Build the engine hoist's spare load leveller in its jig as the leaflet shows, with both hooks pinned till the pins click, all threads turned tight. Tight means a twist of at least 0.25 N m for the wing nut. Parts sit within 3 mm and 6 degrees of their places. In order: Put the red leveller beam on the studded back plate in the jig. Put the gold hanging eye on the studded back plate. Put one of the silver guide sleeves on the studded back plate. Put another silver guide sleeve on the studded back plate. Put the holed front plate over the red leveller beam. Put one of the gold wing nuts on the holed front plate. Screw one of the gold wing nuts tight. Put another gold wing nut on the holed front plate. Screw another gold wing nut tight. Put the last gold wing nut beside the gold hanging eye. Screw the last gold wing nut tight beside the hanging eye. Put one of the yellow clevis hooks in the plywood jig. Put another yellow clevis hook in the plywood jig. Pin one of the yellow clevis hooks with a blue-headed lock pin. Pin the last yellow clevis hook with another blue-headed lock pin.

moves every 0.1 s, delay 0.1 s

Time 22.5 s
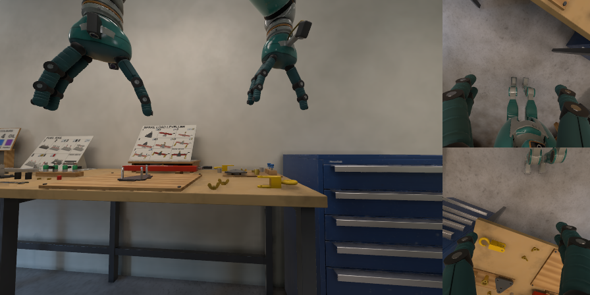C498 R535467338500600500406500466126t500425646i512574647m488574647e495430280 L447476317501600500594499533126t500575645i512426647m488426647e400432261 E480498

hold
R500496500e498504503 L500496500
R501488499501500500500e497507508 L501488499501500500500e499501503
R501480498e498504510 L501479499e499500505
R500474498501500501500e501499510 L500474499501500501500e502493503
R500473499e503494508 L501473499e504487500
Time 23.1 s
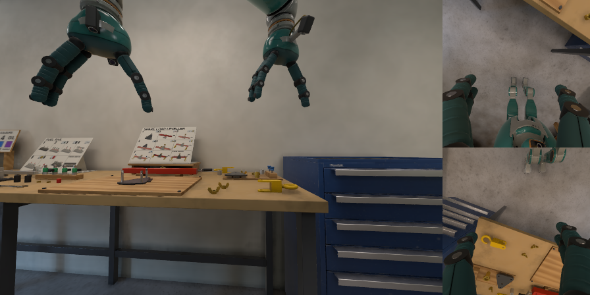C498 R536465337500600501406500466126t500425646i512574647m488574647e494437282 L448474316501600502594499533126t500575645i512426647m488426647e400437261 E480498

R501475499e505491506 L501475498e505485499
R501477499500500500500e505486501 L500476499e505482496
R500481499e505483497 L500480499500500500500e506483495
R500483500e506483495 L500483500e506484495
R500485501e507484495 L500486500e507486495
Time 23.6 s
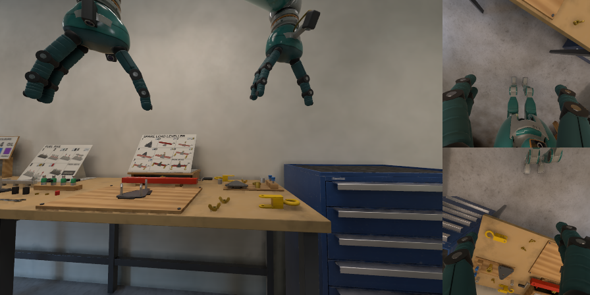C498 R537465335499600502406500466126t500425646i512574647m488574647e497443282 L448474314500600502594499533126t500575645i512426647m488426647e403440258 E480498

R500487502e508484494 L500487502e509487494
R499495503499500500500e509487493 L499495503499500499500e510491494
R499504504498500499500 L499505503498500499500e507500499
R499506503 L499507502
hold
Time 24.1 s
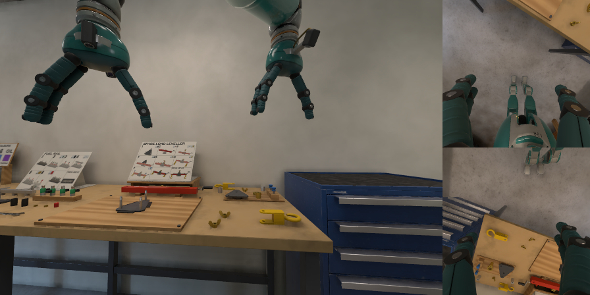C498 R537475335500600500406500466126t500425646i512574647m488574647e502449278 L449484314501600500594499533126t500575645i512426647m488426647e408448255 E480498

hold
hold
E500510
hold
hold
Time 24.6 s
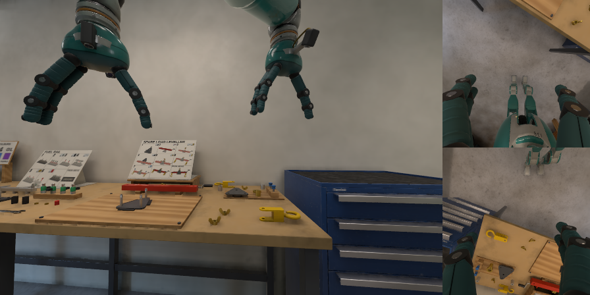C499 R537474335500600500406500466126t500425646i512574647m488574647e501449279 L448483314501600501594499533126t500575645i512426647m488426647e408448255 E480499

hold
hold
hold
hold
B504502498
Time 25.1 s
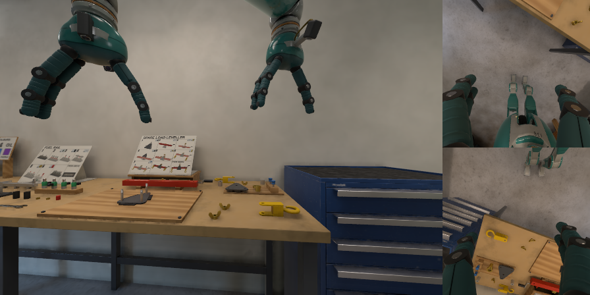C500 R537474335500600500406500466126t500425646i512574647m488574647e501449279 L448483314501600501594499533126t500575645i512426647m488426647e408448255 E480500

B510504495
B518507492
B525510489
B531513486
B537516484
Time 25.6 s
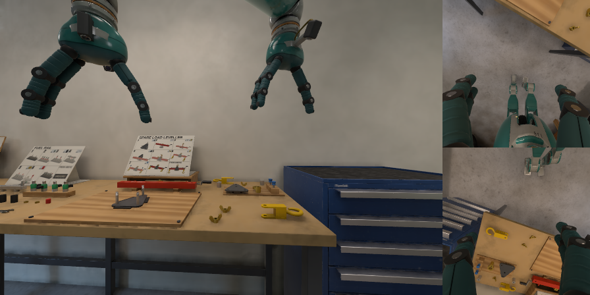C500 R537474335500600500406500466126t500425646i512574647m488574647e502449277 L448483314501600501594499533126t500575645i512426647m488426647e409448253 E480500

B542518481
L499500501 B548519479
B553521477
B556523475
B559524473
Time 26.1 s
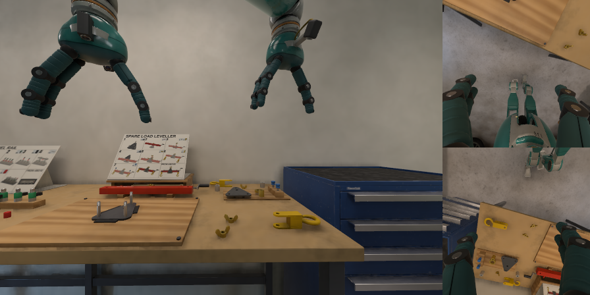C500 R537474335500600500406500466126t500425646i512574647m488574647e503449276 L448483314501600501594499533126t500575645i512426647m488426647e410448252 E480500

B562525472
B564526471
B566526470
B567526470
B566526471
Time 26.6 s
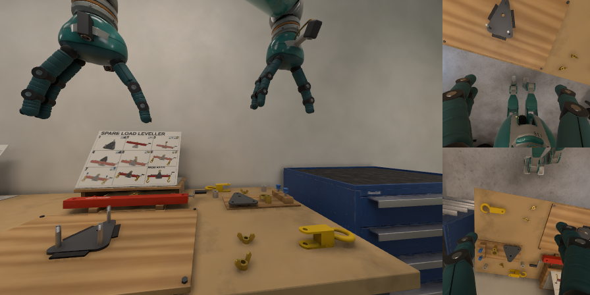C500 R537474335500600500406500466126t500425646i512574647m488574647e503449276 L448483314501600501594499533126t500575645i512426647m488426647e410448251 E480500

B564526471
B563525472
B561524473
B557523474
B553522476
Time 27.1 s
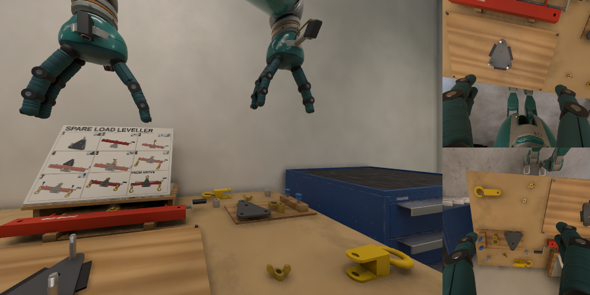C500 R537474335500600500406500466126t500425646i512574647m488574647e503449276 L448483314501600500594499533126t500575645i512426647m488426647e410448251 E480500

B549520478
B544518480
B538515483
B532513486
B526511488
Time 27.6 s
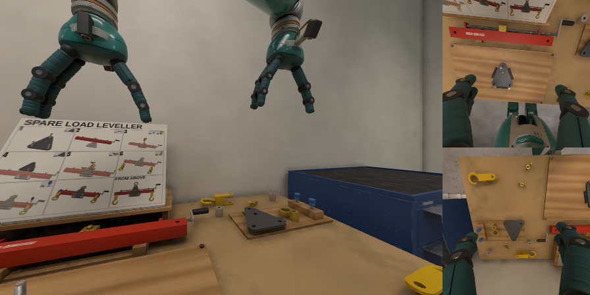C500 R537474335500600500406500466126t500425646i512574647m488574647e503449277 L448483314501600500594499533126t500575645i512426647m488426647e409448253 E480500

B519508491
B512505494
B505503497
hold
hold
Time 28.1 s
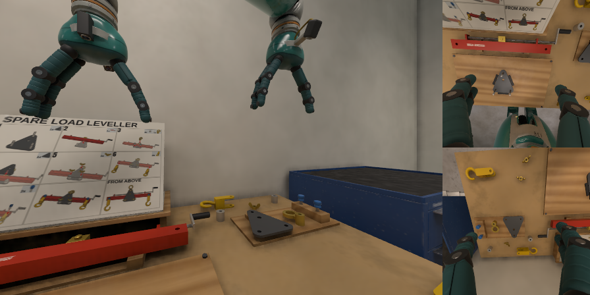C500 R537474335500600500406500466126t500425646i512574647m488574647e502449278 L448483314501600500594499533126t500575645i512426647m488426647e408448255 E480500

hold
hold
E501501
E514512
E542534
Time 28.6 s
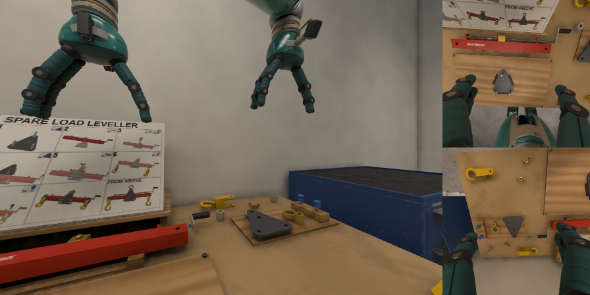C500 R537474335500600500406500466126t500425646i512574647m488574647e502449279 L449483314501600500594499533126t500575645i512426647m488426647e408448255 E481500

E574560
E599579
E605585
E591573
E560548
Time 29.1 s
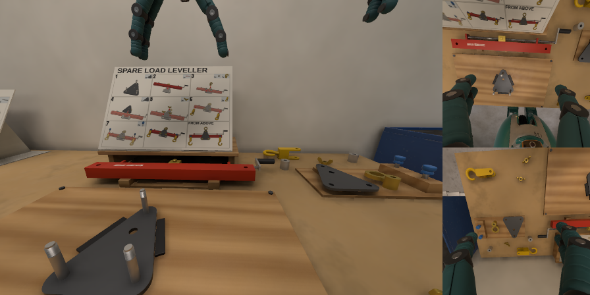C520 R577466310500600500400500508126t500425646i512574647m488574647e522441273 L488475327501600500600499491126t500575645i512426647m488426647e427440291 E505520

hold
hold
hold
hold
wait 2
L490509504501493500500t500497500i500503500m500503500e486497498
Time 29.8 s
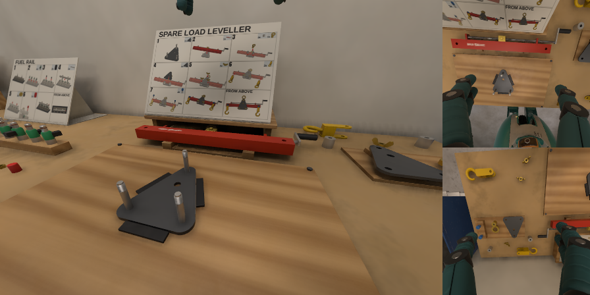C527 R589464298500600500403500523126t500425646i512574647m488574647e529439270 L504473329501600500597499476126t500575645i512426647m488426647e438438302 E514527

L478519509503484499500t500488500i500512500m500512500e472498497
L467526513504477498500t500488500i500512500m500512500
L462531515505473497500t500490500i500511500m500511500
L458536517505470496500t500493500i500511500m500511500
L457537518505469496500t500494500i500511500m500511500
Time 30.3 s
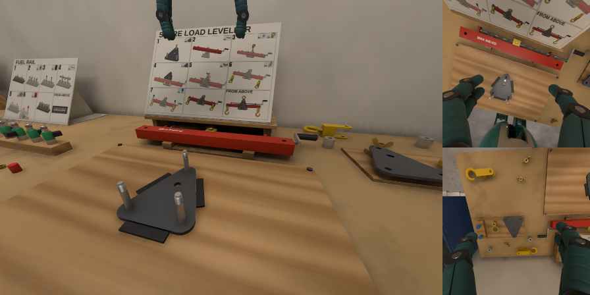C527 R589464298500600500403500523126t500425646i512574647m488574647e529439270 L491483334502600506600497508107t500563646i512439647m488439647e423440300 E514527

L456538518504468495500t500494500i500511500m500511500
L456538518504468494500t500494500i500510500m500510500
L455537518505469494500t500493500i500504500m500504500
L456538517505469494500t500492500i500504500m500504500
L457537517504469493500i500500499m500500499
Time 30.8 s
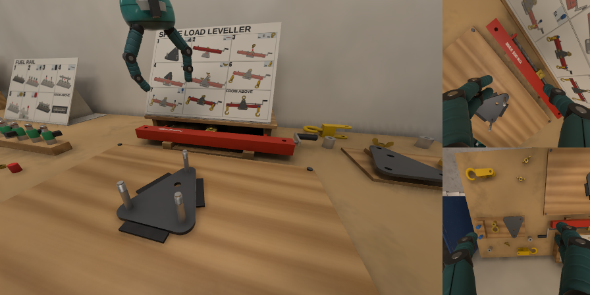C527 R589464298500600500403500523126t500425646i512574647m488574647e529439270 L467504344505598517577485562083t500553646i512454647m488454647e401449295 E514527

L458535517504470492500i500507500m500507500
L463532515503474492500t500500499i500502500m500502500
L469527512503478493500t500497499i500501500m500501500
L477519510502484495500t500490499i500507499m500507499
L484513507501489497500t500498500i500499500m500499500
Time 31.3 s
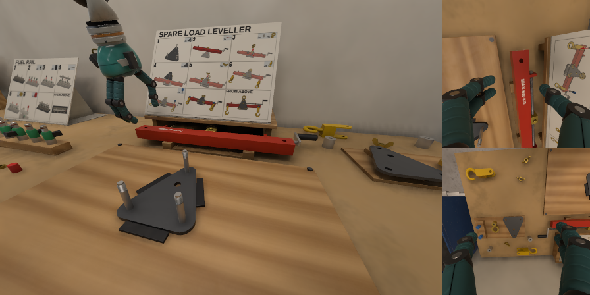C527 R589464298500600500403500523126t500425646i512574647m488574647e529439270 L446522353507596527533472590073t500547645i512457647m488457647e388456287 E514527

L493507503501494499500
L498502501
hold
hold
R510504494494506491500t500504500i500496500m500496500e497505501
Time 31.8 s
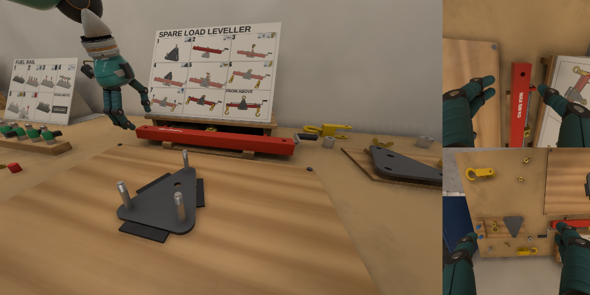C527 R589464298500600500403500523126t500425646i512574647m488574647e529439270 L442526355507596529522470593071t500545645i512457647m488457647e386458286 E514527

R521507488487512482500t500512500i500488500m500488500e495516503
R526506485484516475500e495528506
R528503482482518469500t500510499i500490499m500490499e494536507
R527495478479519463500t500507499i500489499m500489499e493542506
R523485477478520458500t500506500i500489500m500489500e494547504
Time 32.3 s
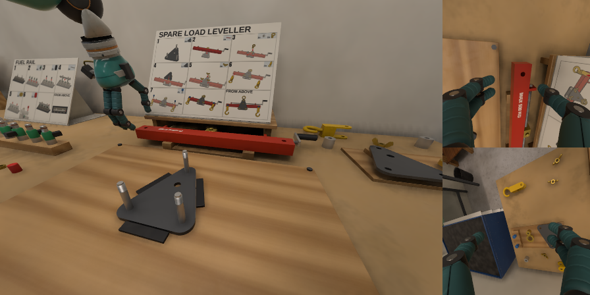C527 R602466290537588470422547541104t500439646i512560647m488560647e526449272 L442526355507596529523471593071t500545645i512457647m488457647e386458286 E514527

R515475478478518455500t500506500i500488500m500488500e495549501
R506469480478517454500t500506500i500494500m500494500e498550499
R494463484478516454500t500508500i500495500m500495500e500548497
R483460487478515455500t500508500i500496500m500496500e503547496
R470459490478516456500t500501500i500499500m500499500
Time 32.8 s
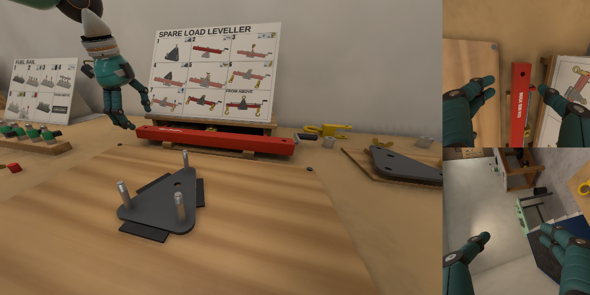C527 R607450279568526431491596528083t500447645i512548646m488548646e525475273 L442526355507596529523470593071t500545645i512457647m488457647e386458286 E514527

R460461492479518456500t500505500i500492500m500492500e523552494
R449468494481521457500t500501500i500498500m500498500e541557493
R441477497483523459500t500504500e544550492
R437488501487523462500t500508500i500495500m500495500
R436498503492523465500t500502500i500501500m500501500
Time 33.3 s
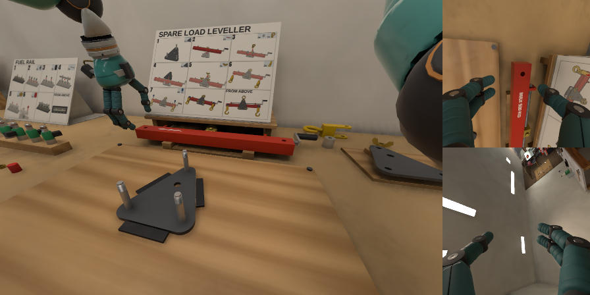C527 R579429274524450417570568479072t500453646i512543647m488543647e538501269 L442526355507596529523471593071t500545645i512457647m488457647e386458286 E514527

R437509505496523466500
R440518507499523466500t500498500
R445527509501522466500i500502500m500502500
R449534512504521466500e537506496
R455540515506519466500e551501496
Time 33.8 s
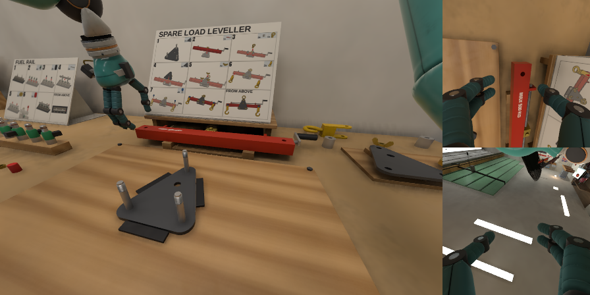C527 R545438278458452423582516445071t500455646i512543647m488543647e553511266 L442525355507596529523470593071t500545645i512457647m488457647e386458286 E514527

R462545517508517466500e560495495
R470551520508515467500e560487494
R476553522508514467500e556478495
R483553524508513467500e551468496
R489554526508512468500e544462498
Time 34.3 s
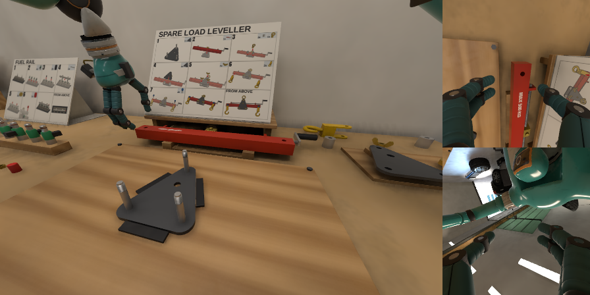C527 R526465289422501437561479424072t500455646i512544647m488544647e581506264 L442525355507596529523470593071t500545645i512457647m488457647e386458286 E514527

R495552527508511469500e535458500
R500551528508510469500e521465503
R504548529507510470500e507474505
R505546528507509472500
R507538526507508475500
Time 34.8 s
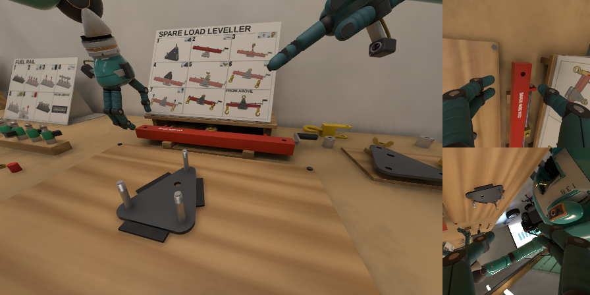C527 R524494305427552455528464411072t500455646i512544647m488544647e595489265 L442525355507596529523470593071t500545645i512457647m488457647e386458286 E514527

R509534524506508477500
R510530524506508478500
R511529525506507478500
R511526524507507478500
R511523523508506479500
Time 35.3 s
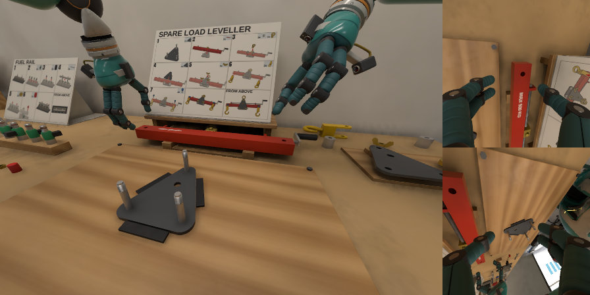C527 R530513319451583472501468405072t500455646i512544647m488544647e591481269 L442526355507596529523470593071t500545645i512457647m488457647e386458286 E514527

R512519523508506481500
R512517522507505483500
R511514520507505484500
R510511518507504485500
R510507517507503487500
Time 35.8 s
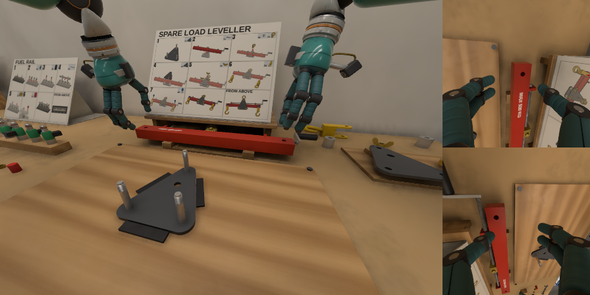C527 R537523331480597488483484403072t500455646i512544647m488544647e585476272 L442526355507596529523470593071t500545645i512457647m488457647e386458286 E514527

R508505515506503489500
R507504513505503491500
R505503511505502492500
R504502508504501494500
R503501505503500496500
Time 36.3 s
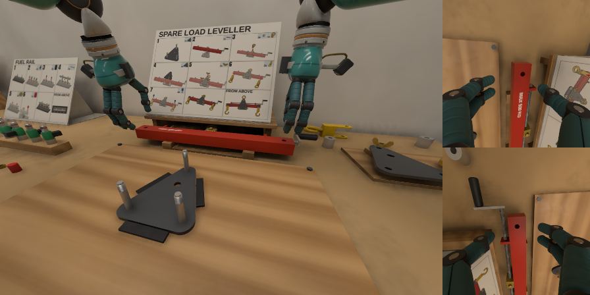C527 R541525339497600498477498403072t500455646i512544647m488544647e580473274 L442526355507596529523470593071t500545645i512457647m488457647e386458286 E514527

R502501503
hold
hold
hold
R499508500 L500507503
R498516501 L501514506
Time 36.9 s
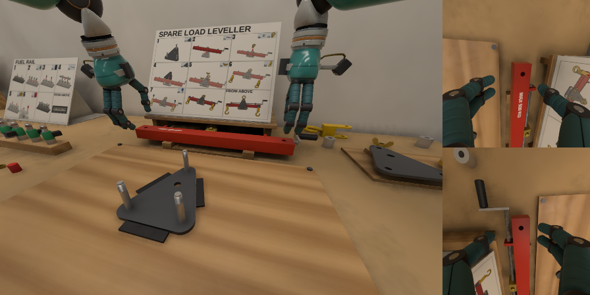C527 R542526340500600500477500403072t500455646i512544647m488544647e579472275 L442526355507596529523470593071t500545645i512457647m488457647e386458286 E514527

R498519501 L502517506
R498517501 L503515506
R498516500 L502515505
R499516500 L501515504
R500516500 L500514504
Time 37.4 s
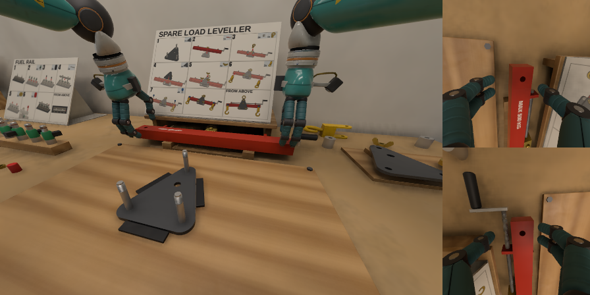C527 R541534340500600500477500403072t500455646i512544647m488544647e578477275 L443534358507596529523471593071t500545645i512457647m488457647e388462288 E514527

R500514500 L501513504
R500508500 L501508502
R500503500
L500500500
R500500500
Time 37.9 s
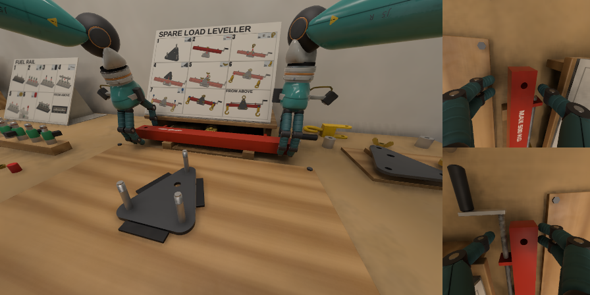C527 R541540340500600500477500403072t500455646i512544647m488544647e577480274 L443539360507596529523470593071t500545645i512457647m488457647e390465290 E514527

Rt500504500i500496500m500496500 Lt500496500i500504500m500504500
Rt500505500i500495500m500495500 Lt500495500i500505500m500505500
Rt500505500i500495500m500495500 Lt500495500i500505500m500505500
Rt500505500i500495500m500495500 Lt500495500i500505500m500505500
Rt500505500i500495500m500495500 Lt500495500i500505500m500505500
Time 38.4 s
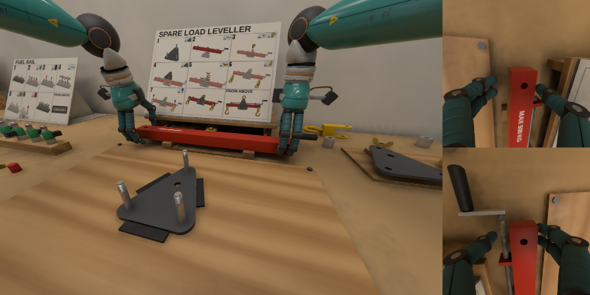C527 R541540340500600500477500403062t500460646i512539647m488539647e577480274 L443539360507596529523470593062t500540645i512461647m488461647e390465290 E514527

Rt500505500i500495500m500495500 Lt500495500i500505500m500505500
Rt500505500i500501500m500501500 Lt500501500i500505500m500505500
Rt500505500i500501500m500501500 Lt500501500i500505500m500505500
Rt500505500 Li500505500m500505500
Rt500505499i500495499m500495499 Li500505500m500505500
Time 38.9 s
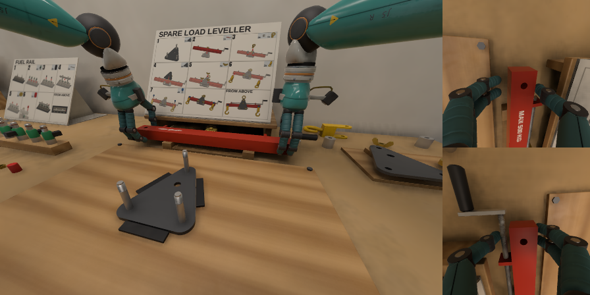C527 R541540340500600500477500403055t500466646i512538647m488538647e577480274 L443539360507596529523470593054t500539645i512468647m488468647e390465290 E514527

Rt500515496i500485498m500485498 Li500505500m500505500
Rt500525491i500477495m500477495 Li500505500m500505500
Rt500528490i500476495m500476495 Li500505500m500505500
Rt500529489i500475494m500475494 Li500505500m500505500
Li500505500m500505500
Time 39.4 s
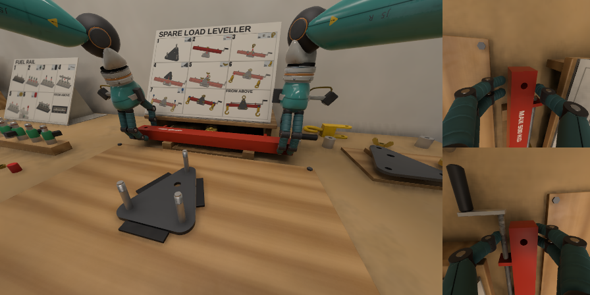C527 R541540340500600500477500403050t500469645i512536646m488536646e577480274 L443539360507596529523470593046t500539646i512475647m488475647e390465290 E514527

Li500505500m500505500
Li500505500m500505500
Li500505500m500505500
Lt500499500i500501500m500501500
Lt500488498i500508497m500508497
Lt500476494i500516493m500516493
Lt500469490i500522490m500522490
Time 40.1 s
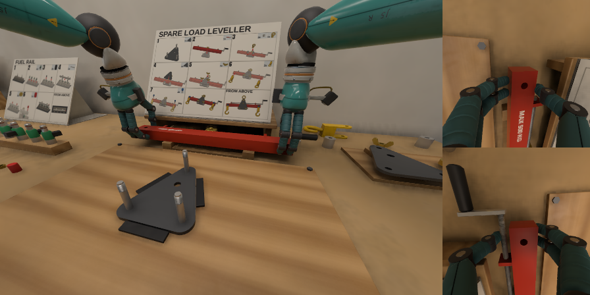C527 R541540340500600500477500403050t500469645i512536646m488536646e577480274 L443539360507596529523471593038t500537645i512481647m488481647e390465290 E514527

Lt500471491
Lt500470491i500522491m500522491
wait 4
L500499499
hold
hold
R500489498 L500490498
R499480497 L499481497
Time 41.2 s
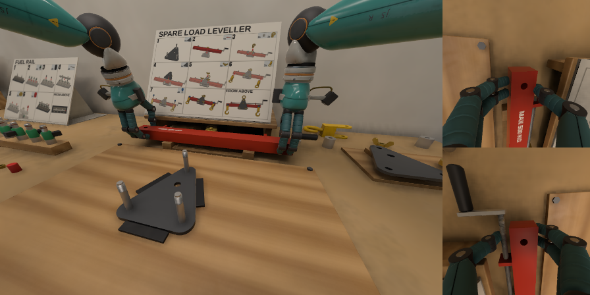C527 R541540340500600500477500403050t500469645i512536646m488536646e577480274 L443539360507596528523471593036t500535645i512482646m488482646e390465290 E514527

R498476494 L499476495501500499500
R498476489 L498478490
R496481483499500500500 L497480483
R495483479 L495481479
R492482471 L493481471
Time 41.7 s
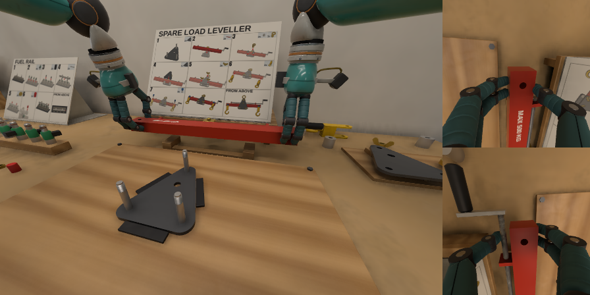C527 R540531336500600501477501403050t500469645i512536646m488536646e582475273 L442530355507596528522471593035t500534645i512481646m488482646e386460286 E514527

R490481463 L491481463
R488483456 L489483456
R488487451e518505490 L489488451
R487493449e516508490 L488494449
R487496449e513506492 L488496449
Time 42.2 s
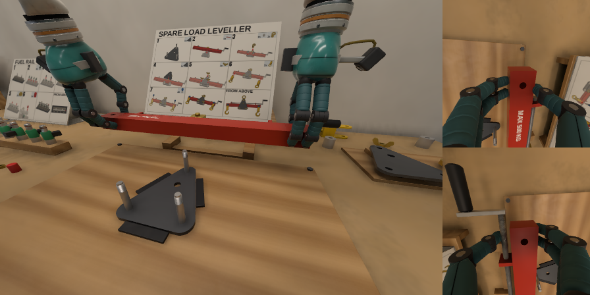C527 R536524318501600501477502403050t500469645i512536646m488536646e593475268 L437523337507596528523471593035t500534645i512481646m488482646e375452272 E514527

R486500450e510505493 L488500450
R487505452e507508494 L489505452
R490516464e504513495 L492516464
R494527478e502518496 L496527478
R496527491e500516497 L499526490t500473491i500524490m500524490
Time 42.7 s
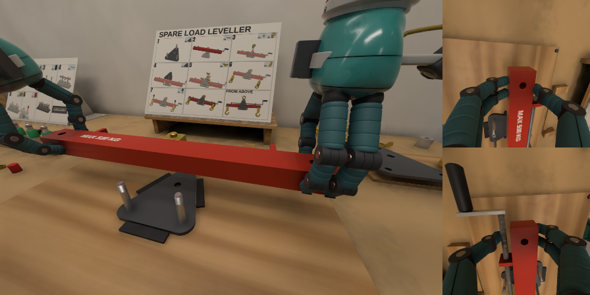C527 R529527291501600502477502403050t500469645i512536647m488536647e599480264 L431526310507596529523471593035t500534645i512481647m488481646e367447256 E514527

R498517498e499510498 L500517497
R499506500e499504499 L501507499
R499502499e499502500 L501501499
Re499500501 L501498500
R499498500
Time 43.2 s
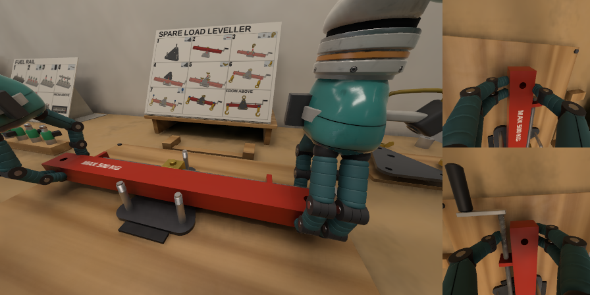C527 R529537288501600501477501403050t500469645i512536647m488536647e599486263 L430536308506596528523471593035t500534645i512481647m488481647e367449257 E514527

hold
hold
L501496499501500499500
hold
hold
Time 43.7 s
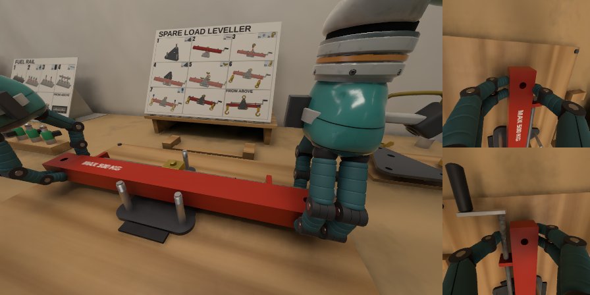C527 R529537288501600501477501403050t500469645i512536647m488536647e599486262 L430536308507596528523472593035t500534645i512481647m488481647e367449257 E514527

R499498501497500501500 L501499501499500500500
R498501502496500502500 L501501501498500501500
R498503501497500502500 L501502502498501501500
R499504500497500501500 L501502501
R499504500 L501503500500500500500
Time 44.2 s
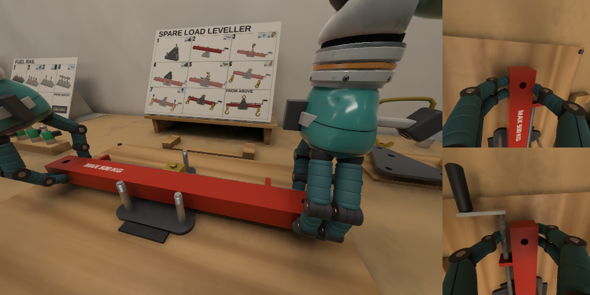C527 R529539289499600497477497403050t500469645i512536647m488536647e599487262 L430538308506597524523475594035t500534645i512481647m488481647e368450259 E514527

R498503500 L500503500
L500501500
R499498500
hold
hold
R499500499t500521494i500480496m500480496 L501500500t500479494i500518493m500518493
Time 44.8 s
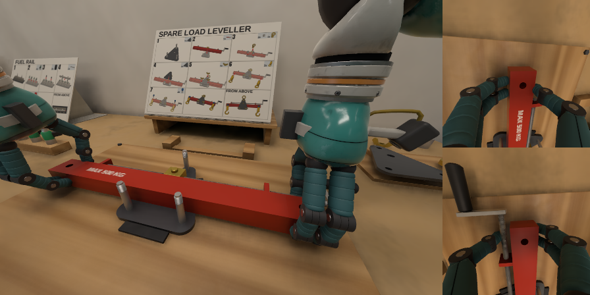C527 R529542289499600496477496403050t500470645i512536647m488536647e598488262 L430540308506597523523476594035t500534645i512481647m488482647e368451261 E514527

Rt500507498i500493499m500493499 Lt500493499i500506498m500506498
R499500500t500499500i500501500m500501500 Lt500501500i500499500m500499500
Rt500498500i500502500m500502500 Lt500502500i500498500m500498500
Rt500497500i500503500m500503500 Lt500503500i500497500m500497500
Rt500497500i500504500m500504500 Lt500503500i500496500m500496500
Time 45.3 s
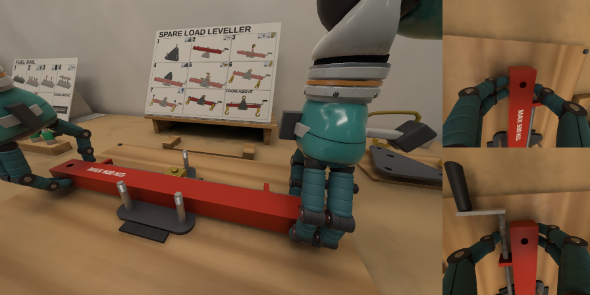C527 R528542289499600496477496403055t500467645i512539647m488539647e598489262 L430540309506597524523475594040t500537645i512479647m488479647e368452261 E514527

Rt500489500i500508500m500508500 Lt500510500i500482500m500482500
Ri500505500m500505500 Lt500507500i500484500m500484500
Ri500502500m500502500 Lt500503500
Ri500499500m500499500 Lt500497500
R500498500t500499501 L500499500t500495501
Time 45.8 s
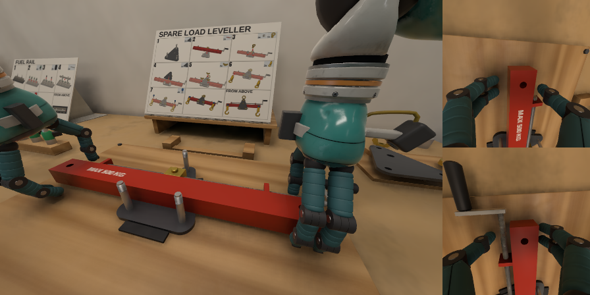C527 R528542289499600495477495403071t500456645i512545647m488544647e598489262 L430540309506597524523475594064t500544645i512463647m488463647e368452261 E514527

R500493500 L500494500t500496500
R500488500 L500488500
R501482500 L500482500
R500479500 L500479500
R500480500 L500480500
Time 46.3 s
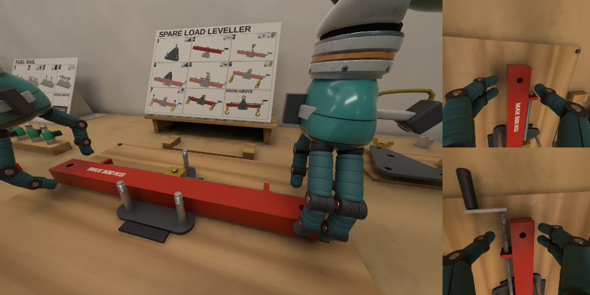C527 R528536289499600496477495403071t500455646i512544647m488544647e598486263 L430534309506597524523475594060t500539645i512462647m488462647e368450259 E514527

R500484500 L500483500
R500490501 L500490500
R500496500
hold
hold
R515500504500494500500t500504500i500496500m500496500 L491493502497500501500
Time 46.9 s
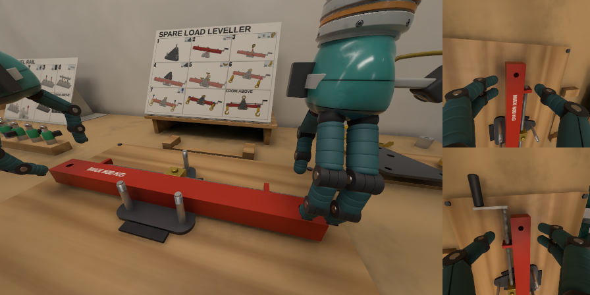C527 R528530289499600495477495403071t500455646i512544647m488544647e598482264 L430529308506597524523475594060t500539645i512462647m488462647e367447256 E514527

R531500507500487500500t500512500i500488500m500488500 L481486503493500502500
R544500510500481501500i500488500m500488500 L474481503491500502500
R552500512500476501500t500512500i500488500m500488500 L470479502490500502500
R557500514500474501500t500503499i500497499m500498499 L472479502490500502500
R560500514500473501500t500513497i500490498m500490498 L476482502491500502500
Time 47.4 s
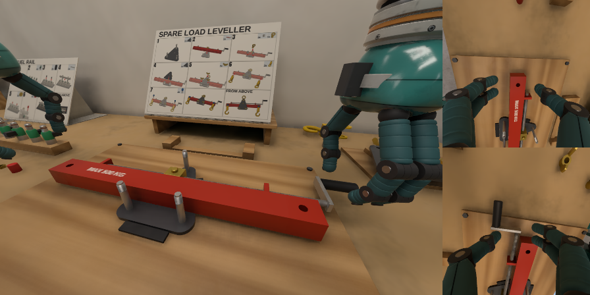C527 R546530293499600495504495400048t500467646i512532647m488532647e609480256 L419521309503599512524488596060t500539645i512462647m488462647e366444251 E514527

R561500514500472501500t500503500i500498500m500498500 L481487502493500502500
R561500514501472501500t500512497i500491498m500491498 L486491502495500502500
R561500514501472501500t500498501i500500501m500499501 L493495501
R562500514501472501500t500506499i500495500m500495500 L498498500
R562500514501472501500t500495501i500502501m500502501
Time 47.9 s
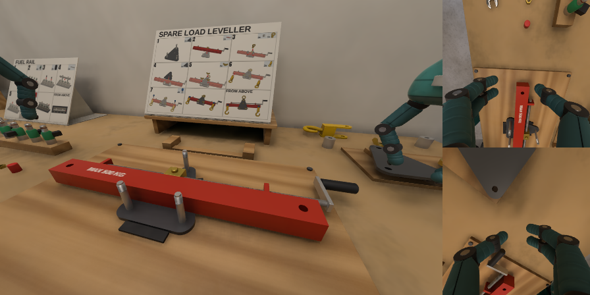C527 R579530301499600494553496415029t500478644i512524645m488524645e622476242 L410515310501600500524500597060t500539645i512462647m488462647e366443250 E514527

R561500514501472500500t500496501
R560500514501472500500
R559500514501473501500
R552500512501476501500
R543500510501480500500
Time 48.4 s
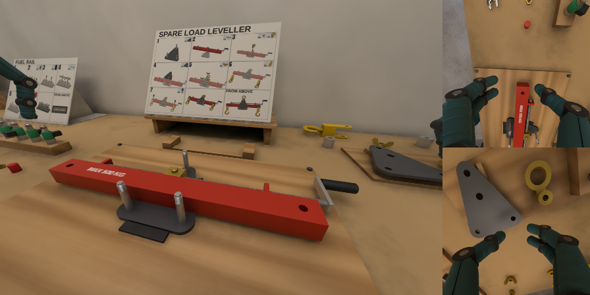C527 R613531309499600495588499452035t500473645i512525646m488526646e625473238 L410514309500600500524499597060t500539645i512462647m488462647e366443250 E514527

R531500507501485500500
R520499505501490500500
R511499503501495499500
R505500501501498499500
R501501500500499500500
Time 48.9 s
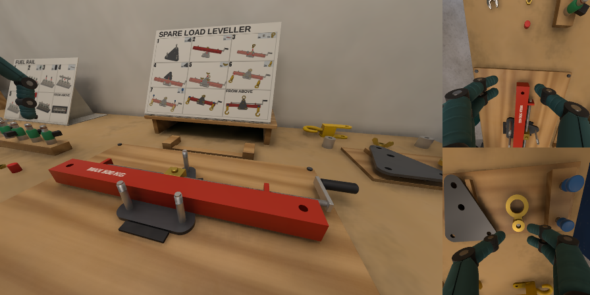C527 R628530313499600496597500474036t500473645i512526646m488526646e623473240 L410514309500600500524499597060t500539645i512462647m488462647e366443250 E514527

R500500500
hold
hold
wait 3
R500501500
hold
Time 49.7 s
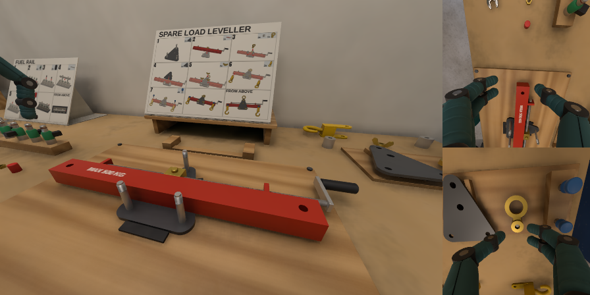C527 R628530313499600496597500475036t500473645i512526646m488526646e623473240 L410514309500600500524499597060t500539645i512462647m488462647e366443250 E514527

hold
hold
R499507499502499499500
R499515498503499499500
R499518497502499500500
R500516498502499500500
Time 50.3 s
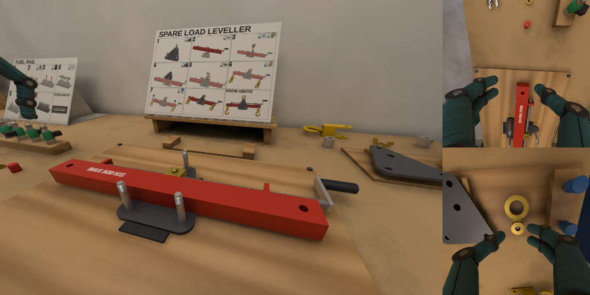C527 R628534312500600498597500476036t500473645i512526646m488526646e624474238 L410514309500600500524499597060t500539645i512462647m488462647e366443250 E514527

R500515500
R500514500
R499509500
hold
hold
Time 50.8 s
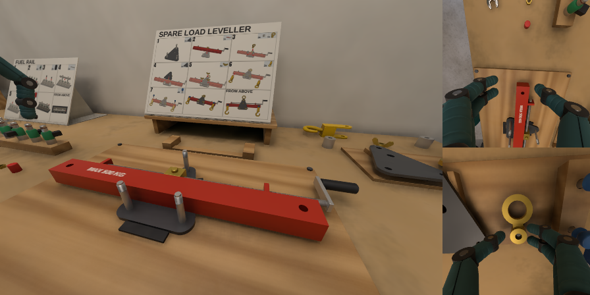C527 R628541312500600500597500477036t500473645i512526646m488526646e624477237 L410514309500600500524500597060t500539645i512462647m488462647e366443250 E514527

R501500500
hold
Rt500504500i500497500m500497500
Ri500496500m500496500
Rt500505500
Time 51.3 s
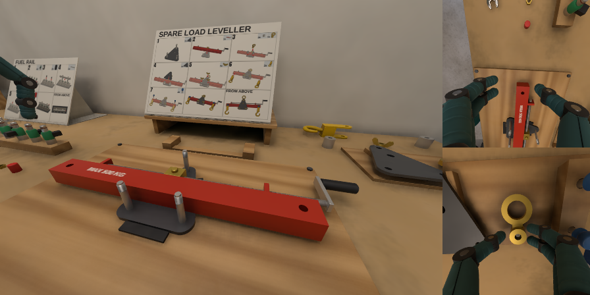C527 R628542312500600500597500477033t500475645i512524646m488525646e624478237 L410514309500600500524499597060t500539645i512462647m488462647e366443250 E514527

Rt500504500i500496500m500496500
Rt500504500i500496500m500496500
Rt500504500i500496500m500496500
Rt500504500i500496500m500496500
Rt500504500i500499500m500496500
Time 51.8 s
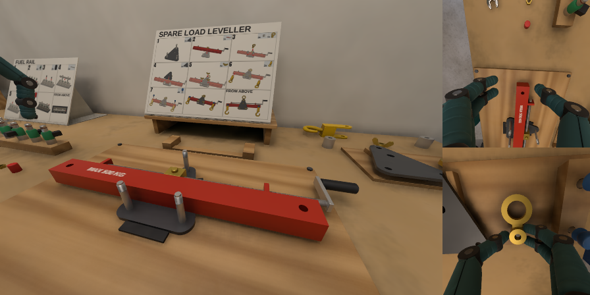C527 R628541312500600500597500477021t500481645i512519646m488519646e624477237 L410514309500600500524499597060t500539645i512462647m488462647e366443250 E514527

Rt500502500i500499500m500499500
Rt500507497i500494498m500495498
Rt500513495i500490497m500491497
Rt500514494i500488496m500489496
Rt500514494i500488496m500489496
Ri500488496m500489496
hold
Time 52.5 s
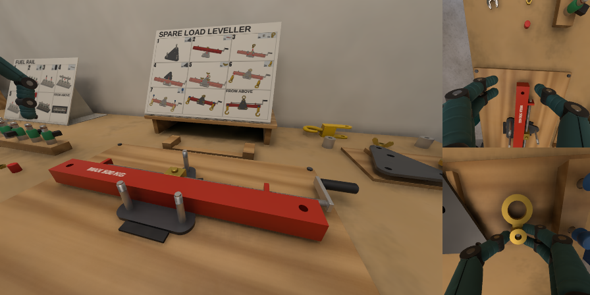C527 R628541312500600500597500477018t500483645i512518646m488518646e624478237 L410514309500600500524499597060t500539645i512462647m488462647e366443250 E514527

hold
R500484500t500509497i500491498m500492498
R497469500i500491497
R487462501i500490497
R474467501i500491497
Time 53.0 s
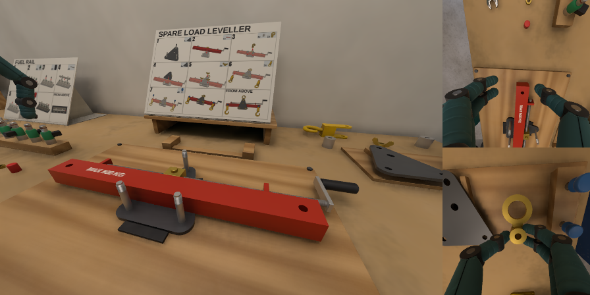C527 R627533312500600500597500477018t500483645i512518647m488517646e625475237 L410514309500600501524499597060t500539645i512462647m488462647e366443250 E514527

R460477502t500511496i500490497
R449489502t500512495i500489496m500491497
R441494503501500500500t500514495i500488496m500490497
R436495503t500514494i500488495m500490496
R434495503
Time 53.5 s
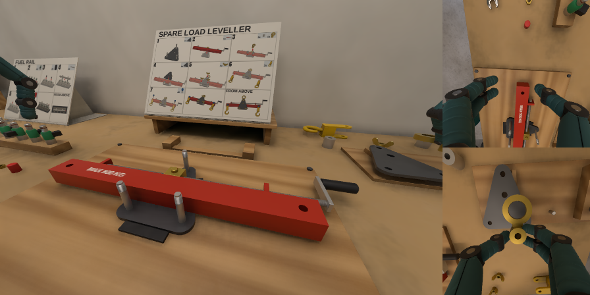C527 R601524313501600501597500477017t500483645i512518647m488517646e623471240 L410514309500600500524500597060t500539645i512462647m488462647e366443250 E514527

R434495503
R434495503501500500500
R435495502
R435495502
R434495503
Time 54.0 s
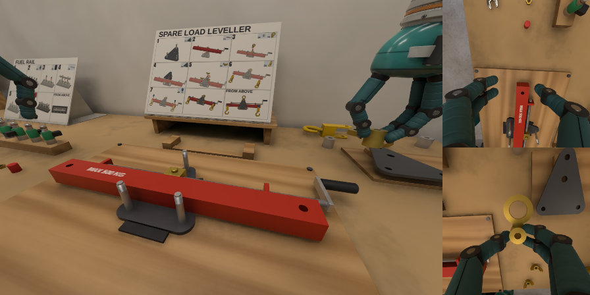C527 R565522314501600502597499477017t500483645i512518647m488516646e613473253 L410514309500600500524500597060t500539645i512462647m488462647e366443250 E514527

R434495503
R435495503501500500500
R435495503
R435495502
R434495502501500500500
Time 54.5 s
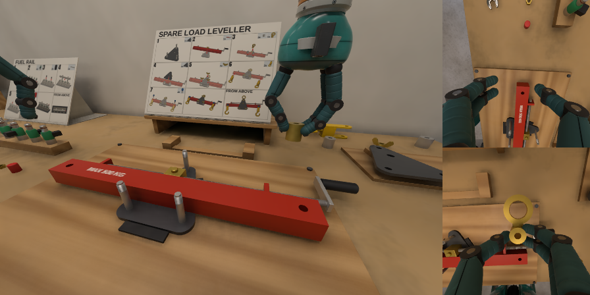C527 R529519315502600503597499477017t500483645i512518647m488516646e592473269 L410514309500600500524500597060t500539645i512462647m488462647e366443250 E514527

R435495503
R436495503
R439495502
R447495502501500500500
R457497502
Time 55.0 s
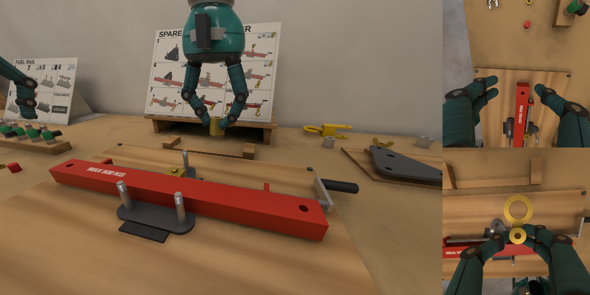C527 R495517316502600503597499477017t500483645i512518647m488516646e562470278 L410514309500600500524500597060t500539645i512462647m488462647e366443250 E514527

R468501501
R477506501
R487511501
R495513500501499500500
R499509500
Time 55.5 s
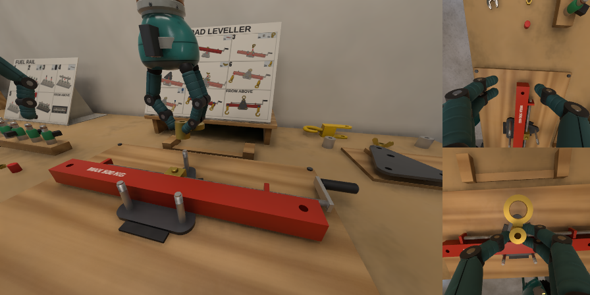C527 R481520317502600504597498477017t500483645i512518647m488516646e546469278 L410514309500600500524500597060t500539645i512462647m488462647e366443250 E514527

R500504500
hold
hold
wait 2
R500500499i500487495m500492498
hold
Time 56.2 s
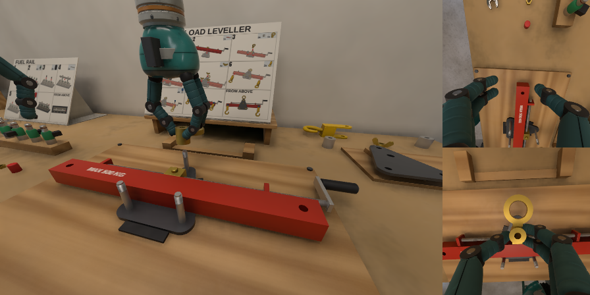C527 R481522317502600504597499477017t500483645i512518647m488516646e546470278 L410514309500600500524499597060t500539645i512462647m488462647e366443250 E514527

hold
hold
R500500500502500500500
R500501499503499499500
R500502498504498499500
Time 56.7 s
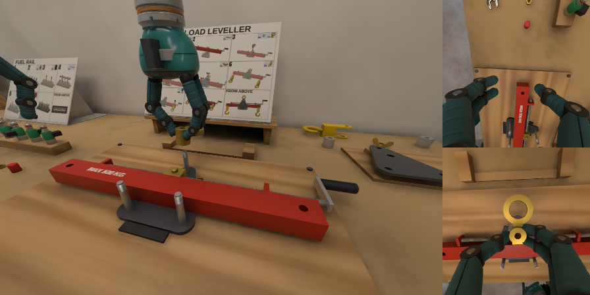C527 R481523317502600506597499478017t500483645i512518647m488517646e546470278 L410514309500600500524499597060t500539645i512462647m488462647e366443250 E514527

R500502498504498499500
R500502498503498499500
R500501498503498499500
R500501499504498499500
R500502499504498499500
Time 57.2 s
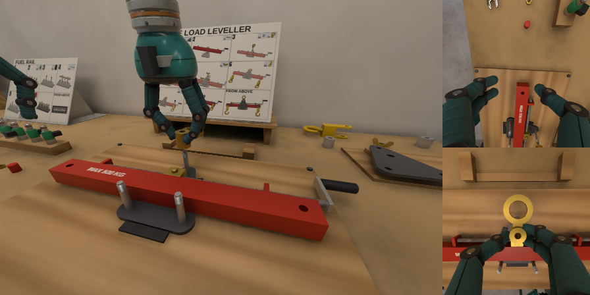C527 R481524316504599513598498481017t500483645i512518647m488517646e548471278 L410514309500600500524499597060t500539645i512462647m488462647e366443250 E514527

R500505499
R500507499501499500500
R500507499
R500506500
L500500500
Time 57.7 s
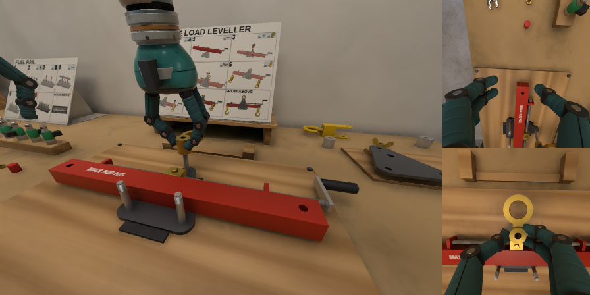C527 R481527316504599516599499483017t500483645i512518647m488517646e549472278 L410514309500600500524500597060t500539645i512462647m488462647e366443250 E514527

hold
hold
R500509499
R500518499
R500521500
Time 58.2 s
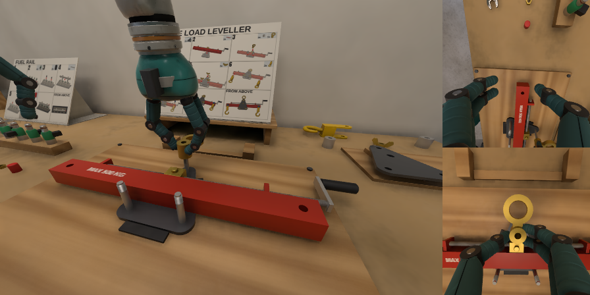C527 R481531315504599516599498483017t500483645i512518647m488517646e549473278 L410514310500600500524499597060t500539645i512462647m488462647e366443250 E514527

R500518500
R501515500
R500510500
R500505500
hold
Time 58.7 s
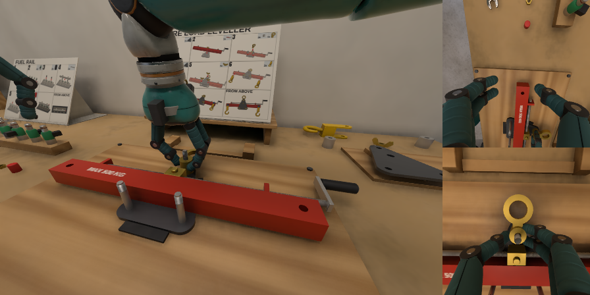C527 R481539316504599516599499483017t500483645i512518647m488517646e548478278 L410514310500600500524499597060t500539645i512462647m488462647e366443250 E514527

hold
R500501500t500507498i500493498m500496499
Rt500501500i500499500m500499500
Rt500498500i500501500m500502500
Rt500497500i500503500m500503500
Rt500496500i500504500m500504500
Rt500492500i500507500m500507500
Ri500505500
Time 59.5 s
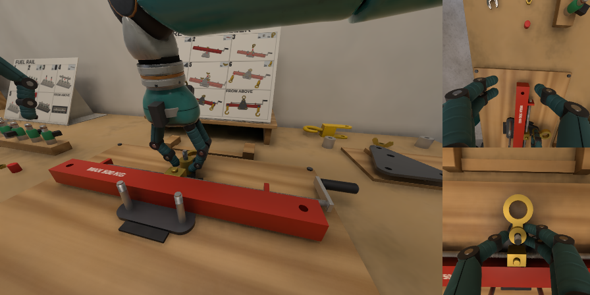C527 R481539316504599516599499483024t500480645i512521647m488520646e548479278 L410515310500600500524500597060t500539645i512462647m488462647e366443250 E514527

hold
Rm500502500
hold
R500497500
R500493500
R500488500
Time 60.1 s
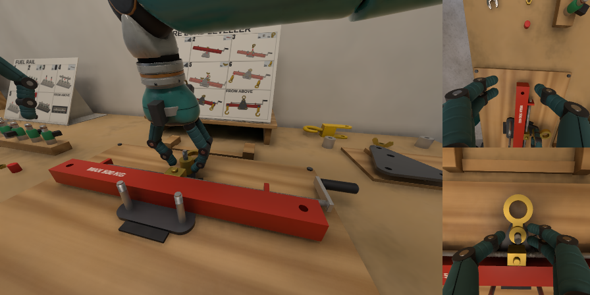C527 R481539316504599516599499483036t500473645i512526647m488525646e548478278 L410514310500600500524499597060t500539645i512462647m488462647e366443250 E514527

R500482500
R501480501
R501484503
R502488507
R504488511
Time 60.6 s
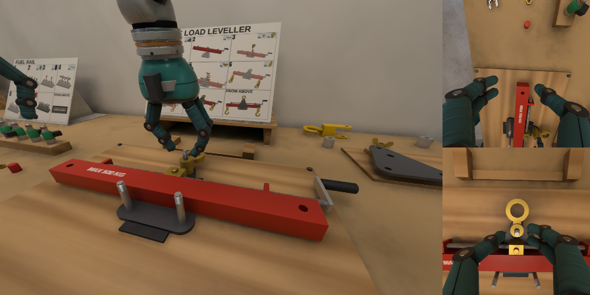C527 R482530317504599516599499483036t500473645i512526647m488525646e549474278 L410514310500600500524499597060t500539645i512462647m488462647e366443250 E514527

R508486516
R513484520
R520485519500501500500
R528491514501502500500
R538498508502502499500
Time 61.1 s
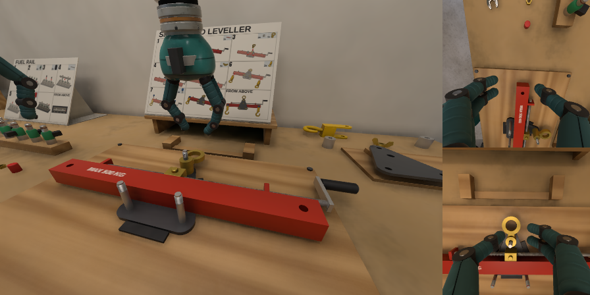C527 R489522325504599516598499482036t500473645i512526647m488525646e551469279 L410515310500600500524499597060t500539645i512462647m488462647e366443250 E514527

R547502504502503499500
R554502502502503499500e547506494
R559503502502503499500
R561504502501504499500
R562504502501504499500
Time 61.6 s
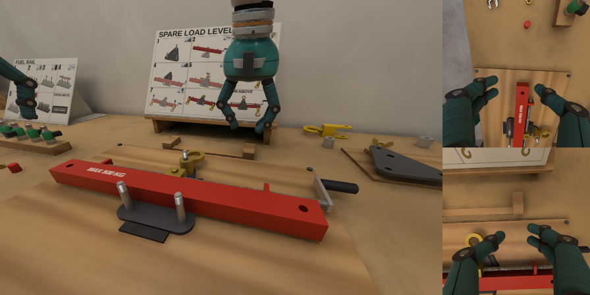C527 R517523328507598520597498477036t500473645i512526647m488525646e574471276 L410515310500600500524499597060t500539645i512462647m488462647e366443250 E514527

R562504503502504499500
R562504503502504499500
R562503502502504499500
R562503502502504499500
R562504503502504499500
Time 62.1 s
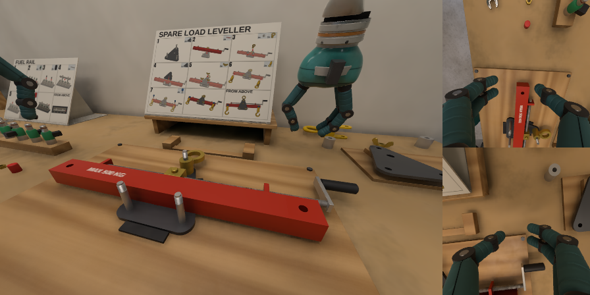C527 R551525330509597523595498470036t500473645i512526647m488525646e598471266 L410515310500600500524499597060t500539645i512462647m488462647e366443250 E514527

R561504503502504499500
R561503502502504499500
R562503502503504499500
R562503502503504499500
R562503503502503499500
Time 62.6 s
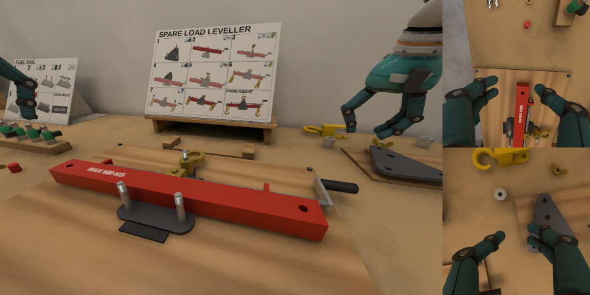C527 R585527331513596526593498462036t500473645i512526647m488525646e614471252 L410515310500600500524499597060t500539645i512462647m488462647e366443250 E514527

R562504503502503499500
R561504503503504499500
R561503502503504499500
R561503502503504499500
R556503502502504499500
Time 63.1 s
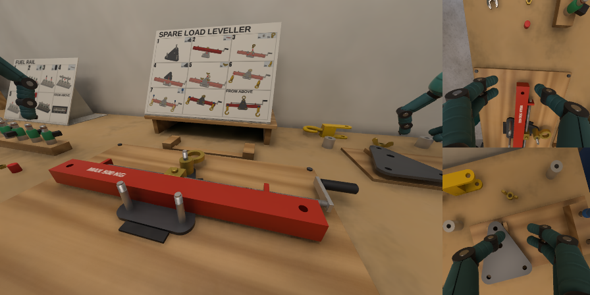C527 R619529333515594529590499456036t500473645i512526647m488525646e622471242 L410515310500600500524499597060t500539645i512462647m488462647e366443250 E514527

R548502502502503500500
R538502502502502500500
R528502501502502499500
R516501501
hold
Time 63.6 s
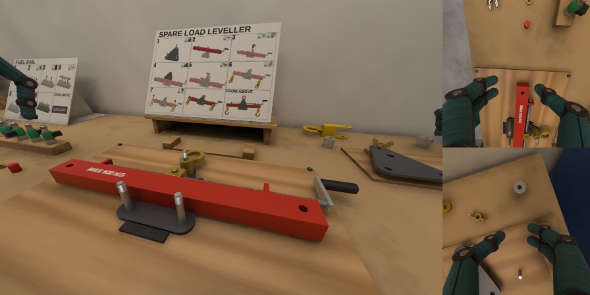C527 R641530334517593531588500452036t500473645i512526647m488525646e622472241 L410515310500600500524499597060t500539645i512462647m488462647e366443250 E514527

hold
R500500500
hold
B504498500
B516495500
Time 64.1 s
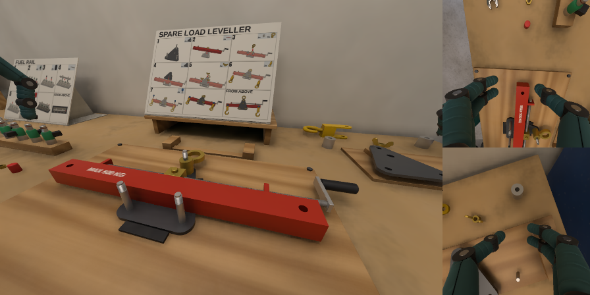C527 R642530334517593532588500452036t500473645i512526647m488525646e622473241 L410515310500600500524499597060t500539645i512462647m488462647e366443250 E514527

B530490500
B540487500
R502504504 B542487499
B533490499
B517494500
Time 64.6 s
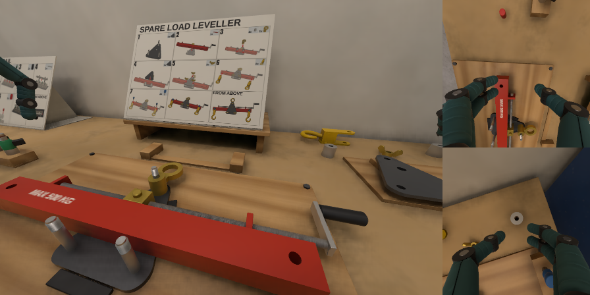C527 R641531334517593531588500452036t500473645i512526647m488525646e621472239 L410515309500600500524500597060t500539645i512462647m488462647e364443247 E514527

hold
hold
hold
hold
hold
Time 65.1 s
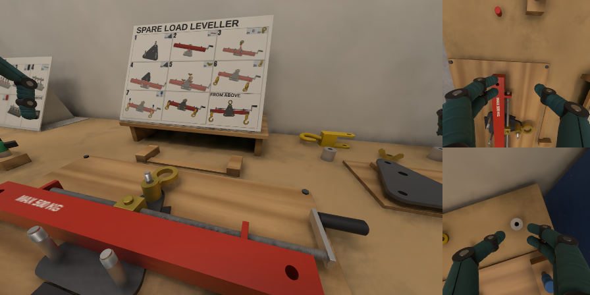C527 R642530334517593532588500452036t500473645i512526647m488525646e623473242 L410515310500600501524499597060t500539645i512462647m488462647e366443251 E514527

hold
hold
hold
hold
R500506501
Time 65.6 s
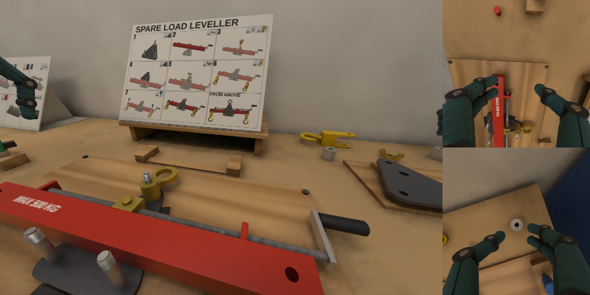C527 R642530334517593532588500452036t500473645i512526647m488525646e622472241 L410515310500600500524499597060t500539645i512462647m488462647e366443250 E514527

R499511501
R499509500
R500504500
hold
hold
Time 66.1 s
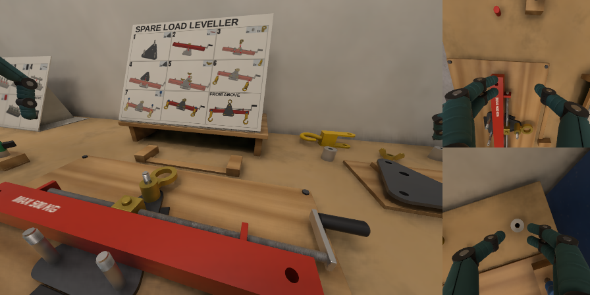C527 R641534335517593532588500452036t500473645i512526647m488525646e622474242 L410515310500600500524499597060t500539645i512462647m488462647e366443250 E514527

R500501500
hold
hold
hold
R501506502t500496500i500504500m500505500
R502513504
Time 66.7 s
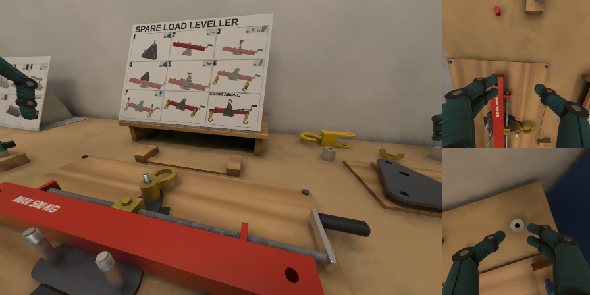C527 R641534335517593532588500452036t500473645i512526647m488526646e622474242 L410515310500600500524499597060t500539645i512462647m488462647e366443250 E514527

R502517505
R502516506
R503514505
R503512504
R501508503
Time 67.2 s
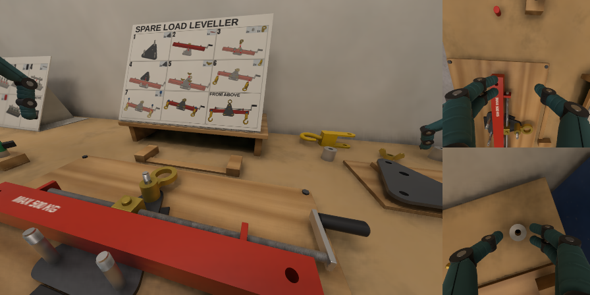C527 R643542337517593532588500452044t500469645i512530647m488530646e619478245 L410515310500600500524500597060t500539645i512462647m488462647e366443250 E514527

R500503501
hold
hold
Rt500505500i500494500m500495500
hold
Rt500505500i500494500
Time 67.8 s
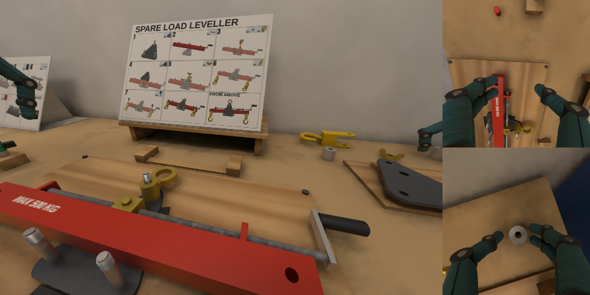C527 R643544338517593532588500452040t500471645i512528647m488528646e618479246 L410515310500600500524499597060t500539645i512462647m488462647e366443250 E514527

Rt500505500i500494500m500495500
Rt500505500i500494500m500495500
Rt500505500i500494500
Rt500505500i500499499m500496500
Rt500505500m500496500
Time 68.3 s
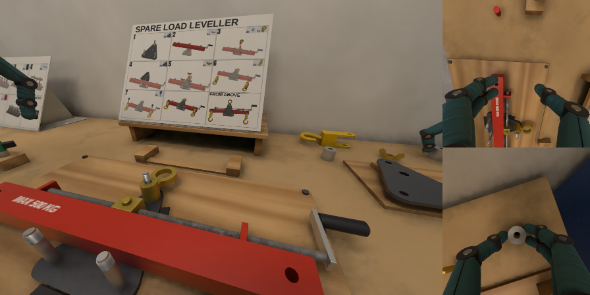C527 R643544338517593532588500452025t500479645i512520647m488522646e618479246 L410515310500600500524499597060t500539645i512462647m488462647e366443250 E514527

Rt500500499m500496500
Rt500499500m500495500
Rt500504498i500497499m500498499
Rt500511497i500493498m500495498
Rm500496498
Rt500508498
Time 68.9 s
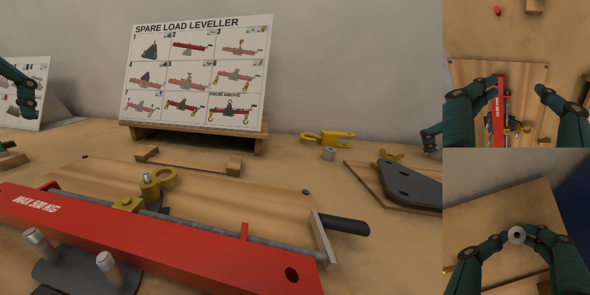C527 R643544338517593532588500452021t500481645i512520646m488518646e618479246 L410515310500600500524499597060t500539645i512462647m488462647e366443250 E514527

Rt500508497i500493498m500495498
Rt500510497i500492498m500493498
hold
Rm500494498
hold
R499492500
R497478499
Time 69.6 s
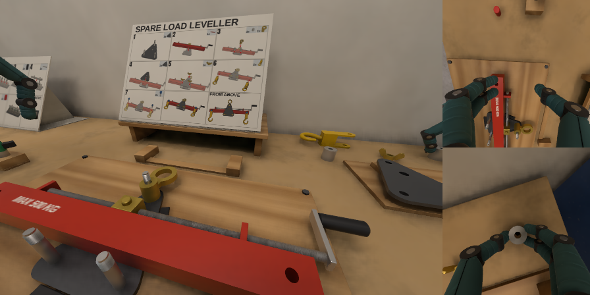C527 R643544338517593532588500452020t500483645i512520646m488518646e618479246 L410515310500600500524499597060t500539645i512462647m488462647e366443250 E514527

R487470496
R473474491t500510496i500490497m500493498
R460484487t500511495i500489496m500492497
R451490484t500513495i500488496m500491497
R444494482m500490497
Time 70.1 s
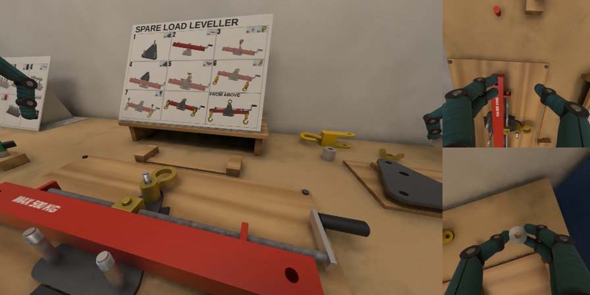C527 R632532334518593532588500452019t500483645i512520646m488518646e623473241 L410515310500600500524499597060t500539645i512462647m488462647e366443250 E514527

R441495481t500513495i500488496
R440495480499499501500
R440495480
R439495481
R439495481
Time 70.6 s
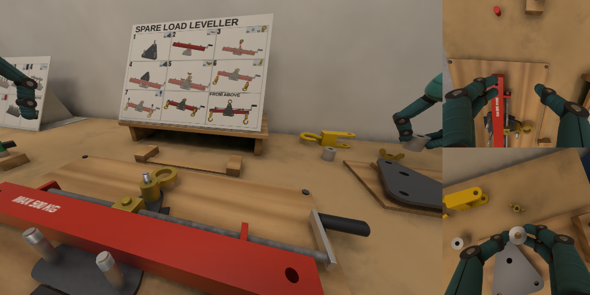C527 R601529323517593532588500452019t500483645i512520646m488518646e624471238 L410515310500600500524500597060t500539645i512462647m488462647e366443250 E514527

R440495481
R440495481
R439495481
R440495481
R440495481
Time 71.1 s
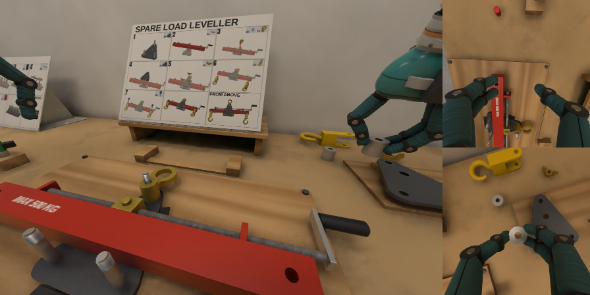C527 R568526312517593532588500452019t500483645i512520646m488518646e617472248 L410515310500600500524500597060t500539645i512462647m488462647e366443250 E514527

R440495480e467501532
R440494480
R440494481e457494532
R440495481e453483531
R440494481e449475528
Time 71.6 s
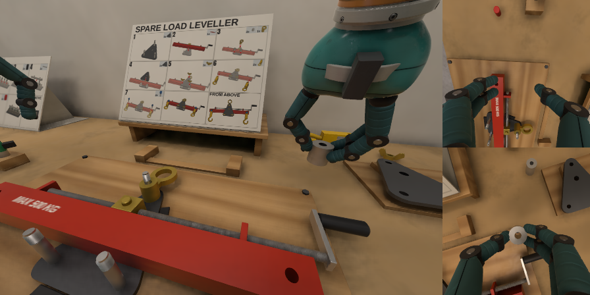C527 R535524301517593532588500452019t500483645i512520646m488518646e598473266 L410515310500600500524500597060t500539645i512462647m488462647e366443250 E514527

R440495480e445473524
R440494480e442478519
R440494480499499500500e440488514
R440494480e439483508
R440495480e438482502
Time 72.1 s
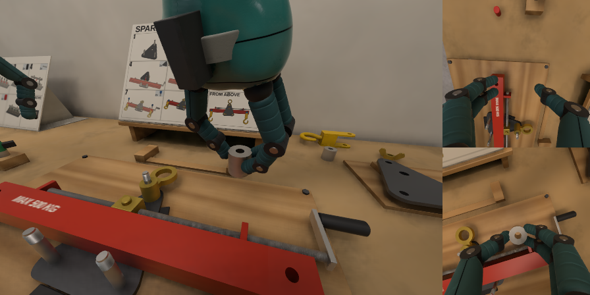C527 R502521290518593532588499453019t500483645i512520646m488518646e566461278 L410514310500600500524500597060t500539645i512462647m488462647e366443250 E514527

R440494481e439490497
R441495481e441497494
R443495481
R449495483
R458495486
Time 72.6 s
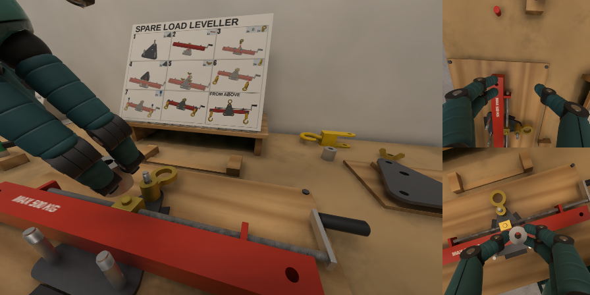C527 R470518280518593531588499453019t500483645i512520646m488518646e533456275 L410515310500600500524500597060t500539645i512462647m488462647e366443250 E514527

R468499489e470491486
R477504492e477490488
R484508496
R492513498
R498511500
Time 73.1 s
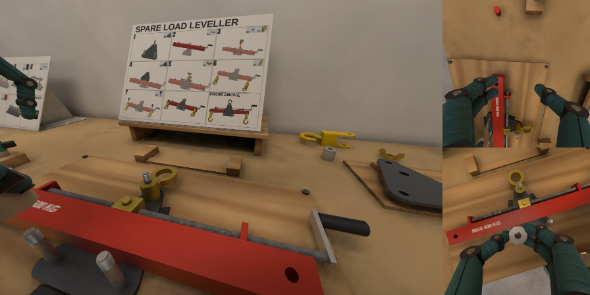C527 R453519274518593531588499453019t500483645i512520646m488518646e516454268 L410515310500600500524500597060t500539645i512462647m488462647e366443250 E514527

R500506500
R500503500
hold
hold
hold
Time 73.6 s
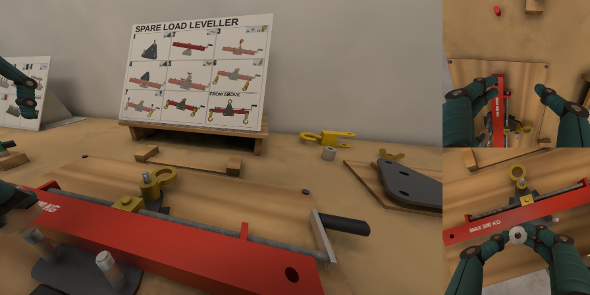C527 R453523274518593531588499453019t500483645i512520646m488518646e515456268 L410514310500600500524499597060t500539645i512462647m488462647e366443250 E514527

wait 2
R500501500499500501500
R501503501497500502500
R501504501496500501500
R501505501497500501500
R500506500498500501500
R500506500
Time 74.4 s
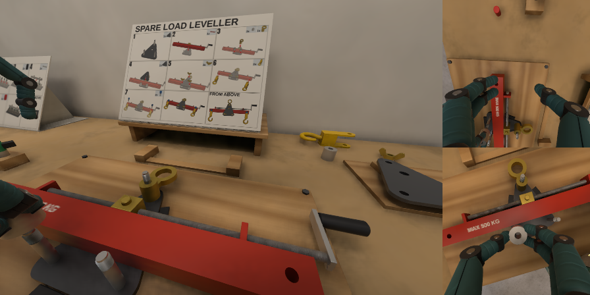C527 R453524274516595527588499453019t500483645i512520646m488518646e517457269 L410514310500600500524499597060t500539645i512462647m488462647e366443250 E514527

R500507500
R500506500
R500503500
R500501500
hold
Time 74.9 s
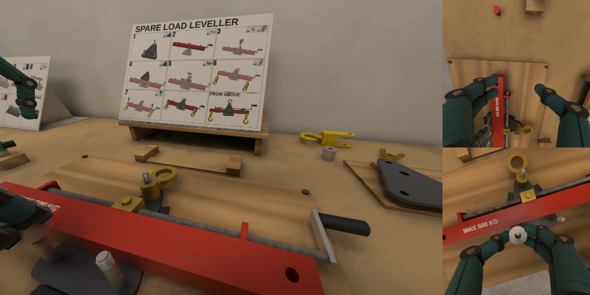C527 R453528274515595526588499453019t500483645i512520646m488518646e517459270 L410514310500600500524499597060t500539645i512462647m488462647e366443250 E514527

hold
R500509500
R500518499
R500520499t500512495i500487496
R500518499
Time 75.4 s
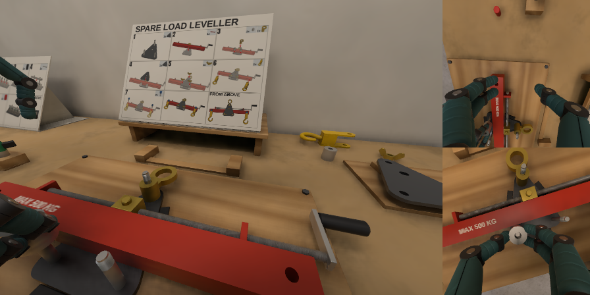C527 R453532274515595526588499453019t500483645i512520646m488518646e517461270 L410514310500600500524499597060t500539645i512462647m488462647e366443250 E514527

R500515499
R499511500
R500506500
hold
hold
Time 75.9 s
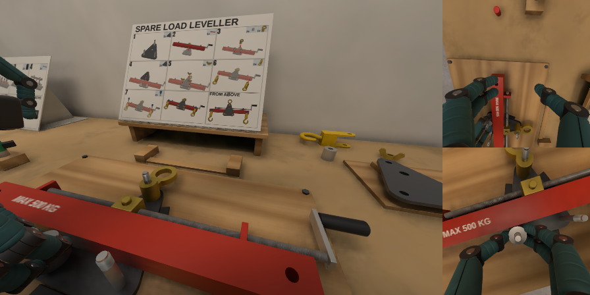C527 R453539274515595526588499453019t500483645i512519646m488517646e516465269 L410514310500600500524499597060t500539645i512462647m488462647e366443250 E514527

hold
R500500500t500507498i500494498m500496499
Rt500501500i500499500m500499500
Rt500498500i500501500m500501500
Rt500497500i500503500m500503500
R500501500t500497500i500504500m500504500
Rt500497500
Ri500501500
Rt500497500i500499500
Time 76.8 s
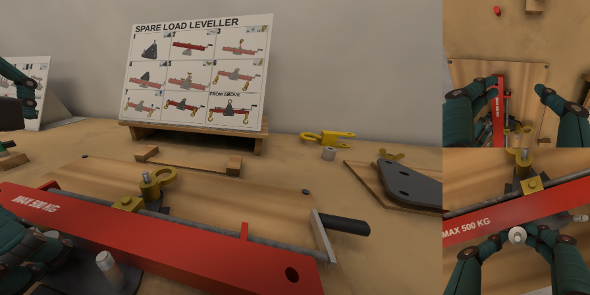C527 R453539274515595526588499453028t500478646i512524646m488522646e516465269 L410514310500600500524500597060t500539645i512462647m488462647e366443250 E514527

R499497499i500499500m500501500
R499493498m500501500
R500484498m500501500
R500473500
R506467504
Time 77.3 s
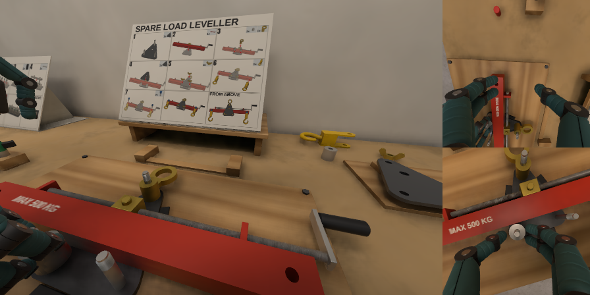C527 R453534273515595526588499453030t500476646i512523646m488523646e516463269 L410514310500600500524499597060t500539645i512462647m488462647e366443250 E514527

R517467509499500500500
R530477517498500501500
R542492523497500502500
R550502527496500502500
R555505530496500501500
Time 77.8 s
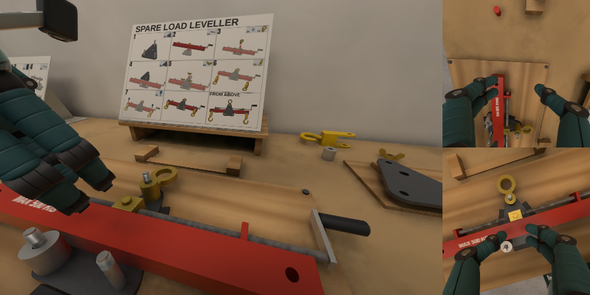C527 R467523281513596523589500453031t500476646i512523646m488523646e531456275 L410515310500600500524499597060t500539645i512462647m488462647e366443250 E514527

R557506531496500502500
R558506531496501502500
R558506531496501502500
R557506531496500501500
R557506530497500502500
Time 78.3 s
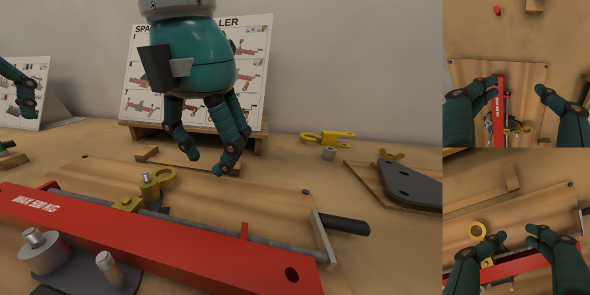C527 R499526299509598516588500453031t500476646i512523646m488523646e564459278 L410514310500600501524499597060t500539645i512462647m488462647e366443250 E514527

R557505531497501502500
R557505531496500502500
R558505532496500502500
R558506532497501502500
R557506531497500502500
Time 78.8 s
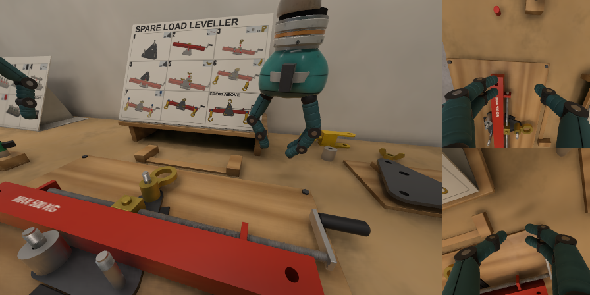C527 R530529316505600509588500452031t500476646i512523646m488523646e588462271 L410514310500600501524499597060t500539645i512462647m488462647e366443250 E514527

R558505531497500501500
R557505531497500501500
R553506529497500502500
R547505525497500501500
R536503519498500501500
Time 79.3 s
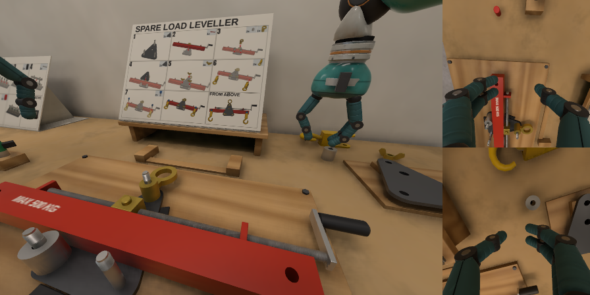C527 R560532332501600502588500452031t500476646i512523646m488523646e597466266 L410514310500600500524499597060t500539645i512462647m488462647e366443250 E514527

R525502514
R515501508500500500500
R507501504
R502500502
R500500501
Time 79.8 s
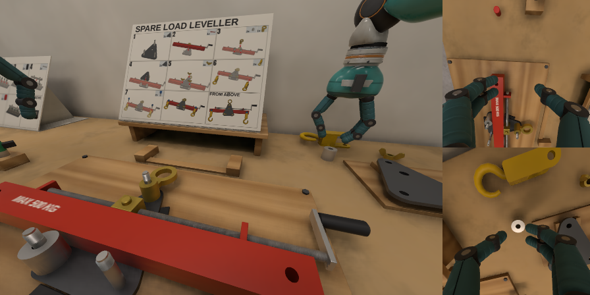C527 R570533338500600500588500452031t500476646i512523646m488523646e596468267 L410514310500600500524499597060t500539645i512462647m488462647e366443250 E514527

hold
hold
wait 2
R500507500t500497500i500503500m500503500
R500514499
R500517499i500503500m500503500
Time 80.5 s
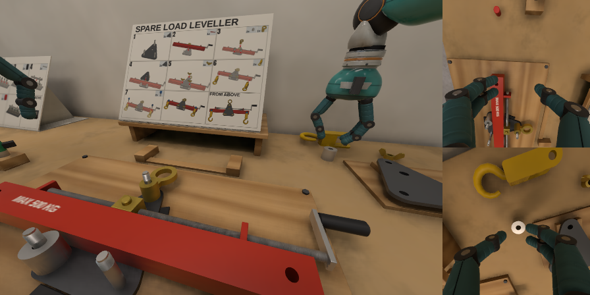C527 R570535338500600500588500452033t500474646i512524646m488524646e595468267 L410514310500600500524499597060t500539645i512462647m488462647e366443250 E514527

R501515500
R501515500
R500514500
R500508500
hold
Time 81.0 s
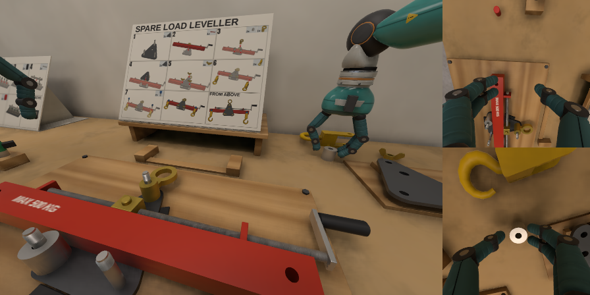C527 R570543338500600500588500452037t500473646i512526646m488526647e595473268 L410514310500600500524499597060t500539645i512462647m488462647e366443250 E514527

R500500500
hold
Rt500505500i500496500m500496500
Ri500495500m500495500
Rt500505500m500495500
Rt500505500i500495500m500495500
Rt500505500i500495500m500495500
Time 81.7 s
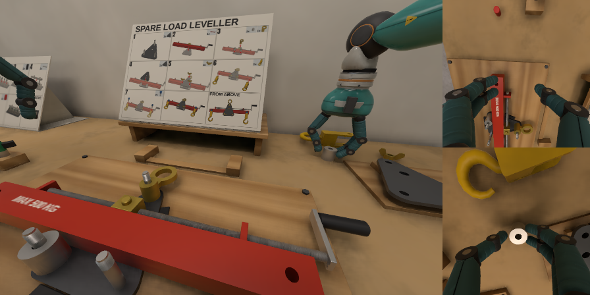C527 R570543338500600500588500452028t500477646i512522646m488522647e595473267 L410514310500600500524499597060t500539645i512462647m488462647e366443250 E514527

Rt500505500i500495500m500495500
Rt500503500i500498500m500498500
Rt500506498i500496499m500496499
Rt500511495i500492497m500492497
Rt500515493i500488495m500488495
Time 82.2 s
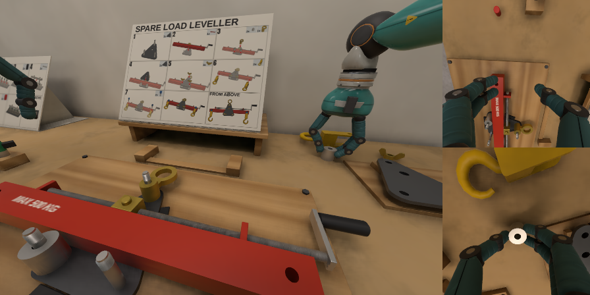C527 R570543338500600500588500452020t500482646i512519647m488519647e595473268 L410514310500600500524499597060t500539645i512462647m488462647e366443250 E514527

Rm500489496
Rt500514494i500488496m500489496
hold
hold
R498485498
R494471496
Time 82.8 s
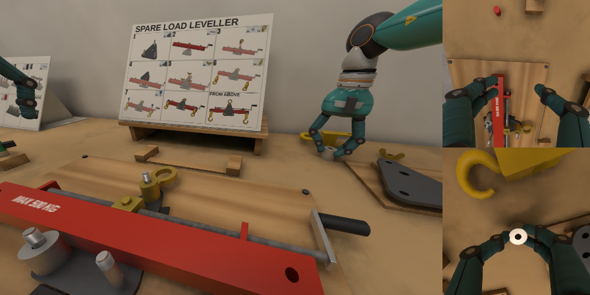C527 R570543337500600500588500452018t500483645i512519646m488518646e595473267 L410514310500600500524499597060t500539645i512462647m488462647e366443250 E514527

R484469489
R472477480
R462484473
R455489469499500500500
R451492466
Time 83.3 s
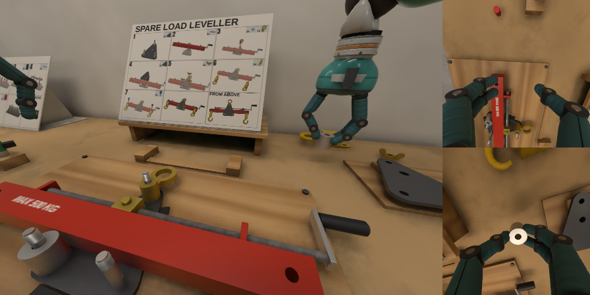C527 R556530328500600501588500452018t500483645i512519646m488518646e598465266 L410514310500600500524499597060t500539645i512462647m488462647e366443250 E514527

R449491465
R448490464
R448491463
R449492464499499499500
R448491464e473491513
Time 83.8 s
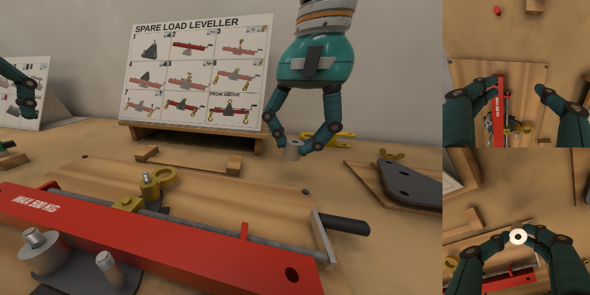C527 R528525308501600500588499452018t500483645i512519646m488518646e593462268 L410514310500600500524500597060t500539645i512462647m488462647e366443250 E514527

R448491464e470491513
R448491463e466492512
R449491464
R449490465
R451492465
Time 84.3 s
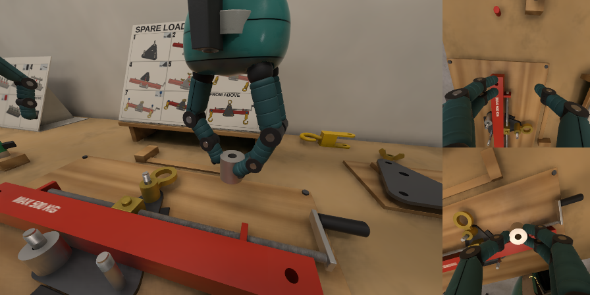C527 R500521288502600500588498453018t500483645i512519646m488518646e575458275 L410515310500600500524499597060t500539645i512462647m488462647e366443250 E514527

R453492467500500500500
R460493472
R467495477500499500500
R475499483
R482505488
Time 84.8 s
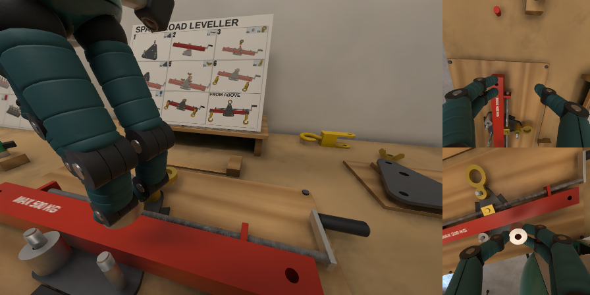C527 R480518273503600500588498453018t500483645i512519646m488518646e553455278 L410515310500600500524500597060t500539645i512462647m488462647e366444250 E514527

R491510493
R497512497
R499510499
R500505500
hold
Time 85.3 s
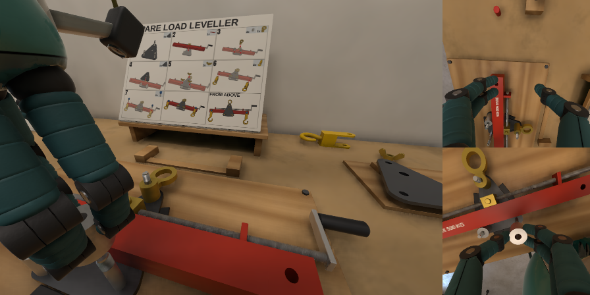C527 R475523269503600500589498454018t500483645i512519646m488518646e548457278 L410515310500600500524500597060t500539645i512462647m488462647e366443250 E514527

R500500500
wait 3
R500504501
R500509501t500513495i500487495
R500509500
R500507500500500499500
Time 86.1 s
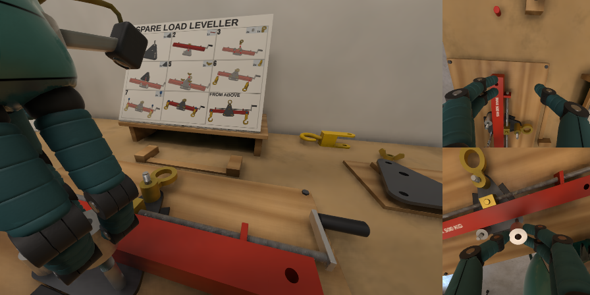C527 R475525269502600500589498454018t500483645i512519646m488518646e548459278 L410515310500600500524499597060t500539645i512462647m488462647e366443250 E514527

R500506500
R500506500
hold
R500501500
hold
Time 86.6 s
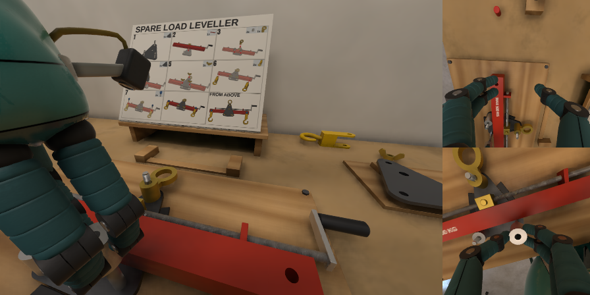C527 R475528270503600500589497454018t500483645i512518646m488518646e547460278 L410515310500600500524499597060t500539645i512462647m488462647e366443250 E514527

hold
R500509499
R500518499
R500521500
R500518500
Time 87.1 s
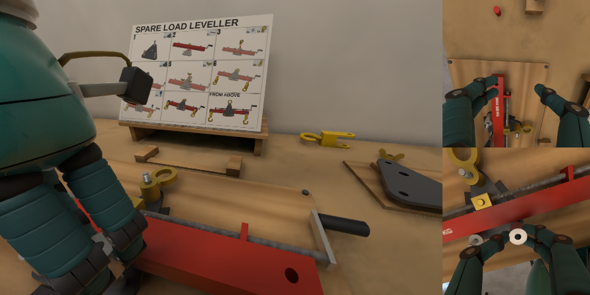C527 R475531269503600500589497454018t500483645i512518646m488518646e547463278 L410515310500600500524499597060t500539645i512462647m488462647e366444250 E514527

R500515499
R500511499
R500506500
hold
hold
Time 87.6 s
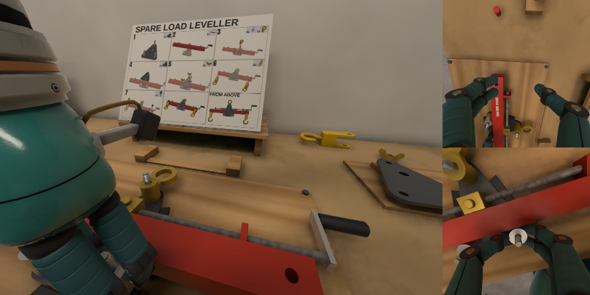C527 R475539269503600500589497454018t500483645i512518646m488518646e546467278 L410515310500600500524499597060t500539645i512462647m488462647e366443250 E514527

Rt500507498i500494498m500495499
Rt500500499i500499500m500499500
Rt500498500i500501500m500501500
R500501499t500497500i500502500m500503500
Rt500497500i500504500m500504500
Rt500497500
hold
Rt500498500
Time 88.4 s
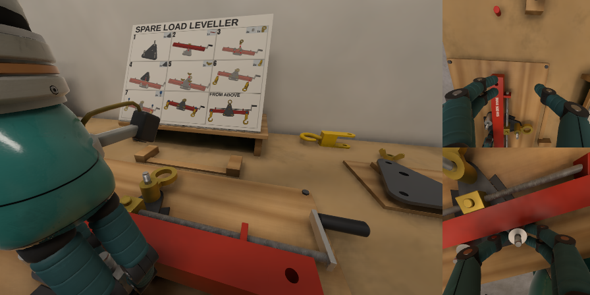C527 R475540269503600500589497454027t500478645i512523646m488522646e546467278 L410515310500600500524500597060t500539645i512462647m488462647e366443250 E514527

R500497500t500498500
R500493499m500501500
R500488499
R500483499
R499480500
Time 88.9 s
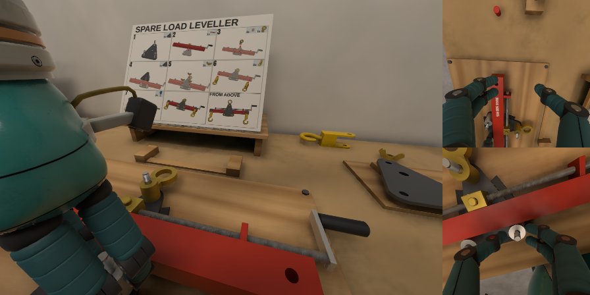C527 R475536269503600500589497454030t500476645i512523646m488523647e546465278 L410515310500600500524499597060t500539645i512462647m488462647e366443250 E514527

R499480500
R500486500
R500494500
R500499501
hold
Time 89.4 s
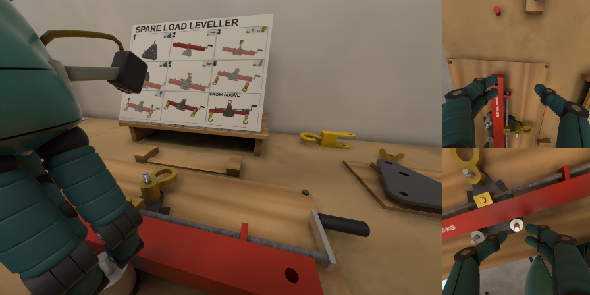C527 R475529269503600500589497454030t500476645i512523646m488523647e547461278 L410515310500600500524499597060t500539645i512462647m488462647e366443250 E514527

R500500500
R508500502500501500500t500491500i500509500m500509500
R523501506500502500500t500482500i500517500m500517500
R538502511500504501500t500476500i500524500m500524500
R550503514500505501500t500473500i500527500m500527500
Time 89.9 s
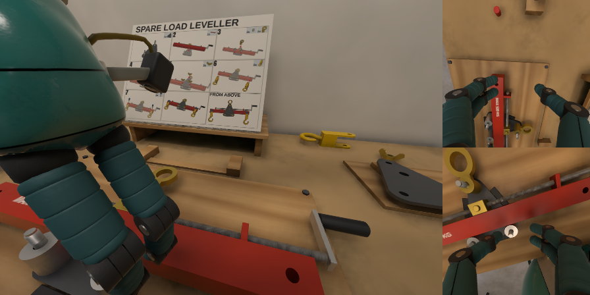C527 R481529271503600500588497452053t500464645i512534647m488534647e551461278 L410515310500600500524499597060t500539645i512462647m488462647e366443250 E514527

R558503516500506500500t500474500i500528500m500528500
R561503516500506500500t500473500i500523500m500523500
R562503517500506500500t500481500i500514500m500514500
R562504518500506500500i500511499m500511499
R563504518500506500500
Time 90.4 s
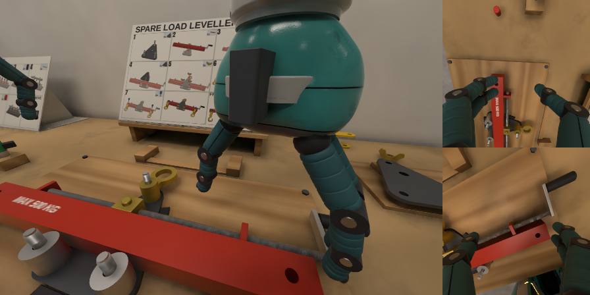C527 R513530280501600500582499442126t500426646i512569647m488569647e583461273 L410515310500600500524499597060t500539645i512462647m488462647e366443250 E514527

R563503517499506500500
R563503517500506499500e544495468
R562503518500506499500e538494467
R562503518500506500500e534497467
R562503518500506500500e530498467
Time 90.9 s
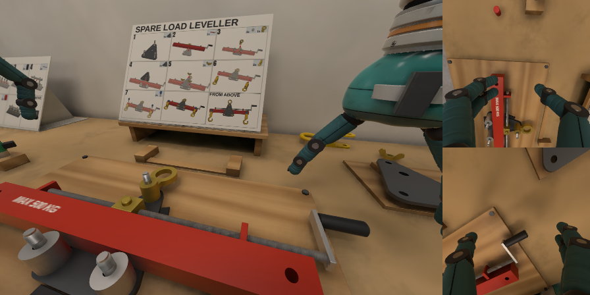C527 R548532290501600500574499433126t500425646i512574646m488574646e610460256 L410515310500600501524499597060t500539645i512462647m488462647e366444250 E514527

R563504517500506500500e525499470
R562502518501506500500
R557504516500506500500
R550501514500505500500
R539501511500504500500
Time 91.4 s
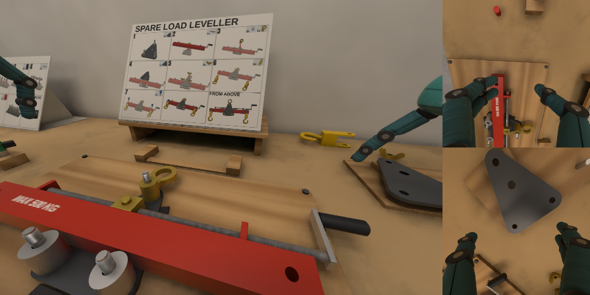C527 R580533299500600499566500425126t500424646i512574646m488574646e623459241 L410514310500600501524499597060t500539645i512462647m488462647e366443250 E514527

R527501508
R516501504501501499500
R507501502
R503500501500501499500
hold
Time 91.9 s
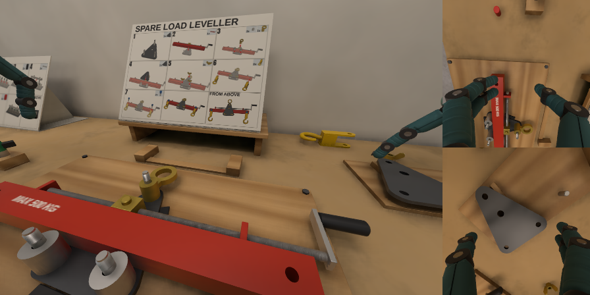C527 R591534302500600500564500423126t500425646i512574646m488574646e625460237 L410514310500600500524499597060t500539645i512462647m488462647e366443250 E514527

R500500500500500500500
hold
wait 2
R500507501
R500514501
R500517500500499500500
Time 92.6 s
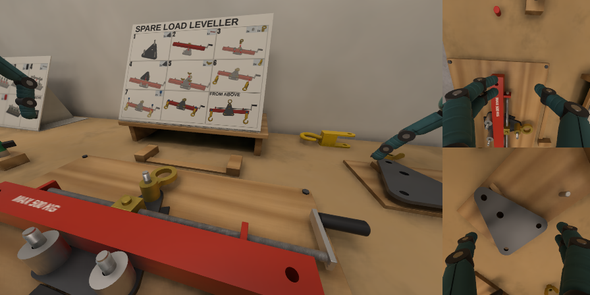C527 R591536302500600500564500423126t500424646i512574646m488574646e625461237 L410514310500600500524499597060t500539645i512462647m488462647e366443250 E514527

R501516500
R501516500
R500514500
R499509500
hold
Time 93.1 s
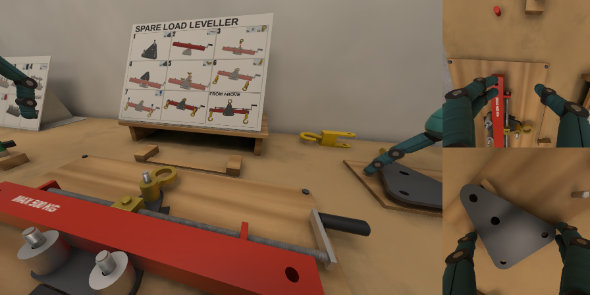C527 R591544302500600500564500424126t500425646i512574646m488574646e624465238 L410514310500600500524499597060t500539645i512462647m488462647e366443250 E514527

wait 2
Rt500505500i500494500m500494500
hold
Ri500495500m500495500
Rt500503500i500495500m500495500
Rt500503500i500495500m500495500
Rt500503500i500500501m500501500
Rt500503499i500502500m500502500
Rt500504501i500493501m500494501
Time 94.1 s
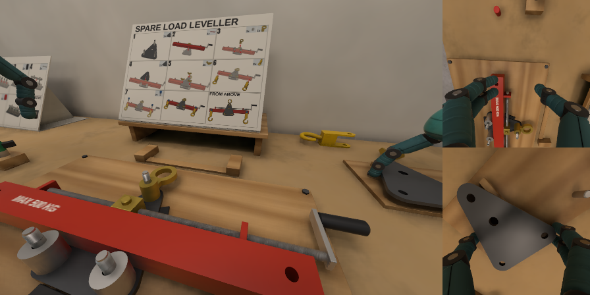C527 R591544302500600500564500423117t500432646i512567646m488566646e624465238 L410514310500600500524499597060t500539645i512462647m488462647e366443250 E514527

Rt500517504i500482503m500483503
Rt500529504i500474503m500474503
Rt500533503i500474503m500475503
Rt500533502i500473502m500475502
hold
hold
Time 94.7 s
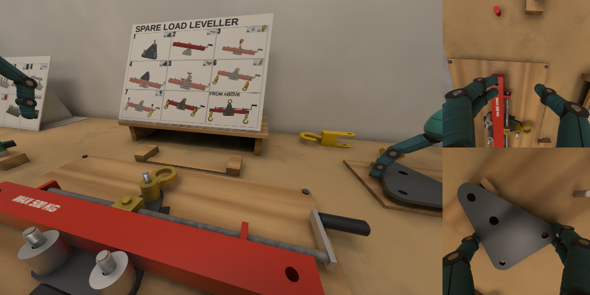C527 R591544302500600500565500424111t500435647i512565647m488562647e624465238 L410514310500600500524499597060t500539645i512462647m488462647e366443250 E514527

Ri500472502
R500492500
R498478500
R488470501e497483502
R473472499t500532501i500472502m500481501
R460479498i500471502m500487501
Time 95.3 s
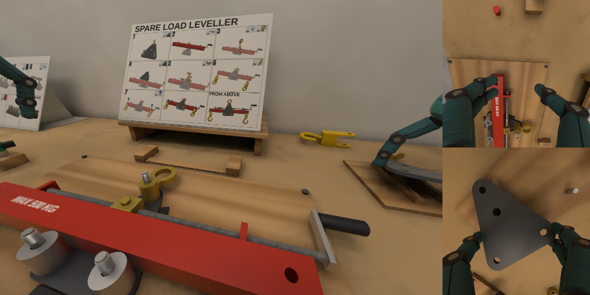C527 R588536302500600500564500423106t500436647i512564647m488554648e624462238 L410514310500600501524499597060t500539645i512462647m488462647e366443250 E514527

R451488497i500469502m500492501
R449492498
R448494498i500466503m500495501
R447494498
R447494497500500501500
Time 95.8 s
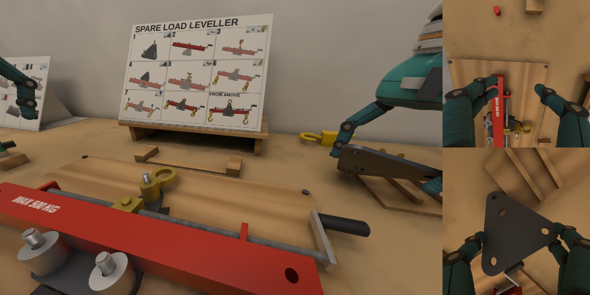C527 R561531301501600500564499423101t500439647i512567646m488548649e616460249 L410515310500600500524500597060t500539645i512462647m488462647e366443250 E514527

R448494498i500463503m500499500e472497527
R448494501e468497528
R448494505t500526501i500466503m500490500e464499528
R448494509e460500527
R449495513t500526498i500468499m500485497e457500525
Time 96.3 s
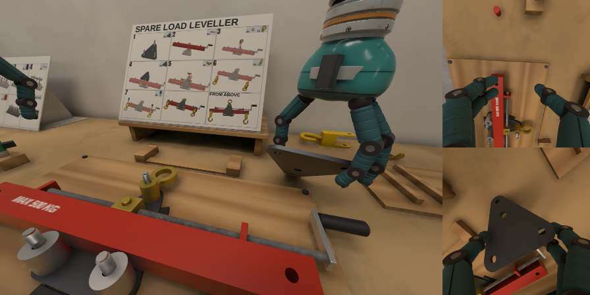C527 R532528302500600500564500423073t500455649i512549649m488542650e600460264 L410514310500600500524499597060t500539645i512462647m488462647e366443250 E514527

R451498519t500520493i500482495m500482495
R456498521t500522491i500481494m500479493
R475497514t500528488i500472492m500471491
R492500505i500474493
Rt500514495i500481495m500483496
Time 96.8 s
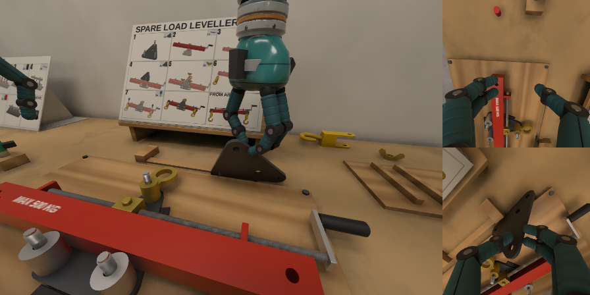C527 R512526309500600499564499423006t500491638i512514642m488514642e579460275 L410515310500600500524500597060t500539645i512462647m488462647e366443250 E514527

Rt500506500i500488498m500490499
Rm500489498
R500501500t500506499
Rt500509497i500493498m500485495
Rt500510496i500492498m500484494
R500502501i500492497m500483493
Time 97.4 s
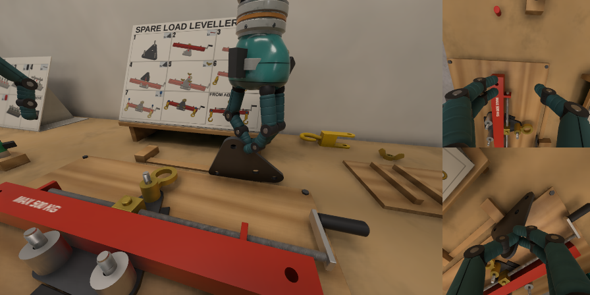C527 R512526309500600500564500423000t500496639i512503641m488510644e578460275 L410515310500600500524500597060t500539645i512462647m488462647e366444250 E514527

Rt500510495i500491496m500482492
Rt500491500i500514504m500499500
Rt500488499m500501500
Rt500489498i500514504
Rt500490500i500515503m500499499
Rt500498501i500517503m500495498
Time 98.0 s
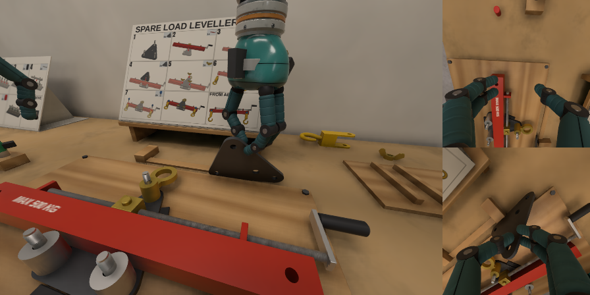C527 R512526309500600500564500424008t500486638i512509644m488513645e578460275 L410515310500600500524500597060t500539645i512462647m488462647e366443250 E514527

Rt500502502i500518504m500491497
Ri500520504m500488496
Ri500508502m500497499
hold
Rm500507503
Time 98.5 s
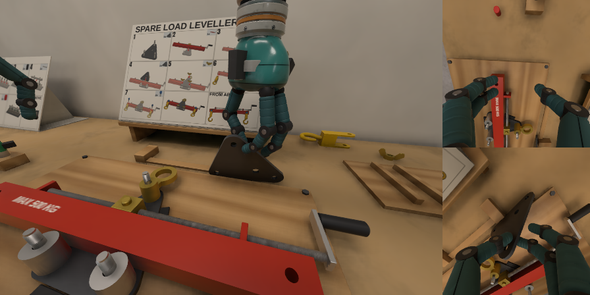C527 R512526309500600500564500423014t500486640i512528647m488506643e578460275 L410515310500600500524499597060t500539645i512462647m488462647e366443250 E514527

Rm500507503
Rm500506502
Rm500502500
Rm500497498
Rm500491496
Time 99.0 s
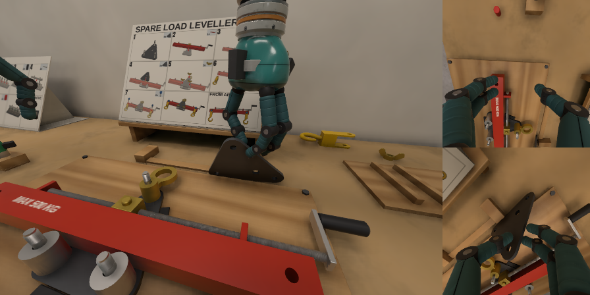C527 R512526309500600500564500423017t500486640i512525647m488515647e578460275 L410515310500600500524499597060t500539645i512462647m488462647e366443250 E514527

R500500500501502500500m500487494
R501499499503507501500m500485494
R501499499505512501500
R501500499506515502500t500501500m500495499
R500500499506517502500t500502500m500503503
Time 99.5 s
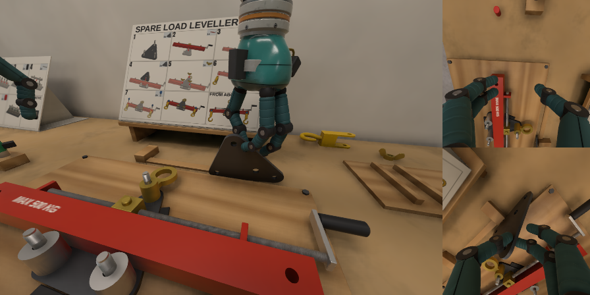C527 R512526309499600503559503419011t500486640i512525647m488503641e580460274 L410515310500600500524499597060t500539645i512462647m488462647e366443250 E514527

R500501499507517502500t500504499m500510505
R499502499507517502500t500505498m500516506
R498502499507518502500t500502499m500517505
R497502499507518502500t500499500m500513502
R496502499507517502500t500497501m500502498
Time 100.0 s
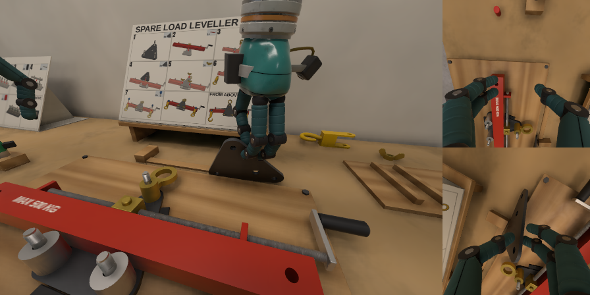C527 R512527309499598518527518405015t500489639i512525647m488517648e583459273 L410515310500600500524499597060t500539645i512462647m488462647e366443250 E514527

R495503499507517502500m500495497
R495503500506516502500m500494497
R496504500506515502500
R496503499505513501500
R496502499504509501500
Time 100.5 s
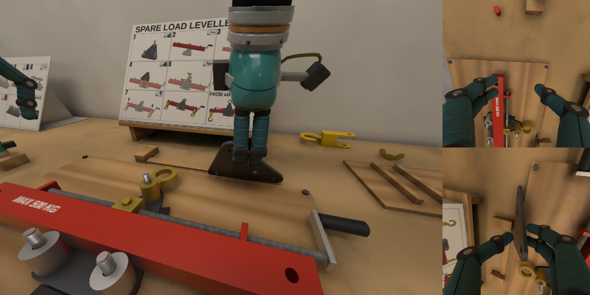C527 R510528309502595530496530405018t500487640i512525647m488519646e580459274 L410515310500600500524499597060t500539645i512462647m488462647e366443250 E514527

R497501501502505500500
hold
R499501500500500500500
R500500500
hold
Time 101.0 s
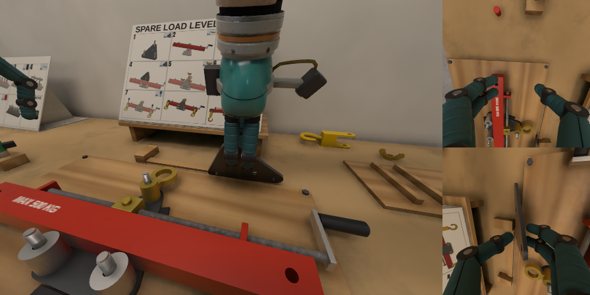C527 R509529309505594533487534407018t500487640i512525647m488519646e578460275 L410515310500600500524499597060t500539645i512462647m488462647e366443250 E514527

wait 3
R500500501
hold
hold
Rt500494505i500497500m500502501
Rt500494506i500495500
Rt500496505i500495500
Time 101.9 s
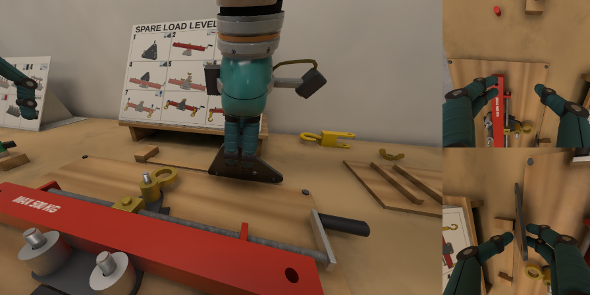C527 R509529309505594533487534407019t500485641i512524647m488519646e578460275 L410515310500600500524499597060t500539645i512462647m488462647e366443250 E514527

Rt500501502i500495500
Rt500504500i500500499
Rt500506500
Rt500505500i500501500
Rt500505500
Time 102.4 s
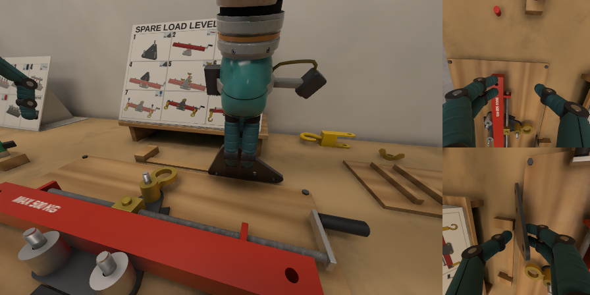C527 R509529309505594533487534407019t500486646i512522646m488521647e578460275 L410515310500600500524499597060t500539645i512462647m488462647e366443250 E514527

Rt500505500
Rt500505500
Rt500505500
Rt500503499i500496499m500497499
Rt500508495i500490497m500491497
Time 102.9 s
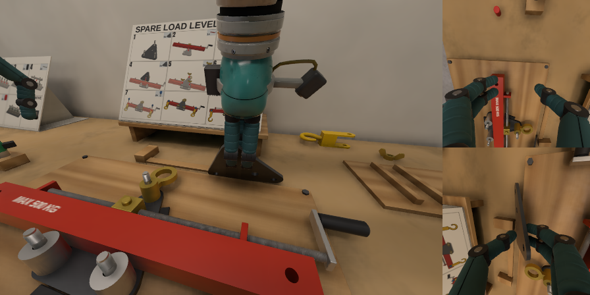C527 R509529309505594533487534407012t500493646i512522647m488522647e578460275 L410515310500600500524499597060t500539645i512462647m488462647e366443250 E514527

Rt500515491i500484495m500485495
Rt500517489i500483494m500483494
hold
Rt500515491i500486494m500486495
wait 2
R500495499i500486495
R500491497
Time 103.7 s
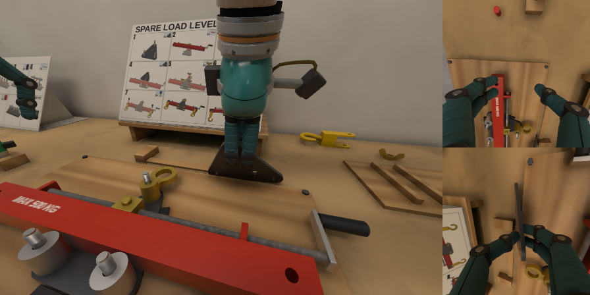C527 R509529309505594533487534407000t500498642i512516645m488515645e578460275 L410515310500600500524499597060t500539645i512462647m488462647e366443250 E514527

R499485495
R499482494
R499480493
R499482494
R499488496
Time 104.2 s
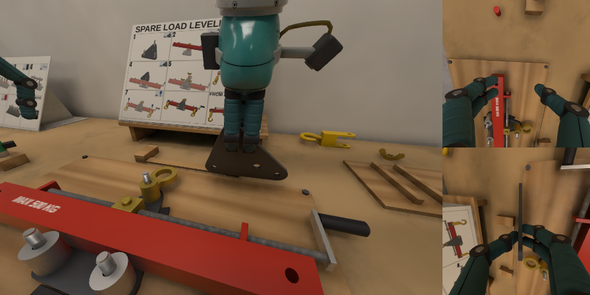C527 R508521306504594533487534407001t500498643i512516645m488515645e579456274 L410515310500600501524499597060t500539645i512462647m488462647e366443250 E514527

hold
R500497500
hold
hold
hold
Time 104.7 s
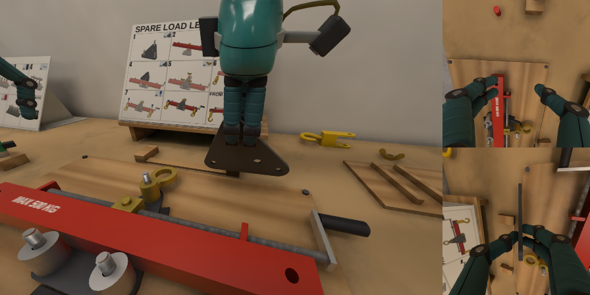C527 R508519306505594533487534407001t500497643i512516645m488515645e579454274 L410515310500600500524499597060t500539645i512462647m488462647e366443250 E514527

hold
R514498500500498500500e514496494
R529498501500497500500e528495488
R539498502500497500500e536497484
R541498501500496499500e536499482
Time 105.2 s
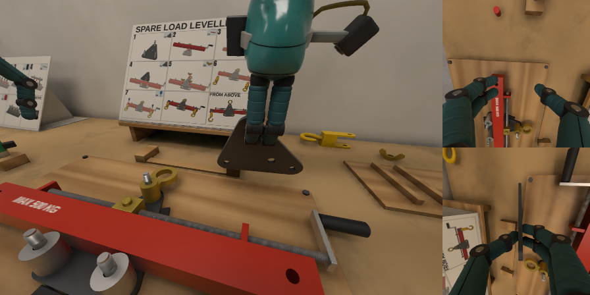C527 R516519306504594533490534406001t500497643i512516646m488515645e585453271 L410515310500600500524499597060t500539645i512462647m488462647e366443250 E514527

R541497501500496499500e536498479
R540496502500496500500e534497477
R541498502500496499500e533498475
R541499502500496499500e530499474
R541497503500496499500e528498473
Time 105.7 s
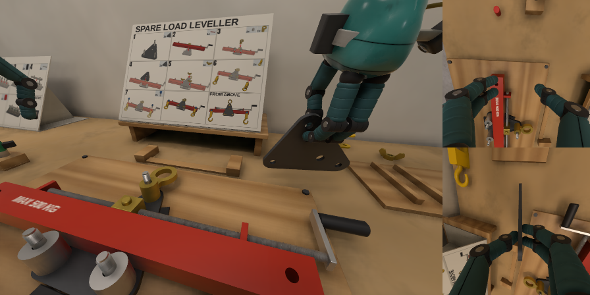C527 R539518307502594534498534406001t500497643i512516646m488515645e604453260 L410515309500600501524499597060t500539645i512462647m488462647e366443250 E514527

R540498502500496500500e527499473
R541497502500496500500e525498472
R541497502500496499500e522498472
R540496502501496499500e519498472
R540497502500496499500e517498473
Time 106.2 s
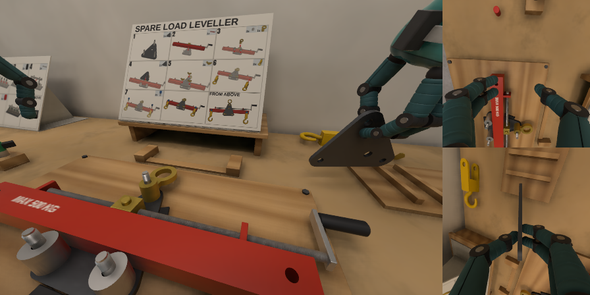C527 R561517309500594533505533406001t500497643i512516646m488515645e618452245 L410514310500600501524499597060t500539645i512462647m488462647e366443250 E514527

R540499501500497500500e515499474
R539499500500497500500e513499475
R536501496e511499477
R532501494e510498477
R525502494
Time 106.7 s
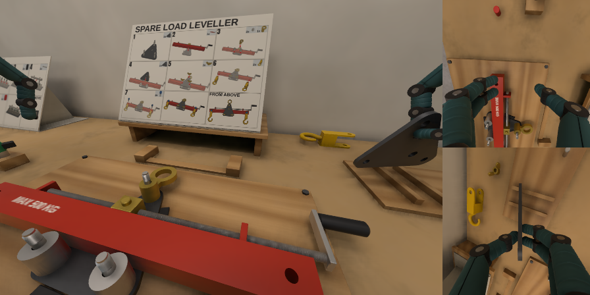C527 R582518309498594533510533406001t500497643i512515646m488515645e626452231 L410515310500600500524500597060t500539645i512462647m488462647e366443250 E514527

R518501496501500499500
R510500498
R504499498
R501498499500500500500
hold
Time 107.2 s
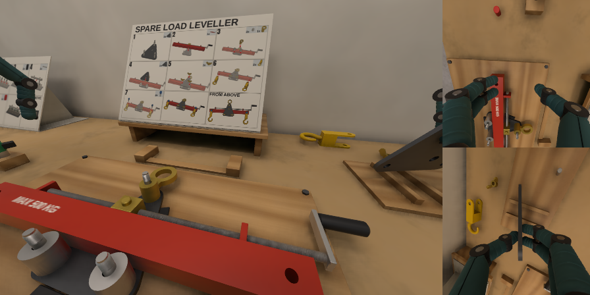C527 R589519307499594534510534406001t500497643i512515646m488515645e629452225 L410515310500600500524500597060t500539645i512462647m488462647e366443250 E514527

R500499500
hold
hold
hold
R500500497502500500500
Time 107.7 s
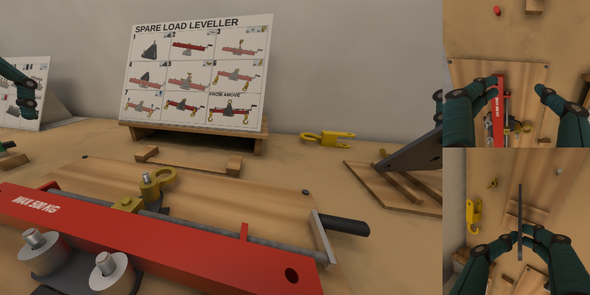C527 R589519307498594533510533406001t500497643i512516646m488515645e629452225 L410515310500600500524500597060t500539645i512462647m488462647e366443250 E514527

R500502495504501500500
R501504494505501500500
R500504494505501500500
R500503494504501499500
R500503494504501499500
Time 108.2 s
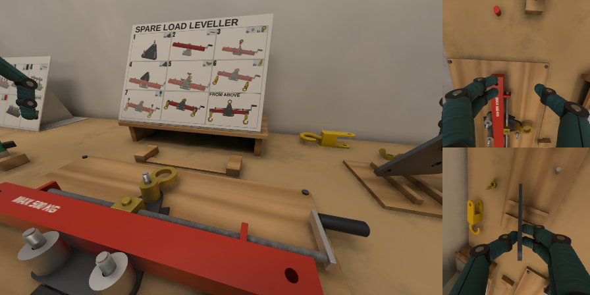C527 R589522305499592540509540409001t500497643i512516646m488515645e630452221 L410515310500600500524499597060t500539645i512462647m488462647e366443250 E514527

R500503495504501500500
R500503496503500501500
R500502498503500500500
R500501498
R499500498501500500500
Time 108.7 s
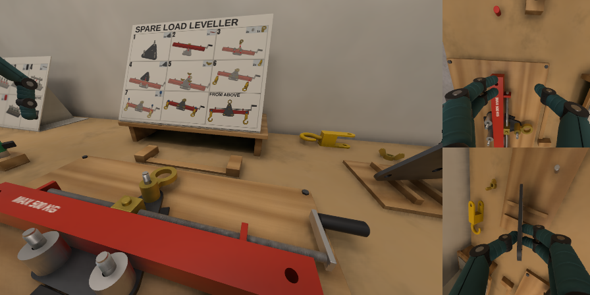C527 R589524303500589546508546411001t500497643i512516646m488515645e631453217 L410515310500600500524499597060t500539645i512462647m488462647e366443250 E514527

Rt500517490i500485494
R500499500
hold
R500500500t500513493i500489496m500490497
R501500499500500502500t500504498i500496499m500496499
R501500498501500503500t500499500i500501500m500501500
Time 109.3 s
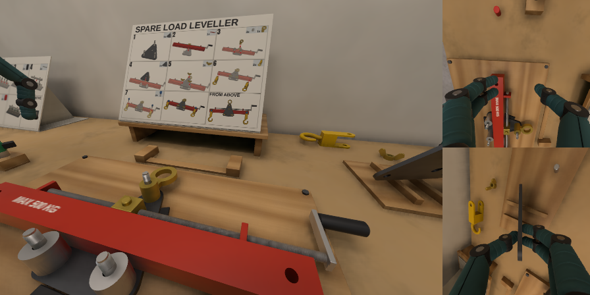C527 R589524303499589546508546412001t500497643i512516646m488515645e632453217 L410515310500600500524499597060t500539645i512462647m488462647e366443250 E514527

R500500496504500503500t500498500i500502500m500502500
R499501492506500501500t500497500i500503500m500503500
R499502489508500500500t500497500i500503500m500503500
R498503488509500501500t500497500i500503500
R498505486510500501500m500501499
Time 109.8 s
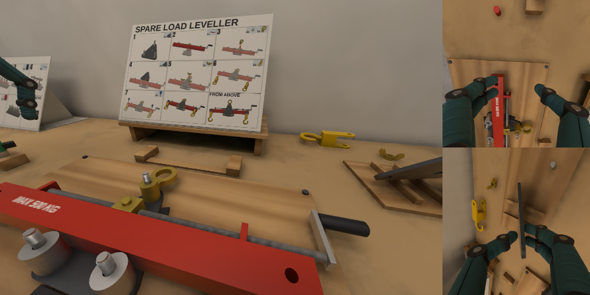C527 R589524299496584555506555417010t500493643i512520646m488520646e633453210 L410515310500600500524500597060t500539645i512462647m488462647e366443250 E514527

R498507485511500501500m500500499
R499509485511500501500i500500499
R499510485511500501500i500499499 L500500500
R499512487510500501500i500498499m500498499
R499513489509499500500m500497499
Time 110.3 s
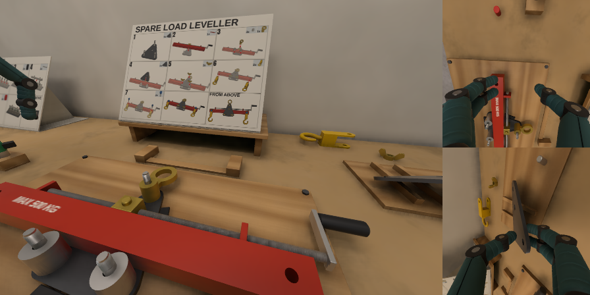C527 R589529292495571570505571429014t500492643i512523646m488522645e634454199 L410515310500600500524499597060t500539645i512462647m488462647e366443250 E514527

R499511493506499500500i500497499e502514490
R500507496504500500500i500496499e502520489
R500507497502500500500e502522489
R499507497502499500500i500496499m500497500e502522487
R500506498i500496499e501524485
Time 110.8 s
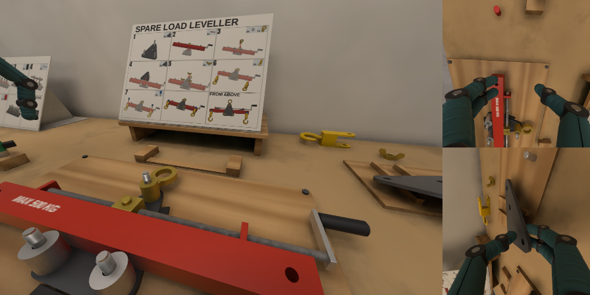C527 R588534289494565576505576436013t500492643i512522646m488521645e635462193 L410515310500600500524500597060t500539645i512462647m488462647e366443250 E514527

R501509497502500500500i500495499e499532483
R501513497503501500500e498537482
R501513498m500498499e497530487
R501510499e496522493
R500508500m500499499e497516495
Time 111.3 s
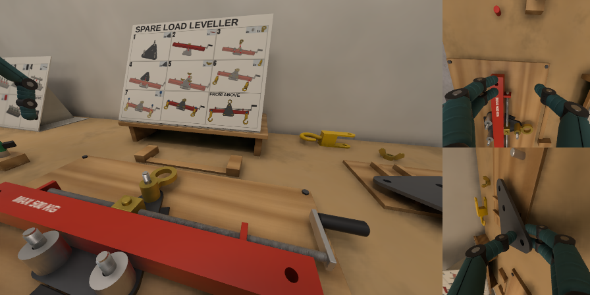C527 R589540288494562578504579438011t500492643i512520646m488519645e635479185 L410515310500600500524499597060t500539645i512462647m488462647e366444250 E514527

R500508500e498512497
R500505500e498509497
R500504500i500498499m500499500e498508498
R500502500e498507498
R500503500e498508498
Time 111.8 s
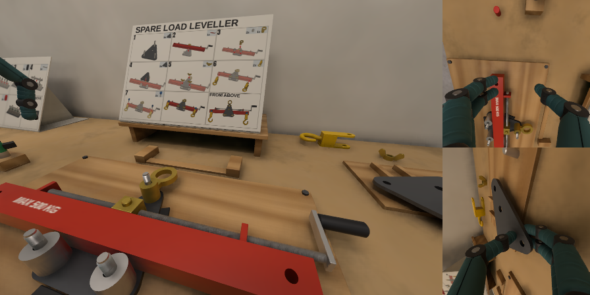C527 R589544288494562579505579439010t500492643i512519645m488519645e634486183 L410515310500600501524499597060t500539645i512462647m488462647e366444250 E514527

Ri500501500m500501501
Rm500502501
Ri500502501m500503501
Ri500503501
Rt500488500i500500499m500501500
Rt500487501
Rt500487501m500501500
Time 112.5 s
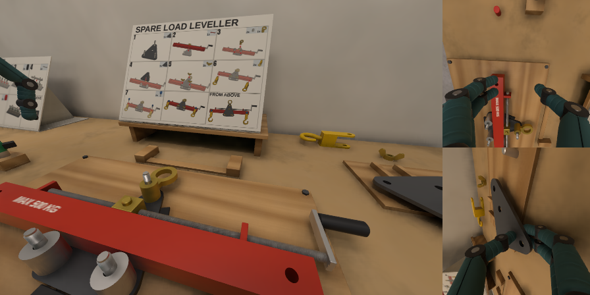C527 R589544288494562578505579438011t500490644i512518645m488518645e633487182 L410515310500600500524500597060t500539645i512462647m488462647e366444250 E514527

Rt500485501i500501500m500501500
Rt500485500
Rt500485500
hold
hold
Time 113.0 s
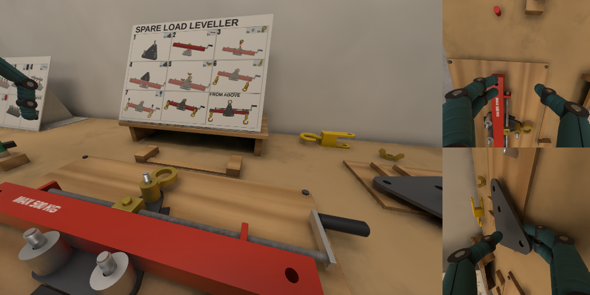C527 R589544288494562578505578438034t500466645i512517644m488517644e633487183 L410515310500600500524499597060t500539645i512462647m488462647e366444250 E514527

hold
hold
R500502494e498504491
R500502487e497504482
R500501483e495504480
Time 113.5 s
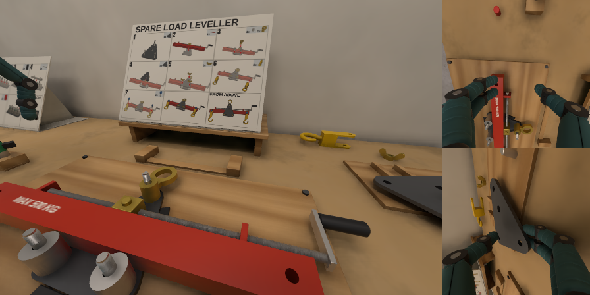C527 R589544286494562578505579438038t500462645i512517644m488517644e633487181 L410515310500600500524500597060t500539645i512462647m488462647e366443250 E514527

R501501484e495503481
R501498488498500500500e498497488
R500494492496500500500e501492495
R500489495494500499500t500499500e503486504
R500486496493500499500t500498500
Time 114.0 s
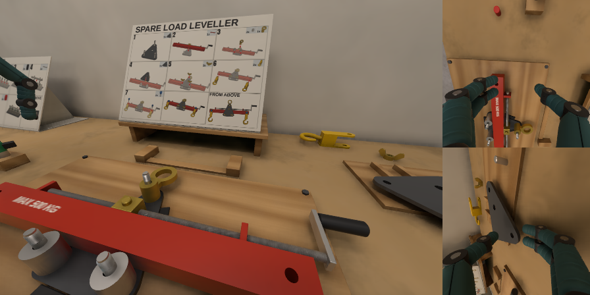C527 R589542279494565576505576435039t500462645i512518644m488518645e632486174 L410515310500600500524500597060t500539645i512462647m488462647e366443250 E514527

R500486498494500500500t500497501
R500491498495500500500
R500494499497500500500
R500497499498500500500t500499500
hold
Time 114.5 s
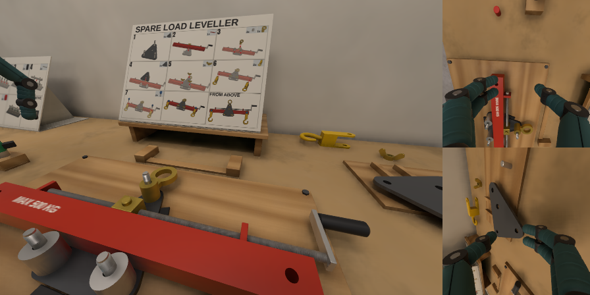C527 R589537278495572570505570429043t500459645i512518644m488518645e634476178 L410515310500600500524499597060t500539645i512462647m488462647e366443250 E514527

R500499500
hold
hold
hold
R500499502498501500500t500501500i500522502m500522502
R500498503496501500500t500492500i500530502m500530502
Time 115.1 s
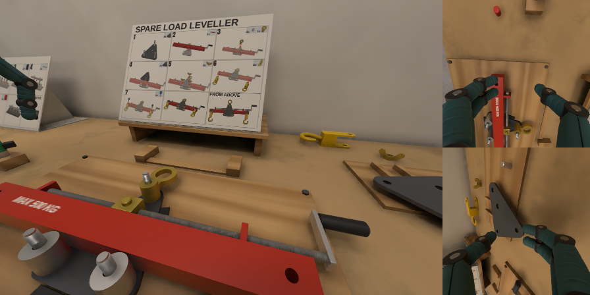C527 R589537278495572569505569428043t500458645i512518644m488518645e634475178 L410515310500600500524499597060t500539645i512462647m488462647e366443250 E514527

R500497504496501501500t500484500i500535502m500535501
R500497504496502501500t500476500i500528500m500529500
R500498504496502500500t500474500i500529500m500529500
R500498504496502500500t500483500
R500497504496501501500m500511499
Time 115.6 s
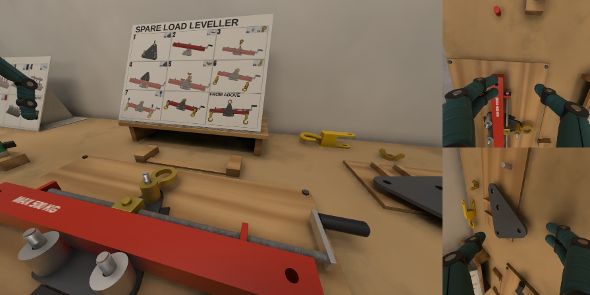C527 R589535280496577564503564423111t500434646i512562647m488563648e635475183 L410515310500600500524499597060t500539645i512462647m488462647e366443250 E514527

R500497504496501501500t500496499
R500497504496502500500t500498500
R499498503496502500500
R499498504496501500500
R500497504496501500500
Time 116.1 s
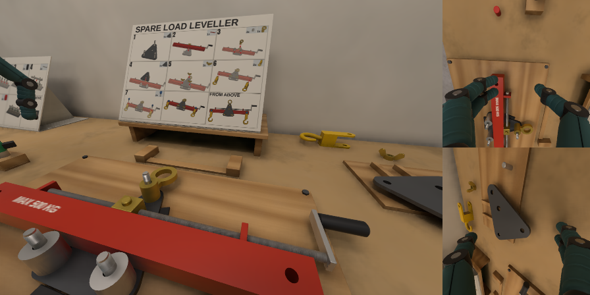C527 R589534282497581558500558419126t500424645i512574647m488574647e635477188 L410515310500600500524499597060t500539645i512462647m488462647e366443250 E514527

R500497504496502501500
R500497504496502501500
R500497504496502500500
R500498504496501500500
R500498504496501500500
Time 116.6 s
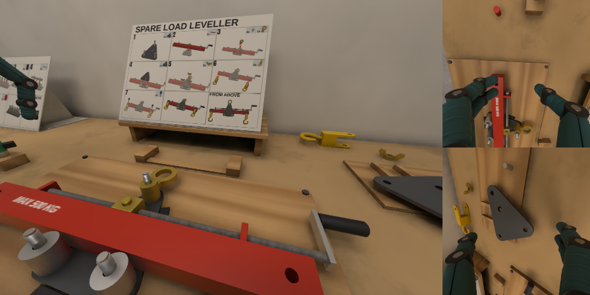C527 R589532284498586552497552414126t500425646i512574647m488574647e635479194 L410515310500600500524499597060t500539645i512462647m488462647e366443250 E514527

R500497504497502500500
R500497504496502500500
R499498504496501500500
R499498504496501500500
R500498504496502500500
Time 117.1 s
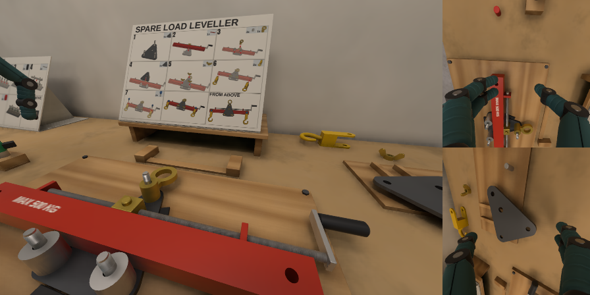C527 R589531286499589545495545411126t500425646i512574647m488574647e635481200 L410515310500600500524499597060t500539645i512462647m488462647e366443250 E514527

R500498503496502501500
R499499503496501501500
R499500504496501500500
R500500504496502500500
R500501503496502500500
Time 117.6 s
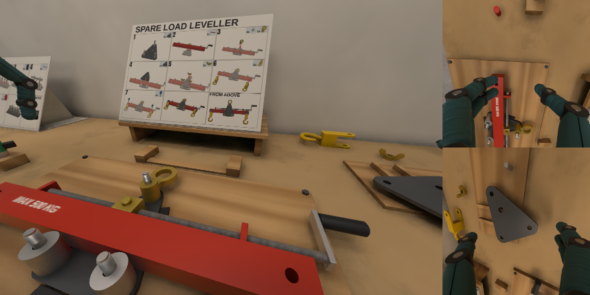C527 R588530288500592538492538408126t500425646i512574647m488574647e634483206 L410515310500600500524499597060t500539645i512462647m488462647e366443250 E514527

R500501503497501501500
hold
hold
hold
R500501501498501500500
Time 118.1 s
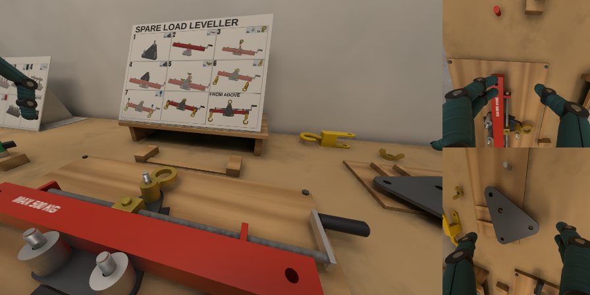C527 R588531289500594534490534407126t500425646i512574647m488574647e633484209 L410515310500600500524499597060t500539645i512462647m488462647e366443250 E514527

R500501503496502500500
R499501504496502500500
R499501504496502500500
R500502503496502500500
R500502503496501501500
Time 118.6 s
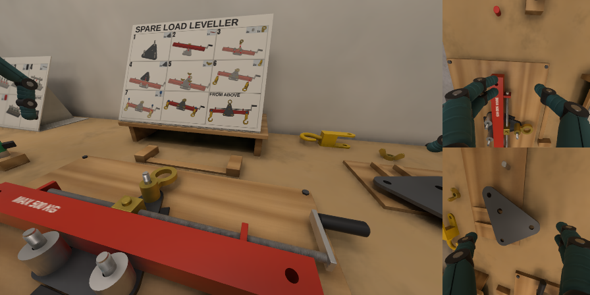C527 R588531290500596529487529405126t500425646i512574647m488574647e632486213 L410515310500600500524500597060t500539645i512462647m488462647e366443250 E514527

R500502503496501501500
R500501503497502500500
R499501503497502500500
R500501504496501500500
R500501503496501500500
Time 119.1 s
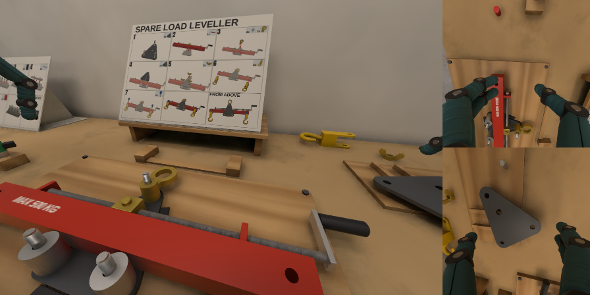C527 R588532291500598522484522404126t500425646i512574647m488574647e631487218 L410515310500600500524499597060t500539645i512462647m488462647e366443250 E514527

R500502503496502500500
R500501503496502500500
R500501504496501501500
R499502503496501501500
R500502503496502500500
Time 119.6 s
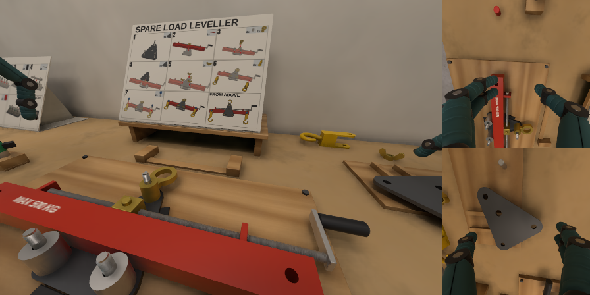C527 R588533293500599514482514403126t500425646i512574647m488574647e629488223 L410515310500600500524499597060t500539645i512462647m488462647e366443250 E514527

R500501503496502500500
R500501504496501500500
R500502504496501500500
R500502503496501500500
R499501503497501500500
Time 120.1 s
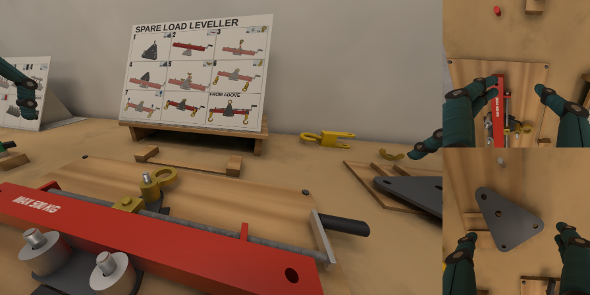C527 R588534295500600507479507402126t500425646i512574647m488574647e627489228 L410515310500600500524499597060t500539645i512462647m488462647e366443250 E514527

R499501503497502500500
R500501503497502500500
R500501502497501500500
R500501501
R500501501499500500500
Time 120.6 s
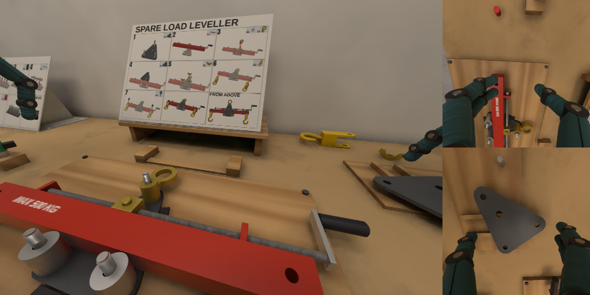C527 R588534296500600500476500403126t500425646i512574647m488574647e625489232 L410515310500600500524499597060t500539645i512462647m488462647e366443250 E514527

hold
hold
hold
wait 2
R501506500
R502513500
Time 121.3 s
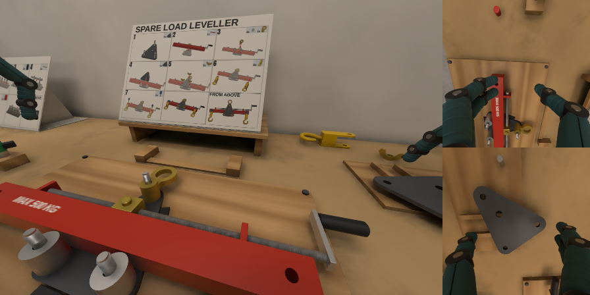C527 R588535296500600500476500403126t500425646i512574647m488574647e625489232 L410515310500600500524499597060t500539645i512462647m488462647e366443250 E514527

R501516500
R501516500500499500500
R500515500
R500513500
R500508500
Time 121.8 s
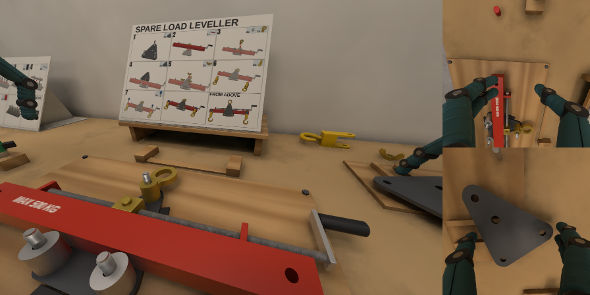C527 R588542296500600499477499403126t500425646i512574647m488574647e624492231 L410515310500600500524499597060t500539645i512462647m488462647e366443250 E514527

hold
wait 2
Rt500505500i500495500m500495500
hold
Rm500495500
Rt500503499i500497499m500496499
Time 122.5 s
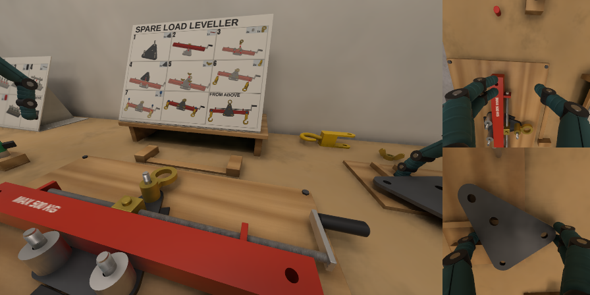C527 R588545296500600500477500403122t500429646i512569647m488568647e624493231 L410515310500600500524499597060t500539645i512462647m488462647e366443250 E514527

Rt500503500i500496500m500496500
Rt500504500i500496500m500495500
Rt500504500i500500499m500500501
Rt500505501i500496501m500495501
Rt500517504i500485503m500485503
Rt500529504i500475504m500474503
Rt500532503i500473503m500473503
Rt500533501i500473502m500473501
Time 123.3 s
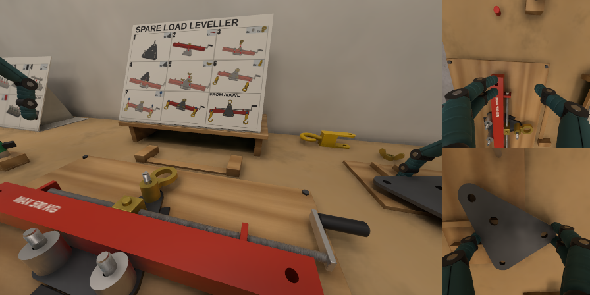C527 R588544296500600500477500403112t500434646i512564647m488563647e624493231 L410515310500600500524499597060t500539645i512462647m488462647e366443250 E514527

Rm500474501
Ri500473502
Rm500475502
R500495500
R500487500
R500482501
R500483501i500472502m500479501
R499488500t500533502i500471502m500483501
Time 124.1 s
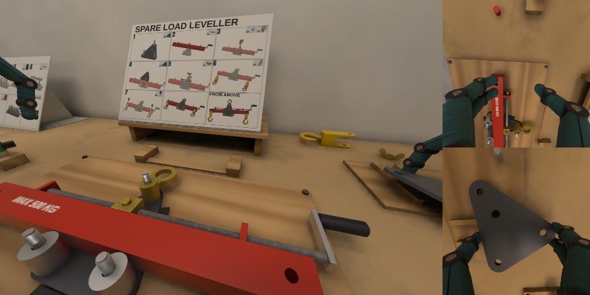C527 R588540296500600500477500403108t500436646i512564647m488557648e624491231 L410515310500600500524499597060t500539645i512462647m488462647e366443250 E514527

R500493500
R500495500
hold
hold
hold
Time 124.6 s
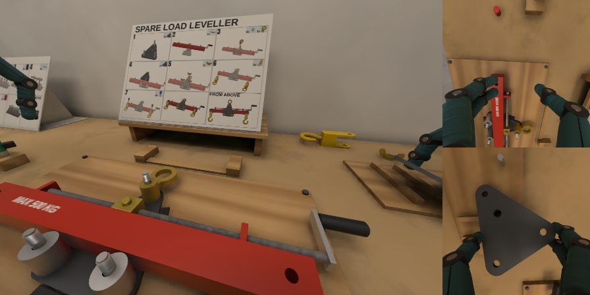C527 R588537296500600500477500403107t500436647i512564647m488555648e624490232 L410515310500600500524499597060t500539645i512462647m488462647e366443250 E514527

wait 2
R500505500i500470502m500486501
R500512500
R500514500
R500511500
R500509500
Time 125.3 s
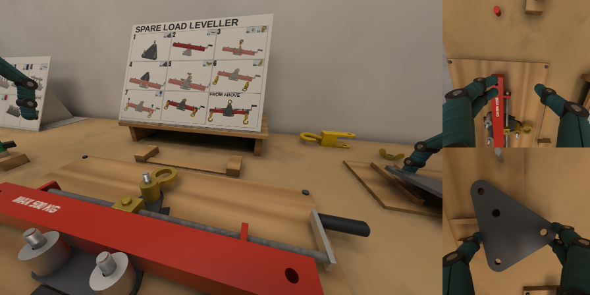C527 R588541297500600499477500403107t500436647i512564647m488555648e624492231 L410515310500600500524500597060t500539645i512462647m488462647e366443250 E514527

R500508499
R500505499
hold
hold
R501504499t500516503i500485503m500493501
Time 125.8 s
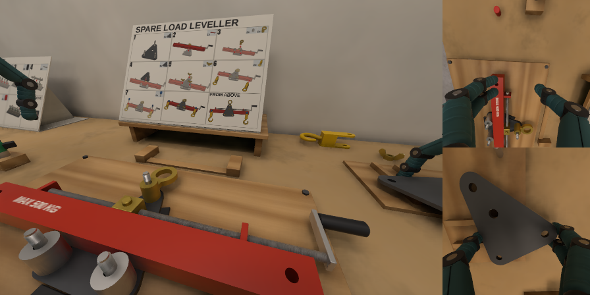C527 R588544297500600501477501403106t500436647i512564647m488555648e624493231 L410515310500600500524499597060t500539645i512462647m488462647e366444250 E514527

Rt500499500i500500501m500500501
Rt500499500i500501500m500501500
Rt500498500i500502500m500502500
R500499500t500498500i500503500m500503500
Rt500494500i500507500m500511500
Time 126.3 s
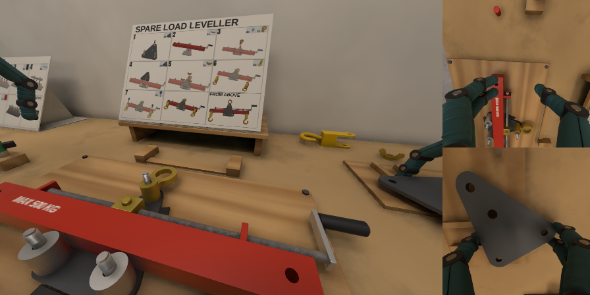C527 R588545296500600500477500403113t500433646i512567647m488558648e624493231 L410515310500600500524500597060t500539645i512462647m488462647e366443250 E514527

Rt500493500i500507500m500513500
Rt500494499i500504500m500512498
hold
Rm500503499
hold
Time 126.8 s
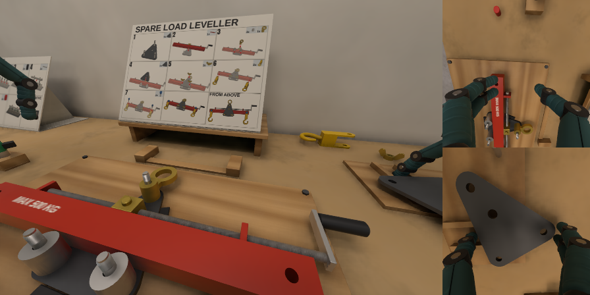C527 R588545296500600500477500403126t500425645i512574646m488573647e624493231 L410515310500600500524499597060t500539645i512462647m488462647e366443250 E514527

hold
R502500501
R504500502
R505500503t500501500
R504500503
hold
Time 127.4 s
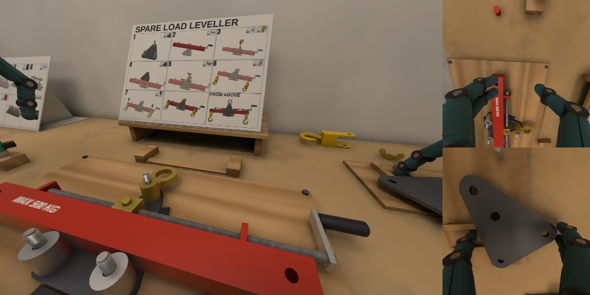C527 R590545297500600499477499403126t500425645i512574646m488574647e624493231 L410515310500600500524499597060t500539645i512462647m488462647e366443250 E514527

hold
R500500500
hold
Rt500505500i500495500m500496500
Rt500506500m500495500
Rt500505500i500495500
Rt500504500i500501500m500501500
Rt500503500
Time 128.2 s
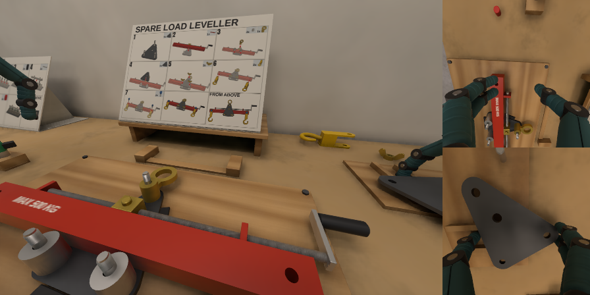C527 R590545297500600500477500403122t500431645i512570646m488570647e624493231 L410515310500600500524499597060t500539645i512462647m488462647e366443250 E514527

Rt500503500
Rt500503500
hold
Rt500502500
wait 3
Rt500500501i500495501m500496501
Rt500513503i500485504m500486504
Rt500501500i500497500m500496500
Rt500499500i500497501m500499500
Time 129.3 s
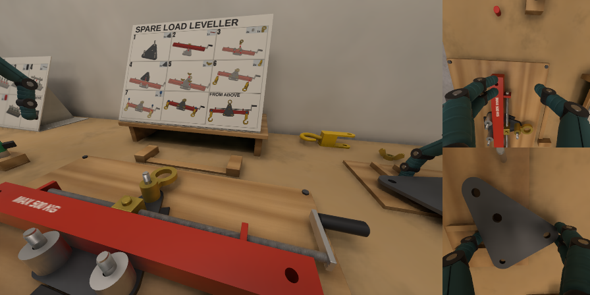C527 R590545298500600499477499403114t500438646i512570647m488569648e624493231 L410515310500600500524499597060t500539645i512462647m488462647e366443250 E514527

Rt500512502i500487503m500491502
Rt500526502i500477504m500480504
Rt500531501i500474505m500476505
Rt500531500i500473504m500477504
Rm500478503
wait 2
R501498500
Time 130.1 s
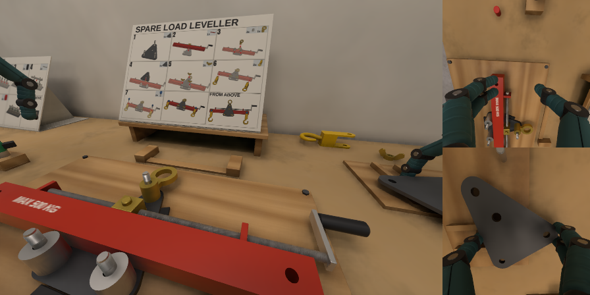C527 R590545298500600500477500403110t500440647i512568647m488565648e624493231 L410515310500600500524499597060t500539645i512462647m488462647e366443250 E514527

R501495500
R500493500
R499493500
R499495500
R500496500
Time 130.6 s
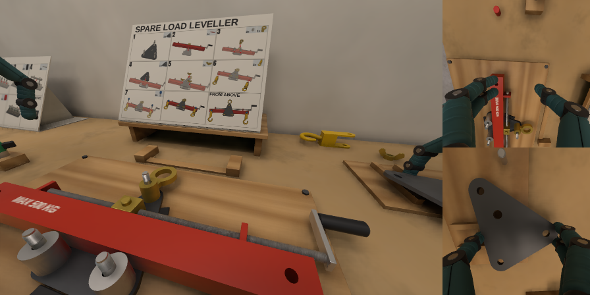C527 R590543297500600499477499403109t500439647i512568647m488564648e624492231 L410515310500600500524499597060t500539645i512462647m488462647e366443250 E514527

R500496501
Ri500473504m500482503
hold
hold
R500498499
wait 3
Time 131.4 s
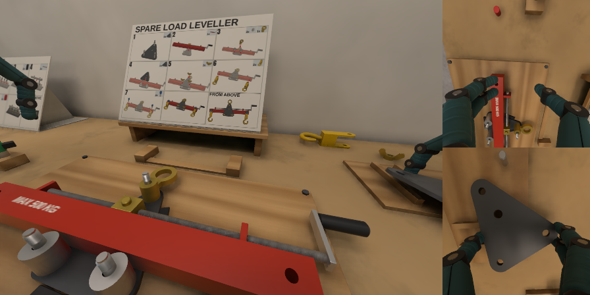C527 R590542298500600499477499403109t500440647i512568647m488564648e624492231 L410515310500600500524499597060t500539645i512462647m488462647e366443250 E514527

R500501500
R500504500
R500505500
R500505500
hold
hold
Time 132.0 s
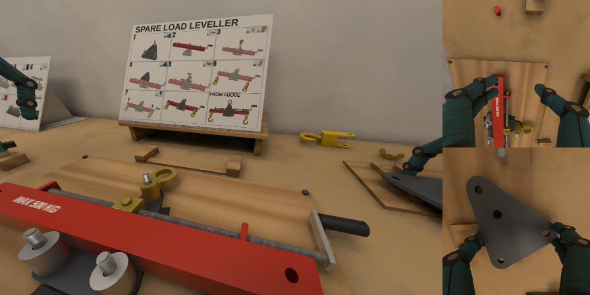C527 R590544298500600500477500403109t500440647i512568647m488564648e624493231 L410515310500600500524499597060t500539645i512462647m488462647e366444250 E514527

R500501500i500471504
hold
R500502500t500523501i500479504m500487503
Rt500508501i500493502m500496501
R501501501t500499500i500501500m500501500
R501501502t500498500i500502500m500502500
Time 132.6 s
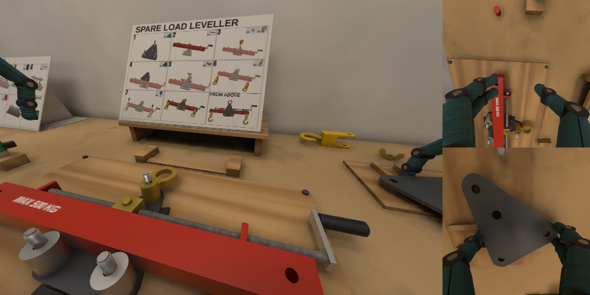C527 R590545298500600500477500403111t500439647i512569647m488565648e624493231 L410515310500600500524499597060t500539645i512462647m488462647e366444250 E514527

Rt500497500i500503500m500503500
R500498501t500496501m500503501
R500495501t500491500i500501501m500504500
R500490501t500492499m500505499
R500487500m500503499
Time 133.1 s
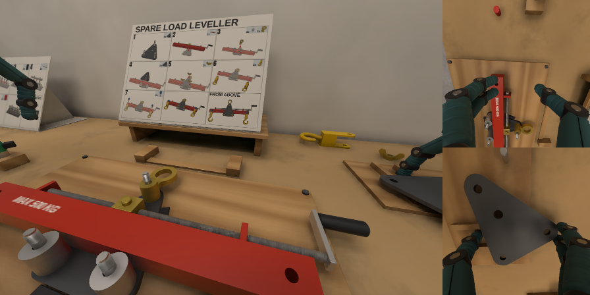C527 R590543298500600500477500403125t500431647i512574646m488571648e624492232 L410515310500600500524499597060t500539645i512462647m488462647e366443250 E514527

R500486500m500500499
R500488500t500499499i500499500m500499499
R500492500i500498499
R500496500m500501499
Rt500499500
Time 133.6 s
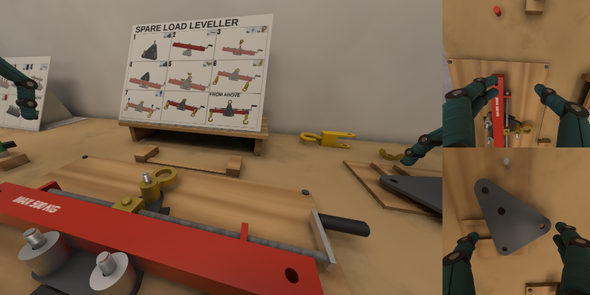C527 R590537298500600500477500403126t500428645i512572647m488571647e624490232 L410515310500600500524499597060t500539645i512462647m488462647e366443250 E514527

hold
hold
R503498499504499500500t500509500i500491500m500491500
R505495498507499499500t500512500i500487500m500488500
R506493497509498499500t500511500i500487500m500488500
R506493497509498499500t500508500i500488500m500489500
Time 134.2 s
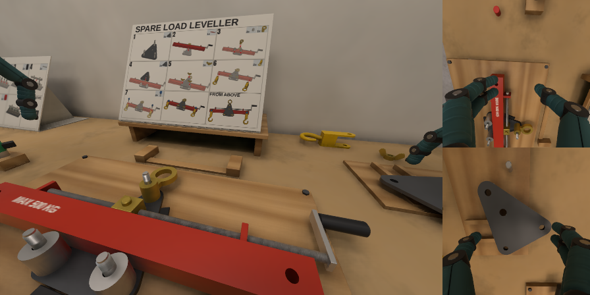C527 R592536298501600505478505403113t500434646i512564646m488564647e626489229 L410515310500600500524500597060t500539645i512462647m488462647e366443250 E514527

R506494497509498499500t500506500i500487500m500488500
R506494498509498499500t500505500i500487501m500488500
R506494498509499498500t500506499i500487500m500488500
R505494497509499498500t500507500i500488500m500488500
R504495498508498499500t500508500i500488500m500488500
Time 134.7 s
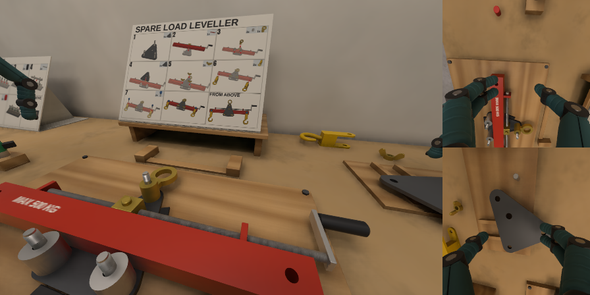C527 R595533297503597522482522404084t500445646i512545647m488547647e630486220 L410515310500600500524499597060t500539645i512462647m488462647e366443250 E514527

R504496499506499499500t500509500i500488500m500488500
R502498499t500510500i500488500m500488500
Rt500510500i500488500m500488500
Rt500510500i500489500m500488500
Rt500512500i500495500m500495500
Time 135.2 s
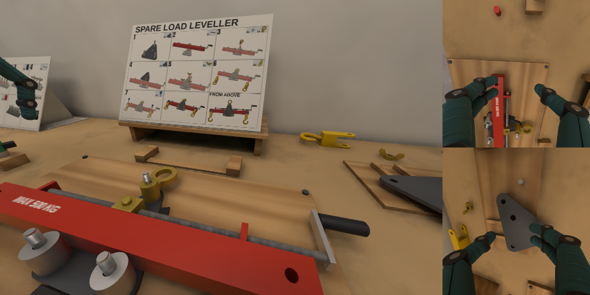C527 R596531297504595531483531406053t500458646i512527647m488529647e632484215 L410515310500600500524499597060t500539645i512462647m488462647e366443250 E514527

Rt500512500i500496500m500495500
Rt500512500m500497500
Rt500504499i500496499m500496499
Rt500503500i500499500m500498500 B493504500
Rt500506499i500496499m500496499 B482510500
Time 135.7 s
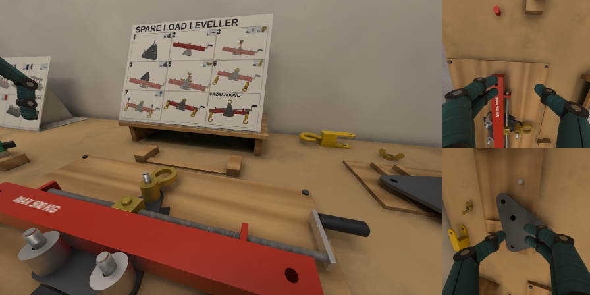C527 R596531297504595531483531406029t500474646i512520647m488521647e632484215 L410515310500600500524499597060t500539645i512462647m488462647e366443250 E514527

Rt500516495i500490497m500489497 B470517500
Rt500502500i500499500m500499500 B460523500
Rt500499501i500504501m500503501 B452527500
B449529500
Rt500498501 B449529500
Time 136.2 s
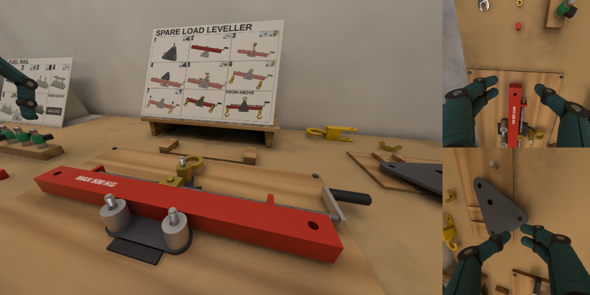C527 R596531297504595530483531406019t500481644i512516646m488516646e632484215 L410515310500600500524500597060t500539645i512462647m488462647e366443250 E514527

B452527501
Rm500501500 B458524501
B466519500
B477513500
B490506500
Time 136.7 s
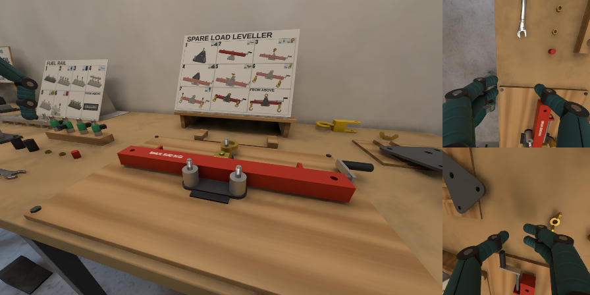C527 R596531297504595531483531406024t500479645i512520646m488520646e633485215 L410515310501600501524499597060t500539645i512462647m488462647e366444251 E514527

hold
hold
hold
hold
hold
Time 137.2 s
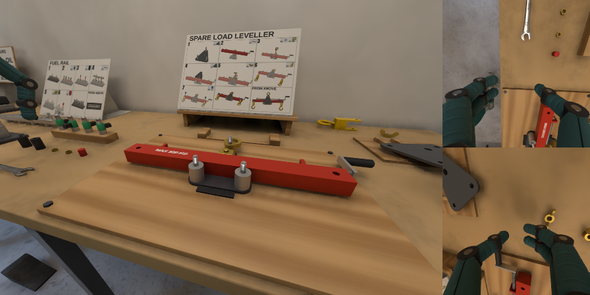C527 R596531297504595530483531406024t500479645i512520646m488520646e632484214 L410515309500600500524500597060t500539645i512462647m488462647e366443250 E514527

hold
hold
hold
hold
R509500504505499499500
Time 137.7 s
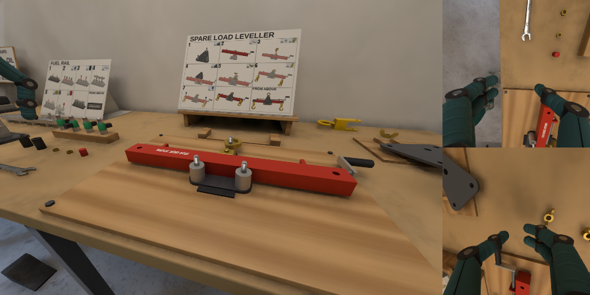C527 R596531297504595530483531406024t500479645i512520646m488520646e632484215 L410515310500600500524500597060t500539645i512462647m488462647e366443250 E514527

R519502509511498499500
R525502512514497499500
R526502513515497498500
R526502513515497498500
R526503513515497498500
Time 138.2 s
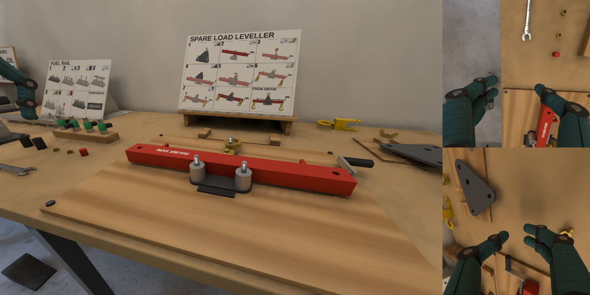C527 R606532302504588548487548413024t500479645i512520646m488520646e634483206 L410515310500600500524499597060t500539645i512462647m488462647e366443250 E514527

R527503513515498498500
R527503513515498497500
R525502513515498497500
R523504512514498498500
R519508511511498498500
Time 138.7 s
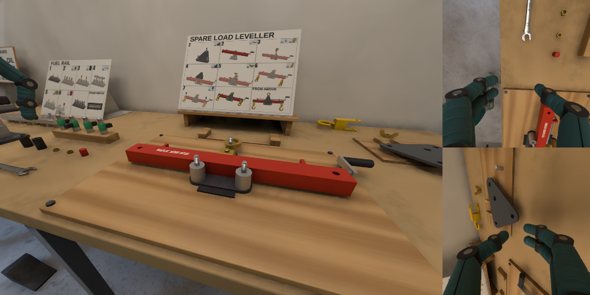C527 R619533309505573568493568427024t500479645i512520646m488520646e634485196 L410515310500600500524499597060t500539645i512462647m488462647e366443250 E514527

R514513511508499498500
R508515509
R504515507
R502509505501500500500
R501505502
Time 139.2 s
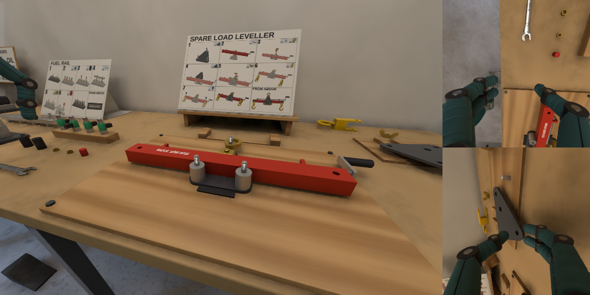C527 R627539315505562578496578438024t500479645i512520646m488520646e633492196 L410515310500600500524499597060t500539645i512462647m488462647e366443250 E514527

R500502500
hold
hold
hold
hold
R498504500
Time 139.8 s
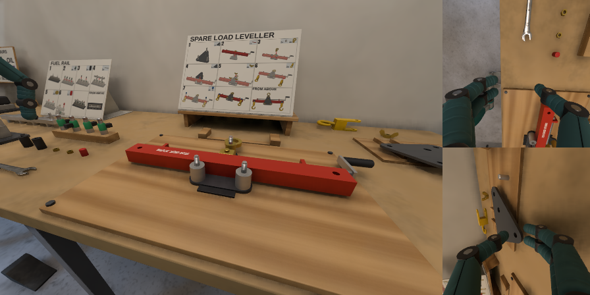C527 R627540316505561579496579439024t500479645i512520646m488520646e632494196 L410515310500600500524499597060t500539645i512462647m488462647e366443250 E514527

R497507501
R498507503
R499505505
R501503509
R501501512
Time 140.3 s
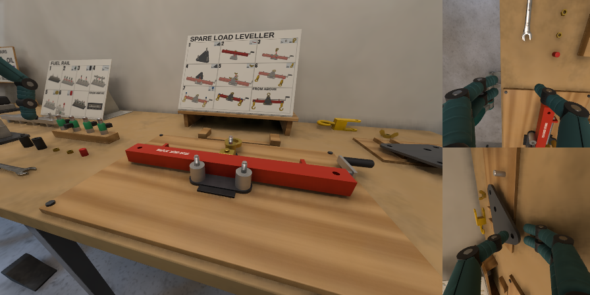C527 R626543318505561579496579439024t500479645i512520646m488520646e632496197 L410515310500600500524499597060t500539645i512462647m488462647e366443250 E514527

R501500515
R501499515
R501498514
R501497512
R501496509
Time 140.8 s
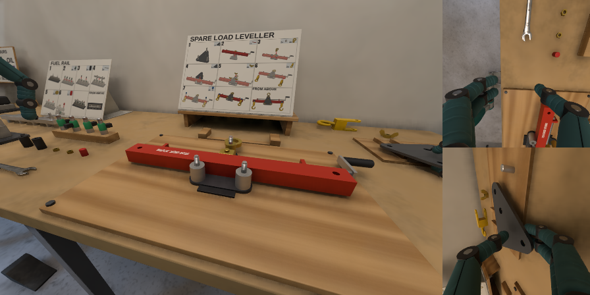C527 R627543325505562579496579439024t500479645i512521647m488520646e630498204 L410515310500600500524500597060t500539645i512462647m488462647e366443250 E514527

R500494507
R500491505i500498500
R500489503m500498500
R500486502i500497499m500497499e503490502
R500485503
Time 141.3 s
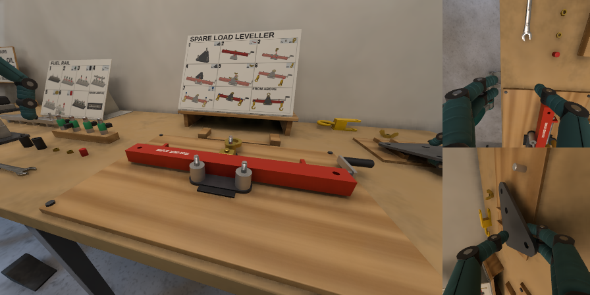C527 R627539328505561579496579439026t500479645i512522647m488522647e630498207 L410515310500600500524499597060t500539645i512462647m488462647e366443250 E514527

R500485504499500500500i500496499m500496499
R500485505498500500500
R501485506498500500500i500496499
R501487506497500500500m500497499
R500490506497500500500
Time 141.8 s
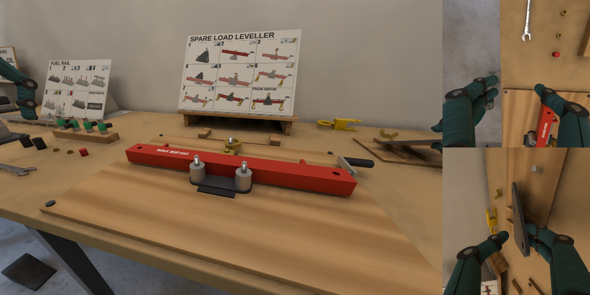C527 R627531331505563577496577437024t500479645i512520647m488520647e631493210 L410515310500600500524499597060t500539645i512462647m488462647e366444250 E514527

R500492505498500500500
R500496503498500501500i500497499m500497500
R501497502
R500499501
hold
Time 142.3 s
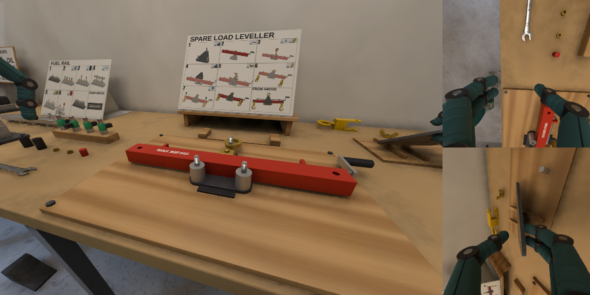C527 R627528333504566575496575434023t500479645i512519646m488519647e631491214 L410515310500600500524499597060t500539645i512462647m488462647e366444250 E514527

hold
Rt500505500i500499500m500499500
Ri500501500
Rt500505500
Rt500505500
Rt500505500m500499499
Rt500505500
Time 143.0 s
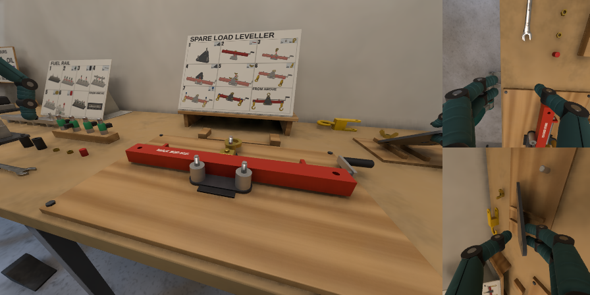C527 R627528333504566575496575434019t500485645i512521647m488520647e631491214 L410515310500600500524499597060t500539645i512462647m488462647e366444250 E514527

Rt500505500
Rt500505500
Rt500505500m500499500
Rt500501499i500498499m500497499
Rt500507496i500492498m500491497
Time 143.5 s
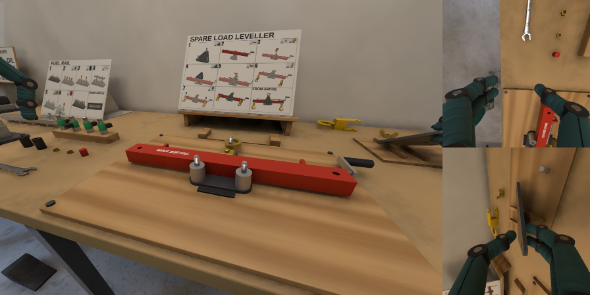C527 R627528333504566575496575434012t500492645i512521647m488521647e631491214 L410515310500600500524499597060t500539645i512462647m488462647e366444250 E514527

Rt500514492i500486496m500485495
Rt500518489i500482494m500482493
hold
Rt500515491i500485494m500484494
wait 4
R500498500
hold
hold
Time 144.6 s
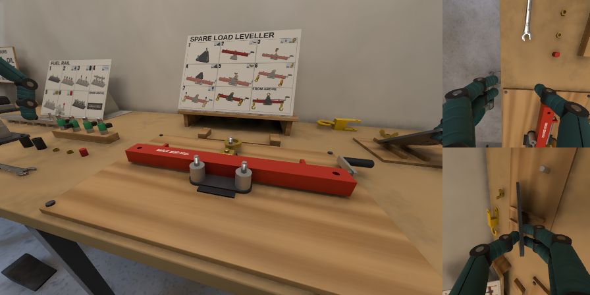C527 R627528333504566575496575434000t500498642i512516645m488516646e631491214 L410515310500600500524499597060t500539645i512462647m488462647e366443250 E514527

hold
R500497502497500500500
R501495504493500500500
R501495505492500500500
R500495505492500500500
R500495505493500500500
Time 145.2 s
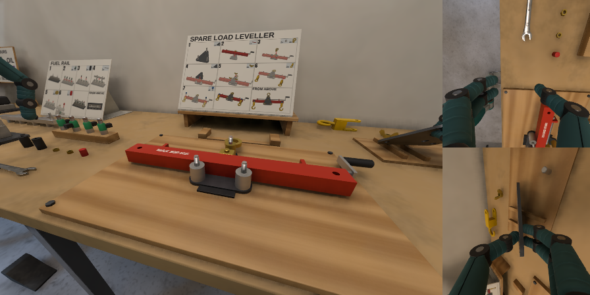C527 R627527334504571570496570429000t500498642i512516645m488516646e630489219 L410515310500600500524499597060t500539645i512462647m488462647e366443250 E514527

R500495504494500500500
R500497503494500501500
R501497504495500501500
R501496505494501500500
R500496506493500500500
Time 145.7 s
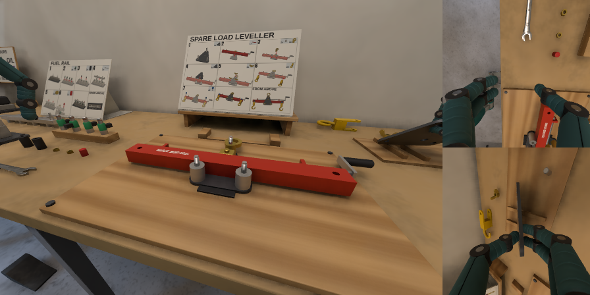C527 R628525337503580560495560420000t500498642i512516645m488515646e628486227 L410515310500600500524499597060t500539645i512462647m488462647e366444250 E514527

R500496506492500500500
R501496506492500500500
R500496505494500500500
R500496504495500500500
R501495504495500500500
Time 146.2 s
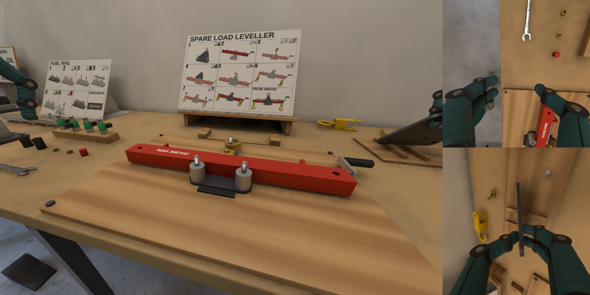C527 R628524339503587549495549413000t500498642i512516645m488515645e624483236 L410515310500600500524500597060t500539645i512462647m488462647e366444250 E514527

R501494505494500500500
R500493506494500501500
R500492506494500501500
R499490504494501500500
R498487503496500499500
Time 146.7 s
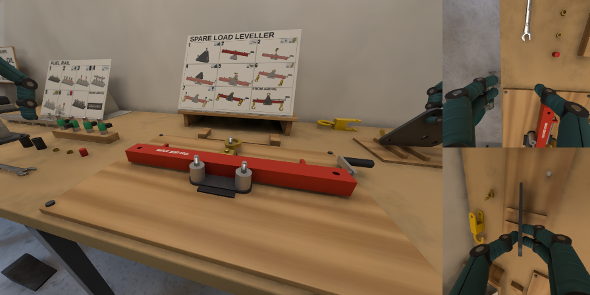C527 R628521342501592538495539408001t500498643i512516645m488515645e618479246 L410515310500600500524500597060t500539645i512462647m488462647e366443250 E514527

R497484503498500500500
R495483502499500500500
R495482502499500500500
R496483501
R497488501
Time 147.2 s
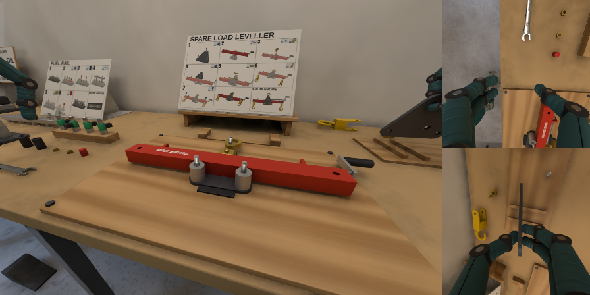C527 R626514343502594534495534406001t500498643i512516645m488515645e615474251 L410515310500600500524499597060t500539645i512462647m488462647e366443250 E514527

R499494500
hold
hold
hold
hold
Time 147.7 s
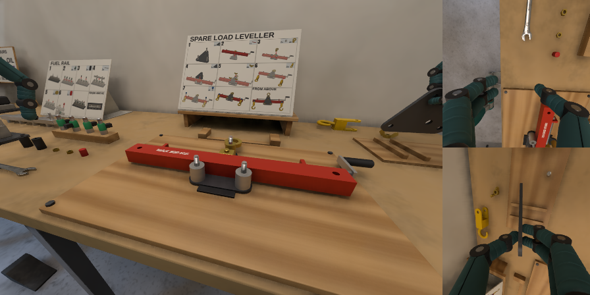C527 R625511344501594534495534406001t500498643i512516645m488515645e614472251 L410515310500600500524500597060t500539645i512462647m488462647e366444250 E514527

hold
R486497495500497499500
R471496491500493499500
R462497489500491500500
R460497489500490501500
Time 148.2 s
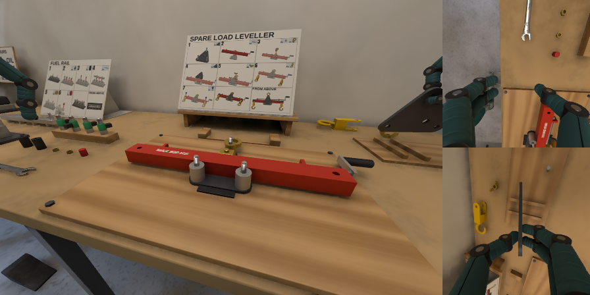C527 R621511342501594534498534406001t500498643i512516645m488515646e616473249 L410515309500600500524500597060t500539645i512462647m488462647e366443250 E514527

R459497488499490501500
R459497488499490500500
R459497488500490500500
R459497488500489500500
R459496488500489500500
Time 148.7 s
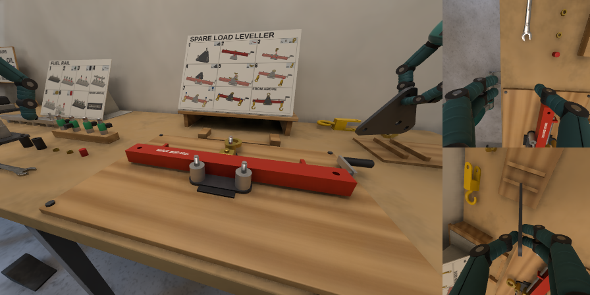C527 R597510335495594533517533407001t500498643i512516645m488515645e618476246 L410515310500600500524500597060t500539645i512462647m488462647e366443250 E514527

R459496488500490501500
R459497488500490501500
R459497488500490500500
R459496488500490500500
R459496488500489500500
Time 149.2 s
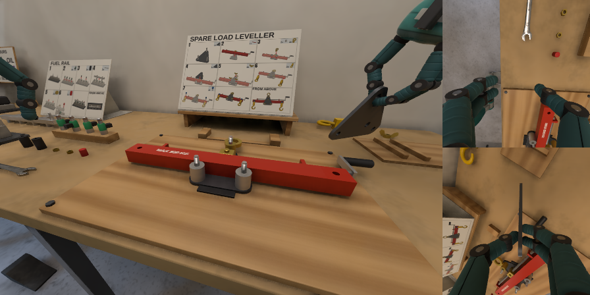C527 R575509329488594531535533412001t500498643i512516645m488515645e617477248 L410515310500600500524500597060t500539645i512462647m488462647e366444250 E514527

R459496489499489500500
R459497489499490500500
R459497488500490501500
R459497488500490501500
R460496488500490500500
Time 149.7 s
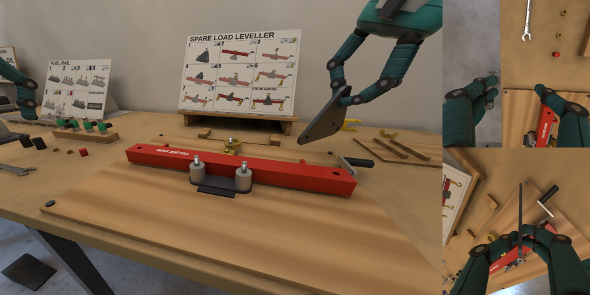C527 R552508322482594528552533421001t500498643i512516645m488515645e611478254 L410515309500600500524500597060t500539645i512462647m488462647e366444250 E514527

R459496488500490500500
R459496488500490501500
R459497488500489501500
R459496488500489500500
R459496489500490500500
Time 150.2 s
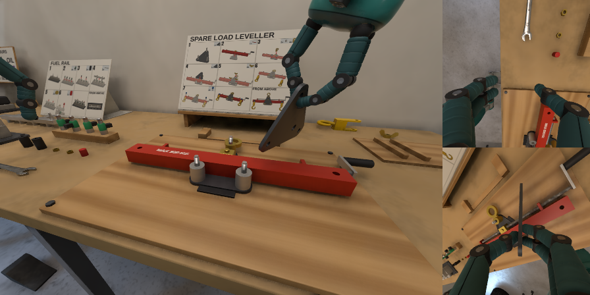C527 R530507316477594523566533432001t500498643i512516645m488515645e601479262 L410515310500600500524500597060t500539645i512462647m488462647e366444250 E514527

R460497491500491500500e474502516
R462498495500492500500
R465499503500495501500
R468499511501497501500
R474501514
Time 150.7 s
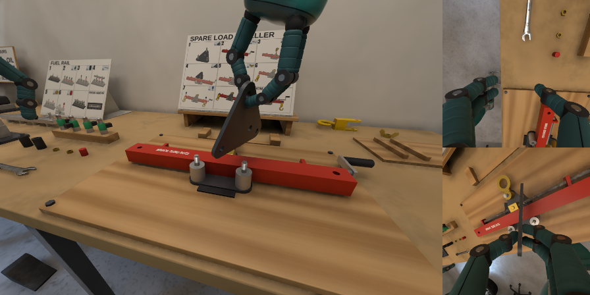C527 R508506312474595519575532443001t500498643i512516645m488515645e587478271 L410515310500600500524499597060t500539645i512462647m488462647e366443250 E514527

R479500514
R483500513
R487500510
R492499506
R497498502
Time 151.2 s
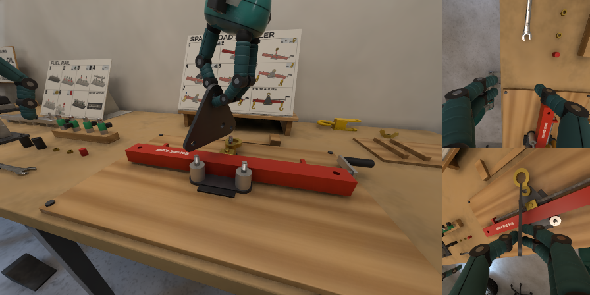C527 R497508319474595519576533444001t500498643i512516645m488515645e575477275 L410515310500600500524500597060t500539645i512462647m488462647e366443250 E514527

R499498500
hold
hold
hold
hold
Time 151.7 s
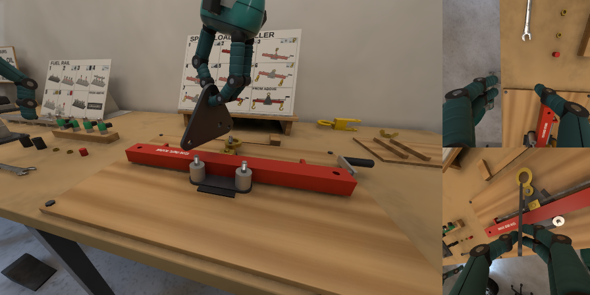C527 R496508320473594519576533444001t500498643i512516645m488515645e574477275 L410515310500600500524500597060t500539645i512462647m488462647e366443250 E514527

hold
hold
R500499500
hold
hold
hold
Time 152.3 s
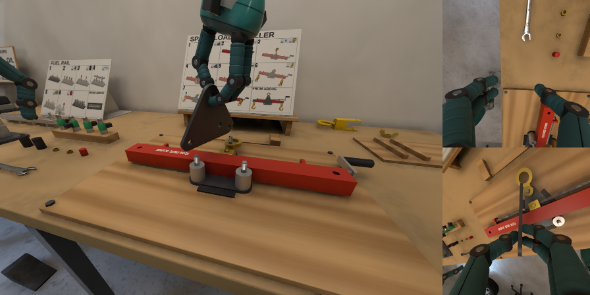C527 R496508320473594520576533444001t500498643i512516645m488515645e574477275 L410515310500600500524500597060t500539645i512462647m488462647e366443250 E514527

R501501499502499501500
R502503498503498502500
R502504498504498502500
R502503499504498502500
R503504498503499503500
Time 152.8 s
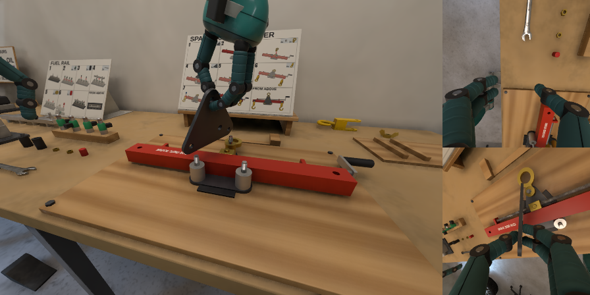C527 R496510320470593523577537448001t500498643i512516645m488515645e577479274 L410515310500600500524500597060t500539645i512462647m488462647e366443250 E514527

R504505497503499504500
R504506497503500504500
R505506497503500504500
R504505496503500504500
R504504496503500504500
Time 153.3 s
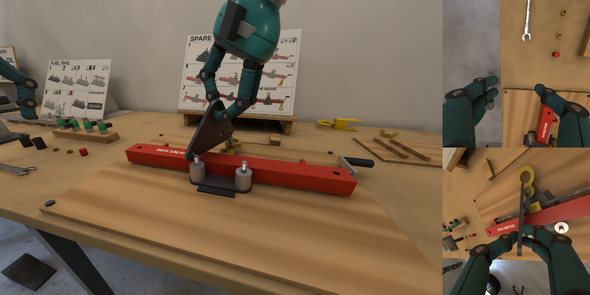C527 R498513319465590527574544450001t500497643i512516645m488515645e583484271 L410515310500600500524499597060t500539645i512462647m488462647e366443250 E514527

R503502498503500503500
R503501498502500503500
R503500498502500503500
R503500498502500502500
R502500498502500502500
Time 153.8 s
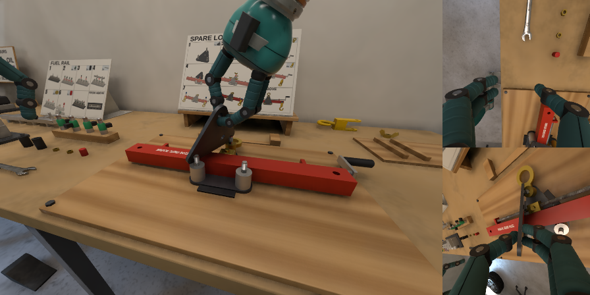C527 R500515318459586531571551452001t500497643i512516645m488515645e588488268 L410515310500600500524499597060t500539645i512462647m488462647e366443250 E514527

R502499498501500502500
R502500498501500502500
R502500498501500502500
R502500498501500501500
hold
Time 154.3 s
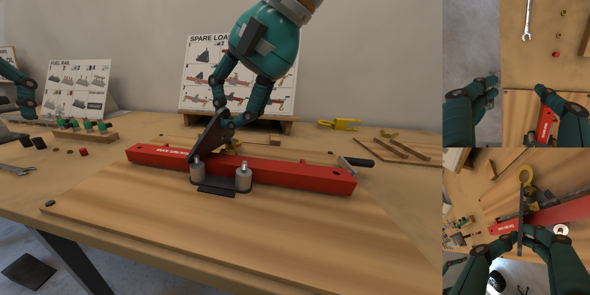C527 R501515317456584533570555453001t500497643i512516645m488515645e590491266 L410515310500600500524500597060t500539645i512462647m488462647e366443250 E514527

hold
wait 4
R502499498502500503500
R504500496504499505500
R507502495505499507500
R507502494506500509500
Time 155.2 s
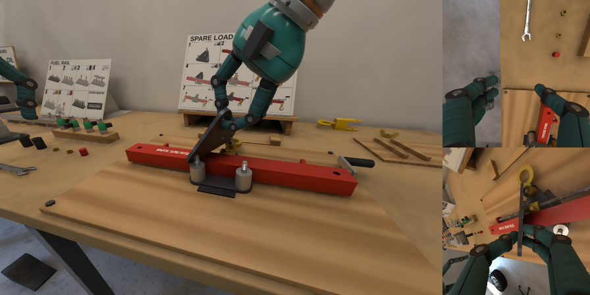C527 R502516316453581535568559456001t500498643i512516645m488515645e593493264 L410515310500600500524500597060t500539645i512462647m488462647e366443250 E514527

R507504494507500510500
R507504494508500511500
R507504494508500511500
R507504494507500509500
R505504495506500507500
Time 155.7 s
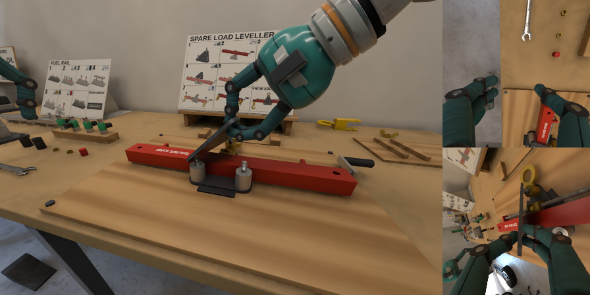C527 R505518314439566545555575464001t500497643i512516645m488515645e602504252 L410515310500600500524500597060t500539645i512462647m488462647e366443250 E514527

R503502497504500506500
R502501498502500504500
hold
R501499499501500500500
hold
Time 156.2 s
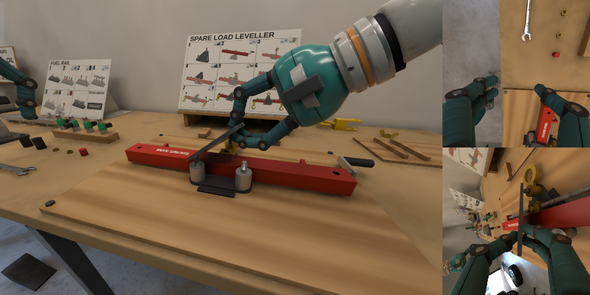C527 R506519313434557548548582469001t500497643i512516645m488515645e605509245 L410515310500600500524499597060t500539645i512462647m488462647e366443250 E514527

hold
R502500498t500514492i500488496m500488496
R503502498t500512493i500490496m500489496
R503503497t500511494i500491497m500490497
R504504496t500510495m500491497
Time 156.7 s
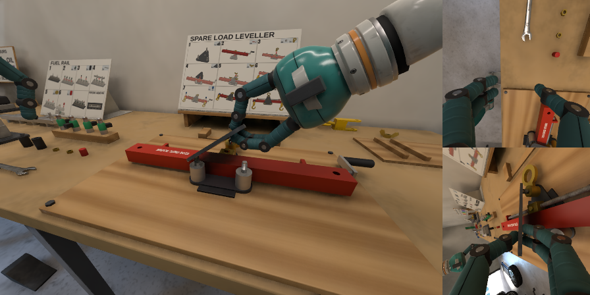C527 R507520312434557549549582470001t500498643i512516646m488515646e606509245 L410515310500600500524500597060t500539645i512462647m488462647e366443250 E514527

R504505496t500509495i500492497
R504505496t500508496i500492497m500492497
R504505497
R503505497
Rt500507496i500493497
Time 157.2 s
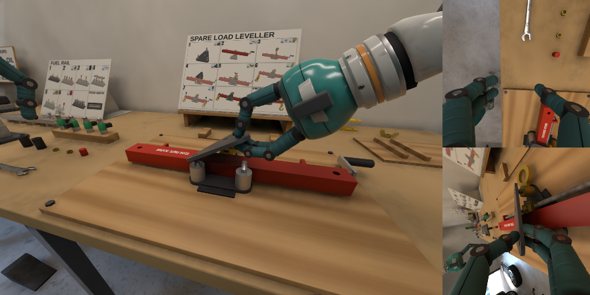C527 R509523311434557549548582470001t500498643i512516646m488516646e607511242 L410515310500600500524500597060t500539645i512462647m488462647e366443250 E514527

hold
R501500499
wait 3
R500500498t500503499i500496499m500496499
R500499496t500501500i500499500m500499500
R500498494t500498500i500501500m500501500
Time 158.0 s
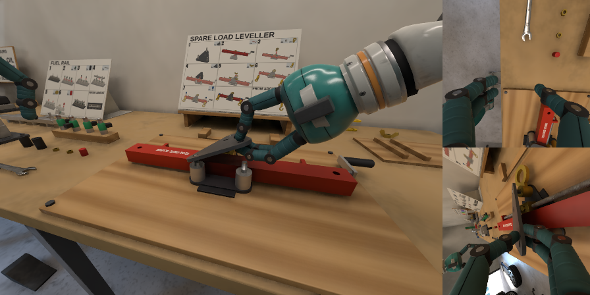C527 R509524311434557549548582470002t500498643i512517646m488516646e608511241 L410515310500600500524500597060t500539645i512462647m488462647e366443250 E514527

R500498493t500497500i500503500m500503500
R500499493t500496500i500504500m500504500
R501501493t500487501i500508500m500508500
R502503493t500484501i500509499m500508499
R502504494t500486501i500508499m500507499
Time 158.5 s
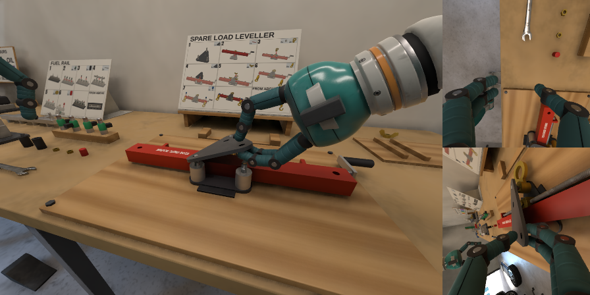C527 R509524307434557549548582470014t500492644i512524647m488523647e609512239 L410515310500600500524500597060t500539645i512462647m488462647e366443250 E514527

R502505496t500491501i500505499m500504499
R503506498i500502500
R503507499t500498501
R502507499i500498500m500498499
R502506499i500497500m500497500
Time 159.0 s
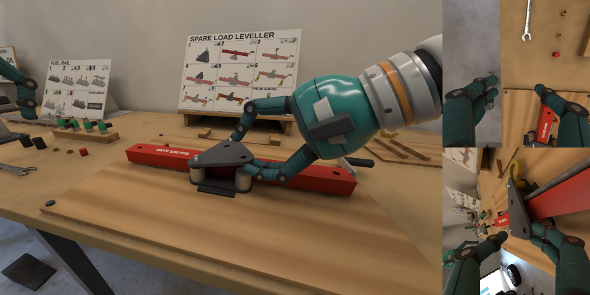C527 R511527305434557549548582470038t500477645i512533646m488531646e610513236 L410515310500600500524499597060t500539645i512462647m488462647e366443250 E514527

R502506499i500496500m500496500
R502506499i500496500
R501504499i500496500m500496500
R501502499i500496500m500496500
R500501499i500496500m500496500
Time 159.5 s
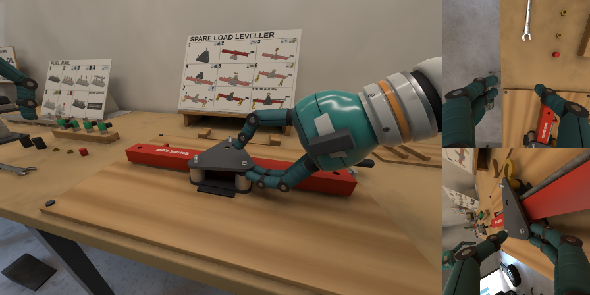C527 R512530305434557549548582470037t500477645i512531647m488529647e610515234 L410515310500600500524500597060t500539645i512462647m488462647e366443250 E514527

hold
Ri500497500
hold
hold
R500501500i500498499
R500502500
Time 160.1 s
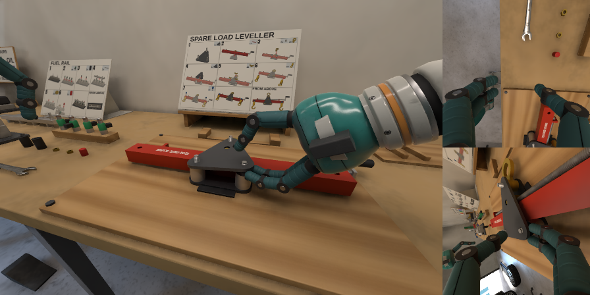C527 R512531305434557549548582470034t500477645i512528647m488527647e610515234 L410515310500600500524499597060t500539645i512462647m488462647e366443250 E514527

R500504500
R500505500
R500506500m500501500
R500506500i500502501
R501506500i500504502
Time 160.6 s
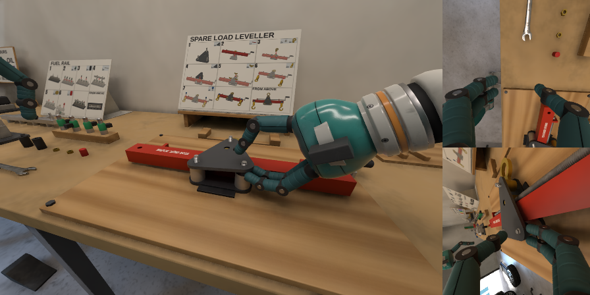C527 R512532304434557549548582470030t500477645i512523645m488523646e610516233 L410515310500600500524499597060t500539645i512462647m488462647e366443250 E514527

R501506499i500506502m500505501
R503504498i500509503m500503501
R505503496i500512503m500498500
R507502494i500514503m500496500
R510498493i500502500
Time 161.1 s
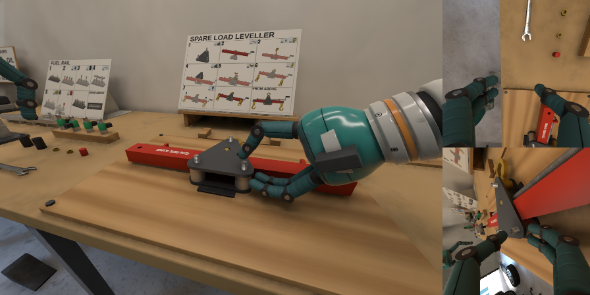C527 R514534303434557549548582470034t500477645i512529647m488526647e611516231 L410515310500600500524500597060t500539645i512462647m488462647e366443250 E514527

R510496493499500499500i500495500
R508495494498499498500i500491499
R506493496498499496500
R505491496498499494500
R505488496497498491500i500498500
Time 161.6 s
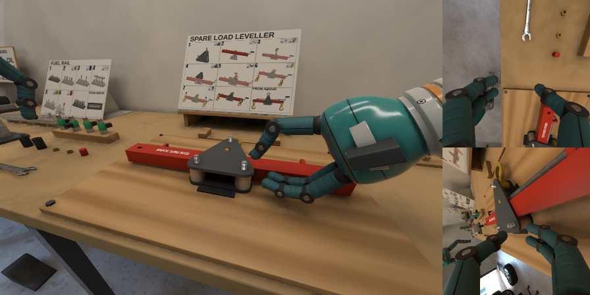C527 R518531300436561547552579468030t500477645i512524647m488523647e615512229 L410515310500600500524499597060t500539645i512462647m488462647e366443250 E514527

R506485496495497490500
R507483496494497489500
R507483495495498489500
R505486496496498491500
R503491497496499494500
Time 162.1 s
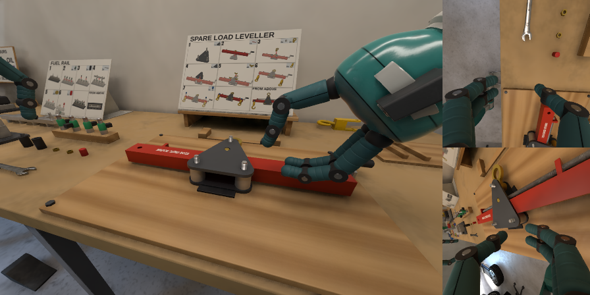C527 R522523297447576539567565465029t500477645i512523647m488523647e616500239 L410515310500600500524499597060t500539645i512462647m488462647e366443250 E514527

R502496499498499497500
hold
R500500500
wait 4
R499500501
hold
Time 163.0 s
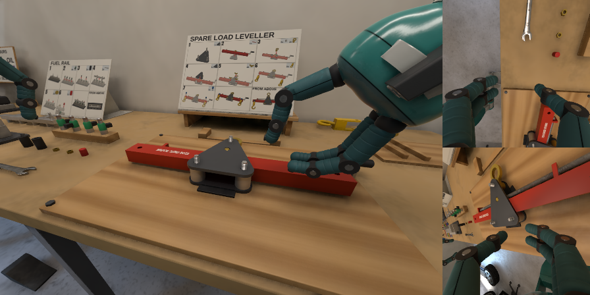C527 R523522297450579536570561465029t500477645i512523647m488523647e616497242 L410515310500600500524499597060t500539645i512462647m488462647e366443250 E514527

hold
hold
R510503495503490500500t500502500i500498500m500498500
R520505490506480500500t500506498i500496499m500496499e521490474
R528507487508473499500t500501500i500499500m500499500e525483468
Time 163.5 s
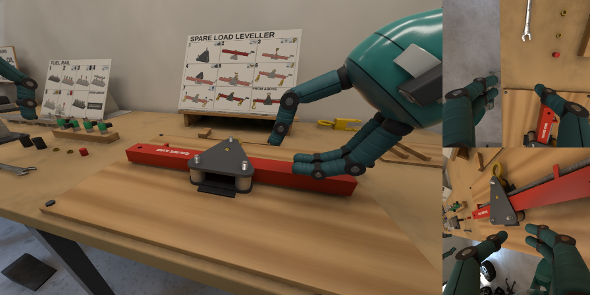C527 R525522295447578533574562474027t500478645i512522647m488522647e618496240 L410515310500600500524499597060t500539645i512462647m488462647e366443250 E514527

R531507486509468499500t500499500
R533508486510465497500
R534509485511463496500
R535508483512461494500
R537509482513460492500
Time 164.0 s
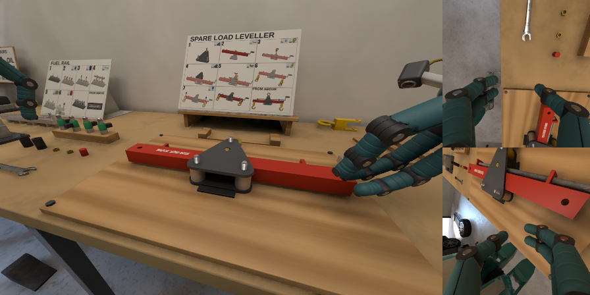C527 R542527287437577510575558533026t500478645i512521647m488521646e628490225 L410515310500600500524499597060t500539645i512462647m488462647e366443250 E514527

R537509482513460490500
R536509482513460488500
R535508482513460486500
R536508481514461484500
R536508480514462483500
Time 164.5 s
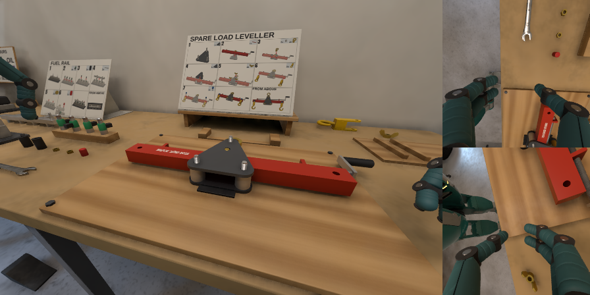C527 R563531276456589489536529588026t500478645i512521647m488521646e630486221 L410515310500600500524499597060t500539645i512462647m488462647e366443250 E514527

R535509479513464482500
R532508481513468482500
R528507484511472484500
R521505488508479487500
R514503492506486490500
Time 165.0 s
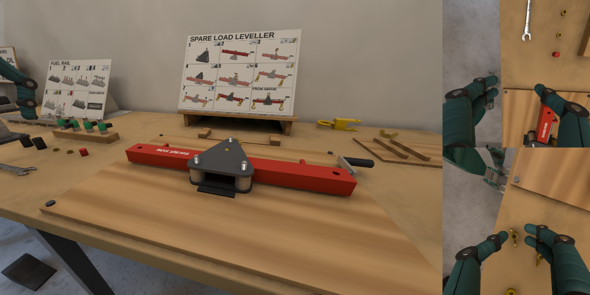C527 R581536267492600495483503598026t500478645i512521647m488521646e634478212 L410515310500600500524499597060t500539645i512462647m488462647e366443250 E514527

R508502495504492494500
R504501497502496497500
hold
hold
hold
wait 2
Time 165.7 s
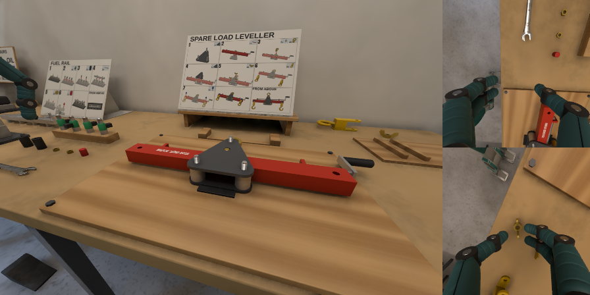C527 R585537265500600500472500596026t500478645i512521647m488521646e635475209 L410515310500600500524499597060t500539645i512462647m488462647e366443250 E514527

R501508500500499500500
R502515500
R502517500
R501516500500499500500
R500515500
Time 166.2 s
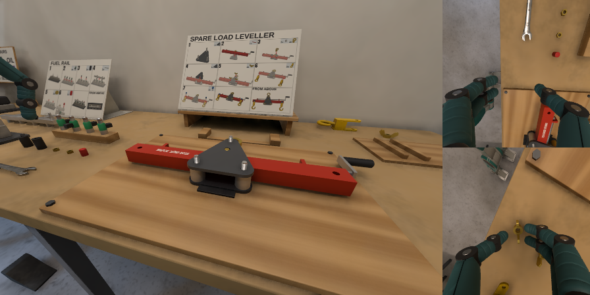C527 R585543265500600500471500596026t500478645i512521647m488521646e634478208 L410515310500600500524499597060t500539645i512462647m488462647e366443250 E514527

R500514500
R500509500
hold
hold
Rt500504500i500496500m500496500
hold
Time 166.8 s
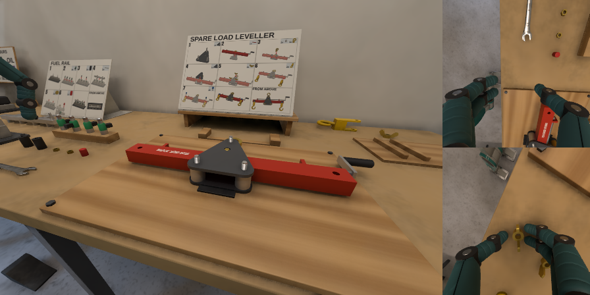C527 R585547265500600500471500596026t500478645i512521646m488521646e634481209 L410515310500600500524499597060t500539645i512462647m488462647e366443250 E514527

Rt500504500i500496500m500496500
Rt500504500i500496500m500496500
Rt500504500i500496500m500496500
Rt500504500i500496500m500496500
Rt500504500i500496500m500496500
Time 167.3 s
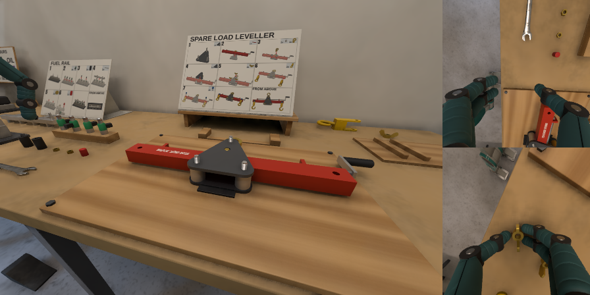C527 R585547265500600500471500596016t500483645i512516646m488516646e634481209 L410515310500600500524500597060t500539645i512462647m488462647e366443250 E514527

Rt500504500i500496500m500496500
Rt500499500i500496500m500501500
R500501500t500499500i500495500m500501500
Rt500503499i500499499m500498499
Rt500508498i500497499m500494499
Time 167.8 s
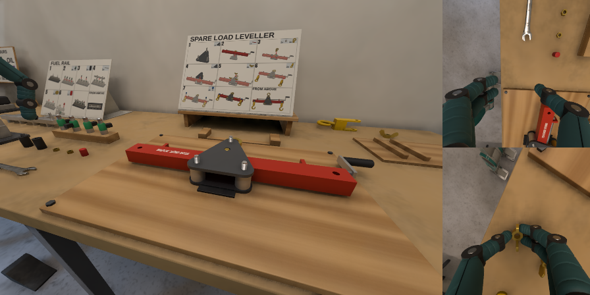C527 R585547265500600500471500596012t500484645i512511647m488515647e634481209 L410515310500600500524500597060t500539645i512462647m488462647e366443250 E514527

Rt500512496i500495497m500491497
Rt500512495i500493497m500491497
Ri500492497
Rt500510496m500491497
Ri500493498
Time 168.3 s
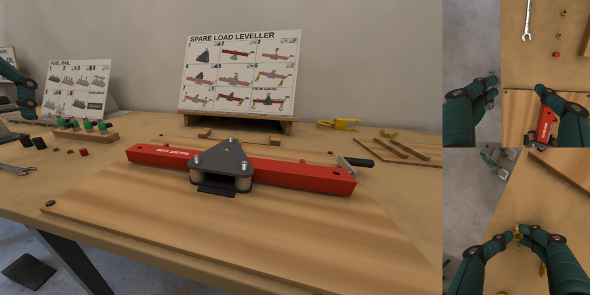C527 R585547265500600500471500596008t500487645i512511646m488514646e634481209 L410515310500600500524499597060t500539645i512462647m488462647e366443250 E514527

hold
hold
R497485501
R493471503
R481470510500498500500t500508497i500496498
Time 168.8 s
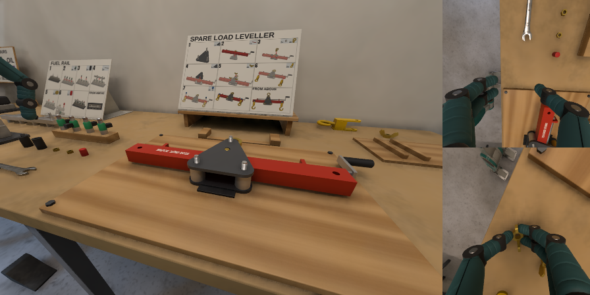C527 R585545265500600500471500596008t500487645i512510646m488514647e634480209 L410515310500600500524500597060t500539645i512462647m488462647e366443250 E514527

R468478516500497501500t500507497i500497498m500492497
R456485522500496501500
R449490525500495500500t500507498
R444491527500494500500
R442491528501494501500e464498560
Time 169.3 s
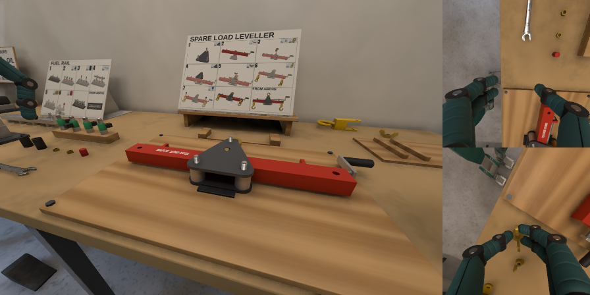C527 R566533274500600500465500594009t500486645i512511646m488514647e626485230 L410515310500600500524500597060t500539645i512462647m488462647e366443250 E514527

R442491528501494501500e461491556
R443490528501494501500e457488551
R442491527501494501500t500508497i500496499e454486547
R442490528501495501500t500509496i500495499m500491497e450487541
R442491528501495501500t500510495i500494498m500490496
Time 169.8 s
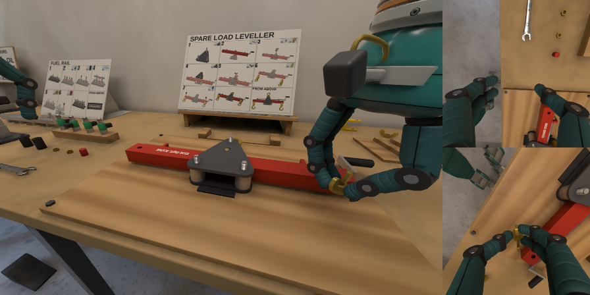C527 R534528289499600501454498589009t500486646i512511646m488514647e604481260 L410515310500600500524499597060t500539645i512462647m488462647e366443250 E514527

R443490528501494501500
R444492527501494501500t500510496m500489496
R446491527501495501500
R453492523501495501500
R462495518501496501500
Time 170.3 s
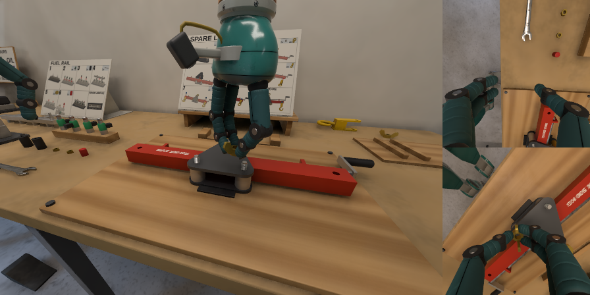C527 R503523304498600501445498584008t500487645i512510646m488514647e573476276 L410515310500600500524500597060t500539645i512462647m488462647e366443250 E514527

R473500514502497501500
R480504511
R489510506501499500500
R496513502
R499510501
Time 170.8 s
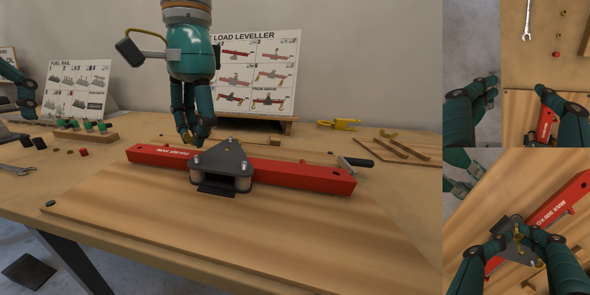C527 R489524311498600502441497581008t500487645i512510646m488514647e558474278 L410515310500600500524499597060t500539645i512462647m488462647e366443250 E514527

R499505500
R500502500
hold
hold
hold
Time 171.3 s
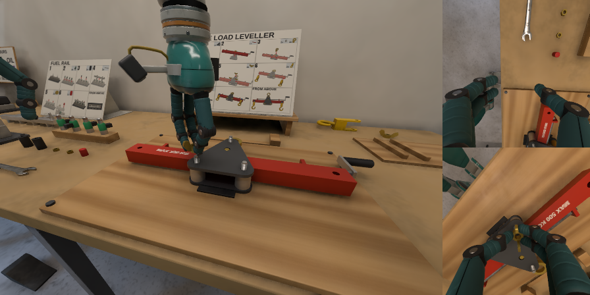C527 R489527311498600503441497581008t500487645i512510646m488514647e558476278 L410515310500600500524499597060t500539645i512462647m488462647e366443250 E514527

hold
R500504499
R500508499
R500509499
R500507500
R500504500
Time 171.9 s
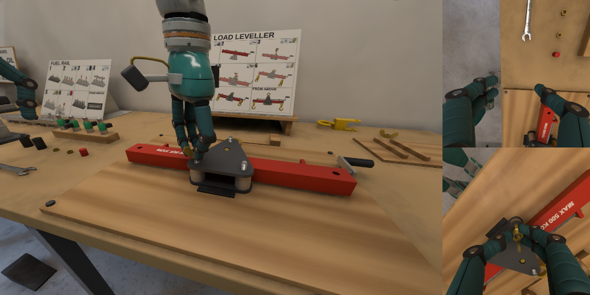C527 R489530311498600503441497581008t500487645i512510646m488514647e558477278 L410515310500600500524499597060t500539645i512462647m488462647e366443250 E514527

hold
hold
R500503500
R500505500500502500500
R500504500500515500500e498507499
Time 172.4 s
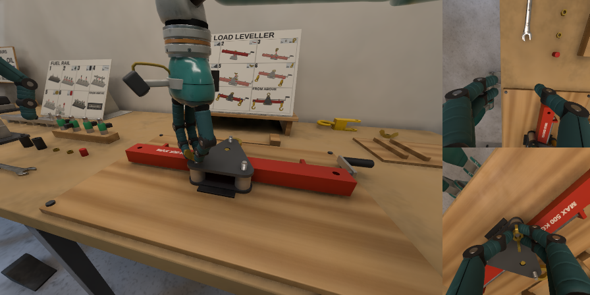C527 R489532311498600503442497581008t500487645i512510646m488514647e558478278 L410515310500600500524499597060t500539645i512462647m488462647e366443250 E514527

R499502500500529500500
R499502500499536500500
R499501500499538500500i500496499m500488495
R499501500500538500500
R499501500500535499500
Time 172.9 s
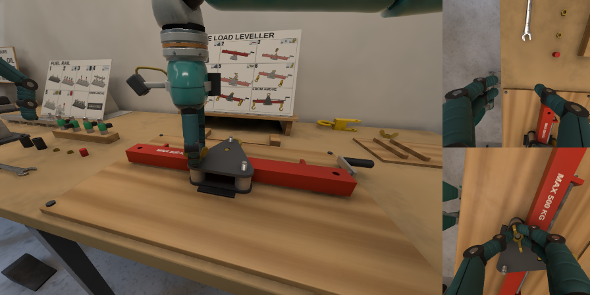C527 R488532311500600503494497600007t500487645i512509646m488514646e556480277 L410515310500600500524500597060t500539645i512462647m488462647e366444250 E514527

R500501500500522500500
R500501500500508500500
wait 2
Rt500505498i500498499m500494498
Rt500499500i500499500m500499500
Rt500498500i500502500m500501500
Rt500497500i500503500m500502500
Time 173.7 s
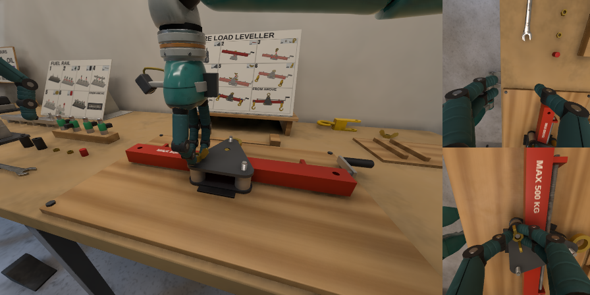C527 R488532311501600504520496598009t500486645i512509646m488515647e555481277 L410515310500600500524499597060t500539645i512462647m488462647e366444250 E514527

Rt500497500i500505500m500503500
Rt500493500i500512501m500508500
Rt500485500i500522500m500518499
Rt500486500i500519500m500513499
Ri500511500m500508500
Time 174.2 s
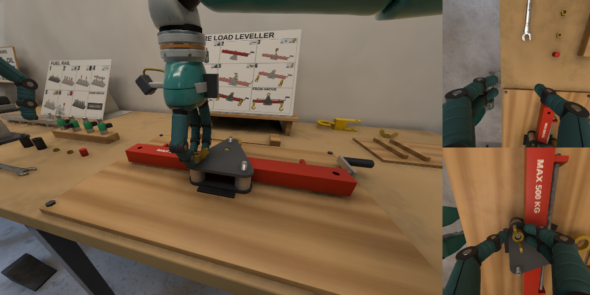C527 R488533311501600503520497598034t500475645i512525646m488527647e555481277 L410515310500600500524499597060t500539645i512462647m488462647e366444250 E514527

R500500500
hold
hold
R502498503
R506494507
R501494510
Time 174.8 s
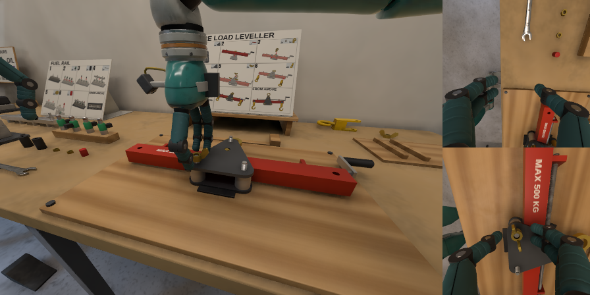C527 R489532312501600503520497598046t500468645i512531646m488532647e556481277 L410515310500600500524499597060t500539645i512462647m488462647e366444250 E514527

R489497512
R484499515
R490500520
R502501522
R514500520
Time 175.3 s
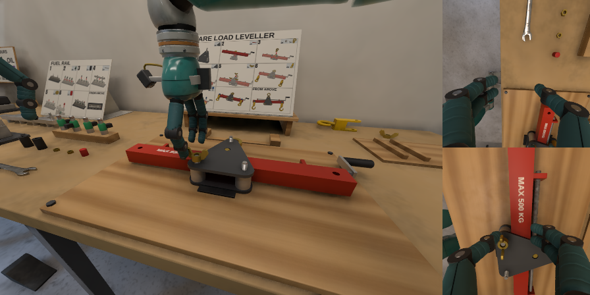C527 R485531320501600503520497598049t500466646i512531646m488532647e548477278 L410515310500600500524499597060t500539645i512462647m488462647e366444250 E514527

R521501511
R525501500t500504500e525507500
R522501488t500504500
R515501479
R502501475
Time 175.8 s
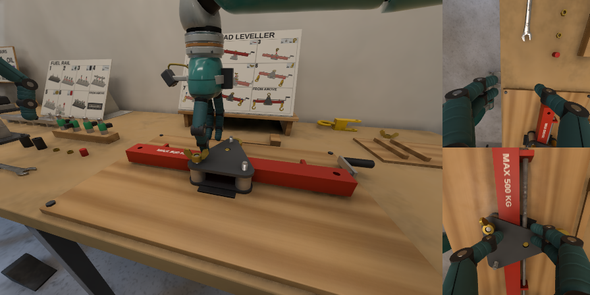C527 R495531321501600504521496598043t500471645i512531646m488532647e555478277 L410515310500600500524499597060t500539645i512462647m488462647e366444250 E514527

R489501477t500497501
R479501486t500495501
R475500498
R478500510t500495500
R485500519
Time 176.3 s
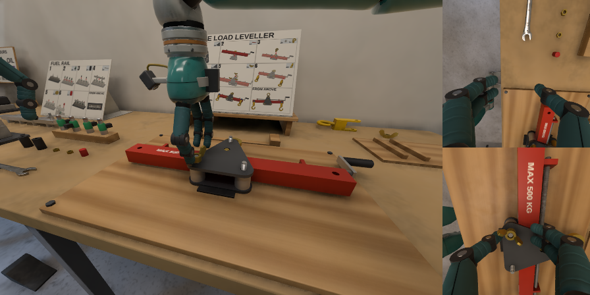C527 R487531315501600503520497598047t500468646i512531646m488532647e554480278 L410515310500600500524499597060t500539645i512462647m488462647e366444250 E514527

R497500523
R509500523
R519500515t500503499
R525500505t500505499
R525501493t500506499
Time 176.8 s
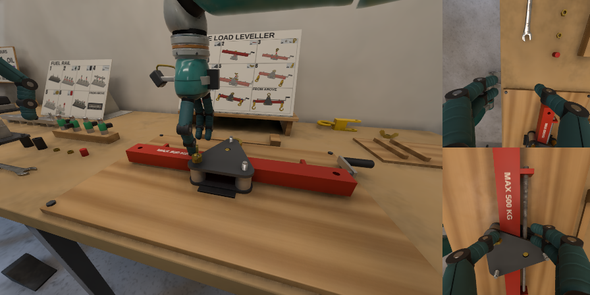C527 R489531324500600503520497598050t500464645i512531646m488532647e549477278 L410515310500600500524499597060t500539645i512462647m488462647e366444250 E514527

R520501482
R509501476
R495501476t500498501e506509499
R483501482
R475501492t500495502
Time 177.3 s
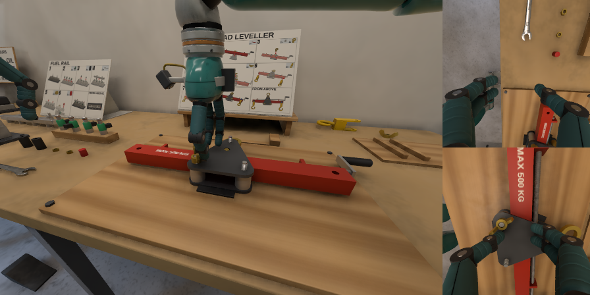C527 R493531315501600503520496598043t500472645i512531646m488532647e559480277 L410515310500600500524500597060t500539645i512462647m488462647e366443250 E514527

R476500504t500495501
R481500515
R492500522
R504500524
R515500518t500502500
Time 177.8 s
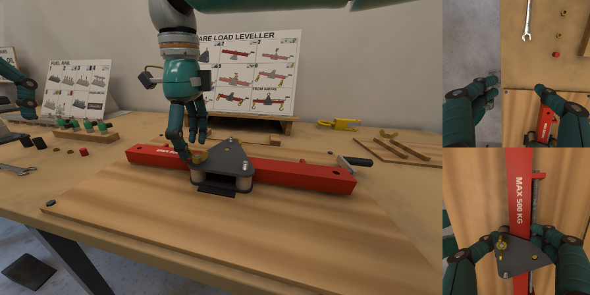C527 R485531320501600503520497598050t500464646i512531646m488532647e548478278 L410515310500600501524499597060t500539645i512462647m488462647e366443250 E514527

R522500509t500504500
R524500498t500505500
R524501486t500504499
R513501478
R500501475
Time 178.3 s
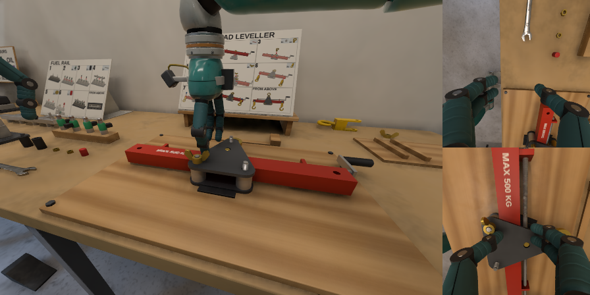C527 R494531322501600504521496598045t500470646i512531646m488532647e556478278 L410515310500600500524499597060t500539645i512462647m488462647e366443250 E514527

R488501479
R478501487t500495501
R475501499t500495501
R478500511t500495501
R487500520
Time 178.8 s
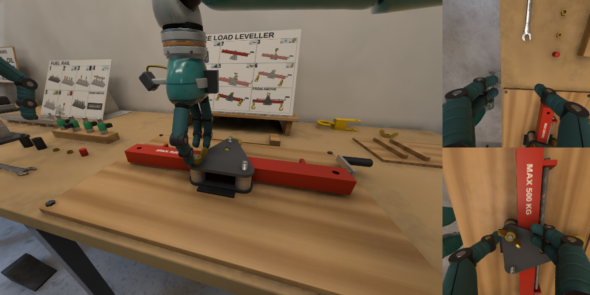C527 R487531315501600503520497598047t500467646i512531646m488532647e554479278 L410515310500600500524499597060t500539645i512462647m488462647e366443250 E514527

R499500524
R511500521t500502500
R520500512
R520501505t500505499
R513501502t500505499
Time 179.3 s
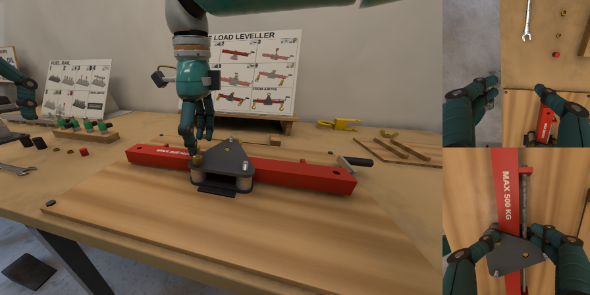C527 R489531324500600503520497598050t500465646i512531646m488532647e549477278 L410515310500600500524499597060t500539645i512462647m488462647e366443250 E514527

Rt500505499
Rt500501500
hold
R504500495e506505499
R512500489e518508499
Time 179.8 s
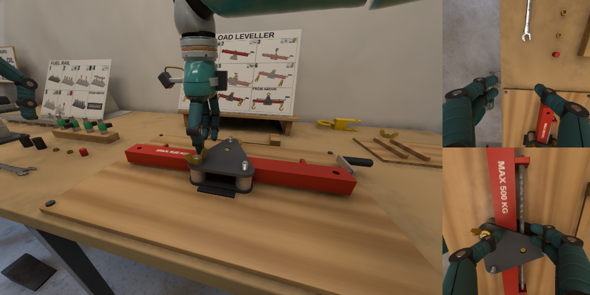C527 R492531324501600503520497598046t500468645i512531646m488532647e552477278 L410515310500600500524499597060t500539645i512462647m488462647e366443250 E514527

R513501484
R506501481t500498500
R497501481
R490501483t500495501
R484501488
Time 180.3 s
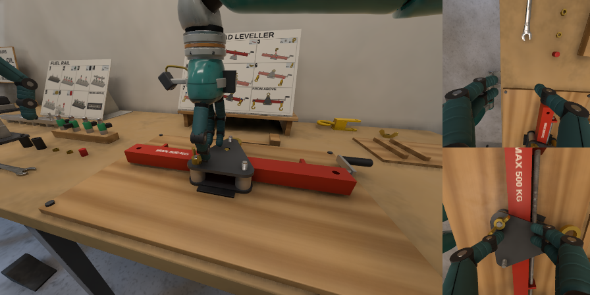C527 R494532316501600504521496598043t500471645i512531646m488532647e559480277 L410515310500600500524499597060t500539645i512462647m488462647e366443250 E514527

R481500495t500495501
R482499503
R483500509
R488500510
hold
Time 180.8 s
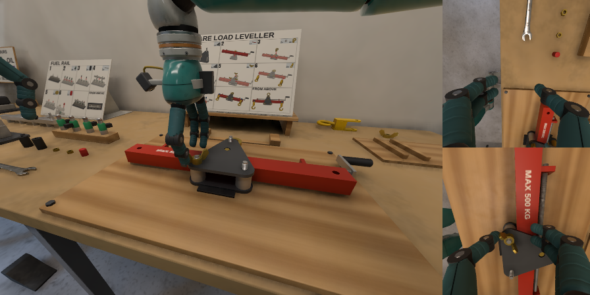C527 R485532316501600503520497598050t500464646i512531646m488532647e551479278 L410515310500600500524499597060t500539645i512462647m488462647e366443250 E514527

Rt500503499
Rt500504499
Rt500505499
R500500503t500506499
R500500506t500507499
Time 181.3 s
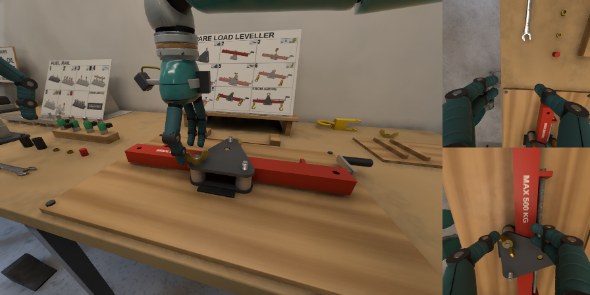C527 R485532316501600503520497598051t500463646i512531646m488532647e549479278 L410515310500600500524499597060t500539645i512462647m488462647e366443250 E514527

R500500508t500508499
R500500509t500508499
R501499507t500509499
R501499505t500510499
hold
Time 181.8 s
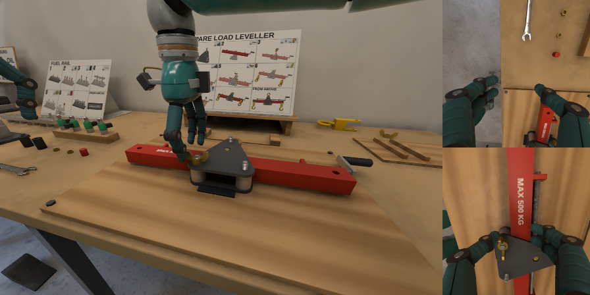C527 R484532319501600503520497598051t500464646i512531646m488532647e547478278 L410515310500600501524499597060t500539645i512462647m488462647e366443250 E514527

Rt500511498
Rt500511498
R501498501t500503499i500492500m500495500
R500496497t500501499i500490500
R500487495i500495501m500495500
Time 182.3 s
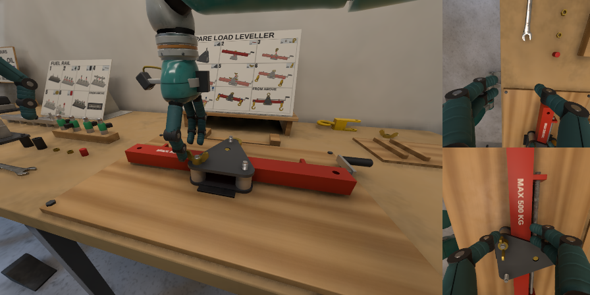C527 R484531319501600503520497598047t500465646i512528646m488529647e547478278 L410515310500600500524499597060t500539645i512462647m488462647e366443250 E514527

R501475496i500496500m500495500
R509471496499501500500m500495500
R523476492499502500500t500503500i500497499m500498499
R538487488500502500500t500513498i500491498m500492498
R548499485499503500500t500506500i500499500m500498500e553500496
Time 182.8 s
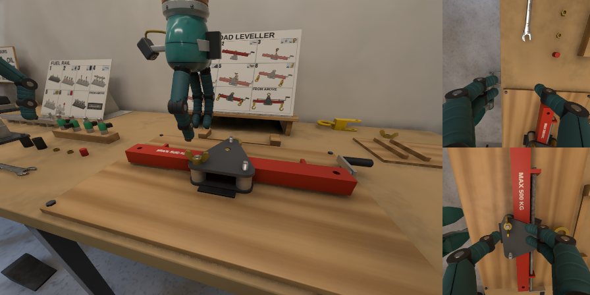C527 R491519315501600503522497597038t500467645i512522646m488523646e554473278 L410515310500600500524499597060t500539645i512462647m488462647e366443250 E514527

R554508483499504500500t500502500i500499500m500499500e557503491
R558511481499504500500t500510498i500493498m500491498
R559511480499503500500t500502501i500502501m500501501
R560511481498503500500t500503501
R560510481498504500500
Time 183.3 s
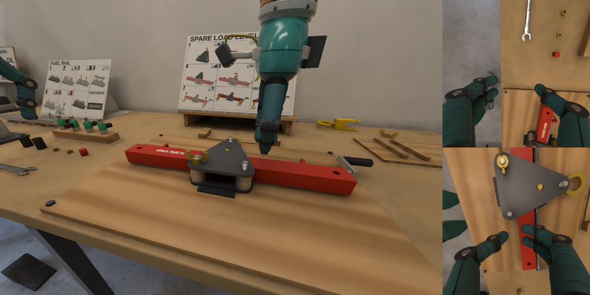C527 R522524306500600503528497596023t500478644i512517646m488518646e585476272 L410515310500600500524499597060t500539645i512462647m488462647e366443250 E514527

R560510481499504500500
R560511481499504500500m500501500
R560511481499504500500
R560510481499504500500
R560510481499504499500
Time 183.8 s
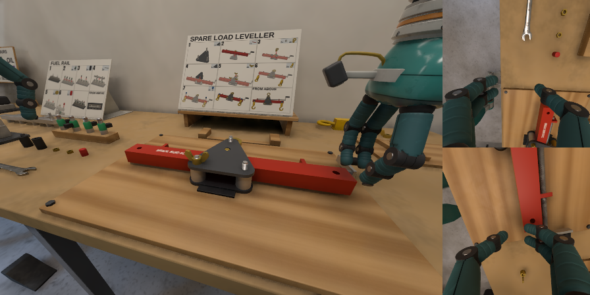C527 R555529296500600502535498594026t500478645i512521647m488521647e613478253 L410515310501600500524499597060t500539645i512462647m488462647e366443250 E514527

R559510481499504500500
R559511481499503500500
R555510482499503500500e521495455
R548508485499503500500e515496462
R537506488500503499500
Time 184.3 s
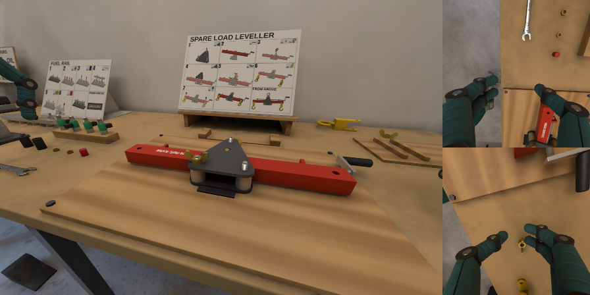C527 R586535286499600500542500591026t500478645i512521647m488521647e629475227 L410515309500600501524499597060t500539645i512462647m488462647e366444250 E514527

R525505492
R515502496
R508501498
hold
hold
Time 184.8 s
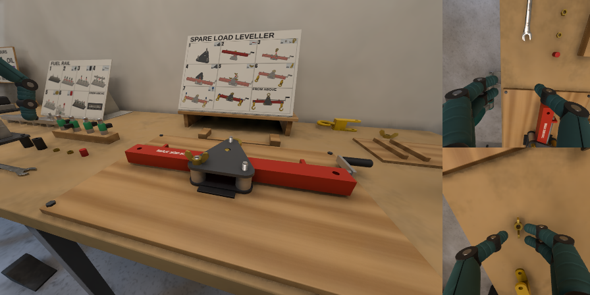C527 R596537283500600500543500590026t500478645i512521647m488521647e633473217 L410515309500600500524500597060t500539645i512462647m488462647e366444250 E514527

R500500500
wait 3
R500507500
R500515500
R500518499
R500516499
R500515500
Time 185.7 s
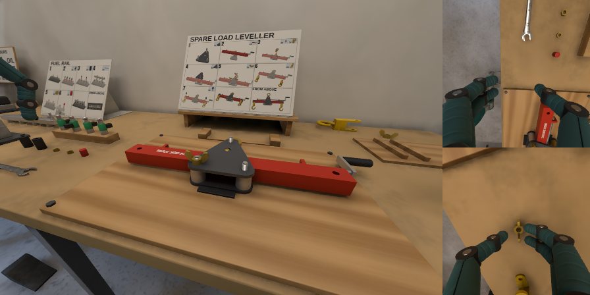C527 R596542282500600500543500590026t500478645i512521647m488521647e633475217 L410515310500600500524499597060t500539645i512462647m488462647e366444250 E514527

R500514500
R500508500
hold
R500501500i500501500
hold
Rt500504500i500496500m500496500
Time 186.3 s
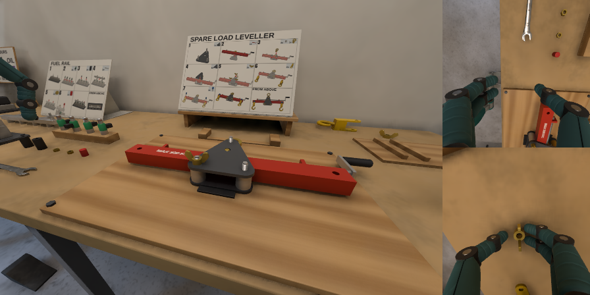C527 R597547283500600500543499590026t500478645i512521647m488521647e632477217 L410515310500600500524499597060t500539645i512462647m488462647e366444250 E514527

Ri500495500m500495500
Rt500505500
Rt500505500i500495500m500495500
Rt500505500i500495500m500495500
Rt500505500i500495500m500495500
Rt500505500i500495500m500495500
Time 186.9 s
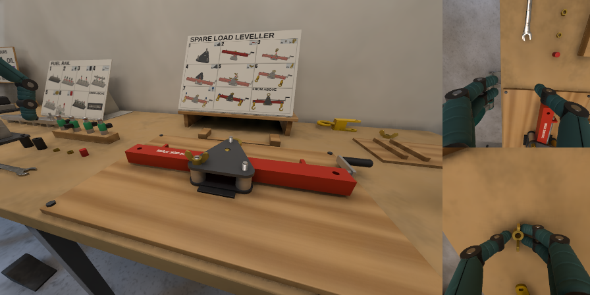C527 R597547283500600500543500590014t500484645i512514647m488515647e632477217 L410515310500600500524500597060t500539645i512462647m488462647e366444250 E514527

Rt500501500i500499500m500499500
Rt500504498i500497498m500497498
Rt500508496i500494497m500494497
Rt500511495i500492496m500491496
Ri500493497m500492497
hold
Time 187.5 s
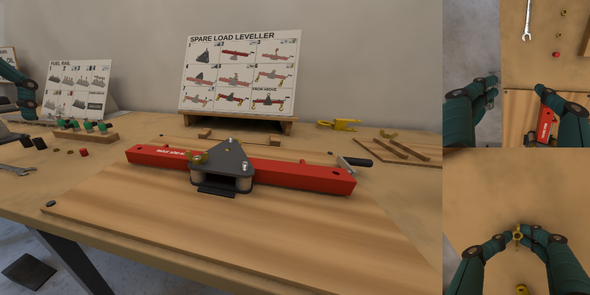C527 R596547282500600500543500590010t500486645i512512646m488513646e632477217 L410515310500600500524500597060t500539645i512462647m488462647e366444250 E514527

hold
R498486501500501500500
R494473502500502500500
R482470505500505500500
R469476508500508500500
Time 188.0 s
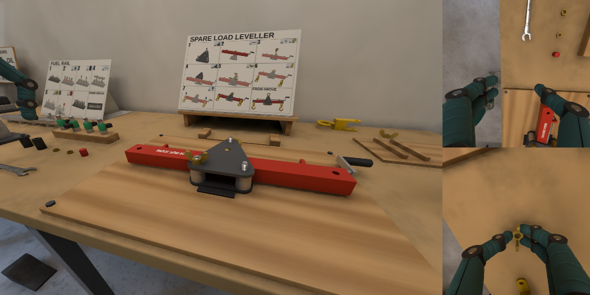C527 R595542283500600500545500589009t500486645i512512646m488513646e632475218 L410515310500600501524499597060t500539645i512462647m488462647e366444250 E514527

R459483512500510500500
R454488514500511500500
R451491514500512500500
R450491513500513501500
R450491514500513501500
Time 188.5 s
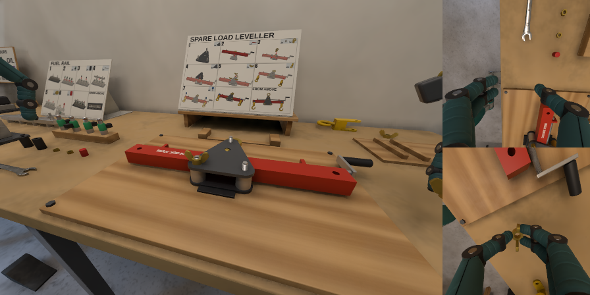C527 R573532289501600501561499579009t500486645i512512646m488513646e625478235 L410515309500600500524500597060t500539645i512462647m488462647e366444250 E514527

R450491514500512500500
R450491514500512500500
R450491514500513500500
R451491514501513500500e464496535
R450491514501512501500e464485532
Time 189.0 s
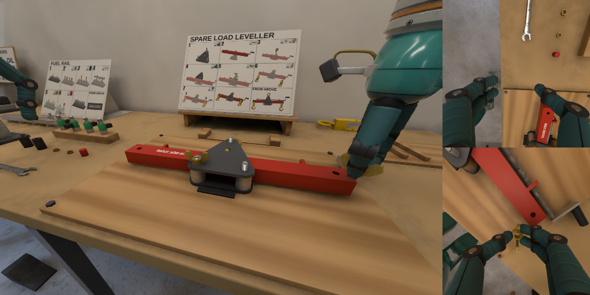C527 R546527296501600500578499563009t500486645i512512646m488513646e608481256 L410515310500600500524500597060t500539645i512462647m488462647e366444250 E514527

R450491514500512501500e462484529
R452490514501512500500
R457493511500511500500
R465494510501509501500
R473499507501507501500
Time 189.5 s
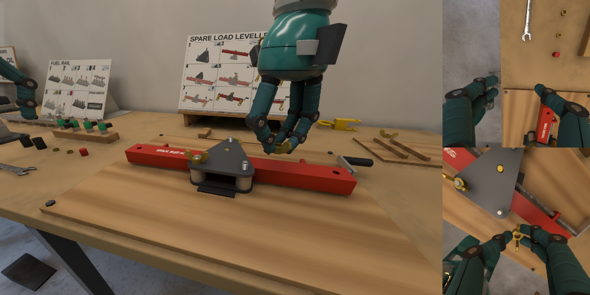C527 R520522303501600501590499544009t500486645i512512646m488513646e587475271 L410515310500600500524500597060t500539645i512462647m488462647e366443250 E514527

R480505505500505500500
R489510503
R496512502501501501500
R500510501
R501505500
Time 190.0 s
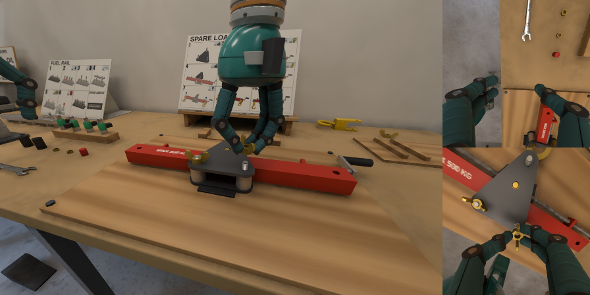C527 R510525306500600502593499536009t500486645i512512646m488513646e578476274 L410515310500600500524499597060t500539645i512462647m488462647e366443250 E514527

hold
hold
hold
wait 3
R499503500499500498500
R499505501499500496500
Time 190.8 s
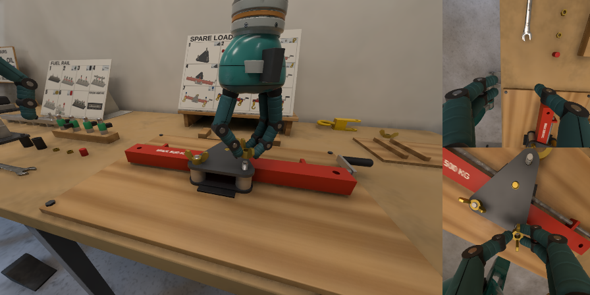C527 R510527306500600502593499536009t500486645i512512646m488513646e579477274 L410515310500600500524499597060t500539645i512462647m488462647e366443250 E514527

R499506501499500497500
R499507501
R500507500
R500506500
R500504500
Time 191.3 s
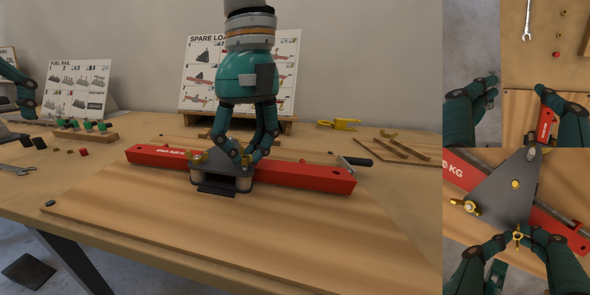C527 R510530306503600501593497536009t500486645i512512646m488513646e576478275 L410515310500600500524499597060t500539645i512462647m488462647e366443250 E514527

hold
hold
hold
R500503500t500506498i500496499m500495498
R500505500500502500500
R500504500500515500500
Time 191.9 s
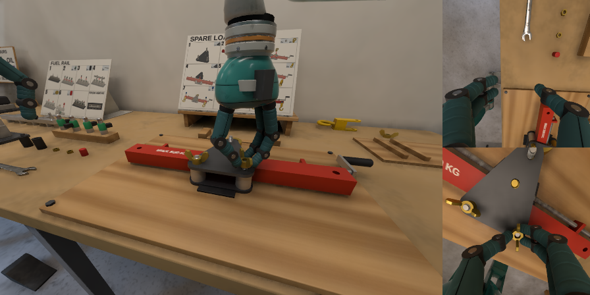C527 R510532306504600501593496536010t500486645i512512646m488513646e576479275 L410515310500600500524499597060t500539645i512462647m488462647e366443250 E514527

R500502500500530500500t500507498i500495498m500494498
R500502500499536500500t500508497i500494498m500492497
R500502500499537500500t500509497m500491497
R500502499500538499500i500494498
R500502499500535499500
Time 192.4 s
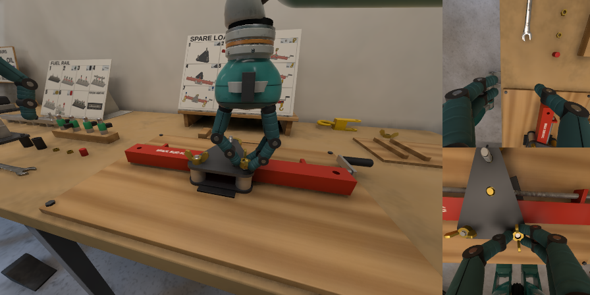C527 R510532307503600499598497480009t500487645i512511646m488513646e576480274 L410515310500600500524500597060t500539645i512462647m488462647e366443250 E514527

R500501499499522500500t500509496
hold
R500502498500502500500
hold
hold
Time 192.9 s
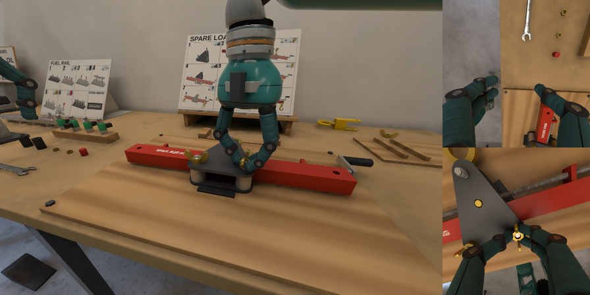C527 R510532307503600498589496455008t500487645i512511646m488513646e575481274 L410515310500600500524500597060t500539645i512462647m488462647e366443250 E514527

Rt500507498i500496499m500494498
Rt500502499i500499499m500498499
Rt500499500i500501500m500501500
Rt500498500i500502500m500502500
Rt500497500i500504500m500503500
Rt500496500i500504500m500505500
Rt500487500i500515500m500512500
Rt500486500i500517500m500514500
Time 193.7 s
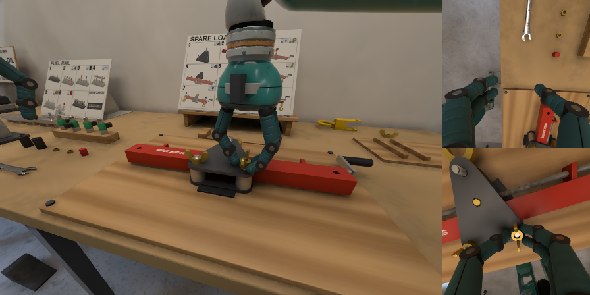C527 R510533306503600498589496455018t500481645i512516646m488517646e576482274 L410515310500600500524499597060t500539645i512462647m488462647e366443250 E514527

Ri500513500m500512500
hold
Rt500498500
hold
R500499500
R503495498
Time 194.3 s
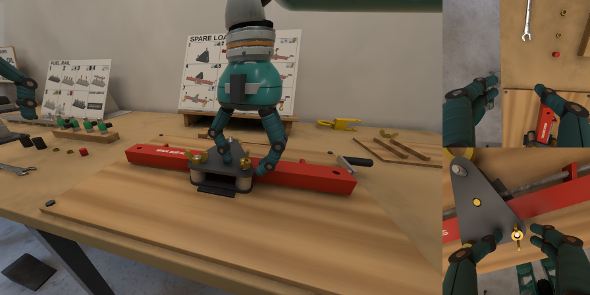C527 R510533306503600498589496455045t500468645i512531646m488531646e576482274 L410515310500600500524499597060t500539645i512462647m488462647e366443250 E514527

R508492496
R514495503
R518499510
R521500505e515503494
R522500494
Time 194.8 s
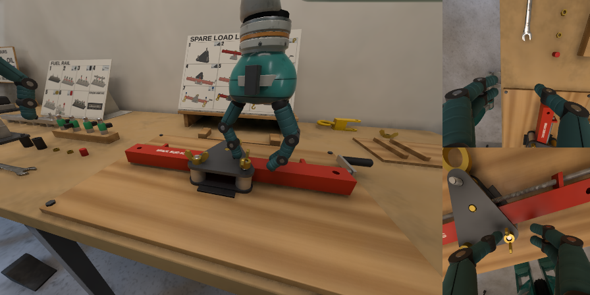C527 R516530308503600498589496455045t500468645i512531646m488531646e580480273 L410515310500600500524499597060t500539645i512462647m488462647e366443250 E514527

R517500483
R508500477i500500501e516497494
R495501476t500504500e506491499
R483502478t500504500e495494503
R476500490
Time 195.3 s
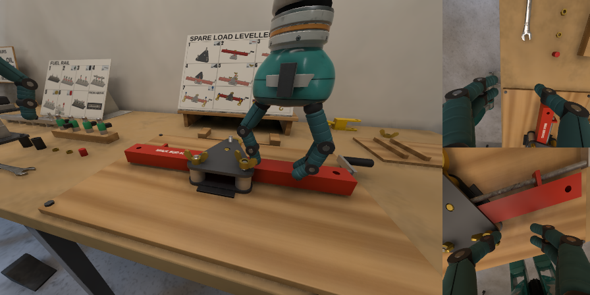C527 R522530300503600498589497454047t500467645i512531647m488531646e588479270 L410515309500600500524500597060t500539645i512462647m488462647e366443250 E514527

R474501501
R480501514
R489501522t500496500
R502500523
R513500520t500496500
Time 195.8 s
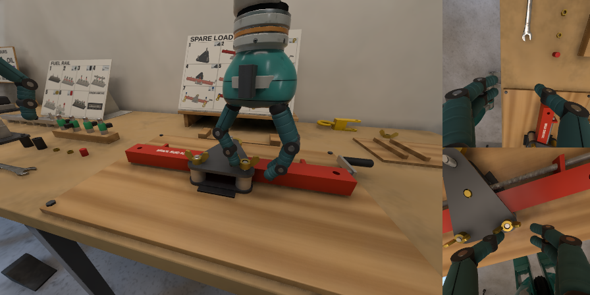C527 R512531303503600497589496455043t500471645i512531647m488531646e579479274 L410515310500600500524500597060t500539645i512462647m488462647e366444250 E514527

R522500511t500497501
R525501499
R520501487
R512501479
R500500476t500504499
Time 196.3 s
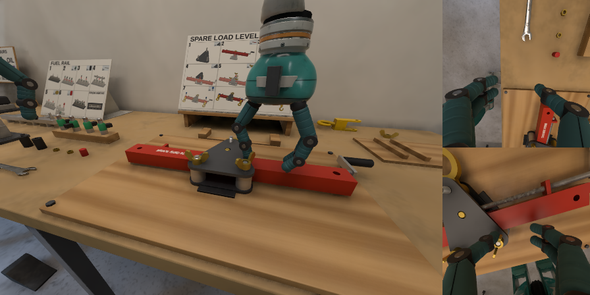C527 R521531306503600498589497455050t500464646i512531647m488531646e586478271 L410515310500600500524499597060t500539645i512462647m488462647e366443250 E514527

R488501476t500505499
R478501485t500504499
R473501495
R476500509
R484500519t500496501
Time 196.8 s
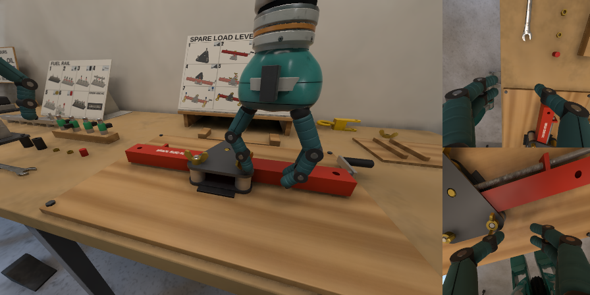C527 R516531298503600498589496454042t500472645i512531647m488531646e584479272 L410515310500600500524499597060t500539645i512462647m488462647e366444250 E514527

R497501523
R509501522t500495501
R518500515
R523500504t500498500
R522501492
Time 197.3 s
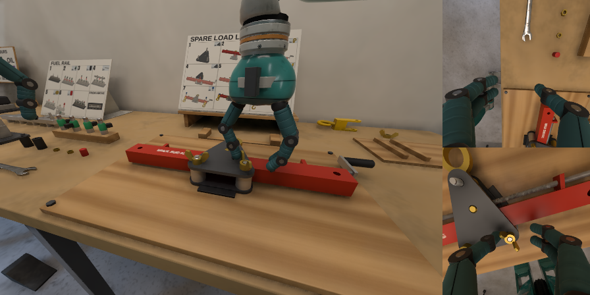C527 R516531308503600497589496455048t500466646i512531647m488531646e580478274 L410515310500600500524499597060t500539645i512462647m488462647e366444250 E514527

R516501482t500502500
R505500477t500504500
R493500476t500506499
R480501479
R475501490t500503499
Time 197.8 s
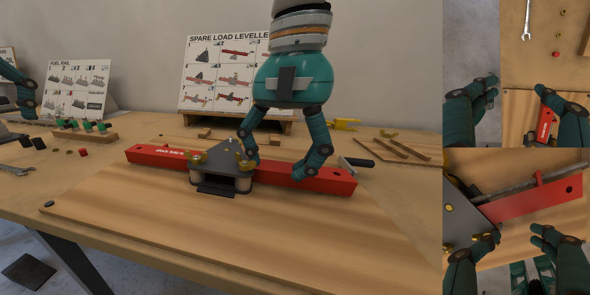C527 R521531300503600498589497454047t500467646i512531647m488531646e588478270 L410515309500600500524500597060t500539645i512462647m488462647e366443250 E514527

R475500503
R480500515t500497501
R491501523t500496501
R504501524t500495501
R515500518t500495501
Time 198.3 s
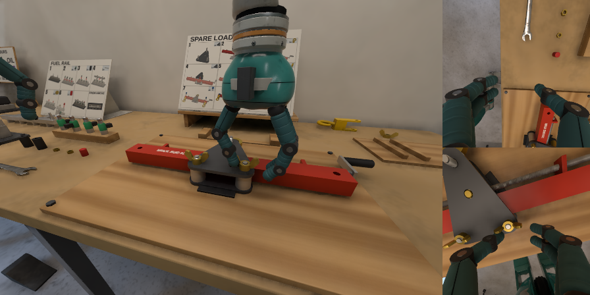C527 R512531303503600497589496455043t500471645i512531647m488531646e579478274 L410515310500600500524499597060t500539645i512462647m488462647e366444250 E514527

R522500509
R523500496
R520500486
R509501479t500504500
R499501477
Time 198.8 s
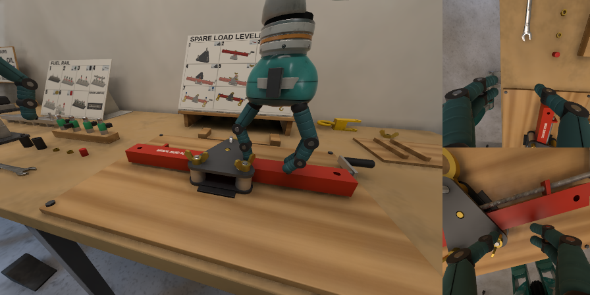C527 R522531305503600498589497455051t500463646i512531647m488531646e586478271 L410515310500600500524499597060t500539645i512462647m488462647e366443250 E514527

R495501482t500506499
R496500492t500504499
hold
hold
R489500495t500499500
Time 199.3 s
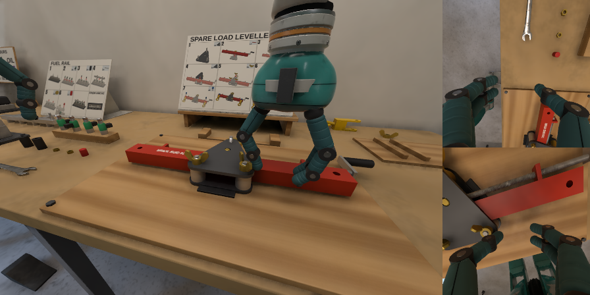C527 R522531299503600498589496454044t500470645i512531647m488531646e588478270 L410515310500600500524499597060t500539645i512462647m488462647e366444250 E514527

R480500492
R477501497t500497501
R480501506
R486501514t500495501
R493500518
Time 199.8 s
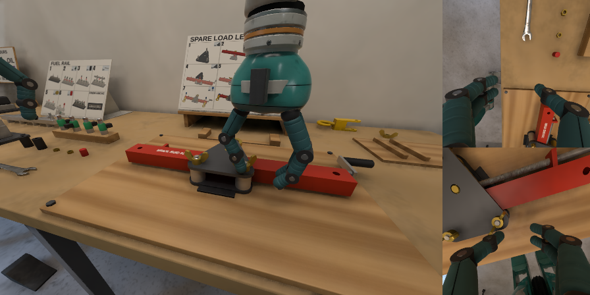C527 R514532299503600498589496455043t500471645i512531647m488531646e582479273 L410515310500600500524499597060t500539645i512462647m488462647e366444250 E514527

R500500518t500496501
R506500517t500496500
R512500513t500497500
R516500509
R511500504t500501500
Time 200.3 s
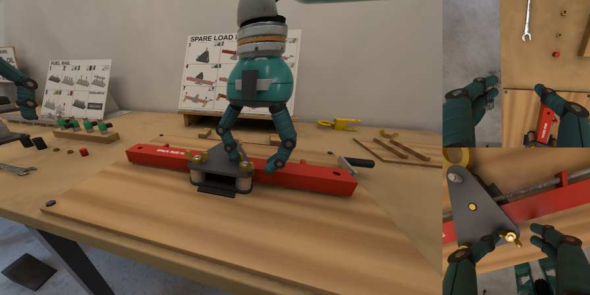C527 R514532306503600497589496455048t500466646i512531647m488531646e579478274 L410515310500600500524499597060t500539645i512462647m488462647e366444250 E514527

hold
R501500500t500504500
Rt500505500
hold
R503500500t500505499
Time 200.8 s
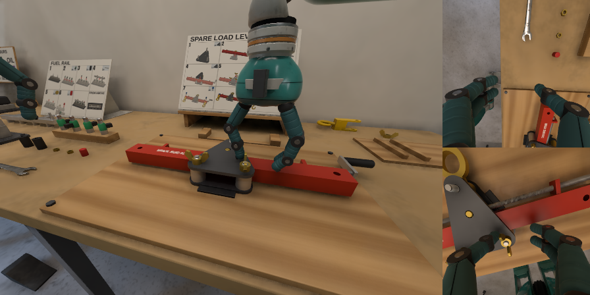C527 R517531308503600498589496455049t500464646i512531647m488531646e581478273 L410515310500600500524499597060t500539645i512462647m488462647e366443250 E514527

R505500499t500505499
R506501499t500506499
R505501498t500506499
R504500499t500507499
R503500499
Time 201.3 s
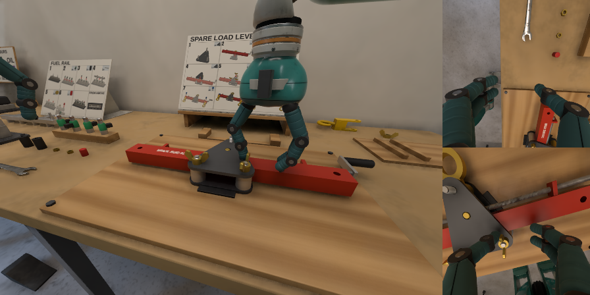C527 R519532308503600498589497455049t500465646i512531647m488531646e583478273 L410515310500600500524499597060t500539645i512462647m488462647e366443250 E514527

Rt500508498
hold
R502500500t500504499i500495500m500496500
R498498501t500501500i500494500m500490501
R495494502i500494500m500496501
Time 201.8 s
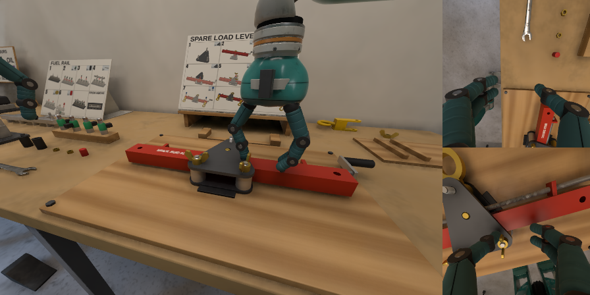C527 R519532308503600498589496455047t500466646i512530647m488531646e583478272 L410515310500600500524499597060t500539645i512462647m488462647e366443250 E514527

R495487502i500494500m500495500
R498481501t500505499i500497499m500497499
R503483501500498500500t500514497i500491497m500490497
R508488501500497500500t500505500i500499500m500498500
R514495502500495500500t500503501
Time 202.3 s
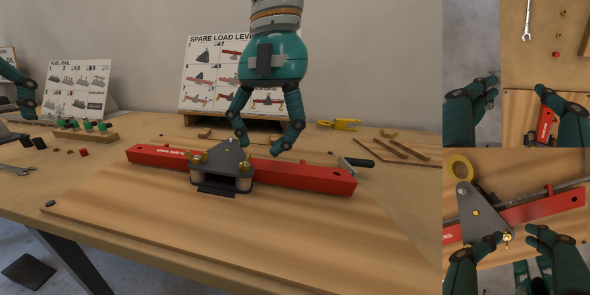C527 R518525309503600498590496456033t500472645i512521646m488521646e582474273 L410515310500600500524499597060t500539645i512462647m488462647e366444250 E514527

R520500504500493500500t500500501i500500501m500500501
R528504505499490501500t500512496i500491497m500491497
R537504507500487501500t500503500i500501500m500501500
R547506509500484501500
R554506510500481500500
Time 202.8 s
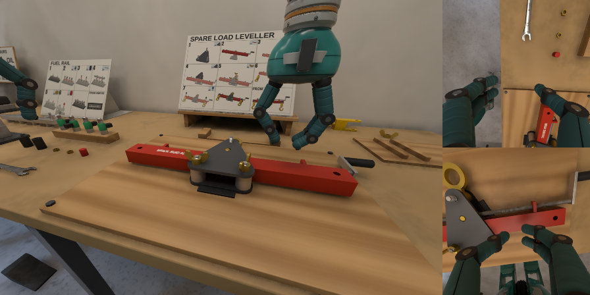C527 R531524311502600498596497471018t500481643i512516645m488516645e591473269 L410515310500600500524499597060t500539645i512462647m488462647e366443250 E514527

R558507511500480500500
R559507511500479501500
R559507511500479501500
R560507512500479500500
R559507512501478500500
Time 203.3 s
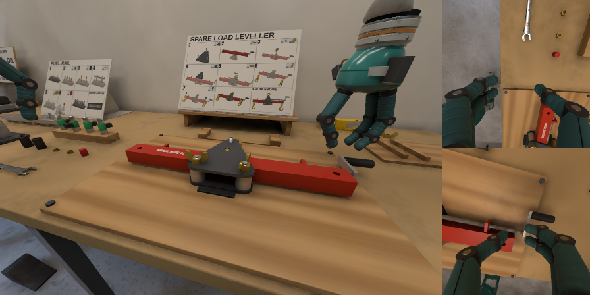C527 R562528317502600498600499508026t500478645i512521646m488521646e607473259 L410515310500600500524499597060t500539645i512462647m488462647e366443250 E514527

R559507511501478500500
R558506511501479501500
R557506510500480501500
R550505509501482500500
R541505508501485500500
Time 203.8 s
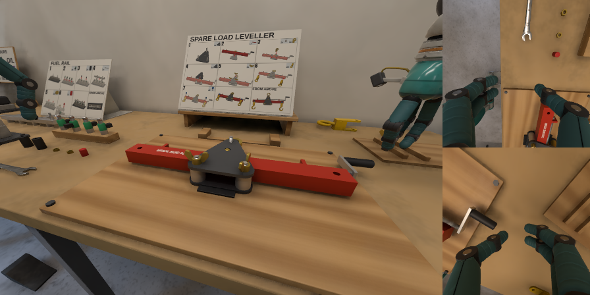C527 R594532324500600499589500545027t500478645i512521646m488521646e614473252 L410515310500600500524499597060t500539645i512462647m488462647e366443250 E514527

R530504506500489500500
R520503504500492500500
R510501502
R503500501501499499500
hold
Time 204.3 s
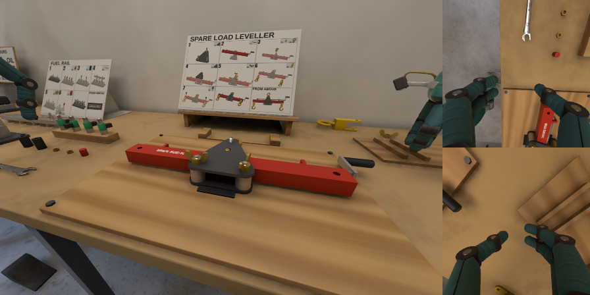C527 R609533327499600500579501561027t500478645i512522646m488521646e614473252 L410515310500600500524499597060t500539645i512462647m488462647e366443250 E514527

hold
B501500500
B506497500
B517492500
B529486500
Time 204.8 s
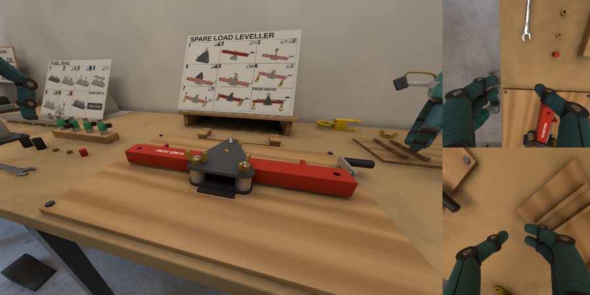C527 R609533327500600500579500561027t500478645i512521646m488521646e614473252 L410515310501600501524499597060t500539645i512462647m488462647e366444251 E514527

B540482500
B548478500
R501501501 B553475500
B556474500
B555475499
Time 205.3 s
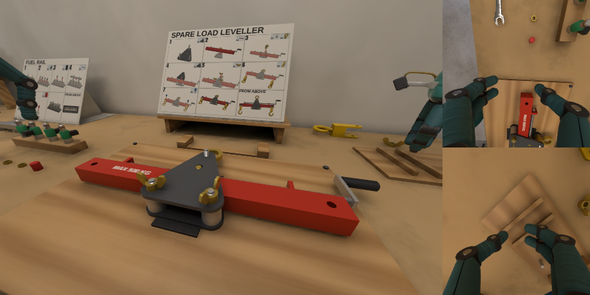C527 R609533327500600500579500561027t500478645i512522646m488521646e614473252 L410515309500600500524499597060t500539645i512462647m488462647e366443250 E514527

B552476499
B547479500
B539482500
B528487500
B516492500
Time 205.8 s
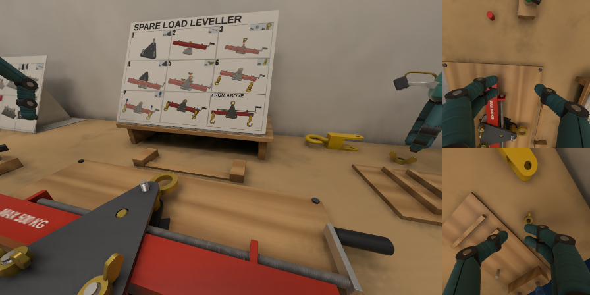C527 R609534327500600500579500561027t500478645i512522646m488521646e614473251 L410515309500600500524500597060t500539645i512462647m488462647e366443250 E514527

hold
hold
hold
hold
hold
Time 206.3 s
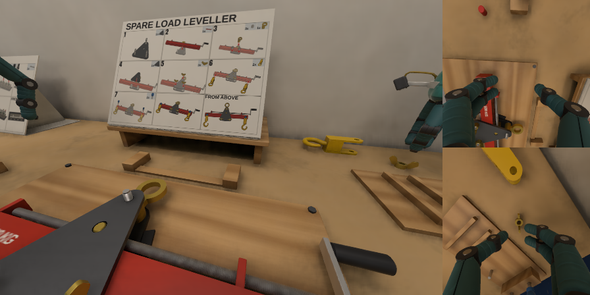C527 R609533327500600500579500561027t500478645i512522646m488521646e614473252 L410515310500600501524499597060t500539645i512462647m488462647e366444251 E514527

hold
hold
hold
hold
hold
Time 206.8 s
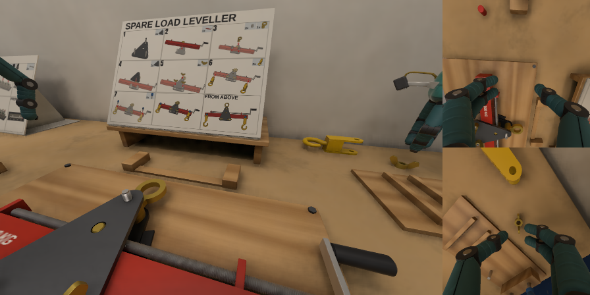C527 R609533327500600500579500561027t500478645i512522646m488521646e614473252 L410515310500600500524499597060t500539645i512462647m488462647e366444250 E514527

R501506501
R501510502
R500509501
R500504501
hold
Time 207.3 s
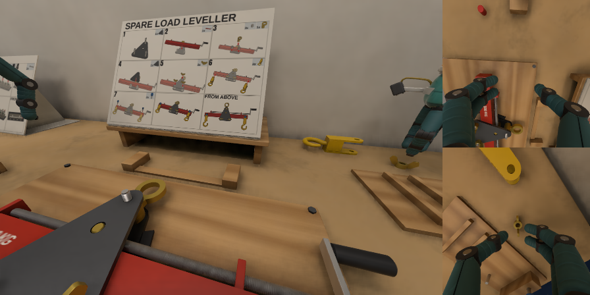C527 R609536327500600500579500561027t500478645i512522646m488521646e613475252 L410515310500600500524500597060t500539645i512462647m488462647e366443250 E514527

R501501500
hold
hold
hold
R499507500500499500500
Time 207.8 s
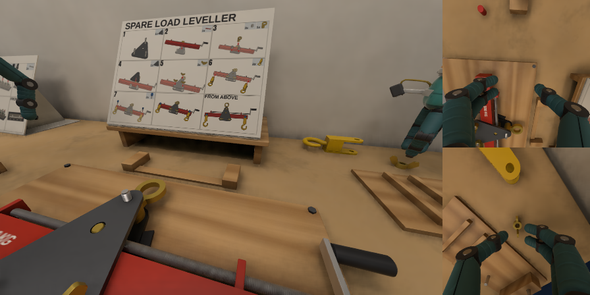C527 R609537327500600500579500561027t500478645i512522646m488521646e613475252 L410515310500600500524499597060t500539645i512462647m488462647e366444250 E514527

R499514500
R499517500
R500516500
R500516500
R500514499
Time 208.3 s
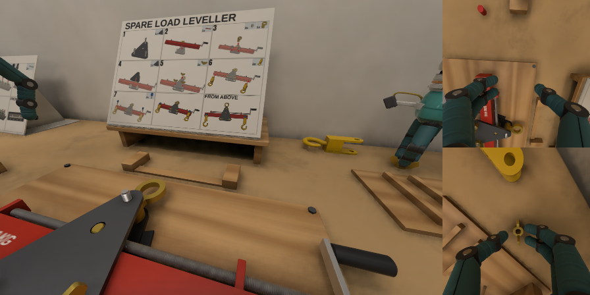C527 R609544327500600500579500562027t500478645i512522646m488521646e613478253 L410515310500600500524499597060t500539645i512462647m488462647e366444250 E514527

R500508499
hold
R500502500
hold
Rt500503500i500496500m500496500
Rt500504500
Ri500495500m500496500
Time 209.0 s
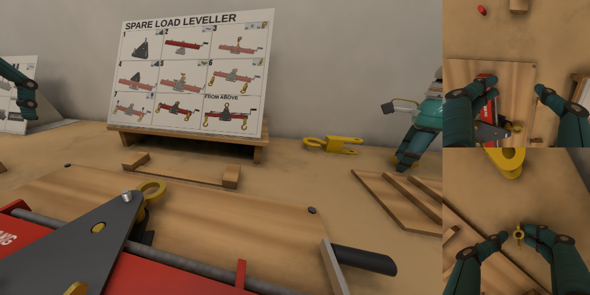C527 R609547327500600500579500562026t500478645i512521646m488521646e612480253 L410515310500600500524499597060t500539645i512462647m488462647e366444250 E514527

Rt500504500i500495500m500496500
Rt500504500i500496500m500496500
Rt500504500i500495500m500496500
Rt500505500i500495500m500496500
Ri500495500m500496500
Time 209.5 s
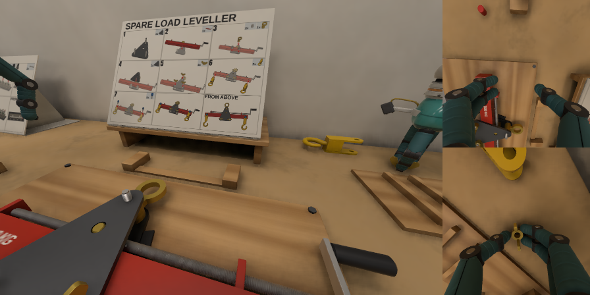C527 R609547327500600500579500562014t500483645i512514647m488514646e612480253 L410515310500600500524499597060t500539645i512462647m488462647e366444250 E514527

Rt500505500i500495500m500495500
Rt500501500i500499500m500499500
Rt500505498i500497499m500498499
Rt500509496i500494497m500495497
Rt500512495i500492496m500492497
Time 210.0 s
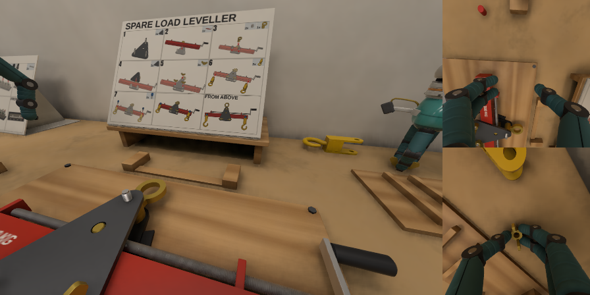C527 R609547327500600500579500562011t500484646i512512647m488512647e612480253 L410515310500600500524499597060t500539645i512462647m488462647e366444250 E514527

hold
hold
R498487500
R493474498
R480470495500501500500t500507498i500495499m500495498
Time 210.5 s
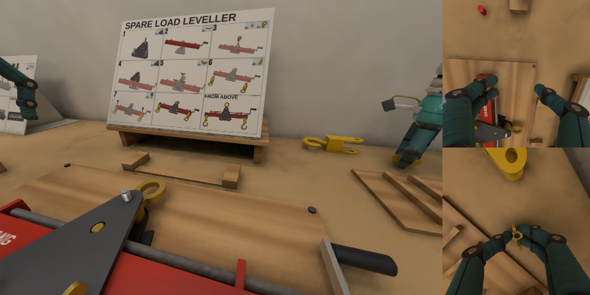C527 R608543327500600500579500562009t500486645i512511646m488512646e612479253 L410515310500600500524500597060t500539645i512462647m488462647e366443250 E514527

R466478491500502500500
R455486488500503500500i500495498
R446491486500503501500
R441493484499504501500
R440493484499504501500
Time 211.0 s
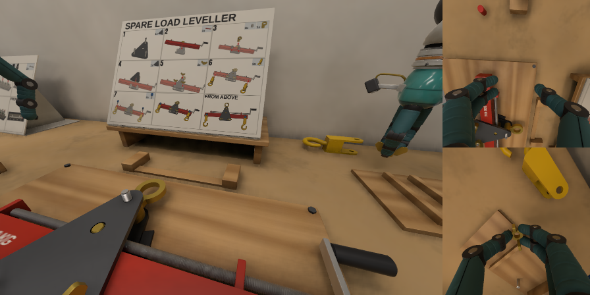C527 R586534321500600501581500558009t500485645i512511646m488512646e615474251 L410515310500600500524499597060t500539645i512462647m488462647e366443250 E514527

R438493484500503501500m500494498
R439493484500504500500
R439493484500504500500
R439493484500504501500
R439494483499504501500
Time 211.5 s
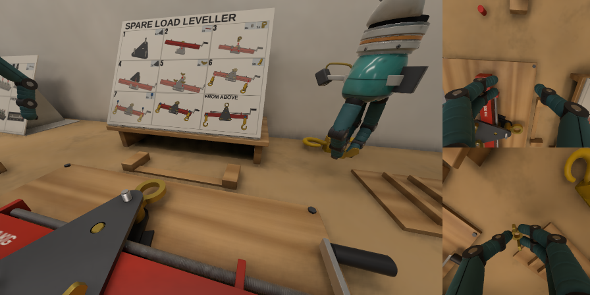C527 R553530312500600501585499552009t500485645i512511646m488512646e608474258 L410515310500600500524499597060t500539645i512462647m488462647e366444250 E514527

R439494483499504501500
R439493484500504501500
R439493484500503501500
R438493483500503501500
R439493484500504500500
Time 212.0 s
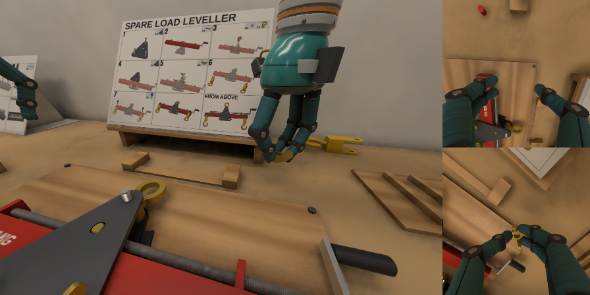C527 R519526302499600501589500546009t500485645i512511646m488512646e590475270 L410515310500600500524500597060t500539645i512462647m488462647e366444250 E514527

R439493484500504500500
R439493484500504501500
R441493484500504501500
R445494485500503501500
R453495487500502501500
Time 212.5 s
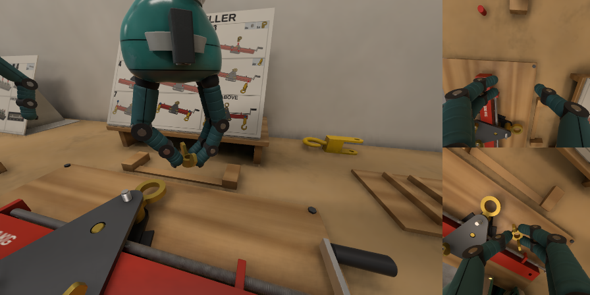C527 R486523293499600501592500540009t500485645i512511646m488512646e563473278 L410515310500600500524500597060t500539645i512462647m488462647e366444250 E514527

R462496490500502500500
R471500493500502500500
R479506494
R488511497501501501500
R496513499
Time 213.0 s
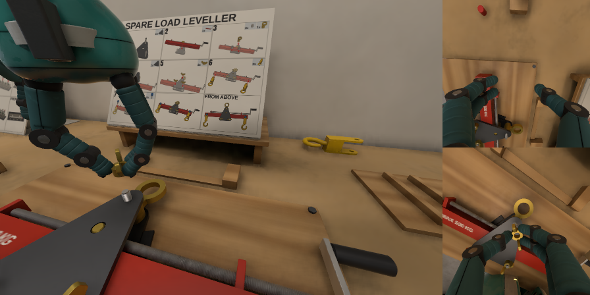C527 R469523288500600501593500537009t500485645i512511646m488512646e544471278 L410515310500600500524500597060t500539645i512462647m488462647e366444250 E514527

R499510500
R500505500
hold
hold
R500500500
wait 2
R500503499499500499500
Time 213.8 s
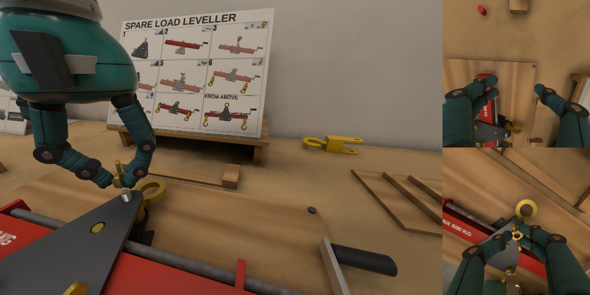C527 R469527288499600502593500536009t500485645i512511646m488512646e544473278 L410515310500600500524499597060t500539645i512462647m488462647e366443250 E514527

R500506499499500498500
R500507499499500498500
R500506500
R500506500
R500506500
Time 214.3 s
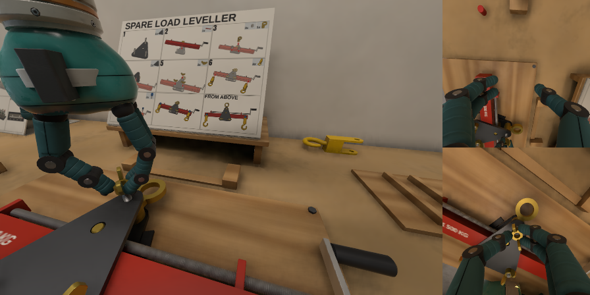C527 R469530288501600500593499536009t500485645i512511646m488512646e542474277 L410515310500600500524499597060t500539645i512462647m488462647e366443250 E514527

hold
hold
hold
hold
R500503500
R500505500500502500500
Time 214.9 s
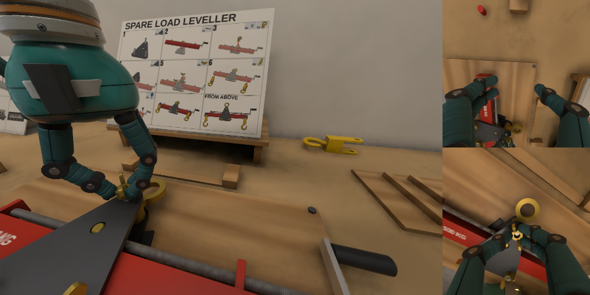C527 R469531288501600501593499536009t500485645i512511646m488512646e542475277 L410515310500600500524499597060t500539645i512462647m488462647e366443250 E514527

R500504500500515500500
R500502500500529500500
R500502500500536500500t500509496m500492497e499507499
R500502499500538500500t500510496i500494498
R500502499499538500500m500491496
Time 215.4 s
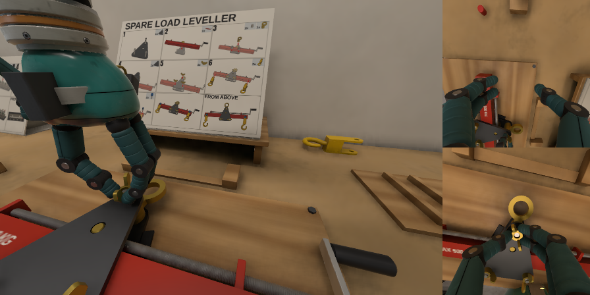C527 R469532288501600500600499494009t500486645i512511646m488512646e542477277 L410515310500600500524499597060t500539645i512462647m488462647e366444250 E514527

R500501499499535499500t500510496
R500501499500522499500
R500501499500508500500
hold
hold
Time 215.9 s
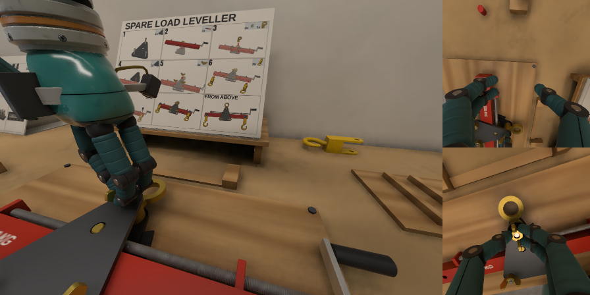C527 R469532288501600500589499455009t500486645i512511646m488512646e542478277 L410515310500600500524500597060t500539645i512462647m488462647e366444250 E514527

Rt500505498i500497499m500496498
Rt500500499i500499500m500499500
Rt500498500i500502500m500501500
Rt500497500i500503500m500503500
Rt500497500i500504500m500504500
Rt500493500i500510500m500508500
Rt500485500i500517500m500516500
Rt500488500
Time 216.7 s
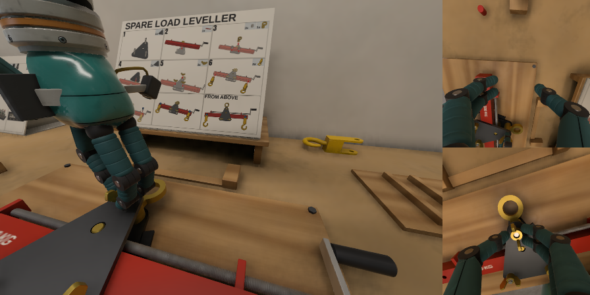C527 R469533288501600499589498455022t500479645i512518646m488518646e542479277 L410515310500600500524499597060t500539645i512462647m488462647e366444250 E514527

Rt500492500
hold
hold
hold
R502499497
R504495492
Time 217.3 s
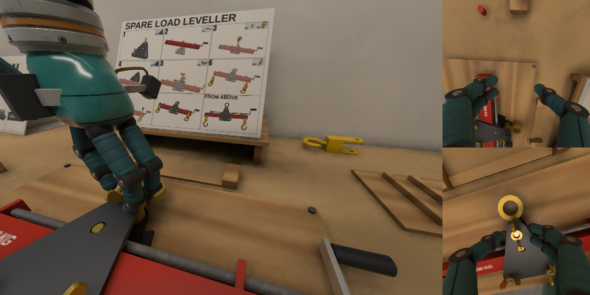C527 R469532288501600499589499455045t500468645i512530646m488530646e542479277 L410515310500600500524499597060t500539645i512462647m488462647e366444250 E514527

R508494496
R511497509
R516500513
R522501506
R522500495
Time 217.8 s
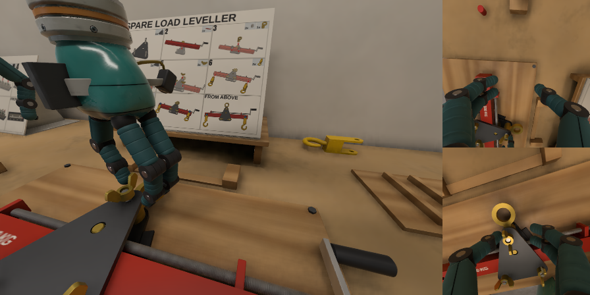C527 R475531290501600499589499455046t500468646i512530646m488530646e547478277 L410515310500600500524499597060t500539645i512462647m488462647e366444250 E514527

R518500485
R509500478
R497501476t500505499
R484501478
R476500488e477503499
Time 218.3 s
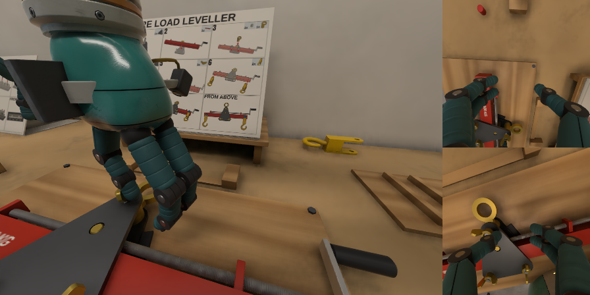C527 R480531281501600500589499455045t500468645i512531646m488530646e554479277 L410515309500600500524500597060t500539645i512462647m488462647e366444250 E514527

R474500501
R478501513t500498501
R489501521t500497501
R502500524t500496501
R513500521t500496501
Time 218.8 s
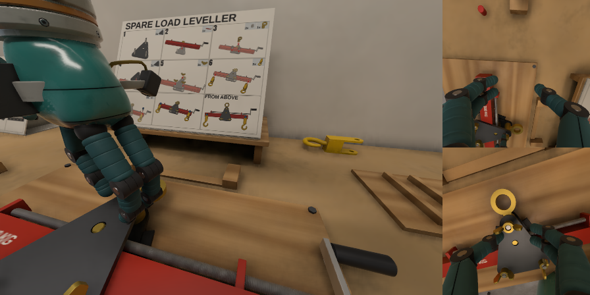C527 R471531286502600499590498456043t500470645i512530646m488530646e544479277 L410515310500600500524499597060t500539645i512462647m488462647e366444250 E514527

R521500512
R523501500t500499500
R521501488
R513501480
R502500476t500505499
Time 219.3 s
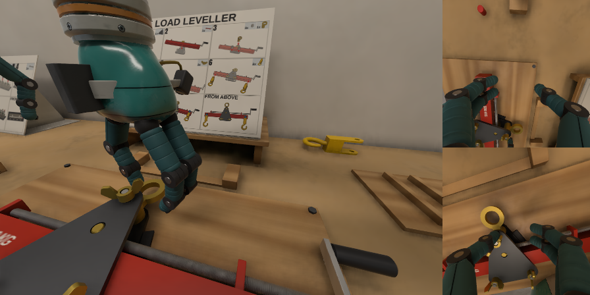C527 R480531287501600500589499455050t500463646i512531646m488530646e553479277 L410515310500600500524499597060t500539645i512462647m488462647e366443250 E514527

R489500477t500506499
R478500483
R474500494t500502500
R476501508
R484501518t500497501
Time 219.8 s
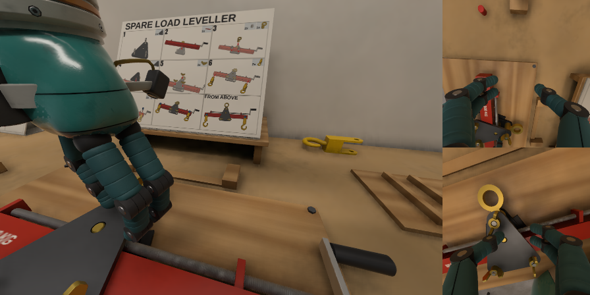C527 R473531280502600499589498455041t500472645i512531646m488530646e548479277 L410515310500600501524499597060t500539645i512462647m488462647e366444250 E514527

R496500524t500496501
R508500522t500495501
R519500516
R523500505t500497500
R523500493e523506500
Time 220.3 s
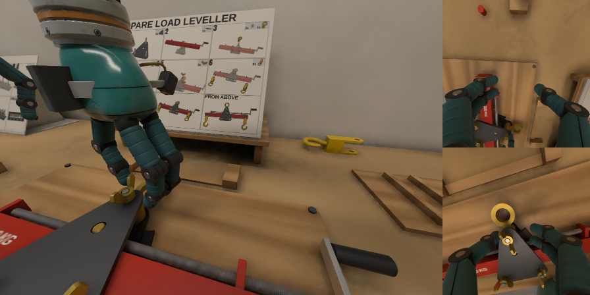C527 R475531290501600499590499455048t500465646i512531646m488530646e547478277 L410515310500600500524499597060t500539645i512462647m488462647e366444250 E514527

R517501483t500502500
R507501477t500505500
R494501476
R481501478t500506499
R476500489
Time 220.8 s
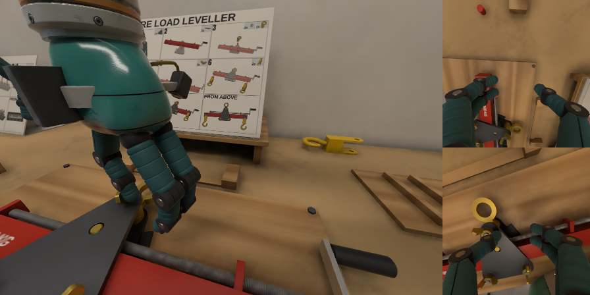C527 R479532281501600500589499454046t500468646i512531646m488530646e554480277 L410515309500600500524500597060t500539645i512462647m488462647e366444250 E514527

R474500502
R480500514
R491500523500500500500t500497501
R503500524t500496501
R515501519t500496501
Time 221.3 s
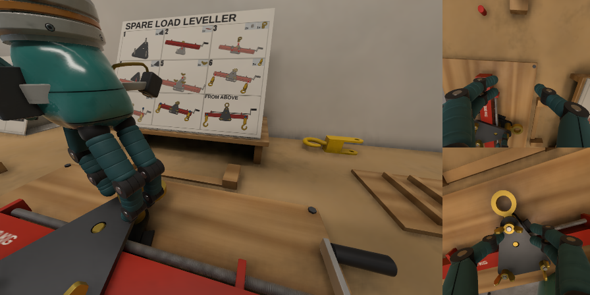C527 R471532286502600499589498455043t500471645i512531646m488530646e544479277 L410515310500600500524499597060t500539645i512462647m488462647e366444250 E514527

R522501509t500497500
R524501498t500499500
R519500487
R510500479
R503500480t500505499
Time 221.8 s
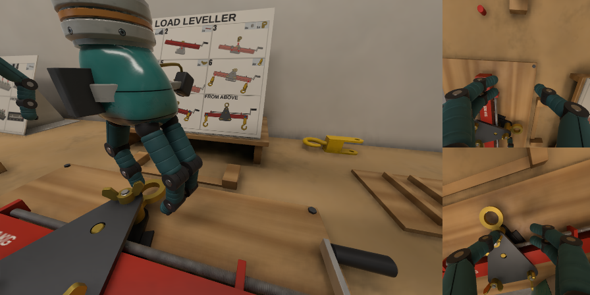C527 R480532287501600500589499455050t500463646i512531646m488530646e553479277 L410515310500600500524499597060t500539645i512462647m488462647e366444250 E514527

R499501486t500506499
hold
hold
hold
hold
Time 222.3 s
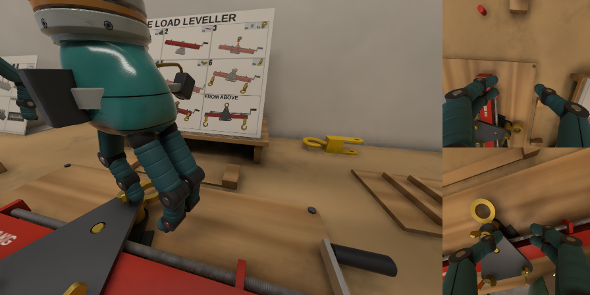C527 R481532283502600500589498455045t500469645i512531646m488530646e555480277 L410515310500600500524499597060t500539645i512462647m488462647e366444250 E514527

R491500492
R483500487
R479500491
R479500501t500498501
R482501509t500497501
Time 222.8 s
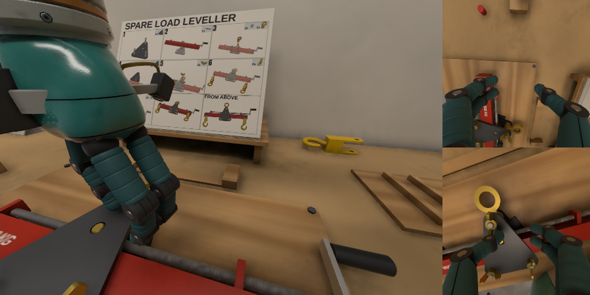C527 R475532280502600500589498455042t500471645i512531646m488530646e550480277 L410515310500600500524499597060t500539645i512462647m488462647e366444250 E514527

R487501514t500495501
R495500518t500495501
R502500519t500495501
R509500516
R512500513
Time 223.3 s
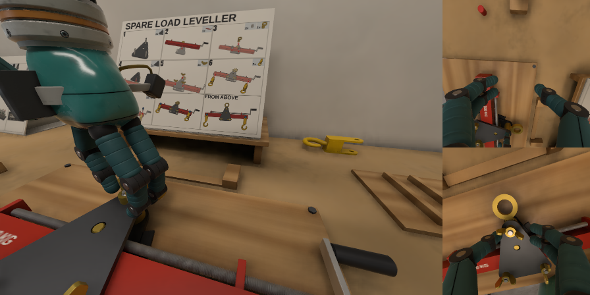C527 R471532287502600499589498455047t500467646i512531646m488530646e544478277 L410515310500600500524499597060t500539645i512462647m488462647e366444250 E514527

R509500507
Rt500501499e503504500
Rt500502499
Rt500504499
R501500500
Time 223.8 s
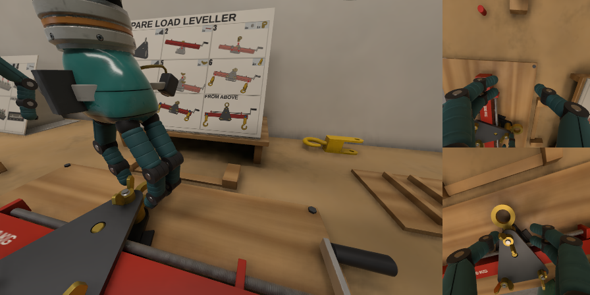C527 R474532290501600499589498455049t500464646i512531646m488530646e547479277 L410515310500600500524499597060t500539645i512462647m488462647e366443250 E514527

R504500500t500505499
R507500501
R508500500t500506499
R507500499t500506499
R506500499t500507499
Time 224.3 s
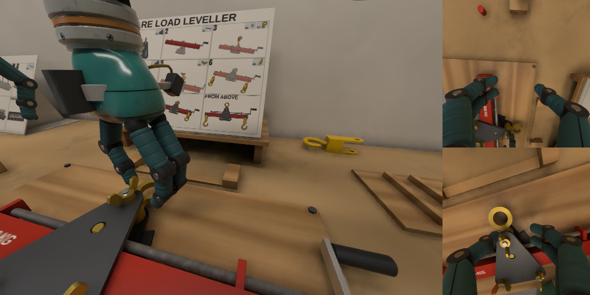C527 R476532290501600500589499455049t500464646i512531646m488530646e549479277 L410515310500600500524499597060t500539645i512462647m488462647e366443250 E514527

Rt500508499
R503500500t500509499
Rt500510498
hold
R504500499t500511498
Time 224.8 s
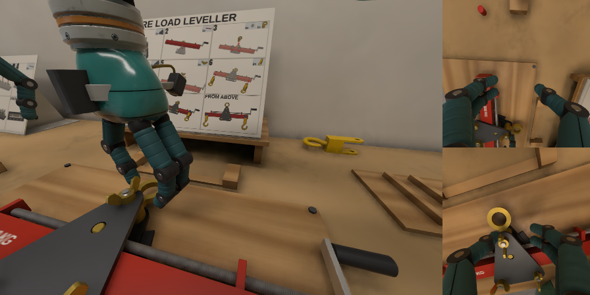C527 R477532290501600500589499455049t500465646i512531646m488530646e550479277 L410515310500600500524499597060t500539645i512462647m488462647e366443250 E514527

R506500498
R507500497t500512498
R507500497
Rt500513498
Rt500514498
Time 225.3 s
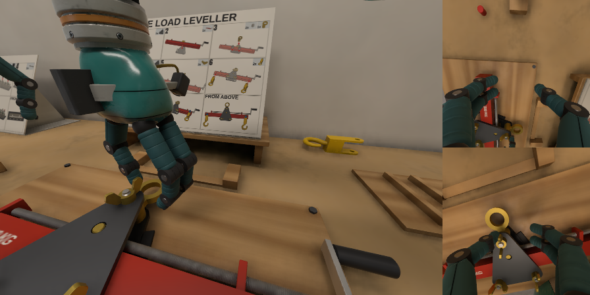C527 R478532289501600500589499455049t500464646i512531646m488530646e552479277 L410515310500600500524499597060t500539645i512462647m488462647e366443250 E514527

Rt500515497
Rt500516497
R504500498t500508498
R501498501t500510498i500495499m500495499
R498495503t500518496i500488498m500489498
R498489503t500527492i500482495m500482496
R500485501t500524492i500486496
R502484500t500499500i500509502m500509502
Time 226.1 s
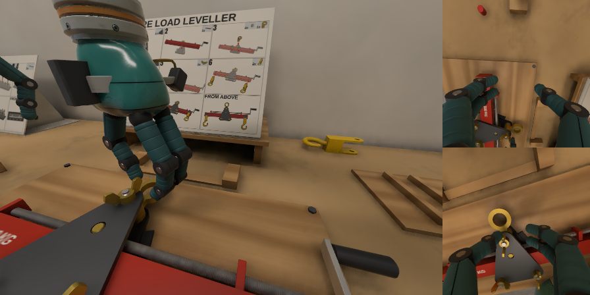C527 R477530291501600500589499455038t500469645i512523645m488524645e550478278 L410515310500600500524500597060t500539645i512462647m488462647e366443250 E514527

R503486502t500488504
R503485507t500485505
R504483511500501500500i500506501
R510485513500503500500
R518489512501506500500e515488501
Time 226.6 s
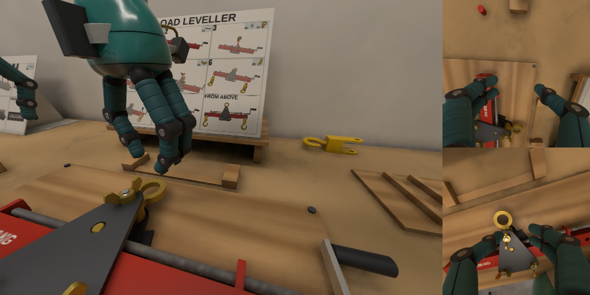C527 R478521294502600500589498454042t500470646i512528646m488529646e551473278 L410515310500600500524499597060t500539645i512462647m488462647e366443250 E514527

R525495512501509500500e523486500
R531500512501512500500
R539504514501515500500
R548506516502518500500
R555506518502521500500
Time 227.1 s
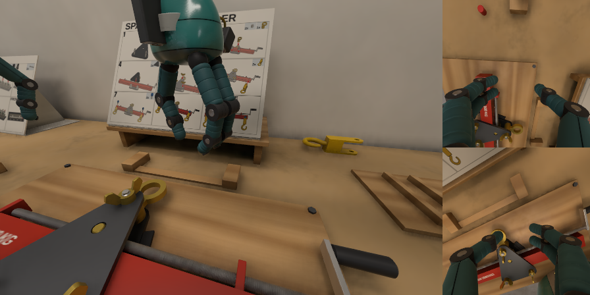C527 R493519301501600501579500438043t500469646i512529646m488529646e564469278 L410515309500600500524499597060t500539645i512462647m488462647e366444250 E514527

R557506519502523500500
R558506520502523500500
R558506520502522500500
R558506520503523500500
R557506521503523500500
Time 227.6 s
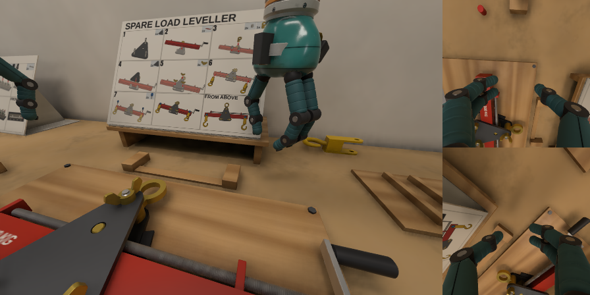C527 R521522311502600504551503414043t500469646i512529646m488529646e588471271 L410515310500600500524499597060t500539645i512462647m488462647e366444250 E514527

R555506526503523501500
R552506532503523501500
R547506537503522501500
R542506540503521501500
R536505538502518501500
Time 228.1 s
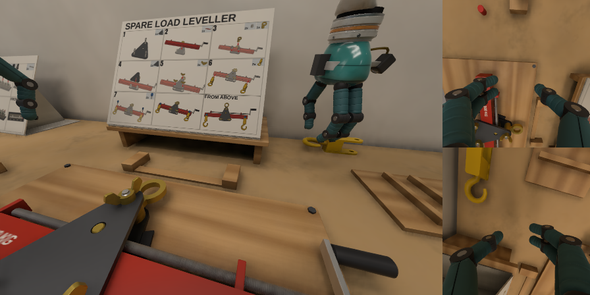C527 R553525328503600509505509401043t500469646i512529646m488529646e599472265 L410515310500600501524499597060t500539645i512462647m488462647e366444250 E514527

R529504534502515501500
R525504528503512501500
R524507522502509501500
R525510515501505500500
R525512510501502499500
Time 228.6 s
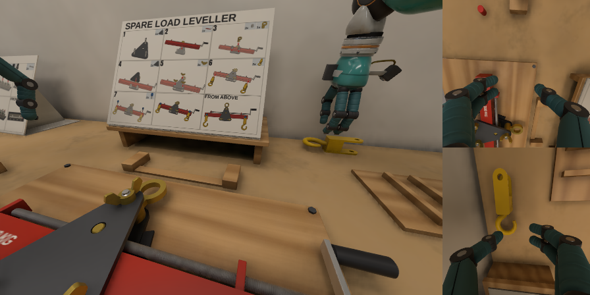C527 R569528344502599511479511403043t500469646i512529646m488529646e594473268 L410515309500600500524499597060t500539645i512462647m488462647e366444250 E514527

R522512505
R516509503501500500500
R509505502
R503502501
R501501500
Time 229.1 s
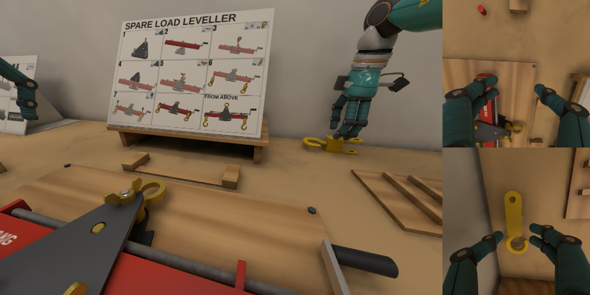C527 R580534348503599512476512404043t500469646i512529646m488529646e594475268 L410515310500600500524499597060t500539645i512462647m488462647e366444250 E514527

hold
hold
hold
hold
R500507501
R500514502
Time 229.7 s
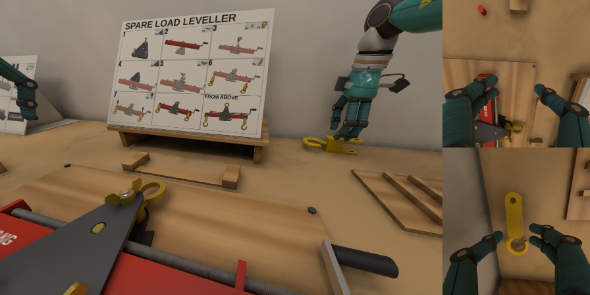C527 R580534348503599512476512404043t500469646i512529646m488529646e594475268 L410515310500600500524499597060t500539645i512462647m488462647e366444250 E514527

R500517502
R500516502
R500515502
R500513502
R500508501
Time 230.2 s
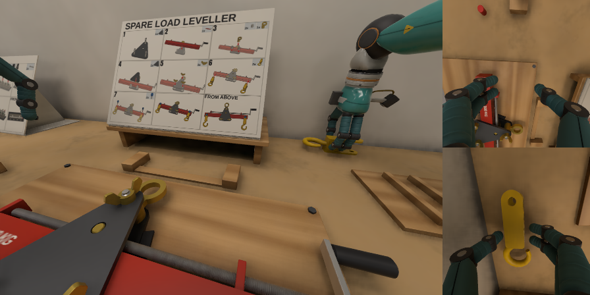C527 R580543349503599512476512404043t500469646i512529646m488529646e591479268 L410515310500600500524499597060t500539645i512462647m488462647e366444250 E514527

hold
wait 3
Rt500504500i500496500m500496500
Rt500505500
Rt500505500i500496500m500496500
Rt500505500i500496500m500496500
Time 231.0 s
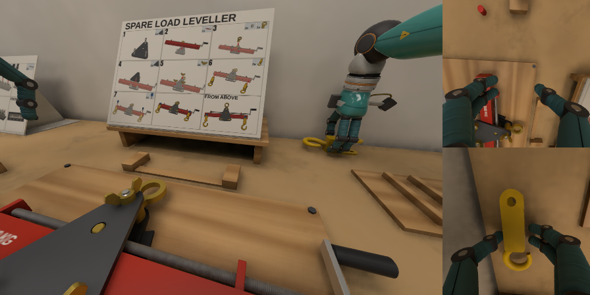C527 R580544349503599512476512404038t500472646i512527646m488527646e591480268 L410515310500600500524499597060t500539645i512462647m488462647e366444250 E514527

Rt500505500i500496500m500496500
Rt500505500i500496500m500496500
Rt500505500i500496500m500496500
Rt500500499i500496501m500496501
Ri500496500m500496500
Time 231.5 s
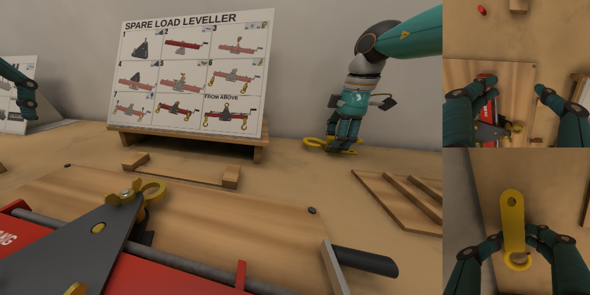C527 R580544349503599512476512404026t500478646i512521646m488522646e591480268 L410515310500600500524499597060t500539645i512462647m488462647e366444250 E514527

Rt500512496i500493498m500494498
Rt500523491i500486494m500487494
Rt500531486i500480492m500480492
R500500500t500529486i500480491m500480492
Ri500479492
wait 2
R499494499
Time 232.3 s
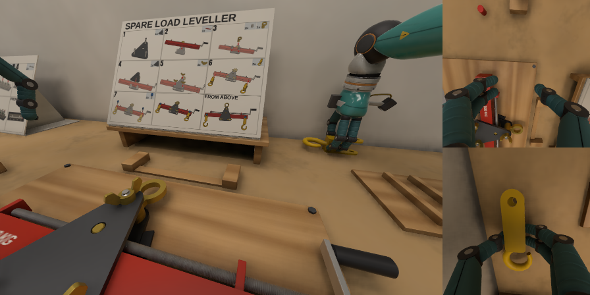C527 R580544349503599512476512404022t500481645i512520646m488520646e591480269 L410515310500600500524499597060t500539645i512462647m488462647e366444250 E514527

R498488498
R496483497
R492480494
R488478490500498500500
R487478487500495500500
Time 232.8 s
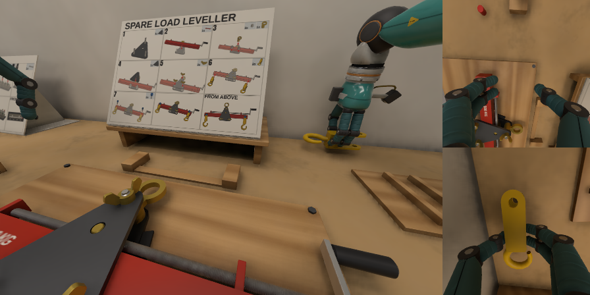C527 R578539348503599512476512404022t500481645i512520647m488520646e593477267 L410515310500600501524499597060t500539645i512462647m488462647e366443250 E514527

R484484482500491500500t500526487i500478490m500479491
R482489478499488501500
R477490471499483501500
R471487465500477500500
R466486458499472500500
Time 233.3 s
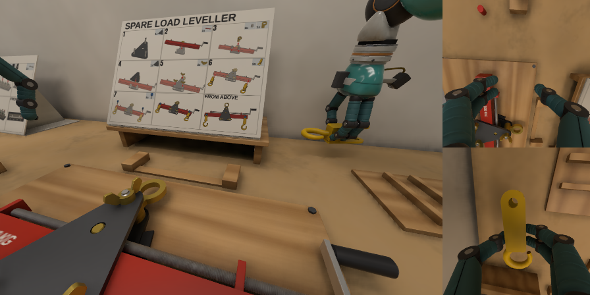C527 R569531337501599512495512401022t500481645i512520646m488520646e602474262 L410515309500600500524500597060t500539645i512462647m488462647e366444250 E514527

R463486453499470501500
R461486451499469501500
R461485452499469501500
R465486458498473501500
R471488465498477500500
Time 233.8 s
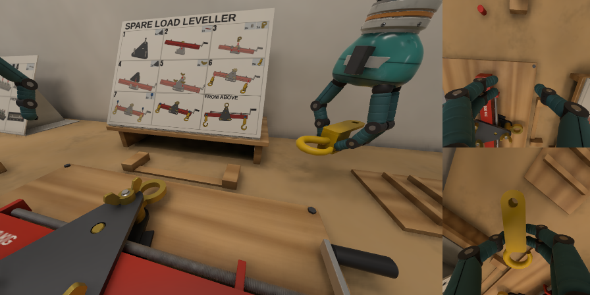C527 R549524312495599511548512413022t500481645i512520646m488520646e609472257 L410515310500600500524499597060t500539645i512462647m488462647e366444250 E514527

R478491474499483500500
R485493482499488501500
R493496491499493501500
hold
hold
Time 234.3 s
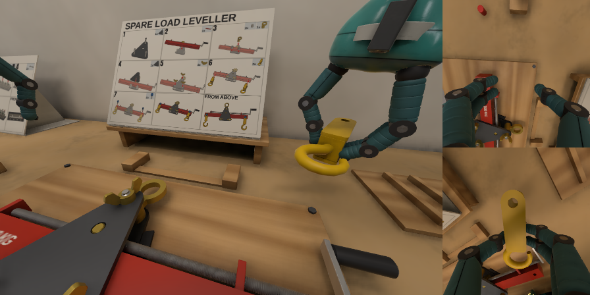C527 R539520299492599507571511431022t500481645i512520646m488520646e609471257 L410515310500600500524500597060t500539645i512462647m488462647e366444250 E514527

hold
B496500500
B485500500
B470500500
B457500500
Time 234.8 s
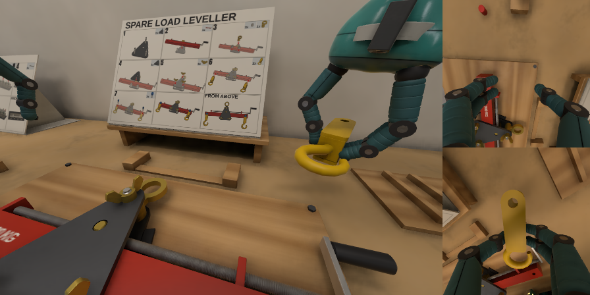C527 R539521299492599507571510431022t500481645i512520646m488520646e608470256 L410515309500600500524500597060t500539645i512462647m488462647e366443249 E514527

B447500500
B443500501
B446500501
B453500500
R500499502 B465500500
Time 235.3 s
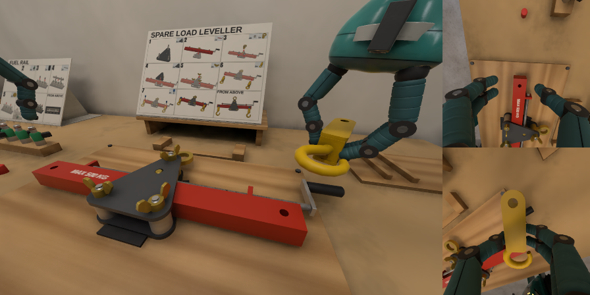C527 R539520299492599507571511431022t500481645i512520646m488520646e609471258 L410515310500600501524499597060t500539645i512462647m488462647e366444251 E514527

B479500500
hold
hold
Rt500526489m500478491
hold
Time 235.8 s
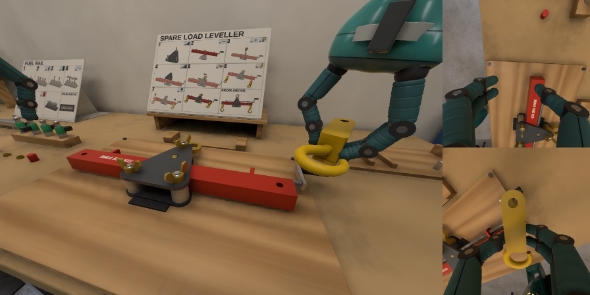C527 R539520299492599507571511431022t500481645i512520646m488520646e608471257 L410515310500600501524499597060t500539645i512462647m488462647e366444250 E514527

hold
hold
hold
hold
hold
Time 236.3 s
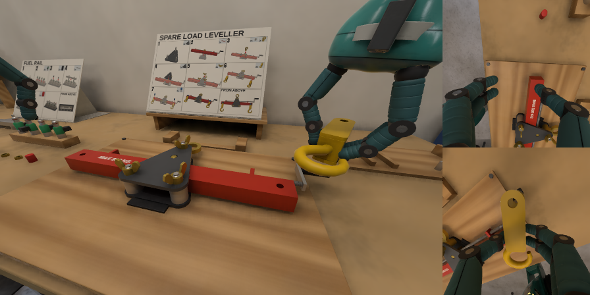C527 R539520299492599507571511431022t500481645i512520646m488520646e608471257 L410515310500600500524499597060t500539645i512462647m488462647e366444250 E514527

hold
R491495489500495500500
R481493478500489500500
R472494469500483500500
R467499463499480501500
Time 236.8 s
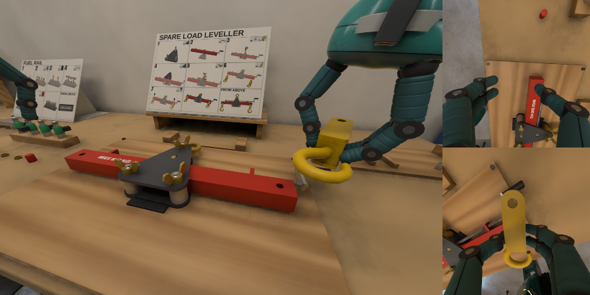C527 R535519294491599506577511437022t500481645i512520646m488520646e607470258 L410515309500600500524500597060t500539645i512462647m488462647e366444250 E514527

R466510462499480501500
R469519464499481501500
R474523470499484500500
R481522477499488500500
R489523486500492501500
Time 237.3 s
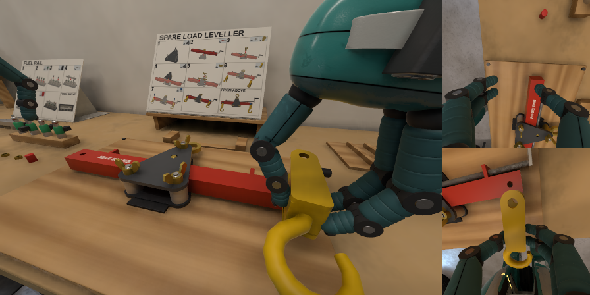C527 R518526275490599502594510467022t500481645i512520646m488520646e599476265 L410515310500600500524500597060t500539645i512462647m488462647e366444250 E514527

R497523494500494501500
R503518500
R506512504499499500500
R505506505
R503502502
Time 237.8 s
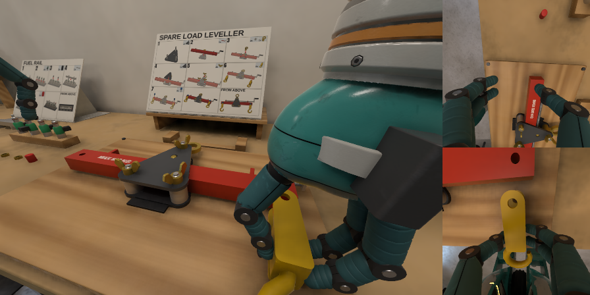C527 R517538273489599501597511476022t500481646i512520646m488520646e598483264 L410515309500600500524499597060t500539645i512462647m488462647e366444250 E514527

hold
R501499500
hold
hold
hold
R500500502498499501500
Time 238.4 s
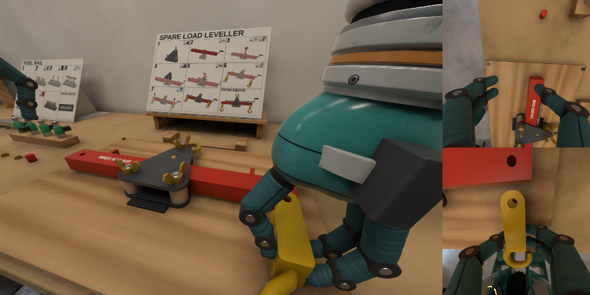C527 R518539273489599500597511476022t500481646i512520646m488520646e599484263 L410515310500600500524499597060t500539645i512462647m488462647e366444250 E514527

R501502504496499501500
R501503503496500501500
R501504502
R501502501499500500500
R501500501499500500500
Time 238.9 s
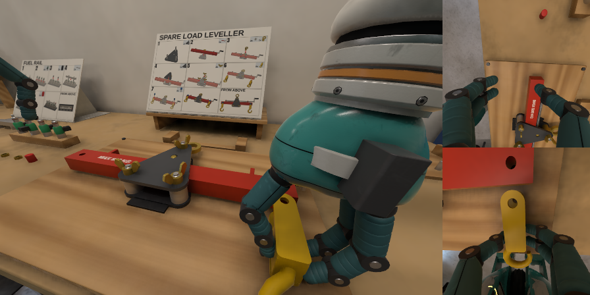C527 R518541274488599496597511476022t500481646i512520646m488520646e599485262 L410515309500600500524500597060t500539645i512462647m488462647e366444250 E514527

R500499500
hold
R500499500
hold
hold
R501499505
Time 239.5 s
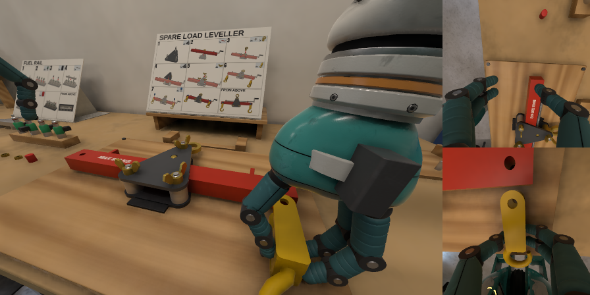C527 R518541275488599495597511476022t500481646i512520646m488520646e599485262 L410515310500600500524499597060t500539645i512462647m488462647e366444250 E514527

R502499510499499500500
R503499515
R504499516500500500500
R504499515
R504499513
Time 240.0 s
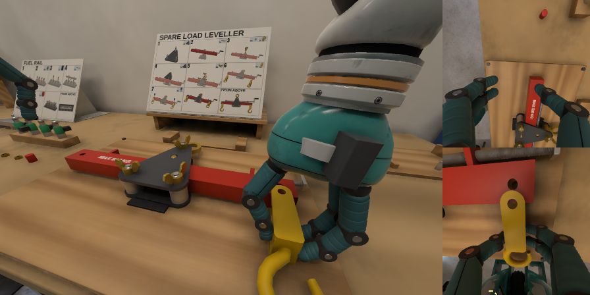C527 R519541280488599494597510477022t500481646i512520646m488520646e599485263 L410515310500600500524499597060t500539645i512462647m488462647e366444250 E514527

R502499509
R501499505
hold
hold
hold
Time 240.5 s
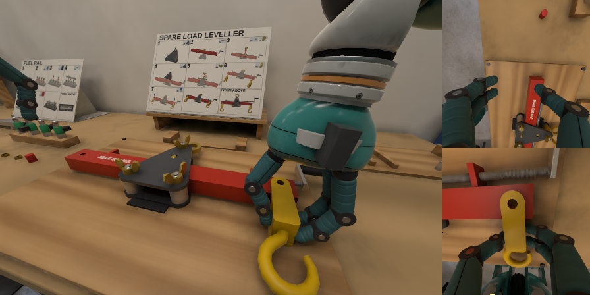C527 R520541284488599495597510477022t500481646i512520646m488520646e599484263 L410515310500600500524500597060t500539645i512462647m488462647e366444250 E514527

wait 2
R500500500t500513495i500488496m500488496
Rt500499500i500499500m500499500
Rt500498500i500501500m500501500
Rt500498500i500503500m500503500
Rt500497500i500504500m500504500
Rt500493500i500507500m500507500
Ri500505500m500504500
Ri500502500
hold
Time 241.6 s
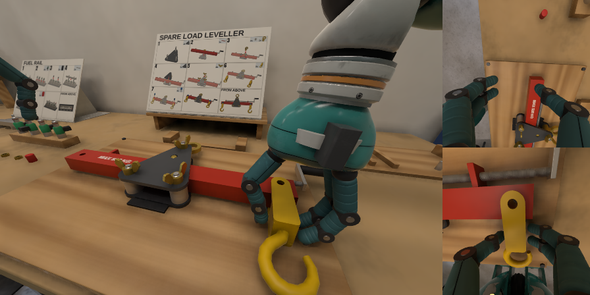C527 R520541284488599494597510477037t500473646i512527646m488527647e599484263 L410515310500600500524500597060t500539645i512462647m488462647e366444250 E514527

hold
R500498500
R500494500
R500485500
R501473500
R508468498500496500500
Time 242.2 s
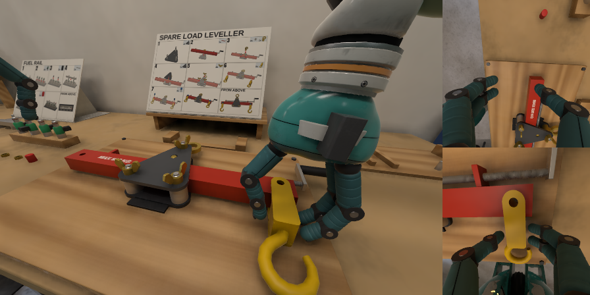C527 R520538284488599494597511477039t500471646i512527646m488527647e599483263 L410515310500600500524500597060t500539645i512462647m488462647e366444250 E514527

R520470494501490500500
R533479490501484500500
R544490487502479501500
R552499484502476501500
R558501482502473500500
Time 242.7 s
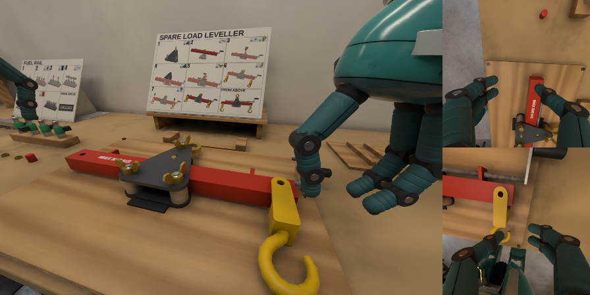C527 R534525280488599494599511499039t500471646i512527646m488527647e610474256 L410515310500600500524499597060t500539645i512462647m488462647e366444250 E514527

R560501481502471499500e537486450
R560501481502471499500
R559502481503471499500
R560502482503470499500
R560501482503470499500
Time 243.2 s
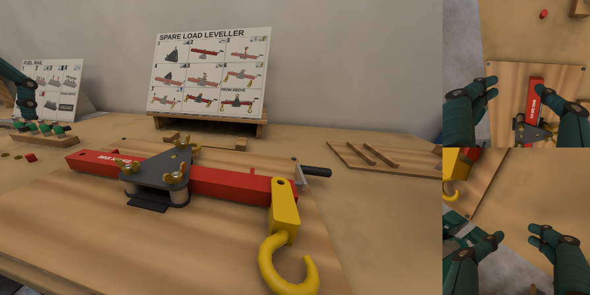C527 R566526270492600494586510550039t500471646i512527646m488527647e630468227 L410515310501600500524499597060t500539645i512462647m488462647e366443250 E514527

R560501482503471499500
R559501482503471498500
R556501482503472498500
R551500484503475498500
R542500487503479498500
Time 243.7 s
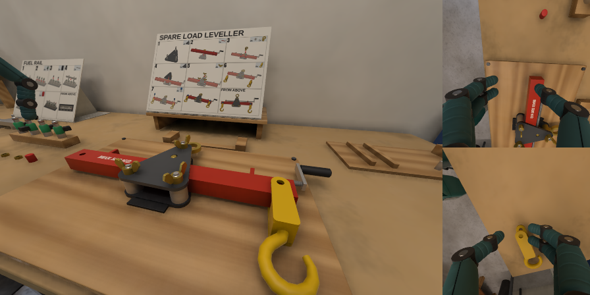C527 R599527261497600497548505587039t500471646i512527646m488527647e634454197 L410515310500600500524499597060t500539645i512462647m488462647e366443250 E514527

R532503490502484498500
R524507493501488498500
R515511496501492499500
R507514498
R502512499
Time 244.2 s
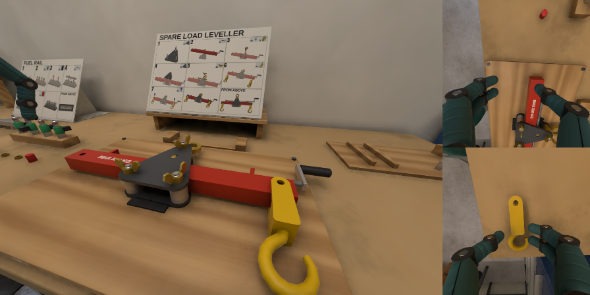C527 R615530256500600500522500597039t500471646i512527646m488527647e632446187 L410515310500600500524499597060t500539645i512462647m488462647e366443250 E514527

R500507499
R500503500
hold
hold
R500500500500499500500
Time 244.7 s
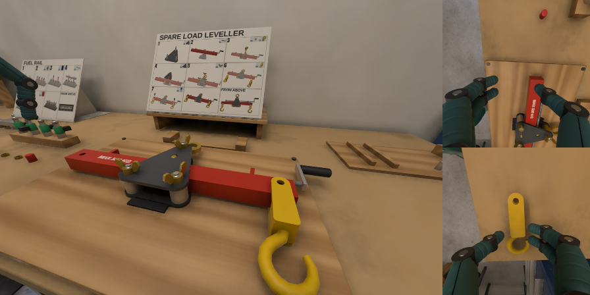C527 R616533256500600500522500598039t500471646i512527646m488527647e632448188 L410515310500600500524499597060t500539645i512462647m488462647e366443250 E514527

hold
hold
R500508500
R501516500500499500500
R501518500
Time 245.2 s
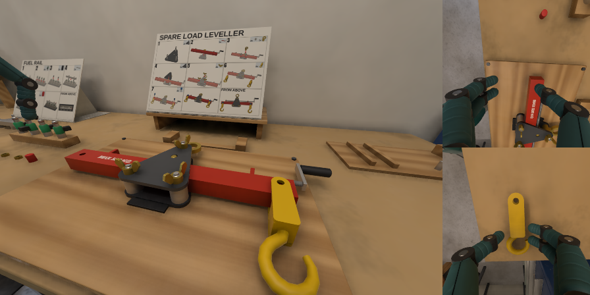C527 R616534256500600500521500598039t500471646i512527646m488527647e632448188 L410515310500600500524499597060t500539645i512462647m488462647e366444250 E514527

R501517500
R500516500
R500514500
R500509500
R500503500500499500500
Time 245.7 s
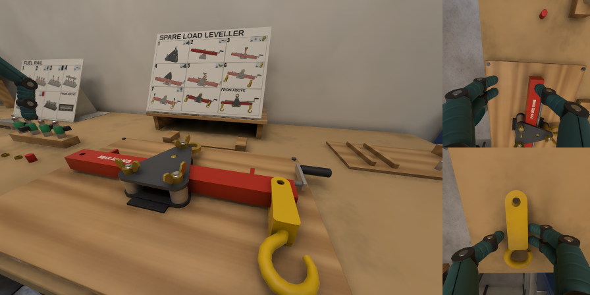C527 R616544256500600500520500598039t500471646i512527646m488527647e634453190 L410515310500600500524499597060t500539645i512462647m488462647e366443250 E514527

hold
hold
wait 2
Rt500506500i500495500m500495500
hold
Rt500506500m500495500
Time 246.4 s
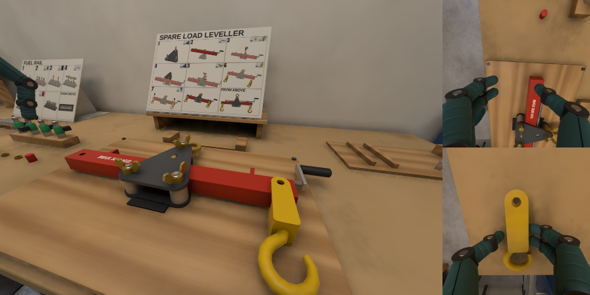C527 R616544256500600500520500598037t500472646i512527646m488526647e634453190 L410515310500600500524499597060t500539645i512462647m488462647e366443250 E514527

Rt500506500i500495500m500495500
Rt500506500i500501500m500499500
Rt500506500i500501500
Rt500506498i500495499m500495499
Rt500515493i500486496m500485495
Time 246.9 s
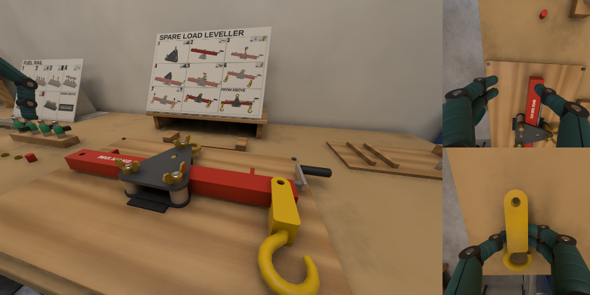C527 R616544256500600500520500598026t500481646i512524647m488523647e634453190 L410515310500600500524499597060t500539645i512462647m488462647e366443250 E514527

Rt500524487i500478492m500477491
Rt500527485i500477491m500476490
Rt500527486m500476491
Ri500478492
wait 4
R500499500
hold
hold
R498484501500501500500
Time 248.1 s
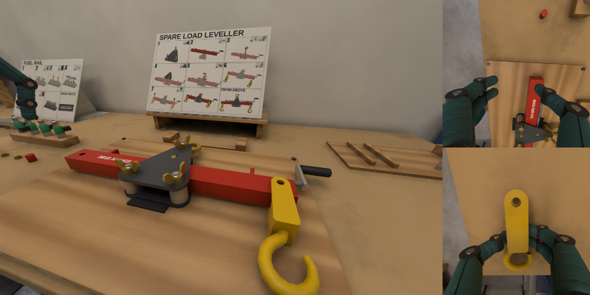C527 R616544256500600500520500598022t500482645i512521646m488521646e634453190 L410515310500600500524499597060t500539645i512462647m488462647e366443250 E514527

R493470503500503500500
R481468508500509500500
R468475513500515500500
R457483518500521500500e505514527
R449488521499524500500e504522540
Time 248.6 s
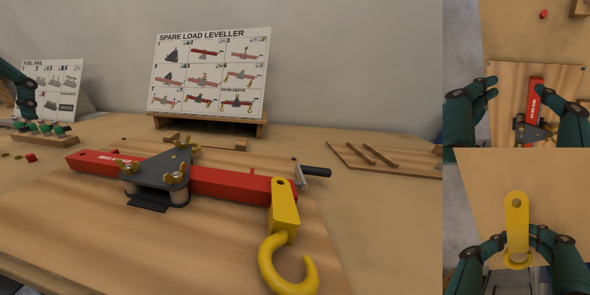C527 R608533259500600500532500595022t500483645i512521646m488521647e634452192 L410515310500600501524499597060t500539645i512462647m488462647e366443250 E514527

R444491523499526500500e502528549
R442490524500528500500e496529556
R442491523500528500500e489526561
R441491523500528500500e482522564
R441491524500529500500e475518564
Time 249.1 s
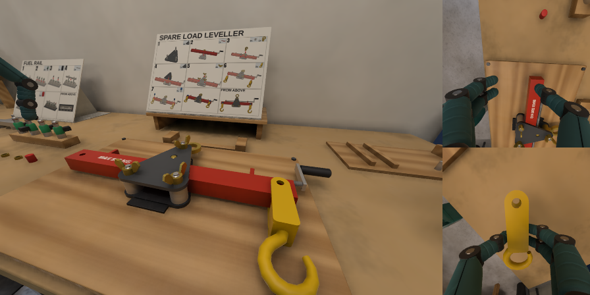C527 R578528271500600500573500569022t500483645i512521646m488521647e632466219 L410515309500600500524500597060t500539645i512462647m488462647e366444250 E514527

R441490524500529500500e468514563
R442490523500528500500e462509559
R442491523500528500500e458505554
R443490524500528500500e454502549
R444491523500527500500e453500543
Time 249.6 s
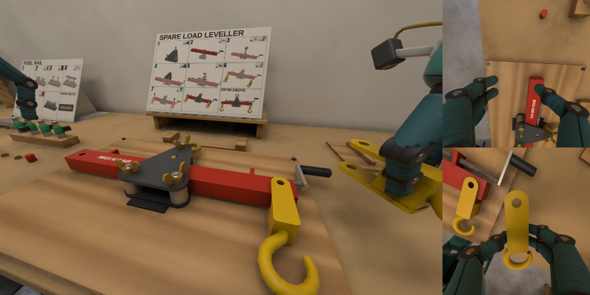C527 R546524284501600500597499522022t500483645i512521646m488521647e614473252 L410515309500600500524499597060t500539645i512462647m488462647e366444250 E514527

R450492520500524500500e457498534
R458493516500520501500e462497525
R470493512501515501500
R480495508501510500500
R489497504500505500500
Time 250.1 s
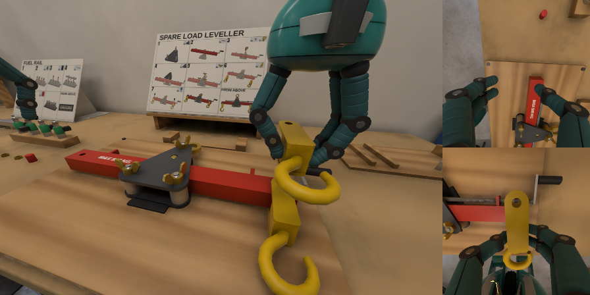C527 R522520293501600500598499481022t500483645i512521646m488521647e592472269 L410515310500600500524499597060t500539645i512462647m488462647e366444250 E514527

hold
hold
hold
B502502500
B506506500
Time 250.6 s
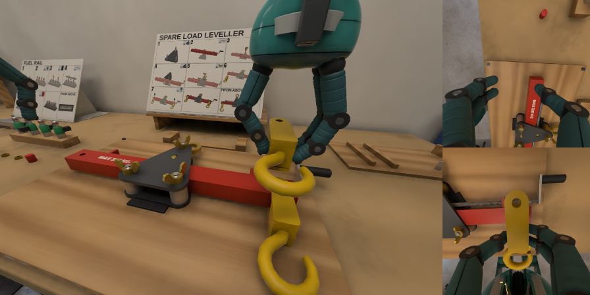C527 R519520294501600500597499477022t500483645i512521646m488521647e589472270 L410515309500600500524500597060t500539645i512462647m488462647e366444250 E514527

B511513500
B517520500
B523526500
B527530500
B529532500
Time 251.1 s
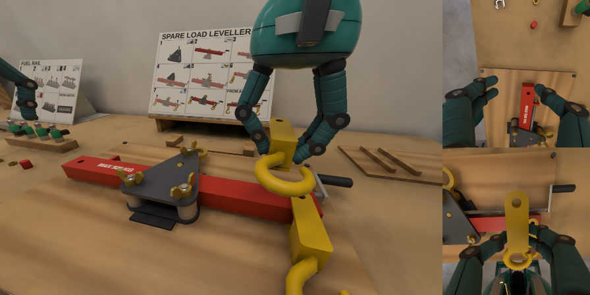C527 R519520294500600500597500477022t500483645i512521646m488521647e588472272 L410515310500600501524499597060t500539645i512462647m488462647e364444252 E514527

B529533500
Rt500526487m500476490 B529533500
B528532500
B525528500
B521524500
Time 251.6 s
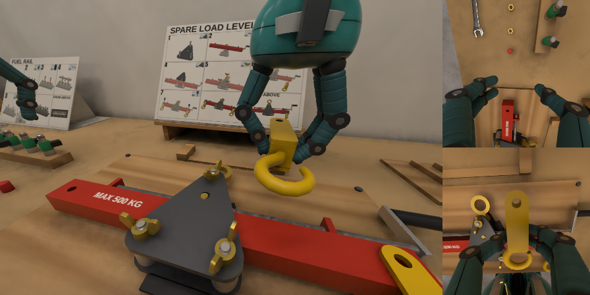C527 R519520294501600500597499477022t500482645i512521646m488521647e589472270 L410515309500600500524499597060t500539645i512462647m488462647e366444250 E514527

B516518500
B510512500
B504505500
hold
hold
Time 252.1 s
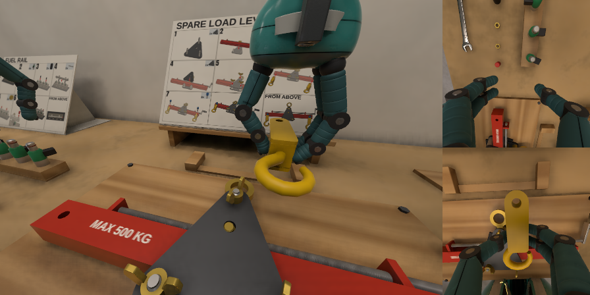C527 R519520294501600500597499477022t500482645i512521646m488521647e589472270 L410515309501600500524500597060t500539645i512462647m488462647e366444250 E514527

R498483498 B500500500
R492469497e494475503
R476471489e483469507
R460484478e470480512
R450500471e460495515
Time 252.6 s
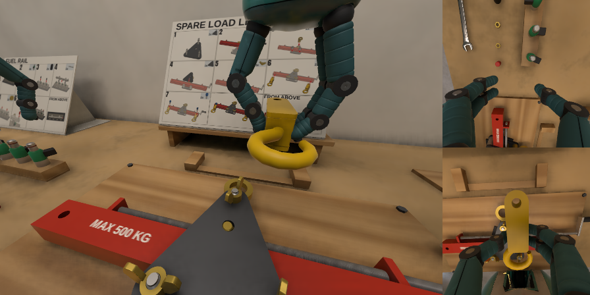C527 R514511292501600500597500477022t500482645i512521646m488521647e585464272 L410515310500600500524499597060t500539645i512462647m488462647e366444250 E514527

R446510470e454503514
R445516470e450506511
R445516470
R445516468
R447515467
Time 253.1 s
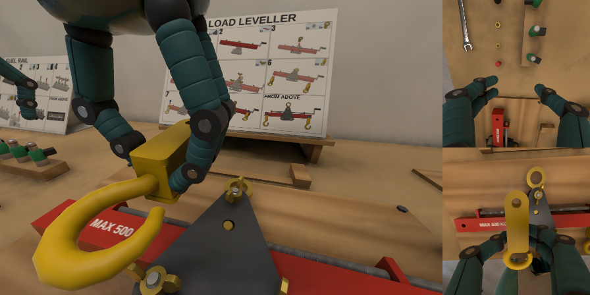C527 R485517276501600500597499477022t500482645i512521646m488521647e560464278 L410515310500600500524500597060t500539645i512462647m488462647e366444250 E514527

R450515463
R454513462
R459512465
R465512473
R469517490
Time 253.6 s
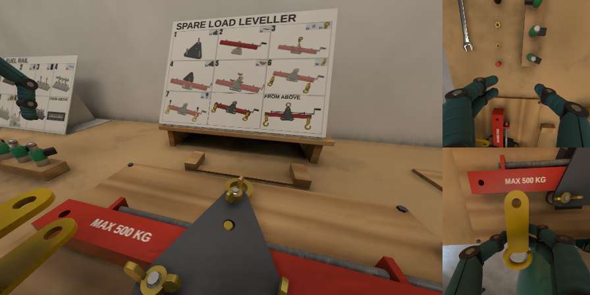C527 R459525256501600500597499477022t500482645i512521646m488521647e531467275 L410515310500600500524500597060t500539645i512462647m488462647e366444250 E514527

R472521507
R479519514
R486514515t500525488m500475489
R492510510
R496508505500500501500
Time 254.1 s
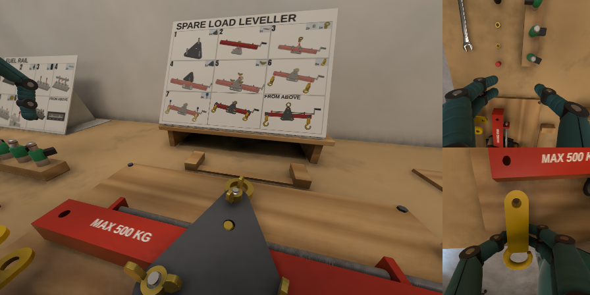C527 R446536258501600500597499477022t500482645i512521646m488521647e519472270 L410515309500600500524500597060t500539645i512462647m488462647e366444250 E514527

R499505502
R500501501
R500499500
R500499500
hold
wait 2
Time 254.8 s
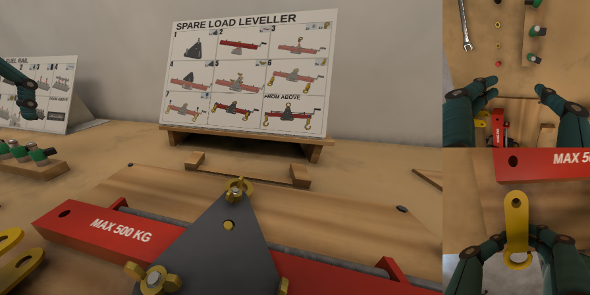C527 R445539259500600500597500477022t500482645i512521646m488521647e519474270 L410515310500600500524499597060t500539645i512462647m488462647e366444250 E514527

R500501502498500500500
R501503504496500500500
R502504504496500500500
R501503502
R500502501499500500500
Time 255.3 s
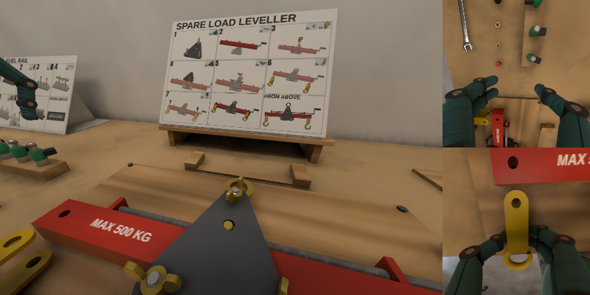C527 R445541261501600496597498477022t500482645i512521646m488521647e519476270 L410515310500600500524500597060t500539645i512462647m488462647e366444250 E514527

hold
R501499500
R501499500
hold
hold
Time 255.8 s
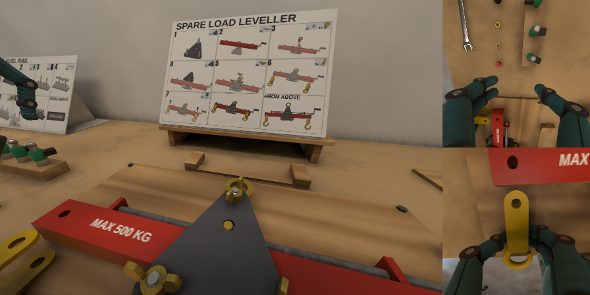C527 R445542261501600495597498477022t500482645i512521646m488521647e519476270 L410515310500600500524499597060t500539645i512462647m488462647e366444250 E514527

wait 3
R500499500
hold
hold
R499499503
R500499507
R501499511
R503499513
R504500513
R504500513
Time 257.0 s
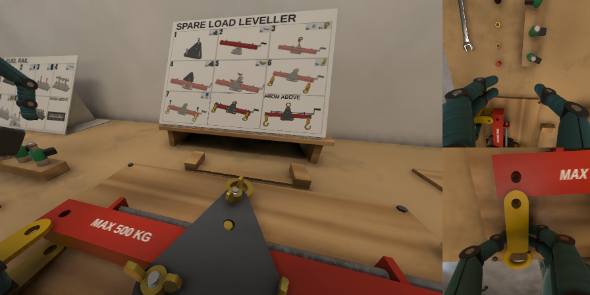C527 R446542265501600495597498477022t500482645i512521646m488521647e520476270 L410515310500600500524499597060t500539645i512462647m488462647e366444250 E514527

R504500513500499500500
R503500511
R502500507
R501500504
hold
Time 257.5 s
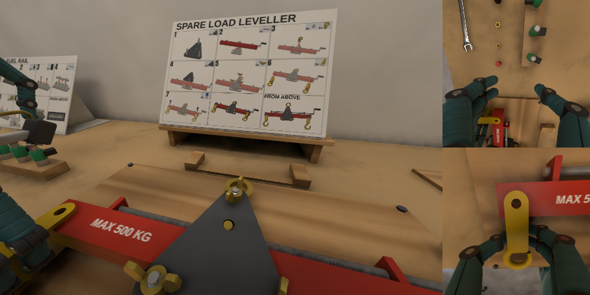C527 R447542270501600495598498478022t500482645i512521646m488521647e521476271 L410515310500600500524499597060t500539645i512462647m488462647e366444250 E514527

R500500501
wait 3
R500501500t500513495i500489497m500487496
Rt500499500i500499500m500499500
Rt500498500i500501500m500501500
Rt500498500i500503500m500503500
Rt500497500i500504500m500504500
Rt500492500i500506500m500506500
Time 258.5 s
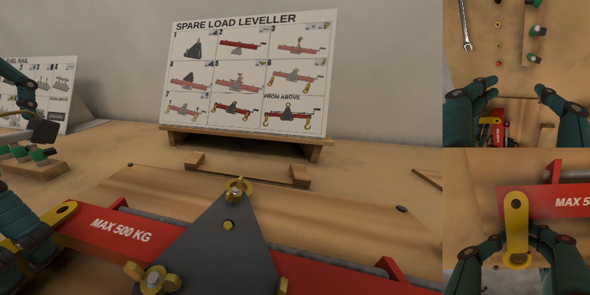C527 R447542271501600495598498478027t500479645i512523646m488523647e522476271 L410515310500600500524500597060t500539645i512462647m488462647e366444250 E514527

Rm500504500
Ri500501500
hold
Ri500499500
R500497500
R500493500
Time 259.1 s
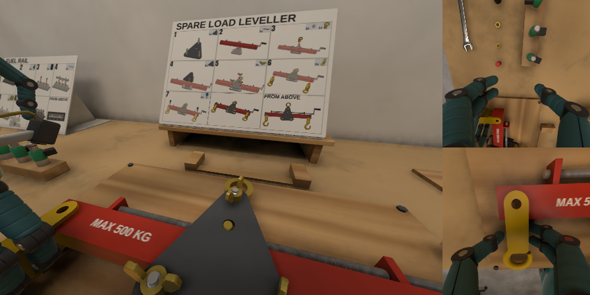C527 R447542271501600495598498478039t500472645i512527646m488528647e522476271 L410515310500600500524499597060t500539645i512462647m488462647e366444250 E514527

R500485500
R501474500
R508467501
R519468502
R532475501e532491511
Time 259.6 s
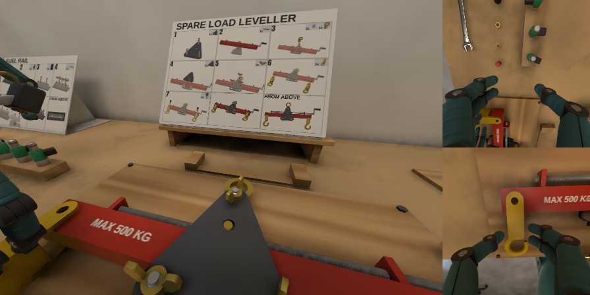C527 R449531271500600495598498478039t500471645i512527646m488528647e523470272 L410515310500600500524499597060t500539645i512462647m488462647e366444250 E514527

R544485501e544498512
R554492502500501500500
R560494503
R562494502500500499500
R563495502
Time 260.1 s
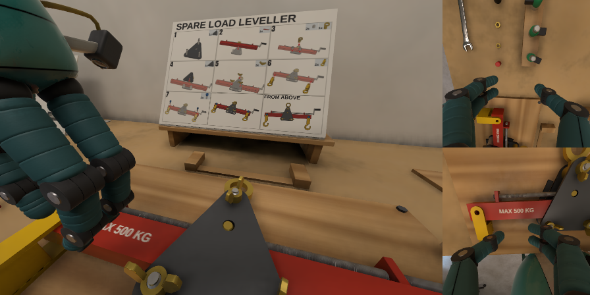C527 R473523272500600496597500477039t500471645i512527646m488528647e549468278 L410515310500600500524499597060t500539645i512462647m488462647e366444250 E514527

R563495502
R563494502
R563494503
R563494502500500499500
R563494502
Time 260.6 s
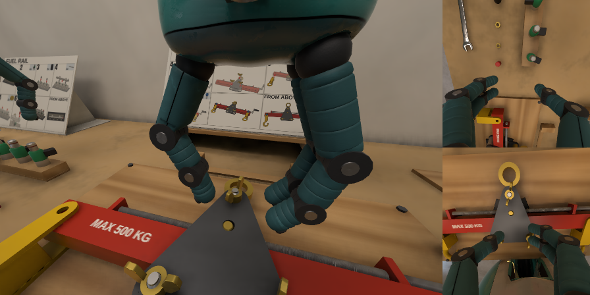C527 R508520274500600496597499478039t500471645i512527646m488528647e583467273 L410515310501600500524499597060t500539645i512462647m488462647e366444250 E514527

R563494503
R563495503500500500500
R562496502
R562497502
R563498502501501499500
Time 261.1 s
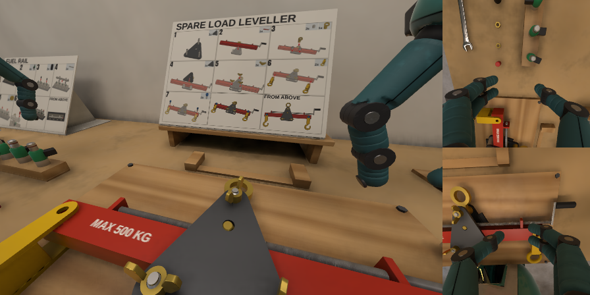C527 R542517275499600497597500477039t500471645i512527646m488528647e613465253 L410515310501600500524499597060t500539645i512462647m488462647e366444250 E514527

R563499503
R563500503
R563501502
R563502502
R563503503
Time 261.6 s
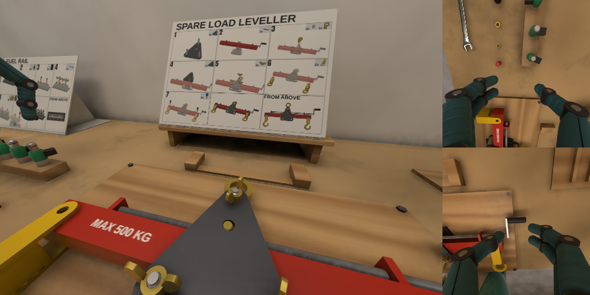C527 R577516277500600498597500476039t500471645i512527646m488528647e630461225 L410515310500600500524499597060t500539645i512462647m488462647e366444250 E514527

R562504503501500499500e507489466
R562505502e504488471
R563505502
R563505502
R563506503
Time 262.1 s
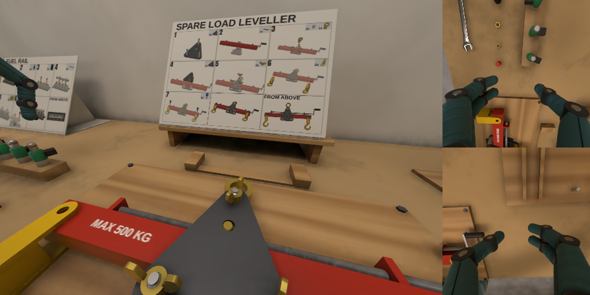C527 R608518278500600498597500476039t500471645i512527646m488528647e634456208 L410515309500600501524499597060t500539645i512462647m488462647e366444250 E514527

R563504503501500499500
R563504502
R562505502
R561505503501500499500
R557505502
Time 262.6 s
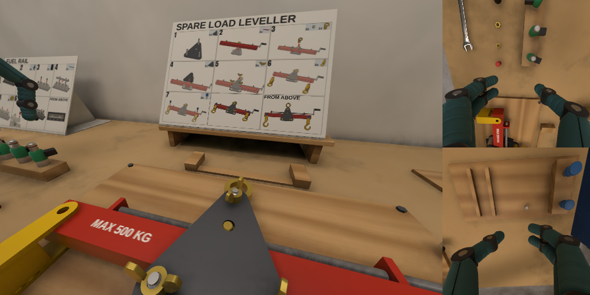C527 R642521280499600499597500476039t500471645i512527646m488528647e634458206 L410515309500600500524499597060t500539645i512462647m488462647e366444250 E514527

R549504502
R538503502
R525502502
R515501502
R507501501
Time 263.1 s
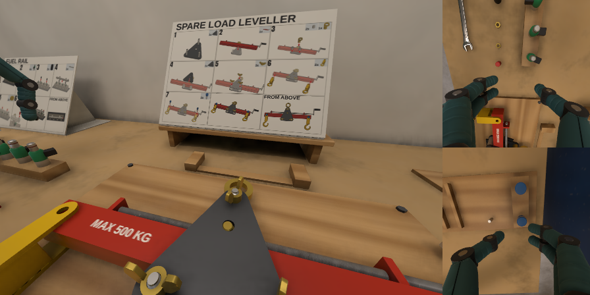C527 R670523281499600500597501476039t500471645i512527646m488528647e633464216 L410515309500600500524499597060t500539645i512462647m488462647e366444250 E514527

R503501501
hold
hold
hold
hold
hold
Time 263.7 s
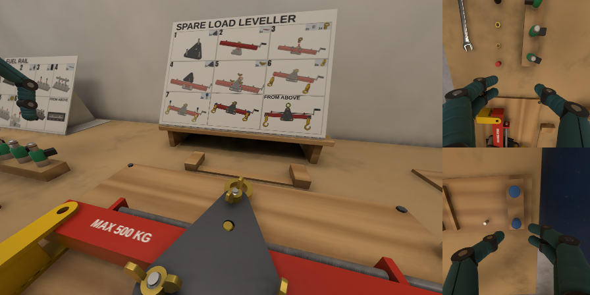C527 R672523281500600500597500476039t500471645i512527646m488528647e633464217 L410515310500600500524499597060t500539645i512462647m488462647e366444250 E514527

R499507500t500505500i500495500m500495500
R499514501
R499518501t500502500i500498500m500497500
R499517501t500511497i500492498m500491497
R499516500t500504499i500497499m500496499
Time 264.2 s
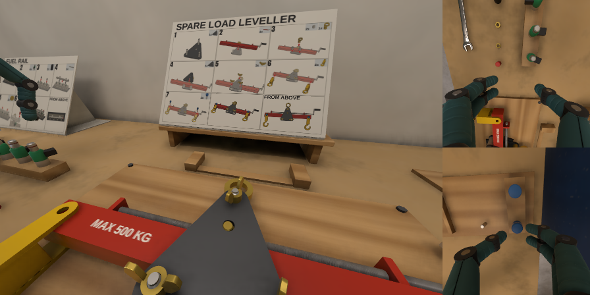C527 R672529281500600500597500476031t500476645i512524646m488524647e633466217 L410515309500600500524500597060t500539645i512462647m488462647e366444250 E514527

R500514500t500510497i500492498m500492498
R500509500t500495501i500503501m500503501
R500503500t500495502
hold
hold
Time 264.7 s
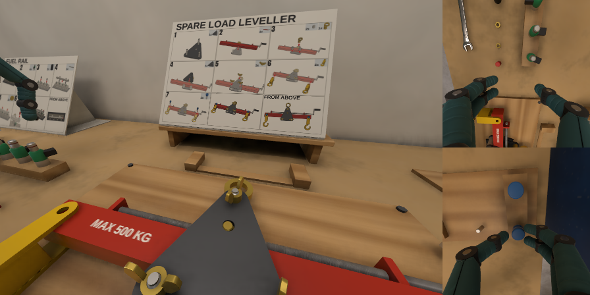C527 R671534281500600500597500476026t500478645i512521646m488521646e633469218 L410515309500600500524499597060t500539645i512462647m488462647e366444250 E514527

Rt500499500
Rt500504500i500497500m500496500
Rt500505500i500496500
Rt500505500i500496500m500496500
Rt500505500i500496500m500496500
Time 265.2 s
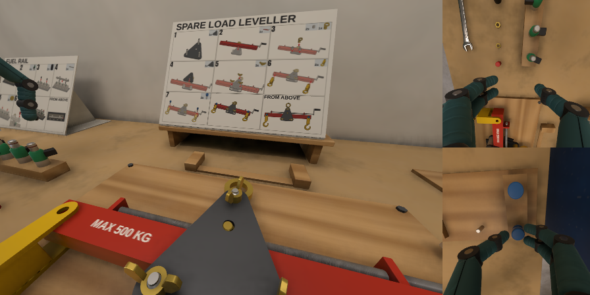C527 R671534282500600500597500476022t500481646i512520646m488519646e633469218 L410515309500600500524499597060t500539645i512462647m488462647e366444250 E514527

Rt500505500i500496500m500496500
Rt500505500i500496500m500496500
Rt500500499i500501500m500496500
Rt500499500m500496500
Rm500495500
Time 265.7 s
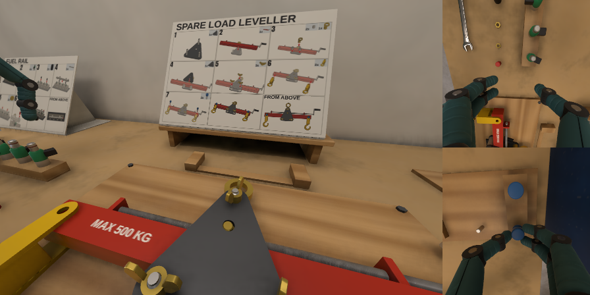C527 R671534282500600500597500476015t500484646i512518647m488514647e633469218 L410515309500600500524499597060t500539645i512462647m488462647e366444250 E514527

Rt500506498i500496499m500498499
Rt500514495i500490497m500494497
Rt500514494i500489496m500493496
Rt500514494i500486496m500490496
Rt500516492i500484494m500489495
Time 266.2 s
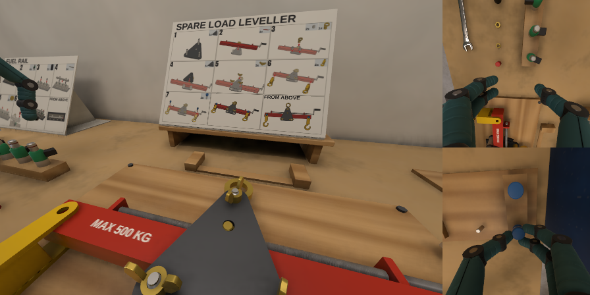C527 R671534282500600500597500476010t500487645i512518646m488510645e633469218 L410515309500600500524499597060t500539645i512462647m488462647e366444250 E514527

Rt500517491i500482493
Rt500518491i500480492
Rt500518491m500492497
R500498500t500519491i500479492
R500488500t500519490i500478491
R500479500t500520490m500492497
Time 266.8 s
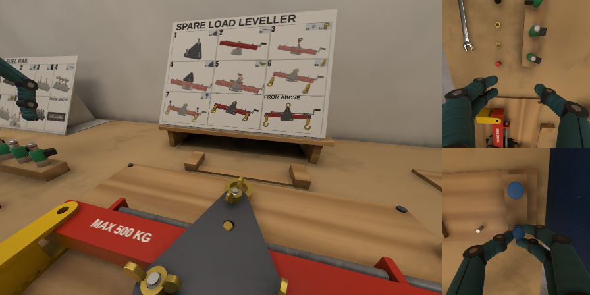C527 R671534282500600500597500476007t500488644i512518647m488507644e633469218 L410515309500600500524499597060t500539645i512462647m488462647e366444250 E514527

R499479501i500477490m500491496
R497484502t500521489
R495487506i500476490
R492487510i500476489m500491496
R486485515t500522488i500475489
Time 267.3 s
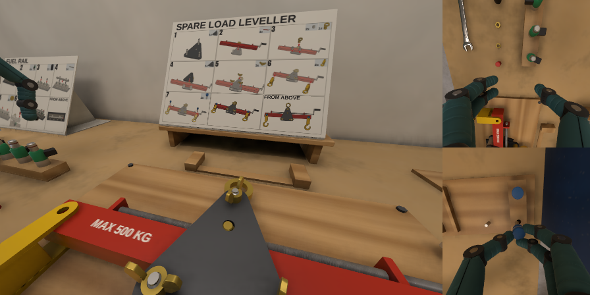C527 R670524283500600500597500476007t500489644i512518647m488506644e633465218 L410515310500600500524499597060t500539645i512462647m488462647e366444250 E514527

R480482517
R472483513500499500500t500523488i500474488m500490496
R466486508t500523487
R459489503501498501500t500524487i500473488
R451491501501498501500t500523487i500472487m500494497e503489486
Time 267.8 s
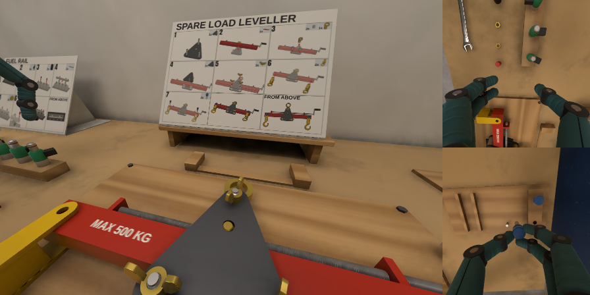C527 R658516289501600500597499477005t500489644i512518647m488504643e632462219 L410515309500600500524500597060t500539645i512462647m488462647e366444250 E514527

R444490499500498500500i500471486m500498499e502489488
R438489498500497500500e501492492
R437489498500497501500e499492498
R436490498500497501500
R435492498500497501500i500470485m500499500
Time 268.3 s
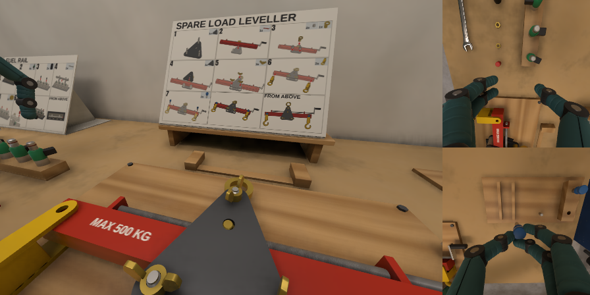C527 R627510289501600501598499482003t500490644i512519647m488502642e633456214 L410515310500600500524499597060t500539645i512462647m488462647e366443250 E514527

R435495499500497501500
R435495499500497500500
R435496498500497500500
R435498498500497501500
R436499499500497501500
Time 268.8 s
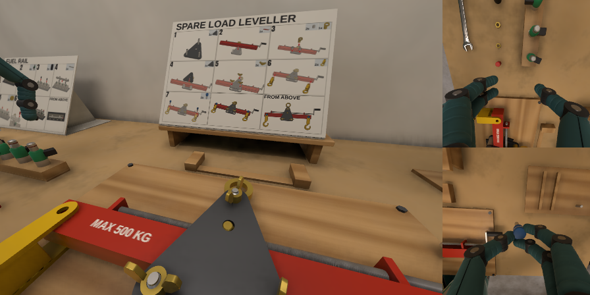C527 R592507287502600502599498487003t500490644i512519647m488502643e630457223 L410515309500600500524500597060t500539645i512462647m488462647e366444250 E514527

R436501499500497500500i500469484m500500501e481503541
R440502498499497500500e479502540
R463501499
R488501500500499501500
R500500500
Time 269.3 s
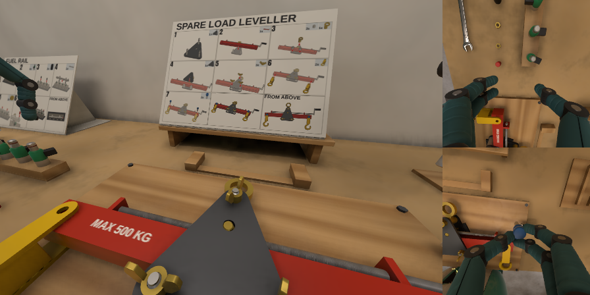C527 R562507286502600501600498493003t500490644i512519647m488502643e621459243 L410515309500600500524500597060t500539645i512462647m488462647e366444250 E514527

hold
R496500500
R473501500500499500500
R448502499500498500500m500501501
R436503498500497500500
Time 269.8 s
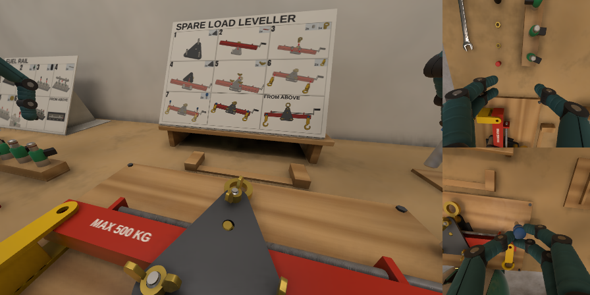C527 R556508286501600502600499493003t500490644i512519647m488502643e618460246 L410515310500600501524499597060t500539645i512462647m488462647e366444250 E514527

R434503498500497500500
R435503498500497500500i500468483m500502501
R436503498501497500500
R436503498501497500500
R435503498500497500500
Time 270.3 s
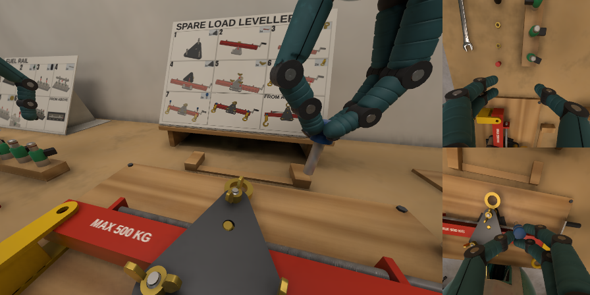C527 R521509285502600502600498499004t500490644i512519647m488502643e593461268 L410515309500600500524500597060t500539645i512462647m488462647e366444250 E514527

R435503498500497500500
R436503499501497500500
R436502499501497501500
R436503498501497501500
R438503498501497500500i500468482m500503502
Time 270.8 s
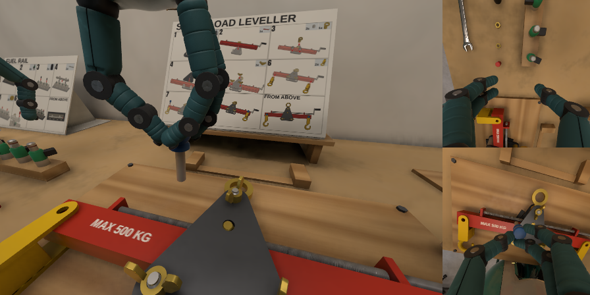C527 R486511284503600503600497505004t500490644i512519647m488502643e559460278 L410515310500600500524500597060t500539645i512462647m488462647e366444250 E514527

R441502498500497500500
R450502499500497501500
R460502500501498501500
R471505500
R479509500501499501500
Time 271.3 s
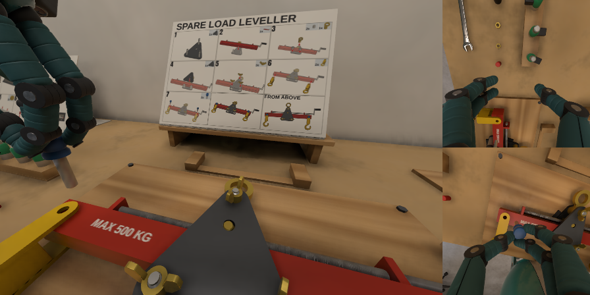C527 R456513283504600503599496510004t500490644i512519647m488502644e529459274 L410515310500600500524500597060t500539645i512462647m488462647e366444250 E514527

R488512500
R495513500i500467481m500504502
R499510500
R500505501
hold
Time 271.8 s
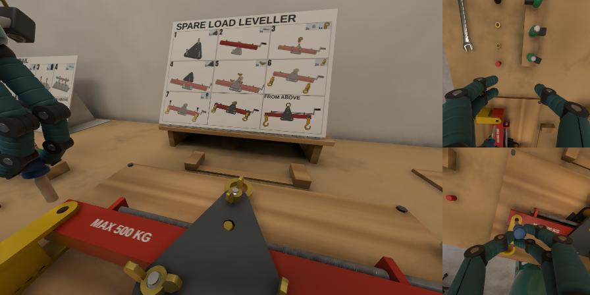C527 R450518282503600503599497510004t500490644i512519646m488502644e523461272 L410515310500600500524500597060t500539645i512462647m488462647e366444250 E514527

hold
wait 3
R500502499500500498500
R499504499500500496500
R498505499499500495500t500521488m500505503
R498506499499500496500
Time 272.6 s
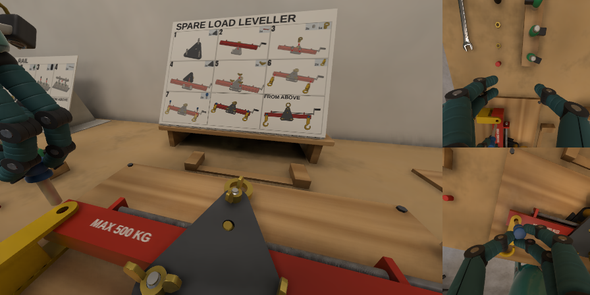C527 R450520282506600504599494510004t500490644i512519646m488502644e521462272 L410515309500600500524499597060t500539645i512462647m488462647e366444250 E514527

R500507499500500498500
R500508499
R500508500
R500507500
R500507500i500468483
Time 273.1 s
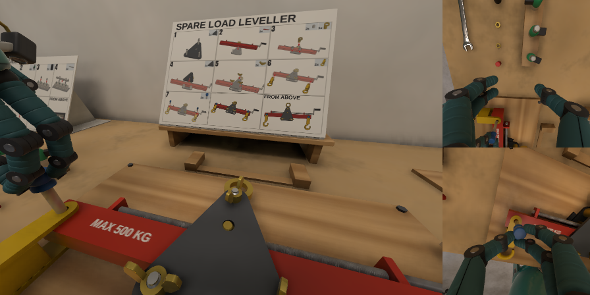C527 R450523282509600503599491510004t500490643i512519646m488503644e519463270 L410515310500600501524499597060t500539645i512462647m488462647e366444250 E514527

Ri500469484
hold
hold
R501501500
R501496500t500519490i500468484m500504502
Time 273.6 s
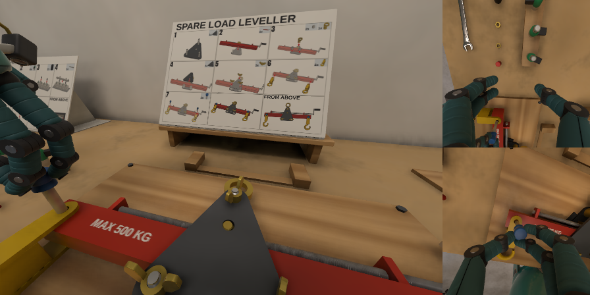C527 R449523282509600503599491510004t500491643i512520645m488503644e518463270 L410515310500600500524500597060t500539645i512462647m488462647e366444250 E514527

R500493501i500466482
R500491500
R500493500
R500496500
hold
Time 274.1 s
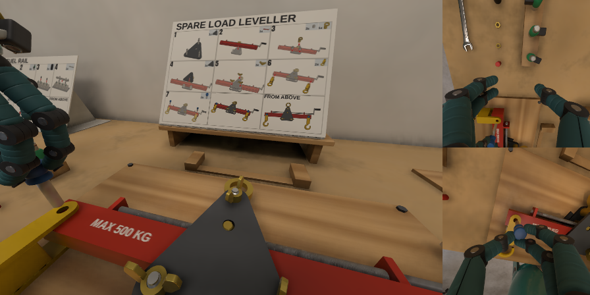C527 R450520282509600503599490511004t500491643i512520646m488503645e519461270 L410515310500600501524499597060t500539645i512462647m488462647e366444250 E514527

hold
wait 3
R500504500
R499508500
R499509500
R500507500
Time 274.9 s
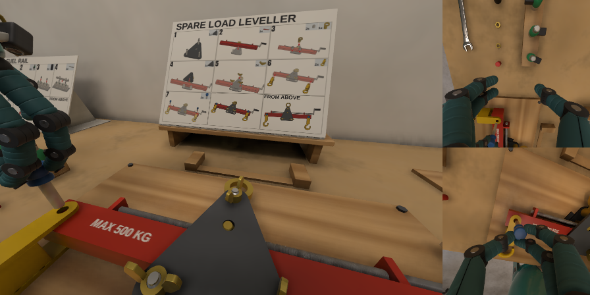C527 R450521282509600503599491510004t500491643i512520646m488503645e519462270 L410515310500600500524499597060t500539645i512462647m488462647e366444250 E514527

R500507500
R500507500
hold
hold
hold
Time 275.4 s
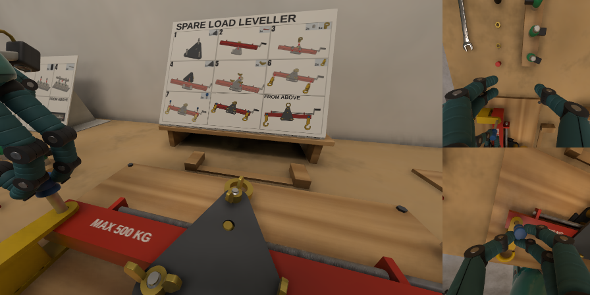C527 R449525282509600503599490510004t500491643i512520646m488503645e518464270 L410515309500600500524499597060t500539645i512462647m488462647e366444250 E514527

R500506500
R500512500
R500514499
R501514499
R500514499
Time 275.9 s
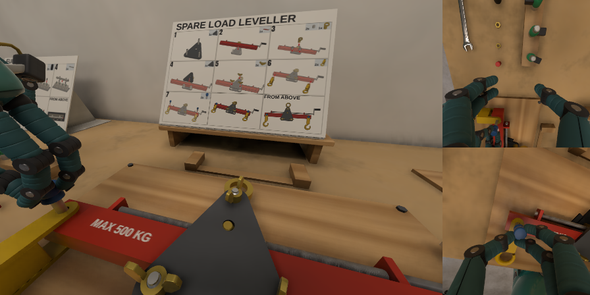C527 R449528282509600503599491510004t500491643i512520646m488503645e518466270 L410515310500600501524499597060t500539645i512462647m488462647e366444250 E514527

R500515499i500468483
R500515499i500469484
R501512500
Ri500468484
R501506499t500519490i500467483
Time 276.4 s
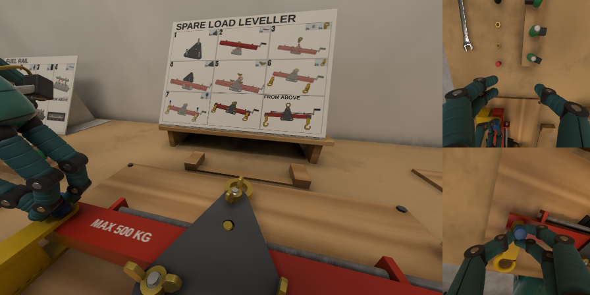C527 R449533282509600503599491510004t500491643i512520645m488503644e518468270 L410515309500600500524500597060t500539645i512462647m488462647e366444250 E514527

hold
Ri500469484
hold
hold
Ri500468484
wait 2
R501503499
R501500499
R501499499i500467483
R500499500
hold
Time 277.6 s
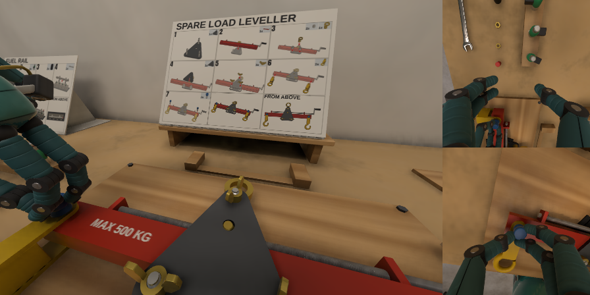C527 R449533282509600503599491511004t500491643i512520645m488503645e518468270 L410515310500600500524499597060t500539645i512462647m488462647e366444250 E514527

hold
R501499499
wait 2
R500501500t500515493i500474488m500503501
Rt500505498i500490497m500501500
R501501499t500499500i500501500
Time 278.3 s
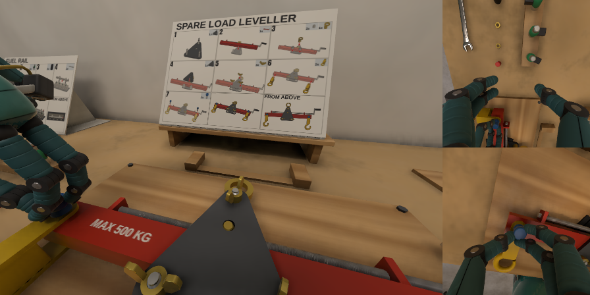C527 R449533282509600503599491511004t500491643i512520645m488503645e518468270 L410515310500600501524499597060t500539645i512462647m488462647e366444250 E514527

Rt500498500i500502500m500503500
R500497500t500497500i500503500m500504501
R500491501t500496500i500503500m500506501
R502480501t500491501i500507500m500518502
R506471501t500491501i500505500m500521501
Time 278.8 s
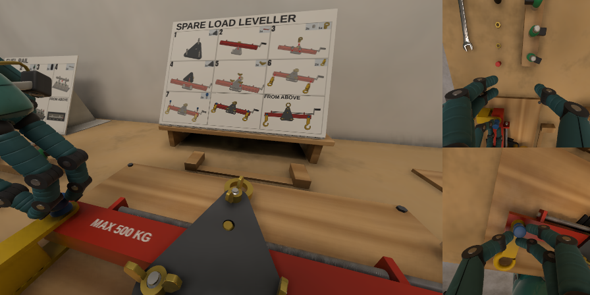C527 R449531282509600503599490511011t500487644i512524646m488506645e518467270 L410515309500600500524499597060t500539645i512462647m488462647e366444250 E514527

R518473503500501501500t500493501i500502500m500514501
R533481505499502501500t500496501i500497501m500505501
R546490507499502501500i500495501
R555497509500503500500i500495500
R559500510500503500500m500499500
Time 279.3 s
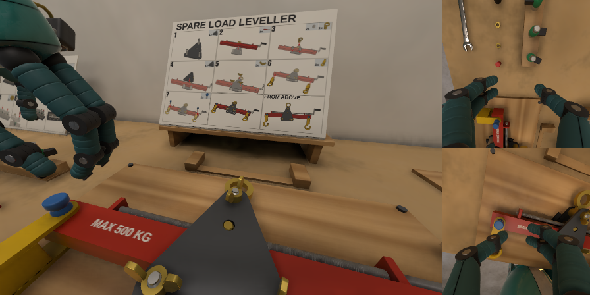C527 R460520284508600503599492509031t500477645i512527646m488524646e533461276 L410515310500600501524499597060t500539645i512462647m488462647e366444250 E514527

R561501510499503500500i500498500
R562501510499504500500
R562501510499504501500e561506495
R561500509499503501500
R562500509500503500500
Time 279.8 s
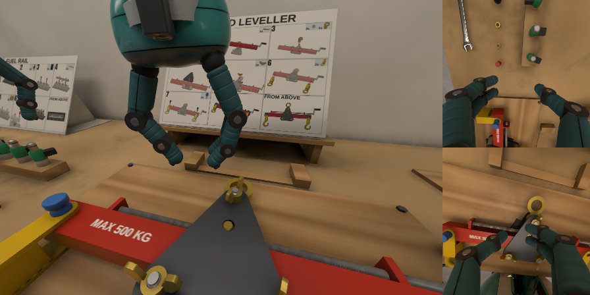C527 R496519290506600502600494502029t500477645i512523647m488523647e567462277 L410515310501600501524499597060t500539645i512462647m488462647e366444250 E514527

R562500510500503500500
R561501510499504500500
R561501510499504500500
R561500510500503500500
R562500510500503501500
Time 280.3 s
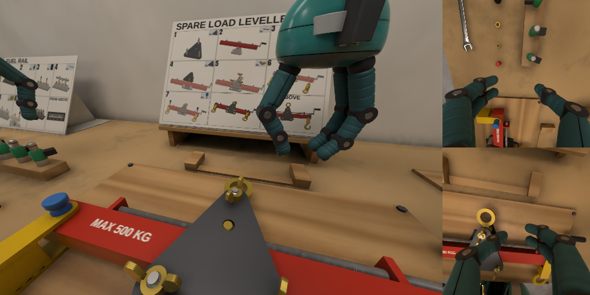C527 R530520296505600501600495495029t500477645i512522647m488523647e597463266 L410515310500600501524499597060t500539645i512462647m488462647e366444250 E514527

R562500510500503501500
R562500510500504500500
R561501510500504500500
R562501510500503500500
R562500510500503500500
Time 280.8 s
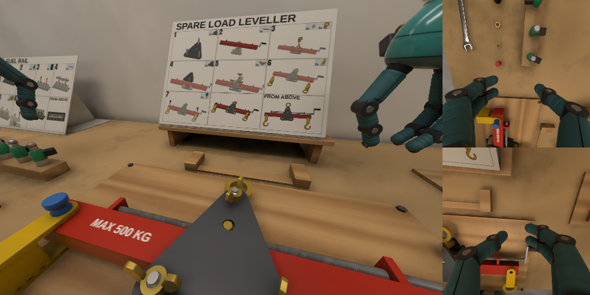C527 R564520301503600501599497489029t500477645i512522647m488523647e617463249 L410515310500600501524499597060t500539645i512462647m488462647e366444250 E514527

R562500510500503501500
R562500510500503501500
R562500510500504500500
R561500510500504500500
R561500510500503500500e503497494
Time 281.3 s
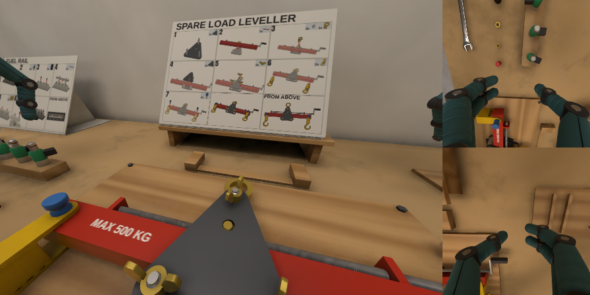C527 R594520306501600501599499484029t500477645i512522647m488523647e625462237 L410515309500600500524499597060t500539645i512462647m488462647e366444250 E514527

R559501509500503500500
R552500508500503500500
R543500507500502500500
R532500506500502500500
R522500504
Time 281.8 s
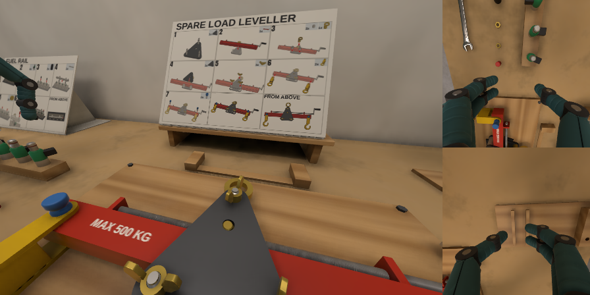C527 R627520312499600500597501477029t500477645i512522647m488523647e625463237 L410515309500600500524499597060t500539645i512462647m488462647e366444250 E514527

R511500502
R504500501
hold
hold
hold
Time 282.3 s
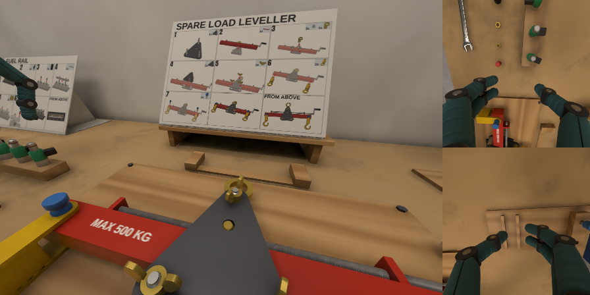C527 R633520313499600500597501476029t500477645i512522647m488523647e624463239 L410515310500600500524499597060t500539645i512462647m488462647e366444250 E514527

B500497500
B499492500
B499486500
B498480500
B497475500
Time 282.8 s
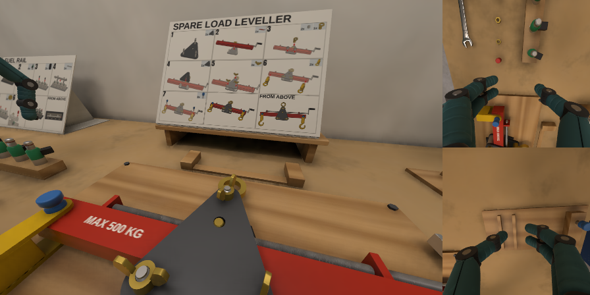C527 R633520313500600500597500476029t500477645i512522647m488523647e624463239 L410515310501600500524499597060t500539645i512462647m488462647e366444250 E514527

B497471500
B496468500
B496466500
B496465500
B496465500
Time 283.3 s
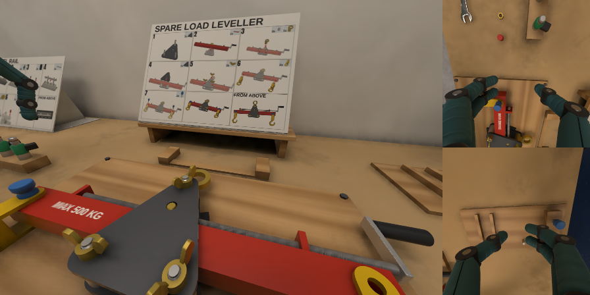C527 R633520313499600500597500476029t500477645i512522647m488523647e622463239 L410515310500600500524499597060t500539645i512462647m488462647e364444251 E514527

B496466500
B497468500
B497470500
B497474500
B498479500
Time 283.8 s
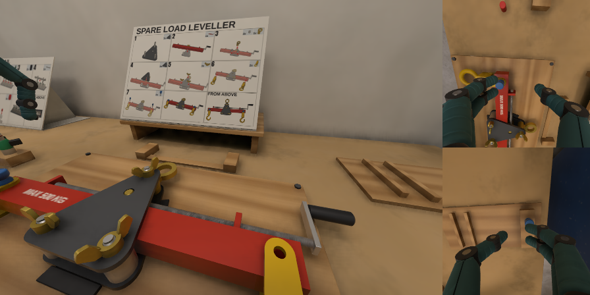C527 R633520313499600500597501476029t500477645i512522647m488523647e622463239 L410515309500600500524499597060t500539645i512462647m488462647e364444251 E514527

B498485500
B499490500
hold
hold
hold
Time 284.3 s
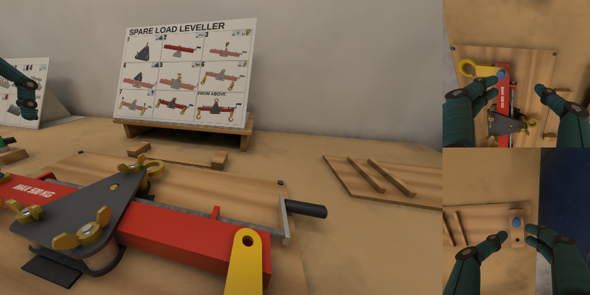C527 R633520313499600500597501476029t500477645i512522647m488523647e624463239 L410515309500600501524499597060t500539645i512462647m488462647e366444250 E514527

hold
hold
hold
R500506500
R499511501
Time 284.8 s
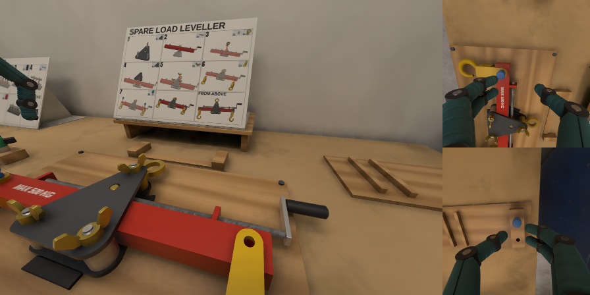C527 R633520313499600500597501476029t500477645i512522647m488523647e624463239 L410515310500600500524499597060t500539645i512462647m488462647e366444250 E514527

R499509500
R500504500
R501502500
hold
hold
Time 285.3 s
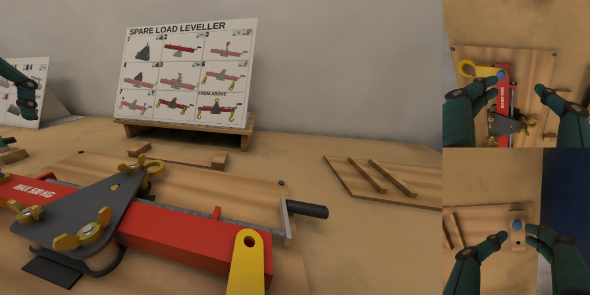C527 R633523313499600500597501476029t500477645i512522647m488523647e624465239 L410515310500600500524499597060t500539645i512462647m488462647e366444250 E514527

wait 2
R499507500
R499514499
R499517499500500499500
R500516500
R500516500
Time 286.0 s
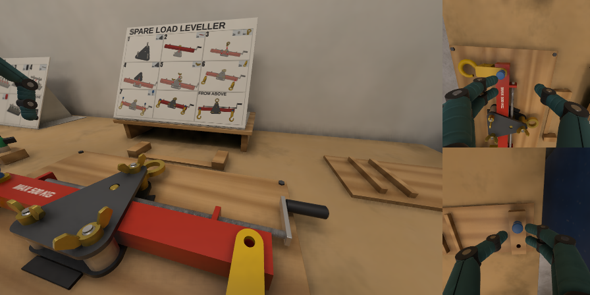C527 R633528313500600500597500476029t500477645i512522647m488523647e624467239 L410515310500600500524500597060t500539645i512462647m488462647e366444250 E514527

R500514500
R500508500
hold
hold
Rt500504500i500496500m500496500
Rt500505500i500495500m500495500
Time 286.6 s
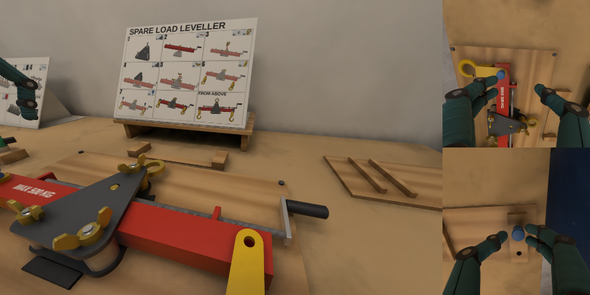C527 R633534313500600500597500476029t500477645i512522647m488523647e624469239 L410515310500600500524499597060t500539645i512462647m488462647e366444250 E514527

Rt500505500i500495500m500495500
Rt500505500i500495500m500495500
Rt500505500i500495500m500495500
Rt500505500i500495500m500495500
Rt500499500i500500499m500495500
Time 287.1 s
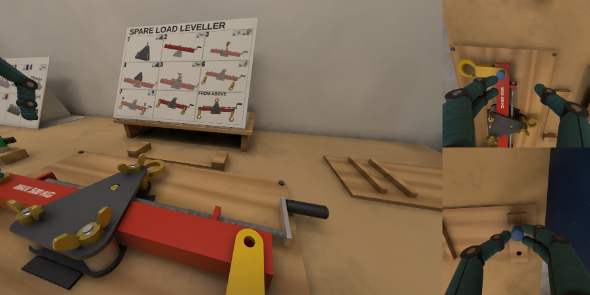C527 R633534313500600500597500476016t500483646i512517647m488516647e624469239 L410515310500600500524499597060t500539645i512462647m488462647e366444250 E514527

Rm500497500
Rt500512495i500490496m500493497
Rt500523490i500483494m500487494
Rt500523490i500483494m500487494
Rt500520491m500487494
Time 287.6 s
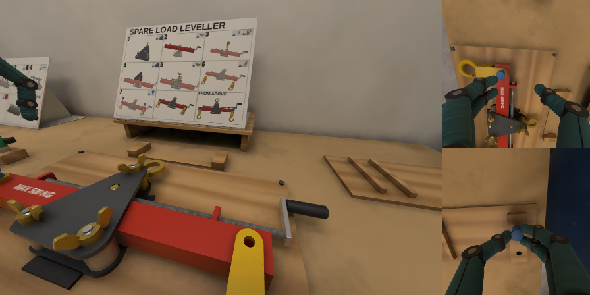C527 R633534313500600500597500476011t500485645i512515646m488512646e624469239 L410515310500600500524500597060t500539645i512462647m488462647e366444250 E514527

Ri500482493
hold
hold
R500486500
R499471500
R494462498
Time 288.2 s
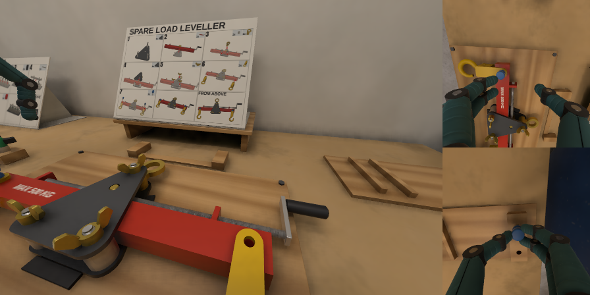C527 R633532313500600500597500476010t500486645i512515646m488512646e624468239 L410515310500600500524500597060t500539645i512462647m488462647e366444250 E514527

R486463496
R474473493
R461485489
R451492485
R446494483t500521490i500480492m500486494
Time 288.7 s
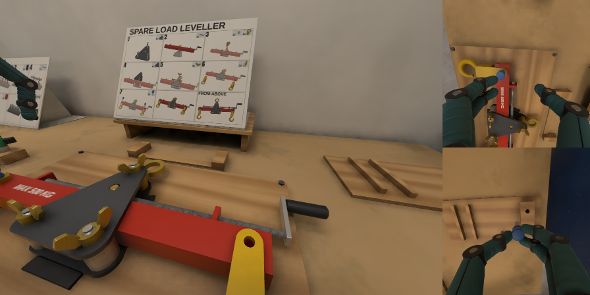C527 R622516310501600500597499476010t500486645i512515646m488512646e626461235 L410515310500600500524500597060t500539645i512462647m488462647e366444250 E514527

R443495483t500523488i500478491m500484493
R441495483t500526486i500476489m500482491
R441495483m500481491
R441495483e494495511
R441495482e491495515
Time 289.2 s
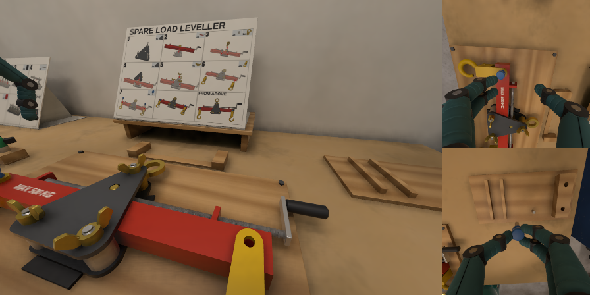C527 R591513300501600500597499476009t500487645i512515646m488511646e626459234 L410515310500600500524500597060t500539645i512462647m488462647e366444250 E514527

R441496482499500501500e488497520
R441496483
R441499483
R442500483
R442503482
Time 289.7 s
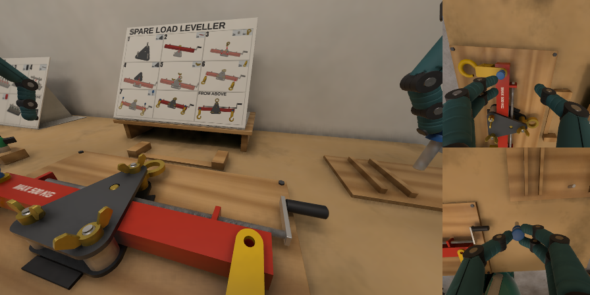C527 R559511290501600500597499476009t500487645i512515646m488511646e619457245 L410515310500600500524500597060t500539645i512462647m488462647e366444250 E514527

R442506482
R442508483
R443511483e459503533
R446512483
R452512485
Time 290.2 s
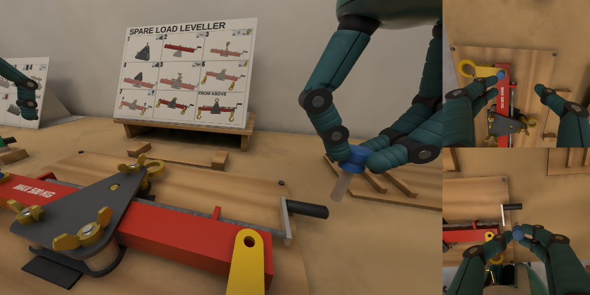C527 R528515280501600500597499476009t500487645i512515646m488511646e600459264 L410515310500600500524500597060t500539645i512462647m488462647e366444250 E514527

R461511488i500475488m500483492
R472508492499500500500
R482505495
R491502497
R496501499
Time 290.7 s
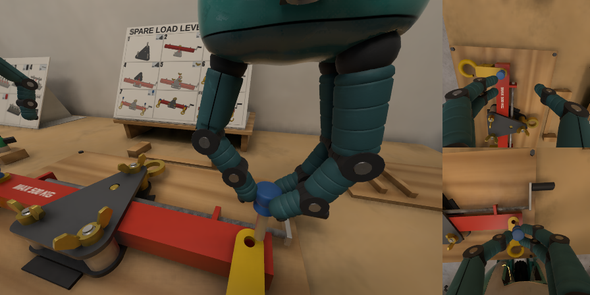C527 R509520274502600499597498476009t500487645i512515646m488511646e583462273 L410515310500600500524500597060t500539645i512462647m488462647e366444250 E514527

R498501500500500501500
hold
hold
hold
hold
R500500500501500499500
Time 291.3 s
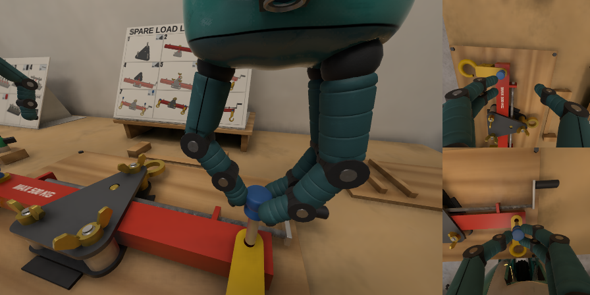C527 R507520274501600499597499476009t500487645i512515646m488511646e582462273 L410515310500600500524499597060t500539645i512462647m488462647e366444250 E514527

R500501501502500498500
R500503501502500498500
R500504500502500498500
R500505500
R500506500
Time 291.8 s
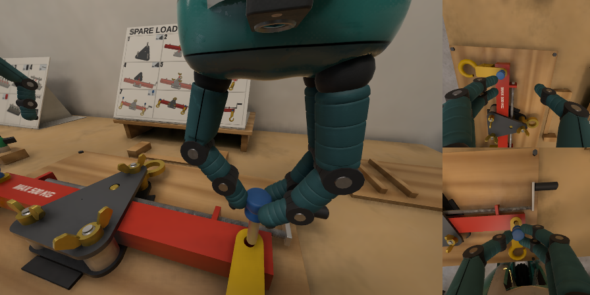C527 R507522274504600502597497476009t500487645i512515646m488511646e580462274 L410515310500600500524499597060t500539645i512462647m488462647e366444250 E514527

R500507500
R500506500
R500504500
hold
hold
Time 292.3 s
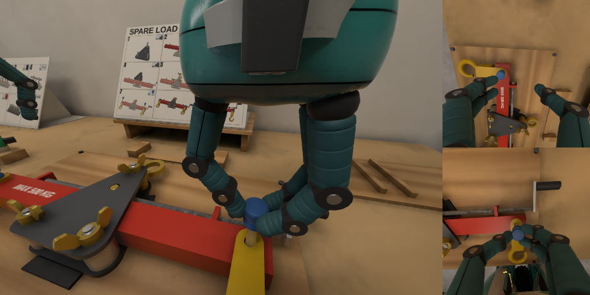C527 R507524274504600502597497476009t500487645i512515646m488511646e580464274 L410515310500600500524499597060t500539645i512462647m488462647e366444250 E514527

Ri500474487
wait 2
R500505500
R500511500
R500514499
R501514500
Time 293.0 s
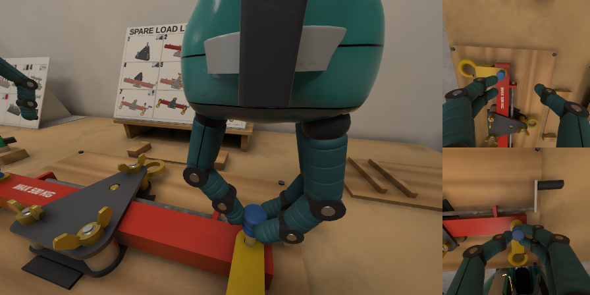C527 R507527274504600502597497476009t500487645i512515646m488511646e580465274 L410515310500600500524499597060t500539645i512462647m488462647e366444250 E514527

R501514500
R501515499
R501514500m500484493
R501511500
R501508500
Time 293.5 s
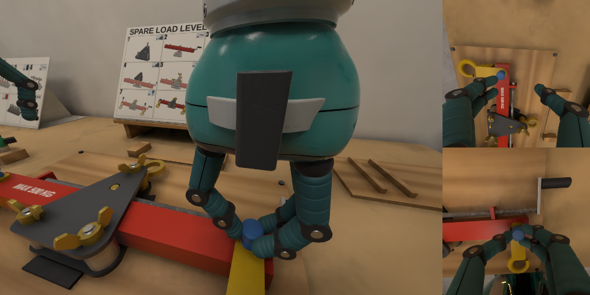C527 R507532274504600503597497476009t500487645i512515646m488511646e580468274 L410515309500600500524500597060t500539645i512462647m488462647e366444250 E514527

R501506500
R501507499
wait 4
R501503500
R501500500
R501500500
R501499500
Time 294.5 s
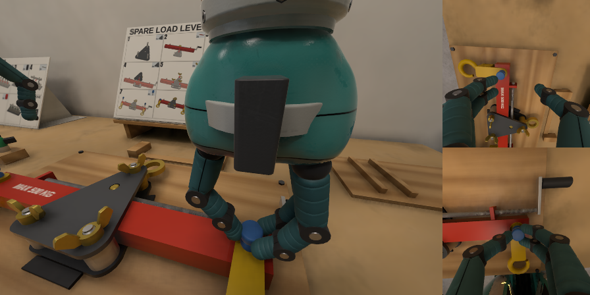C527 R507532274504600502597497476009t500487645i512515646m488511646e580469274 L410515310500600500524500597060t500539645i512462647m488462647e366444250 E514527

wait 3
Ri500474486
hold
hold
R501501500t500513494i500486494m500492497
R501502500t500501500i500499500m500499500
Rt500499500i500501500m500501500
R501501500t500498500i500503500m500503500
R500498500t500497500i500503500m500504500
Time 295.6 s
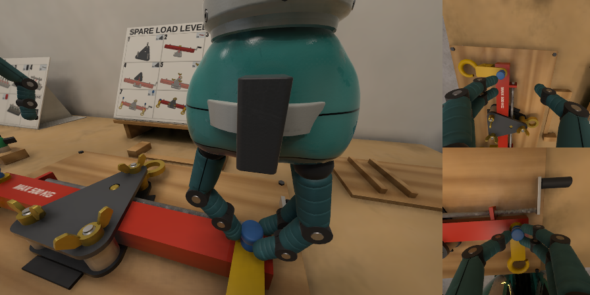C527 R507532274504600502597497476013t500485646i512516647m488512646e580469274 L410515310500600501524499597060t500539645i512462647m488462647e366444250 E514527

R500491500t500493500i500507500m500509500
R500479500t500493499i500505500m500509500
R500469502t500495500i500503500m500506500
R501465506
R503464512
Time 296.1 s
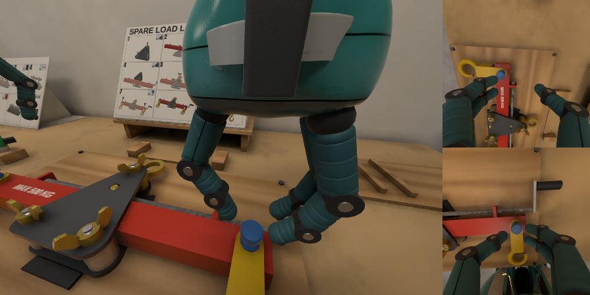C527 R508524275504600503597497476028t500477645i512522647m488521646e580464274 L410515310500600501524499597060t500539645i512462647m488462647e366444250 E514527

R505467519
R505470522
R505477519
R503484514
R502491508
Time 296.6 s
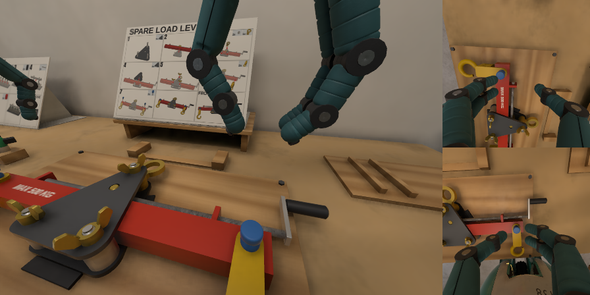C527 R510507284504600502597497476029t500476646i512522647m488522646e582454273 L410515310500600500524499597060t500539645i512462647m488462647e366444250 E514527

R501497503
hold
R500500501
hold
hold
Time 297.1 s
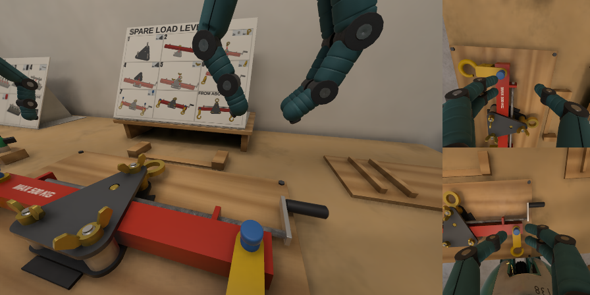C527 R510505286504600502597497476029t500476646i512522647m488522646e582453272 L410515310500600500524499597060t500539645i512462647m488462647e366444250 E514527

hold
hold
hold
hold
hold
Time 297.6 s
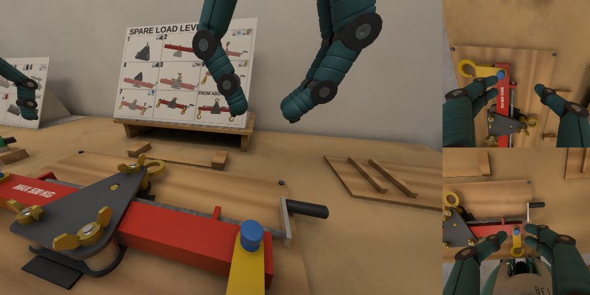C527 R510505286504600502597497476029t500476646i512522647m488522646e582453272 L410515310500600500524499597060t500539645i512462647m488462647e366444250 E514527

hold
hold
hold
hold
hold
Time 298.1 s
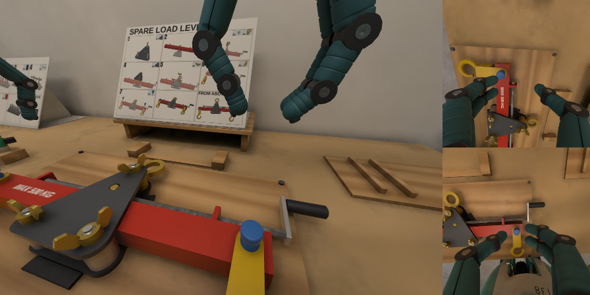C527 R510505286504600502597497476029t500476646i512522647m488522646e582453272 L410515310500600500524499597060t500539645i512462647m488462647e366444250 E514527

done
